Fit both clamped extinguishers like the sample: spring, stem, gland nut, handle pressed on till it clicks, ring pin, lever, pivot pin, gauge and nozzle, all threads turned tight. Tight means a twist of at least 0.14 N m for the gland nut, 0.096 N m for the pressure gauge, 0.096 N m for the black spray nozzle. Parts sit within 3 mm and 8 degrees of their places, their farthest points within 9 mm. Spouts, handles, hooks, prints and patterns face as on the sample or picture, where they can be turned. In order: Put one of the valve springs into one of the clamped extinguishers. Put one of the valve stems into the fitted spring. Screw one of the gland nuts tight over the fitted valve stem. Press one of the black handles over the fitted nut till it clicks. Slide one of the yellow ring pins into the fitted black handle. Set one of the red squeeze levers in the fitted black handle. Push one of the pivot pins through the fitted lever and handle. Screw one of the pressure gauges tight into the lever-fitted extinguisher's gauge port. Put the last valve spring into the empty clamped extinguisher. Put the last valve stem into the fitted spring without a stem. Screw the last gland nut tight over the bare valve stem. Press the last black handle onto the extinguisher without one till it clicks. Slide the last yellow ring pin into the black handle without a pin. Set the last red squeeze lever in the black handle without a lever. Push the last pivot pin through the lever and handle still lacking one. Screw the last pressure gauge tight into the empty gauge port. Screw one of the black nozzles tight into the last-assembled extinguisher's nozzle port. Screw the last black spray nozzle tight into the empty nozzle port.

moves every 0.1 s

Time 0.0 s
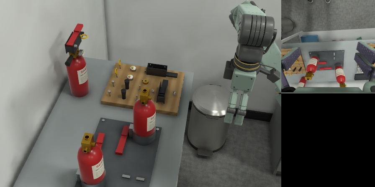C545 R563680419500600500473500404120e584663495

hold
hold
R502498499499499500500
R506496497497498499500
R511493495494497499500e493508502
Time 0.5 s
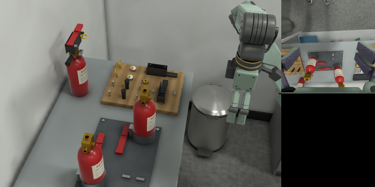C545 R565679418501600497475497403120e584664495

R515490495492495498500e490513503
R519488495490493498500e489515503
R523485496488492497500e487518503
R527482498486491496500e485520503
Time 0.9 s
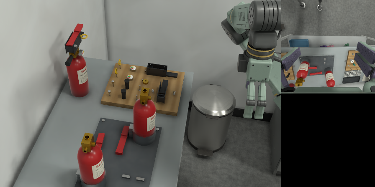C545 R573673416505598481484482403120e579670496

R531479503485490495500e483524503
R534478509483489494500e482528502
R536477516482488493500e480533501
R536478523481487493500e479535499
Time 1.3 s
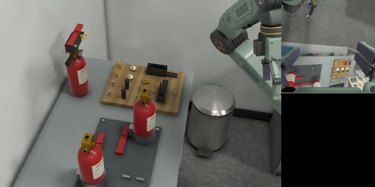C545 R587664420516590459498459409120e572681497

R537479532479485492500e478539497
R536483542479484492500e478543495
R533488550480484492500e479543492
R532494556480482494500e480542489
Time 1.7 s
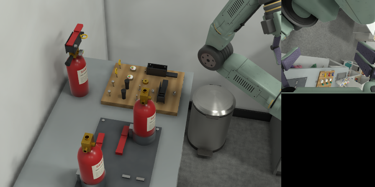C545 R603657439535572440511433427120e564698496

R532502560480479498500e483538488
R533509561481477504500e485531486
R535516560481475511500e486521483
R536523557481472518500e487509481
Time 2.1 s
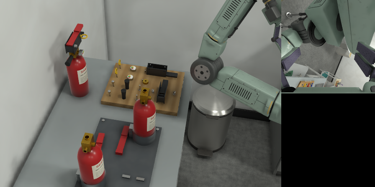C545 R617662463549558435539419457120e558710491

R536531556480469526500e487500479
R533538552480469530500e488491478
R527546549481468533500
R519551546482468534500
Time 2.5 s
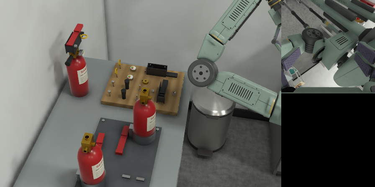C545 R630679484550562439580440504120e553709483

R512557546484467534500
R506563550489467533500e494479480
R499565553497469531500e497474482
R491560553505473528500e500473486
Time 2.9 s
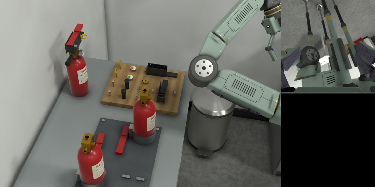C545 R632705505543576451586483548120e551701476

R484552553511478526500e503473491
R480540550514483522500e504474493
R477531547516488519500e505476495
R475524543516491518500e506478496
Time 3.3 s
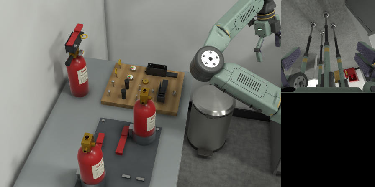C545 R623721525526593474577496564120e552691474

R475517538515494516500e506480496
R476512535514496515500e506482497
R478508530513498513500e505484498
R481505524511498511500
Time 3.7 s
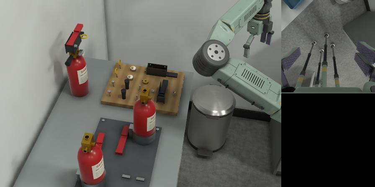C545 R614727539508599492574499568120e555685473

R484502519508499509500
R488501513506499507500
R493500508504500504500
hold
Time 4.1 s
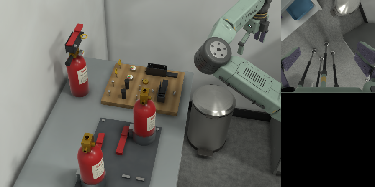C545 R609727543500600500573500568120e555682473

hold
hold
B501499502
B505494512
B512486527
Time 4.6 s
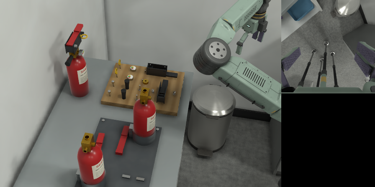C545 R606727543500600500572500570120e554682472

B519478543
B525472555
B530467565
B533466570
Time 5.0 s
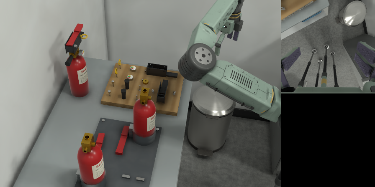C545 R580727543500600500559500581120e542682465

B533465571
B531467567
B527471559
B522477548
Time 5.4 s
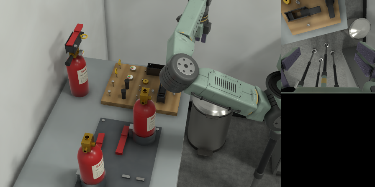C545 R551727537501600500543500590120e528682452

B515483534
B508491519
hold
hold
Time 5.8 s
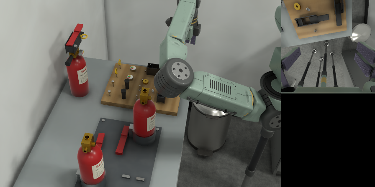C545 R544727534501600500539500592120e523682447

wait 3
R500500500
hold
hold
R498503496500501500460
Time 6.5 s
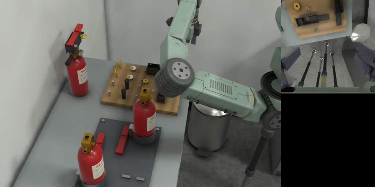C545 R544727534500600500539500592120e524682447

R496509492500503500460
R493523486500505500460
R490535483500506500460
R488543480500507500460
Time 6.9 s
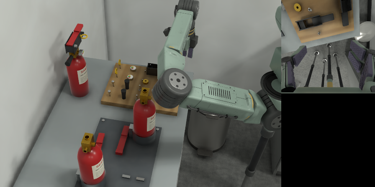C545 R540738528500600500546500589094e522687441

R488545481500507500460
R488544484500506500460
R489541487500505500460
R493532492500503500460e497521490
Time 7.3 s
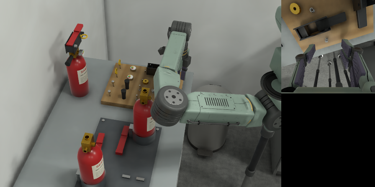C545 R536756522501600500553500585057e520697433

R497522496500500500460
R500511499
R500504500500500501500
R500500500
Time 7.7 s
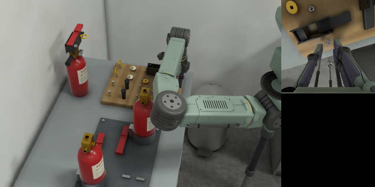C545 R535761521500600500553500585022e519701432

hold
R500500500
R500507500
R500514500
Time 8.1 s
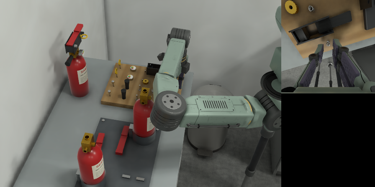C545 R535762521500600500553500585022e519701432

R499516500
R500513499
R500508500
R500503500
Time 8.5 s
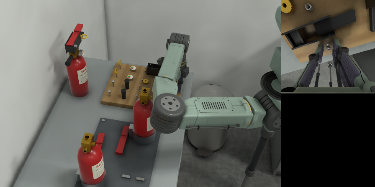C545 R535767521500600500553500585022e519704432

hold
R500500500500500500486
hold
hold
hold
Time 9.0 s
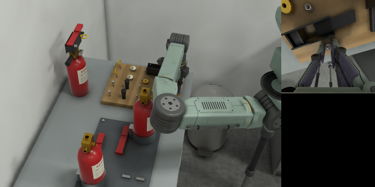C545 R535767521500600500553500585010e519704432

hold
hold
hold
hold
R500487499
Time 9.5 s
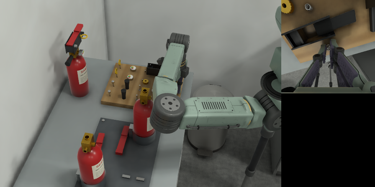C545 R535767521500600500553500585008e519704432

R499474498500499500500
R494461495500495500500
R489454490500490500500
R483452484500482500500
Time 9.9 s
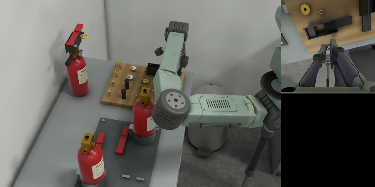C545 R532750518500600500544500590008e521696429

R479455480500475500500
R474460475500472499500
R470465472500471499500e514484476
R467469468499470500500e515486475
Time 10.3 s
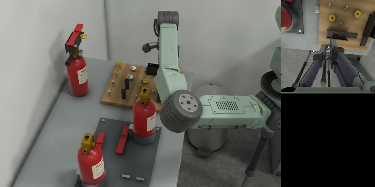C545 R521733508501600501505499600008e527687419

R466473467499471500500
R465477466499472500500
R464479463500470500500
R464482461500470500500
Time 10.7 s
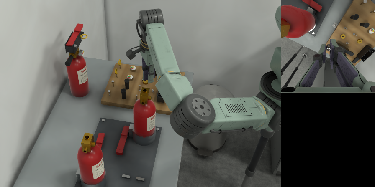C545 R506724493501600501463500593008e533682410

R464484461499471500500
R465486461499472500500
R465486459499471501500
R467487458499471501500e511495489
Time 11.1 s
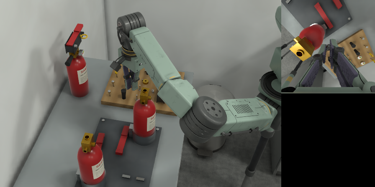C545 R491717476501600500428500570008e539678404

R468488457499470501500
R469488458500471500500
R470487456500471500500
R472488455499471500500
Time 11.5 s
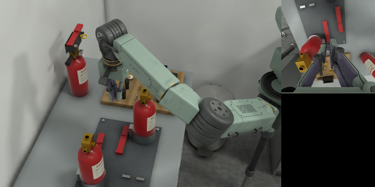C545 R478712458501600501406501534008e543676401

R473488455499472501500
R475487454499472501500
R477486453499472500500
R478486452500471500500
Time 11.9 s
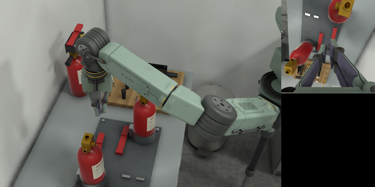C545 R467706438501600500400501493008e544673401

R480487452500471501500
R483489455499473501500
R487492461499478500500
R492500474499485500500
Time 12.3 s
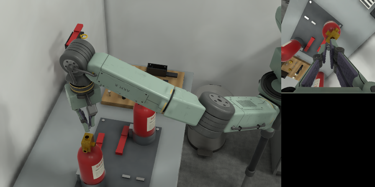C545 R460702421501600501409501458008e543672403

R496507486499491500500
R498507495
hold
R500501500
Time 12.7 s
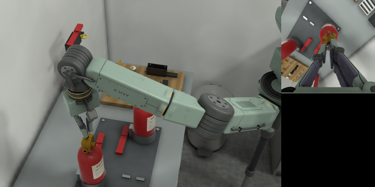C545 R460704419501600500412501453008e543673402

hold
R500501500
R499506500
R499511500
R499512500
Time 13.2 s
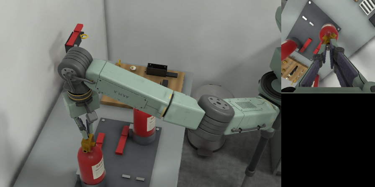C545 R459707418501600500412501453008e543674401

R500510500
R500505500
hold
hold
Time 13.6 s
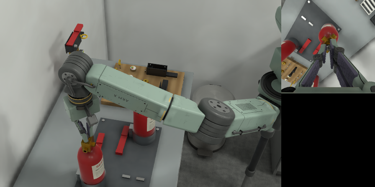C545 R459709418501600500412501453008e543675400

R500502500
R500504500
R500504500
R500503500500499500509
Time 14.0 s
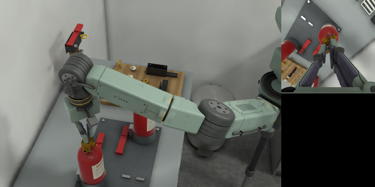C545 R459711419501600500412501453008e544676400

hold
hold
hold
hold
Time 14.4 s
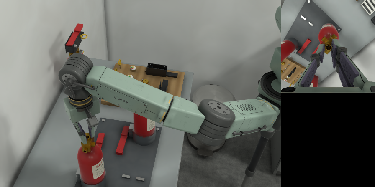C545 R459711418501600500412501452017e544676400

hold
R500492502500501500500
R501485508500503500503
R504487523500505501500
R506497537500507500500
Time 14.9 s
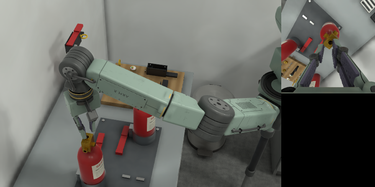C545 R460707422500600500410500456020e543674401

R508507547500508500500
R508515550500509500500
R509521551500509500500
R510524550501509500500e490510503
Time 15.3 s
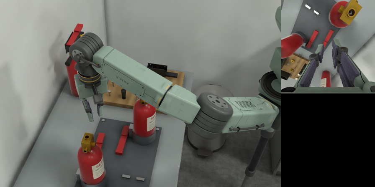C545 R464712443500600499406500467020e542674403

R510525549501510500500
R511527548501510500500
R511528546500509500500
R513530546500509500500
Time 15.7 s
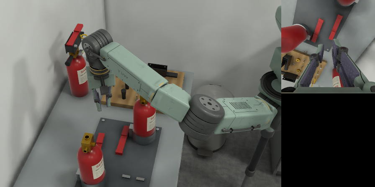C545 R469723462500600500402500480020e538678406

R514530545501510500500
R516530543501510500500
R518529544500509500500
R520529544500509500500
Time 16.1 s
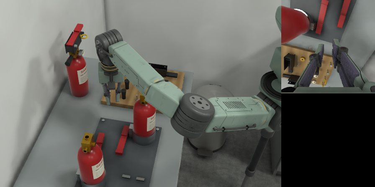C545 R475736481500600500400500494020e533682411

R522527544501510500500
R523525542501510500500
R526523544500509500500
R527521543500509500500
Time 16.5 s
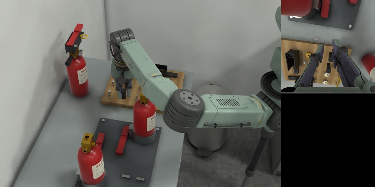C545 R485747499500600500400500508020e528685419

R527520541500509500500e488511523
R524519536501508499500e489511521
R516517525501506499500e492509515
R509516514501504500500e495507508
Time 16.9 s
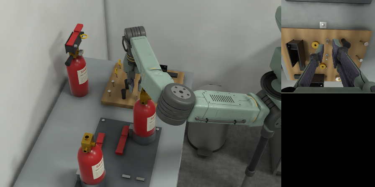C545 R495755514500600500402500519020e524689428

R504510505e498506502
R501504501
R500500499500500500500
hold
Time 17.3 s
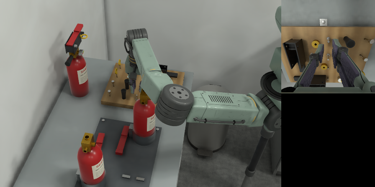C545 R496757515500600500402500521020e523690428

hold
hold
R499509501
R499518501
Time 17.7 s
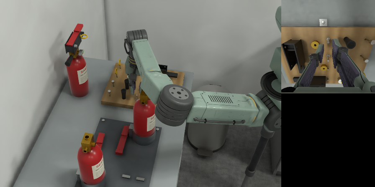C545 R496760515500600500402500521020e523691428

R499521500
R500518500
R501511500
hold
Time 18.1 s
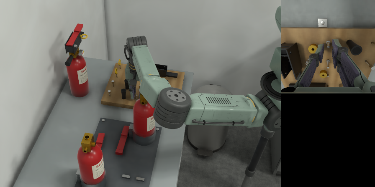C545 R496766515500600500402500521020e522694429

hold
R499500500500500500480
hold
R500500500
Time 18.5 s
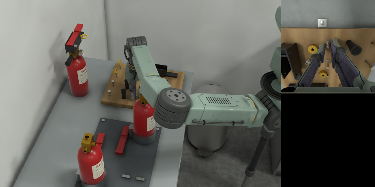C545 R496766515500600500402500521011e522694429

hold
hold
hold
hold
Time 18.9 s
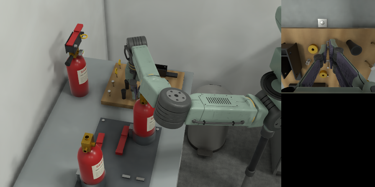C545 R496766515500600500402500521005e522694429

hold
hold
hold
R499488499
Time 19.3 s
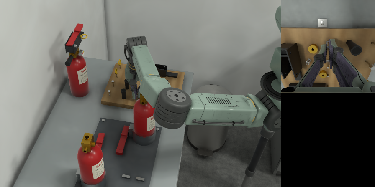C545 R496766515500600500402500521005e522694429

R498475496
R494466485
R489466472
R484467463
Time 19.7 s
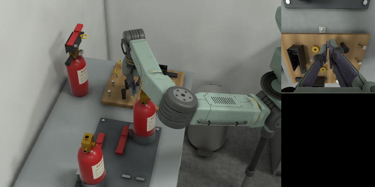C545 R493752507500600500402500521005e525689424

R481468458
R480470456
R479471456
R479472457
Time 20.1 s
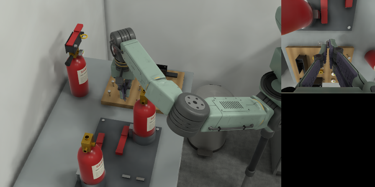C545 R484739489500600500402500521005e531684413

R479471455
R481472456e512495483
R481472455e511495485
R482472455e511494487
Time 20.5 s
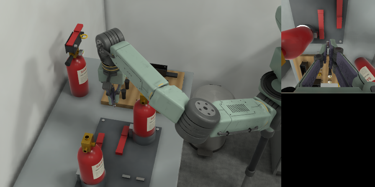C545 R475727470500600501402500521005e536681406

R483472455
R483471454
R484472453
R486473454
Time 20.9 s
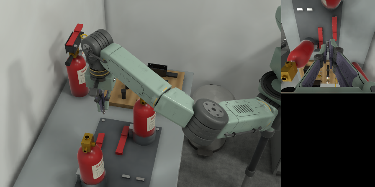C545 R468715451500600501402500521005e540678402

R486473453
R486474453
R486475451
R487478454
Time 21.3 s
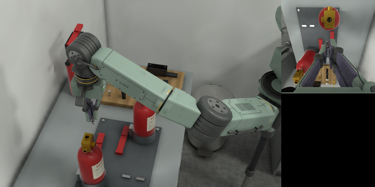C545 R462704431501600501402500521005e542675402

R489483460
R492494471
R495503483
R498506492
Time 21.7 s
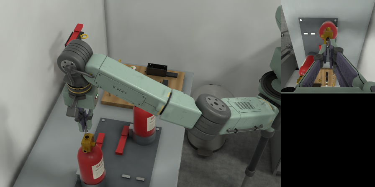C545 R459702420500600500402500521005e541675403

hold
hold
hold
hold
R500508501
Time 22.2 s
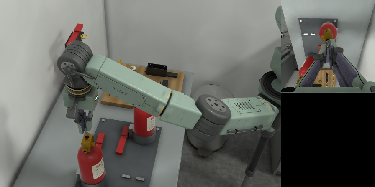C545 R459703420500600500402500521005e541675403

R500515501
R500518500
R501514500
R501508500
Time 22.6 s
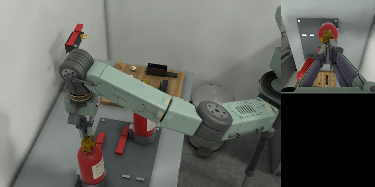C545 R460709420500600500402500521005e542678400

hold
hold
hold
R500500500500500501510
R500500500500500501509
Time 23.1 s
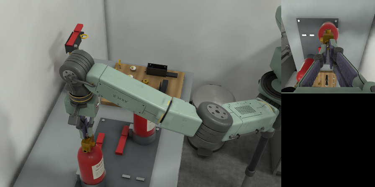C545 R459710420500600500402500521007e542678399

hold
hold
hold
hold
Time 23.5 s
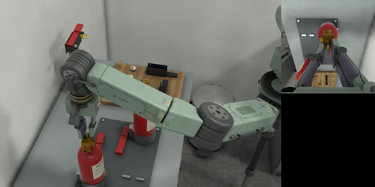C545 R460710420499600500402499521015e543678399

hold
hold
R500488500
R502476502499503500521
R511474511499511500500
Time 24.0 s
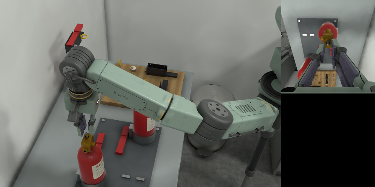C545 R460705420499600500402500522017e542676401

R520482520500521500500
R528492531500529499500
R532499540500534499500
R531506547500536499500
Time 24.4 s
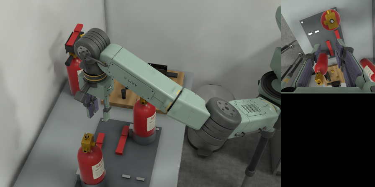C545 R470700432499600499417500556036e547673398

R528511549500536499500e499509495
R524516550501531499500e492512500
R521519551501523499500
R518521552501513499500
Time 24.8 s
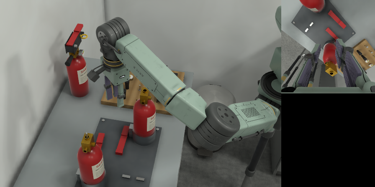C545 R481706453500600499449501586036e545677397

R516523551
R514525549
R513527548
R513528547
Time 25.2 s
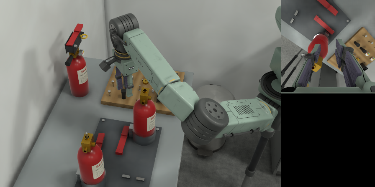C545 R488717474500600499453501588036e539678403

R513530546
R514532545
R515534545e482513521
R516535541
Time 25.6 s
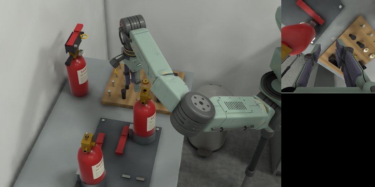C545 R494730493500600499453501588036e532682412

R518537539
R521539535
R522541532
R521541525
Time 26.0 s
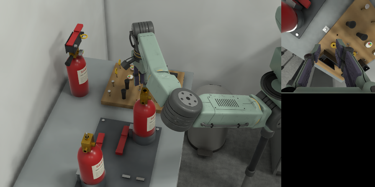C545 R502746508500600499453501588036e526687421

R519541519
R512534511
R506526505
R502513501
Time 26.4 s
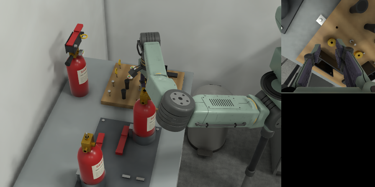C545 R508761513500600500453500588036e524692424

hold
hold
hold
hold
R496507504
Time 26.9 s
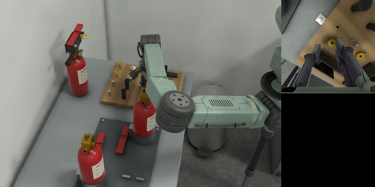C545 R508762513500600500453500588036e523693424

R493514507
R494518507
R497516503
R500510500
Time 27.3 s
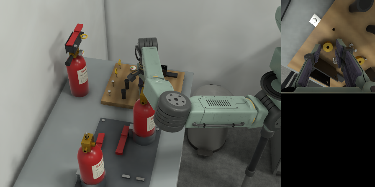C545 R506768515500600500453500588036e522696427

hold
R500500500
R500499500500500500482
R500500500
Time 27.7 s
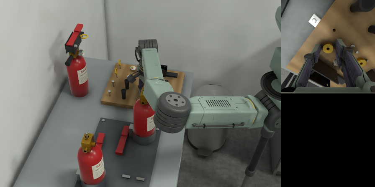C545 R506769515500600500453500588036e522697427

R500500500
hold
hold
hold
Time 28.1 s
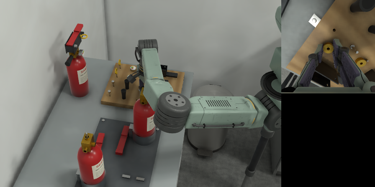C545 R506769515500600500453500588023e522697427

hold
R500500500500500500495
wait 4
R500488498500497500500e502496496
R499475495500493500500e504490494
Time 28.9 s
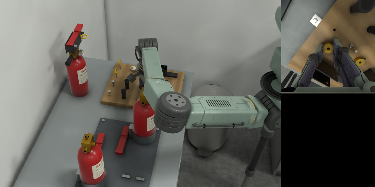C545 R506766515500600500450500587022e522696426

R497462486500485501500e509481487
R494456477500478500500
R491454470500475500500
R488455468500475499500e514489476
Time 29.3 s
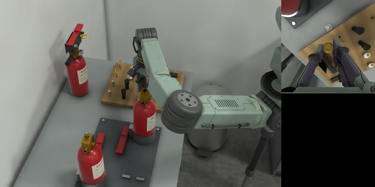C545 R503748505499600501426499567022e527687419

R485458466500475499500e513494477
R483462464499475499500e514490480
R481463463499474500500e517483482
R479465462499475500500
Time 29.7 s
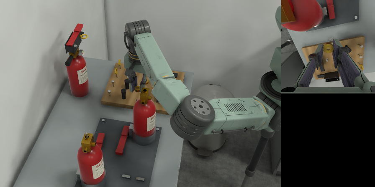C545 R496732490500600500407500536022e533683409

R475467460500474500500
R474469459500474500500
R473472459500475500500
R473473459499475500500
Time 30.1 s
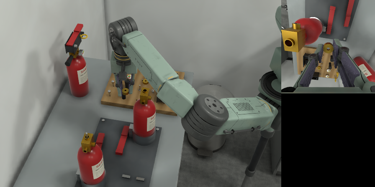C545 R485719473500600501400500500022e540676404

R472476458499475500500
R471477457499474500500
R472480456500475500500
R472480455500475501500
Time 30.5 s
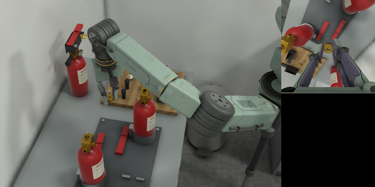C545 R473709455501600501407501464022e543672403

R474483454499475501500
R476484453499475500500
R478485450499474500500
R481487450499475500500
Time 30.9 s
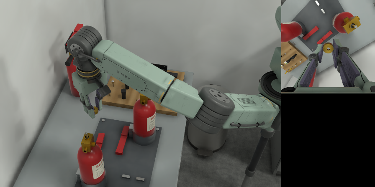C545 R463703435500600501426501433022e543670405

R486490451499477501500
R491495457499480501500
R496504469499485500500
R499510484500491500500
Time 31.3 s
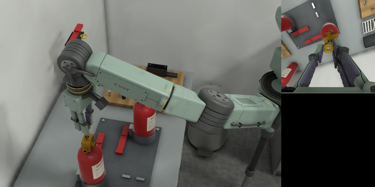C545 R459702420500600501446500416022e543671405

R500509495
R500503499500499500500
hold
hold
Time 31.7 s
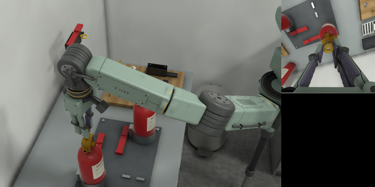C545 R459703419500600500448500415022e543672403

R500506500
R499511500
R499513500
R500512500
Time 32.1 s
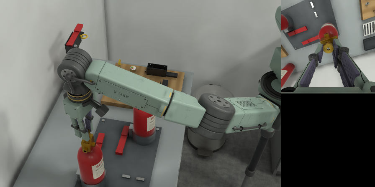C545 R459708419500600500447500415022e544673402

R500512500
R500511500e501508493
hold
R500502500
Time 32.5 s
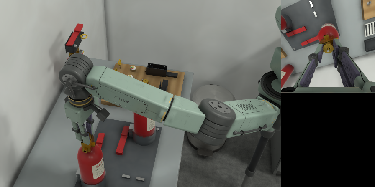C545 R459711419500600500447500415022e544675400

hold
hold
R500501500500521500500
R500501500500543500500
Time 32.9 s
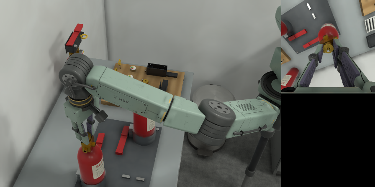C545 R459711419500600500432500427022e544675399

R500501500500552500500
R500501500500553500500
R499501500500553501500
R499501500500553501500
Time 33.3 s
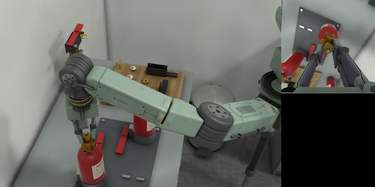C545 R459711419500600500400500494022e543678399

R499501500500554501500
R499501500500553500500
R499501500501554500500
R499501500501554501500
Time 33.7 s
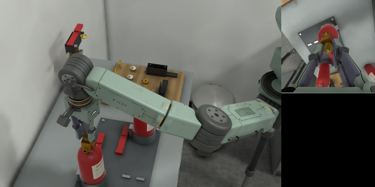C545 R459711419501600501424500565022e542680398

R499501500500553501500
R499501500500554501500
R499500501500553501500
R499500501500554501500
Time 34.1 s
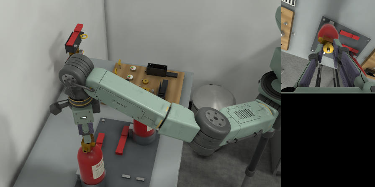C545 R459711418500600500490500599022e541682398

R499500501500554501500
R499500501501554500500
R499500501501554500500
R499500501500554501500
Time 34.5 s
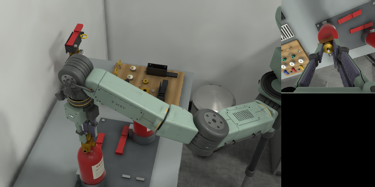C545 R459711418500600500563500578022e540683398

R499500501500554501500
R499500501500553501500
R500500501500554500500
R500500501501555500500
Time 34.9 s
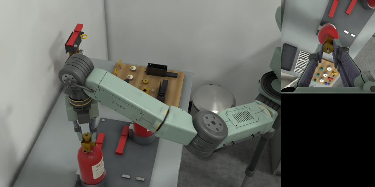C545 R459711418500600500599500512022e540685398

R500500501501554500500
R500500501500553501500e501498499
R500500501500553501500
R500500501500553500500
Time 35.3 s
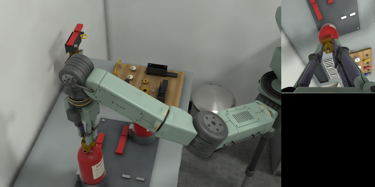C545 R459711419500600500580500440022e540685397

R500500501500554500500
R500500501500553500500
R500500500500554500500
R500500500500546501510
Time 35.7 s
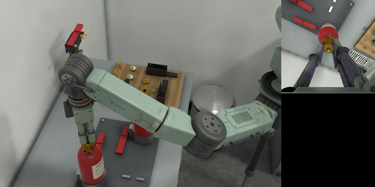C545 R459711419500600500517500401022e539686398

R500500500501511501508
R500500500501470500500
R500500500500448499500
R500500500500443499500
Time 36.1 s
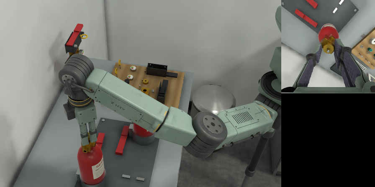C545 R459711419500600500554500416030e540686397

R500500500500443500500
R500500500500443500500
R500500500500444499500
R500500500500444499500
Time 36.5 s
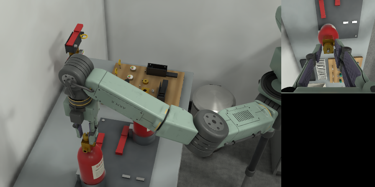C545 R459711419500600500598500481030e540684398

R500500500500444500500
R500500500500443500500
R500500500500444500500
R500500500500445500500
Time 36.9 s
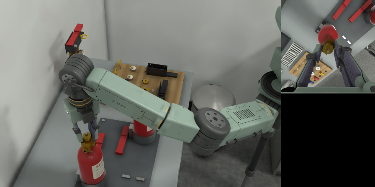C545 R459711419500600500581500559030e541682398

R500500500500445500500
R500500500500445499500
R500500500500444499500
R500500500500443500500
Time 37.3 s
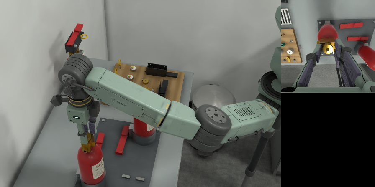C545 R459711419500600500513500599030e542680398

R500500500500444500500
R500500499500445500500
R500500500500443500500
R500500500500443500500
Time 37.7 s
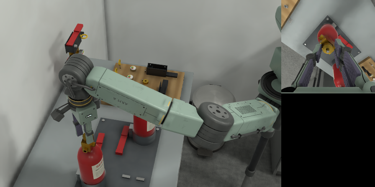C545 R459711419500600500438500578030e543678399

R500500500500443500500
R500500500500444500500
R500500500501443499500
R500500500501443499500
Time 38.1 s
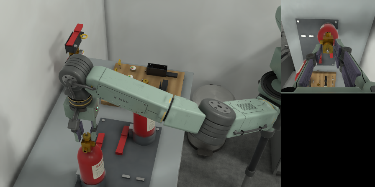C545 R459712419500600501400500509030e544675399

R500499500500444500500
R500499500499445500500e501497501
R500500500500444499500
R500501500500447499500
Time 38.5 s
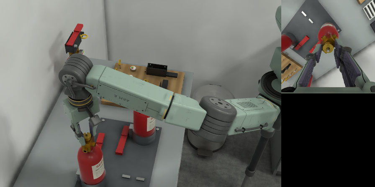C545 R459711419500600501424500435030e544673400

R500500500500467500500
R500499500500487500500
hold
R500501500
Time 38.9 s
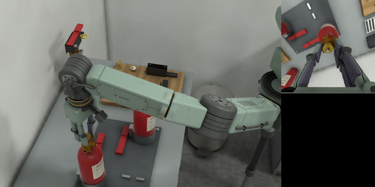C545 R459711419500600500439500421030e545672401

R500500500500504500488
R500500500500523501500
R500500500500543501500
R500500500500554500500
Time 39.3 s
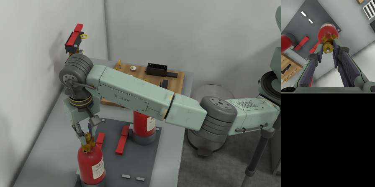C545 R459711419500600500413500451023e545673400

R500500500500556500500
R500500500500557501494
R500500500500556501500
R499500500500556500500
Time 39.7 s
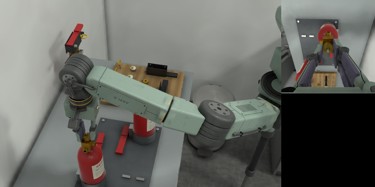C545 R459711419500600500404500529023e544676399

R499500500500556501500
R499500500500557501500
R499500500500557501500
R499500500501557501500
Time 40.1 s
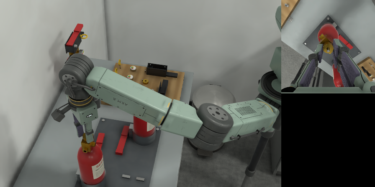C545 R459711419500600500455500589023e543679398

R499500500501557501500
R498500500500557501500
R498500500500556501500
R498500501501556501500
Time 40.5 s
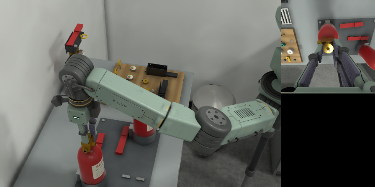C545 R459711418500600500533500594023e542681398

R499500501501556501500
R499500501500558501500
R499500501500557501500
R499500501500557501500
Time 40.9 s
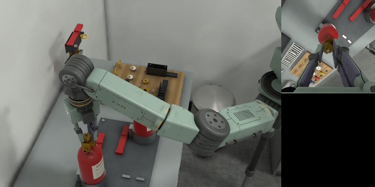C545 R459711418500600500592500540023e541683397

R499500501500555500500
R499500501500555500500
R499500501500557501500
R500500501501558501500
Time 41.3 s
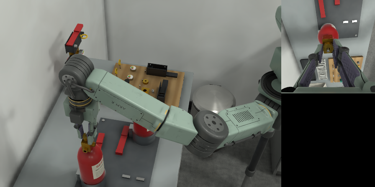C545 R459712418500600500593500462023e540684397

R500500501500556500500
R500500501500557500500
R500500501500557500500e501498501
R500500501500557500500
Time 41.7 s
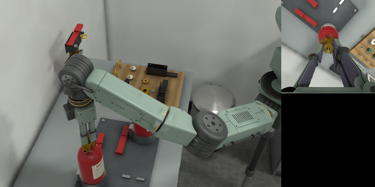C545 R459712418500600500537500407023e540685397

R500500501500550500510
R500500501500512500508
R500500500500471500500
R500500499500448500500
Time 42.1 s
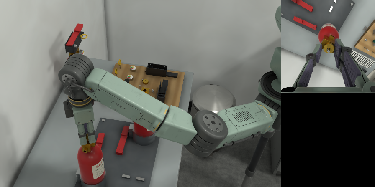C545 R459712419500600500536500407031e540685398

R500500499500443500500
R500500500500443500500
R500500501500443500500
R500500500500444500500
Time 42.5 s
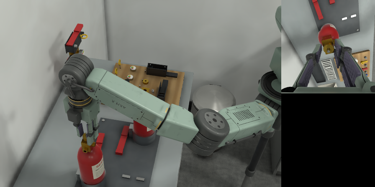C545 R459712419500600500592500462031e541683398

R500500500501444500500
R500500500501443500500
R500500500500445499500
R500500500500445499500
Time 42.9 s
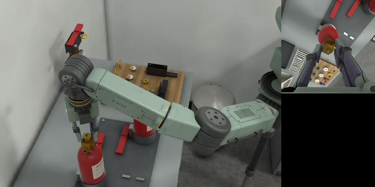C545 R459712419500600500591500541031e541681398

R500499500500444500500
R500500500500444500500
R500500500500443500500
R500500500500444499500
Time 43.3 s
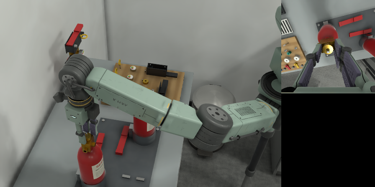C545 R459712419500600500534500594031e542679398

R500500500500444500500e504490502
R500500500500443500500
R501500499500444500500
R500500500500444499500
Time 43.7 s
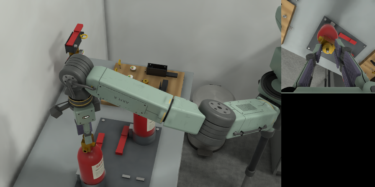C545 R459712419500600500455500589031e544676399

R500500500500443499500
R500499501500444500500
R500499500500444500500e502497501
R500500499500443500500e500501499
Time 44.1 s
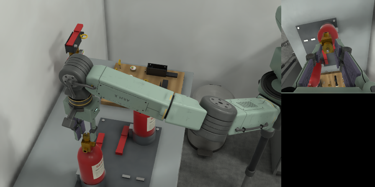C545 R459711419500600500404500529031e545673400

R500501500500444500500
R500501500500445500500e500500500
R500500500500444499500e499502500
R500500500500444499500
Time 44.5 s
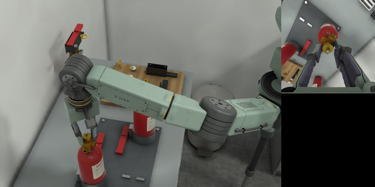C545 R459712419500600500413500451031e544674400

R500500500500448500500
R500499500500467500500
R500499500500487500500
hold
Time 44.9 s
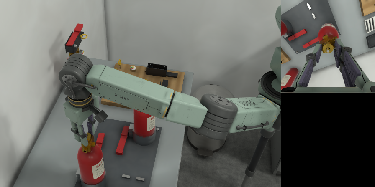C545 R459711419500600500439500421031e545672401

hold
R500500500500523500488
R500500500500545500500
R500501500500555500500
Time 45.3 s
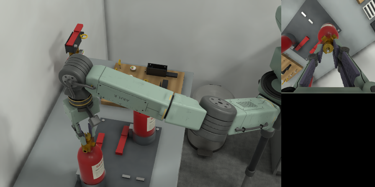C545 R459712419500600500412500452023e544673400

R500500500500555501500
R500500499501556501500
R499500499500557500495
R499500499500556500500
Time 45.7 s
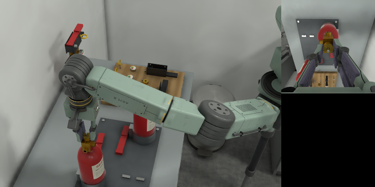C545 R459712419501600500405500530023e544676399

R499500500500555501500
R499500500500556501500
R499500500500556501500
R498500500501557501500
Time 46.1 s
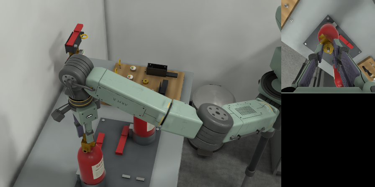C545 R459712419501600500456500590022e543679398

R498500500501556501500
R498500500500556501500
R498500501500556501500
R498500501501556501500
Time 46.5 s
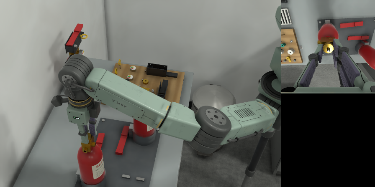C545 R459712418501600500534500594022e542681398

R499500501501555501500
R499500501500556501500
R499500501500556501500
R499500502500556501500
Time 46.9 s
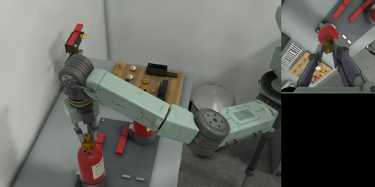C545 R459712418500600500591500541022e541683397

R499500502501557501500
R499500502500556500500
R500500501500557500500
R500500501500557501500
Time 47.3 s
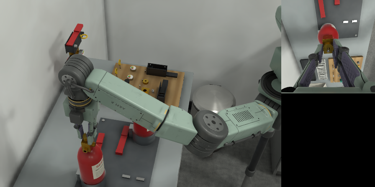C545 R459712418500600500593500462022e540684397

R500500501501556501500
R500500501500556500500
R500500501500556500500
R500500501500556500500
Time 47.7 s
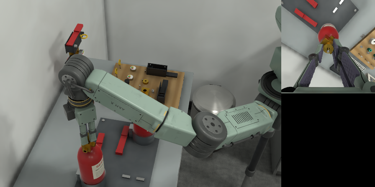C545 R459712419500600500536500407022e540686397

R500500501500549500510
R500500500500512500508
R500500500501473500500e504493500
R500500499500451500500
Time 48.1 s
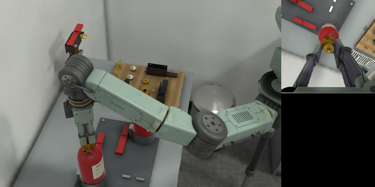C545 R459712419500600501535501406031e540685397

R500499500500446500500
R500499501500447500500
R500500500500446500500
R500500500500447500500
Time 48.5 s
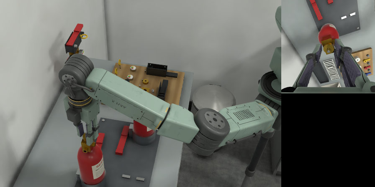C545 R459712419500600500590500457031e541683398

R500500500501446500500
R500500500500447500500
R500500499500446499500
R500500500500448499500
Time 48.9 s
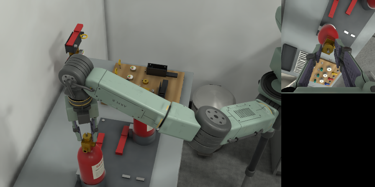C545 R459712419500600500595500532031e542681398

R500500500500447500500
R500500500500447500500
R500500500500447500500
R500500500500447500500
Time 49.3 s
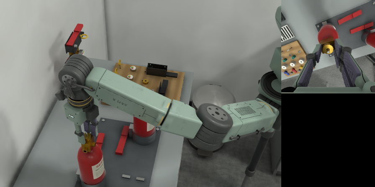C545 R459712419500600500546500589031e542679398

R500500500500446500500
R501500499500447500500
R500500500500446500500
R500500500500446500500
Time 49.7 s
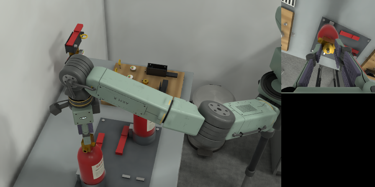C545 R459712419500600500471500596031e544676399

R500500501501447500500
R500500500500447499500
R500499500500447499500
R500500500500447500500
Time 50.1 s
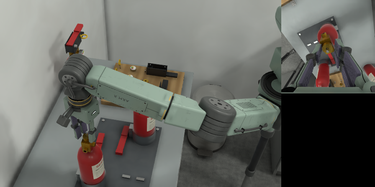C545 R459712419500600500413500549031e544674400

R500500500500450500500
R500500499500468500500
R500500500
R500500500500498500500
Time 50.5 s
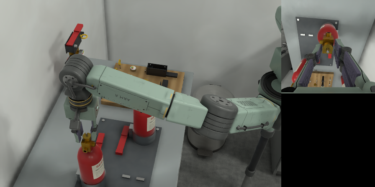C545 R459712419500600500401500513031e545672401

hold
R500500500500504500480
R500500500500523500500
R500500500500543500500
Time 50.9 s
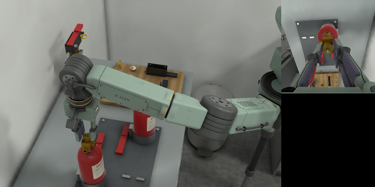C545 R459712419500600500406500534024e545672401

R500501500500554500500
R499500500500557501500
R499500500500557501500
R499500500501557501500
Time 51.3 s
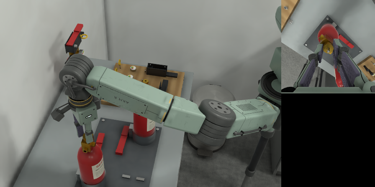C545 R459712419500600500459500591023e544675399

R499500501501557500500
R499500501500557501500
R499500501501557501500
R499500501501558501500
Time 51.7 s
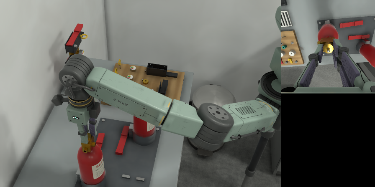C545 R459712418500600500538500592022e543678398

R499500501500557501500
R499500501501555501500
R499500501501546500500
R499500501500538500500
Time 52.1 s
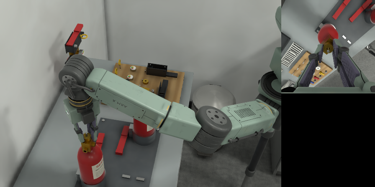C545 R459712418500600500590500544022e542681398

R499500501500533500500
R499500501500532500500
R499500501500531501500
R500500501501530500500
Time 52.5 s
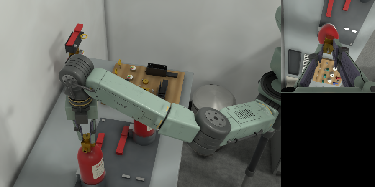C545 R459712419500600500600500501022e541682398

R500500500500496500500
hold
hold
hold
hold
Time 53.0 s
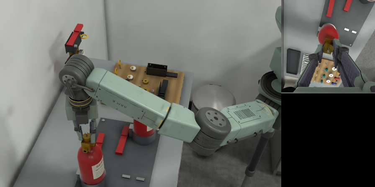C545 R459712418500600500600500509022e541682398

R500500500500505500500
R500500500500511500500
R500500500500515500500
R500500500500515499500
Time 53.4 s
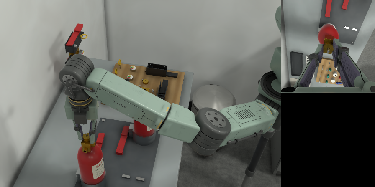C545 R459712418500600500600501497022e541682397

hold
R500500500500504500500
hold
hold
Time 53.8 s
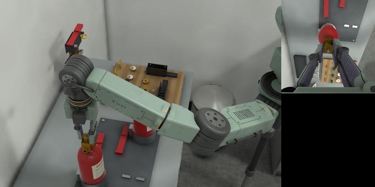C545 R459712418500600500599500489022e541682398

R500500500500501500510
R500500500500501500508
hold
hold
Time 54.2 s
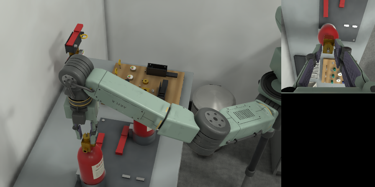C545 R459712418500600500599500489030e541682398

hold
hold
R500488500
R501476501500500500516
R508475508
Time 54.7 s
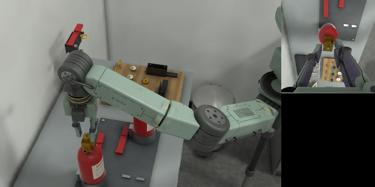C545 R459707419500600500599500488030e541680400

R517484516
R528495526
R535501534
R539503541
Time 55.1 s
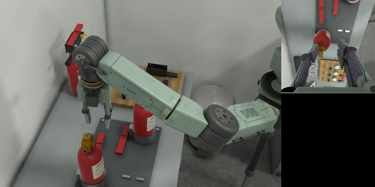C545 R469703428499600500599501488046e546677395

R539503544
R537503545500501499500
R537502547
R534501549501502499500
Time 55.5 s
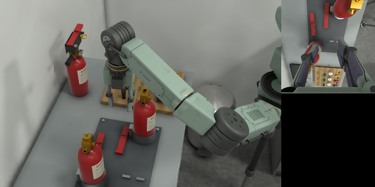C545 R485705446499600499599501488046e550675392

R531501551
R528501552501501499500
R526503553501501499500
R523508554501502499500
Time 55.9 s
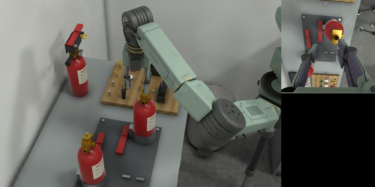C545 R498705467500600500599500486046e548672398

R522513554e477506523
R520518551500501500500e475511524
R520523548500501500500
R520528546501502500500
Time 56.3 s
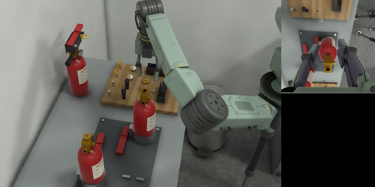C545 R507712489500600499599500484046e539674408

R520532544e478515523
R519537541501501499500e474524524
R518540538501501499500e477523524
R518544534501502500500
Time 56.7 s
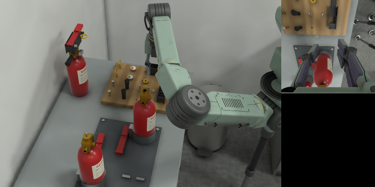C545 R515727506501600499598499482046e530681418

R517546530
R513547523500501500500
R510546518
R506538510501501500500
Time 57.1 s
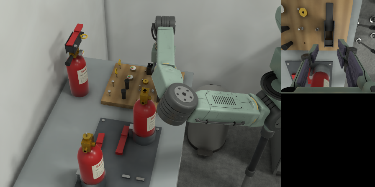C545 R521747516500600499598499480046e524688427

R503527504
R501514501
hold
R500500500
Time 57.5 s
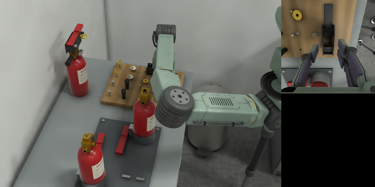C545 R522754518500600500598500479046e523691427

hold
R500501499
R500507499
R500515499
R500519499
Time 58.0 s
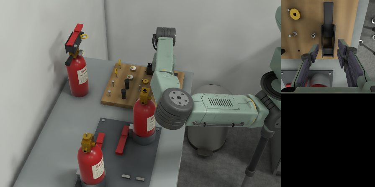C545 R522758517500600500598500480046e523693427

R500518500
R500516500
R500513500
R500508500
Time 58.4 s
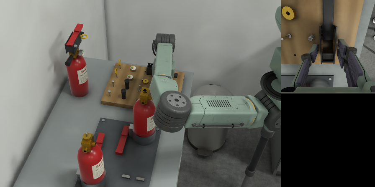C545 R522765517500600500598500479046e522696427

hold
hold
R500500500500500500476
hold
hold
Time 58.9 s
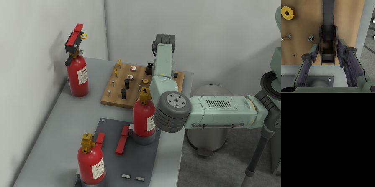C545 R522765517500600500598500479042e522696427

hold
hold
hold
hold
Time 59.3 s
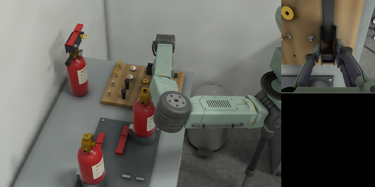C545 R522765517500600500598500479033e522696427

hold
hold
hold
R500487500
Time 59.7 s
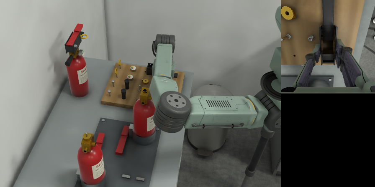C545 R522765517500600500598500479032e522696427

R500472499
R501457497
R503449493
R504444488
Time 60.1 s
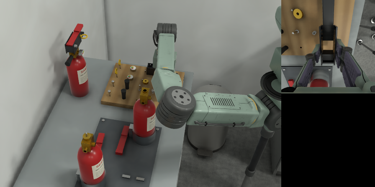C545 R523749516500600500598500479032e524689425

R504446484
R501447479
R498451475
R493453470
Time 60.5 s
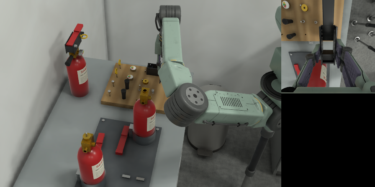C545 R523727507500600500598500479032e531680418

R488456467
R483461464
R479464461
R475469459
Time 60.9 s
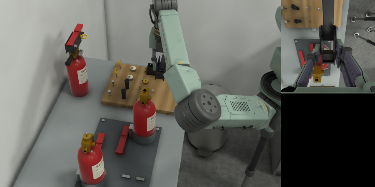C545 R516710493501600501598500479032e537677409

R471473459
R468479459
R467482458
R466485457
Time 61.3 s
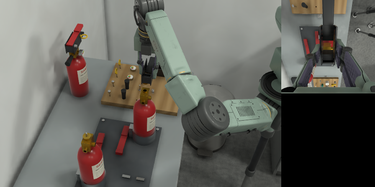C545 R504700476501600501598499479032e541677402

R464487456e507499492
R464490457e509494494
R464492457e509491496
R463493456e507491499
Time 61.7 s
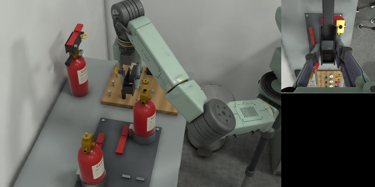C545 R489695458501600500598499479032e544675400

R462495455e504492501
R463498455e501494504
R464499456e497496507
R464502454e494499509
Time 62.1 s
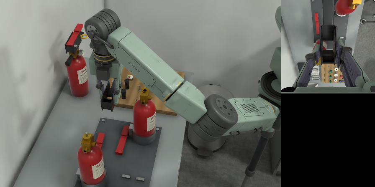C545 R474693439501600501598499479032e544673401

R465505454e491501510
R470511457
R475516462
R483519475
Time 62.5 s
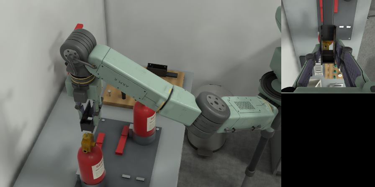C545 R461697422501600501598499479032e540675405

R491520488
R497513497
hold
hold
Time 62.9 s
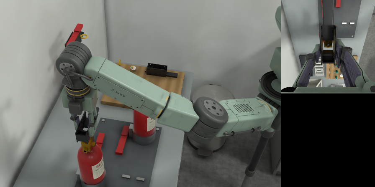C545 R459702419500600500598500479032e540678403

hold
R500508499
R500515499
R500517499
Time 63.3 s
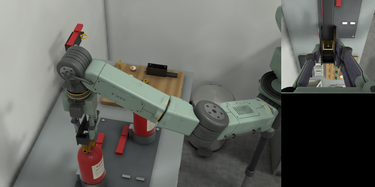C545 R459706418500600500598499480032e540679401

R500513500
hold
hold
hold
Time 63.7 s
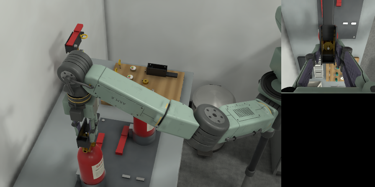C545 R459709418501600500598499479032e541681399

hold
hold
R500500500
R500503500
R500507500
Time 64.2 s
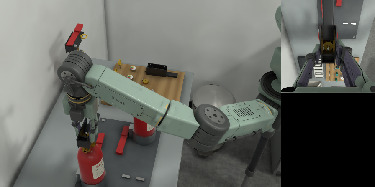C545 R459709418500600500598500480032e541681399

R500511500
R500515500
R500517500
hold
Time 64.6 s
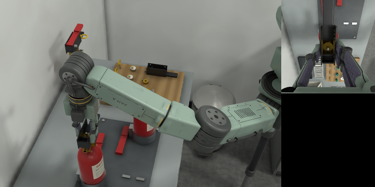C545 R459710418499600500598501480032e541681398

hold
R500508500
R500502500500500498510
R500501500
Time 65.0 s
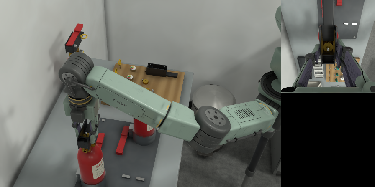C545 R459710418500600500598500480037e541681398

R500499500
hold
hold
hold
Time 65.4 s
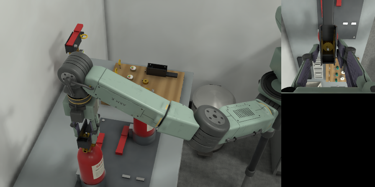C545 R459710418501600500598499480043e541681399

R500487500
R500475502500499500477
R502472510501494500500
R504481521501486500500
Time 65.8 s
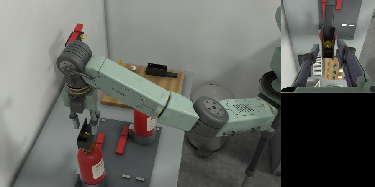C545 R460701421501600501599499485042e540678403

R506491536501477499500
R508499550501470498500
R508506556502467498500
R507510558502465498500
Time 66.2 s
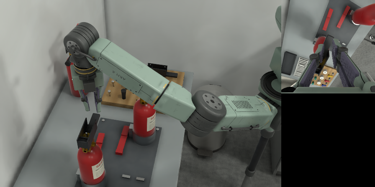C545 R463701441502600503596497528020e539675407

R505513558502465498500
R503514557502465497500
R502515556502466497500
R501516556502466497500
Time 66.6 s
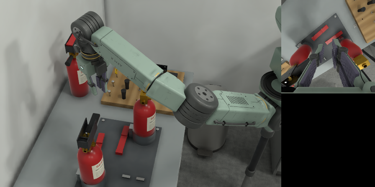C545 R465707465503600506571493570019e535676413

R501517556501465497500
R501518557501465497500
R500519556501465497500
R500519555502465496500
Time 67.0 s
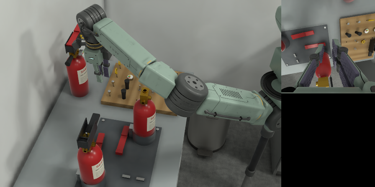C545 R465715488504599509528490595019e530676424

R500520555502465496500
R501520554501466496500
R503520554501466495500
R503521555501465495500e488515534
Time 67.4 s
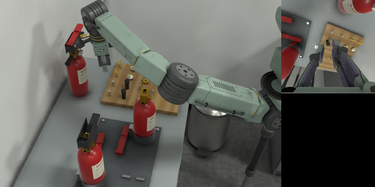C545 R466723511506599513479489597019e526679438

R504521554501466495500
R505522553500466495500
R506522553500466494500
R508524554500466494500
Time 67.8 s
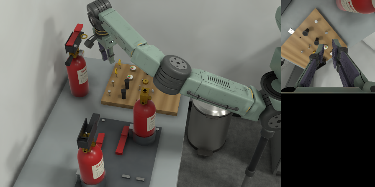C545 R469732534507598516435493576020e523685454

R509526553500466494500
R510527550500466494500
R510529545500467494500
R509530538500471494500
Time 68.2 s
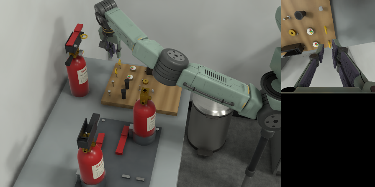C545 R474744554508598519407500537019e523690469

R507527527501478495500
R504523515501486497500
R501513505
R501504501500498500500
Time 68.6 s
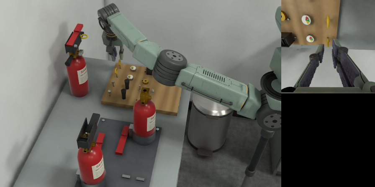C545 R475752560508598520402504521019e523695474

hold
hold
R500508502
R501516504501499500500
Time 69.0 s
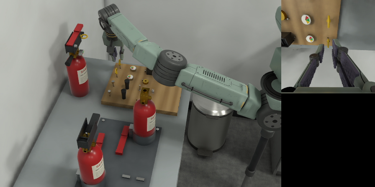C545 R475754560508598521402504520020e523695473

R502521505
R501519504
R501517504
R501515503
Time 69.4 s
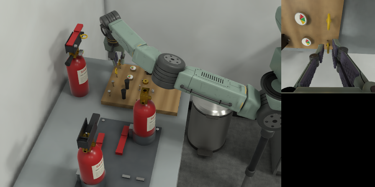C545 R476762562508597521402504519019e522699474

R501508502
hold
R500500500
R500500499500500500481
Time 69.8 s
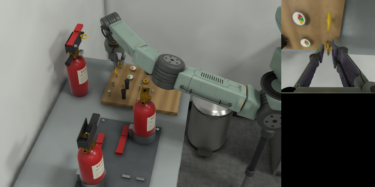C545 R476763562508597521402504519019e522700474

hold
R500500500
hold
hold
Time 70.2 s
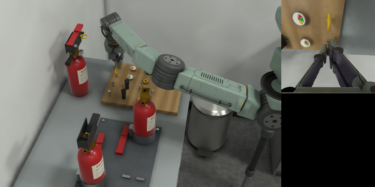C545 R476763562508597521402504519005e522700474

hold
hold
hold
hold
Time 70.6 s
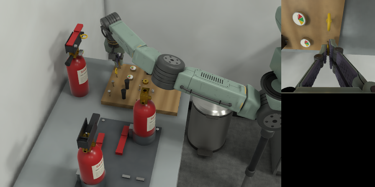C545 R476763562508597521402504519004e522700474

hold
R499487499
R499473497
R502461489
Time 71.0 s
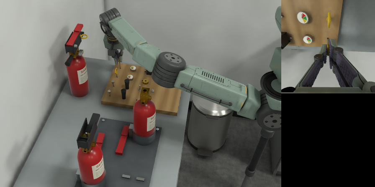C545 R476756561508597521402504519004e522697474

R506460478
R508464465500501502500
R508471455501502504500
R505475450503502509500e505477432
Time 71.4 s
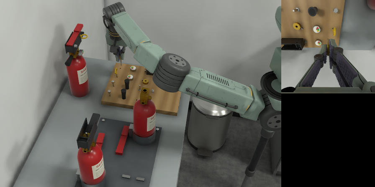C545 R479742546503597523402498521004e523686457

R502478449505502514500e506490425
R499478449506503517500e508503425
R497477448506502519500e513506427
R497478449505502519500e518508433
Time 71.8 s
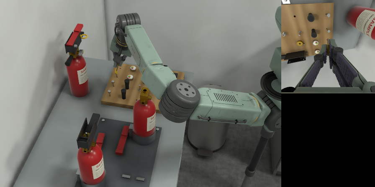C545 R478732524479593531407471522004e526684426

R497479449504502519500e522510437
R498481448504501518500e528508440
R499481447504501519500
R501482446504501520500
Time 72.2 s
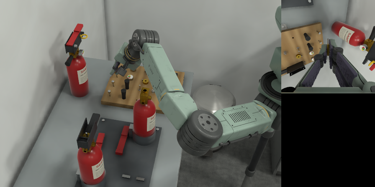C545 R477724502455581538419445521004e537687400

R503483446503501519500
R504486447503501519500
R505486445503500519500
R507488446502500519500
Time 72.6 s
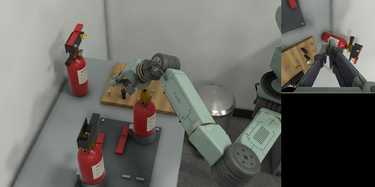C545 R479717480435563542438424518004e558693377

R508489447502500519500
R510490445502499520500
R511491446502499520500
R511492446502498519500
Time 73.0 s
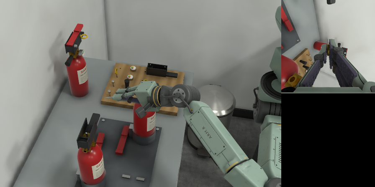C545 R483713457419541543462409515004e583709362

R511493446504497518500e565548488
R511494444505496518500e565549496
R510495444506496518500e562549503
R505497447506496516500e551544508
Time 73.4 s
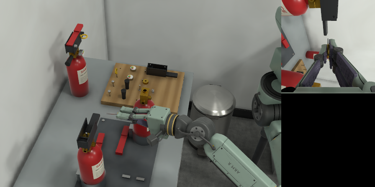C545 R487711434410516540486401507004e609729359

R499498453506496515500e537537510
R491499470504497511500e511527508
R485500487503498506500e492520504
R488500497
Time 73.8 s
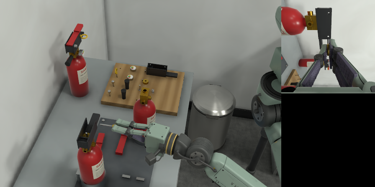C545 R483710423407501538499400500004e616741362

hold
hold
hold
R499500501500500501500
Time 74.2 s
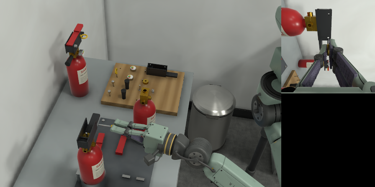C545 R482710423407501537499400500004e615742362

R497500501
R496500501
R495500501
R494500501
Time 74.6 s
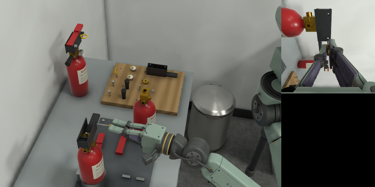C545 R480710423407500537500400500004e613743363

R494500502
R494500502
R494500501500500501500
R494500501
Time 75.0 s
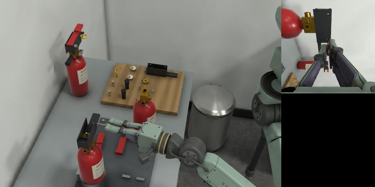C545 R478710424407500537501400500004e610744363

R494501501
R495500501
R495500501
R494500501
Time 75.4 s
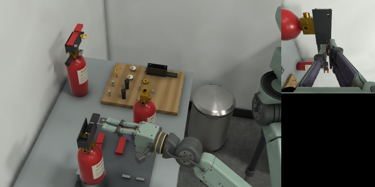C545 R476710425407499537501400500004e607745363

R494500501
R494500501e495495498
R494500501e495495498
R494500501e494498499
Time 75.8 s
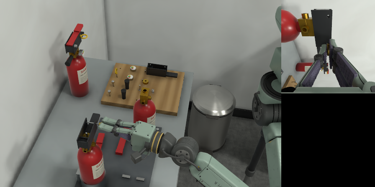C545 R473710425407499537501400500004e605744363

R494500501e493501501
R495500501e494501501
R495500501e494501501
R496500501e495501500
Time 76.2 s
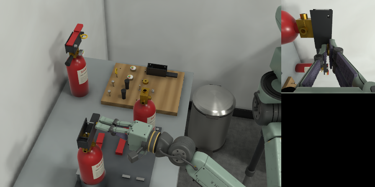C545 R471710426407499537501400500004e602744363

Re497501500
hold
hold
R500501499504500499500
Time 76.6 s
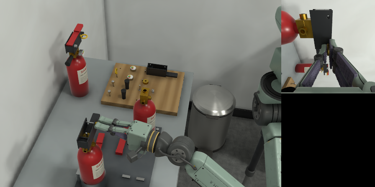C545 R471710426407499537501400500004e601745363

R500501498507501498510
R499500498506500499509
hold
R500500501500500500500
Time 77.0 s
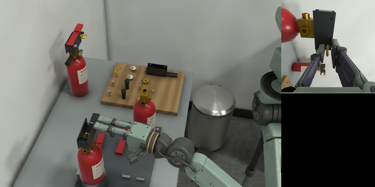C545 R470711425407498537499400493015e601747364

hold
hold
hold
R512501495
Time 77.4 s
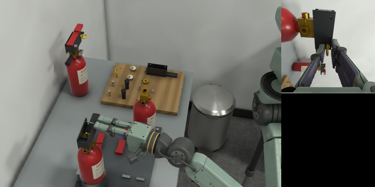C545 R471711425407499538499400494015e601747364

R525501490500500499521
R536503487498499493500e547472493
R541509487496498487500e553452493
R541519491494498482500e551448496
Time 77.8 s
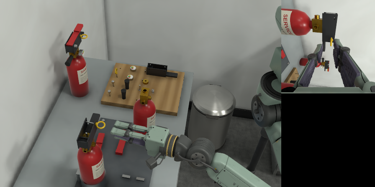C545 R486713420407511535488401497030e618737362

R536530497493498479500e537454500
R521538509493498478500e510461498
R505542518493498478500e481468494
R491541525493497478500e456468490
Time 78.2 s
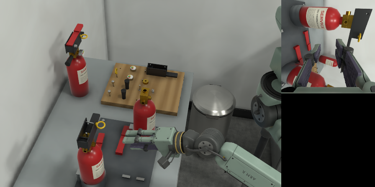C545 R493729424414542530458409506036e624721360

R482536527493497479500e438463493
R477531530493497479500
R474528532493497479500
R474524533493497479500
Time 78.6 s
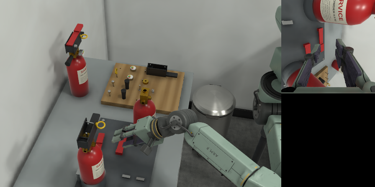C545 R483742437429568521433427512036e595706360

R473523533492497479500
R474522534492497480500
R475522535493496480500
R476522536493496479500
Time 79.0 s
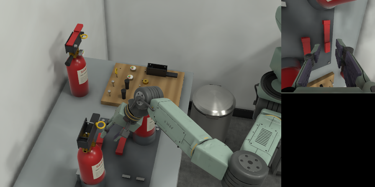C545 R472751451452587509414451515036e563695373

R477522536492497480500
R481524534493497482500
R485524529494497484500
R490522519495498488500
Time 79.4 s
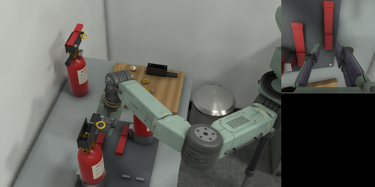C545 R465761464476597498404477515036e539694394

R494518509497499493500
R497510502
R499504500
hold
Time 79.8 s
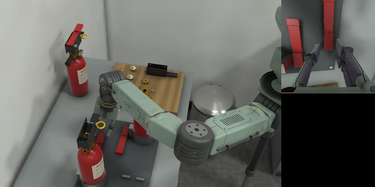C545 R464765465480598496403481515036e534697399

R500500500500500500500
hold
R500501500
R498507500
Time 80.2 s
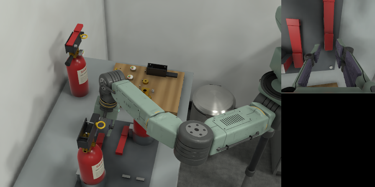C545 R464765465480598496403481515036e534697399

R496515500
R495518500
R497516499
R499509500
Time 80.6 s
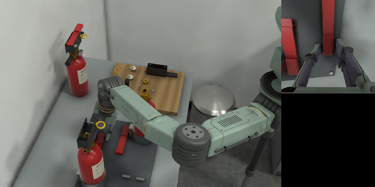C545 R462772465481598496403481515036e533700400

R499503500
hold
R500500499500500500478
hold
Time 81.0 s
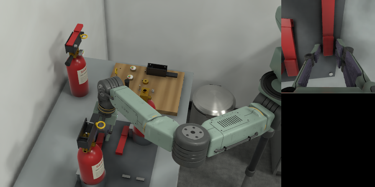C545 R462772465480598496403481515034e533700400

hold
hold
hold
hold
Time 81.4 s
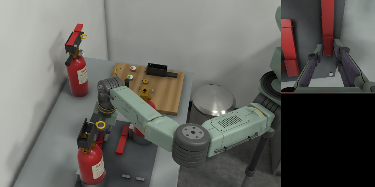C545 R462772465480598496403481515024e533700400

hold
hold
hold
hold
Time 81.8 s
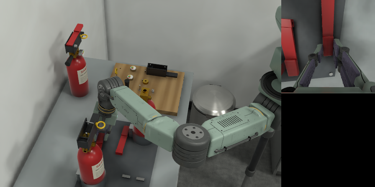C545 R462772465481598496403481515024e533700400

R502489501
R505476500500500499500
R515463497500500498500
R525459493500500497500
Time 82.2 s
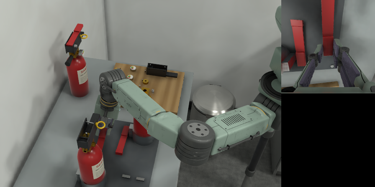C545 R466761464482598496403483515024e535696398

R531456489501500496500
R533455487501500495500
R531455485500500495500
R530455484500501494500e518493485
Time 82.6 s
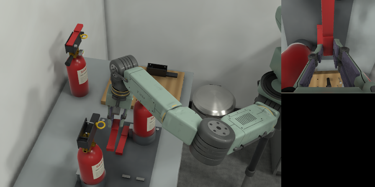C545 R480742459487599497402488515024e544686392

R528454481500501494500e516498485
R523455479500501495500
R519452477500501495500
R514451475500502495500
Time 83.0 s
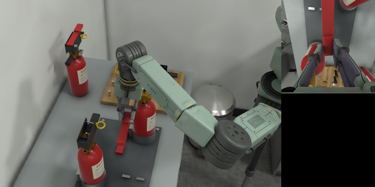C545 R489723450494600497402494516024e552682387

R505451472500502495500
R495453472501501495500
R482456473501501495500
R471462477500502496500
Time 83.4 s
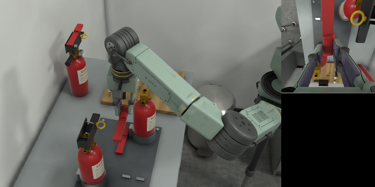C545 R485704438501600499402501519024e554675389

R459469483499502496500
R453478491499501496500
R454488502500501497500e467492550
R461497510500501498500e474491549
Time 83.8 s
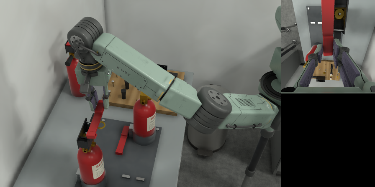C545 R467696436508600500402508521024e542672406

R475506510e484496530
R490512507499500500500e494501508
R497511502
hold
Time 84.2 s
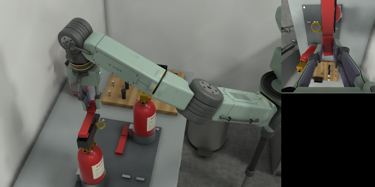C545 R463699439508600499403508521024e538671413

hold
hold
R501502501500500502500
R501505501500500503500
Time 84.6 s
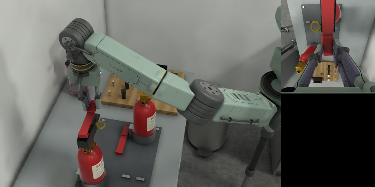C545 R463700439507600499402507521024e538671413

R501505500
R500503500
R499502501
R498501501
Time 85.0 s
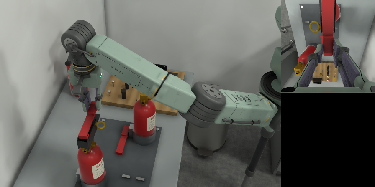C545 R463701439506600499402506521024e539671411

R497500500
R498500500
R498500500
hold
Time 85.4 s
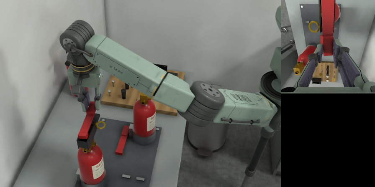C545 R462701439506600499402506520024e538672412

hold
hold
R502502500501501506500
R504504499502501512500
R506505499503501515500e526503461
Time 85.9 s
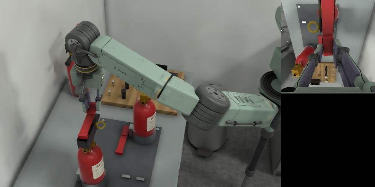C545 R463702439498600500402498520024e542671406

R505505499503501514500e521511465
R502504498503500508500
R500501497502500503500
R499500497
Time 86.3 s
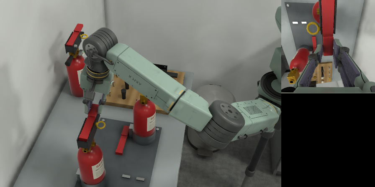C545 R464703438485599504403485520023e548674396

R499500497
R500500497
hold
hold
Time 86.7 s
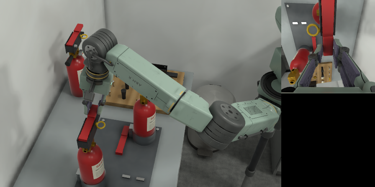C545 R464703438485599504403485521023e548674396

hold
R500502500
R500505500
R500506500
R500506499
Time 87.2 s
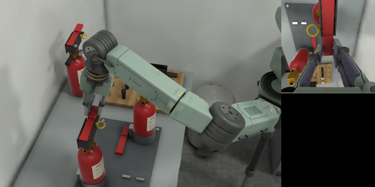C545 R464704438485599503403485521023e548674395

R500505499501500500500
hold
hold
R499503499
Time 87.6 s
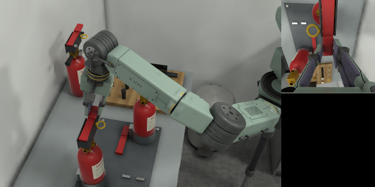C545 R464704438485599504403484521023e548674395

R499501499501500499511
hold
R500500500
hold
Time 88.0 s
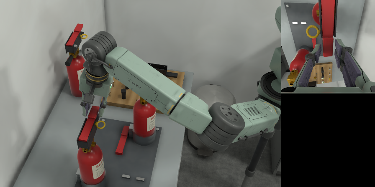C545 R464705437486599504403485521035e548675395

hold
hold
R501489500
R503479502500499500490
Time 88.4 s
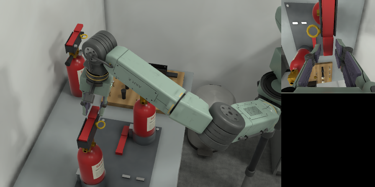C545 R464703437486599505403485521035e548674396

R501481512500498499500
R498491524500497498500
R494506537500496498500
R494517546500495497500
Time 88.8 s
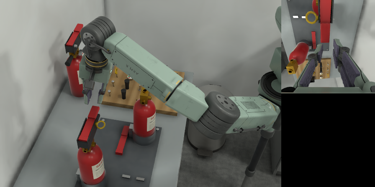C545 R463699446487599504402487516025e545671402

R495525550500495497500
R498529548500495497500
R502533547501495497500
R505535545501495497500
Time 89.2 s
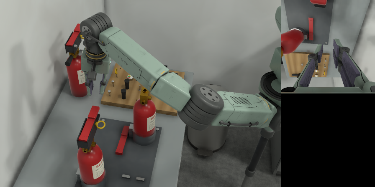C545 R463711467492600503401492509025e537674411

R508536541501495497500
R511538540500494497500
R512538539500494497500e486515512
R511538541500495497500
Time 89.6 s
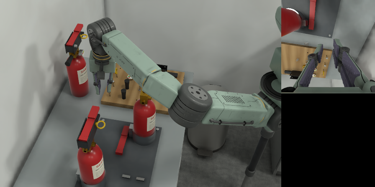C545 R467727484496600503400496501025e531679417

R507536541501495497500
R504535543501495497500
R500534545500494497500
R497534545500494497500
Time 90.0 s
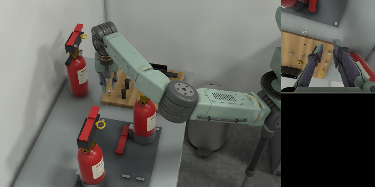C545 R470742502501600503400501493025e524686429

R494532543500495498500
R493530538500496498500
R494524526500497499500
R497519514500498500500
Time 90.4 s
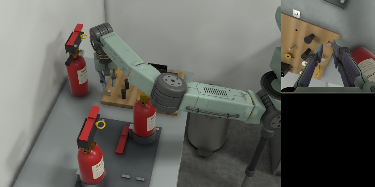C545 R467754517504600502401504487025e520694444

R499511505501499500500
hold
hold
hold
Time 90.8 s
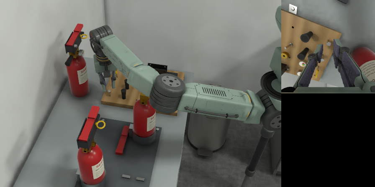C545 R467757519504600503401505486025e519695445

hold
Re502491503
Re505480506
Re507474509
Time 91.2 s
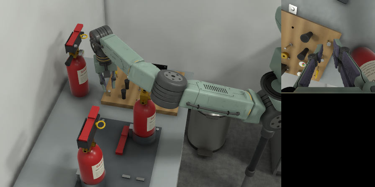C545 R467757519504600503401504486025e520692446

R500500500e507475510
Re508476511
Re509477511
R500499500
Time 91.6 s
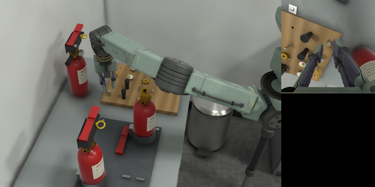C545 R467757519504600503401504486025e524682450

Re503493505
hold
hold
R500508501e497507498
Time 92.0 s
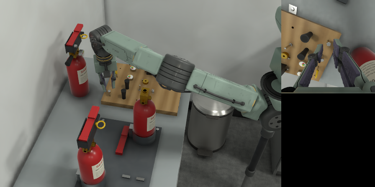C545 R467757519504600503401504486025e525680451

R500515501e494514495
R500518500e494514495
R500515500
R500508500
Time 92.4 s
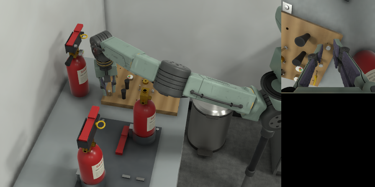C545 R467764519504600503401504486025e522685450

R500503500500500501500
R500500500
R500500500500500500476
hold
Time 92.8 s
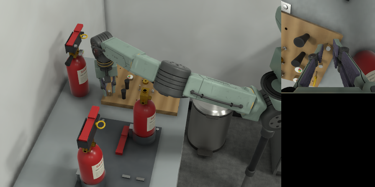C545 R467764519504600503401504486020e522685449

hold
hold
hold
hold
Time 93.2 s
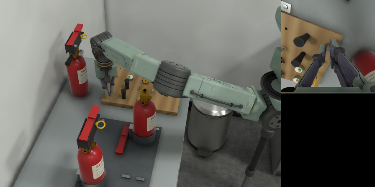C545 R467764519504600503401504486009e522685450

hold
hold
hold
hold
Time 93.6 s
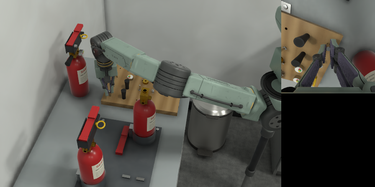C545 R467764519504600503401504486009e522685450

R499487500
R499473498
R499463488500500502500e505489484
R500462476501500505500e505493466
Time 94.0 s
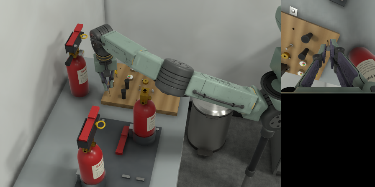C545 R467753516501600503401502486009e524681447

R500463465502502511500e510493445
R501465459503504517500e516494434
R504467456503506520500e522498429
R506470454503507521500e525507429
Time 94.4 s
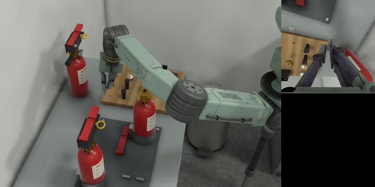C545 R468738498477597509403477492009e530679421

R507473454502507521500e526518432
R508475452501507521500e528526436
R510478451501506521500e537520440
R511481450500506521500e546514443
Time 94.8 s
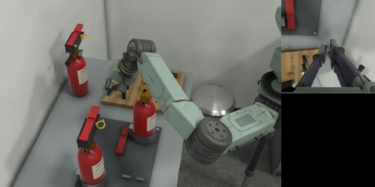C545 R471728478449585515414448500009e542687393

R513483449500506521500e554511447
R515485448500505522500e560518449
R516488448499505522500
R517490448498504522500
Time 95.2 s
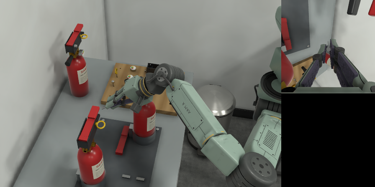C545 R477721457426565519435424506009e566694371

R516492448498504522500
R516493448498504522500e574546473
R515493447498503522500e574551483
R513492446497502523500
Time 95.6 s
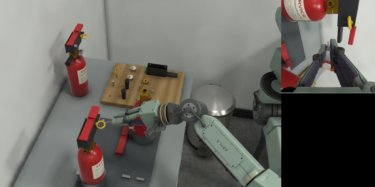C545 R483718435410538522463408511009e596713359

R509491445497501523500e567552501
R504489447497501522500e557543507
R497486450497501521500e540536509
R490486458497500519500e520529507
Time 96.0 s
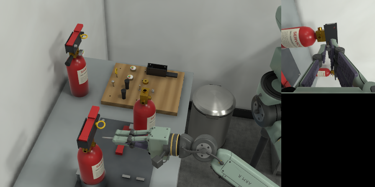C545 R484713413403510522494401515009e620732361

R484489472498499514500e499523504
R484494487499499509500
R489497496
hold
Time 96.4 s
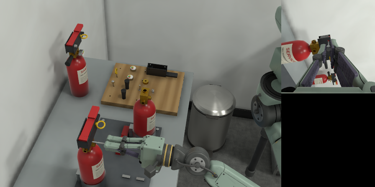C545 R478711408402499521505402517009e618739362

R500499500500500500500
R500500501
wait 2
R499500500
R496500501500501500500
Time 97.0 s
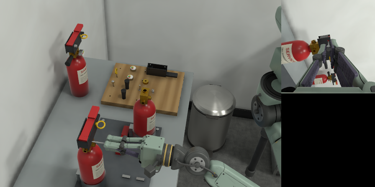C545 R478711408402499522505402517009e618739362

R494500501
R494500501
R495500501
R495500501500501500500
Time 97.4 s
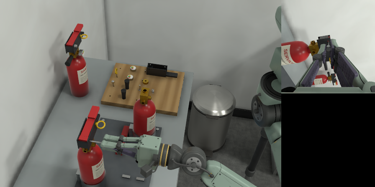C545 R476711408403499522505402517009e615739362

R494500501
R492500501
R491500502
R491500502500500500500
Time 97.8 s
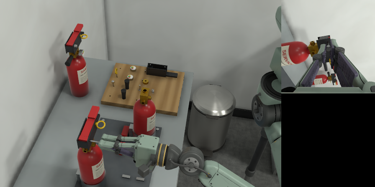C545 R474711409403499523505402517009e613738361

R491500502
R491500502
R491500502
R490500502
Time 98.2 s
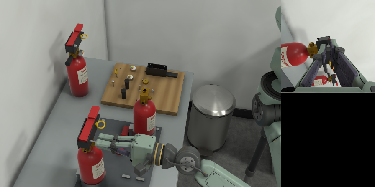C545 R472710409403500523505402517009e611739361

R490500502e491499499
R491501502
R491501502
R491500502
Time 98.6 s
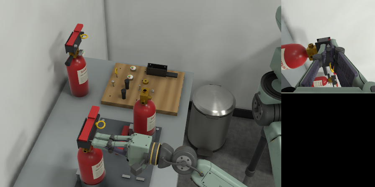C545 R469711410403499523505402517009e608739361

R491500502
R491500502
R491500502
R491500502
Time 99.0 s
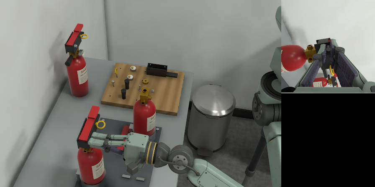C545 R467710410403499523505402517009e605739361

R493500501
R500500500
hold
hold
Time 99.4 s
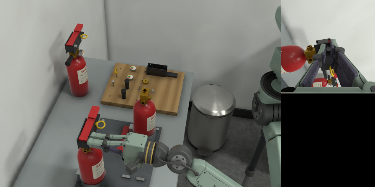C545 R466710410403499523505402517009e605739362

hold
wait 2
R499500500500500500510
hold
hold
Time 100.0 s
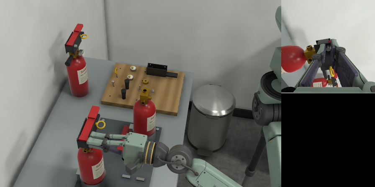C545 R466710410403499523505402517014e604739361

hold
hold
hold
R510501498501500500500
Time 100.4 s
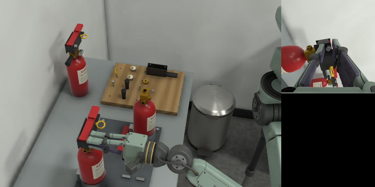C545 R466710410403499523505402517018e605739361

R521501497503501499500
R533501503512504498500e535496501
R538501513521508496500
R532502523525509495500
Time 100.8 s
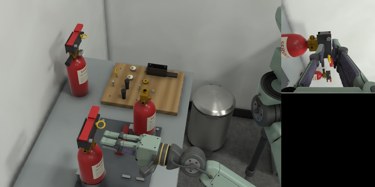C545 R478711412404498528502400501019e617739362

R520502529523509495500
R504502525515507496500
R494500516509504498500e486508501
R493499507e489504500
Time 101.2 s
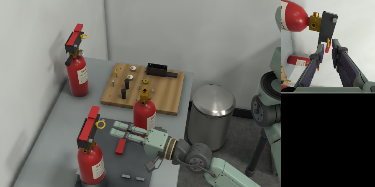C545 R482711421407496536495403477019e616745364

Re496501500
hold
hold
R492500503
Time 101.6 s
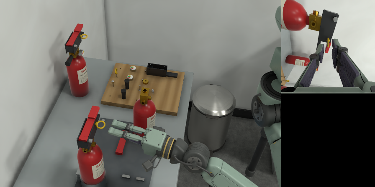C545 R481711422407496536495403477019e615746364

R485499506
R481499507
R482499506
R483500506
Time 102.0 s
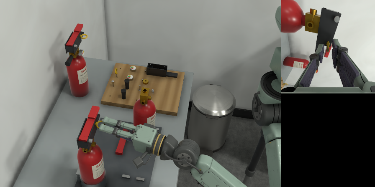C545 R474711425407496537495403477019e606749364

R486500505
R492500503
hold
hold
R500500500500500500481
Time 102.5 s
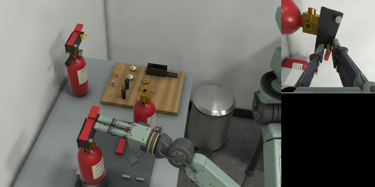C545 R471711426407496537495403477019e601750365

hold
hold
hold
hold
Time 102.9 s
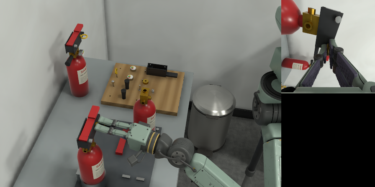C545 R471711426407496537495403477005e601750365

hold
hold
hold
hold
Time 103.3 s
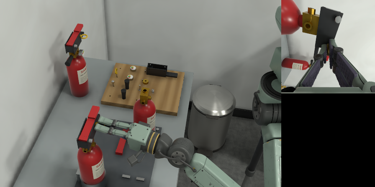C545 R471711426407496537495403477004e601750365

hold
R500500500493500501500e504482493
R500500500485500502500
R500500501481500503500
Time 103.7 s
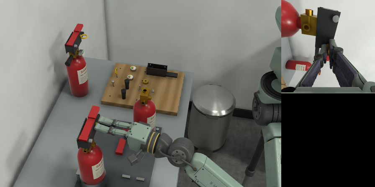C545 R471711426407498537497401487004e602744363

R500500502483501503500
R500501502488501502500
R500501502495501501510
R500501502499500500509
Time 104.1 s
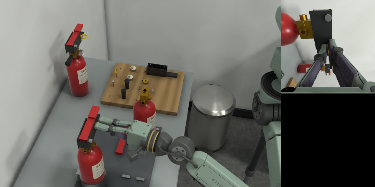C545 R471711426407501537501400504006e603738361

hold
hold
hold
R500500500
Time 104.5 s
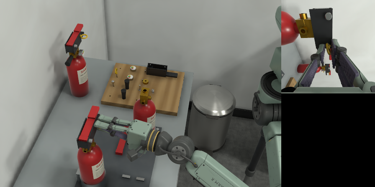C545 R471711426407501537501400504015e603738361

hold
hold
R512500496
R523500493
R525498496499500497500e528481497
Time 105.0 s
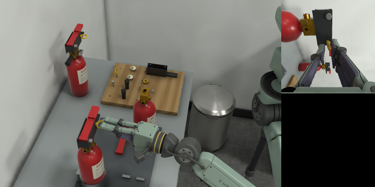C545 R477711424407501537500400504015e608738361

R520497507498501494524e516471496
R512497526495501489500e495463494
R506498542493500485500e473455494
R501499552491500482500
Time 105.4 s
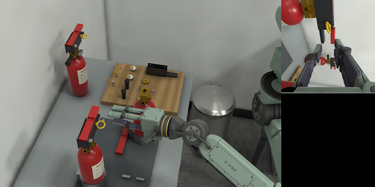C545 R481710436409520537484402512034e607723359

R499501555491501480500e447435504
R498503556491501480500e443431513
R498505555491501480500e442433523
R498507556490501480500e439441531
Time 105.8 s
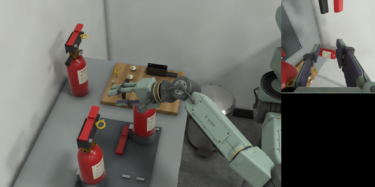C545 R481711460420549533457413525039e584696364

R498509555491501480500e434461537
R499510556491501480500e428481542
R499512554491501480500e429492547
R500513555491501480500e431498553
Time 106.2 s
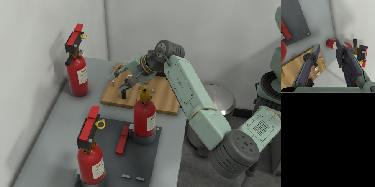C545 R481716482438574525435433536039e556685381

R501515555491501480500e439498557
R503516554491502480500e444505562
R504517553491502480500e452505565
R505519554492502480500e461502568
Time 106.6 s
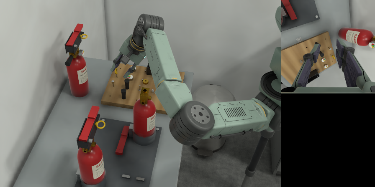C545 R482723505463592515420460545039e533686407

R505518554492502480500e469500569
R507517553492502481500e475503571
R508517552492501481500
R509518554493501483500
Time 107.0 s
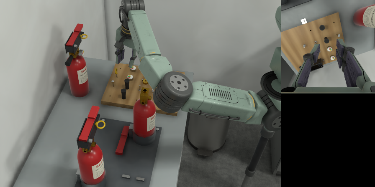C545 R486730527491600503414491550039e522687438

R509516552495502487500e494506567
R509516552498502493500
R509515553
R509516550500501500500
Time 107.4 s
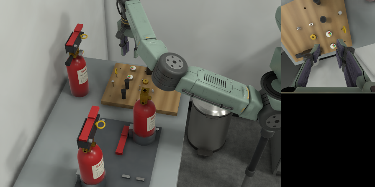C545 R490737549501600500415501552039e522690464

R508515544501501501500
R506516531501501501500
R502516516
R500510506
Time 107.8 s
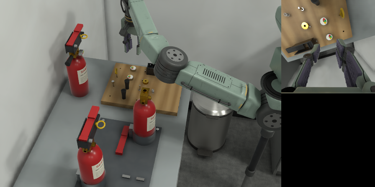C545 R492743560501600500415501553039e524694476

R500504502
hold
R500500500
hold
Re503490500
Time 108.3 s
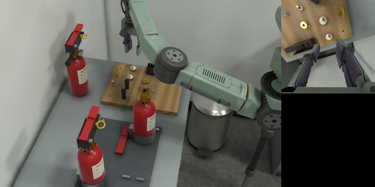C545 R492744560500600500415500553039e524694476

Re506481500
R500499500e508476501
Re509476502
Re510477503
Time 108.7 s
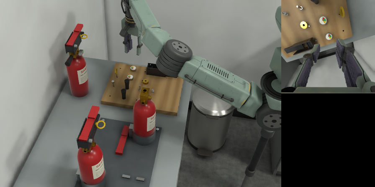C545 R492744560500600500415500553039e527686476

Re510479504
Re509483504
hold
hold
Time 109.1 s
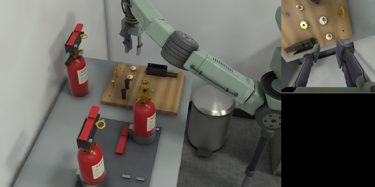C545 R492743560500600500415500553039e530679478

hold
R500511500e496508498
R499522500e492516497
R499533500e491519497
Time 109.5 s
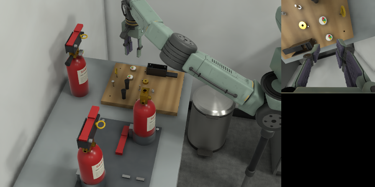C545 R492748560500600500415500553039e528682477

R499535500
R500531500
R500521500
R500511500
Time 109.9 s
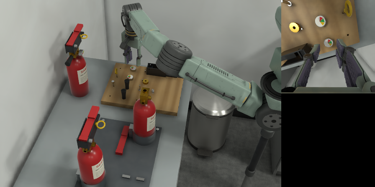C545 R492760560500600500415500553039e526688477

hold
hold
hold
R500507500
R500515501
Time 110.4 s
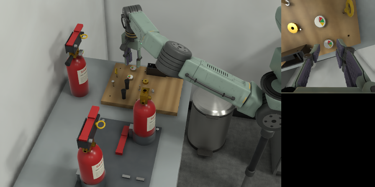C545 R492762560500600500415500553039e526689477

R500518501
R500515500
R500509500
hold
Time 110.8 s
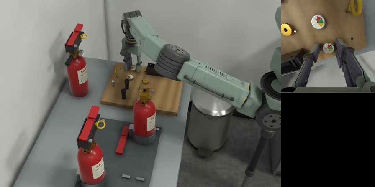C545 R492768560500600500415500553039e525692477

hold
R500499500500500500482
hold
R500500500
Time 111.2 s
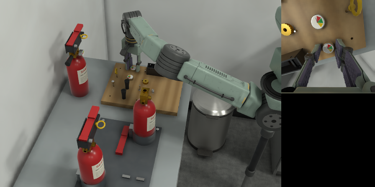C545 R492768560500600500415500553031e525692477

hold
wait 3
R500500500500500500495
hold
hold
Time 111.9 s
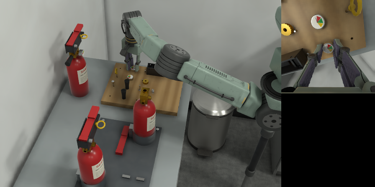C545 R492768560500600500415500553025e525692477

hold
hold
R500489499
R499477496
R495469484
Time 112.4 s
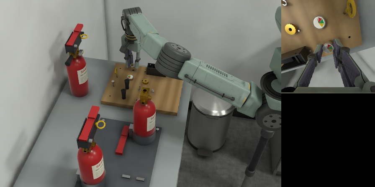C545 R491762559500600500415500553025e525689477

R491470471e498485471
R488471461e492496461
R488471456e492500457
R488473454e494503457
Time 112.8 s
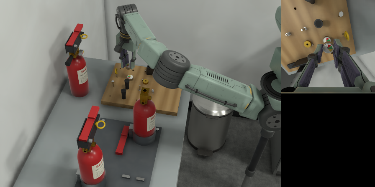C545 R486750543500600501415500553025e523686462

R488474453e498498459
R488475452e501495461
R489476452500500501500e502497460
R490478450500500505500e506497453
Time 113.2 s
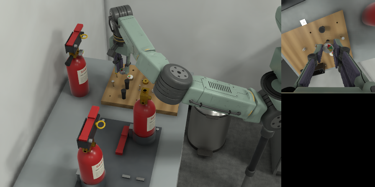C545 R481739523498600501415498553025e523685444

R490479450501500511500e509499447
R491479450503500516500e514499441
R492480449504500520500e518506436
R494482449504500521500e524506437
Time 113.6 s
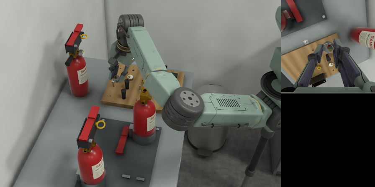C545 R477731501474596506419475552025e528685419

R495483447504500522500
R497485446504500522500
R499487446504500521500
R501489447504499521500
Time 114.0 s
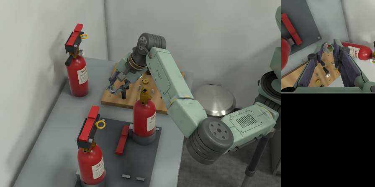C545 R476724479445583512431447550025e543687393

R503490445504499522500
R505492446504500522500
R507494445504500521500
R508497445504500521500
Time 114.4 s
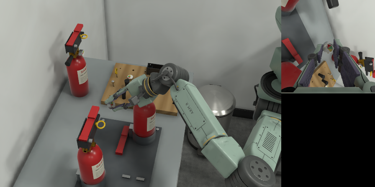C545 R478721456423561516451426545025e566697371

R509498445504500522500
R510500445504500522500
R510501446504499522500e575566485
R508503446504499522500e574568497
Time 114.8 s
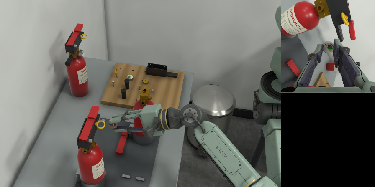C545 R482721434407533519477411540025e596722359

R505504448504500522500e566567509
R496505454504500520500e546560515
R487505462504500518500
R481504479503500513500
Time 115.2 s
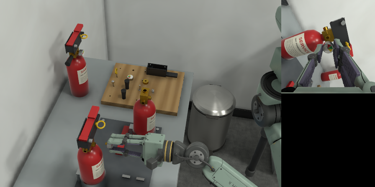C545 R479723416402505521502406534025e616746364

R481503493501500508500
R487501501e485522508
R495500501500499501500e492512505
hold
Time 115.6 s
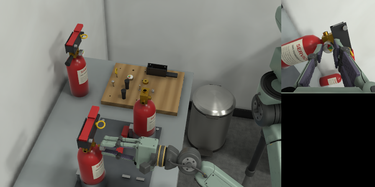C545 R475724415402500520507406534025e612756368

hold
R496500501
R492500502
R490500502
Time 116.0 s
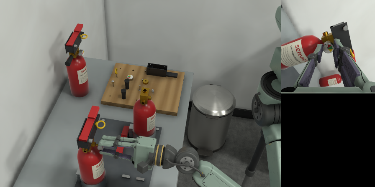C545 R472724416402500520507406534025e610756368

R492499502
R496499501
hold
hold
R499500500479500504500e500499499
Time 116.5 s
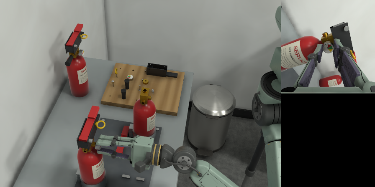C545 R471724416402501520506406534025e607756368

R499500500457501508500e500500500
R499500500447501510500e499502501
R499500500446500511500e499503501
R499499501445500511500e499499499
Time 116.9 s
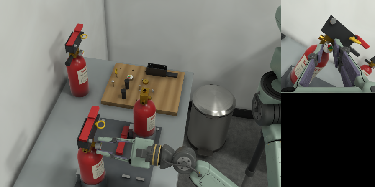C545 R471724416402500520517449585025e607757368

R499499501446500510500e500496498
R500499501445501511500e500498499
R500499501445501511500e499502501
R500499501446500510500e498503501
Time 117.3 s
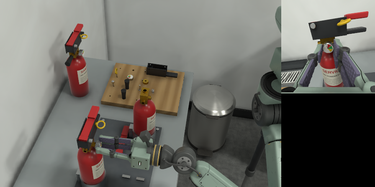C545 R471724416402500520520525595025e607757368

R500499502445500510500e499497499
R500500502445501511500e500495498
R500500502445501511500e500499500
R500500502446501510500e499502501
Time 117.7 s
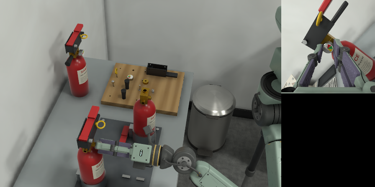C545 R471724416402500520510587549025e607756367

R500500502446501510500e499501501
R500500502445501510500e500496498
R500500502446500510500e500493497
R500501502445500510500e500496498
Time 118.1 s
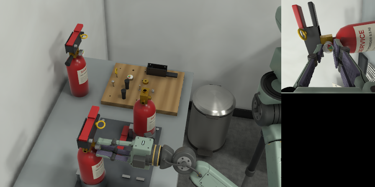C545 R471723416402499520494597475025e608756367

R500501502445500509500e499499500
R500501502446500509500e499498499
R500501502445500509500e500495498
R500501502446500509500e500496498
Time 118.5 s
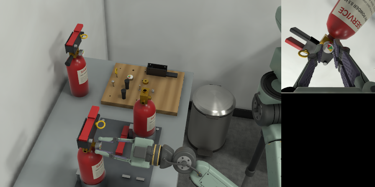C545 R471723416402500520482549415025e607755367

R500501501446500509500e501489495
R500501501445500510500e503482492
R500501501445500510500
R500501501446500510500
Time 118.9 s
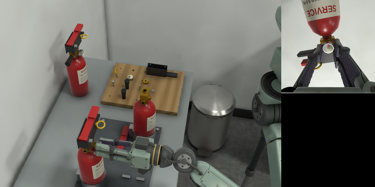C545 R471723416402500520481472406025e609748364

R500501501454500508510e503471491
R500501501490500501508
R500501500530500494500
R499500499551500490500
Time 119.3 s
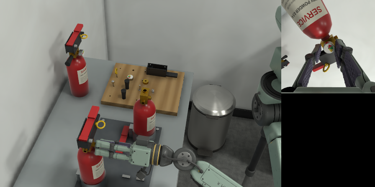C545 R471724417402500520482455412033e609746363

R499500499556500489500
R500500500556500489500
R500500500555500490500e487550527
R500500500555500490500
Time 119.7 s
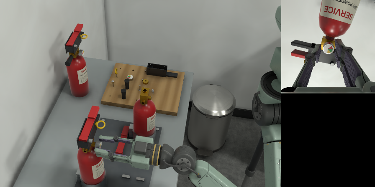C545 R471723416402500521481535408033e605764372

R500500500555500489500
R500500500554500489500
R500500500555499489500
R500500500554499490500
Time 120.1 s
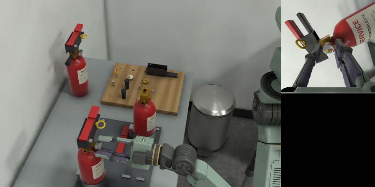C545 R471724416402501521493592461033e598781386

R500500500556499490500
R500500500555500490500
R500500500555500490500
R500500500556500489500
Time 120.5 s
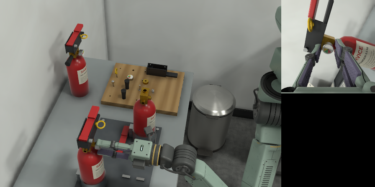C545 R471723416402500521508592539033e591791399

R500500500555499489500
R499500500555499489500
R499500500555499490500e492506516
R500500500556500490500
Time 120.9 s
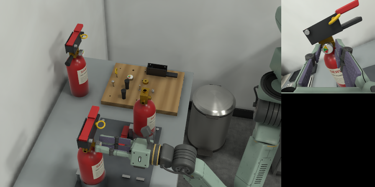C545 R471724417402501520519535592033e587794407

R501500499556500490500
R500500500555500490500
R499500500555500489500
R500500500556500489500
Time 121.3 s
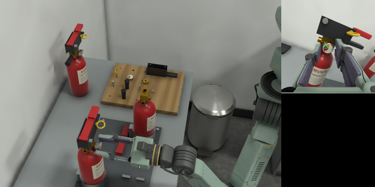C545 R471724416402500521518455587033e584796413

R500500500555499489500
R500500500556499489500
R500500500555500490500e496502506
R500500500555500490500
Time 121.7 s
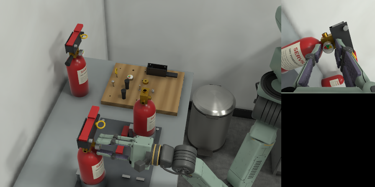C545 R471724416402500520506404528033e581797417

R500500500555500490500
R500500501555500489500
R500500500556500489500
R500500500555500490500
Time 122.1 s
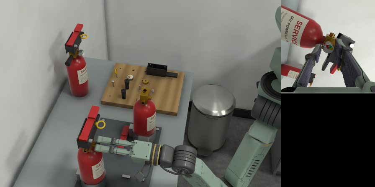C545 R471724416402500521489413451033e579798420

R500500500555500490500
R500500500555500489500
R500499500552500490500
R500500500534500493500e500499501
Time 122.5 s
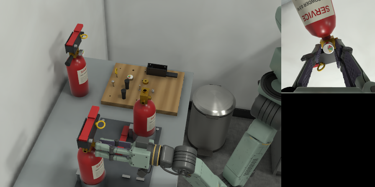C545 R471723416402500521480475405033e578799423

hold
hold
R500500500500500500500
hold
hold
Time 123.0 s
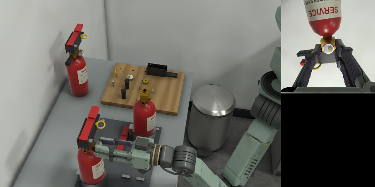C545 R471724416402500521479486403033e578798422

R500500500478500504488
R500500500456500509500
R500500500445500511500
R500500500444500511500
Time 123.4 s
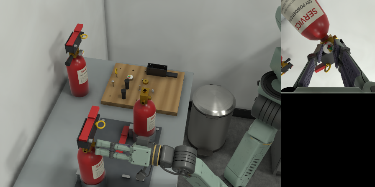C545 R471723416402500520485431429026e579798421

R500500501444500510500
R500500500445500510500e505499491
R500500500444500511495
R500500500445500511500
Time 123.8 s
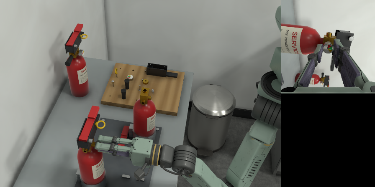C545 R471724416402500520500400499025e581798418

R500500501445500510500
R500500501444500510500
R500500501445500510500e506497488
R500500501445500510500
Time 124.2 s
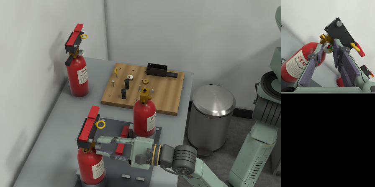C545 R471724416402500520514431571025e583797415

R500500500444500510500
R500500501444500510500
R500500501444500510500
R500500501444500510500
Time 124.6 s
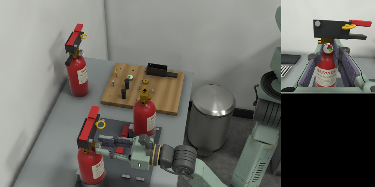C545 R471724416402500520520504598025e585796410

R500500501444500510500e509493483
R500500501444500510500
R500500501445500510500
R500500501445500510500
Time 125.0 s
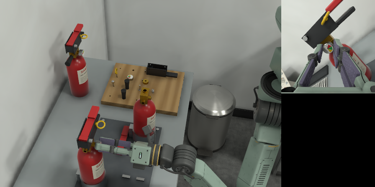C545 R471723416402500520513576564025e589793404

R500500501444500510500
R500500501444500510500e513485474
R500500501443501510500
R500500501444501510500
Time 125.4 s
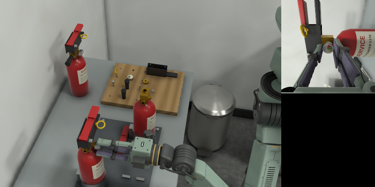C545 R471723416402500520498599489025e594787394

R500500501445500510500
R500500501445500510500
R500500501445500510500
R500500501445500510500
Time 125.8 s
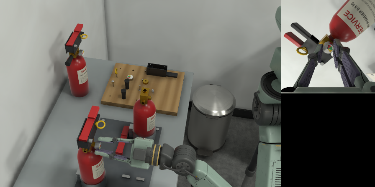C545 R471723416402499520484561422025e601776381

R500500501444500510500e517453465
R500500501445500509500
R500500501445500509500
R500500501445500510500
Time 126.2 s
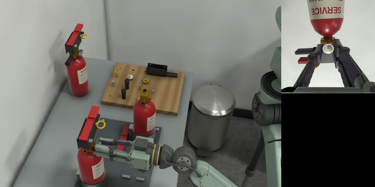C545 R471723416402500520480484403025e607757368

R500500501444500510500
R500500501452500509510
R500500501489500502508
R500499501529500494500
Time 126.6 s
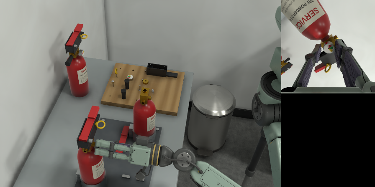C545 R471724417402500521483447417033e609745363

R499500500552500490500
R500500499556500489500
R500500499556500489500
R500499500556500489500
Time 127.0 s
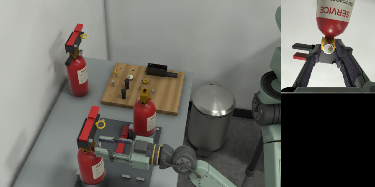C545 R471724416402501521480524405033e606761370

R499500500555499490500
R500500500555499490500
R500500500555500490500
R500500500555500489500
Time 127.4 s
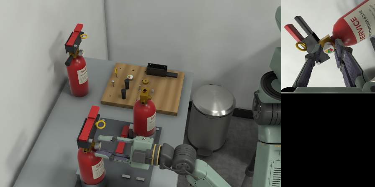C545 R471724416402500521490587453033e599780384

R500500500554500489500
R500500500556499490500
R500500500556499490500
R499500500554500490500
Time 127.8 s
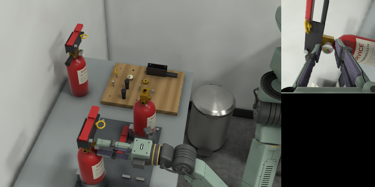C545 R471724417402500521507595530033e592790398

R500499499554500490500
R500500500555499490500
R500500500555499489500
R500500500556500489500e492506513
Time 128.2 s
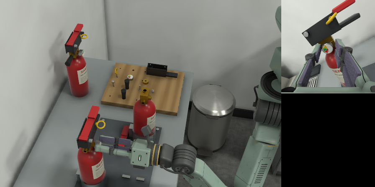C545 R471723416402501520519544588033e587794407

R500500500555500490500
R500500500556500490500
R499500500556500489500
R500500500555500489500
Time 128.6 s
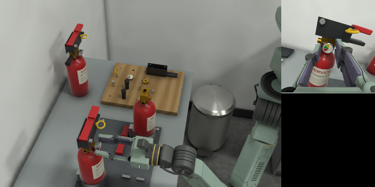C545 R471724416402501521519465592033e584796412

R500500500556499489500
R500500500555499490500
R500500500556500490500
R500500500556500489500e496501506
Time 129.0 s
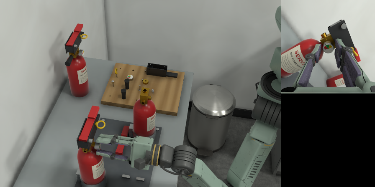C545 R471724416402500521508408538033e581797417

R500500500555500489500
R500499500555499489500
R500500501557500489500
R500500500556500490500
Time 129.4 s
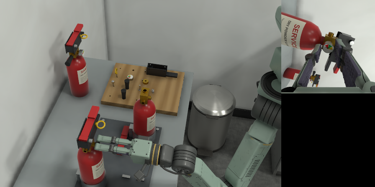C545 R471724417402500521491408461033e579798419

R500501499556500490500
R500500500556500489500
R500500500555500489500
R500499500552500490500e498500503
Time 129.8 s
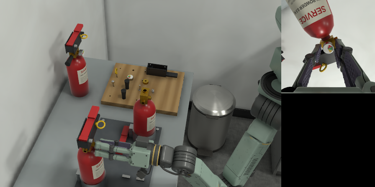C545 R471724416402500521480466408033e578798423

R500500500533500494500
hold
R500500500502500499500
hold
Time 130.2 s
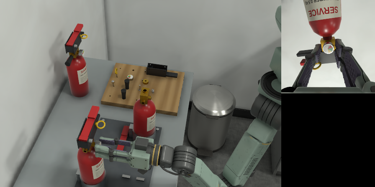C545 R471724416402501521479486403033e578798423

hold
R500500500478500505488
R499500500455500509500
R499500500446500510500
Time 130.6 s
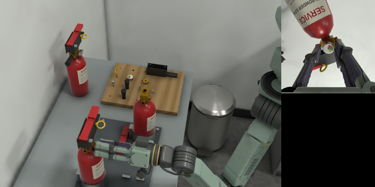C545 R471724416402500521482448416033e578798422

R500500500445500510500
R500500500444500511500
R500500500445500511500e506499491
R500500500444500511500
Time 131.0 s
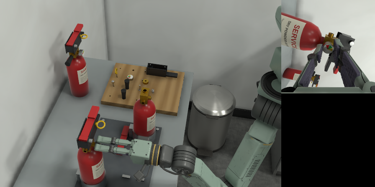C545 R471723416402500520496402480026e580798419

R500500500444500510500
R500500500444500511495
R500500500445500511500
R500500500446500510500
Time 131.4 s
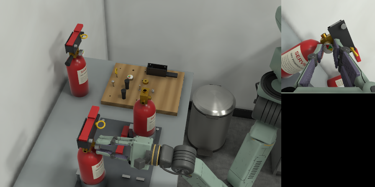C545 R470724416402500520511418556025e582797416

R500500500445500510500
R500500501444500510500e507497487
R500500501444500510500
R500500501444500510500
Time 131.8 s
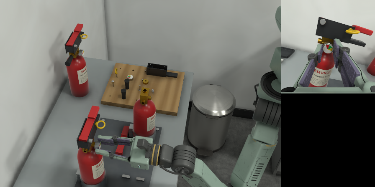C545 R470724416402500520520484597025e584796412

R500500501444500510500
R500500501444500510500
R500500501444500511500
R500500501444501510500e511492482
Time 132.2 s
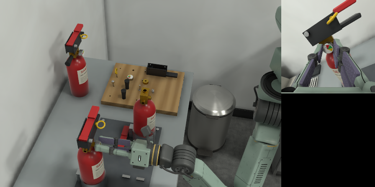C545 R470724416402500520516561577025e587794407

R500500501444500510500
R500500501445500510500
R500500501445501510500e513487475
R500500501444501510500
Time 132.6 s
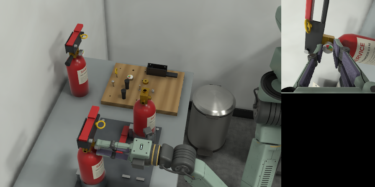C545 R470723416402500520502600510025e592790398

R500500501444500510500
R500500501445500510500
R500500501445500510500e518470465
R500500501445500510500
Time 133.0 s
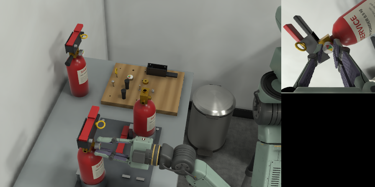C545 R470723416402499520487576436025e598781386

R500500501444500510500
R500500501443500510500
R500500501445500509500
R500500501445500509500
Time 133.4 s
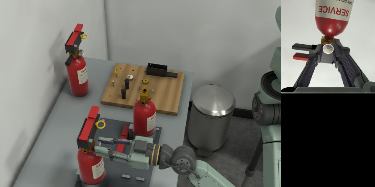C545 R470723416402500520480504402025e605764372

R500500501446500510500
R500500501444500510500
R500500501451500508510
R500500501487500502508
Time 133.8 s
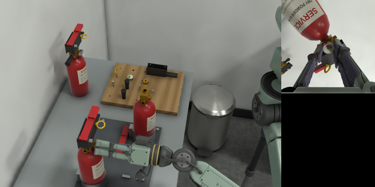C545 R470723416402500520484437424025e608746363

R500500501527500495500
R500500501549500490500
R500500501554500489500
R500500501554500490500
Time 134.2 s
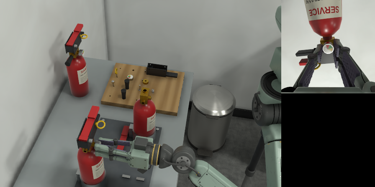C545 R470723416402501520480498402027e606757368

R500500501555500490500
R500500499554500490500
R500500499552500490500
R500500500553500490500
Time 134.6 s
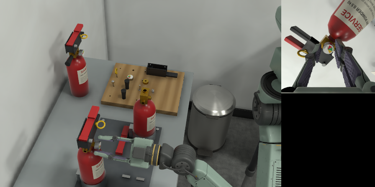C545 R470724416402500521485569429033e601775380

R500500500552500490500
R500500500553499490500
R500500500552499490500
R500500500552500490500
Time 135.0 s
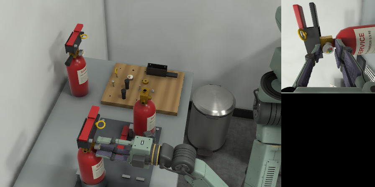C545 R471724417402501521500600497033e594787394

R500500499548500491500
R500500500532500494500
hold
hold
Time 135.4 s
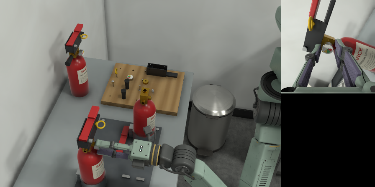C545 R471724417402500521508594534033e590791400

hold
R500500500484499503486
R500500500469500506500
R500499499462500507500
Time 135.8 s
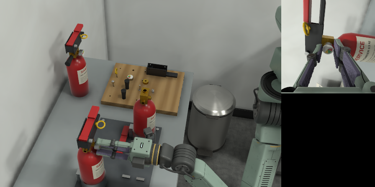C545 R471723417402500521502600507026e592790398

R500500499463500507500
R500501500464500507500
R500500500467500506500
R500500500469500506493
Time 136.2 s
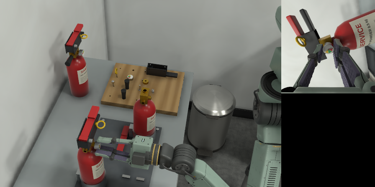C545 R471724417402500520491590458025e596785391

R500500500470500506504e511482479
R500500500470500505500
R500500500470500506500
R500500500470500506500
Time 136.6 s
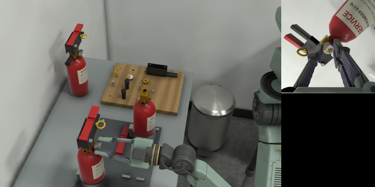C545 R471724417402500520484563424025e600777382

R500499500470500505500
R500499500469500506500
R500499500469500506500
R500499500469500506500
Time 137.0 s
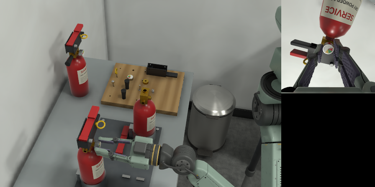C545 R470724416402500520480522405025e604768374

R500499500471500506500
R500499501482500504500
R500499501493500501500
hold
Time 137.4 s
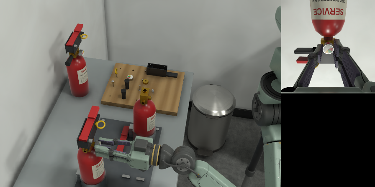C545 R470724416402501520480499402025e606761370

hold
R500499501480500504505
R500499501459500508500
R500499501449500510500
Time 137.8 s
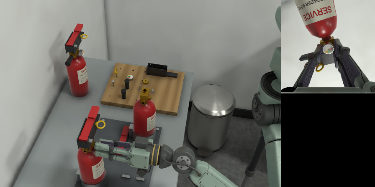C545 R470724416402501520481463409025e607754367

R500499501455500509510
R500500501488501502508
R500500500528500494500
R500500499549500491500
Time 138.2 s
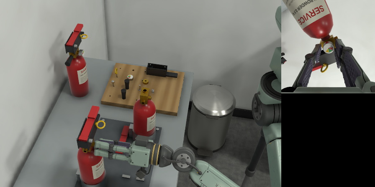C545 R470723417402501520481462409033e608749365

R500501500550500491500e492546521
R500501500531500494500
R500500500512500497500
hold
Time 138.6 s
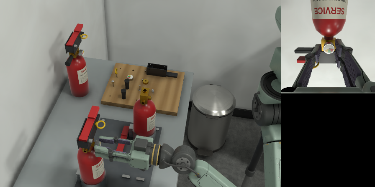C545 R471723417402501521479500402033e606761370

R500500499500500500500
R499501500498500501486
R499500500490500502500
R500500500480500504500
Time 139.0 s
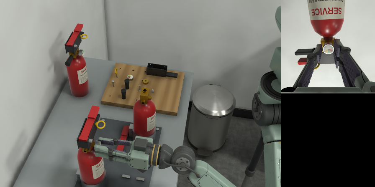C545 R470724416402500521480490403026e606760369

R501499500475500505500
R501500501475500505500
R501500501480500504500
R500500500506500499493
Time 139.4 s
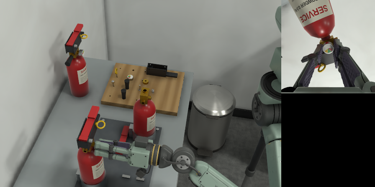C545 R470723416402500520481462409025e607752366

hold
hold
hold
hold
R500500500522500495510
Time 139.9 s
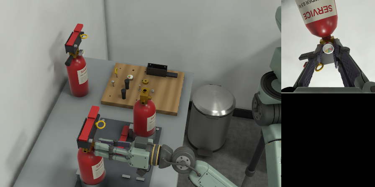C545 R470723416402500520480475405025e607755367

R500500500544500491508
R500500500555500490500
R500500500552500491500
R500501500534500494500
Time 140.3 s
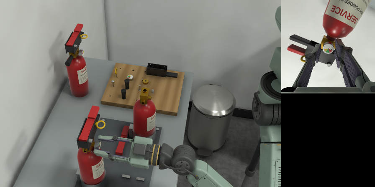C545 R470723416402500521482547414033e603771377

hold
hold
hold
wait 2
R500499500500500500486
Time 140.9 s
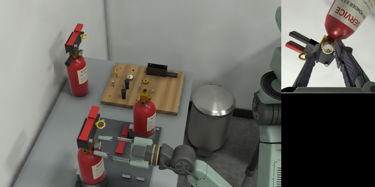C545 R470724416402500520482550415033e602773379

hold
R500500500
hold
hold
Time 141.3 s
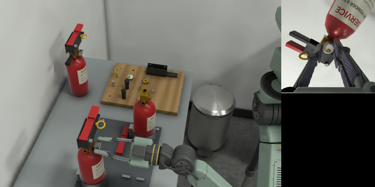C545 R470723416402500520482551416026e602773379

R500500500500500500492
hold
R500500500500500500504
hold
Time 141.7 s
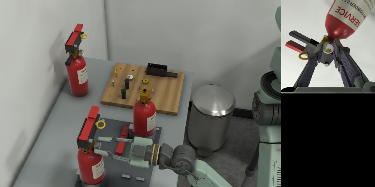C545 R470723416402500520482551416025e602773379

hold
hold
hold
R500500500493500501500
R500500500486500502500
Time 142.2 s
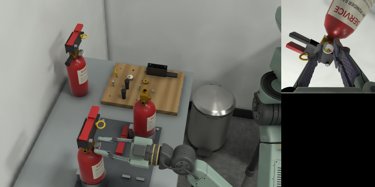C545 R470723416402500520482545413025e602773378

R500500500483500503500
R500500500484500503500
R500500500489500502500
hold
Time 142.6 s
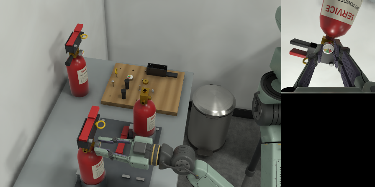C545 R470723416402500520480528406025e603768375

hold
R500500500500500500510
R500500500500500500508
hold
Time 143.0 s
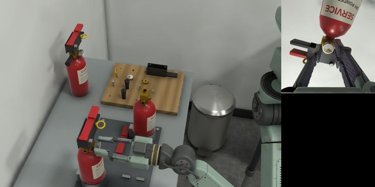C545 R470723416402500520480528406033e603768374

hold
hold
hold
R512500498499500499500
R526499496498500496489
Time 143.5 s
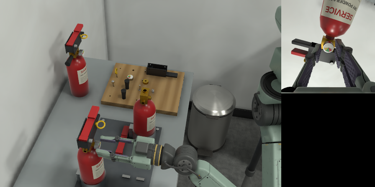C545 R473724416402501520481528406033e605767374

R538495497495500490500
R543491502492501483500
R536483514491502480500
R525475526490502478500
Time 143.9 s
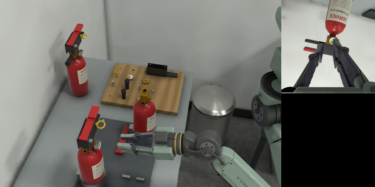C545 R489718418405526520485521403022e616747364

R510472536490502478500e462409477
R502472542490503479500
R498474545491503479500
R497476548491503479500
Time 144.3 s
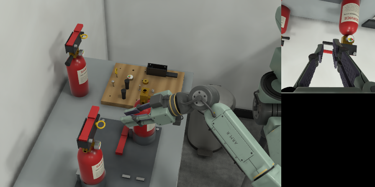C545 R490707435419556517487511401022e598710359

R498481550491504479500
R499486549491505479500
R502491551492505478500e439454537
R504496552492505479500e430478540
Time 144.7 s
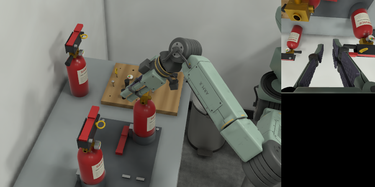C545 R491702456441580513483503402022e574683372

R506503552493505479500e431490543
R508508550493505479500e444486546
R511513548493505479500
R512517548494506479500
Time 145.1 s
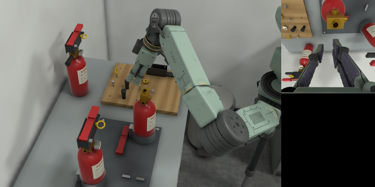C545 R495705477468595507476498403022e550677391

R513522546495506478500
R514525544495506479500
R515529543496507482500
R515532543497507486500
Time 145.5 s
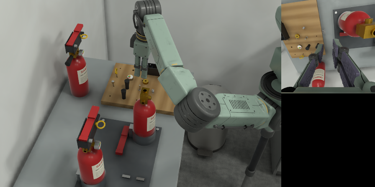C545 R501716495496600501466499406022e536677411

R514534540499506493500
R514537539500506498500
R514540537501506500500
R514541535501507500500
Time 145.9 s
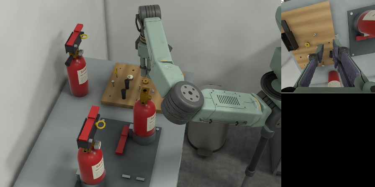C545 R508732511501600500458500409022e528683423

R513543532501506500500
R511544529501506501500
R509545525501506501500
R507543519500506500500
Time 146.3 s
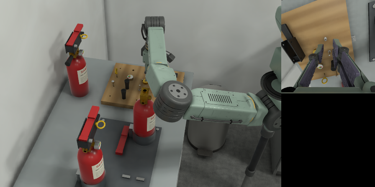C545 R512751523500600500450500413022e522691432

R504535511500504500500
R502525504501502500500
R501513501501501500500
hold
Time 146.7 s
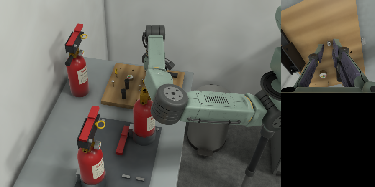C545 R513760525501600500447500415022e520696434

hold
hold
R499507499
R498515499
R498518499
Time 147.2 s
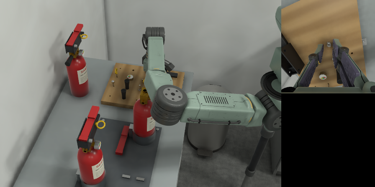C545 R513763525501600500447500415022e520698434

R499514500
R501508500
hold
R500500500
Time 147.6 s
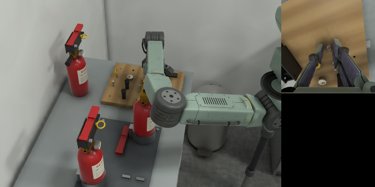C545 R513767525501600500447500415022e519700434

R499500500500500501486
hold
R500500500500500500500
hold
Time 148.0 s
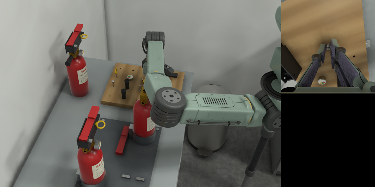C545 R513767525500600500447500415009e519700434

hold
hold
hold
hold
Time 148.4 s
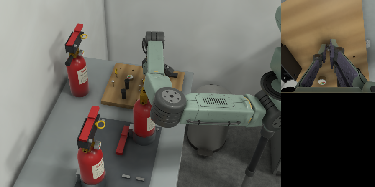C545 R513767525500600500447500415008e519700434

R500488497500496500500
R499475493500491500500
R496463482500482500500
R495459472500475500500e514472475
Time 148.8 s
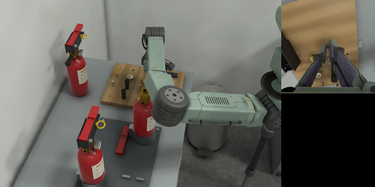C545 R512758521500600500459500409008e521695431

R493455467500471500500
R493454468500471500500
R492452470499470499500e514486477
R492453471499471499500e512489481
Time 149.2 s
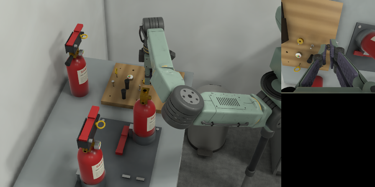C545 R509739508499600501500501400008e528684419

R492453469500470499500
R493454467500470500500
R494457465499471500500e519485480
R494460462499471500500e516492480
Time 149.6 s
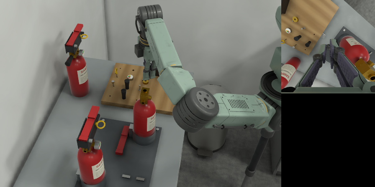C545 R506719494499600501542501409008e536677410

R495463458499470499500e520491477
R496467455500471499500
R497474458500474500500
R497480461499477500500
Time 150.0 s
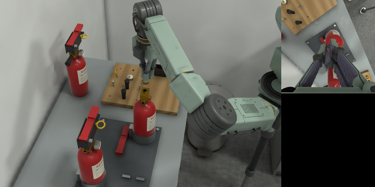C545 R504705476500600501575501434008e545673400

R498493473499484500500
R499504484499491500500
R499507494
R499503498500499499500
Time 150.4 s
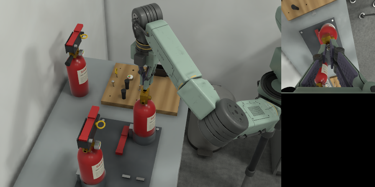C545 R503705468500600500585500447008e550672396

hold
R500500501500500500500
R500501501
R499505500
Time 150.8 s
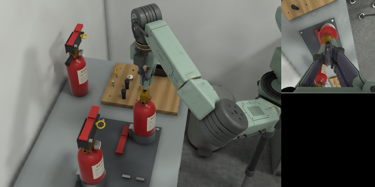C545 R503705468500600500585500447008e549672396

R499509499
R499511499
R499509500
R499505500
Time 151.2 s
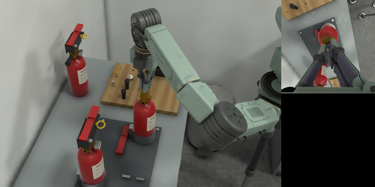C545 R503709468500600500585500447008e549673395

R500502500
hold
hold
R500502500
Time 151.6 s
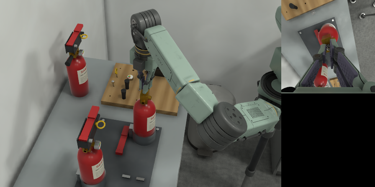C545 R503709468500600500585500447008e549674395

R500504500
R500504500
R500503500500500500509
hold
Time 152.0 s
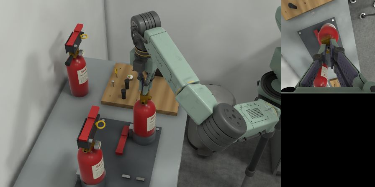C545 R502711468500600500585500447010e549674394

hold
hold
hold
hold
R500491503500498500500
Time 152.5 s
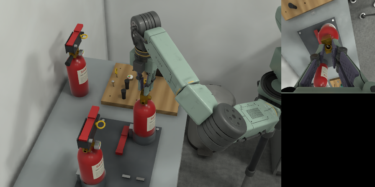C545 R502711468500600500585500447017e549674394

R500485507500496500503
R501489521500491500500e488496516
R500500534500486500500e481500522
R499514542500483500500e479501526
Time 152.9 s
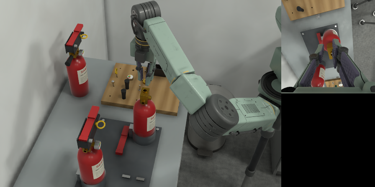C545 R503708479500600500592500461020e545673401

R499525543500481500500e475510526
R499534540500480500500e476514524
R497540536500479500500e479514521
R496543534500479501500e477522520
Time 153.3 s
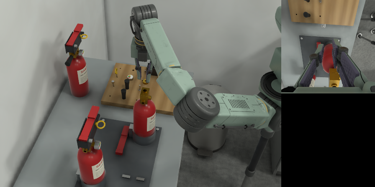C545 R502722495500600499599500489020e535677411

R496544533501480501500e478523520
R496543534501480500500e481518523
R496540535500479500500
R496537537500480500500
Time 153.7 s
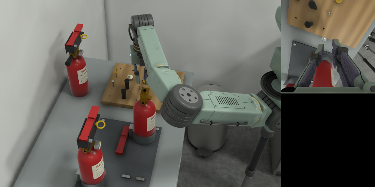C545 R501740509500600499598500518020e527684422

R496536539501480501500
R497534539501481501500
R498530535501483501500
R498524524501487500500
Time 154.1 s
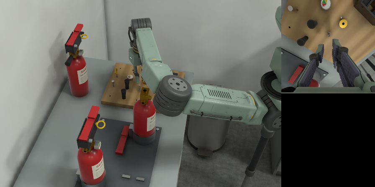C545 R500754525500600500590500543020e522689436

R499519512500492500500
R499510503
R500504501
hold
hold
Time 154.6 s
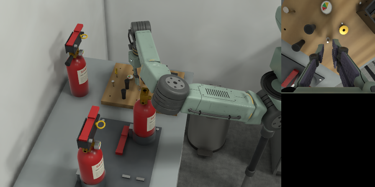C545 R500757527500600499588500547020e521691439

R500509499
R500518499
R499521499
R499517500
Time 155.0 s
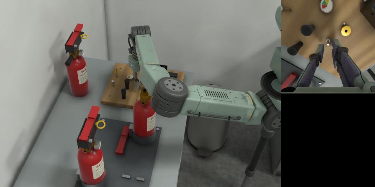C545 R499763526500600499588500547020e520694439

R500510500
R500504500
hold
R500500500501500500480
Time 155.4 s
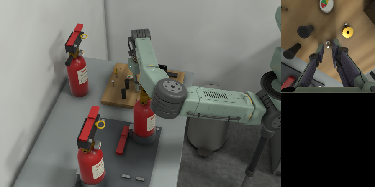C545 R500766526500600500588500547020e520695439

hold
R500500500500500500500
hold
hold
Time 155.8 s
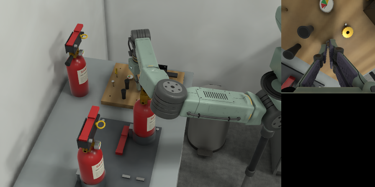C545 R500766526500600500588500547006e520695438

hold
hold
hold
hold
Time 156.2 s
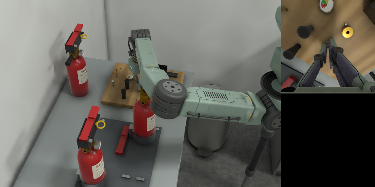C545 R500766526500600500588500547005e520695439

hold
R500487499
R500473497
R502461486
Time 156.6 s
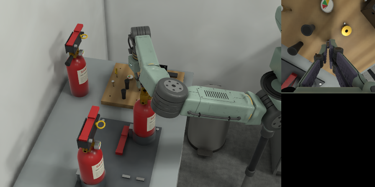C545 R499760526500600500588500547005e521692438

R504457474500498500500
R504456466500487500500e513484468
R503456462499475500500e513490467
R502456461499467499500e515487469
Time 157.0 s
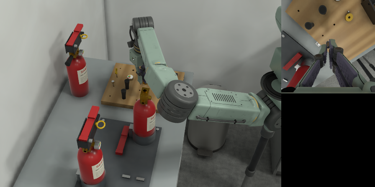C545 R501742513499600501579500561005e526685426

R502455462499464499500e515488472
R502455464499463500500e517485475
R502455464499462500500e521479476
R502455464500462499500e521481478
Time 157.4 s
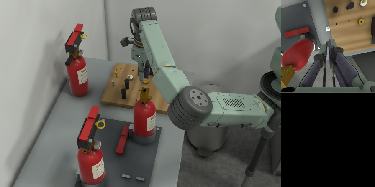C545 R501723498499600500537500593005e533678414

R502456463500463499500e519487479
R503458460500462500500e523484478
R504462458499463500500
R506469458499466500500e525488478
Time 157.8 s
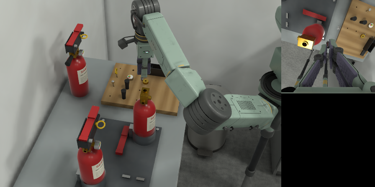C545 R502706481499600500485500599005e543671404

R506478461500470499500e519499478
R503494472500479499500e512504482
R502506484499487499500e507504488
R501508495499495500500e503503495
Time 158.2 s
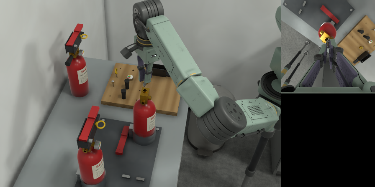C545 R504702469500600500454500589005e549671397

hold
hold
R500500500
R500502500
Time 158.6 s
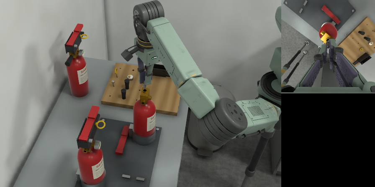C545 R504703469499600500453500588005e549672396

R500508500
R501514500
R501516500
R500514500
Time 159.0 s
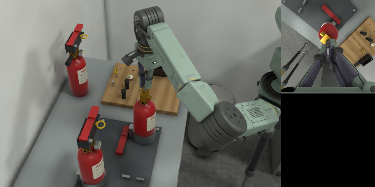C545 R504708469499600499453500588005e549674395

R500508501
R500503501
hold
hold
R500500500500500500510
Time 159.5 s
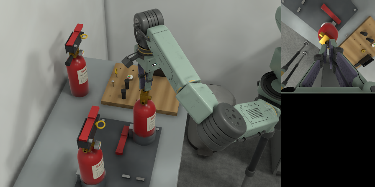C545 R504710469499600500453500588005e549674395

R500500500500500500509
hold
hold
hold
hold
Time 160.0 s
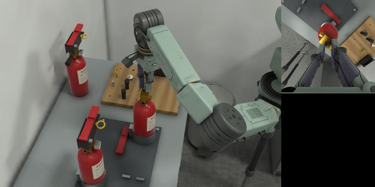C545 R504710469499600500453500588015e549674395

R500488500
R499477500500500500521
R492475504500499500500
R482483510500497500500
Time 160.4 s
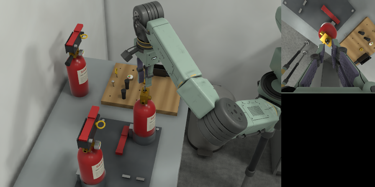C545 R503702470499600500453500588019e549671397

R470498519500496500500
R463510527500495500500
R464520533500495500500
R468525536500495501500
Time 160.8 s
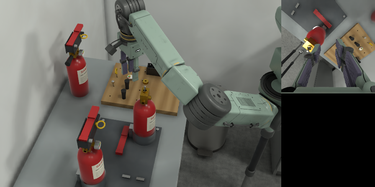C545 R490705480501600500447501585036e540671410

R474529540500495501500
R481531541500495501500
R489533543501495501500e479516529
R495533543501495501500
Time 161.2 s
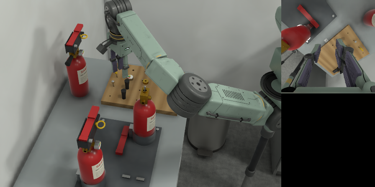C545 R482717497500600499441501581036e530676424

R502535543501495501500
R507535542500495501500
R513534541500495500500
R517533539501495500500
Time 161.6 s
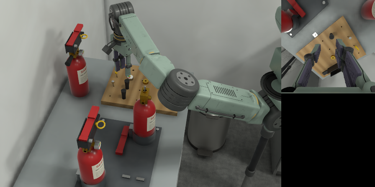C545 R484731514500600499435501576036e525681435

R522534538501495500500
R524534535500495500500
R527534534500495500500
R528535532501495500500
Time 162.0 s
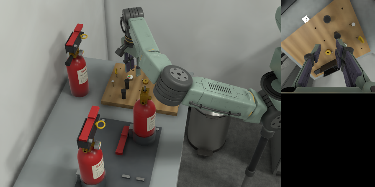C545 R494746529500600499430501571036e522686444

R528534528501496500500
R525531522500496500500
R517526514500497500500
R509520507
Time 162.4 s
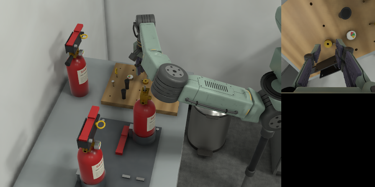C545 R505759539500600499426500567036e521690451

R503511501
hold
R500500500
hold
R500501500
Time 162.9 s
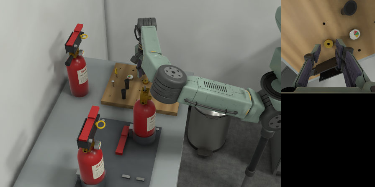C545 R505762539500600500426500567036e520691451

R500507500
R499515501
R499518501
R500515500
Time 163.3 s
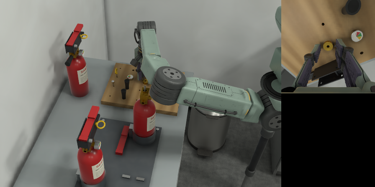C545 R505767540500600500426500567036e520694451

R501508500
R500503500
hold
R500500500500500500482
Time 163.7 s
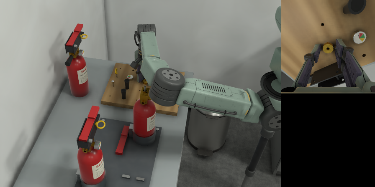C545 R505769540500600500426500567036e519695451

hold
hold
hold
hold
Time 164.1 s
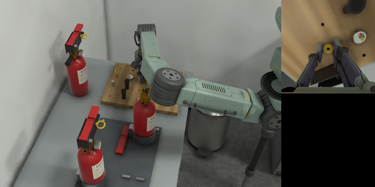C545 R505769540500600500426500567023e519695451

hold
hold
R500500500500500500495
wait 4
R500488498500498500500
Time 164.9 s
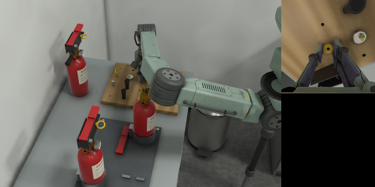C545 R505769540500600500426500567022e519695451

R500475493500497500500
R501464480500495500500
R501461467500493500500e508480467
R501460460500491500500e508488459
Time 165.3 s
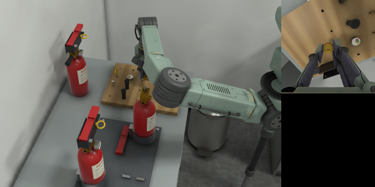C545 R505754530499600500420499560022e522687443

R501461459500491499500e508495460
R501462458500491499500e511491462
R500460458499491499500e515485464
R500460459499491499500e517484467
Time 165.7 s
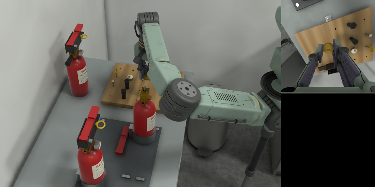C545 R505737513500600501413500549022e526683426

R500460459499491499500e514494469
R499460459499491500500e514497470
R499460459500491500500e517492472
R498460458500491500500e520487473
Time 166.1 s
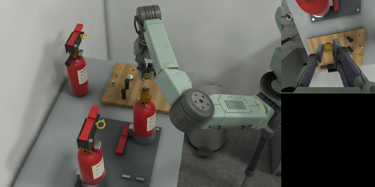C545 R505721496500600501407499538022e533680413

R498460457499491499500
R498463457499491499500
R497465456499491499500
R497471457500492500500
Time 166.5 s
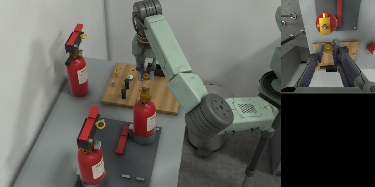C545 R504705477500600501403500525022e542674402

R497479463500493500500
R498493475
R499504487e503506492
R499506494
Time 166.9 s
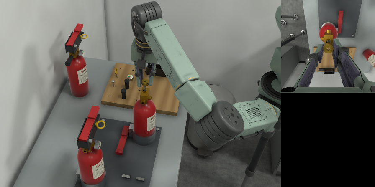C545 R503703468500600501402500521022e548674396

hold
R500500500
hold
R500502500
R500506501
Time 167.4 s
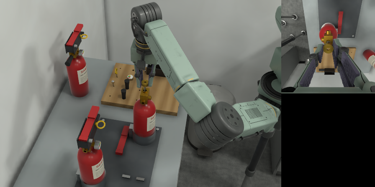C545 R503704468500600501402500521022e547675396

R500510501
R500512500
R500513500
R500512500
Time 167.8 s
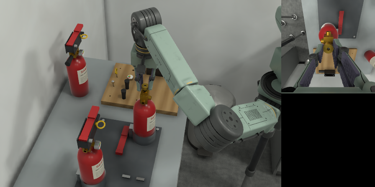C545 R503708468500600501402500521022e547677395

R499511500
hold
R500503500
R500501500
hold
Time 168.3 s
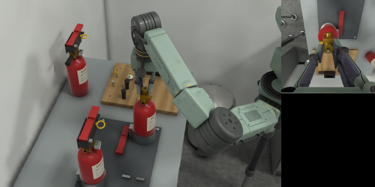C545 R503711468500600500402500521022e547678394

R500501500500503500500
R500501500500521500500
R500501500500541500500
R500501500500551500500e492512501
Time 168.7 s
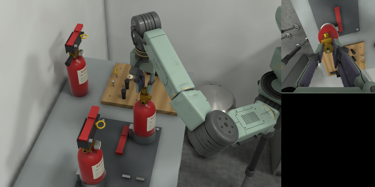C545 R503711468500600500417500555022e545681394

R500501500500554500500e496507500
R500501500501554500500e500501500
R500501500501554500500e499503500
R500501500500554500500e499501500
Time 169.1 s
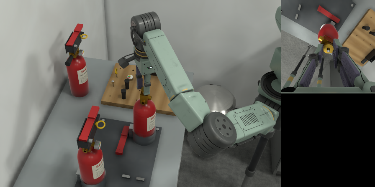C545 R503711468500600500479500598022e544682394

R500501500500555500500e501499499
R500501500501554500500e500501499
R500501500501554500500e500502499
R500501500500554500500e499502500
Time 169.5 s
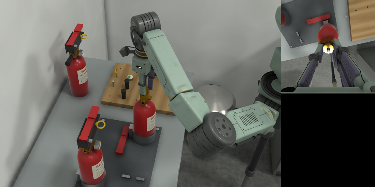C545 R503711468500600500553500585022e544682394

R501501500500553500500e502498499
R501501500501554500500e501500499
R501501500501553500500e501499499
R501501500500554500500e498503500
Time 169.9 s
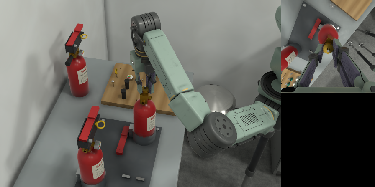C545 R503711468500600501597500524022e544682394

R501501500500554500500e499502500
R501501500500553500500e501499500
R501501500500554500500e500500500
R501501500500554500500e500501500
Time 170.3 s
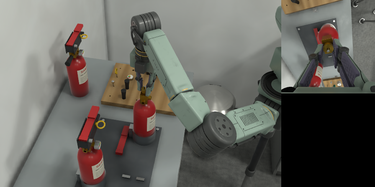C545 R503711468500600500586500450022e544682394

R500501500500554500500e499503500
R500501500500553500500e502498499
R500501500500553500500e499503499
R500501500500554500500e500500499
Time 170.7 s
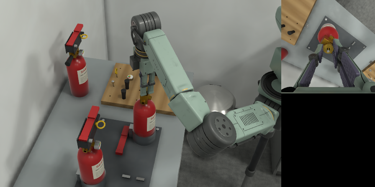C545 R503711468500600500528500404022e544682394

R500501500501554500500e500502499
R500501500501554500500e501499499
R500501500500553500500
R500501500500554500500e496507500
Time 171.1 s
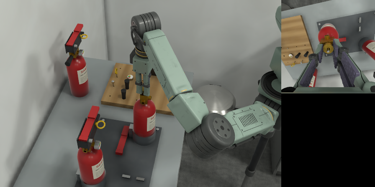C545 R503711468500600500453500412022e543683394

R500501500500546500510e499502500
R500501500500511500508
R500500500500472500500
R500499500500451500500e515478499
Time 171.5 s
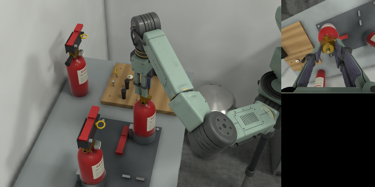C545 R503712468500600500453500412032e544682394

R500499500500447500500
R500500500500446500500
R500500500500447500500e507490500
R500500500500447500500e500500499
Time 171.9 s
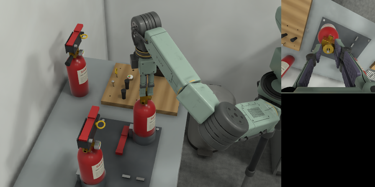C545 R503711468500600500528500404030e550673394

R500500500500447500500e500500499
R500500500500447500500e499501500
R500500500500447500500e501500500
R500500500500447499500e500500500
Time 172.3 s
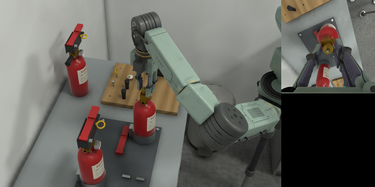C545 R503711468500600500587500450030e550674394

R500500499500447499500e499501500
R500500500500446500500e501499500
R500500500499446500500e500501500
R500500500499447500500e500499500
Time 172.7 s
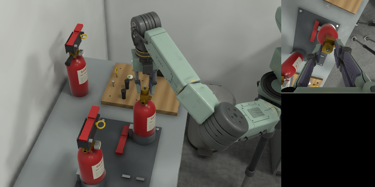C545 R503711468500600500597499524030e550674394

R500500500500446500500e500500500
R500500500500446500500e500501499
R500500500500446500500e499502500
R500500500500446500500e498503500
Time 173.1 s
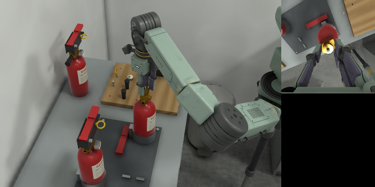C545 R503711468500600500553500585030e549674394

R500500500500446500500e498503500
R500500500500447500500e500499500
R500500500500447499500e499500500
R500500500500447499500e500499501
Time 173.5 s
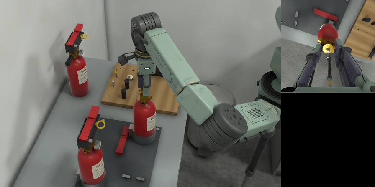C545 R503711468501600501479499598030e549674394

R500500500499447500500e500500501
R500500500499446500500e499501500
R500500500500446500500e500499500
R500500500500447500500e499501500
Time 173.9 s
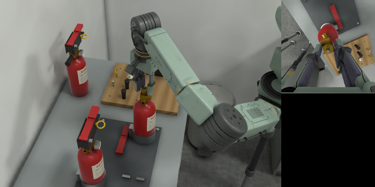C545 R503711468500600500417500555030e549674394

R500500500500447500500e503495501
R500500500500448500500
R500500500500450499500e506491502
R500500500500467499500e499502500
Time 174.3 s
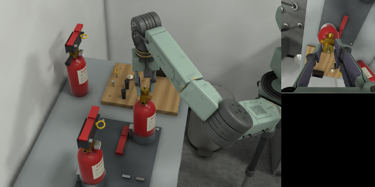C545 R503711468500600501401501487030e552671395

R500500500500487500500
hold
hold
R500500500500522500488
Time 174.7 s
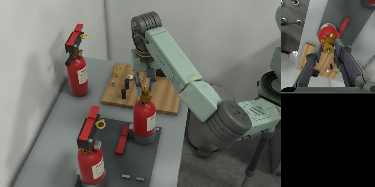C545 R503711468500600500401500485030e551672394

R499501500500543500500
R499501500500552500500e483526499
R500500500500553500500
R500500500500553500500e490515500
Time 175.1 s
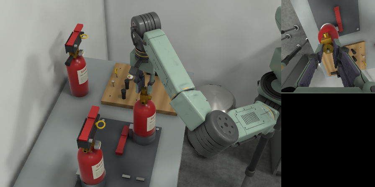C545 R503711468500600500417500556022e545681394

R500500500500553500495e495507500
R500500500501553500500e499502500
R500500500501554500500e499502500
R500500500500553500500e502498499
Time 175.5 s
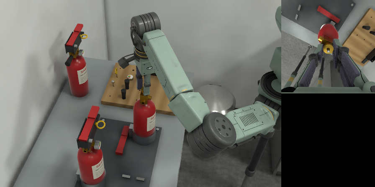C545 R503711468500600500479500598022e544682394

R500500500500554500500e499502500
R500500500501553500500e501499500
R500500500501553500500e500501499
R500500500501553500500e501499499
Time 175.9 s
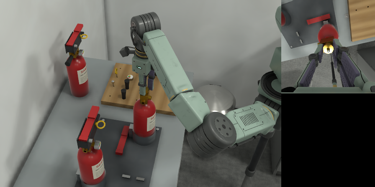C545 R503711468500600500553500585022e544682394

R500500500500553500500e502498499
R501500500500554500500e500500500
R501500500500554500500e500501500
R501500500501553500500e499503500
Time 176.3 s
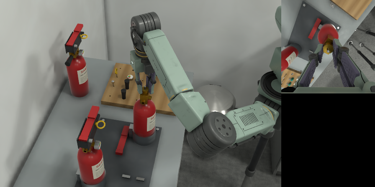C545 R503711468500600500597500524022e544682394

R501500500501553500500e501500499
R501500500500554500500e498502500
R501500500500554500500e500499500
R501500500500554500500e500500500
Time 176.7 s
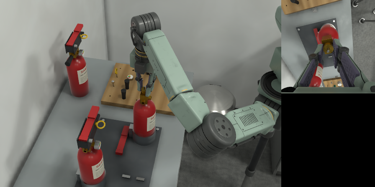C545 R503712468500600500587500450022e544683394

R501500500500553500500e501499500
R500500500500554500500e499503500
R500500500500554500500e500501500
R500500500500554500500e502498499
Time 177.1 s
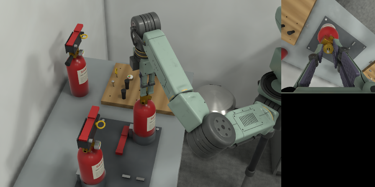C545 R503712468500600500527500404022e544683394

R500500500501554500500e501499499
R500500500501553500500e502498499
R500500500501554500500e498504500
R500500500500554500500
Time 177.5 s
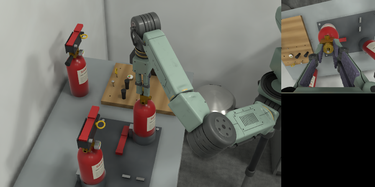C545 R503712468500600500453500412022e544682394

R500500500500546500510e493511501
R500500500501511500508
R500500500500472500500e511483497
R500500500500450500500
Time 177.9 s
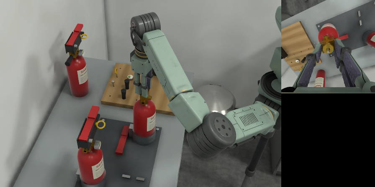C545 R503712468500600500453500412030e544682394

R500500500500447500500
R500500500500447500500
R500499500500447500500e509487501
R500499500500447500500e505494500
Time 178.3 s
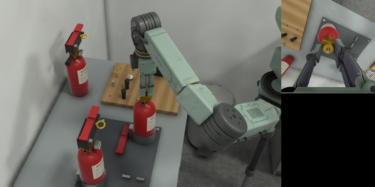C545 R503711468500600500528500404030e549674394

R500500500500447500500e501500500
R500500500500446500500e499501500
R500500500500447500500e501499500
R500500500500447500500e499501500
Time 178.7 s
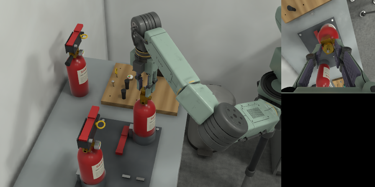C545 R503711468500600500587500450030e549674394

R500500499500447499500e500500500
R500500500500446499500e500500500
R500500500499447500500e499501500
R500500500499447500500e501499500
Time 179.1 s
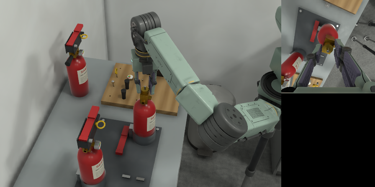C545 R503711468500600500597500525030e549674394

R500500500500446500500e500501499
R500500500500447500500e501499499
R500501500500447500500e500500500
R500500500500447500500e500501500
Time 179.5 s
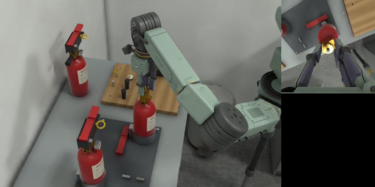C545 R503712468500600500554500584030e550674394

R500500500500446500500e501499500
R500500500500446500500e499501500
R500500500499446499500e500499500
R500500500500446499500e500500500
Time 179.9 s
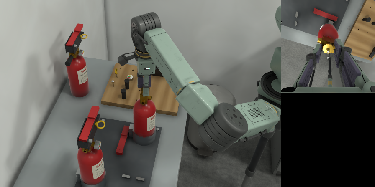C545 R503712468501600500479500598030e549674394

R500500500500446500500e500501500
R500500500500447500500e501499500
R500500500499447500500e499501500
R500500500499447500500e500499500
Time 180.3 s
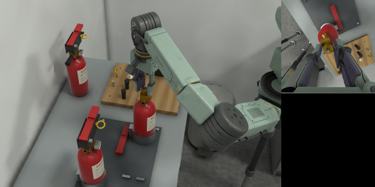C545 R503712468500600500417500556030e550674394

R500500500500447500500e500500500
R500500500500447500500
R500500500500450499500e510485503
R500500500500468500500
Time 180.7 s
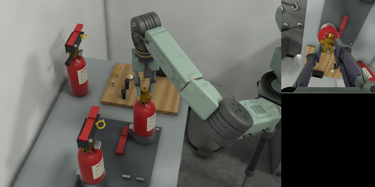C545 R503712468501600500401501487030e552670395

R500500500500488500500
hold
hold
R500500500500522500488
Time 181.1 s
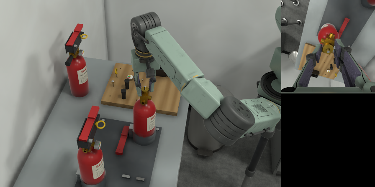C545 R503712468500600500401500485030e553669395

R500500500501543500500
R500500500501552500500
R500500500500553500500e483526498
R500500500500554501500
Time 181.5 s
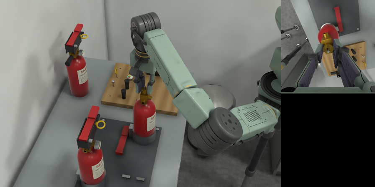C545 R503712468501600500417500556023e547678394

R500500500500553500500
R500500500500554500495e495508501
R500500500500553500500e502497500
R500500500501553500500e501498500
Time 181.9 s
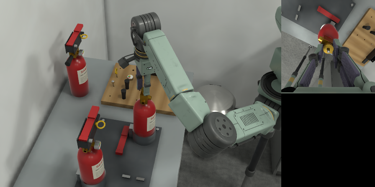C545 R503712468500600500479500598022e544682394

R500500500501553500500e500500500
R500500500500554500500e498502501
R500500500500553500500e501498500
R501500500501553500500e499502500
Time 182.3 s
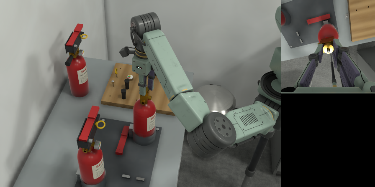C545 R503712468500600500553500585022e544682394

R501500500501554500500e501500499
R501500500500554500500e499501500
R501500500500554500500e501498500
R501500500500553500500e502497500
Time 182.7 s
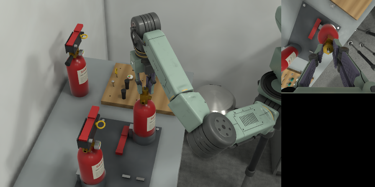C545 R503712468500600500597500524022e544682394

R501500500500553500500e500500500
R501500500500554500500e499501500
R501500500500554500500e499503499
R501500500500554500500e502497500
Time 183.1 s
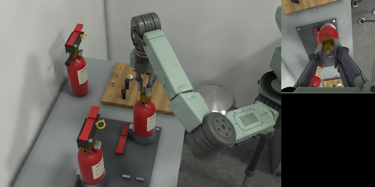C545 R503712468500600500587500450022e544682394

R501500500500554500500e499502500
R501500500501553500500e501500499
R500500500501553500500e500501499
R500500500500553500500e501499500
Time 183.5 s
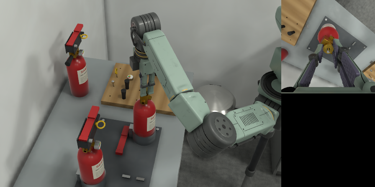C545 R503712468500600500527500404022e544682394

R500500499500553500500e498503500
R500500499501553500500e500502499
R500500500500553500500
R500500500500553500500e499503500
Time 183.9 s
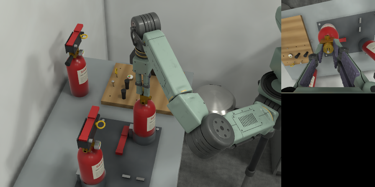C545 R503712468501600500453500412022e543684394

R500500500501547500510e499503499
R500500500500510500508
R500500500500472500500
R500499500500451500500e515478498
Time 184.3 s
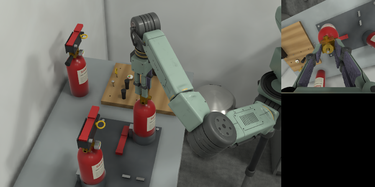C545 R503712468500600500453500412030e544682394

R500499500500447500500
R500500500500447500500
R500500500500446500500e507490500
R500500500500446500500e500500500
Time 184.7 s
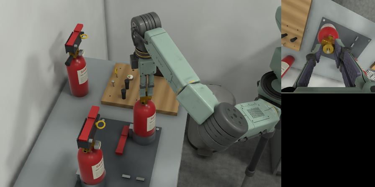C545 R503712468500600500528500404030e549674394

R500500500500446500500e500500500
R500500500500447500500e499501500
R500500500500447500500e500500500
R500500500500447500500e500501500
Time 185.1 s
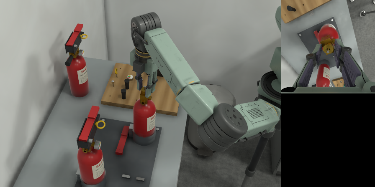C545 R503712468500600500586500450030e549674394

R500500500500447500500e500501500
R500500500500446499500e501499500
R500500500500446499500e499501500
R500500500499446500500e500499500
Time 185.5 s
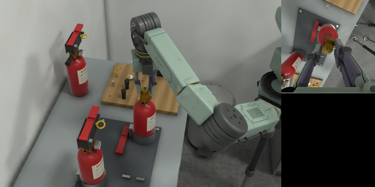C545 R503712468501600501597499524030e549674394

R500500500499446500500e500500500
R500500500500447500500e500500500
R500500500500447500500e501499499
R500500500500446500500e499501500
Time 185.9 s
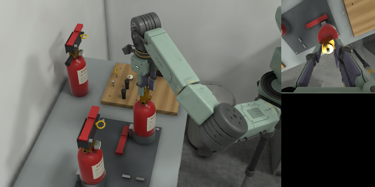C545 R503712468500600500553500585030e549674394

R500500500500445500500e500500500
R500500500500447500500e500501500
R500500499500451500500e501499500
R500500500500469499500
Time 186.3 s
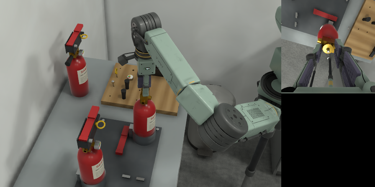C545 R503712468500600501484499599030e549674394

R500500500500487499500
hold
hold
R500500500500521501480
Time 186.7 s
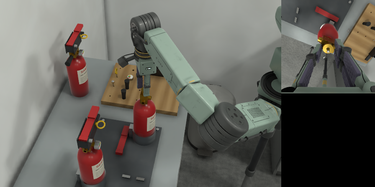C545 R503712468501600500481500598030e550673394

R500500500500542501500e486521499
R500500500500552500500
R500501500500552500500
R500500500500553500500e495507501
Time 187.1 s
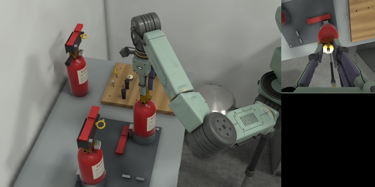C545 R503712468500600500552500585022e544682394

R500500500500552500500e499502500
R500500500500551500500e501499500
R500500500501551500500e498503500
R500500500501551500500e500501499
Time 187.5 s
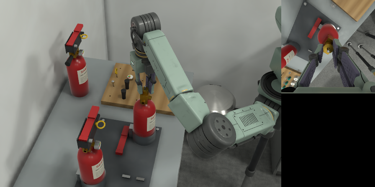C545 R503712468500600500596500528022e544683394

R501500500500553500500e502497500
R501500500500552500500e501499500
R501500500500552500500e500500500
R501500500500552500500e499502500
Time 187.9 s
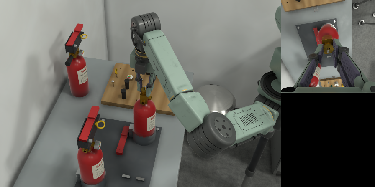C545 R503712468500600500589500455022e544682394

R501500500500550500500e502497500
R501500500500542500500e501498500
R501500500500533500500
R501500500501529500500e497505500
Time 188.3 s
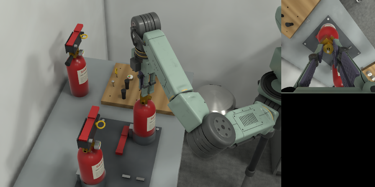C545 R503712468500600500551500414022e544683394

R501500500501528500500e502497499
R501500500500528500500
R501500500500528500500e498504500
R501500500501528500500e502499499
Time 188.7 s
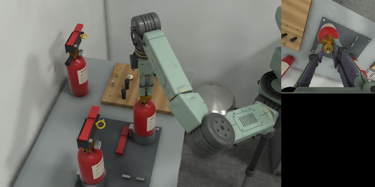C545 R503712468500600500513500401022e543683394

R501500500500528500500e503496499
R500500500500528500500
R500500500500527500500e499502500
R500500500500499500500e500500500
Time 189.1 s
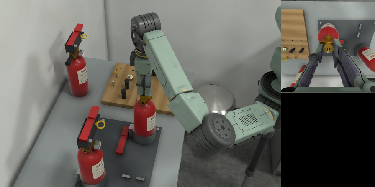C545 R503712468500600500478500403022e544683394

hold
hold
hold
hold
R500500500500505500500
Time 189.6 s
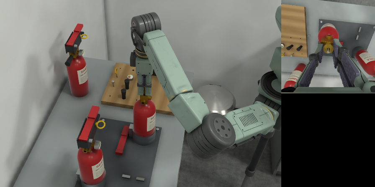C545 R503712468500600500488500401022e544683394

R500500500500510500500
R500500500500514500500e502497500
R500500500500515500500e506490499
R500500500500510500500
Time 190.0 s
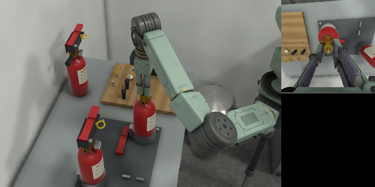C545 R503712468500600500471500404022e544682394

hold
hold
R499500500500502500510
R499500500500502500508
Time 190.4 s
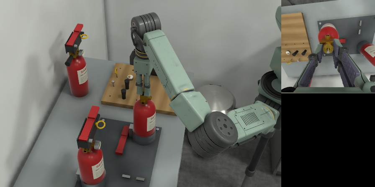C545 R503712468500600501469501405025e545681394

hold
R500500500
hold
hold
R500488500
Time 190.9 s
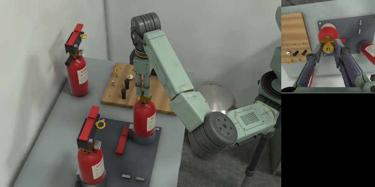C545 R503711468500600500469500405030e544682394

R500476501500500500516
R500472508500499500500
R499477516
R498489531499499500500
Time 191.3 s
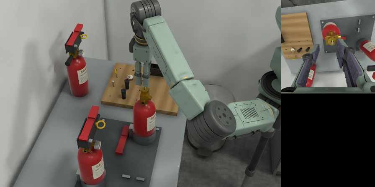C545 R502701473500600500470501405046e544676399

R497503544499498500500
R496515550500498500500e482494533
R495520549500498500500
R496522548501498501500
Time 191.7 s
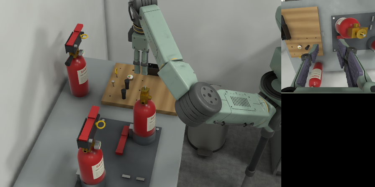C545 R501707493501600499472499404046e536673413

R497525549501498501500
R498526547501498500500
R499528548500498500500
R500528546500498501500
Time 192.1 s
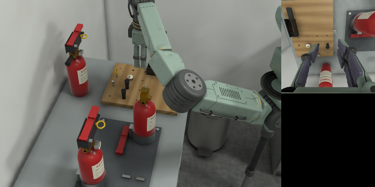C545 R501718513501600499475499403046e529676428

R503529546501498501500
R505530546501498500500
R507530544501498500500
R510532544501498500500
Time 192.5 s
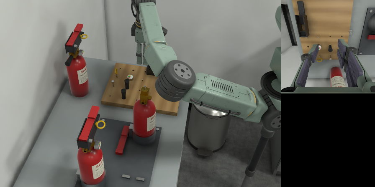C545 R504730532501600500478500403046e524681443

R513532542501498501500
R516533541500498501500
R518532538
R520533534501499500500
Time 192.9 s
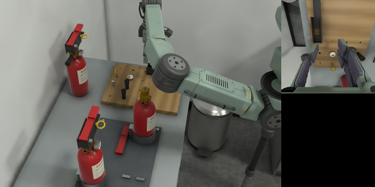C545 R511744548500600499480499402046e522687458

R518532528
R513527517
R506520508
R502511502
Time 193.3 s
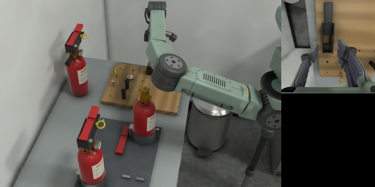C545 R515754555500600500480500402046e521692464

hold
hold
R500500500
R500501500
R501507500
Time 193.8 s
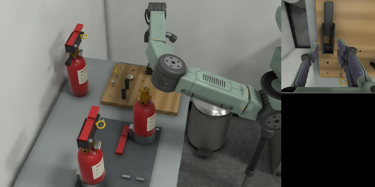C545 R515755555500600500480500402046e521692464

R502514500e500501501
R502518500e499504501
R501518500500501500500
R501517500
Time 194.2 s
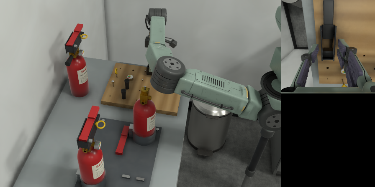C545 R516762555500600500480500402046e521694465

R500513500
R500508500
hold
hold
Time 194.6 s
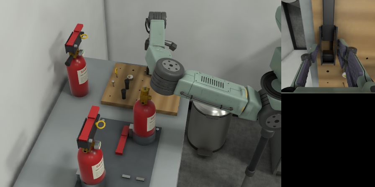C545 R516765555500600500479500402046e520696465

R500499500500500500476
hold
hold
hold
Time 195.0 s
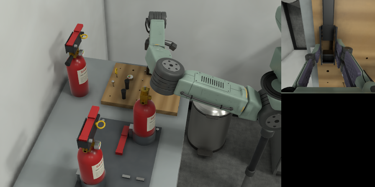C545 R516765555500600500479500402033e520696465

hold
hold
hold
hold
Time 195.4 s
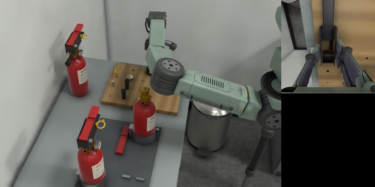C545 R516765555500600500479500402032e520696465

hold
hold
R500487499500498500500
R499473496500496500500
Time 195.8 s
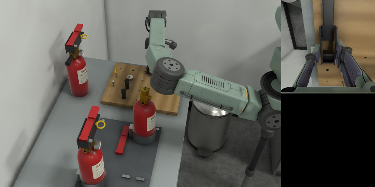C545 R516761555500600500481500402032e520695464

R497462484500489500500
R496459471500482500500
R495459462500478500500e503482463
R494460458500477499500e503489461
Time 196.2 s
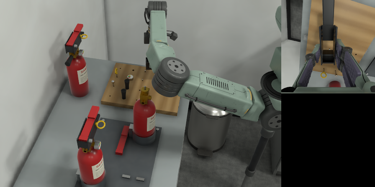C545 R514745542499600501507501400032e522687454

R494463456499477499500e506487461
R495462454499476499500e509483460
R497462454499476500500e508491461
R498464455499477499500e510493463
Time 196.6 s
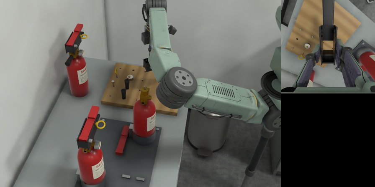C545 R512729524499600501540501408032e524682437

R497464454499476499500e515487463
R498463454499477499500
R499463454500477500500
R499464454500477500500
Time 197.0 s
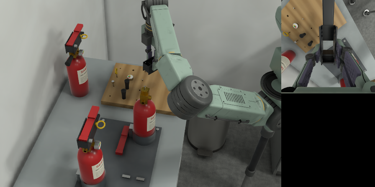C545 R511714504500600501568501427032e532675421

R499465454499476499500
R498466453499476499500e521491471
R495469450499476500500e517500471
R491475450500477500500
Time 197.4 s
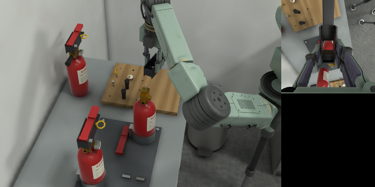C545 R509700485500600501588501453032e541671408

R486485450500478499500
R483496455499480499500
R486508470499485500500
R491515484499490500500
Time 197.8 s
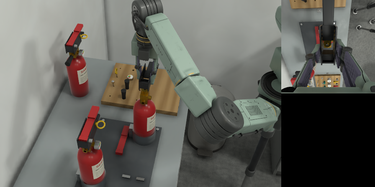C545 R503700469500600500597500477032e547672398

R497512495
hold
R500500500
hold
R500501500
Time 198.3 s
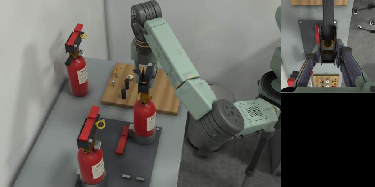C545 R503702468500600500598500479032e548673397

R500508500
R500514499
R499516499
R499512500
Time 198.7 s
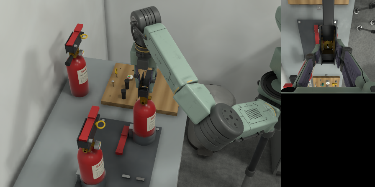C545 R503707468500600500598500479032e547675395

R500507500
hold
hold
hold
R500504500
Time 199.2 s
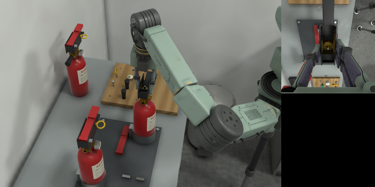C545 R503709468500600500598500479032e547676395

R500509500
R500512500
R500516500500500500500
R500517500
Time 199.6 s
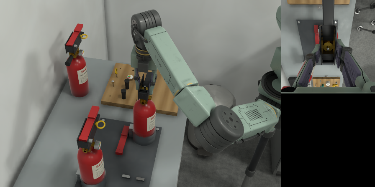C545 R503709468500600500598500479032e547677394

hold
hold
R500508500
R500502500500500499510
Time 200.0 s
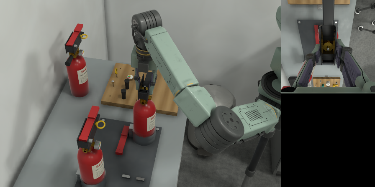C545 R503710468499600500598501479033e547677394

R500500501
hold
hold
hold
hold
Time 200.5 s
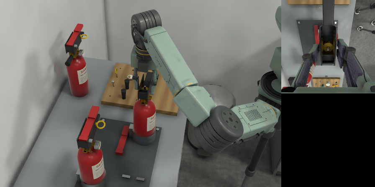C545 R503709468500600500598500479043e547677394

R500487499
R499476501500500500477
R496471507
R492476516
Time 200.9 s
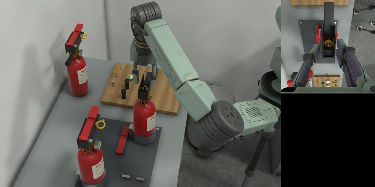C545 R502702469500600501598500479039e547673397

R487485531
R482495543499500500500
R481505549498500500500
R482511549498500500500
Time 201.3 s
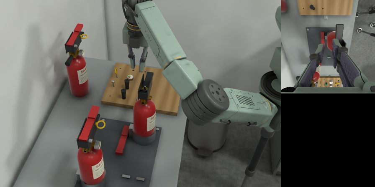C545 R496698485501600499598499479020e539669413

R485517549498500500500
R487521548498500501500
R488526549498500501500
R489528546498500501500
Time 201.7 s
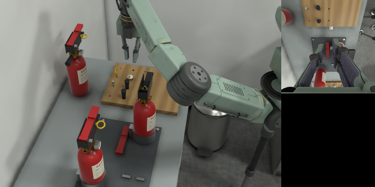C545 R490706505501600495598498479020e531671432

R490531545498500500500
R490533542498500500500
R489535541498500500500
R489536541498500501500
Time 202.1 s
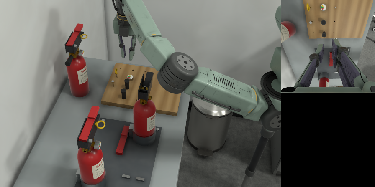C545 R486719523502600492598497479020e525678449

R486537540498500501500
R484537539498500501500
R482538537498500500500
R480537535498500500500
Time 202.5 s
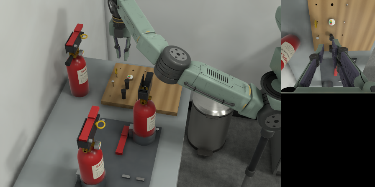C545 R481734540502599488598496479020e524687469

R480537530
R482535524499500501500
R487530514
R493523506
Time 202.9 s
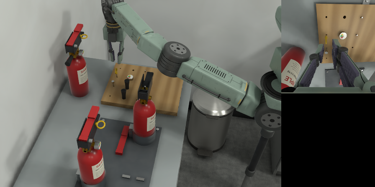C545 R474748550502599486598495480019e527697487

R497514500
hold
hold
hold
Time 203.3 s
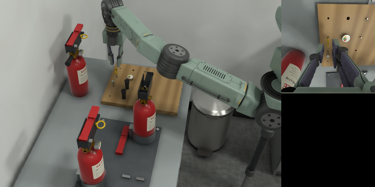C545 R473752550501599486598496480019e527699486

hold
Re502493501
Re504488502
Re505486503
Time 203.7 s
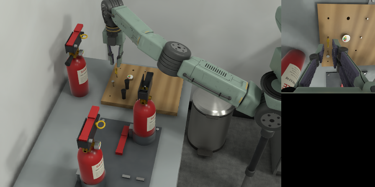C545 R473752550501599486598496480020e527696487

Re505486504
Re506486504
Re507487505
Re507488506
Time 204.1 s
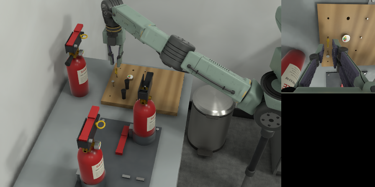C545 R473752550501599486598496479019e530691489

R500500500e507489507
Re507490507
Re508491508
hold
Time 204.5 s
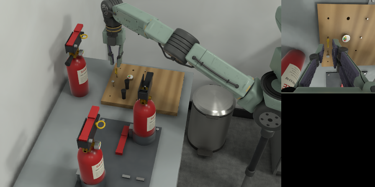C545 R473752550501599486598496479020e533687491

hold
hold
R499508499500499500500
R499516497
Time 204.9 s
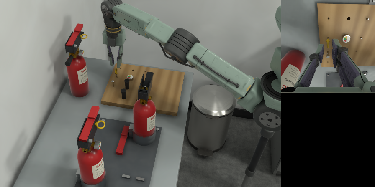C545 R473754550501599486598496480020e533686492

R500520497500499500500e493506492
R500519497e492508491
R500518497e493508492
R500515498e495507494
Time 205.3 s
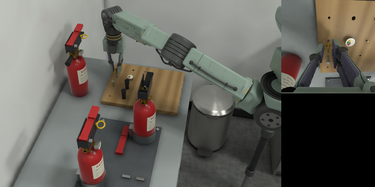C545 R473762548501599486598496481019e530689489

R501508499
hold
R500500500
R499500500500500500481
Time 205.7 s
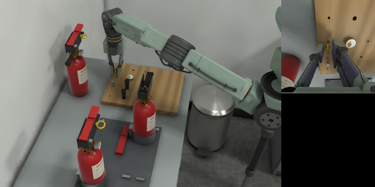C545 R473763548501599487598496481019e530690488

hold
R500500500
hold
hold
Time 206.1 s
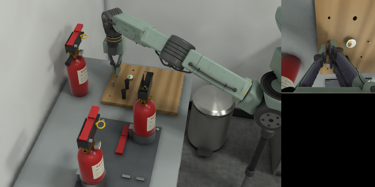C545 R473763548501599486598496481005e530690488

hold
hold
hold
hold
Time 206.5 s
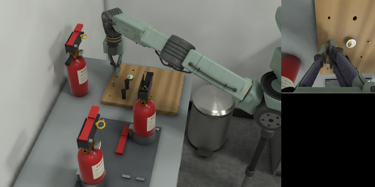C545 R473763548501599486598496481004e530690488

hold
R499492500
R499483500e499499497
R499474499e498498495
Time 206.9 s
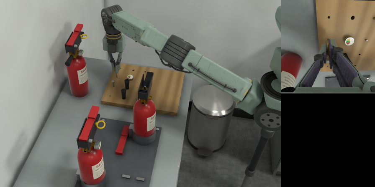C545 R473758549501599487598496481004e530690488

R498472498e498499496
R498476499
R499483500
R500491500
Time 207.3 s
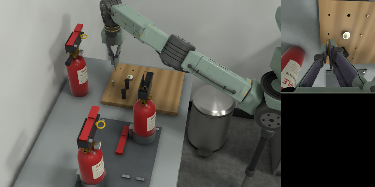C545 R472749548501599487598496481004e530689487

hold
hold
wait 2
B499500499
B493501492
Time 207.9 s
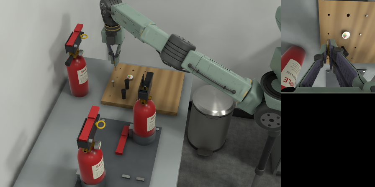C545 R473749548501599486598496481004e530689487

B482502478
R502499501 B468504462
B456506448
B447508438
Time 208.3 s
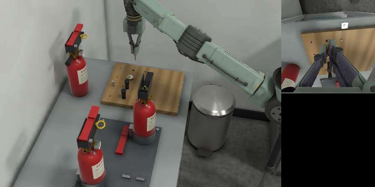C545 R499749570500599486595496469004e545689500

B442509431
B441509430
B443509432
B446509436
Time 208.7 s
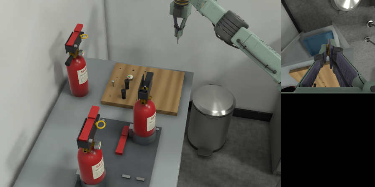C545 R550749600497599486587496451004e581689522

R500499500 B455507446
B466505459
B480503475
B492501490
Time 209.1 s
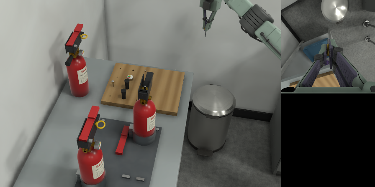C545 R579749611495599487581496442004e605689532

hold
hold
hold
hold
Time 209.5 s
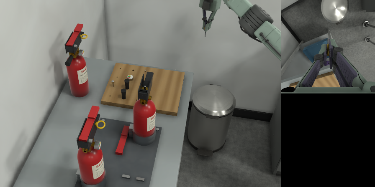C545 R578749611496599487581496442004e605689532

hold
hold
R498487496501498503500e495491491
R495474491503495507500e488481480
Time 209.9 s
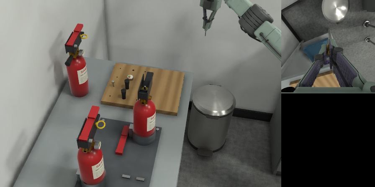C545 R577746610493599488582499443004e604688531

R489464483506486512500e480474467
R486464476508477513500e477475460
R482465470510472514500e475478455
R481468467510471513500e477484456
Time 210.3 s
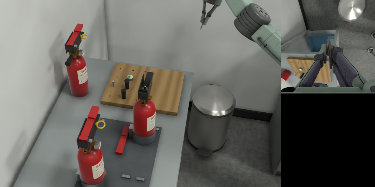C545 R571731600476597496594522474004e595677515

R478471465512471513500e477491455
R477474465513471512500e478498456
R476476463515471512500e477504456
R475477463516472512500e478510457
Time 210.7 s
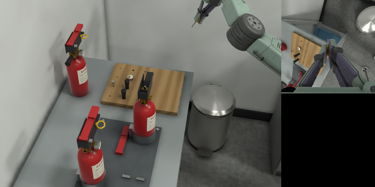C545 R561720585460592503590539519004e585675496

R474479463517473511500e482510457
R474481463518474510500e488504456
R474482461520474510500e488508455
R475484461521475509500e490510455
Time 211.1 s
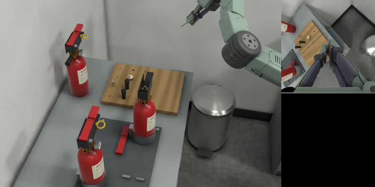C545 R550712569445583510569539561004e578679477

R473486460522476508500e494507452
R474487460523477508500e498505452
R475487459524478508500
R476489459525479507500
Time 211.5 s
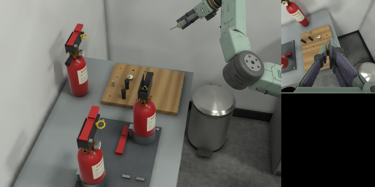C545 R539706552432571517541518589004e576682456

R477491457526480506500
R479492455527480506500
R481494454528481506500
R483496454529483506500e512528449
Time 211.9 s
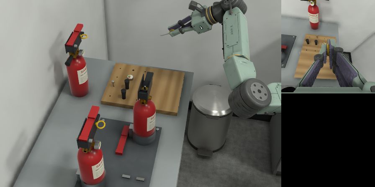C545 R530703533421557523515482597004e578690435

R485498454529485505500e515533449
R488499453530486504500e518539451
R492501451531487504500
R495502451532488504500
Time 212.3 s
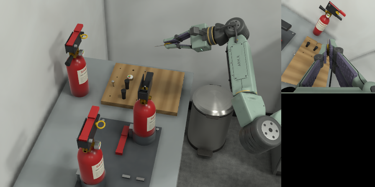C545 R526703513414541529499441581004e586707414

R498503452532489503500
R502505452532491503500
R506507452532492503500e541572473
R508508453533493502500e546574482
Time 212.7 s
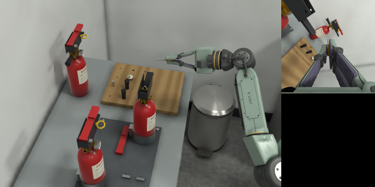C545 R527705493409524533493411545004e599735400

R511509453534495502500e553578491
R513509455532497502500e557578502
R514510458525499503500e556573513
R512509465517500505500e549557517
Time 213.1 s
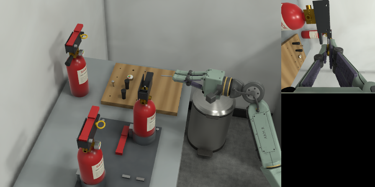C545 R532709475407506536495400505004e622766399

R505507476509500505500
R497504488503500503500
R495502495
R497501499
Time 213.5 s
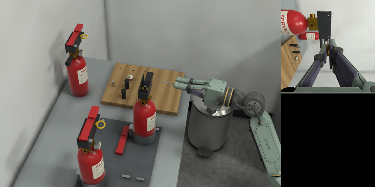C545 R532710470407501536499400500004e631776403

hold
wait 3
R499500501
R497500502
R495500502
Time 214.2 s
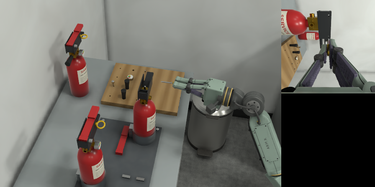C545 R531710470407501536499400500004e630776403

R494500502500501501500
R495500503
R495500503
R495500502
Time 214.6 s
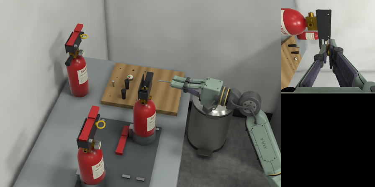C545 R529710471407500537500400500004e629776403

R494500502
R494500502
R495501502500501500500
R495500502
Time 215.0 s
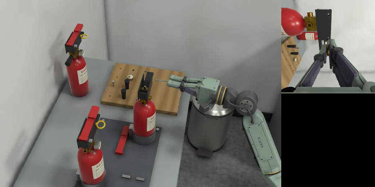C545 R526711472407500538500400500004e627775404

R495500502
R494500502
R494500502e497497499
R495500502e497496498
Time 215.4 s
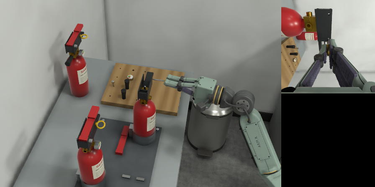C545 R524711473407500538500400500004e625774404

R495500502
R494500501
R494500501
R494500501
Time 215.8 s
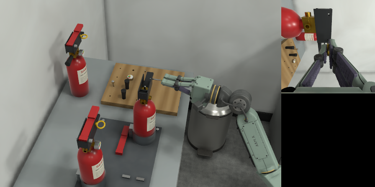C545 R522711474407500538500400500004e624773404

R494500501
R494500501
R494500501
R494500501
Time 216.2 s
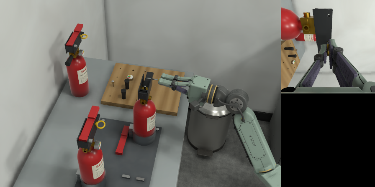C545 R519711474407500538500400500004e622773405

R495500501
R495500501
R494500501
R494500501
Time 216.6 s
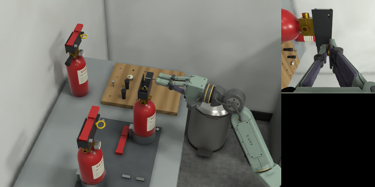C545 R517711475407500538500400500004e620772405

R494500501
R494500501
R495500501e498496498
R497500501
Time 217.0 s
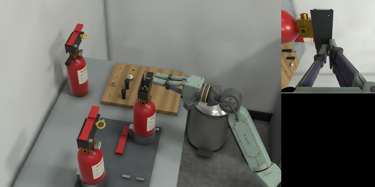C545 R514711475408500538500400500004e619772405

hold
hold
hold
hold
R500501499504500500500
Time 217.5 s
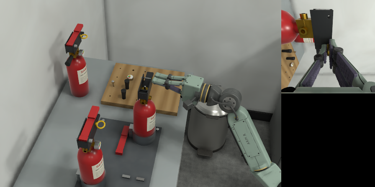C545 R514711475407500538500400500004e619771405

R499501498507500499510
R499501499505500499509
R500500499
hold
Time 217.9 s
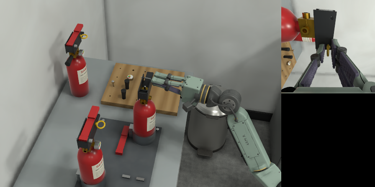C545 R514711475407499538499400494015e619773407

hold
hold
R510500496
R521500491
R529500488e524508493
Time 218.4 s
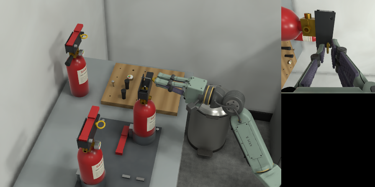C545 R518711473407499538499400494015e623775407

R529500489e525506492
R522497492e517502493
R512491495e504495493
R504478498e489481487
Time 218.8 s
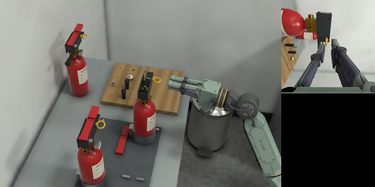C545 R527709469407499538499400494015e629776404

R501465500e478468483
R500454501e473459481
R500451500e473455483
R500452500e476455486
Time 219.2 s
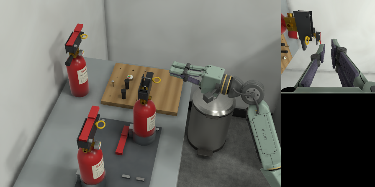C545 R528692469407499538499400494015e619760397

R501456500e481459488
R501465500
R500476500
R499488500
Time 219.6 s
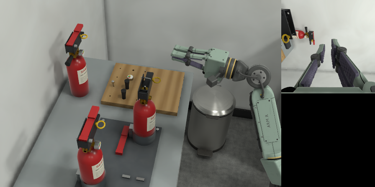C545 R528677469407499538498400494015e612746393

hold
R500500500
hold
B501500501
B508500504
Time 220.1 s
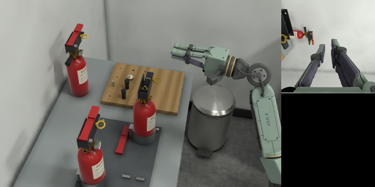C545 R528676469407499538499400494015e612745393

B521500510
B536500518
B549500524
B559501529
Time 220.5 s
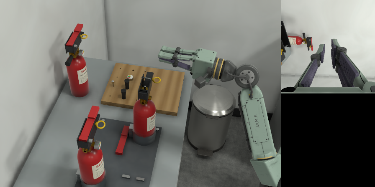C545 R515676464406499533499400494015e602745392

B562501531
B561501531
B556500528
B548500524
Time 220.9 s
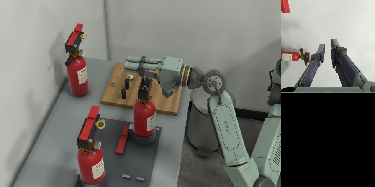C545 R489676453403499525500400494015e583745389

B534500517
B519501510
hold
hold
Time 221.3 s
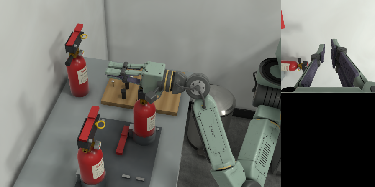C545 R479676447402499522500400493015e575745387

hold
hold
hold
hold
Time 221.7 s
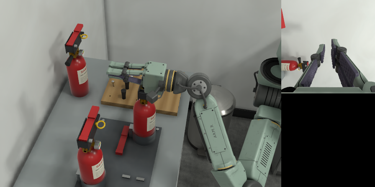C545 R480676447402499522500400493015e576745387

hold
R508502492499500495521
R516505483498501489500
R521511470497502484500
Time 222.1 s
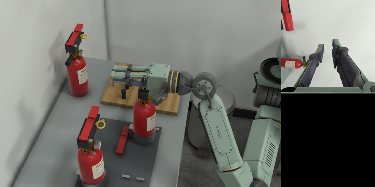C545 R484677443403509522490401496024e579742384

R520520463497502480500
R515532464497502478500
R509541473497503477500
R502549485496503477500
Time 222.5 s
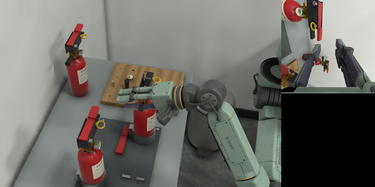C545 R489692429411539525460408501036e590737380

R498551497496502477500
R495552508496501477500
R493551514496501477500
R493549518496502477500
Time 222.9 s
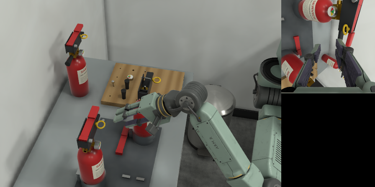C545 R487713433429567523433426508036e587733380

R493548521496502477500
R493548522495502477500
R493547523495502478500
R493547524496501478500
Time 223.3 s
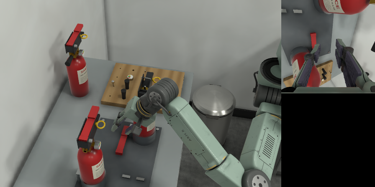C545 R484733442455587520413452514036e575728383

R493546525496501478500
R494546525496502478500
R495545524495502478500e463487521
R496543522495502479500e469484519
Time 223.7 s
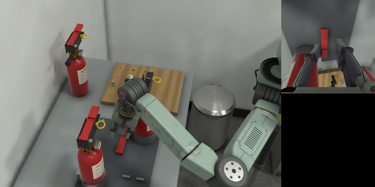C545 R482753453486598514403483519036e560724391

R496540519496502482500e470490521
R497533513497501487500e478501517
R499523507499501494500
R500511503500500498500
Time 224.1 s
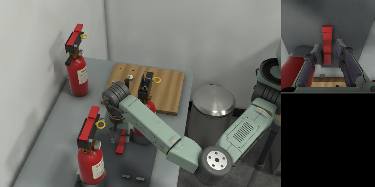C545 R481765457502599511402500521036e551723398

hold
hold
R500500500
R501501500
R501508499
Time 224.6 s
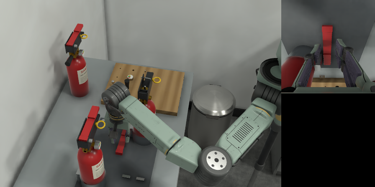C545 R481766458502599510402500521036e551723398

R502515499
R502517500
R501515501
R500509501
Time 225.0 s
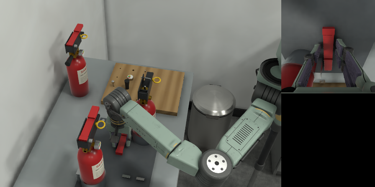C545 R482772458502599510402500521036e552726397

R500504500
hold
R500500500500500500478
hold
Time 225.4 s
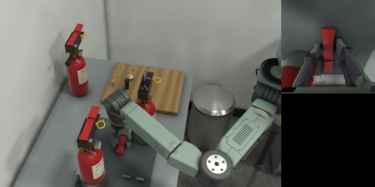C545 R482773458502599511402500521036e552727397

hold
hold
hold
hold
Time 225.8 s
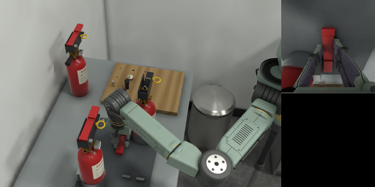C545 R482773458502599511402500521024e552727397

hold
hold
hold
hold
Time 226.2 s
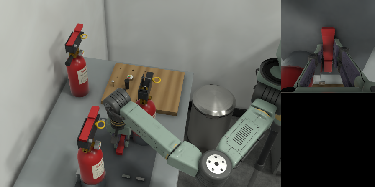C545 R482773458502599510402500521023e552727397

R500498497501496500500
R500496494501491500500
R500496491500486500500
R499498490500483500500
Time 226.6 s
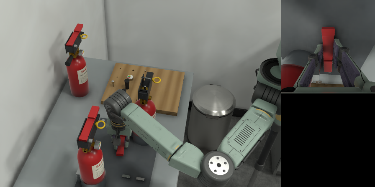C545 R482772455501599511400500509023e553726396

R499499490500482500500
R500500489500482500500
R500500488500481500500
R500500489500481500500
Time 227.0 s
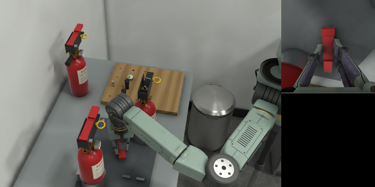C545 R482771451498599511402500483023e556726393

R499501489500482500500e507505496
R500502490500484500500
R500503492500487500500
R500503495500491500513
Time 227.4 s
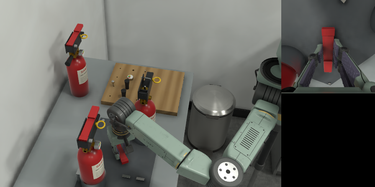C545 R481772447495599511408500460023e559728392

R500502497
hold
hold
hold
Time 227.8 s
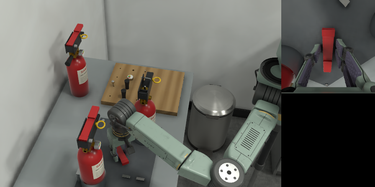C545 R481773446495599510410500456036e559728391

hold
R496493508
R492487516500499500500
R488485523
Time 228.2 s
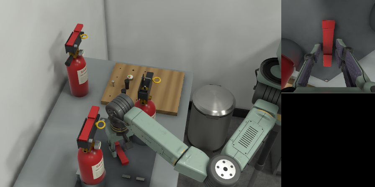C545 R479769450495599510410500456036e557727393

R487488525
R488490524
R490492520
R494495512
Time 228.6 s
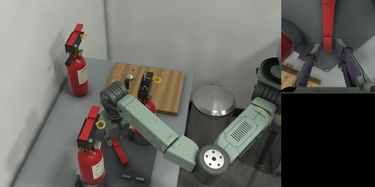C545 R475765460495599510410500456036e549723399

hold
hold
hold
hold
R500509502500501500500
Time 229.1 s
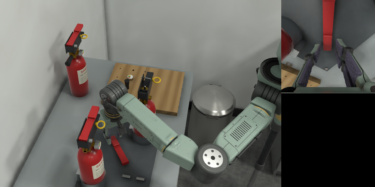C545 R475765460495599510410500456036e548723400

R500517503500502500500
R500520503
R500515502500501500500
R500509501
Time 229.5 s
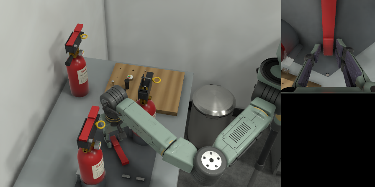C545 R475772461495599510409500458036e548726400

hold
hold
R500500500500500500478
hold
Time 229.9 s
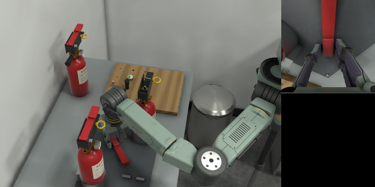C545 R475773461495599510409500458032e548727400

hold
hold
hold
hold
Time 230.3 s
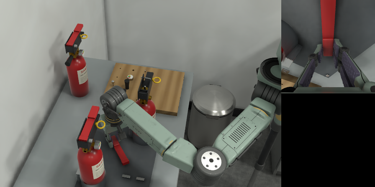C545 R475773461495599510409500458024e548727400

hold
hold
hold
hold
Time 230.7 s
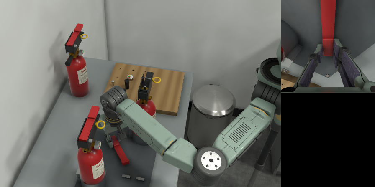C545 R475773461495599510409500458023e548727400

R500487501
R499473502500501499500
R500458504500503498500
R502451506501505496500
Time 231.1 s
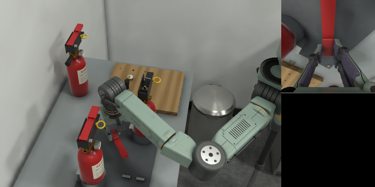C545 R475761462497599511408502460023e547721401

R503447510501509496500e491451510
R504447514500513496500e495437512
R506446516500515497500e497438515
R508447517501515497500e499448517
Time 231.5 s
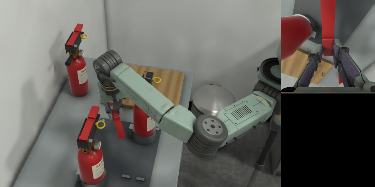C545 R477738468504599511403507478023e544699406

R510450517502514496500e497462518
R511450517502515496500
R513450516502515497500
R516449514502515497500
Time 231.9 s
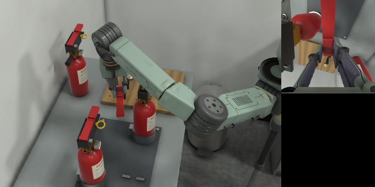C545 R482717475511599512401512499023e543686414

R519450512502514497500
R522451511502514496500
R528457512502512496500
R534465516502509496500e509479506
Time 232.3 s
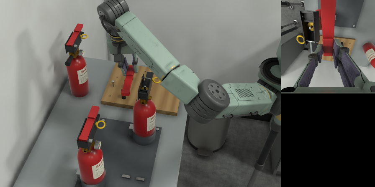C545 R492698480518598512403516518023e543677419

R537480521501505496500e510483501
R535496523501502495500e507492498
R525510517e502502495
R513516509500499497500
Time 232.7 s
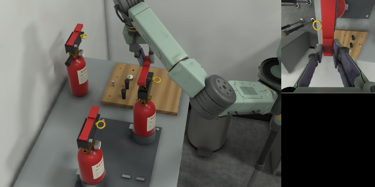C545 R505697487523596512404520521023e547673419

R505512502500499498500
hold
hold
hold
R500504501
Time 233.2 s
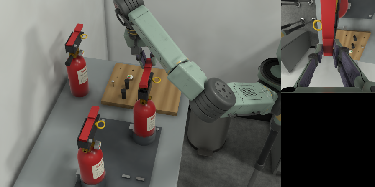C545 R506699488525596513405522521023e546674418

R501508501
R501508500
R500505500501500500500
R499502501
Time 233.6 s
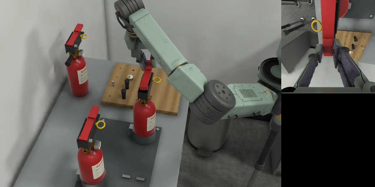C545 R506701488525596513405522521023e546676417

R498501501
R497500501
hold
R498500500
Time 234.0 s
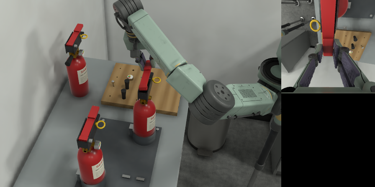C545 R505702488525596513405522520023e546676417

hold
hold
R501501499501501506500
R504503499502501512500
R505505499503501515500
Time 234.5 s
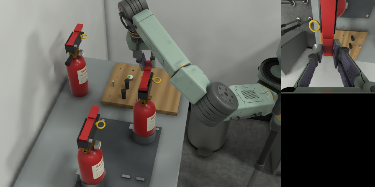C545 R506702488517597515403514521023e549676414

R504505499503500513500
R502503498502500508500
R500501497
R499500496
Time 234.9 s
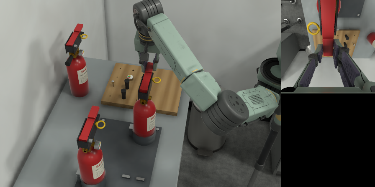C545 R507704487504598518402501521023e553676408

R499500496
hold
hold
R500502499
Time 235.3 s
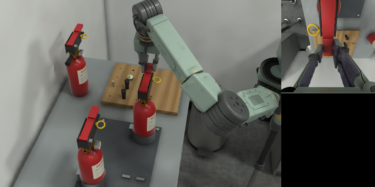C545 R507704487505598518402501521023e554677408

R500505500
R500507500
R500506499
R500504499501500500500
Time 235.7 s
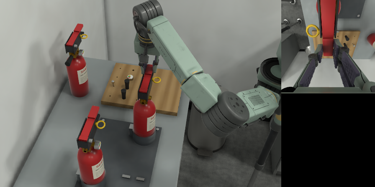C545 R507705487504598517402500521023e554677407

hold
hold
R499502499
R499500499500500499511
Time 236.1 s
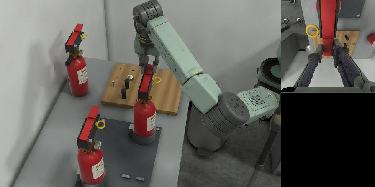C545 R507705487504598518402500521023e554677407

hold
hold
hold
hold
hold
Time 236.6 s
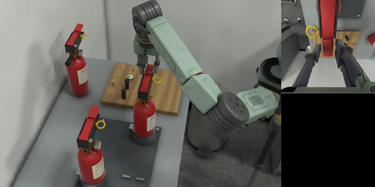C545 R506705486505598518402501521034e554677407

R500489498
R499479498500500500490
R495478507
R490484519500499500500
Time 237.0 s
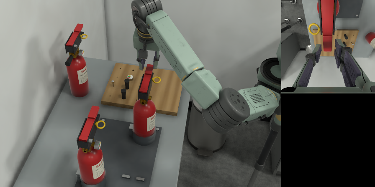C545 R506699487505598518402501521029e554674409

R483497532500496499500
R477509540500493499500e476497532
R473521540498492499500e473502534
R471529536496492499500
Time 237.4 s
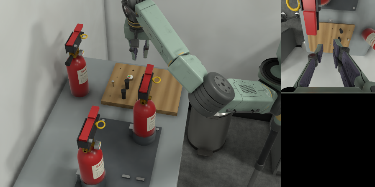C545 R497701501505598517401503513024e544672423

R470534533496491499500
R469536531496491500500
R470536530496491500500
R471536531495491500500
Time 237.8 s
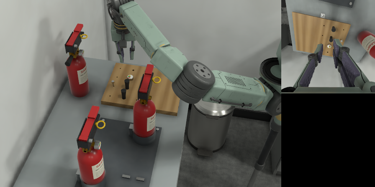C545 R485715515505599511400505501024e535676438

R471536532495491501500
R472536531496492501500
R475535529496493501500
R479534526496495501500
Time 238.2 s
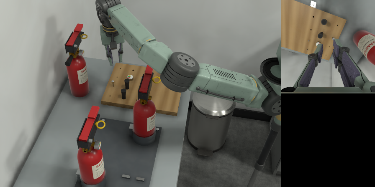C545 R474730528505600505401505489024e528682455

R486528518497497501500
R492522510
R497512503
hold
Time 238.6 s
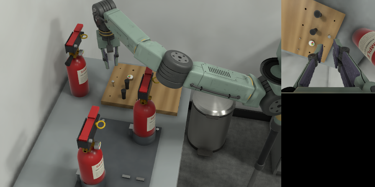C545 R470739533504600502401505486024e525687463

R500501500
hold
hold
Re502493502
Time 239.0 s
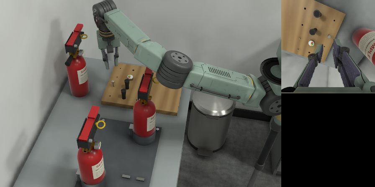C545 R470739533504600503401504486024e525687462

Re506484504
Re508478506
Re509478508
Re509479509
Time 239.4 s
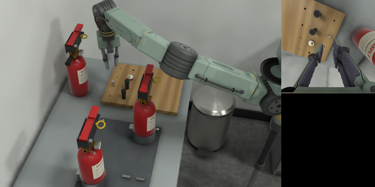C545 R470740533504600503401504486024e528679464

Re509482509
hold
hold
hold
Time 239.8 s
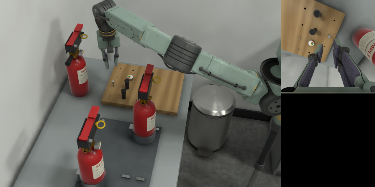C545 R470739533504600503401504486024e531675467

R500511500
R501522500e492515493
R500532500e488526489
R500536500e489526490
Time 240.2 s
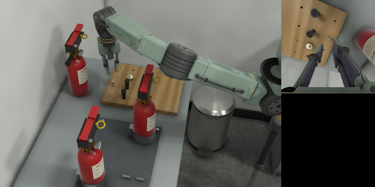C545 R470749533504600503401504486024e528680464

R500532500
R500521500
R500510500
hold
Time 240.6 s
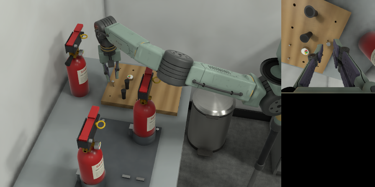C545 R470757533504600503401504486024e526686463

hold
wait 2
R500508500
R500515501
R501518501
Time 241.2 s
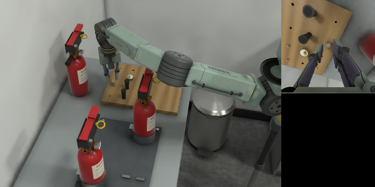C545 R470760533504600503401504486024e525687463

R501515501
R500509500
hold
hold
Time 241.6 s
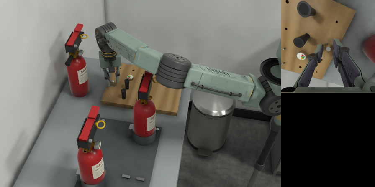C545 R470764534504600503401504486024e525689463

R500499500500500500476
hold
hold
hold
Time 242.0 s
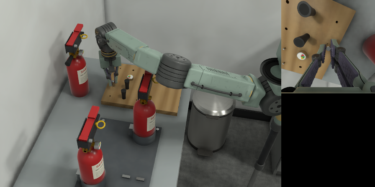C545 R470764534504600503401504486010e525689463

hold
hold
hold
hold
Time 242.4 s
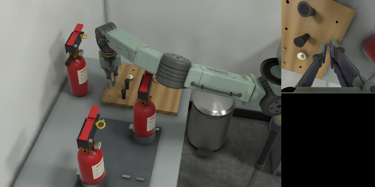C545 R470764534504600503401504486009e525689463

hold
hold
R499487500
R499473498500501500500
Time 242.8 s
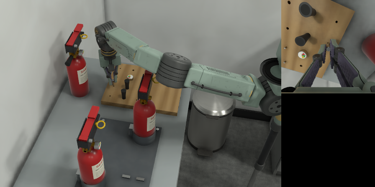C545 R470761534504600503401504486009e525688463

R502458491501507501500
R505454483501514503500e507485476
R506453474500518509500e509490459
R505457469499519516500e511495449
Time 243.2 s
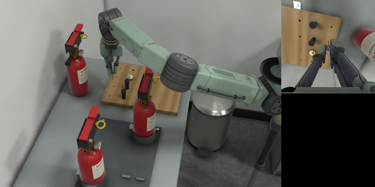C545 R472742525495600503400495506009e528682453

R505459466498518519500e514499446
R504459464497518520500e515505448
R503461462496517520500e516510450
R503462460494517521500e518512452
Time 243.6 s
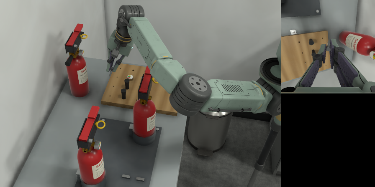C545 R473725510467594505411467531009e534683431

R503463460493517520500e521508456
R502464459492517521500e527501458
R501465458491516521500e533496458
R502466458489514520500e536496460
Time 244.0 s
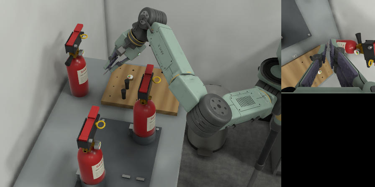C545 R474710493441580506435448555009e545684412

R502467456488513520500
R502469456488513520500
R503471455487512520500
R505472453485511521500
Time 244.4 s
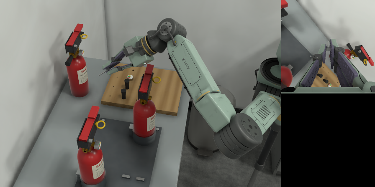C545 R475697474421560505463445575009e562685396

R507476453485510521500
R508478450484509521500
R511484450484507520500
R514490450484506521500
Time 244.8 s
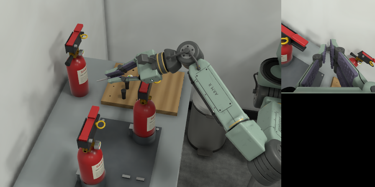C545 R479689454406535505488456589009e582695382

R520498451486504521500e562548477
R524506455490502520500e562557484
R525514464495500518500
R521518474498500515500
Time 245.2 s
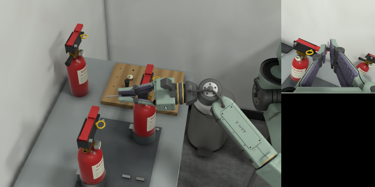C545 R488692436400508505502466594009e607719375

R508514485500500510500
R497509493500500505500
R494504498
hold
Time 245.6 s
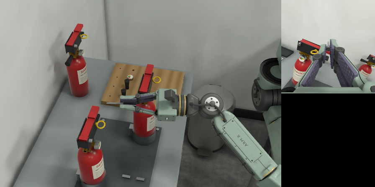C545 R488695433400501505504467594009e611732376

R500500500501500500500
hold
hold
B499500499
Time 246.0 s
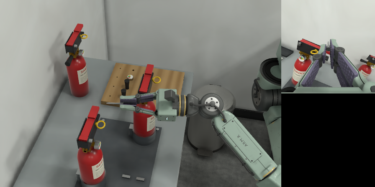C545 R488695433400501505504466594009e611733376

B492500496
B479501489
B464501482
R502498500 B450502475
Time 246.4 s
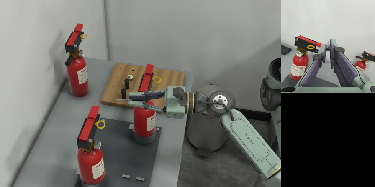C545 R497695438400501508508466594009e616733377

B442502471
B438503468
B440503469
B445502471
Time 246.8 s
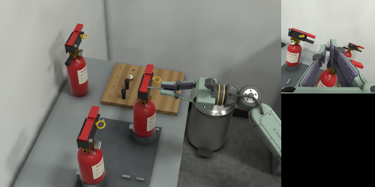C545 R521695450402501517516466593009e634733377

B453502476
B466501482
B481501490
hold
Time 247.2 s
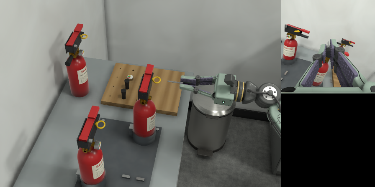C545 R534695455402501522520466592009e644733377

hold
hold
hold
hold
hold
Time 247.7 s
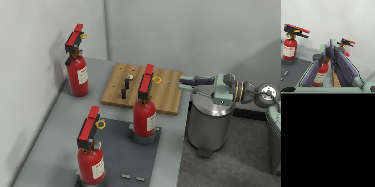C545 R533695454402501522520466592009e644733377

R494509501
R488518503
R482527504e489525507
R481531504e489527509
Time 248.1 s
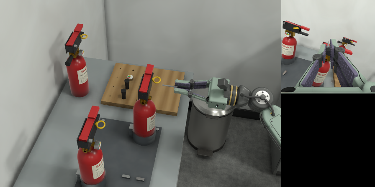C545 R529701455402501522520466592009e641739379

R483527503e492524508
R488519502e495517506
R494510501e497507503
Re499502501
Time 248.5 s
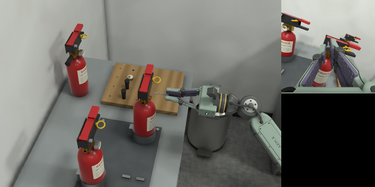C545 R524710457402501522520466592009e639746382

hold
hold
hold
R498500501
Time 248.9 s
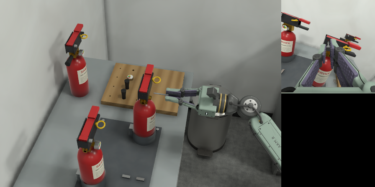C545 R524710457402501522520466592009e639746382

R495500501
R494500501
R494499501
R495499501
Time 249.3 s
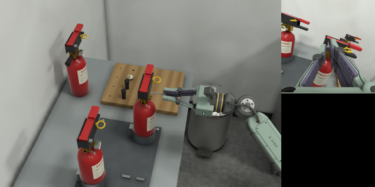C545 R521710457402501522520466592009e637746382

R494500501e496495499
R494500501e496495499
R494500502e495497500
R495500502e495499501
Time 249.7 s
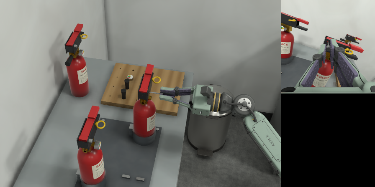C545 R519710458402502522520466592009e635745382

R494500501e495500501
R492500501e494500502
R491500501e493500502
R491499501e493500502
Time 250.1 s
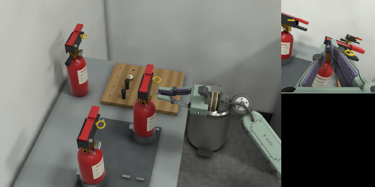C545 R517710458402502522520466592009e633744383

R491499501e493501502
R491499501e493500502
R491500501e493501502
R492500501e494502502
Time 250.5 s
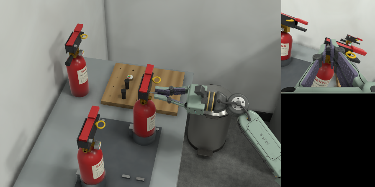C545 R514710459402502522520466592009e631744383

R492500501500500500500e493501503
R491500501
R491500501
R491500501
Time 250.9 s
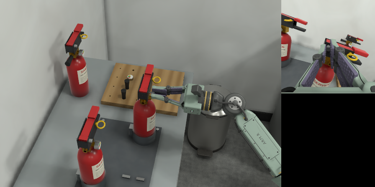C545 R512710459403502522520466592009e629744384

R491499501
R491499501
R492499501
R494499501
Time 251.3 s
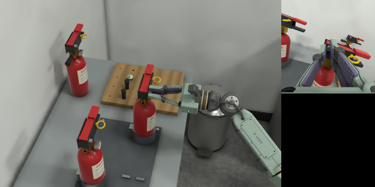C545 R510710460403502522520466592009e627744385

hold
hold
R498499500
R500499499500500501510
hold
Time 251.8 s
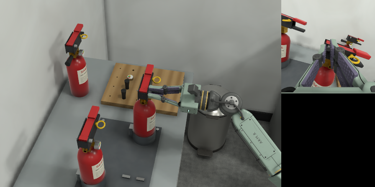C545 R510710460403502522520466592010e627744385

hold
hold
R500501500
hold
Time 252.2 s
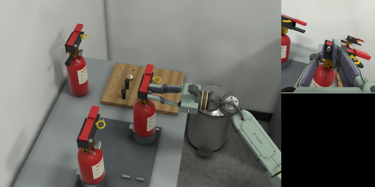C545 R510710459402501522520466592019e627744385

hold
hold
R511500498502501499500
R522499496507501498500e520506494
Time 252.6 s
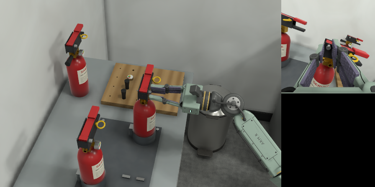C545 R513710459403502523521464591019e628745385

R527498495519502497500e522519500
R525498497530503495500e519532507
R523497499536504493500e514537513
R520495502537504492500e506535516
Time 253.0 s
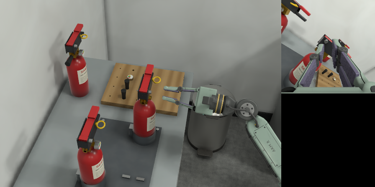C545 R523709458404499527519428566019e636756386

R514494509538504491500e494534521
R506496517537504490500e483532525
R502501521537505490500e482534531
R502506520536504490500e486537534
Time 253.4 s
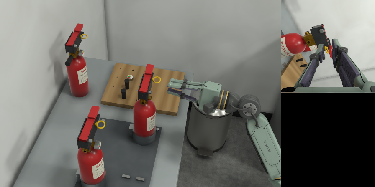C545 R526708464406498533509402519019e632770397

R503509517534504490500e492535535
R504509516532504491500e495531533
R499505512522503494500
R493502508513502496500
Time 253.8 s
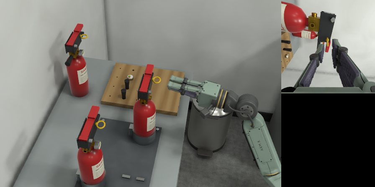C545 R526711470407496536497402480019e629782409

R493500504506501498500
hold
R500500500
hold
R499500500500500500500
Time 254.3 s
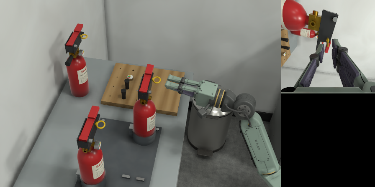C545 R525711471407496536495403476019e627783411

R493501502502500500500
R485501505503500499500
R481501507
R481499507501500500500e486493501
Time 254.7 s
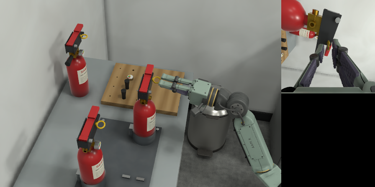C545 R519711473407496536494404474019e624782413

R484499506
R486499506
R492499503
R497500501
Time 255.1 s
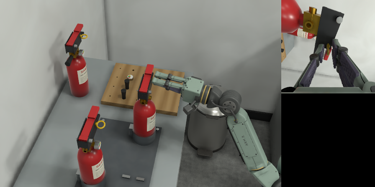C545 R515711475407495536495404473019e619780413

hold
R500500500500500500481
hold
hold
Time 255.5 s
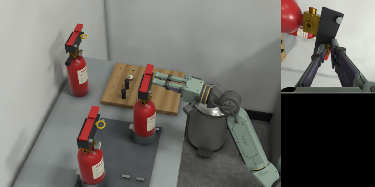C545 R515711475407495536495404473009e619780413

hold
hold
hold
hold
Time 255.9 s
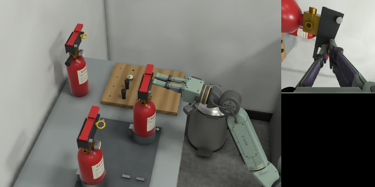C545 R515711475407495536495404473004e619780413

hold
hold
hold
R500500500494500501500
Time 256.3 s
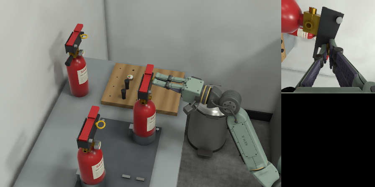C545 R515711475407495536495404474004e619780413

R500500500489500502500
R500500499486500503500e500485484
R500500500486500503500
R500500501485500502500
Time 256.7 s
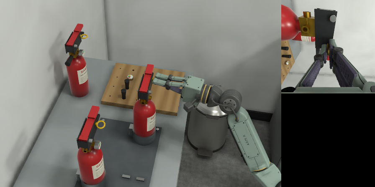C545 R515711475407498537499400493004e619775408

R500500502487500502500
R500501502492500501500
R500501501497500501510
R500501501499500500509
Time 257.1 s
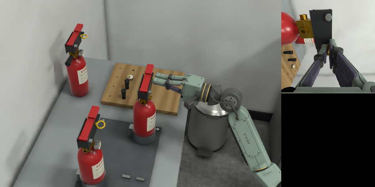C545 R515711476407500537501400503007e618772405

hold
hold
hold
hold
R512500495e510501495
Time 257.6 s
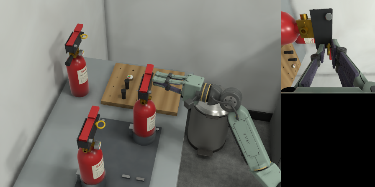C545 R515711476407501537501400504015e618772405

R524500492500500499524e518502491
R533501494500500493500e514494487
R535503501500500485500e501481483
R528507515500500480500e482466485
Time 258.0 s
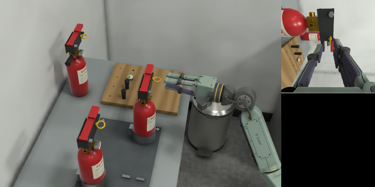C545 R527712473407509537491400504030e623769400

R520510528499499477500
R509511536499498476500
R503511538499497476500
R499511538499497476500
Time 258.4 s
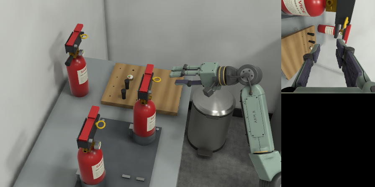C545 R532716487415540534459409504039e605751401

R497512538498496477500
R496512537498496478500
R496512537498496478500
R496513536498495478500
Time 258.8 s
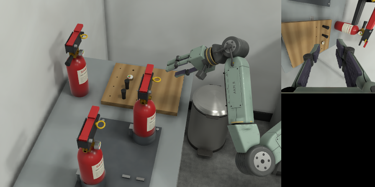C545 R531721502430566528432427504039e586736415

R496514537497494478500e469469541
R497515537496494478500e475462537
R497515536496494478500e480457535
R497516535496493479500
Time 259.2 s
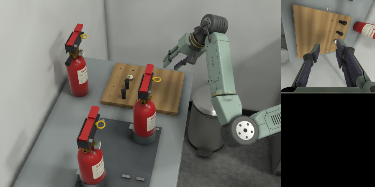C545 R530727518454587518412453500039e575721431

R497518534496493479500
R498522533495493479500e491462535
R498524530495493480500e495454532
R498524523495492481500e497465532
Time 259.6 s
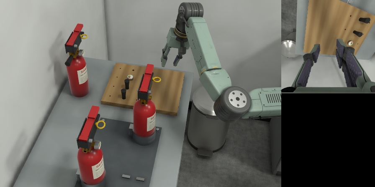C545 R529736531480598507402481493039e571707447

R499527519495494483500e497482533
R499524510496495488500e499489521
R500519504498497493500e500492511
R500510501e500496503
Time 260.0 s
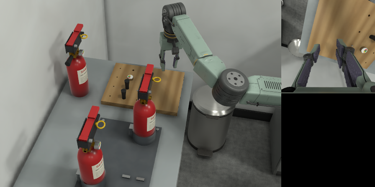C545 R529746537499600500401499486039e570701458

R500504500500500499500e500498501
hold
hold
hold
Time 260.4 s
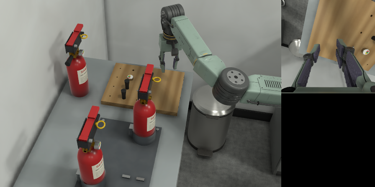C545 R529747537500600500401500486039e571701458

Re503486499
Re506473499
Re509466500
Re509468503
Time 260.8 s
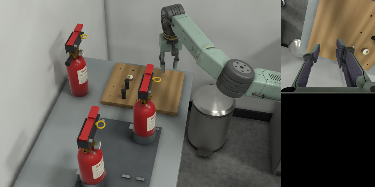C545 R529747537500600500401500486039e573692458

Re511468505
Re511469507
Re511472508
hold
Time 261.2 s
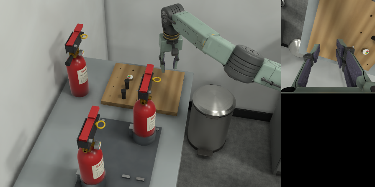C545 R529746537500600500401500486039e577679460

hold
hold
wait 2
B505500500
B517501500
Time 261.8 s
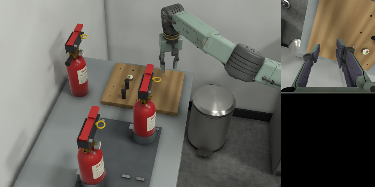C545 R528746537500600500401500486039e577678461

B532502500
B547503500
B556504500
B560504500
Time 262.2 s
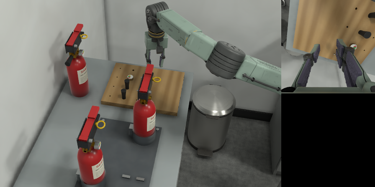C545 R511746540500600500401500486039e560678464

B557504500
B550504500
B538503500
B522501500
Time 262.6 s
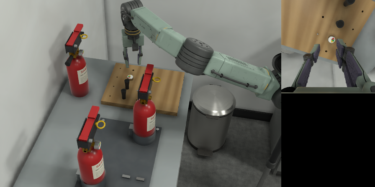C545 R490747545500600500401500486039e539678469

hold
hold
hold
hold
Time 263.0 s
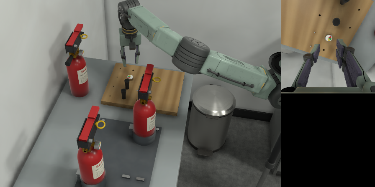C545 R489746545500600500401500486039e538678469

hold
hold
hold
R500509500e496509498
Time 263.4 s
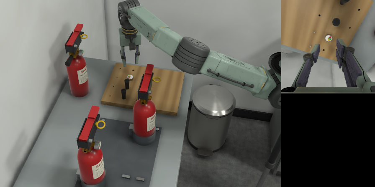C545 R489747545500600500401500486039e538678469

R499519500e492518496
R499527500e492520496
R499529501
R500526501
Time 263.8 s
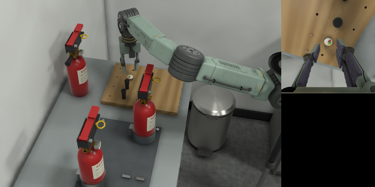C545 R488758545500600500401500486039e535686468

R499519501
R500510500
hold
hold
hold
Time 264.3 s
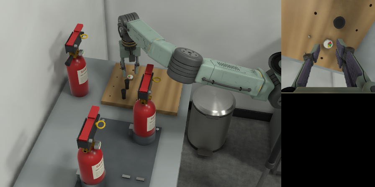C545 R488761545500600500401500486039e534688468

R500507500
R500515500
R500518500
R500515500
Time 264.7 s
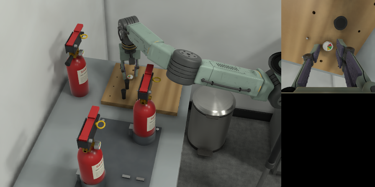C545 R488766545500600500401500486039e533690468

R500509500
hold
hold
R500499500500500500482
hold
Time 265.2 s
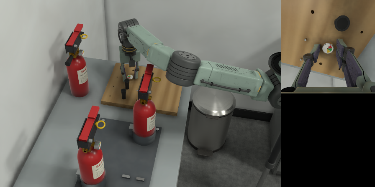C545 R488768545500600500401500486039e533691468

R500500500
hold
hold
hold
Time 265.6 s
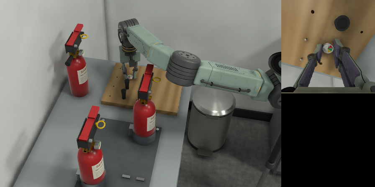C545 R488768546500600500401500486026e533691468

hold
R500500500500500500495
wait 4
R500486500
R499471500
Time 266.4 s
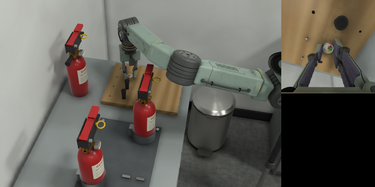C545 R488765546500600500401500486025e533690468

R498455499
R496446498
R494442497500500501500
R492443496501500503500e504489499
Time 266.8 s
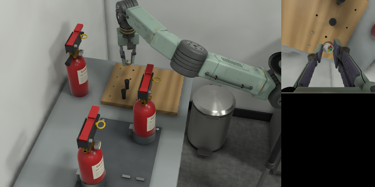C545 R486742545498600500401498486025e537681469

R488444494502499509500e502497489
R485445491503499516500e503499479
R484445488503500521500e504499475
R484445485504500522500e504501473
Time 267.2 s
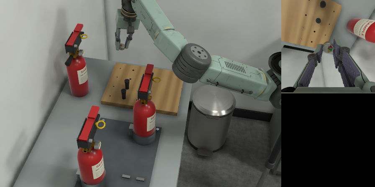C545 R480719541476597505404477485025e538680462

R483446480504499522500e506501471
R484449476504499522500e507501470
R487451471504500522500e508505466
R490453467504500522500e508511463
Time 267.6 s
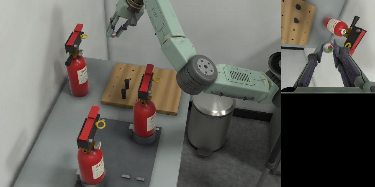C545 R474698530447584511416449482025e540681449

R495456460504500522500e511514457
R500461457504499521500e517510454
R506466454504499521500
R511472452504500521500
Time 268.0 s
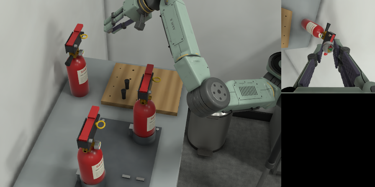C545 R475682512424563515435427477025e547685430

R517478449504500522500
R521484448504500521500
R525491451504500521500
R527497452504500521500
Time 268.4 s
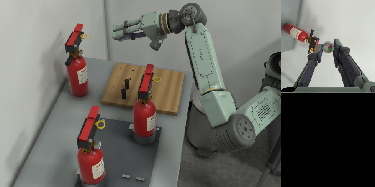C545 R484676490408535519461412472025e562696407

R529503453504500521500e535569464
R528508455504500519500
R520513462504500517500e526587488
R509514471503500514500e519578500
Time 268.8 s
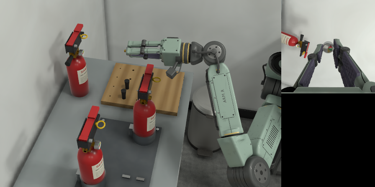C545 R494679473402508520485407467025e577727394

R494512486502500510500e506554508
R485507497501499506500e493532512
R488503502501500503500e489517512
hold
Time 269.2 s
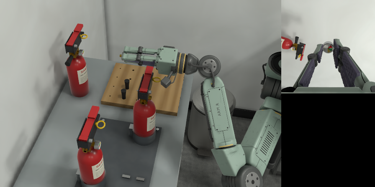C545 R490681471402500520493407465025e576743398

hold
R500500500
B499500500
B491499500
B477498500
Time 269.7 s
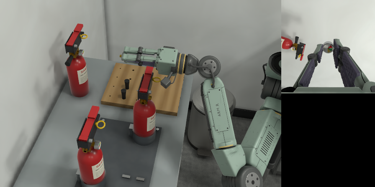C545 R491682471402500520492407465025e577744398

B462497500
B450496500
B443495501
B442495501
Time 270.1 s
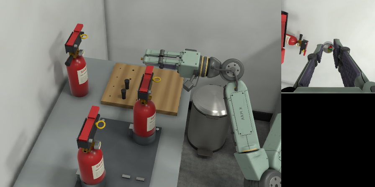C545 R510681467402500520493407465025e596744395

B446496500
B454497500
B468498500
B484498500
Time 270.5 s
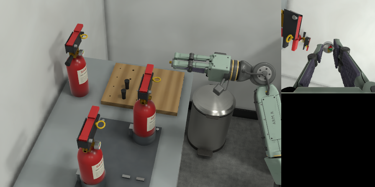C545 R530681463402500520493407465025e616744390

hold
hold
hold
hold
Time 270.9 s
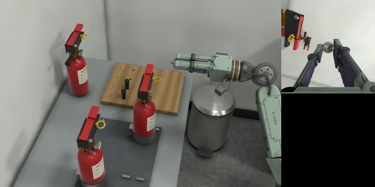C545 R530681463402500520493407465025e616744391

hold
hold
R497512500
R494525501
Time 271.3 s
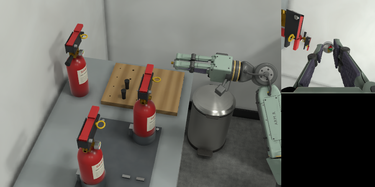C545 R530683463402500520493407465025e617745391

R490539502e508545516
R489547502e510556525
R488553503e516557527
R488552503e521549525
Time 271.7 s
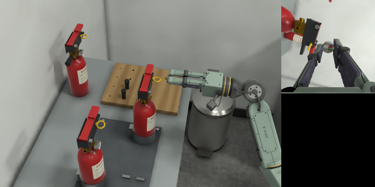C545 R525701464402500520493407465025e622766400

R488550502e524542523
R489546501e523536523
R491537501e518532525
R494525501e511526526
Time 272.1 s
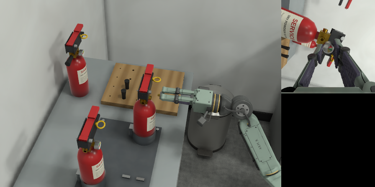C545 R521720465402500520493407465025e631783410

R497513501
hold
hold
hold
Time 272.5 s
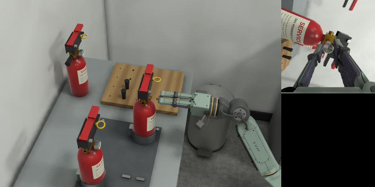C545 R520723465402500520493407465025e632786414

R493500501499499500500
R486500502498499500500
R486500502
R490500502
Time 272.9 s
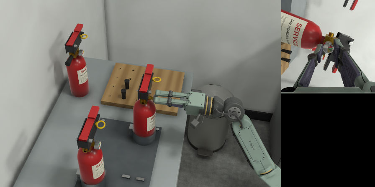C545 R516723466402501519493406467025e629785414

hold
R498500500
hold
hold
R500500500478500505500e501498497
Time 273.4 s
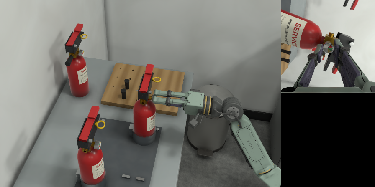C545 R515723466402500519493405468025e628785414

R499500500456500508500e501498497
R499500500444500510500e500499499
R499500500445500510500e500500501
R500500500444500510500e500500500
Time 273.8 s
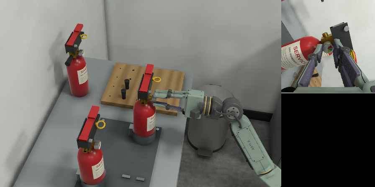C545 R515724466402500519509410543025e628784413

R500499500444500510500e499500500
R500499500444500510500e499500500
R500499500444500510500e499499500
R500499500444500510500e499499500
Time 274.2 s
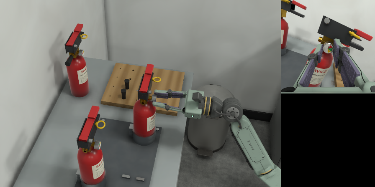C545 R515724466402500520519470594025e629784413

R500499500444500510500e499500500
R500499501444500510500e499500501
R500499501444500510500e499500501
R500499501445500511500e499500500
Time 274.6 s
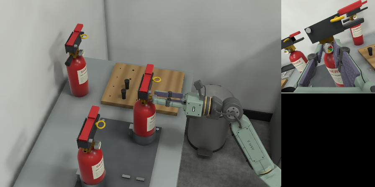C545 R515724466402501519517549586025e628784413

R500499501444500511500e500501500
R500499501444500510500e499500500
R500500501445500510500e499500501
R500500501445501510500e500500501
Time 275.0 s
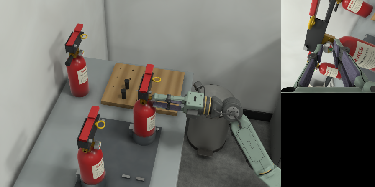C545 R515723466402500519504597524025e628784413

R500500501445501510500e500500500
R500500501444500510500e499499500
R500500501444500510500e499499500
R500500501445500509500e499499500
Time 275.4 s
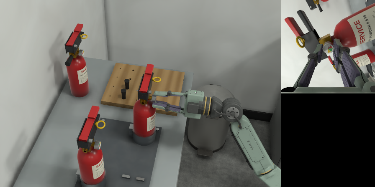C545 R515723466402500519489585448025e628784414

R500500501444500509500e499499500
R500500501443500510500e499499500
R500500501445500510500e499500500
R500500501445500510500e499500500
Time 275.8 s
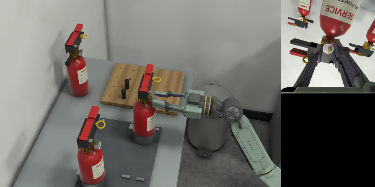C545 R515723466402500520481519404025e628784414

R500500501452500508510e499502503
R500500500488500502508
R500500500528500495500e496521532
R500501500550500491500
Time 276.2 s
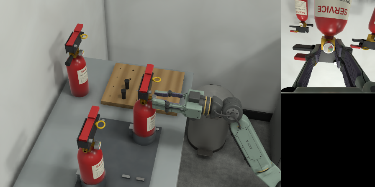C545 R515723466402500520480519404033e628788420

R500501500553500490500
R500500499553499490500
R500500500554499490500
R500500500553500491500
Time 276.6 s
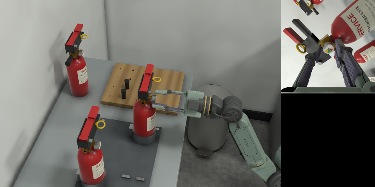C545 R515723466402500520489583445033e626795434

R500500500554500491500
R500500499553500490500
R500500500554500490500
R500500500553500490500
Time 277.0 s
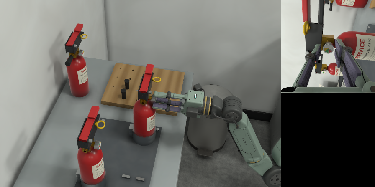C545 R515723466402500520504598519033e625798442

R499500500553499491500
R499500500553499491500
R500500500554500490500
R500500500553500490500e499501507
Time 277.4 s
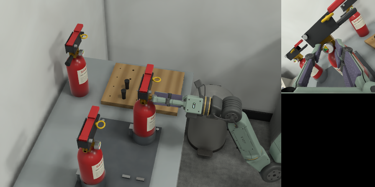C545 R515723466402500520517556581033e624799448

R500500500554500490500
R500500500553500491500
R500500500553500491500
R500500500554500490500
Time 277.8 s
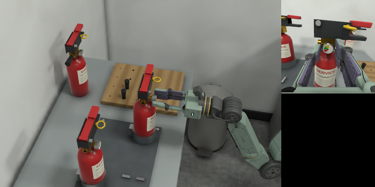C545 R515723466402500520520482596033e624799452

R500500500554500490500
R500500500553499490500
R500500500553499490500
R500500500553500490500
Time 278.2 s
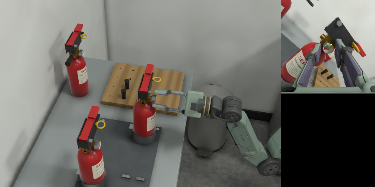C545 R515723466402500519511418556033e623800455

R500500500555500490500
R500500500554500491500
R500500500553500491500e500500504
R500500500554500490500
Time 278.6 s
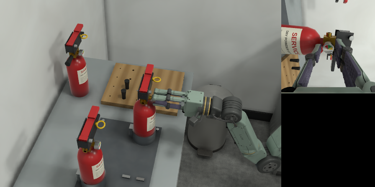C545 R515724466402500520496402482033e623800459

R500500500554500490500
R500500501553500490500
R500500500553500490500
R500499500554500490500
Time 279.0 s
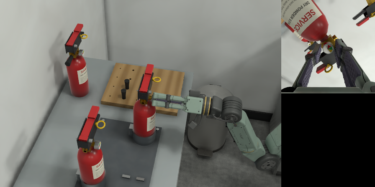C545 R515724466402500520484443419033e623800461

R500500500550500491500
R500500500533500494500
hold
hold
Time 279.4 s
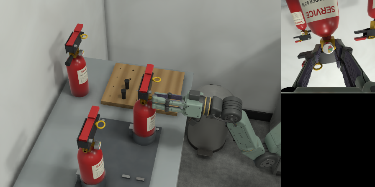C545 R515723466402500520481479404033e622800463

hold
R500500500479500504488
R500500500457500508500
R500500500447500510500
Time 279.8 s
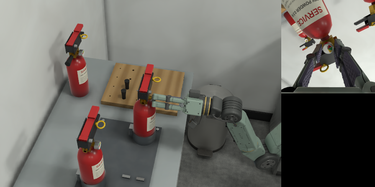C545 R515723466402500520484443420026e622800462

R500500500447500510500
R500500500447500510500
R500500500447500509500e501500490
R500500500446500509495
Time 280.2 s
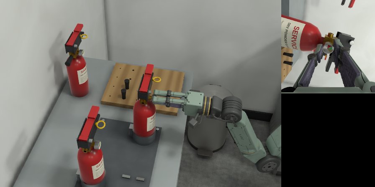C545 R514723466402500520496402483025e623800459

R500500500447500510500
R500500500447500510500
R500500500447500509500
R500500500446500509500
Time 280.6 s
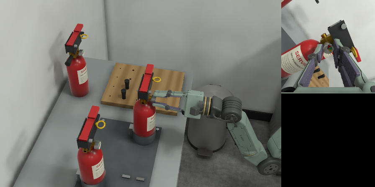C545 R514723466402500520511418556025e623800456

R500500500447500509500
R500500500447500510500
R500500500447500510500e502499489
R500500500446499510500
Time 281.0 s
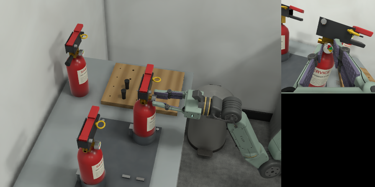C545 R514723466402500520520482596025e624799453

R500500500445499510500
R500500500446499509500
R500500500446500509500
R500500500446500509500
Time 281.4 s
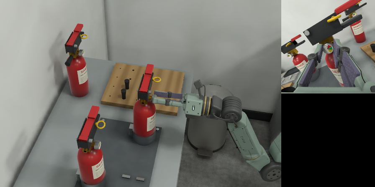C545 R514723466402500520516557581025e624799449

R500500500447500510500e502498487
R500500500446500510500
R500500500446500509500
R500500500447500509500
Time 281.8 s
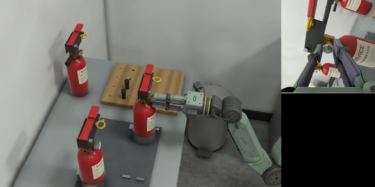C545 R514723466402500519503598518025e625798444

R500500500447500509500
R500500500446500509500e502494480
R500500500446500509500
R500500500446500509500
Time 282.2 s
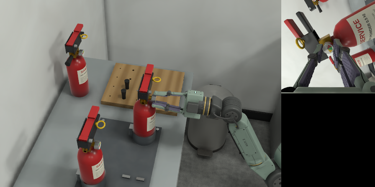C545 R514723466402500520488582444025e626796436

R500500500445500509500
R500500500447499509500
R500500500446499510500e503484467
R500500500447500509500
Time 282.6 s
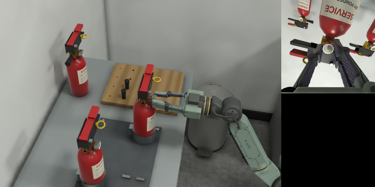C545 R514723466402500520481518404025e627791425

R500500500453500508510
R500500500489500502508
R500499500528500495500
R500500501550500490500
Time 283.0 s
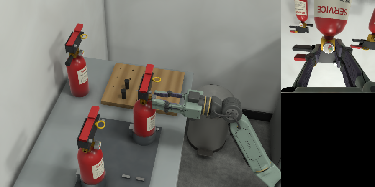C545 R514723466402500520480518404033e627789421

R500500500553499490500
R500501500554499490500
R500501500554500491500
R500500500554500491500
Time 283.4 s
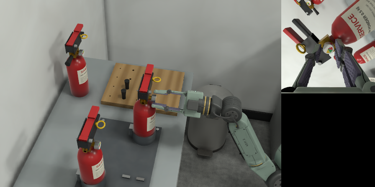C545 R514723466402500520489583445033e626795434

R500500500553500491500
R500500500553500490500
R500500500554500490500e498503513
R500500500553499490500
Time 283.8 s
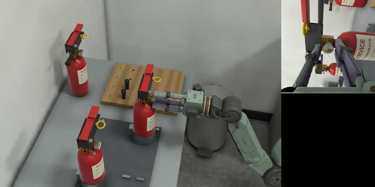C545 R514723466402500520504598519033e625797442

R500500500554499490500
R500500500553500491500
R500500500553500491500
R500500500553500491500
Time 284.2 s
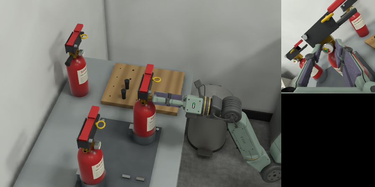C545 R514724466402500520516557581033e624799448

R500500500554500490500
R500500500553500490500
R500500500553500490500
R500500500554499490500
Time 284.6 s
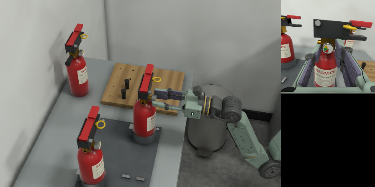C545 R514723466402500520520482596033e624799452

R500500500555499490500
R500500500554500490500e500501505
R500500500553500491500
R500500499553500491500
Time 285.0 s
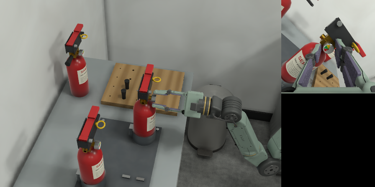C545 R514724466402500520511418556033e623799455

R500500500554500490500
R500500500554500490500
R500499500553500490500
R500500500554500490500
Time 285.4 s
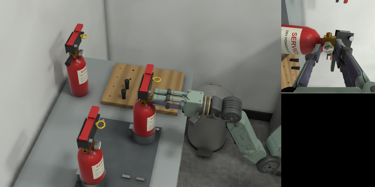C545 R514723466402500520496402482033e623800459

R500500500553500490500
R500500500553499490500
R500500500553499490500
R500500500555500490500
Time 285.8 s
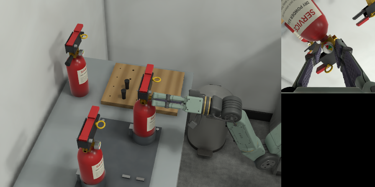C545 R514723466402500519484444419033e622800462

R500500500551500491500e500500504
R500500500531500495500
R500500500512500498500
R500500500
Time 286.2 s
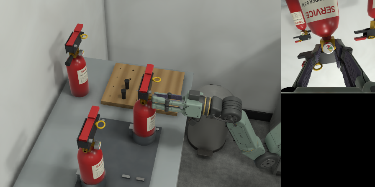C545 R514723466402500520481479404033e623800463

hold
R500500500496500501488
R500500500479500504500
R500500500459500507500
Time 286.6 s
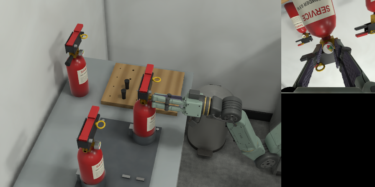C545 R514723466402500520482460410026e623800463

R500500500449500509500
R500500500446500510500
R500500500445500510500
R500500500446500510495
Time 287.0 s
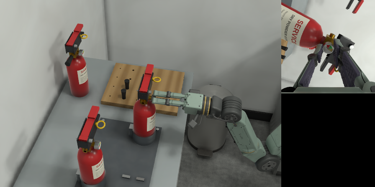C545 R514724466402500519493407465025e623800460

R500500500447500510500
R500500500447500509500
R500499500447500509500e500499489
R500500500446500509500
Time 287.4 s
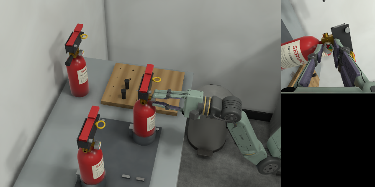C545 R514724466402500519508408539025e623800457

R500500500447500509500
R500500500446500509500
R500500500447500509500
R500500501446500509500
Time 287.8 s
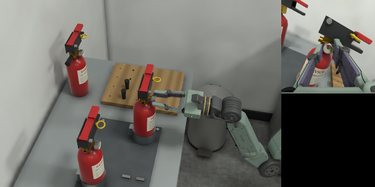C545 R514723466402500520518463591025e624799454

R500500501446500510500
R500500501446500510500
R500500500446500510500e501499488
R500500500447500509500
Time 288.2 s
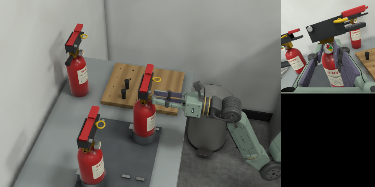C545 R514723466402500520518539590025e624799450

R500500500445500510500
R500500501446500510500
R500500501447500509500
R500500501447500509500e502496485
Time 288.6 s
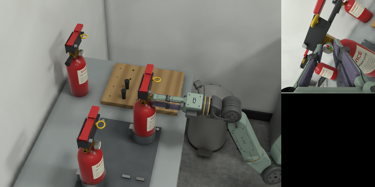C545 R514723466402500519507593536025e624798445

R500500500446500510500
R500500500446500509500
R500500500447500509500
R500500500446500509500
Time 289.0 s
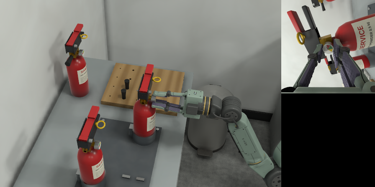C545 R514723466402500520492592461025e626797439

R500500500446500509500e502492476
R500500500446500509500
R500500500446500509500
R500500500447500509500
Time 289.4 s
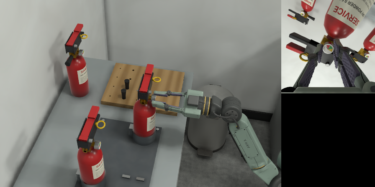C545 R514723466402500520481537409025e627793429

R500500500446499510500e503481463
R500500500453499509510
R500500500489500502508
R500499500528500494500
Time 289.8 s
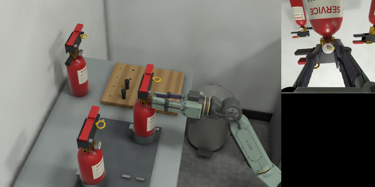C545 R514723466402500520480499402033e628787417

R500500501549500491500
R500500500553500490500
R500501500552500490500
R500500499552499491500
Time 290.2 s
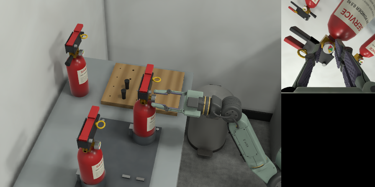C545 R514723466402501520486568428033e626794431

R500500500552499491500
R500500500553500491500
R500500500552500491500
R500500500551500490500
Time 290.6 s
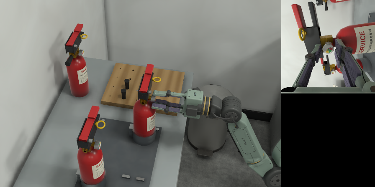C545 R514723466402500520499600496033e625797440

R500500500552500490500e499503512
R500500500552499491500
R500500500553499491500
R500500500552500491500
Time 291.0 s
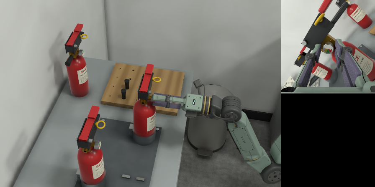C545 R514723466402500519513575565033e624798446

R500500500552500491500
R500500500552500490500
R500500500553500490500
R500500500549500491500
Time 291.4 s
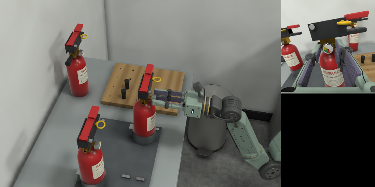C545 R514723466402500520520508598033e624799451

R500500500531500495500
R500500500511500498500
hold
hold
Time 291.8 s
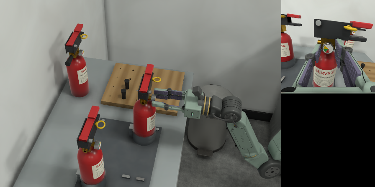C545 R514723466402500520520490597033e624799452

R500500500482499504486
R500500500463500507500e502499491
R500500500455500508500
R500500500455500508500
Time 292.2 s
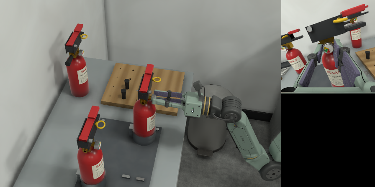C545 R514723466402500519518539591026e624799450

R500500500454500508500
R500500500454500508500
R500500500455500508493
R500500501454500508500e501498487
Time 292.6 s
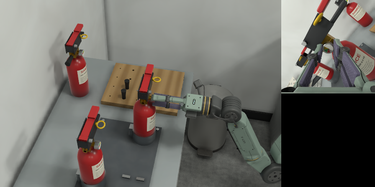C545 R514723466402500519509588547025e625798446

R500500501454500508500
R500500500455500508500
R500500500461501506500
R500500500469500505500
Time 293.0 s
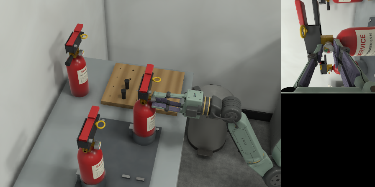C545 R514723466402500520498599490025e625797441

R500500501472500504500
R500500501473500504500
R500500500473500504500
R501500500473500504500
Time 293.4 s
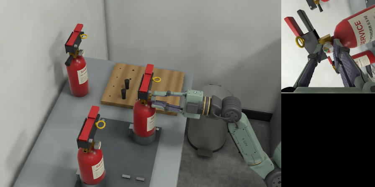C545 R514723466402500520490588453025e625796438

R501500500472500505500e502495486
R501500500474500504500
R500500500501500500500
hold
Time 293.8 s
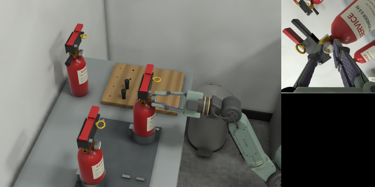C545 R514723466402500520488579440025e626795434

hold
hold
hold
R500500500494500501500
R500500500488500502500
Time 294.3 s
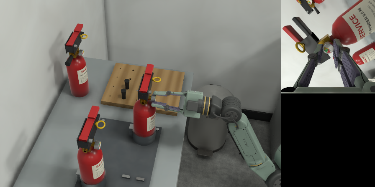C545 R514723466402500520488578439025e626795435

R500500500484500503500
R500500500484500503500
R500500500489500502500
R500500500494500501504
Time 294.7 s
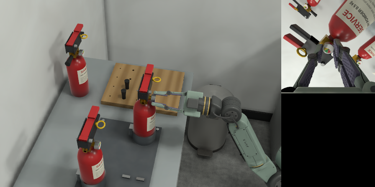C545 R514723466402500520485565426025e626795432

hold
hold
hold
hold
R500500500500500500510
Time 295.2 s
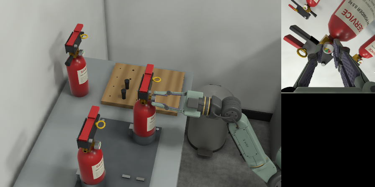C545 R514723466402500520485564425025e626794432

R500500500500500500508
hold
hold
hold
hold
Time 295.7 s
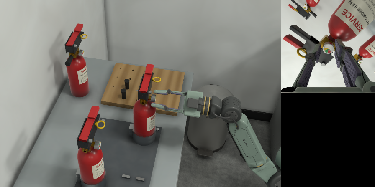C545 R514723466402500520485564425033e626794432

R513500497
R524500495
R528499495
R523496497
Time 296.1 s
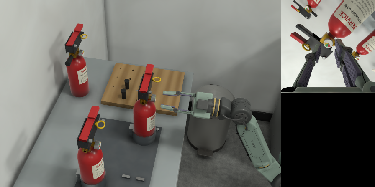C545 R523723464402500520485564425033e631797435

R513485498
R505471499
R500457500
R500449499
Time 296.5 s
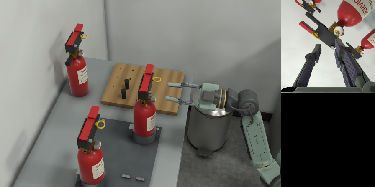C545 R525710464402500520485564425033e624791426

R500446499
R500450500
R500460500
R500471500
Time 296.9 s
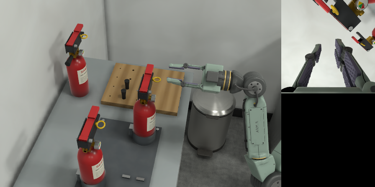C545 R525691463402500520485564425033e608771414

R500486500
hold
R500500499
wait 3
B503501501
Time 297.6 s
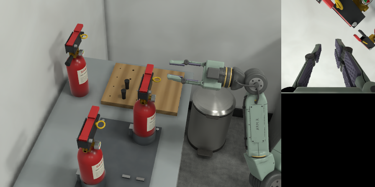C545 R525688463402500520485564425033e606768413

B510504505
B521508511
B532512518
B542516523
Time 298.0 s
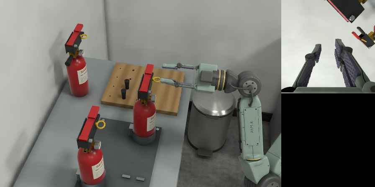C545 R517688457401500517487564424033e599768409

B550520528
B556523531
B560524533
B563526534
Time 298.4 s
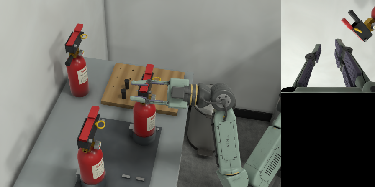C545 R493688437400500508493564423033e579768397

B564526535
B561525534
B558523532
B553521529
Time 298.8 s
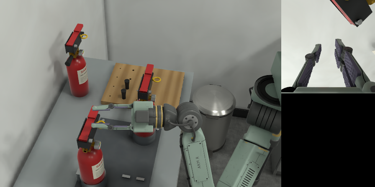C545 R467688412400500498501564423033e557768380

B545518524
B536515520
B526510515
B515505509
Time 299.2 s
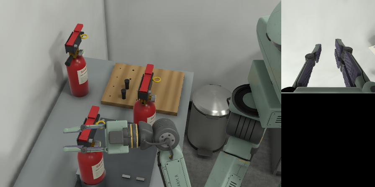C545 R453689395400500492506564423033e545768368

hold
hold
hold
hold
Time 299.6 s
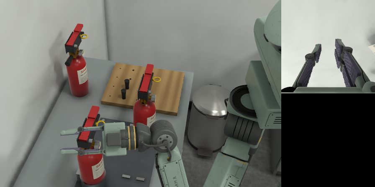C545 R452688394400500492506564423033e544768368

hold
hold
R515498503500500495500
R529494507501500489500
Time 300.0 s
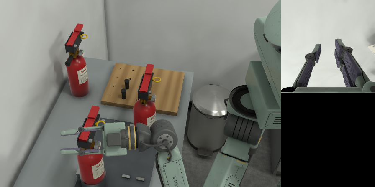C545 R454688394400502492508564423033e544766367

R536483517502500484500
R532476528502500480500
R523476541502500479500e468407483
R516480550504500479500e476401490
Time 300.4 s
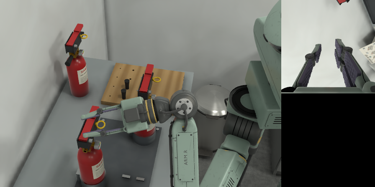C545 R467680404404527492524562425033e535737357

R509488550512496482500
R506495545521491485500e493423505
R503501544527487487500e504428505
R504504540528484488500e508434508
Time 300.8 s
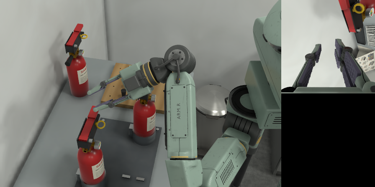C545 R470677424414550492546570446033e531703358

R504506541528483488500e504443514
R503509541528481488500e507445517
R503511541527479488500e502452521
R504512540526479488500e490467525
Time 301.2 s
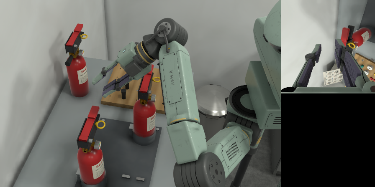C545 R472680441426567492568573490033e532680366

R503513540525478488500e479480528
R503515539523476488500
R504516539521475488500
R505516538520474488500e478490530
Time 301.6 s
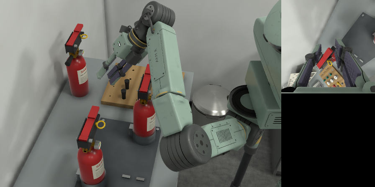C545 R474686457442581494575556537033e524672379

R505516538519473487500e475497531
R504518537517473487500e477499531
R504519537516471487500e481497531
R505519536514471488500e484496528
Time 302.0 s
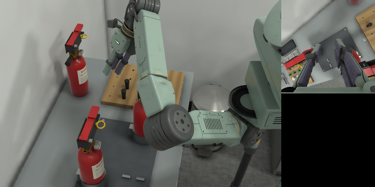C545 R476694473461592496560529575033e515670392

R505520536513470487500
R505521536511470487500
R505521535509469487500e485503530
R505521535508468487500e478515532
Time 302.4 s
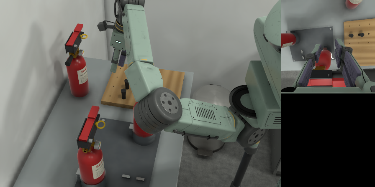C545 R479702488481598498524507597033e509669405

R505523534506468487500e478518531
R505525535505468488500e484512529
R505526537503465492500e490505528
R505529539502462495500e489510530
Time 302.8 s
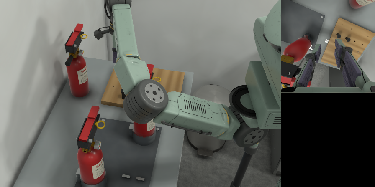C545 R481713503498600499477500597033e502674418

R504532540501460498500e488515531
R504534540501459500500e490513531
R504534538501460501500
R504536536501460501500
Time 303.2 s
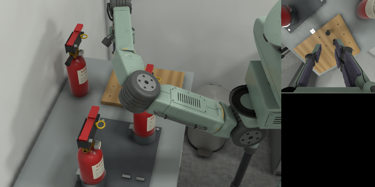C545 R483727519500600500428500569033e498679431

R503538531500461500500
R501537526500464500500
R501530516501474501500
R501523507501484501500
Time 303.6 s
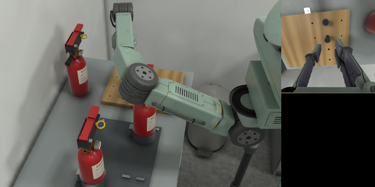C545 R484741530500600499404500527033e497682441

R500513502501493500500
hold
hold
hold
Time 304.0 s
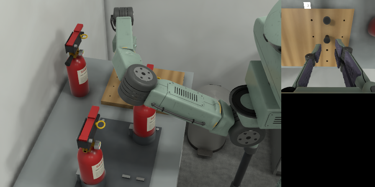C545 R484745531500600500402500521033e497683441

hold
hold
Re502495500
Re507485502
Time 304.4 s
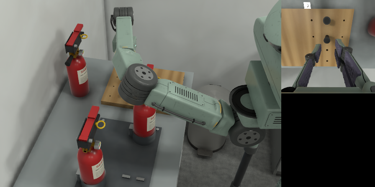C545 R484745531500600500402500521033e497682441

Re511477503
Re513474505
Re513476505
hold
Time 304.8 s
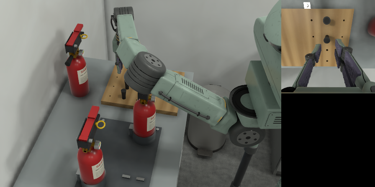C545 R484745531500600500402500521033e502672443

R500500500500499500500
hold
hold
R501512500e495509499
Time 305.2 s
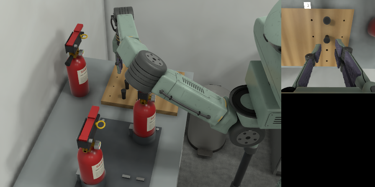C545 R484745531500600500402500520033e503671443

R502524500e489520498
R503534500e484531497
R503535501e486530498
R502530501e491521500
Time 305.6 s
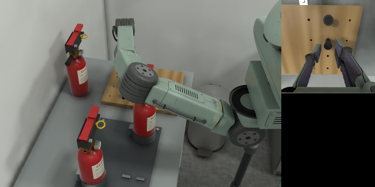C545 R485758531500600500402500520033e497682442

R500522500
R500512500
R500504500
hold
R500500500500500500481
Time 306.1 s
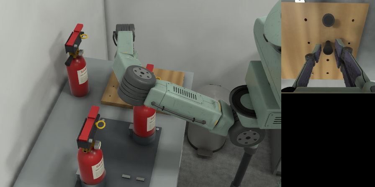C545 R485763531500600500402500520033e496685442

R500500500
hold
hold
hold
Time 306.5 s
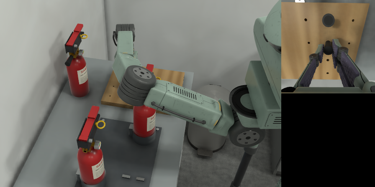C545 R485763531500600500402500520020e496685442

hold
hold
R500500500500500500494
hold
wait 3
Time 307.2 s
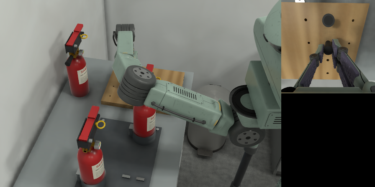C545 R485763531500600500402500520019e496685442

R500487500501500500500
R500474498503500500500
R500460493509500499500
R499454487514500497500e500500453
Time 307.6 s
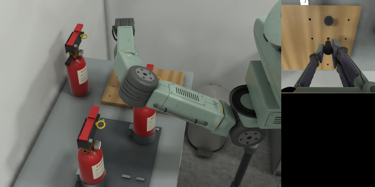C545 R485751529501600509402499520019e497681437

R499452478516500496500e500508443
R499455470517500496500
R500458465518500496500
R500461462518500496500
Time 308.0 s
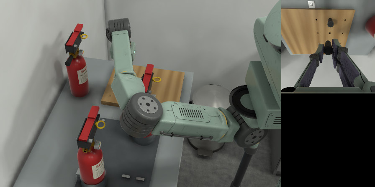C545 R485732517506594533402499520019e499683412

R500464458517497495500
R500468456516493492500e524515438
R501471455516490490500e527518442
R501472454516488488500
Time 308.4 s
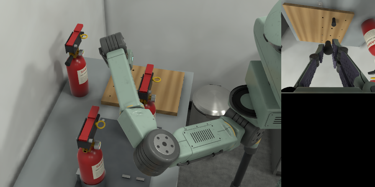C545 R485719498510583555401506509019e509689385

R501475452516487486500
R501476450516487485500e538525451
R502479449516488484500e544515456
R502481448515489483500e549510459
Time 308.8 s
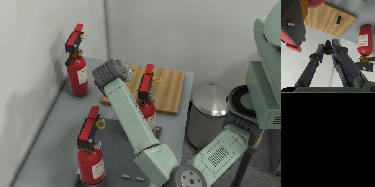C545 R485709478514566574404527495019e524697365

R503485447515490482500e547514465
R504489446515491482500e544522470
R505495446515492482500e545521474
R506500446515492481500e544524478
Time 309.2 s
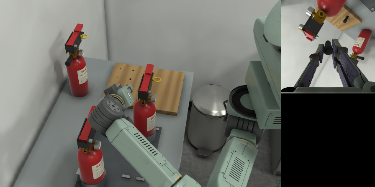C545 R487705455517544588415552491019e543705351

R508508447515493480500e540535482
R512517451514495481500e538539486
R515529461514496481500e540530489
R518536475514497480500e536528493
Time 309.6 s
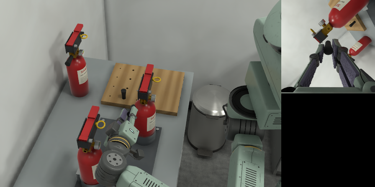C545 R492714437519520596433574497019e561718345

R518534498513499482500
R516527516511499484500e513522500
R511516524507500489500e503503500
R507506521504500493500e498495500
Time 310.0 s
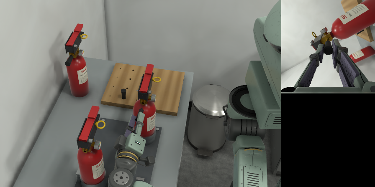C545 R498723443520502598449586508019e567726344

R503502513e498499500
Re500502500
hold
R500500500500500500500
R500500501
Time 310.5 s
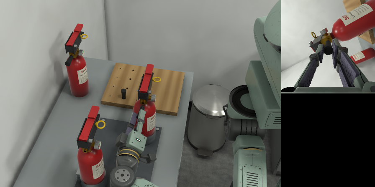C545 R498723445520501598451587509019e567726344

R500500505
R501500510
R501500511
R501500509
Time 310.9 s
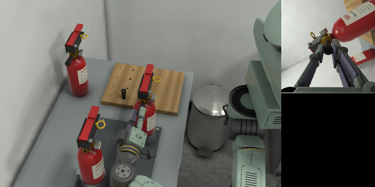C545 R498723449520501598451587509019e565726344

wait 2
R500500500
hold
R500500500501500503500
R500500500504500521500
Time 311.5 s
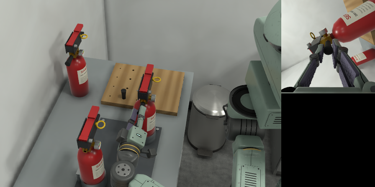C545 R499723449520501598449586509019e565727344

R500500500508500540500
R500500500510500550500
R500500500510500553500
R500500500510500553500
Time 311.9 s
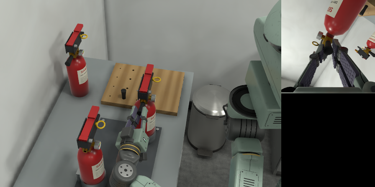C545 R499723449520501598409536518019e564743348

R500500500510500552500e494546518
R500500500510500552500
R500500500511500552500
R499500500510501551500
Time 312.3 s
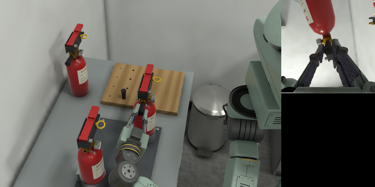C545 R499723449520501598410461518019e562760356

R499500500510501552500
R499500500510500552500
R499500500509500545510
R499500500502500510509
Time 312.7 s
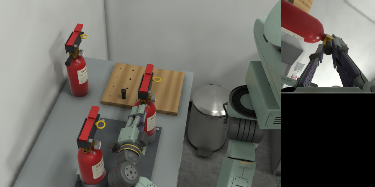C545 R499723449519501598459409509021e558773365

R500500500495500471500
R500499500491500452500
R500500500491500447500
R500500500491500447500
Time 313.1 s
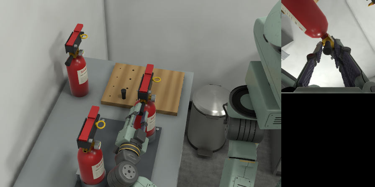C545 R499723449520501598419444517028e561764358

R500500500490499446500e510465479
R500500500490499448500
R500500500490500447500
R500500500490500448500
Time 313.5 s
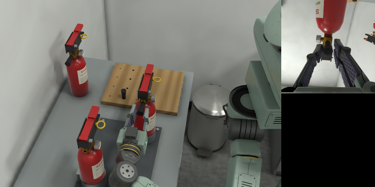C545 R499723450520501598404518519028e564748350

R500500500490500447500
R500500500490499447500
R500500500490499447500e502455492
R500500500491500449500
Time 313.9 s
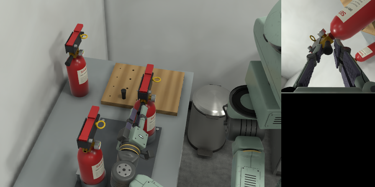C545 R499723449520501598444582510028e565729345

R500500500492500455486
R500500500498500490500
R500500500505500528500
R500500500509500549500e502511500
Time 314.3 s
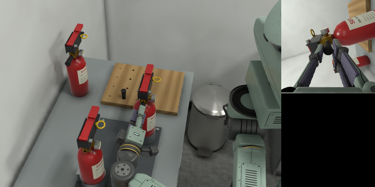C545 R499723449520501598460591507020e565724344

R500500500510500553500
R500500500510500554500
R500500500510501552494
R500500500509500552500
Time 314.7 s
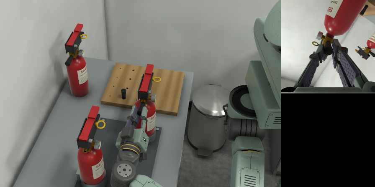C545 R499723450520501598409537518019e565735346

R500500500510500552500
R499500500510500552500
R499500500510500553500
R499500500510500552500
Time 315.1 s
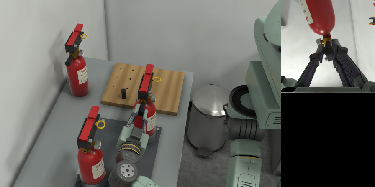C545 R499723450520502598410461519019e563753352

R499500500511501552500
R500500499511501552500
R499499499509501545510
R499499499502500508509
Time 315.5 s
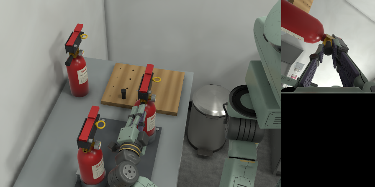C545 R499724450520501598458410510019e560767361

R500499499495499470500e505485489
R500499499491499449500
R499499499490500444500
R499499499490500444500
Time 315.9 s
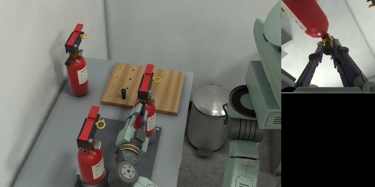C545 R499723449520501598417447518024e562758354

R500500500490499444500
R501501501489499444500
R501500500489500444500
R500500500490500445500
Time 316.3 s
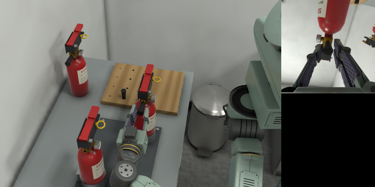C545 R499723450520501598405526519028e565738346

R499500500490499444500
R500500500490499445500
R500500500490500445500
R500500500490500445500e497451501
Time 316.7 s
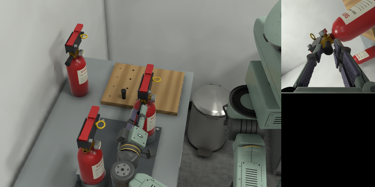C545 R499723449520501598454588509028e565716344

R500500500491500453486
R500500500498500489500e496467504
R500500500505500530500e499494501
R500500500509501551500
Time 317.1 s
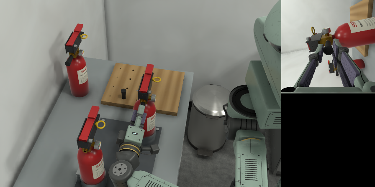C545 R499723450520501598471596505020e563704345

R500500500510501556500
R500500500511500556500
R500500500511500555494
R500500500511500556500
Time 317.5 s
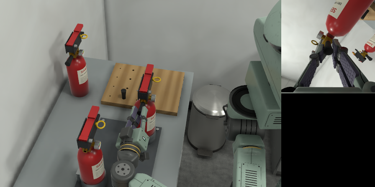C545 R499723450520501598412545517019e565724344

R500500500511500556500
R500500500511500555500
R499500500511501554500
R499500500510501554500
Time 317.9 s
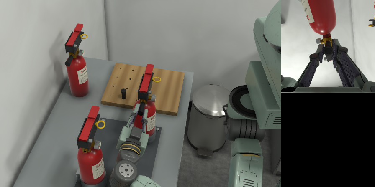C545 R499723450520501598408465519019e564745348

R499500500511500554500
R499500500511500555500
R499499499510501551500
R499500499507500532500
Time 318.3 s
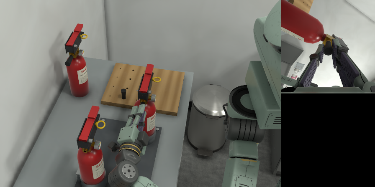C545 R499724450520502598460409510019e561762357

R499500499503500512500
hold
hold
R500500500500500500500
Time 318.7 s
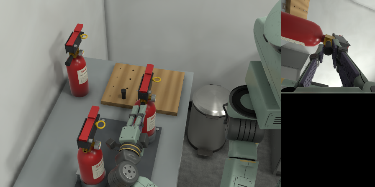C545 R499724450520501598470405507019e561765358

hold
hold
hold
R500500500496500477510
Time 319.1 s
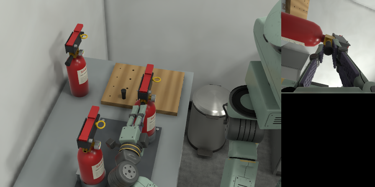C545 R499724450520501598468406507019e561765358

R500499500492500455500
R500499500490500445500
R500500499489499445500
R500500499489499444500
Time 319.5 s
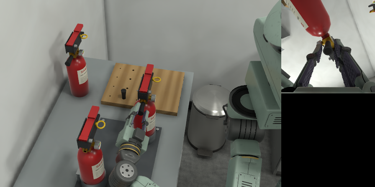C545 R499723450520501598412457518029e564749350

R500500500490499445500
R500500500490500445500
R500500500490500445500
R500500500490500445500
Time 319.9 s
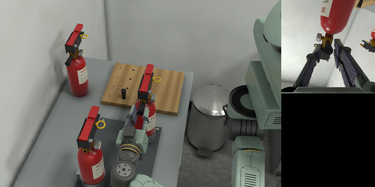C545 R499723450520501598408535518029e565729345

R500500500490500446500
R500500500489500445500
R500500500489499445500
R500500501490499446500
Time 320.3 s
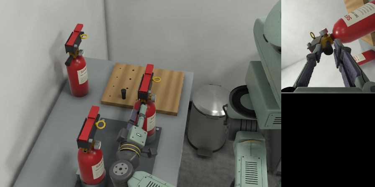C545 R499723450520501598462592506029e564707345

R500500501491500452485
R500500500498500490500
R500500500506500530500
R500500499510501551500e507551491
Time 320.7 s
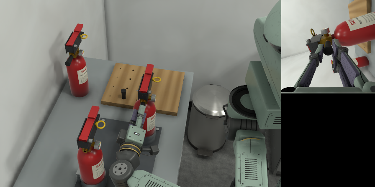C545 R499723450520501598462592507020e563702345

R500500500510501555500
R500500499510500556500
R500500499511500556494
R500500500511500556500
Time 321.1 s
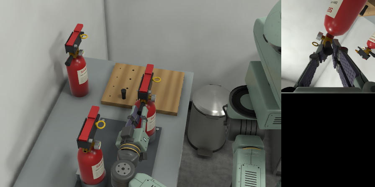C545 R499723450520501598408536518019e565724344

R500500500511500556500
R500500499511501556500
R500500499511501555500
R500500499511501555500
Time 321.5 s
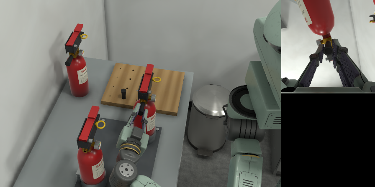C545 R499724450520501598412457519019e564744348

R500500499511501555500
R500499499511501556500
R500499499509501547510
R500499499503500512509
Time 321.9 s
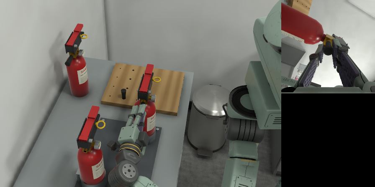C545 R499723450520501598461408509022e561762356

R500499500495500471500
R500500500491500448500
R500500500490500444500
R500501500490499444500
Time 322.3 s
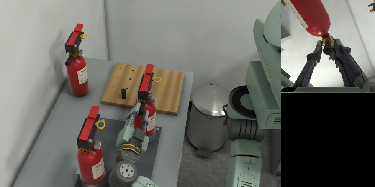C545 R499723450520501598412456518028e564750350

R500500500489499444500
R500500500489500444500
R500500500490500445500
R500500500490499445500e500454495
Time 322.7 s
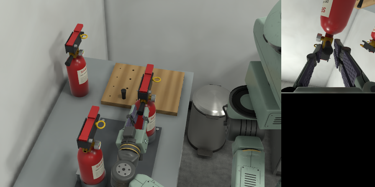C545 R499723450520501598409536518028e565729345

R500500500490499446500
R500500500490500445500
R500500500490500446500
R500500500490500446500
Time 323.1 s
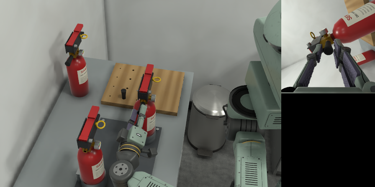C545 R499723450520501598462592507028e564709344

R500500501491500453486
R500500501498500489500
R500500500506500530500
R500500499510500551500
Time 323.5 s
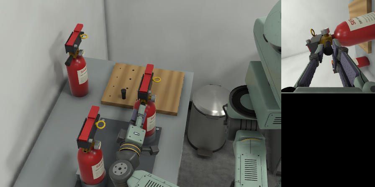C545 R499723450520501598462592507020e563704345

R500500499510500554500
R500500499510500557500
R500500499510500556494
R500500499511500557500
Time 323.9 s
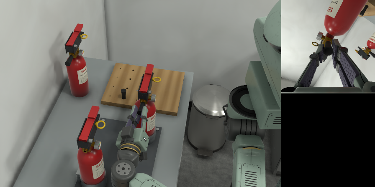C545 R499723450520501598408536518019e565724344

R500500499511501556500
R500500499511501555500
R500500499511500555500
R500500499511500555500
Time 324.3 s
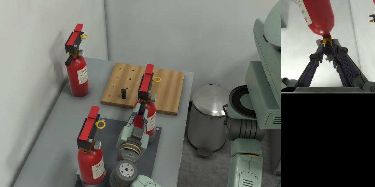C545 R499723450520501598412456518019e564744348

R500500499511501555500
R500500499511501555500
R500500499509500547510
R500499499502500510509
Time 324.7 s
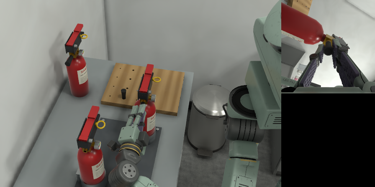C545 R499723450519501598461409509021e562761356

R500499499495500471500e503482490
R500500500491500450500
R500500500490500444500
R500500500490500443500
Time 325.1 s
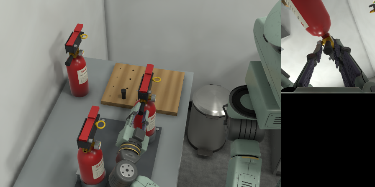C545 R499723450520501598411457519028e563750350

R500500500490499446500
R499500500490499445500
R500500500490500445500
R500500500490500445500
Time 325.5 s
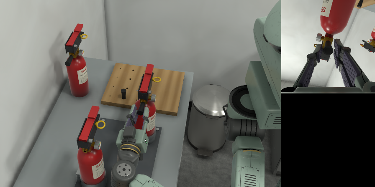C545 R499723450520500598409536518028e565730345

R500500500489500446500
R500500500489500446500
R500500500490499446500
R500500500490499445500
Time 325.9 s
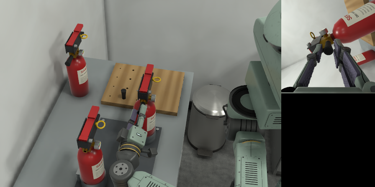C545 R499723450519501598462592507028e564708344

R500500500491500449500
R500500500494500468500
R500500500497500487500
hold
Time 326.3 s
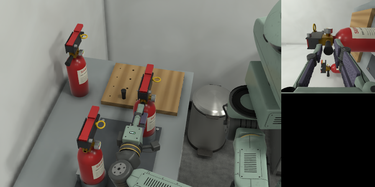C545 R499723450520501598501600499028e562695347

hold
R500500501505500523486
R500500500509501545500e506545490
R500500500511501555500
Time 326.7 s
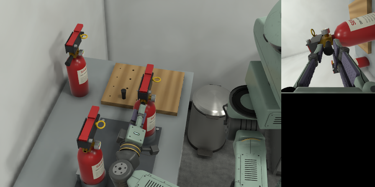C545 R499723450520501598462592507020e563704345

R500500499510500555500
R500500500510500556500
R500500500510500555500
R500500500511500554494
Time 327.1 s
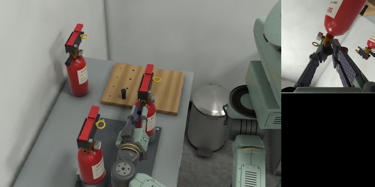C545 R499723450520502598408535518019e565724344

R500500500511500555500
R500499500511500554500
R500499500511501554500
R500499500511501554500
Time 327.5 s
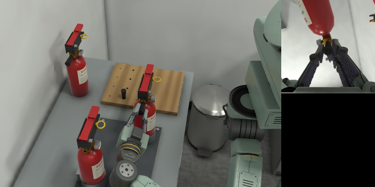C545 R499724450520501598412456519019e564745348

R500499500511501554500
R500499500511500554500
R500499499509500548510
R500499499503500511509
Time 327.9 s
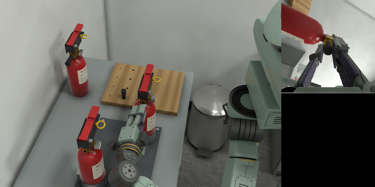C545 R499723450519501598461408509022e562762357

R500500500495500471500
R500501500491500449500
R500500500490500445500
R500500500490500445500
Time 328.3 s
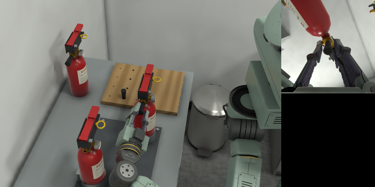C545 R499723450520501598412456518028e564750350

R500500500490499445500
R500500500489499444500e505454487
R500500500490500445500
R500500500490500445500
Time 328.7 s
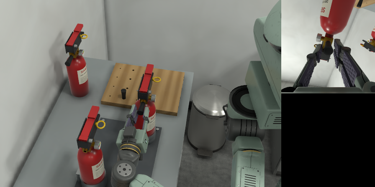C545 R499723450520500598409536518028e565731345

R500500500490500444500
R500500500490500446500
R499500500489500445500
R500500500489500446500
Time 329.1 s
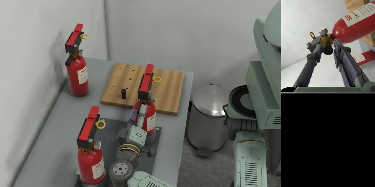C545 R499723450520501598463593507028e564709344

R500500500491499453486
R500500500499500490500
R500500500506500530500
R500500500510500551500
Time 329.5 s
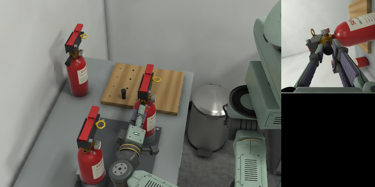C545 R499723450520501598462592507020e563704345

R500500500510500555500
R500500500510501556500
R500500500510500556494
R500500500511500555500
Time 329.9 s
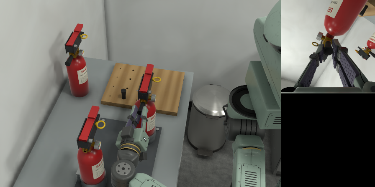C545 R499723450520502598408536518019e565724344

R500500500511500556500e499556509
R500500500511501556500
R500500500511501555500
R500499500511501554500
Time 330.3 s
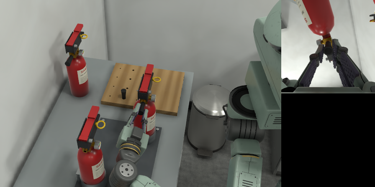C545 R499724450520501598412456519019e564746349

R500499500511500554500
R500499500511500554500
R500499500509501547510
R500499500503501511509
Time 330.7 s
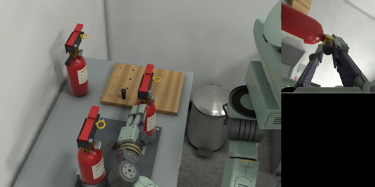C545 R499723450520501598461408509023e561762357

R500500500495500471500
R500500500491499449500
R500500500490499444500
R500500500490500445500
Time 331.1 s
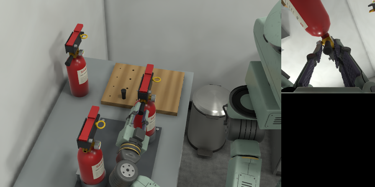C545 R499723450520501598412457518028e564751350

R500501500490500444500
R500500499490500445500
R500500500490500446500
R500500500489500446500
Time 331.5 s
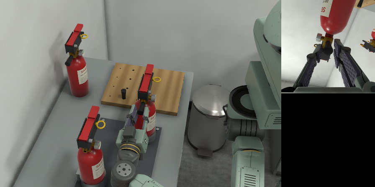C545 R499723450520501598409536519028e565730345

R500500500489500445500
R500500500490499446500
R500500500490499445500e497452503
R500500500490500445500
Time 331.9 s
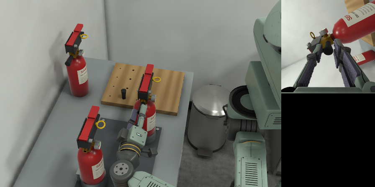C545 R499723450520501598462592507028e564709344

R500500500491500453486
R500500500498500490500
R500500500506500530500
R500500500510500551500
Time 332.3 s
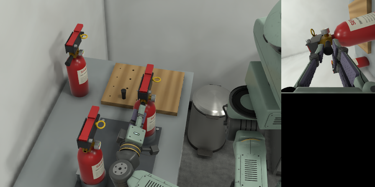C545 R499723450520501598462592507019e563704345

R500500500510500555500
R500500500510500556500
R500500500510501556494
R500500500510501555500e501555505
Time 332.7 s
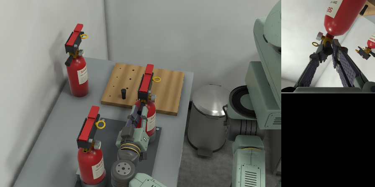C545 R499723450520502598408534518019e565724344

R500500500511500555500
R500500500511500554500
R500500500511501555500
R500500500511501554500
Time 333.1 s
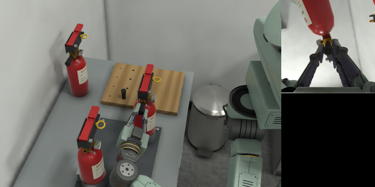C545 R499724450520502598412456518019e564746349

R500499499511501554500
R500499499511501555500
R500499499510501552500
R500499499507501532500
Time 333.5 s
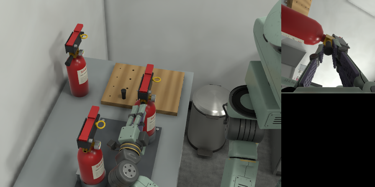C545 R499724450520501598465407508019e561763357

R500499499503500512500
hold
hold
R500499499496500479510
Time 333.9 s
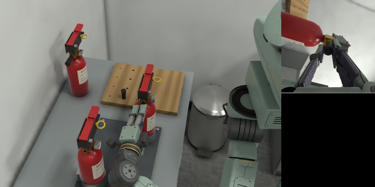C545 R499724450520501598468406508019e561765359

R500499499492500458500
R500499500491500448500
R500500500491499450500
R500501500494499468500
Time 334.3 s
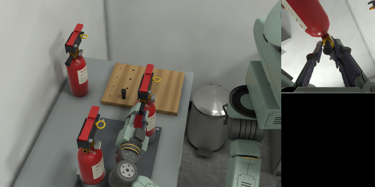C545 R499723450520501598416449517029e563752351

R500500500498500487500
R500500500
hold
R500500500500500502486
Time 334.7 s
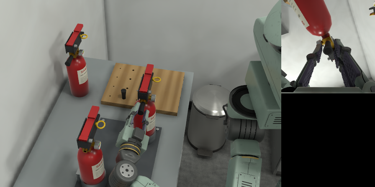C545 R499723450520500598413453518029e564750350

R500500500501500511500
R500500500503500521500
R500500500505500526500
R500500500506500526500
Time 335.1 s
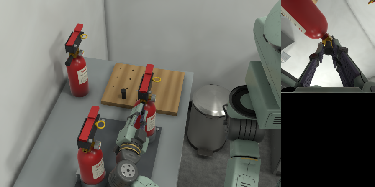C545 R499724450520501598430430515019e563755352

R500500500505500526500
R500500500498500492495
hold
hold
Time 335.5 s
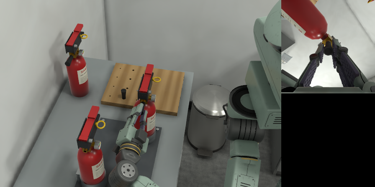C545 R499724450520501598429432515019e563755353

hold
hold
R500500500501500504500
R500500500502500508500
R500500500502500511500
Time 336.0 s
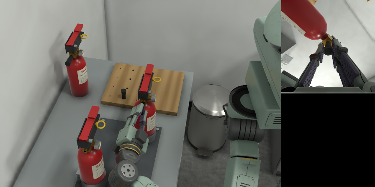C545 R499724450520501598432428515019e563756353

R500500500502500511500
R500500500502500508500
hold
hold
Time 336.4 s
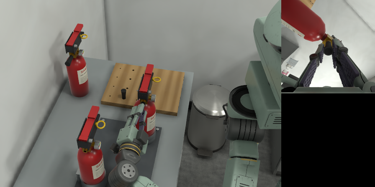C545 R499724450520501598440421513019e562759355

R500499500500500501510
R500499499500500501509
hold
R500500500
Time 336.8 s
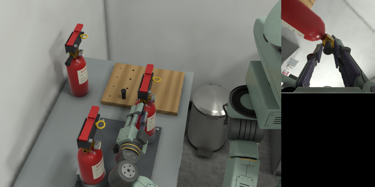C545 R499723450520501598440421513028e562758354

hold
hold
hold
R498500487
R495499473500500499506
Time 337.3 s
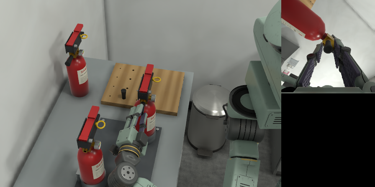C545 R498723447520501598440421513028e562758354

R493493462499500496500
R493485460498500493500
R495472474498500491500
R498462496497500491500
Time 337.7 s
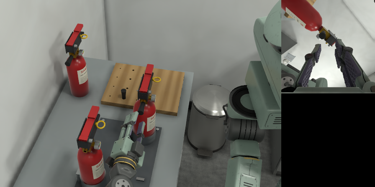C545 R496715434519502598433428515034e564752351

R498458518491500492500
R498460532484500493500
R497464542479499493500
R495471547478498493500
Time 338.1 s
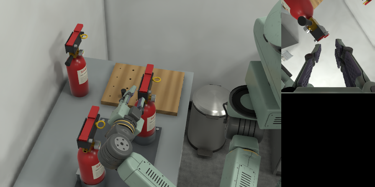C545 R495699447520524595426440530034e554727347

R493480550478496494500
R491489552478496494500
R490499553478495495500
R489508553478494495500
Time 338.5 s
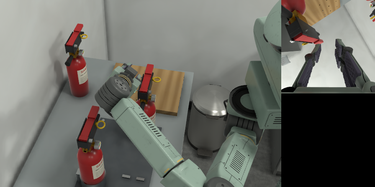C545 R491696469518552584420458543034e542695354

R489518551478493495500e467451537
R489524549478493496500e459470540
R489531545478492497500e456483542
R489535542478492497500e457488545
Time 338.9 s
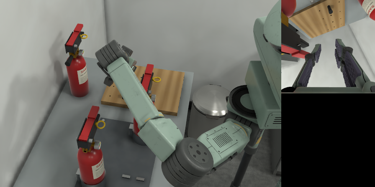C545 R487706490514575565414478545034e526680371

R490540540477491498500e457494549
R491542536478491499500e460500550
R492546534478490500500e460506553
R493547531478490500500e463511554
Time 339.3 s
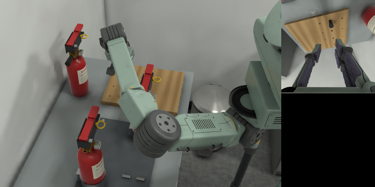C545 R484723505509591539408492539034e509679392

R494550528478489501500e466515557
R495552525478489502500e475509557
R496552520479490502500e483502556
R497549515481491502500e489500551
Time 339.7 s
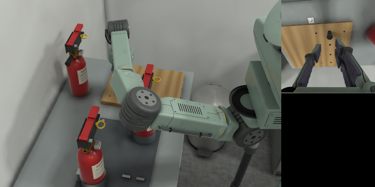C545 R483743515503599511403500526034e499682416

R498540507486493502500
R499528503491496502500
R500515500496498501500
R500505499499499501500
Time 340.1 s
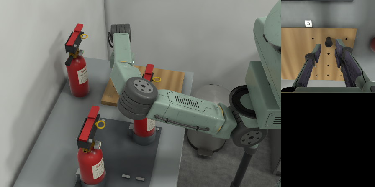C545 R483753516501600500402501520034e497683427

R500501499
hold
R500502500
R500510500
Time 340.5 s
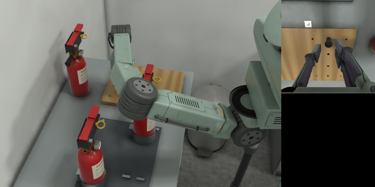C545 R482754516500600500402500520034e497683427

R500520501
R500523501
R500521500
R500512500
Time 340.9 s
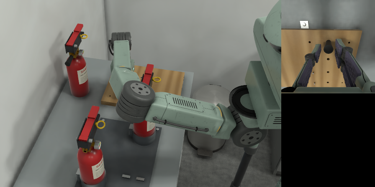C545 R483763516501600500402501520034e495687428

hold
hold
R500500500500500500480
hold
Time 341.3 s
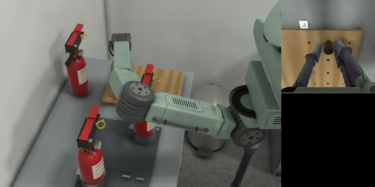C545 R482763516501600500402501520030e495687428

hold
hold
hold
hold
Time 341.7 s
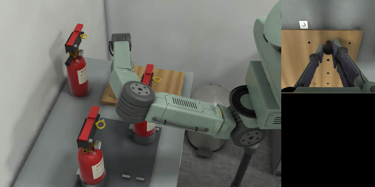C545 R482763516501600500402501520019e495687428

R500500500500500501494
hold
R500499499500500500500
hold
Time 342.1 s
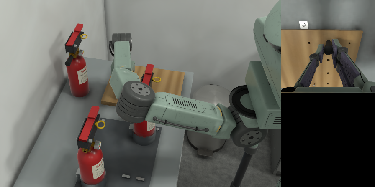C545 R483763516500600500402500520019e495687428

R499500500
hold
hold
R500500500
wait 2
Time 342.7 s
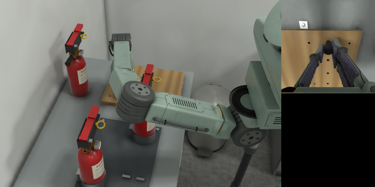C545 R482763516500600500402500520019e495687428

R500487499501500500500
R500472497503501500500
R501459490508504499500
R502454482512508498500
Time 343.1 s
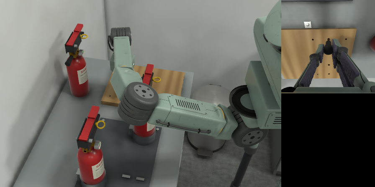C545 R483751514501600508403499524019e497683422

R502452473515515498500e512501445
R503453467515521500500e514509442
R504457463516523502500e516516442
R505461462516524503500e518522445
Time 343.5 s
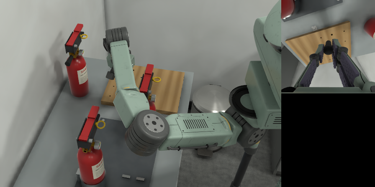C545 R484732500505596529414490549019e503685398

R505463459516524505500e520527447
R505465455516524506500e521534450
R505469454516523507500e523536454
R505472451517523508500e524540459
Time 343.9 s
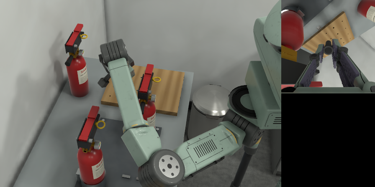C545 R485717481509587548436468570019e512698377

R505475450517522509500e525542464
R504478447518521511500e525548469
R503483446518520512500
R503487445517519513500
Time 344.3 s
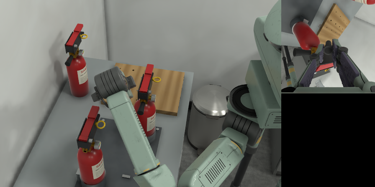C545 R487709459512574566465441573019e522717363

R501492445517518514500
R499495443518518515500
R496500444518517515500
R494504445518515515500e522531493
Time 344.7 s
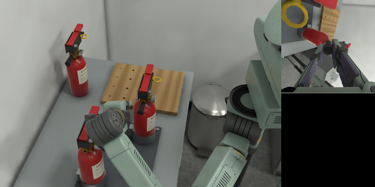C545 R486707436516558580496419559019e531735359

R490508445518511512500e526518489
R487510445517507508500e526509488
R483513449515503502500e517506493
R479516451515501499500e510504496
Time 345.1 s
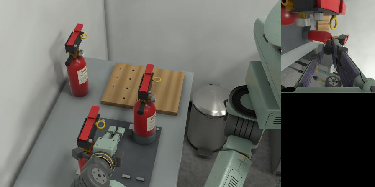C545 R480711414519538590508408537019e541741355

R474518454514500497500e501501500
R470519455514500497500e491500505
R466519461514500497500
R463519467514500497500e472493513
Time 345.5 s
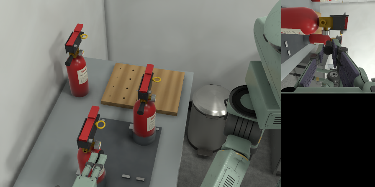C545 R467719395520517597504401517019e538741357

R465516479512500497500e474482510
R470511491509500498500e480472506
R475508499506500499500e484466504
R484505507504499499500e493480501
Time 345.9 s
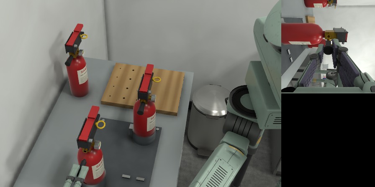C545 R455723392521504598501400504019e528731360

R493502514503499499500e502495498
R499501511e504503498
Re502501499
hold
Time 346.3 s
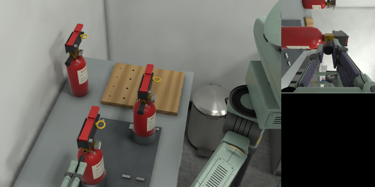C545 R454724395520502598501400502019e529730359

hold
R501500507
R502500513
R503500514501501500500
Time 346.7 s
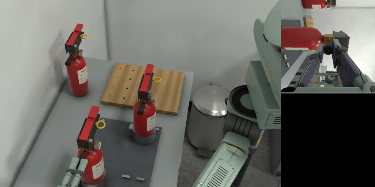C545 R455724398520502598501400502019e530730359

R502500509
R501500505
hold
hold
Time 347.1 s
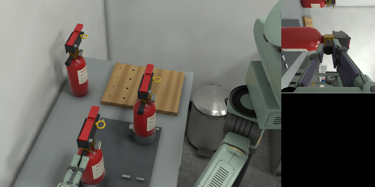C545 R455724400521501598501400501019e531732358

R500500501504500521500
R500500501508500542500
R500500501510500551500
R500500501510501552500
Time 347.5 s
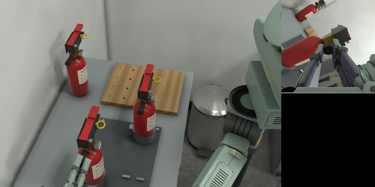C545 R455724400520501598554416490019e530736360

R500500501510501553500
R500499501510501552500e496512507
R500499501510501553500
R501499500509501546510
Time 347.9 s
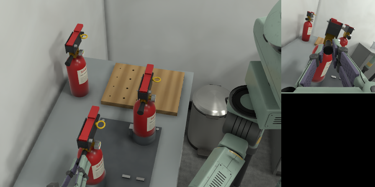C545 R455724400520502598595477481019e528742363

R501499500502501512509
R501500500495500472500
R500500500491499452500
R500500500490499448500e506485491
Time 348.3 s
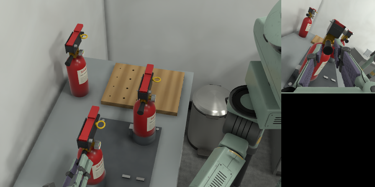C545 R455724400520501598581443484028e529741363

R500500500490500447500
R500500500490499447500
R500500500490499447500
R500500500490499449500
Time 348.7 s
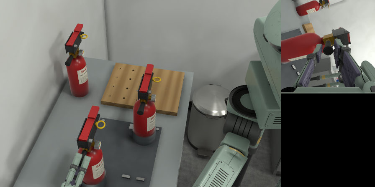C545 R455724400520501598518402497028e531735359

R500500499490500448500e503479494
R500500500490500448500
R500500500490499448500
R500500500489499448500
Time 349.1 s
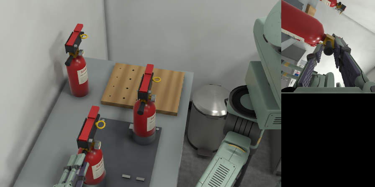C545 R455724400520501598447416512028e532727357

R500500500490499448500
R500500500490500448500
R500500500490500447500
R500500500490499447500
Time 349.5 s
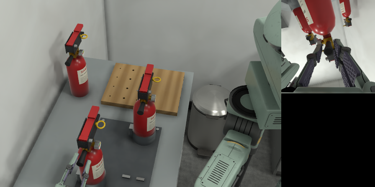C545 R455724400521501598405478520028e532720357

R500500500490499447500
R500500500490500448500e497476503
R499500500490500448500
R500500500489499449500
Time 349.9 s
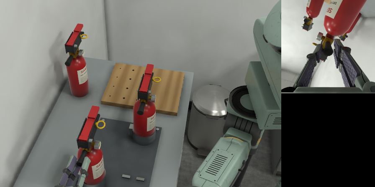C545 R455724400520501598416552517028e531711357

R500500500490500448500
R500500501490500447500
R500500501490500447500
R500500500491499455486
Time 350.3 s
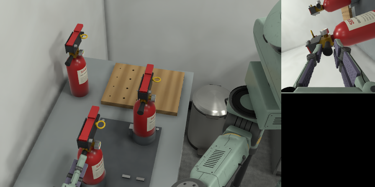C545 R455724400521501598475597504028e529705359

R500500500498500491500e499494502
R500500500505500528500
R500501500509501548500
R500501500510501552500
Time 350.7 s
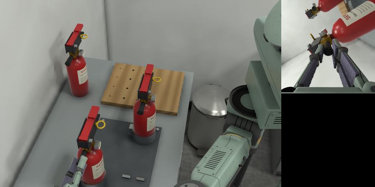C545 R455724400521502598441580511019e530706359

R500501500510501553494
R500501500510500553500
R500500500510501552500e503515498
R500500500510501552500
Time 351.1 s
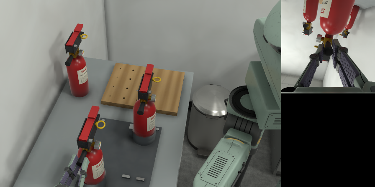C545 R455724400520502598403515520019e531714357

R500500500510501552500
R500500500510501551500
R501500500511501553500
R501500500511501553500e500519501
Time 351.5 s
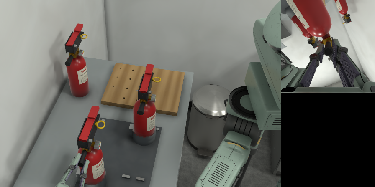C545 R455724400520502598420442517019e532722356

R501500500510501553500
R501500500510502552500
R501500500510502551500
R501500500510502553500
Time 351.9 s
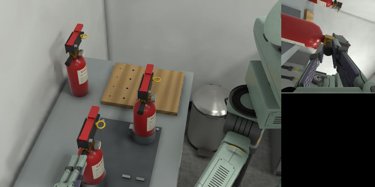C545 R455724400520501598481402505019e531730358

R501500500510501552500e498515504
R501500499510501553500
R501500499510501552500
R502500499510501553500
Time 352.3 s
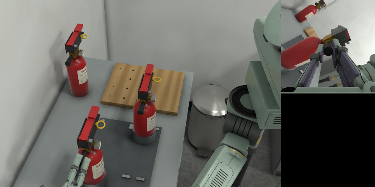C545 R455723400520501598554416490019e530736360

R502501499510501552500
R501501499510502553500
R501501499510502553500e494510508
R501501499509501549500
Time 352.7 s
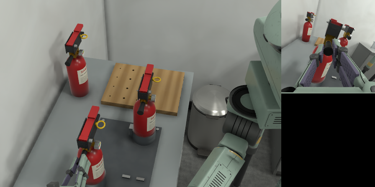C545 R455723401520501598596477481019e528742363

R501501499506501532500
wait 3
R500500500500500500500
hold
hold
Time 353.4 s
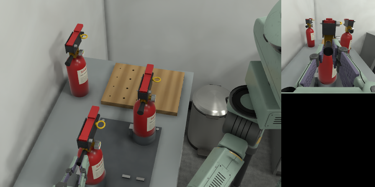C545 R455723401520501598598498480019e528744364

hold
R501501499496501478510
R501501499492500457500
R501501499490500447500
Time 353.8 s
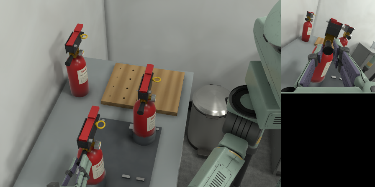C545 R455724400520501598589459482028e528742363

R501500500490500448500
R500500501490500449500
R500500500490499448500e506483491
R500500500490499447500
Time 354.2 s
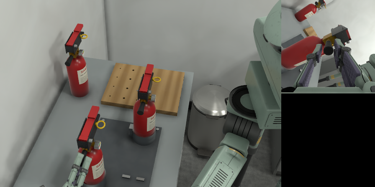C545 R455724400521501598537407493029e530737360

R500500500490499448500
R500500500489499447500
R500500500489499447500
R500500500490499448500
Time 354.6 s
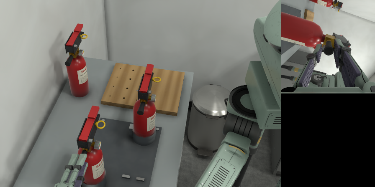C545 R455724400520502598463408509029e532730358

R500500500490499448500e501480496
R500500500490500448500
R500500500490500447500
R500500500490499448500
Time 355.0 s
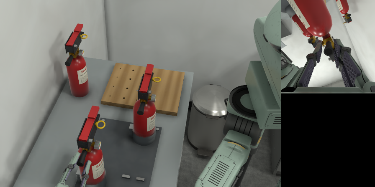C545 R455724400521501598411460520029e532722357

R500500500490499449500
R500499500490499447500
R500500500490500448500e497477503
R500500500490500448500
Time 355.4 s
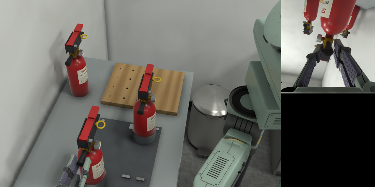C545 R456724400521501598408535519029e531714357

R499500500490499449500
R500500500490499448500
R500500500490500448500
R500500500490500447500
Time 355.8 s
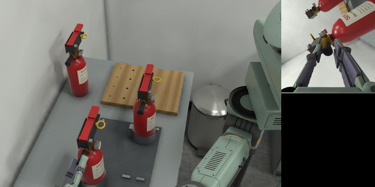C545 R455724400521501598458590508029e530707358

R500500500491500455485
R500500500498500490500e499493502
R500500501505500528500
R500500501509500549500
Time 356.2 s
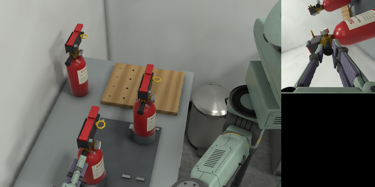C545 R455723400520502598457590507020e530704359

R500501500510501552500
R500501500510501553500
R500501500510501552500
R500501500510501553500e503516498
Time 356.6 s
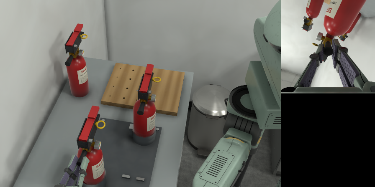C545 R455724400521502598408535519019e531713357

R500500500510501553500
R500500500511501553500
R501500500511501553500
R501500500510501552500
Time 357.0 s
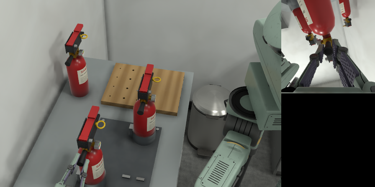C545 R455724400520502598411459519019e532720357

R501500500510501552500e500516501
R501500500511501553500
R501500500510501552500
R501500500510501553500
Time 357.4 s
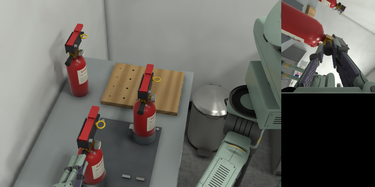C545 R455724401520502598464407509019e532728357

R501500500510502552500
R501500500510502551500
R501500500510501552500e496514505
R501500500510501552500
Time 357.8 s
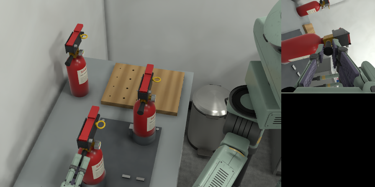C545 R455724401520502598537407494019e531735359

R501500499510501553500
R501500499510501552500
R501501499510501552500
R501501499510502552500
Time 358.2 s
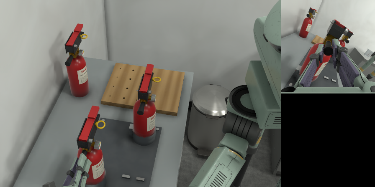C545 R455723401520501598590459483019e529741363

R501501499509502545510
R501501499502501511500e500500500
R501500500495500473500
R501498500491500451500
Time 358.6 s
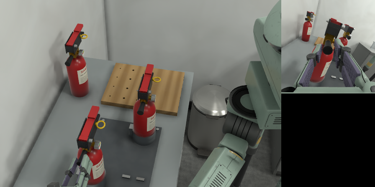C545 R456724400520501598590460482029e528742363

R500500501490500448500
R499501500490499447500
R500500500490499448500
R501499500490499447500e505481491
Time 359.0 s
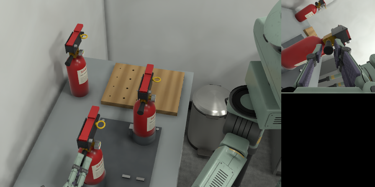C545 R455724400520501598537407493029e530737360

R500499500490500448500
R500500499490499447500
R500501500490499448500
R500500501490500448500
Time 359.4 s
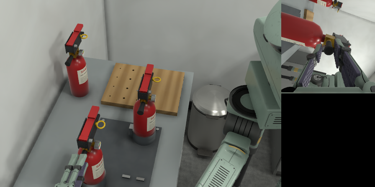C545 R455724400520501598463407509029e532730358

R500500500490500448500
R500500500489499448500
R500500500489499449500e502478497
R500499500490499448500
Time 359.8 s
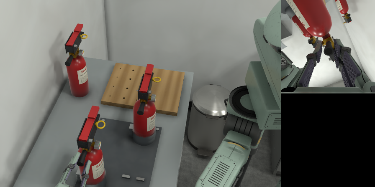C545 R456724401520502598411459519029e532722356

R500500500490499447500
R500500500490500447500
R500500500490500447500
R499500500490499448500e497479503
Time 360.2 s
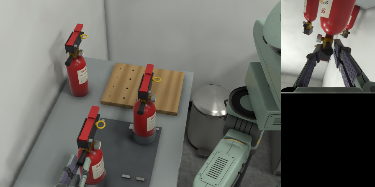C545 R455724400521501598408534519029e531715357

R500500500490499448500
R500500500490499447500
R500501500490500448500
R500500500490500447500
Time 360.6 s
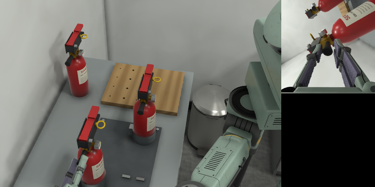C545 R455724400521501598458590508029e530707358

R500500501491500452500e494484506
R500500500494500469500
hold
R500500500
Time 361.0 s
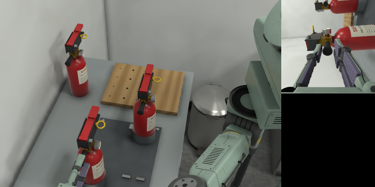C545 R455724400521501598493600500029e529703360

hold
hold
hold
R500500500504500521486
R500500500508500542500
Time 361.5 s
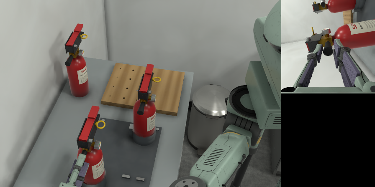C545 R455724401521501598473596504024e529703360

R500501500510500552500
R500500500510501551500e504516496
R500501500510501552500
R500501500510501553500
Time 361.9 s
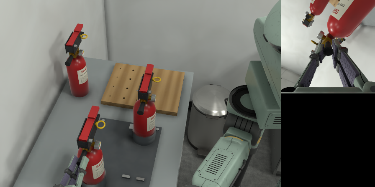C545 R455724401521502598416551517019e531710358

R500500500510500553494
R500500500510500552500e503517497
R500500500511501553500
R500500499511501552500
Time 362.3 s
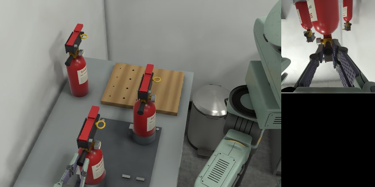C545 R455724401520502598405477520019e532718357

R501500499510501552500
R501500500510501552500e500516501
R501500500510501552500
R501500499510501553500
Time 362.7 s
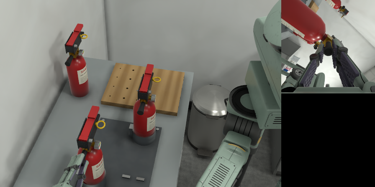C545 R455724401520502598447416512019e532726357

R501500499510501553500
R501500499510502552500
R501500499510502552500
R501500499510501553500e497514505
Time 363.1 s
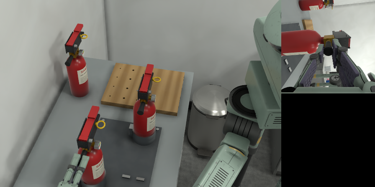C545 R455724401520501598519402498019e531734359

R501500499510501553500
R501500499510501553500
R501501499510501551500
R501501499510501552500
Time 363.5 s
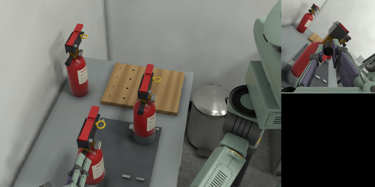C545 R455723401520501598581443484019e529740362

R501501499510501553500
R501501499508501545510e496509506
R501501499502501511500
R501500499495501473500
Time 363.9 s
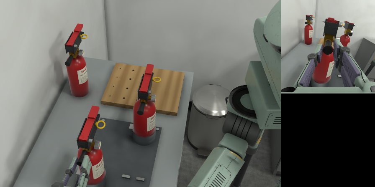C545 R455724400520501598595476481029e528744364

R500499500491500452500
R500500501490499448500
R500500501490499447500e506485491
R500500500490499447500
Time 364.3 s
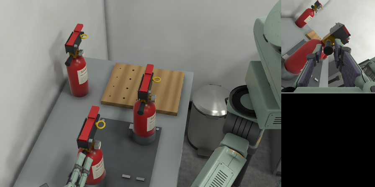C545 R455724401520501598554416490029e530739361

R500500499490500447500
R500500500490500447500
R500500500490499447500e504481493
R500500500490499448500
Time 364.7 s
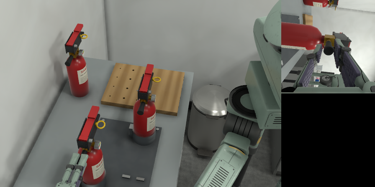C545 R455724400520501598481402505029e531732358

R500500500490499449500
R500500500489500447500
R500500500490500447500
R500500500490499448500
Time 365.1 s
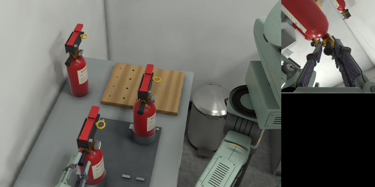C545 R455724401521501598420443518029e532724357

R500500500490499448500e501479498
R500500500490499448500
R500500500489500447500
R500500500490500448500
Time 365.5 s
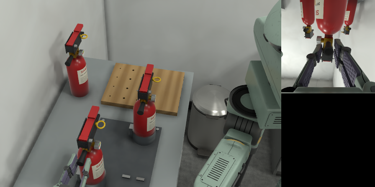C545 R455724400521502598403517520029e532716357

R500500500490500448500
R500500500490499449500e498479503
R500500500490499449500
R500500501490499448500
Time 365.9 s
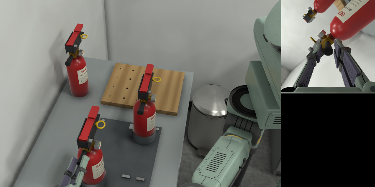C545 R456724400520501598441580511029e531708358

R500500501490500448500
R500500500491500455486
R500500500498500490500
R500500500505500528500e501507497
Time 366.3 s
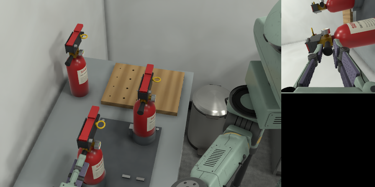C545 R455724401520501598474596504021e530704359

R500500500510501548500
R500501500510501553500
R500501500510501553500
R500501499510500553494e505516496
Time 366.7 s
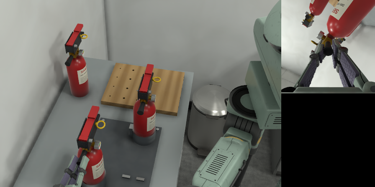C545 R455724401521502598416551517019e531711357

R500501499510501552500
R500500499510501552500
R500500500511501552500
R500500499511501552500
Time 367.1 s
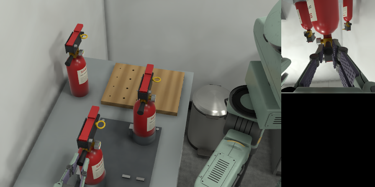C545 R455724401520502598405477520019e532718357

R501500499510501552500
R501500499510501552500e500517501
R501500499510501551500
R501500499510501553500
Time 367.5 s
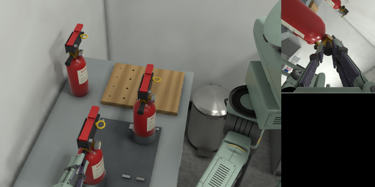C545 R455724401520502598447416512019e532726357

R501500499510501552500
R501500499510502552500e496514505
R501500499510502553500
R501500499510501553500
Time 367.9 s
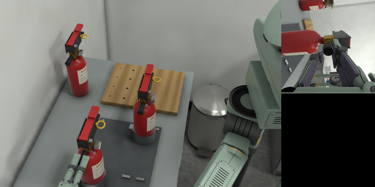C545 R455724401520501598519402498019e531733359

R501500499510501553500
R501500499510501553500
R501501499510501551500
R501501499510501552500
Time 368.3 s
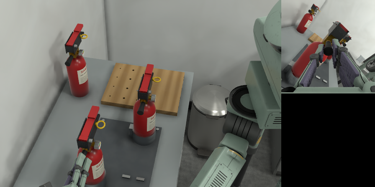C545 R455724401520501598580442485018e529741362

R501501499509501552500e495511507
R501501499509502550500
R501501499506502532500
R501501499502501513500
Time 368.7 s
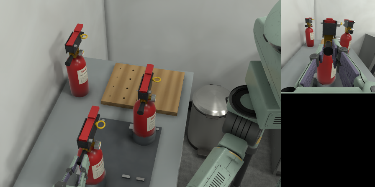C545 R455723401520501598598496480019e527745365

hold
hold
R500500500500500500500
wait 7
R500500500499500496510
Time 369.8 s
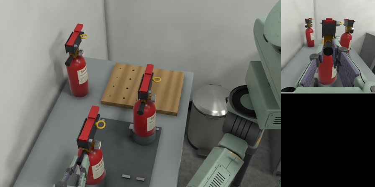C545 R455723401520502598598497480019e527745365

R500500499496500479500
R501501499492500460500
R501501499490500449500
R501500500490499447500
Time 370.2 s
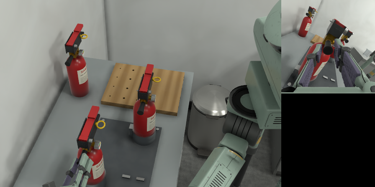C545 R455724401521502598580442484029e528742363

R500500500490499448500
R500500500490499447500e505483491
R500500500490499447500
R500500500490499448500
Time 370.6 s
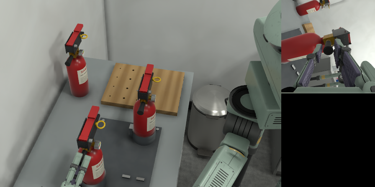C545 R456724401521501598518402497029e531735359

R500500500490499449500
R500500500490499448500
R500500500490500448500
R500500500491500451500
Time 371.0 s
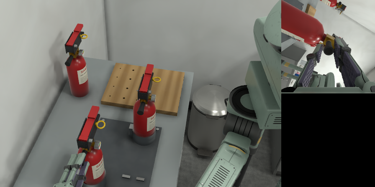C545 R455724401521501598448416512029e532729358

R500500500494500468500e501487498
hold
hold
hold
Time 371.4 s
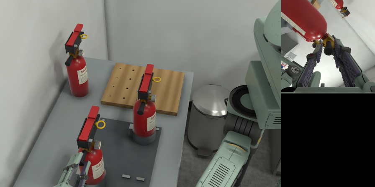C545 R456724401521501598432428515029e532726357

R499500500502500513486
R500500500505500526500
R500500500506500531500
R500500500506500530500
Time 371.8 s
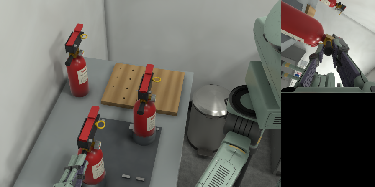C545 R455724401520501598461409509020e532729358

R500500500505501529500
R501500500505501527500
R501500499504500520495
R500500500498500493500
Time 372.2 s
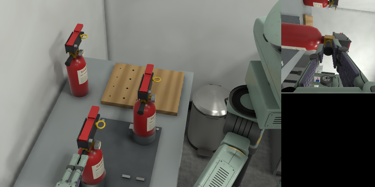C545 R455724401520502598491401504019e531733359

R500500500497500486500
hold
hold
hold
R500500500501500504500
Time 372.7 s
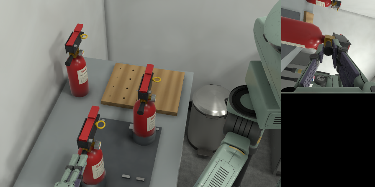C545 R455724401521502598480402506019e531732359

R500500500502500508500
R500500500502500511500
R500500500502500511500
R501500500501500507500
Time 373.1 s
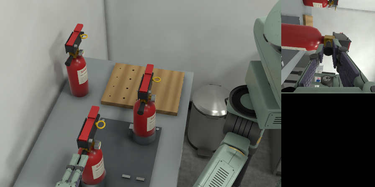C545 R455724401520502598493400503019e531733359

hold
hold
R501500500500501501510
R501500500500501501509
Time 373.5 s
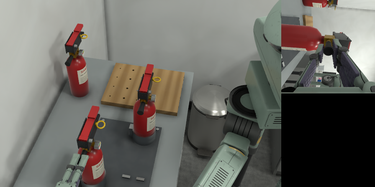C545 R455724401521502598494400503022e531733359

R500500500500500501500
hold
hold
hold
R498500491500498500522
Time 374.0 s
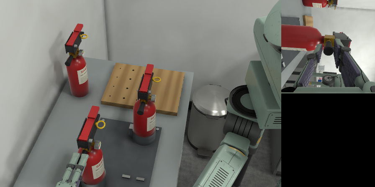C545 R455724401521502598494400503028e531733359

R496499482500495500500
R494499474500491500500
R494499471500489500500
R493500469500488500500
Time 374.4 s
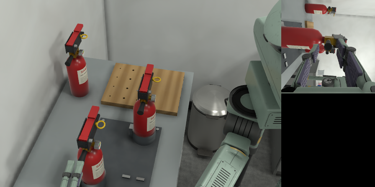C545 R453723392510502600494400502047e533732357

R494500470500488500500
R495500478500490500500
R496499484500493500500
R498499492
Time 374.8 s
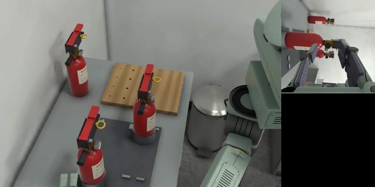C545 R451723382496502600494400501050e536732355

R499500497
hold
hold
hold
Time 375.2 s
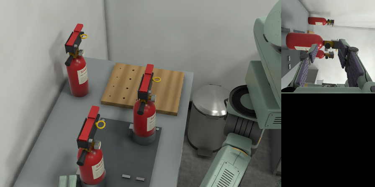C545 R450723381495502600494400501050e536732355

hold
hold
hold
hold
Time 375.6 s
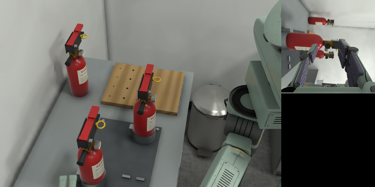C545 R450723381495502600494400501050e536732355

hold
hold
hold
hold
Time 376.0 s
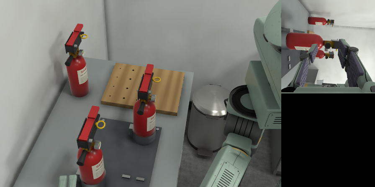C545 R450723381495502600494400501050e536732355

done
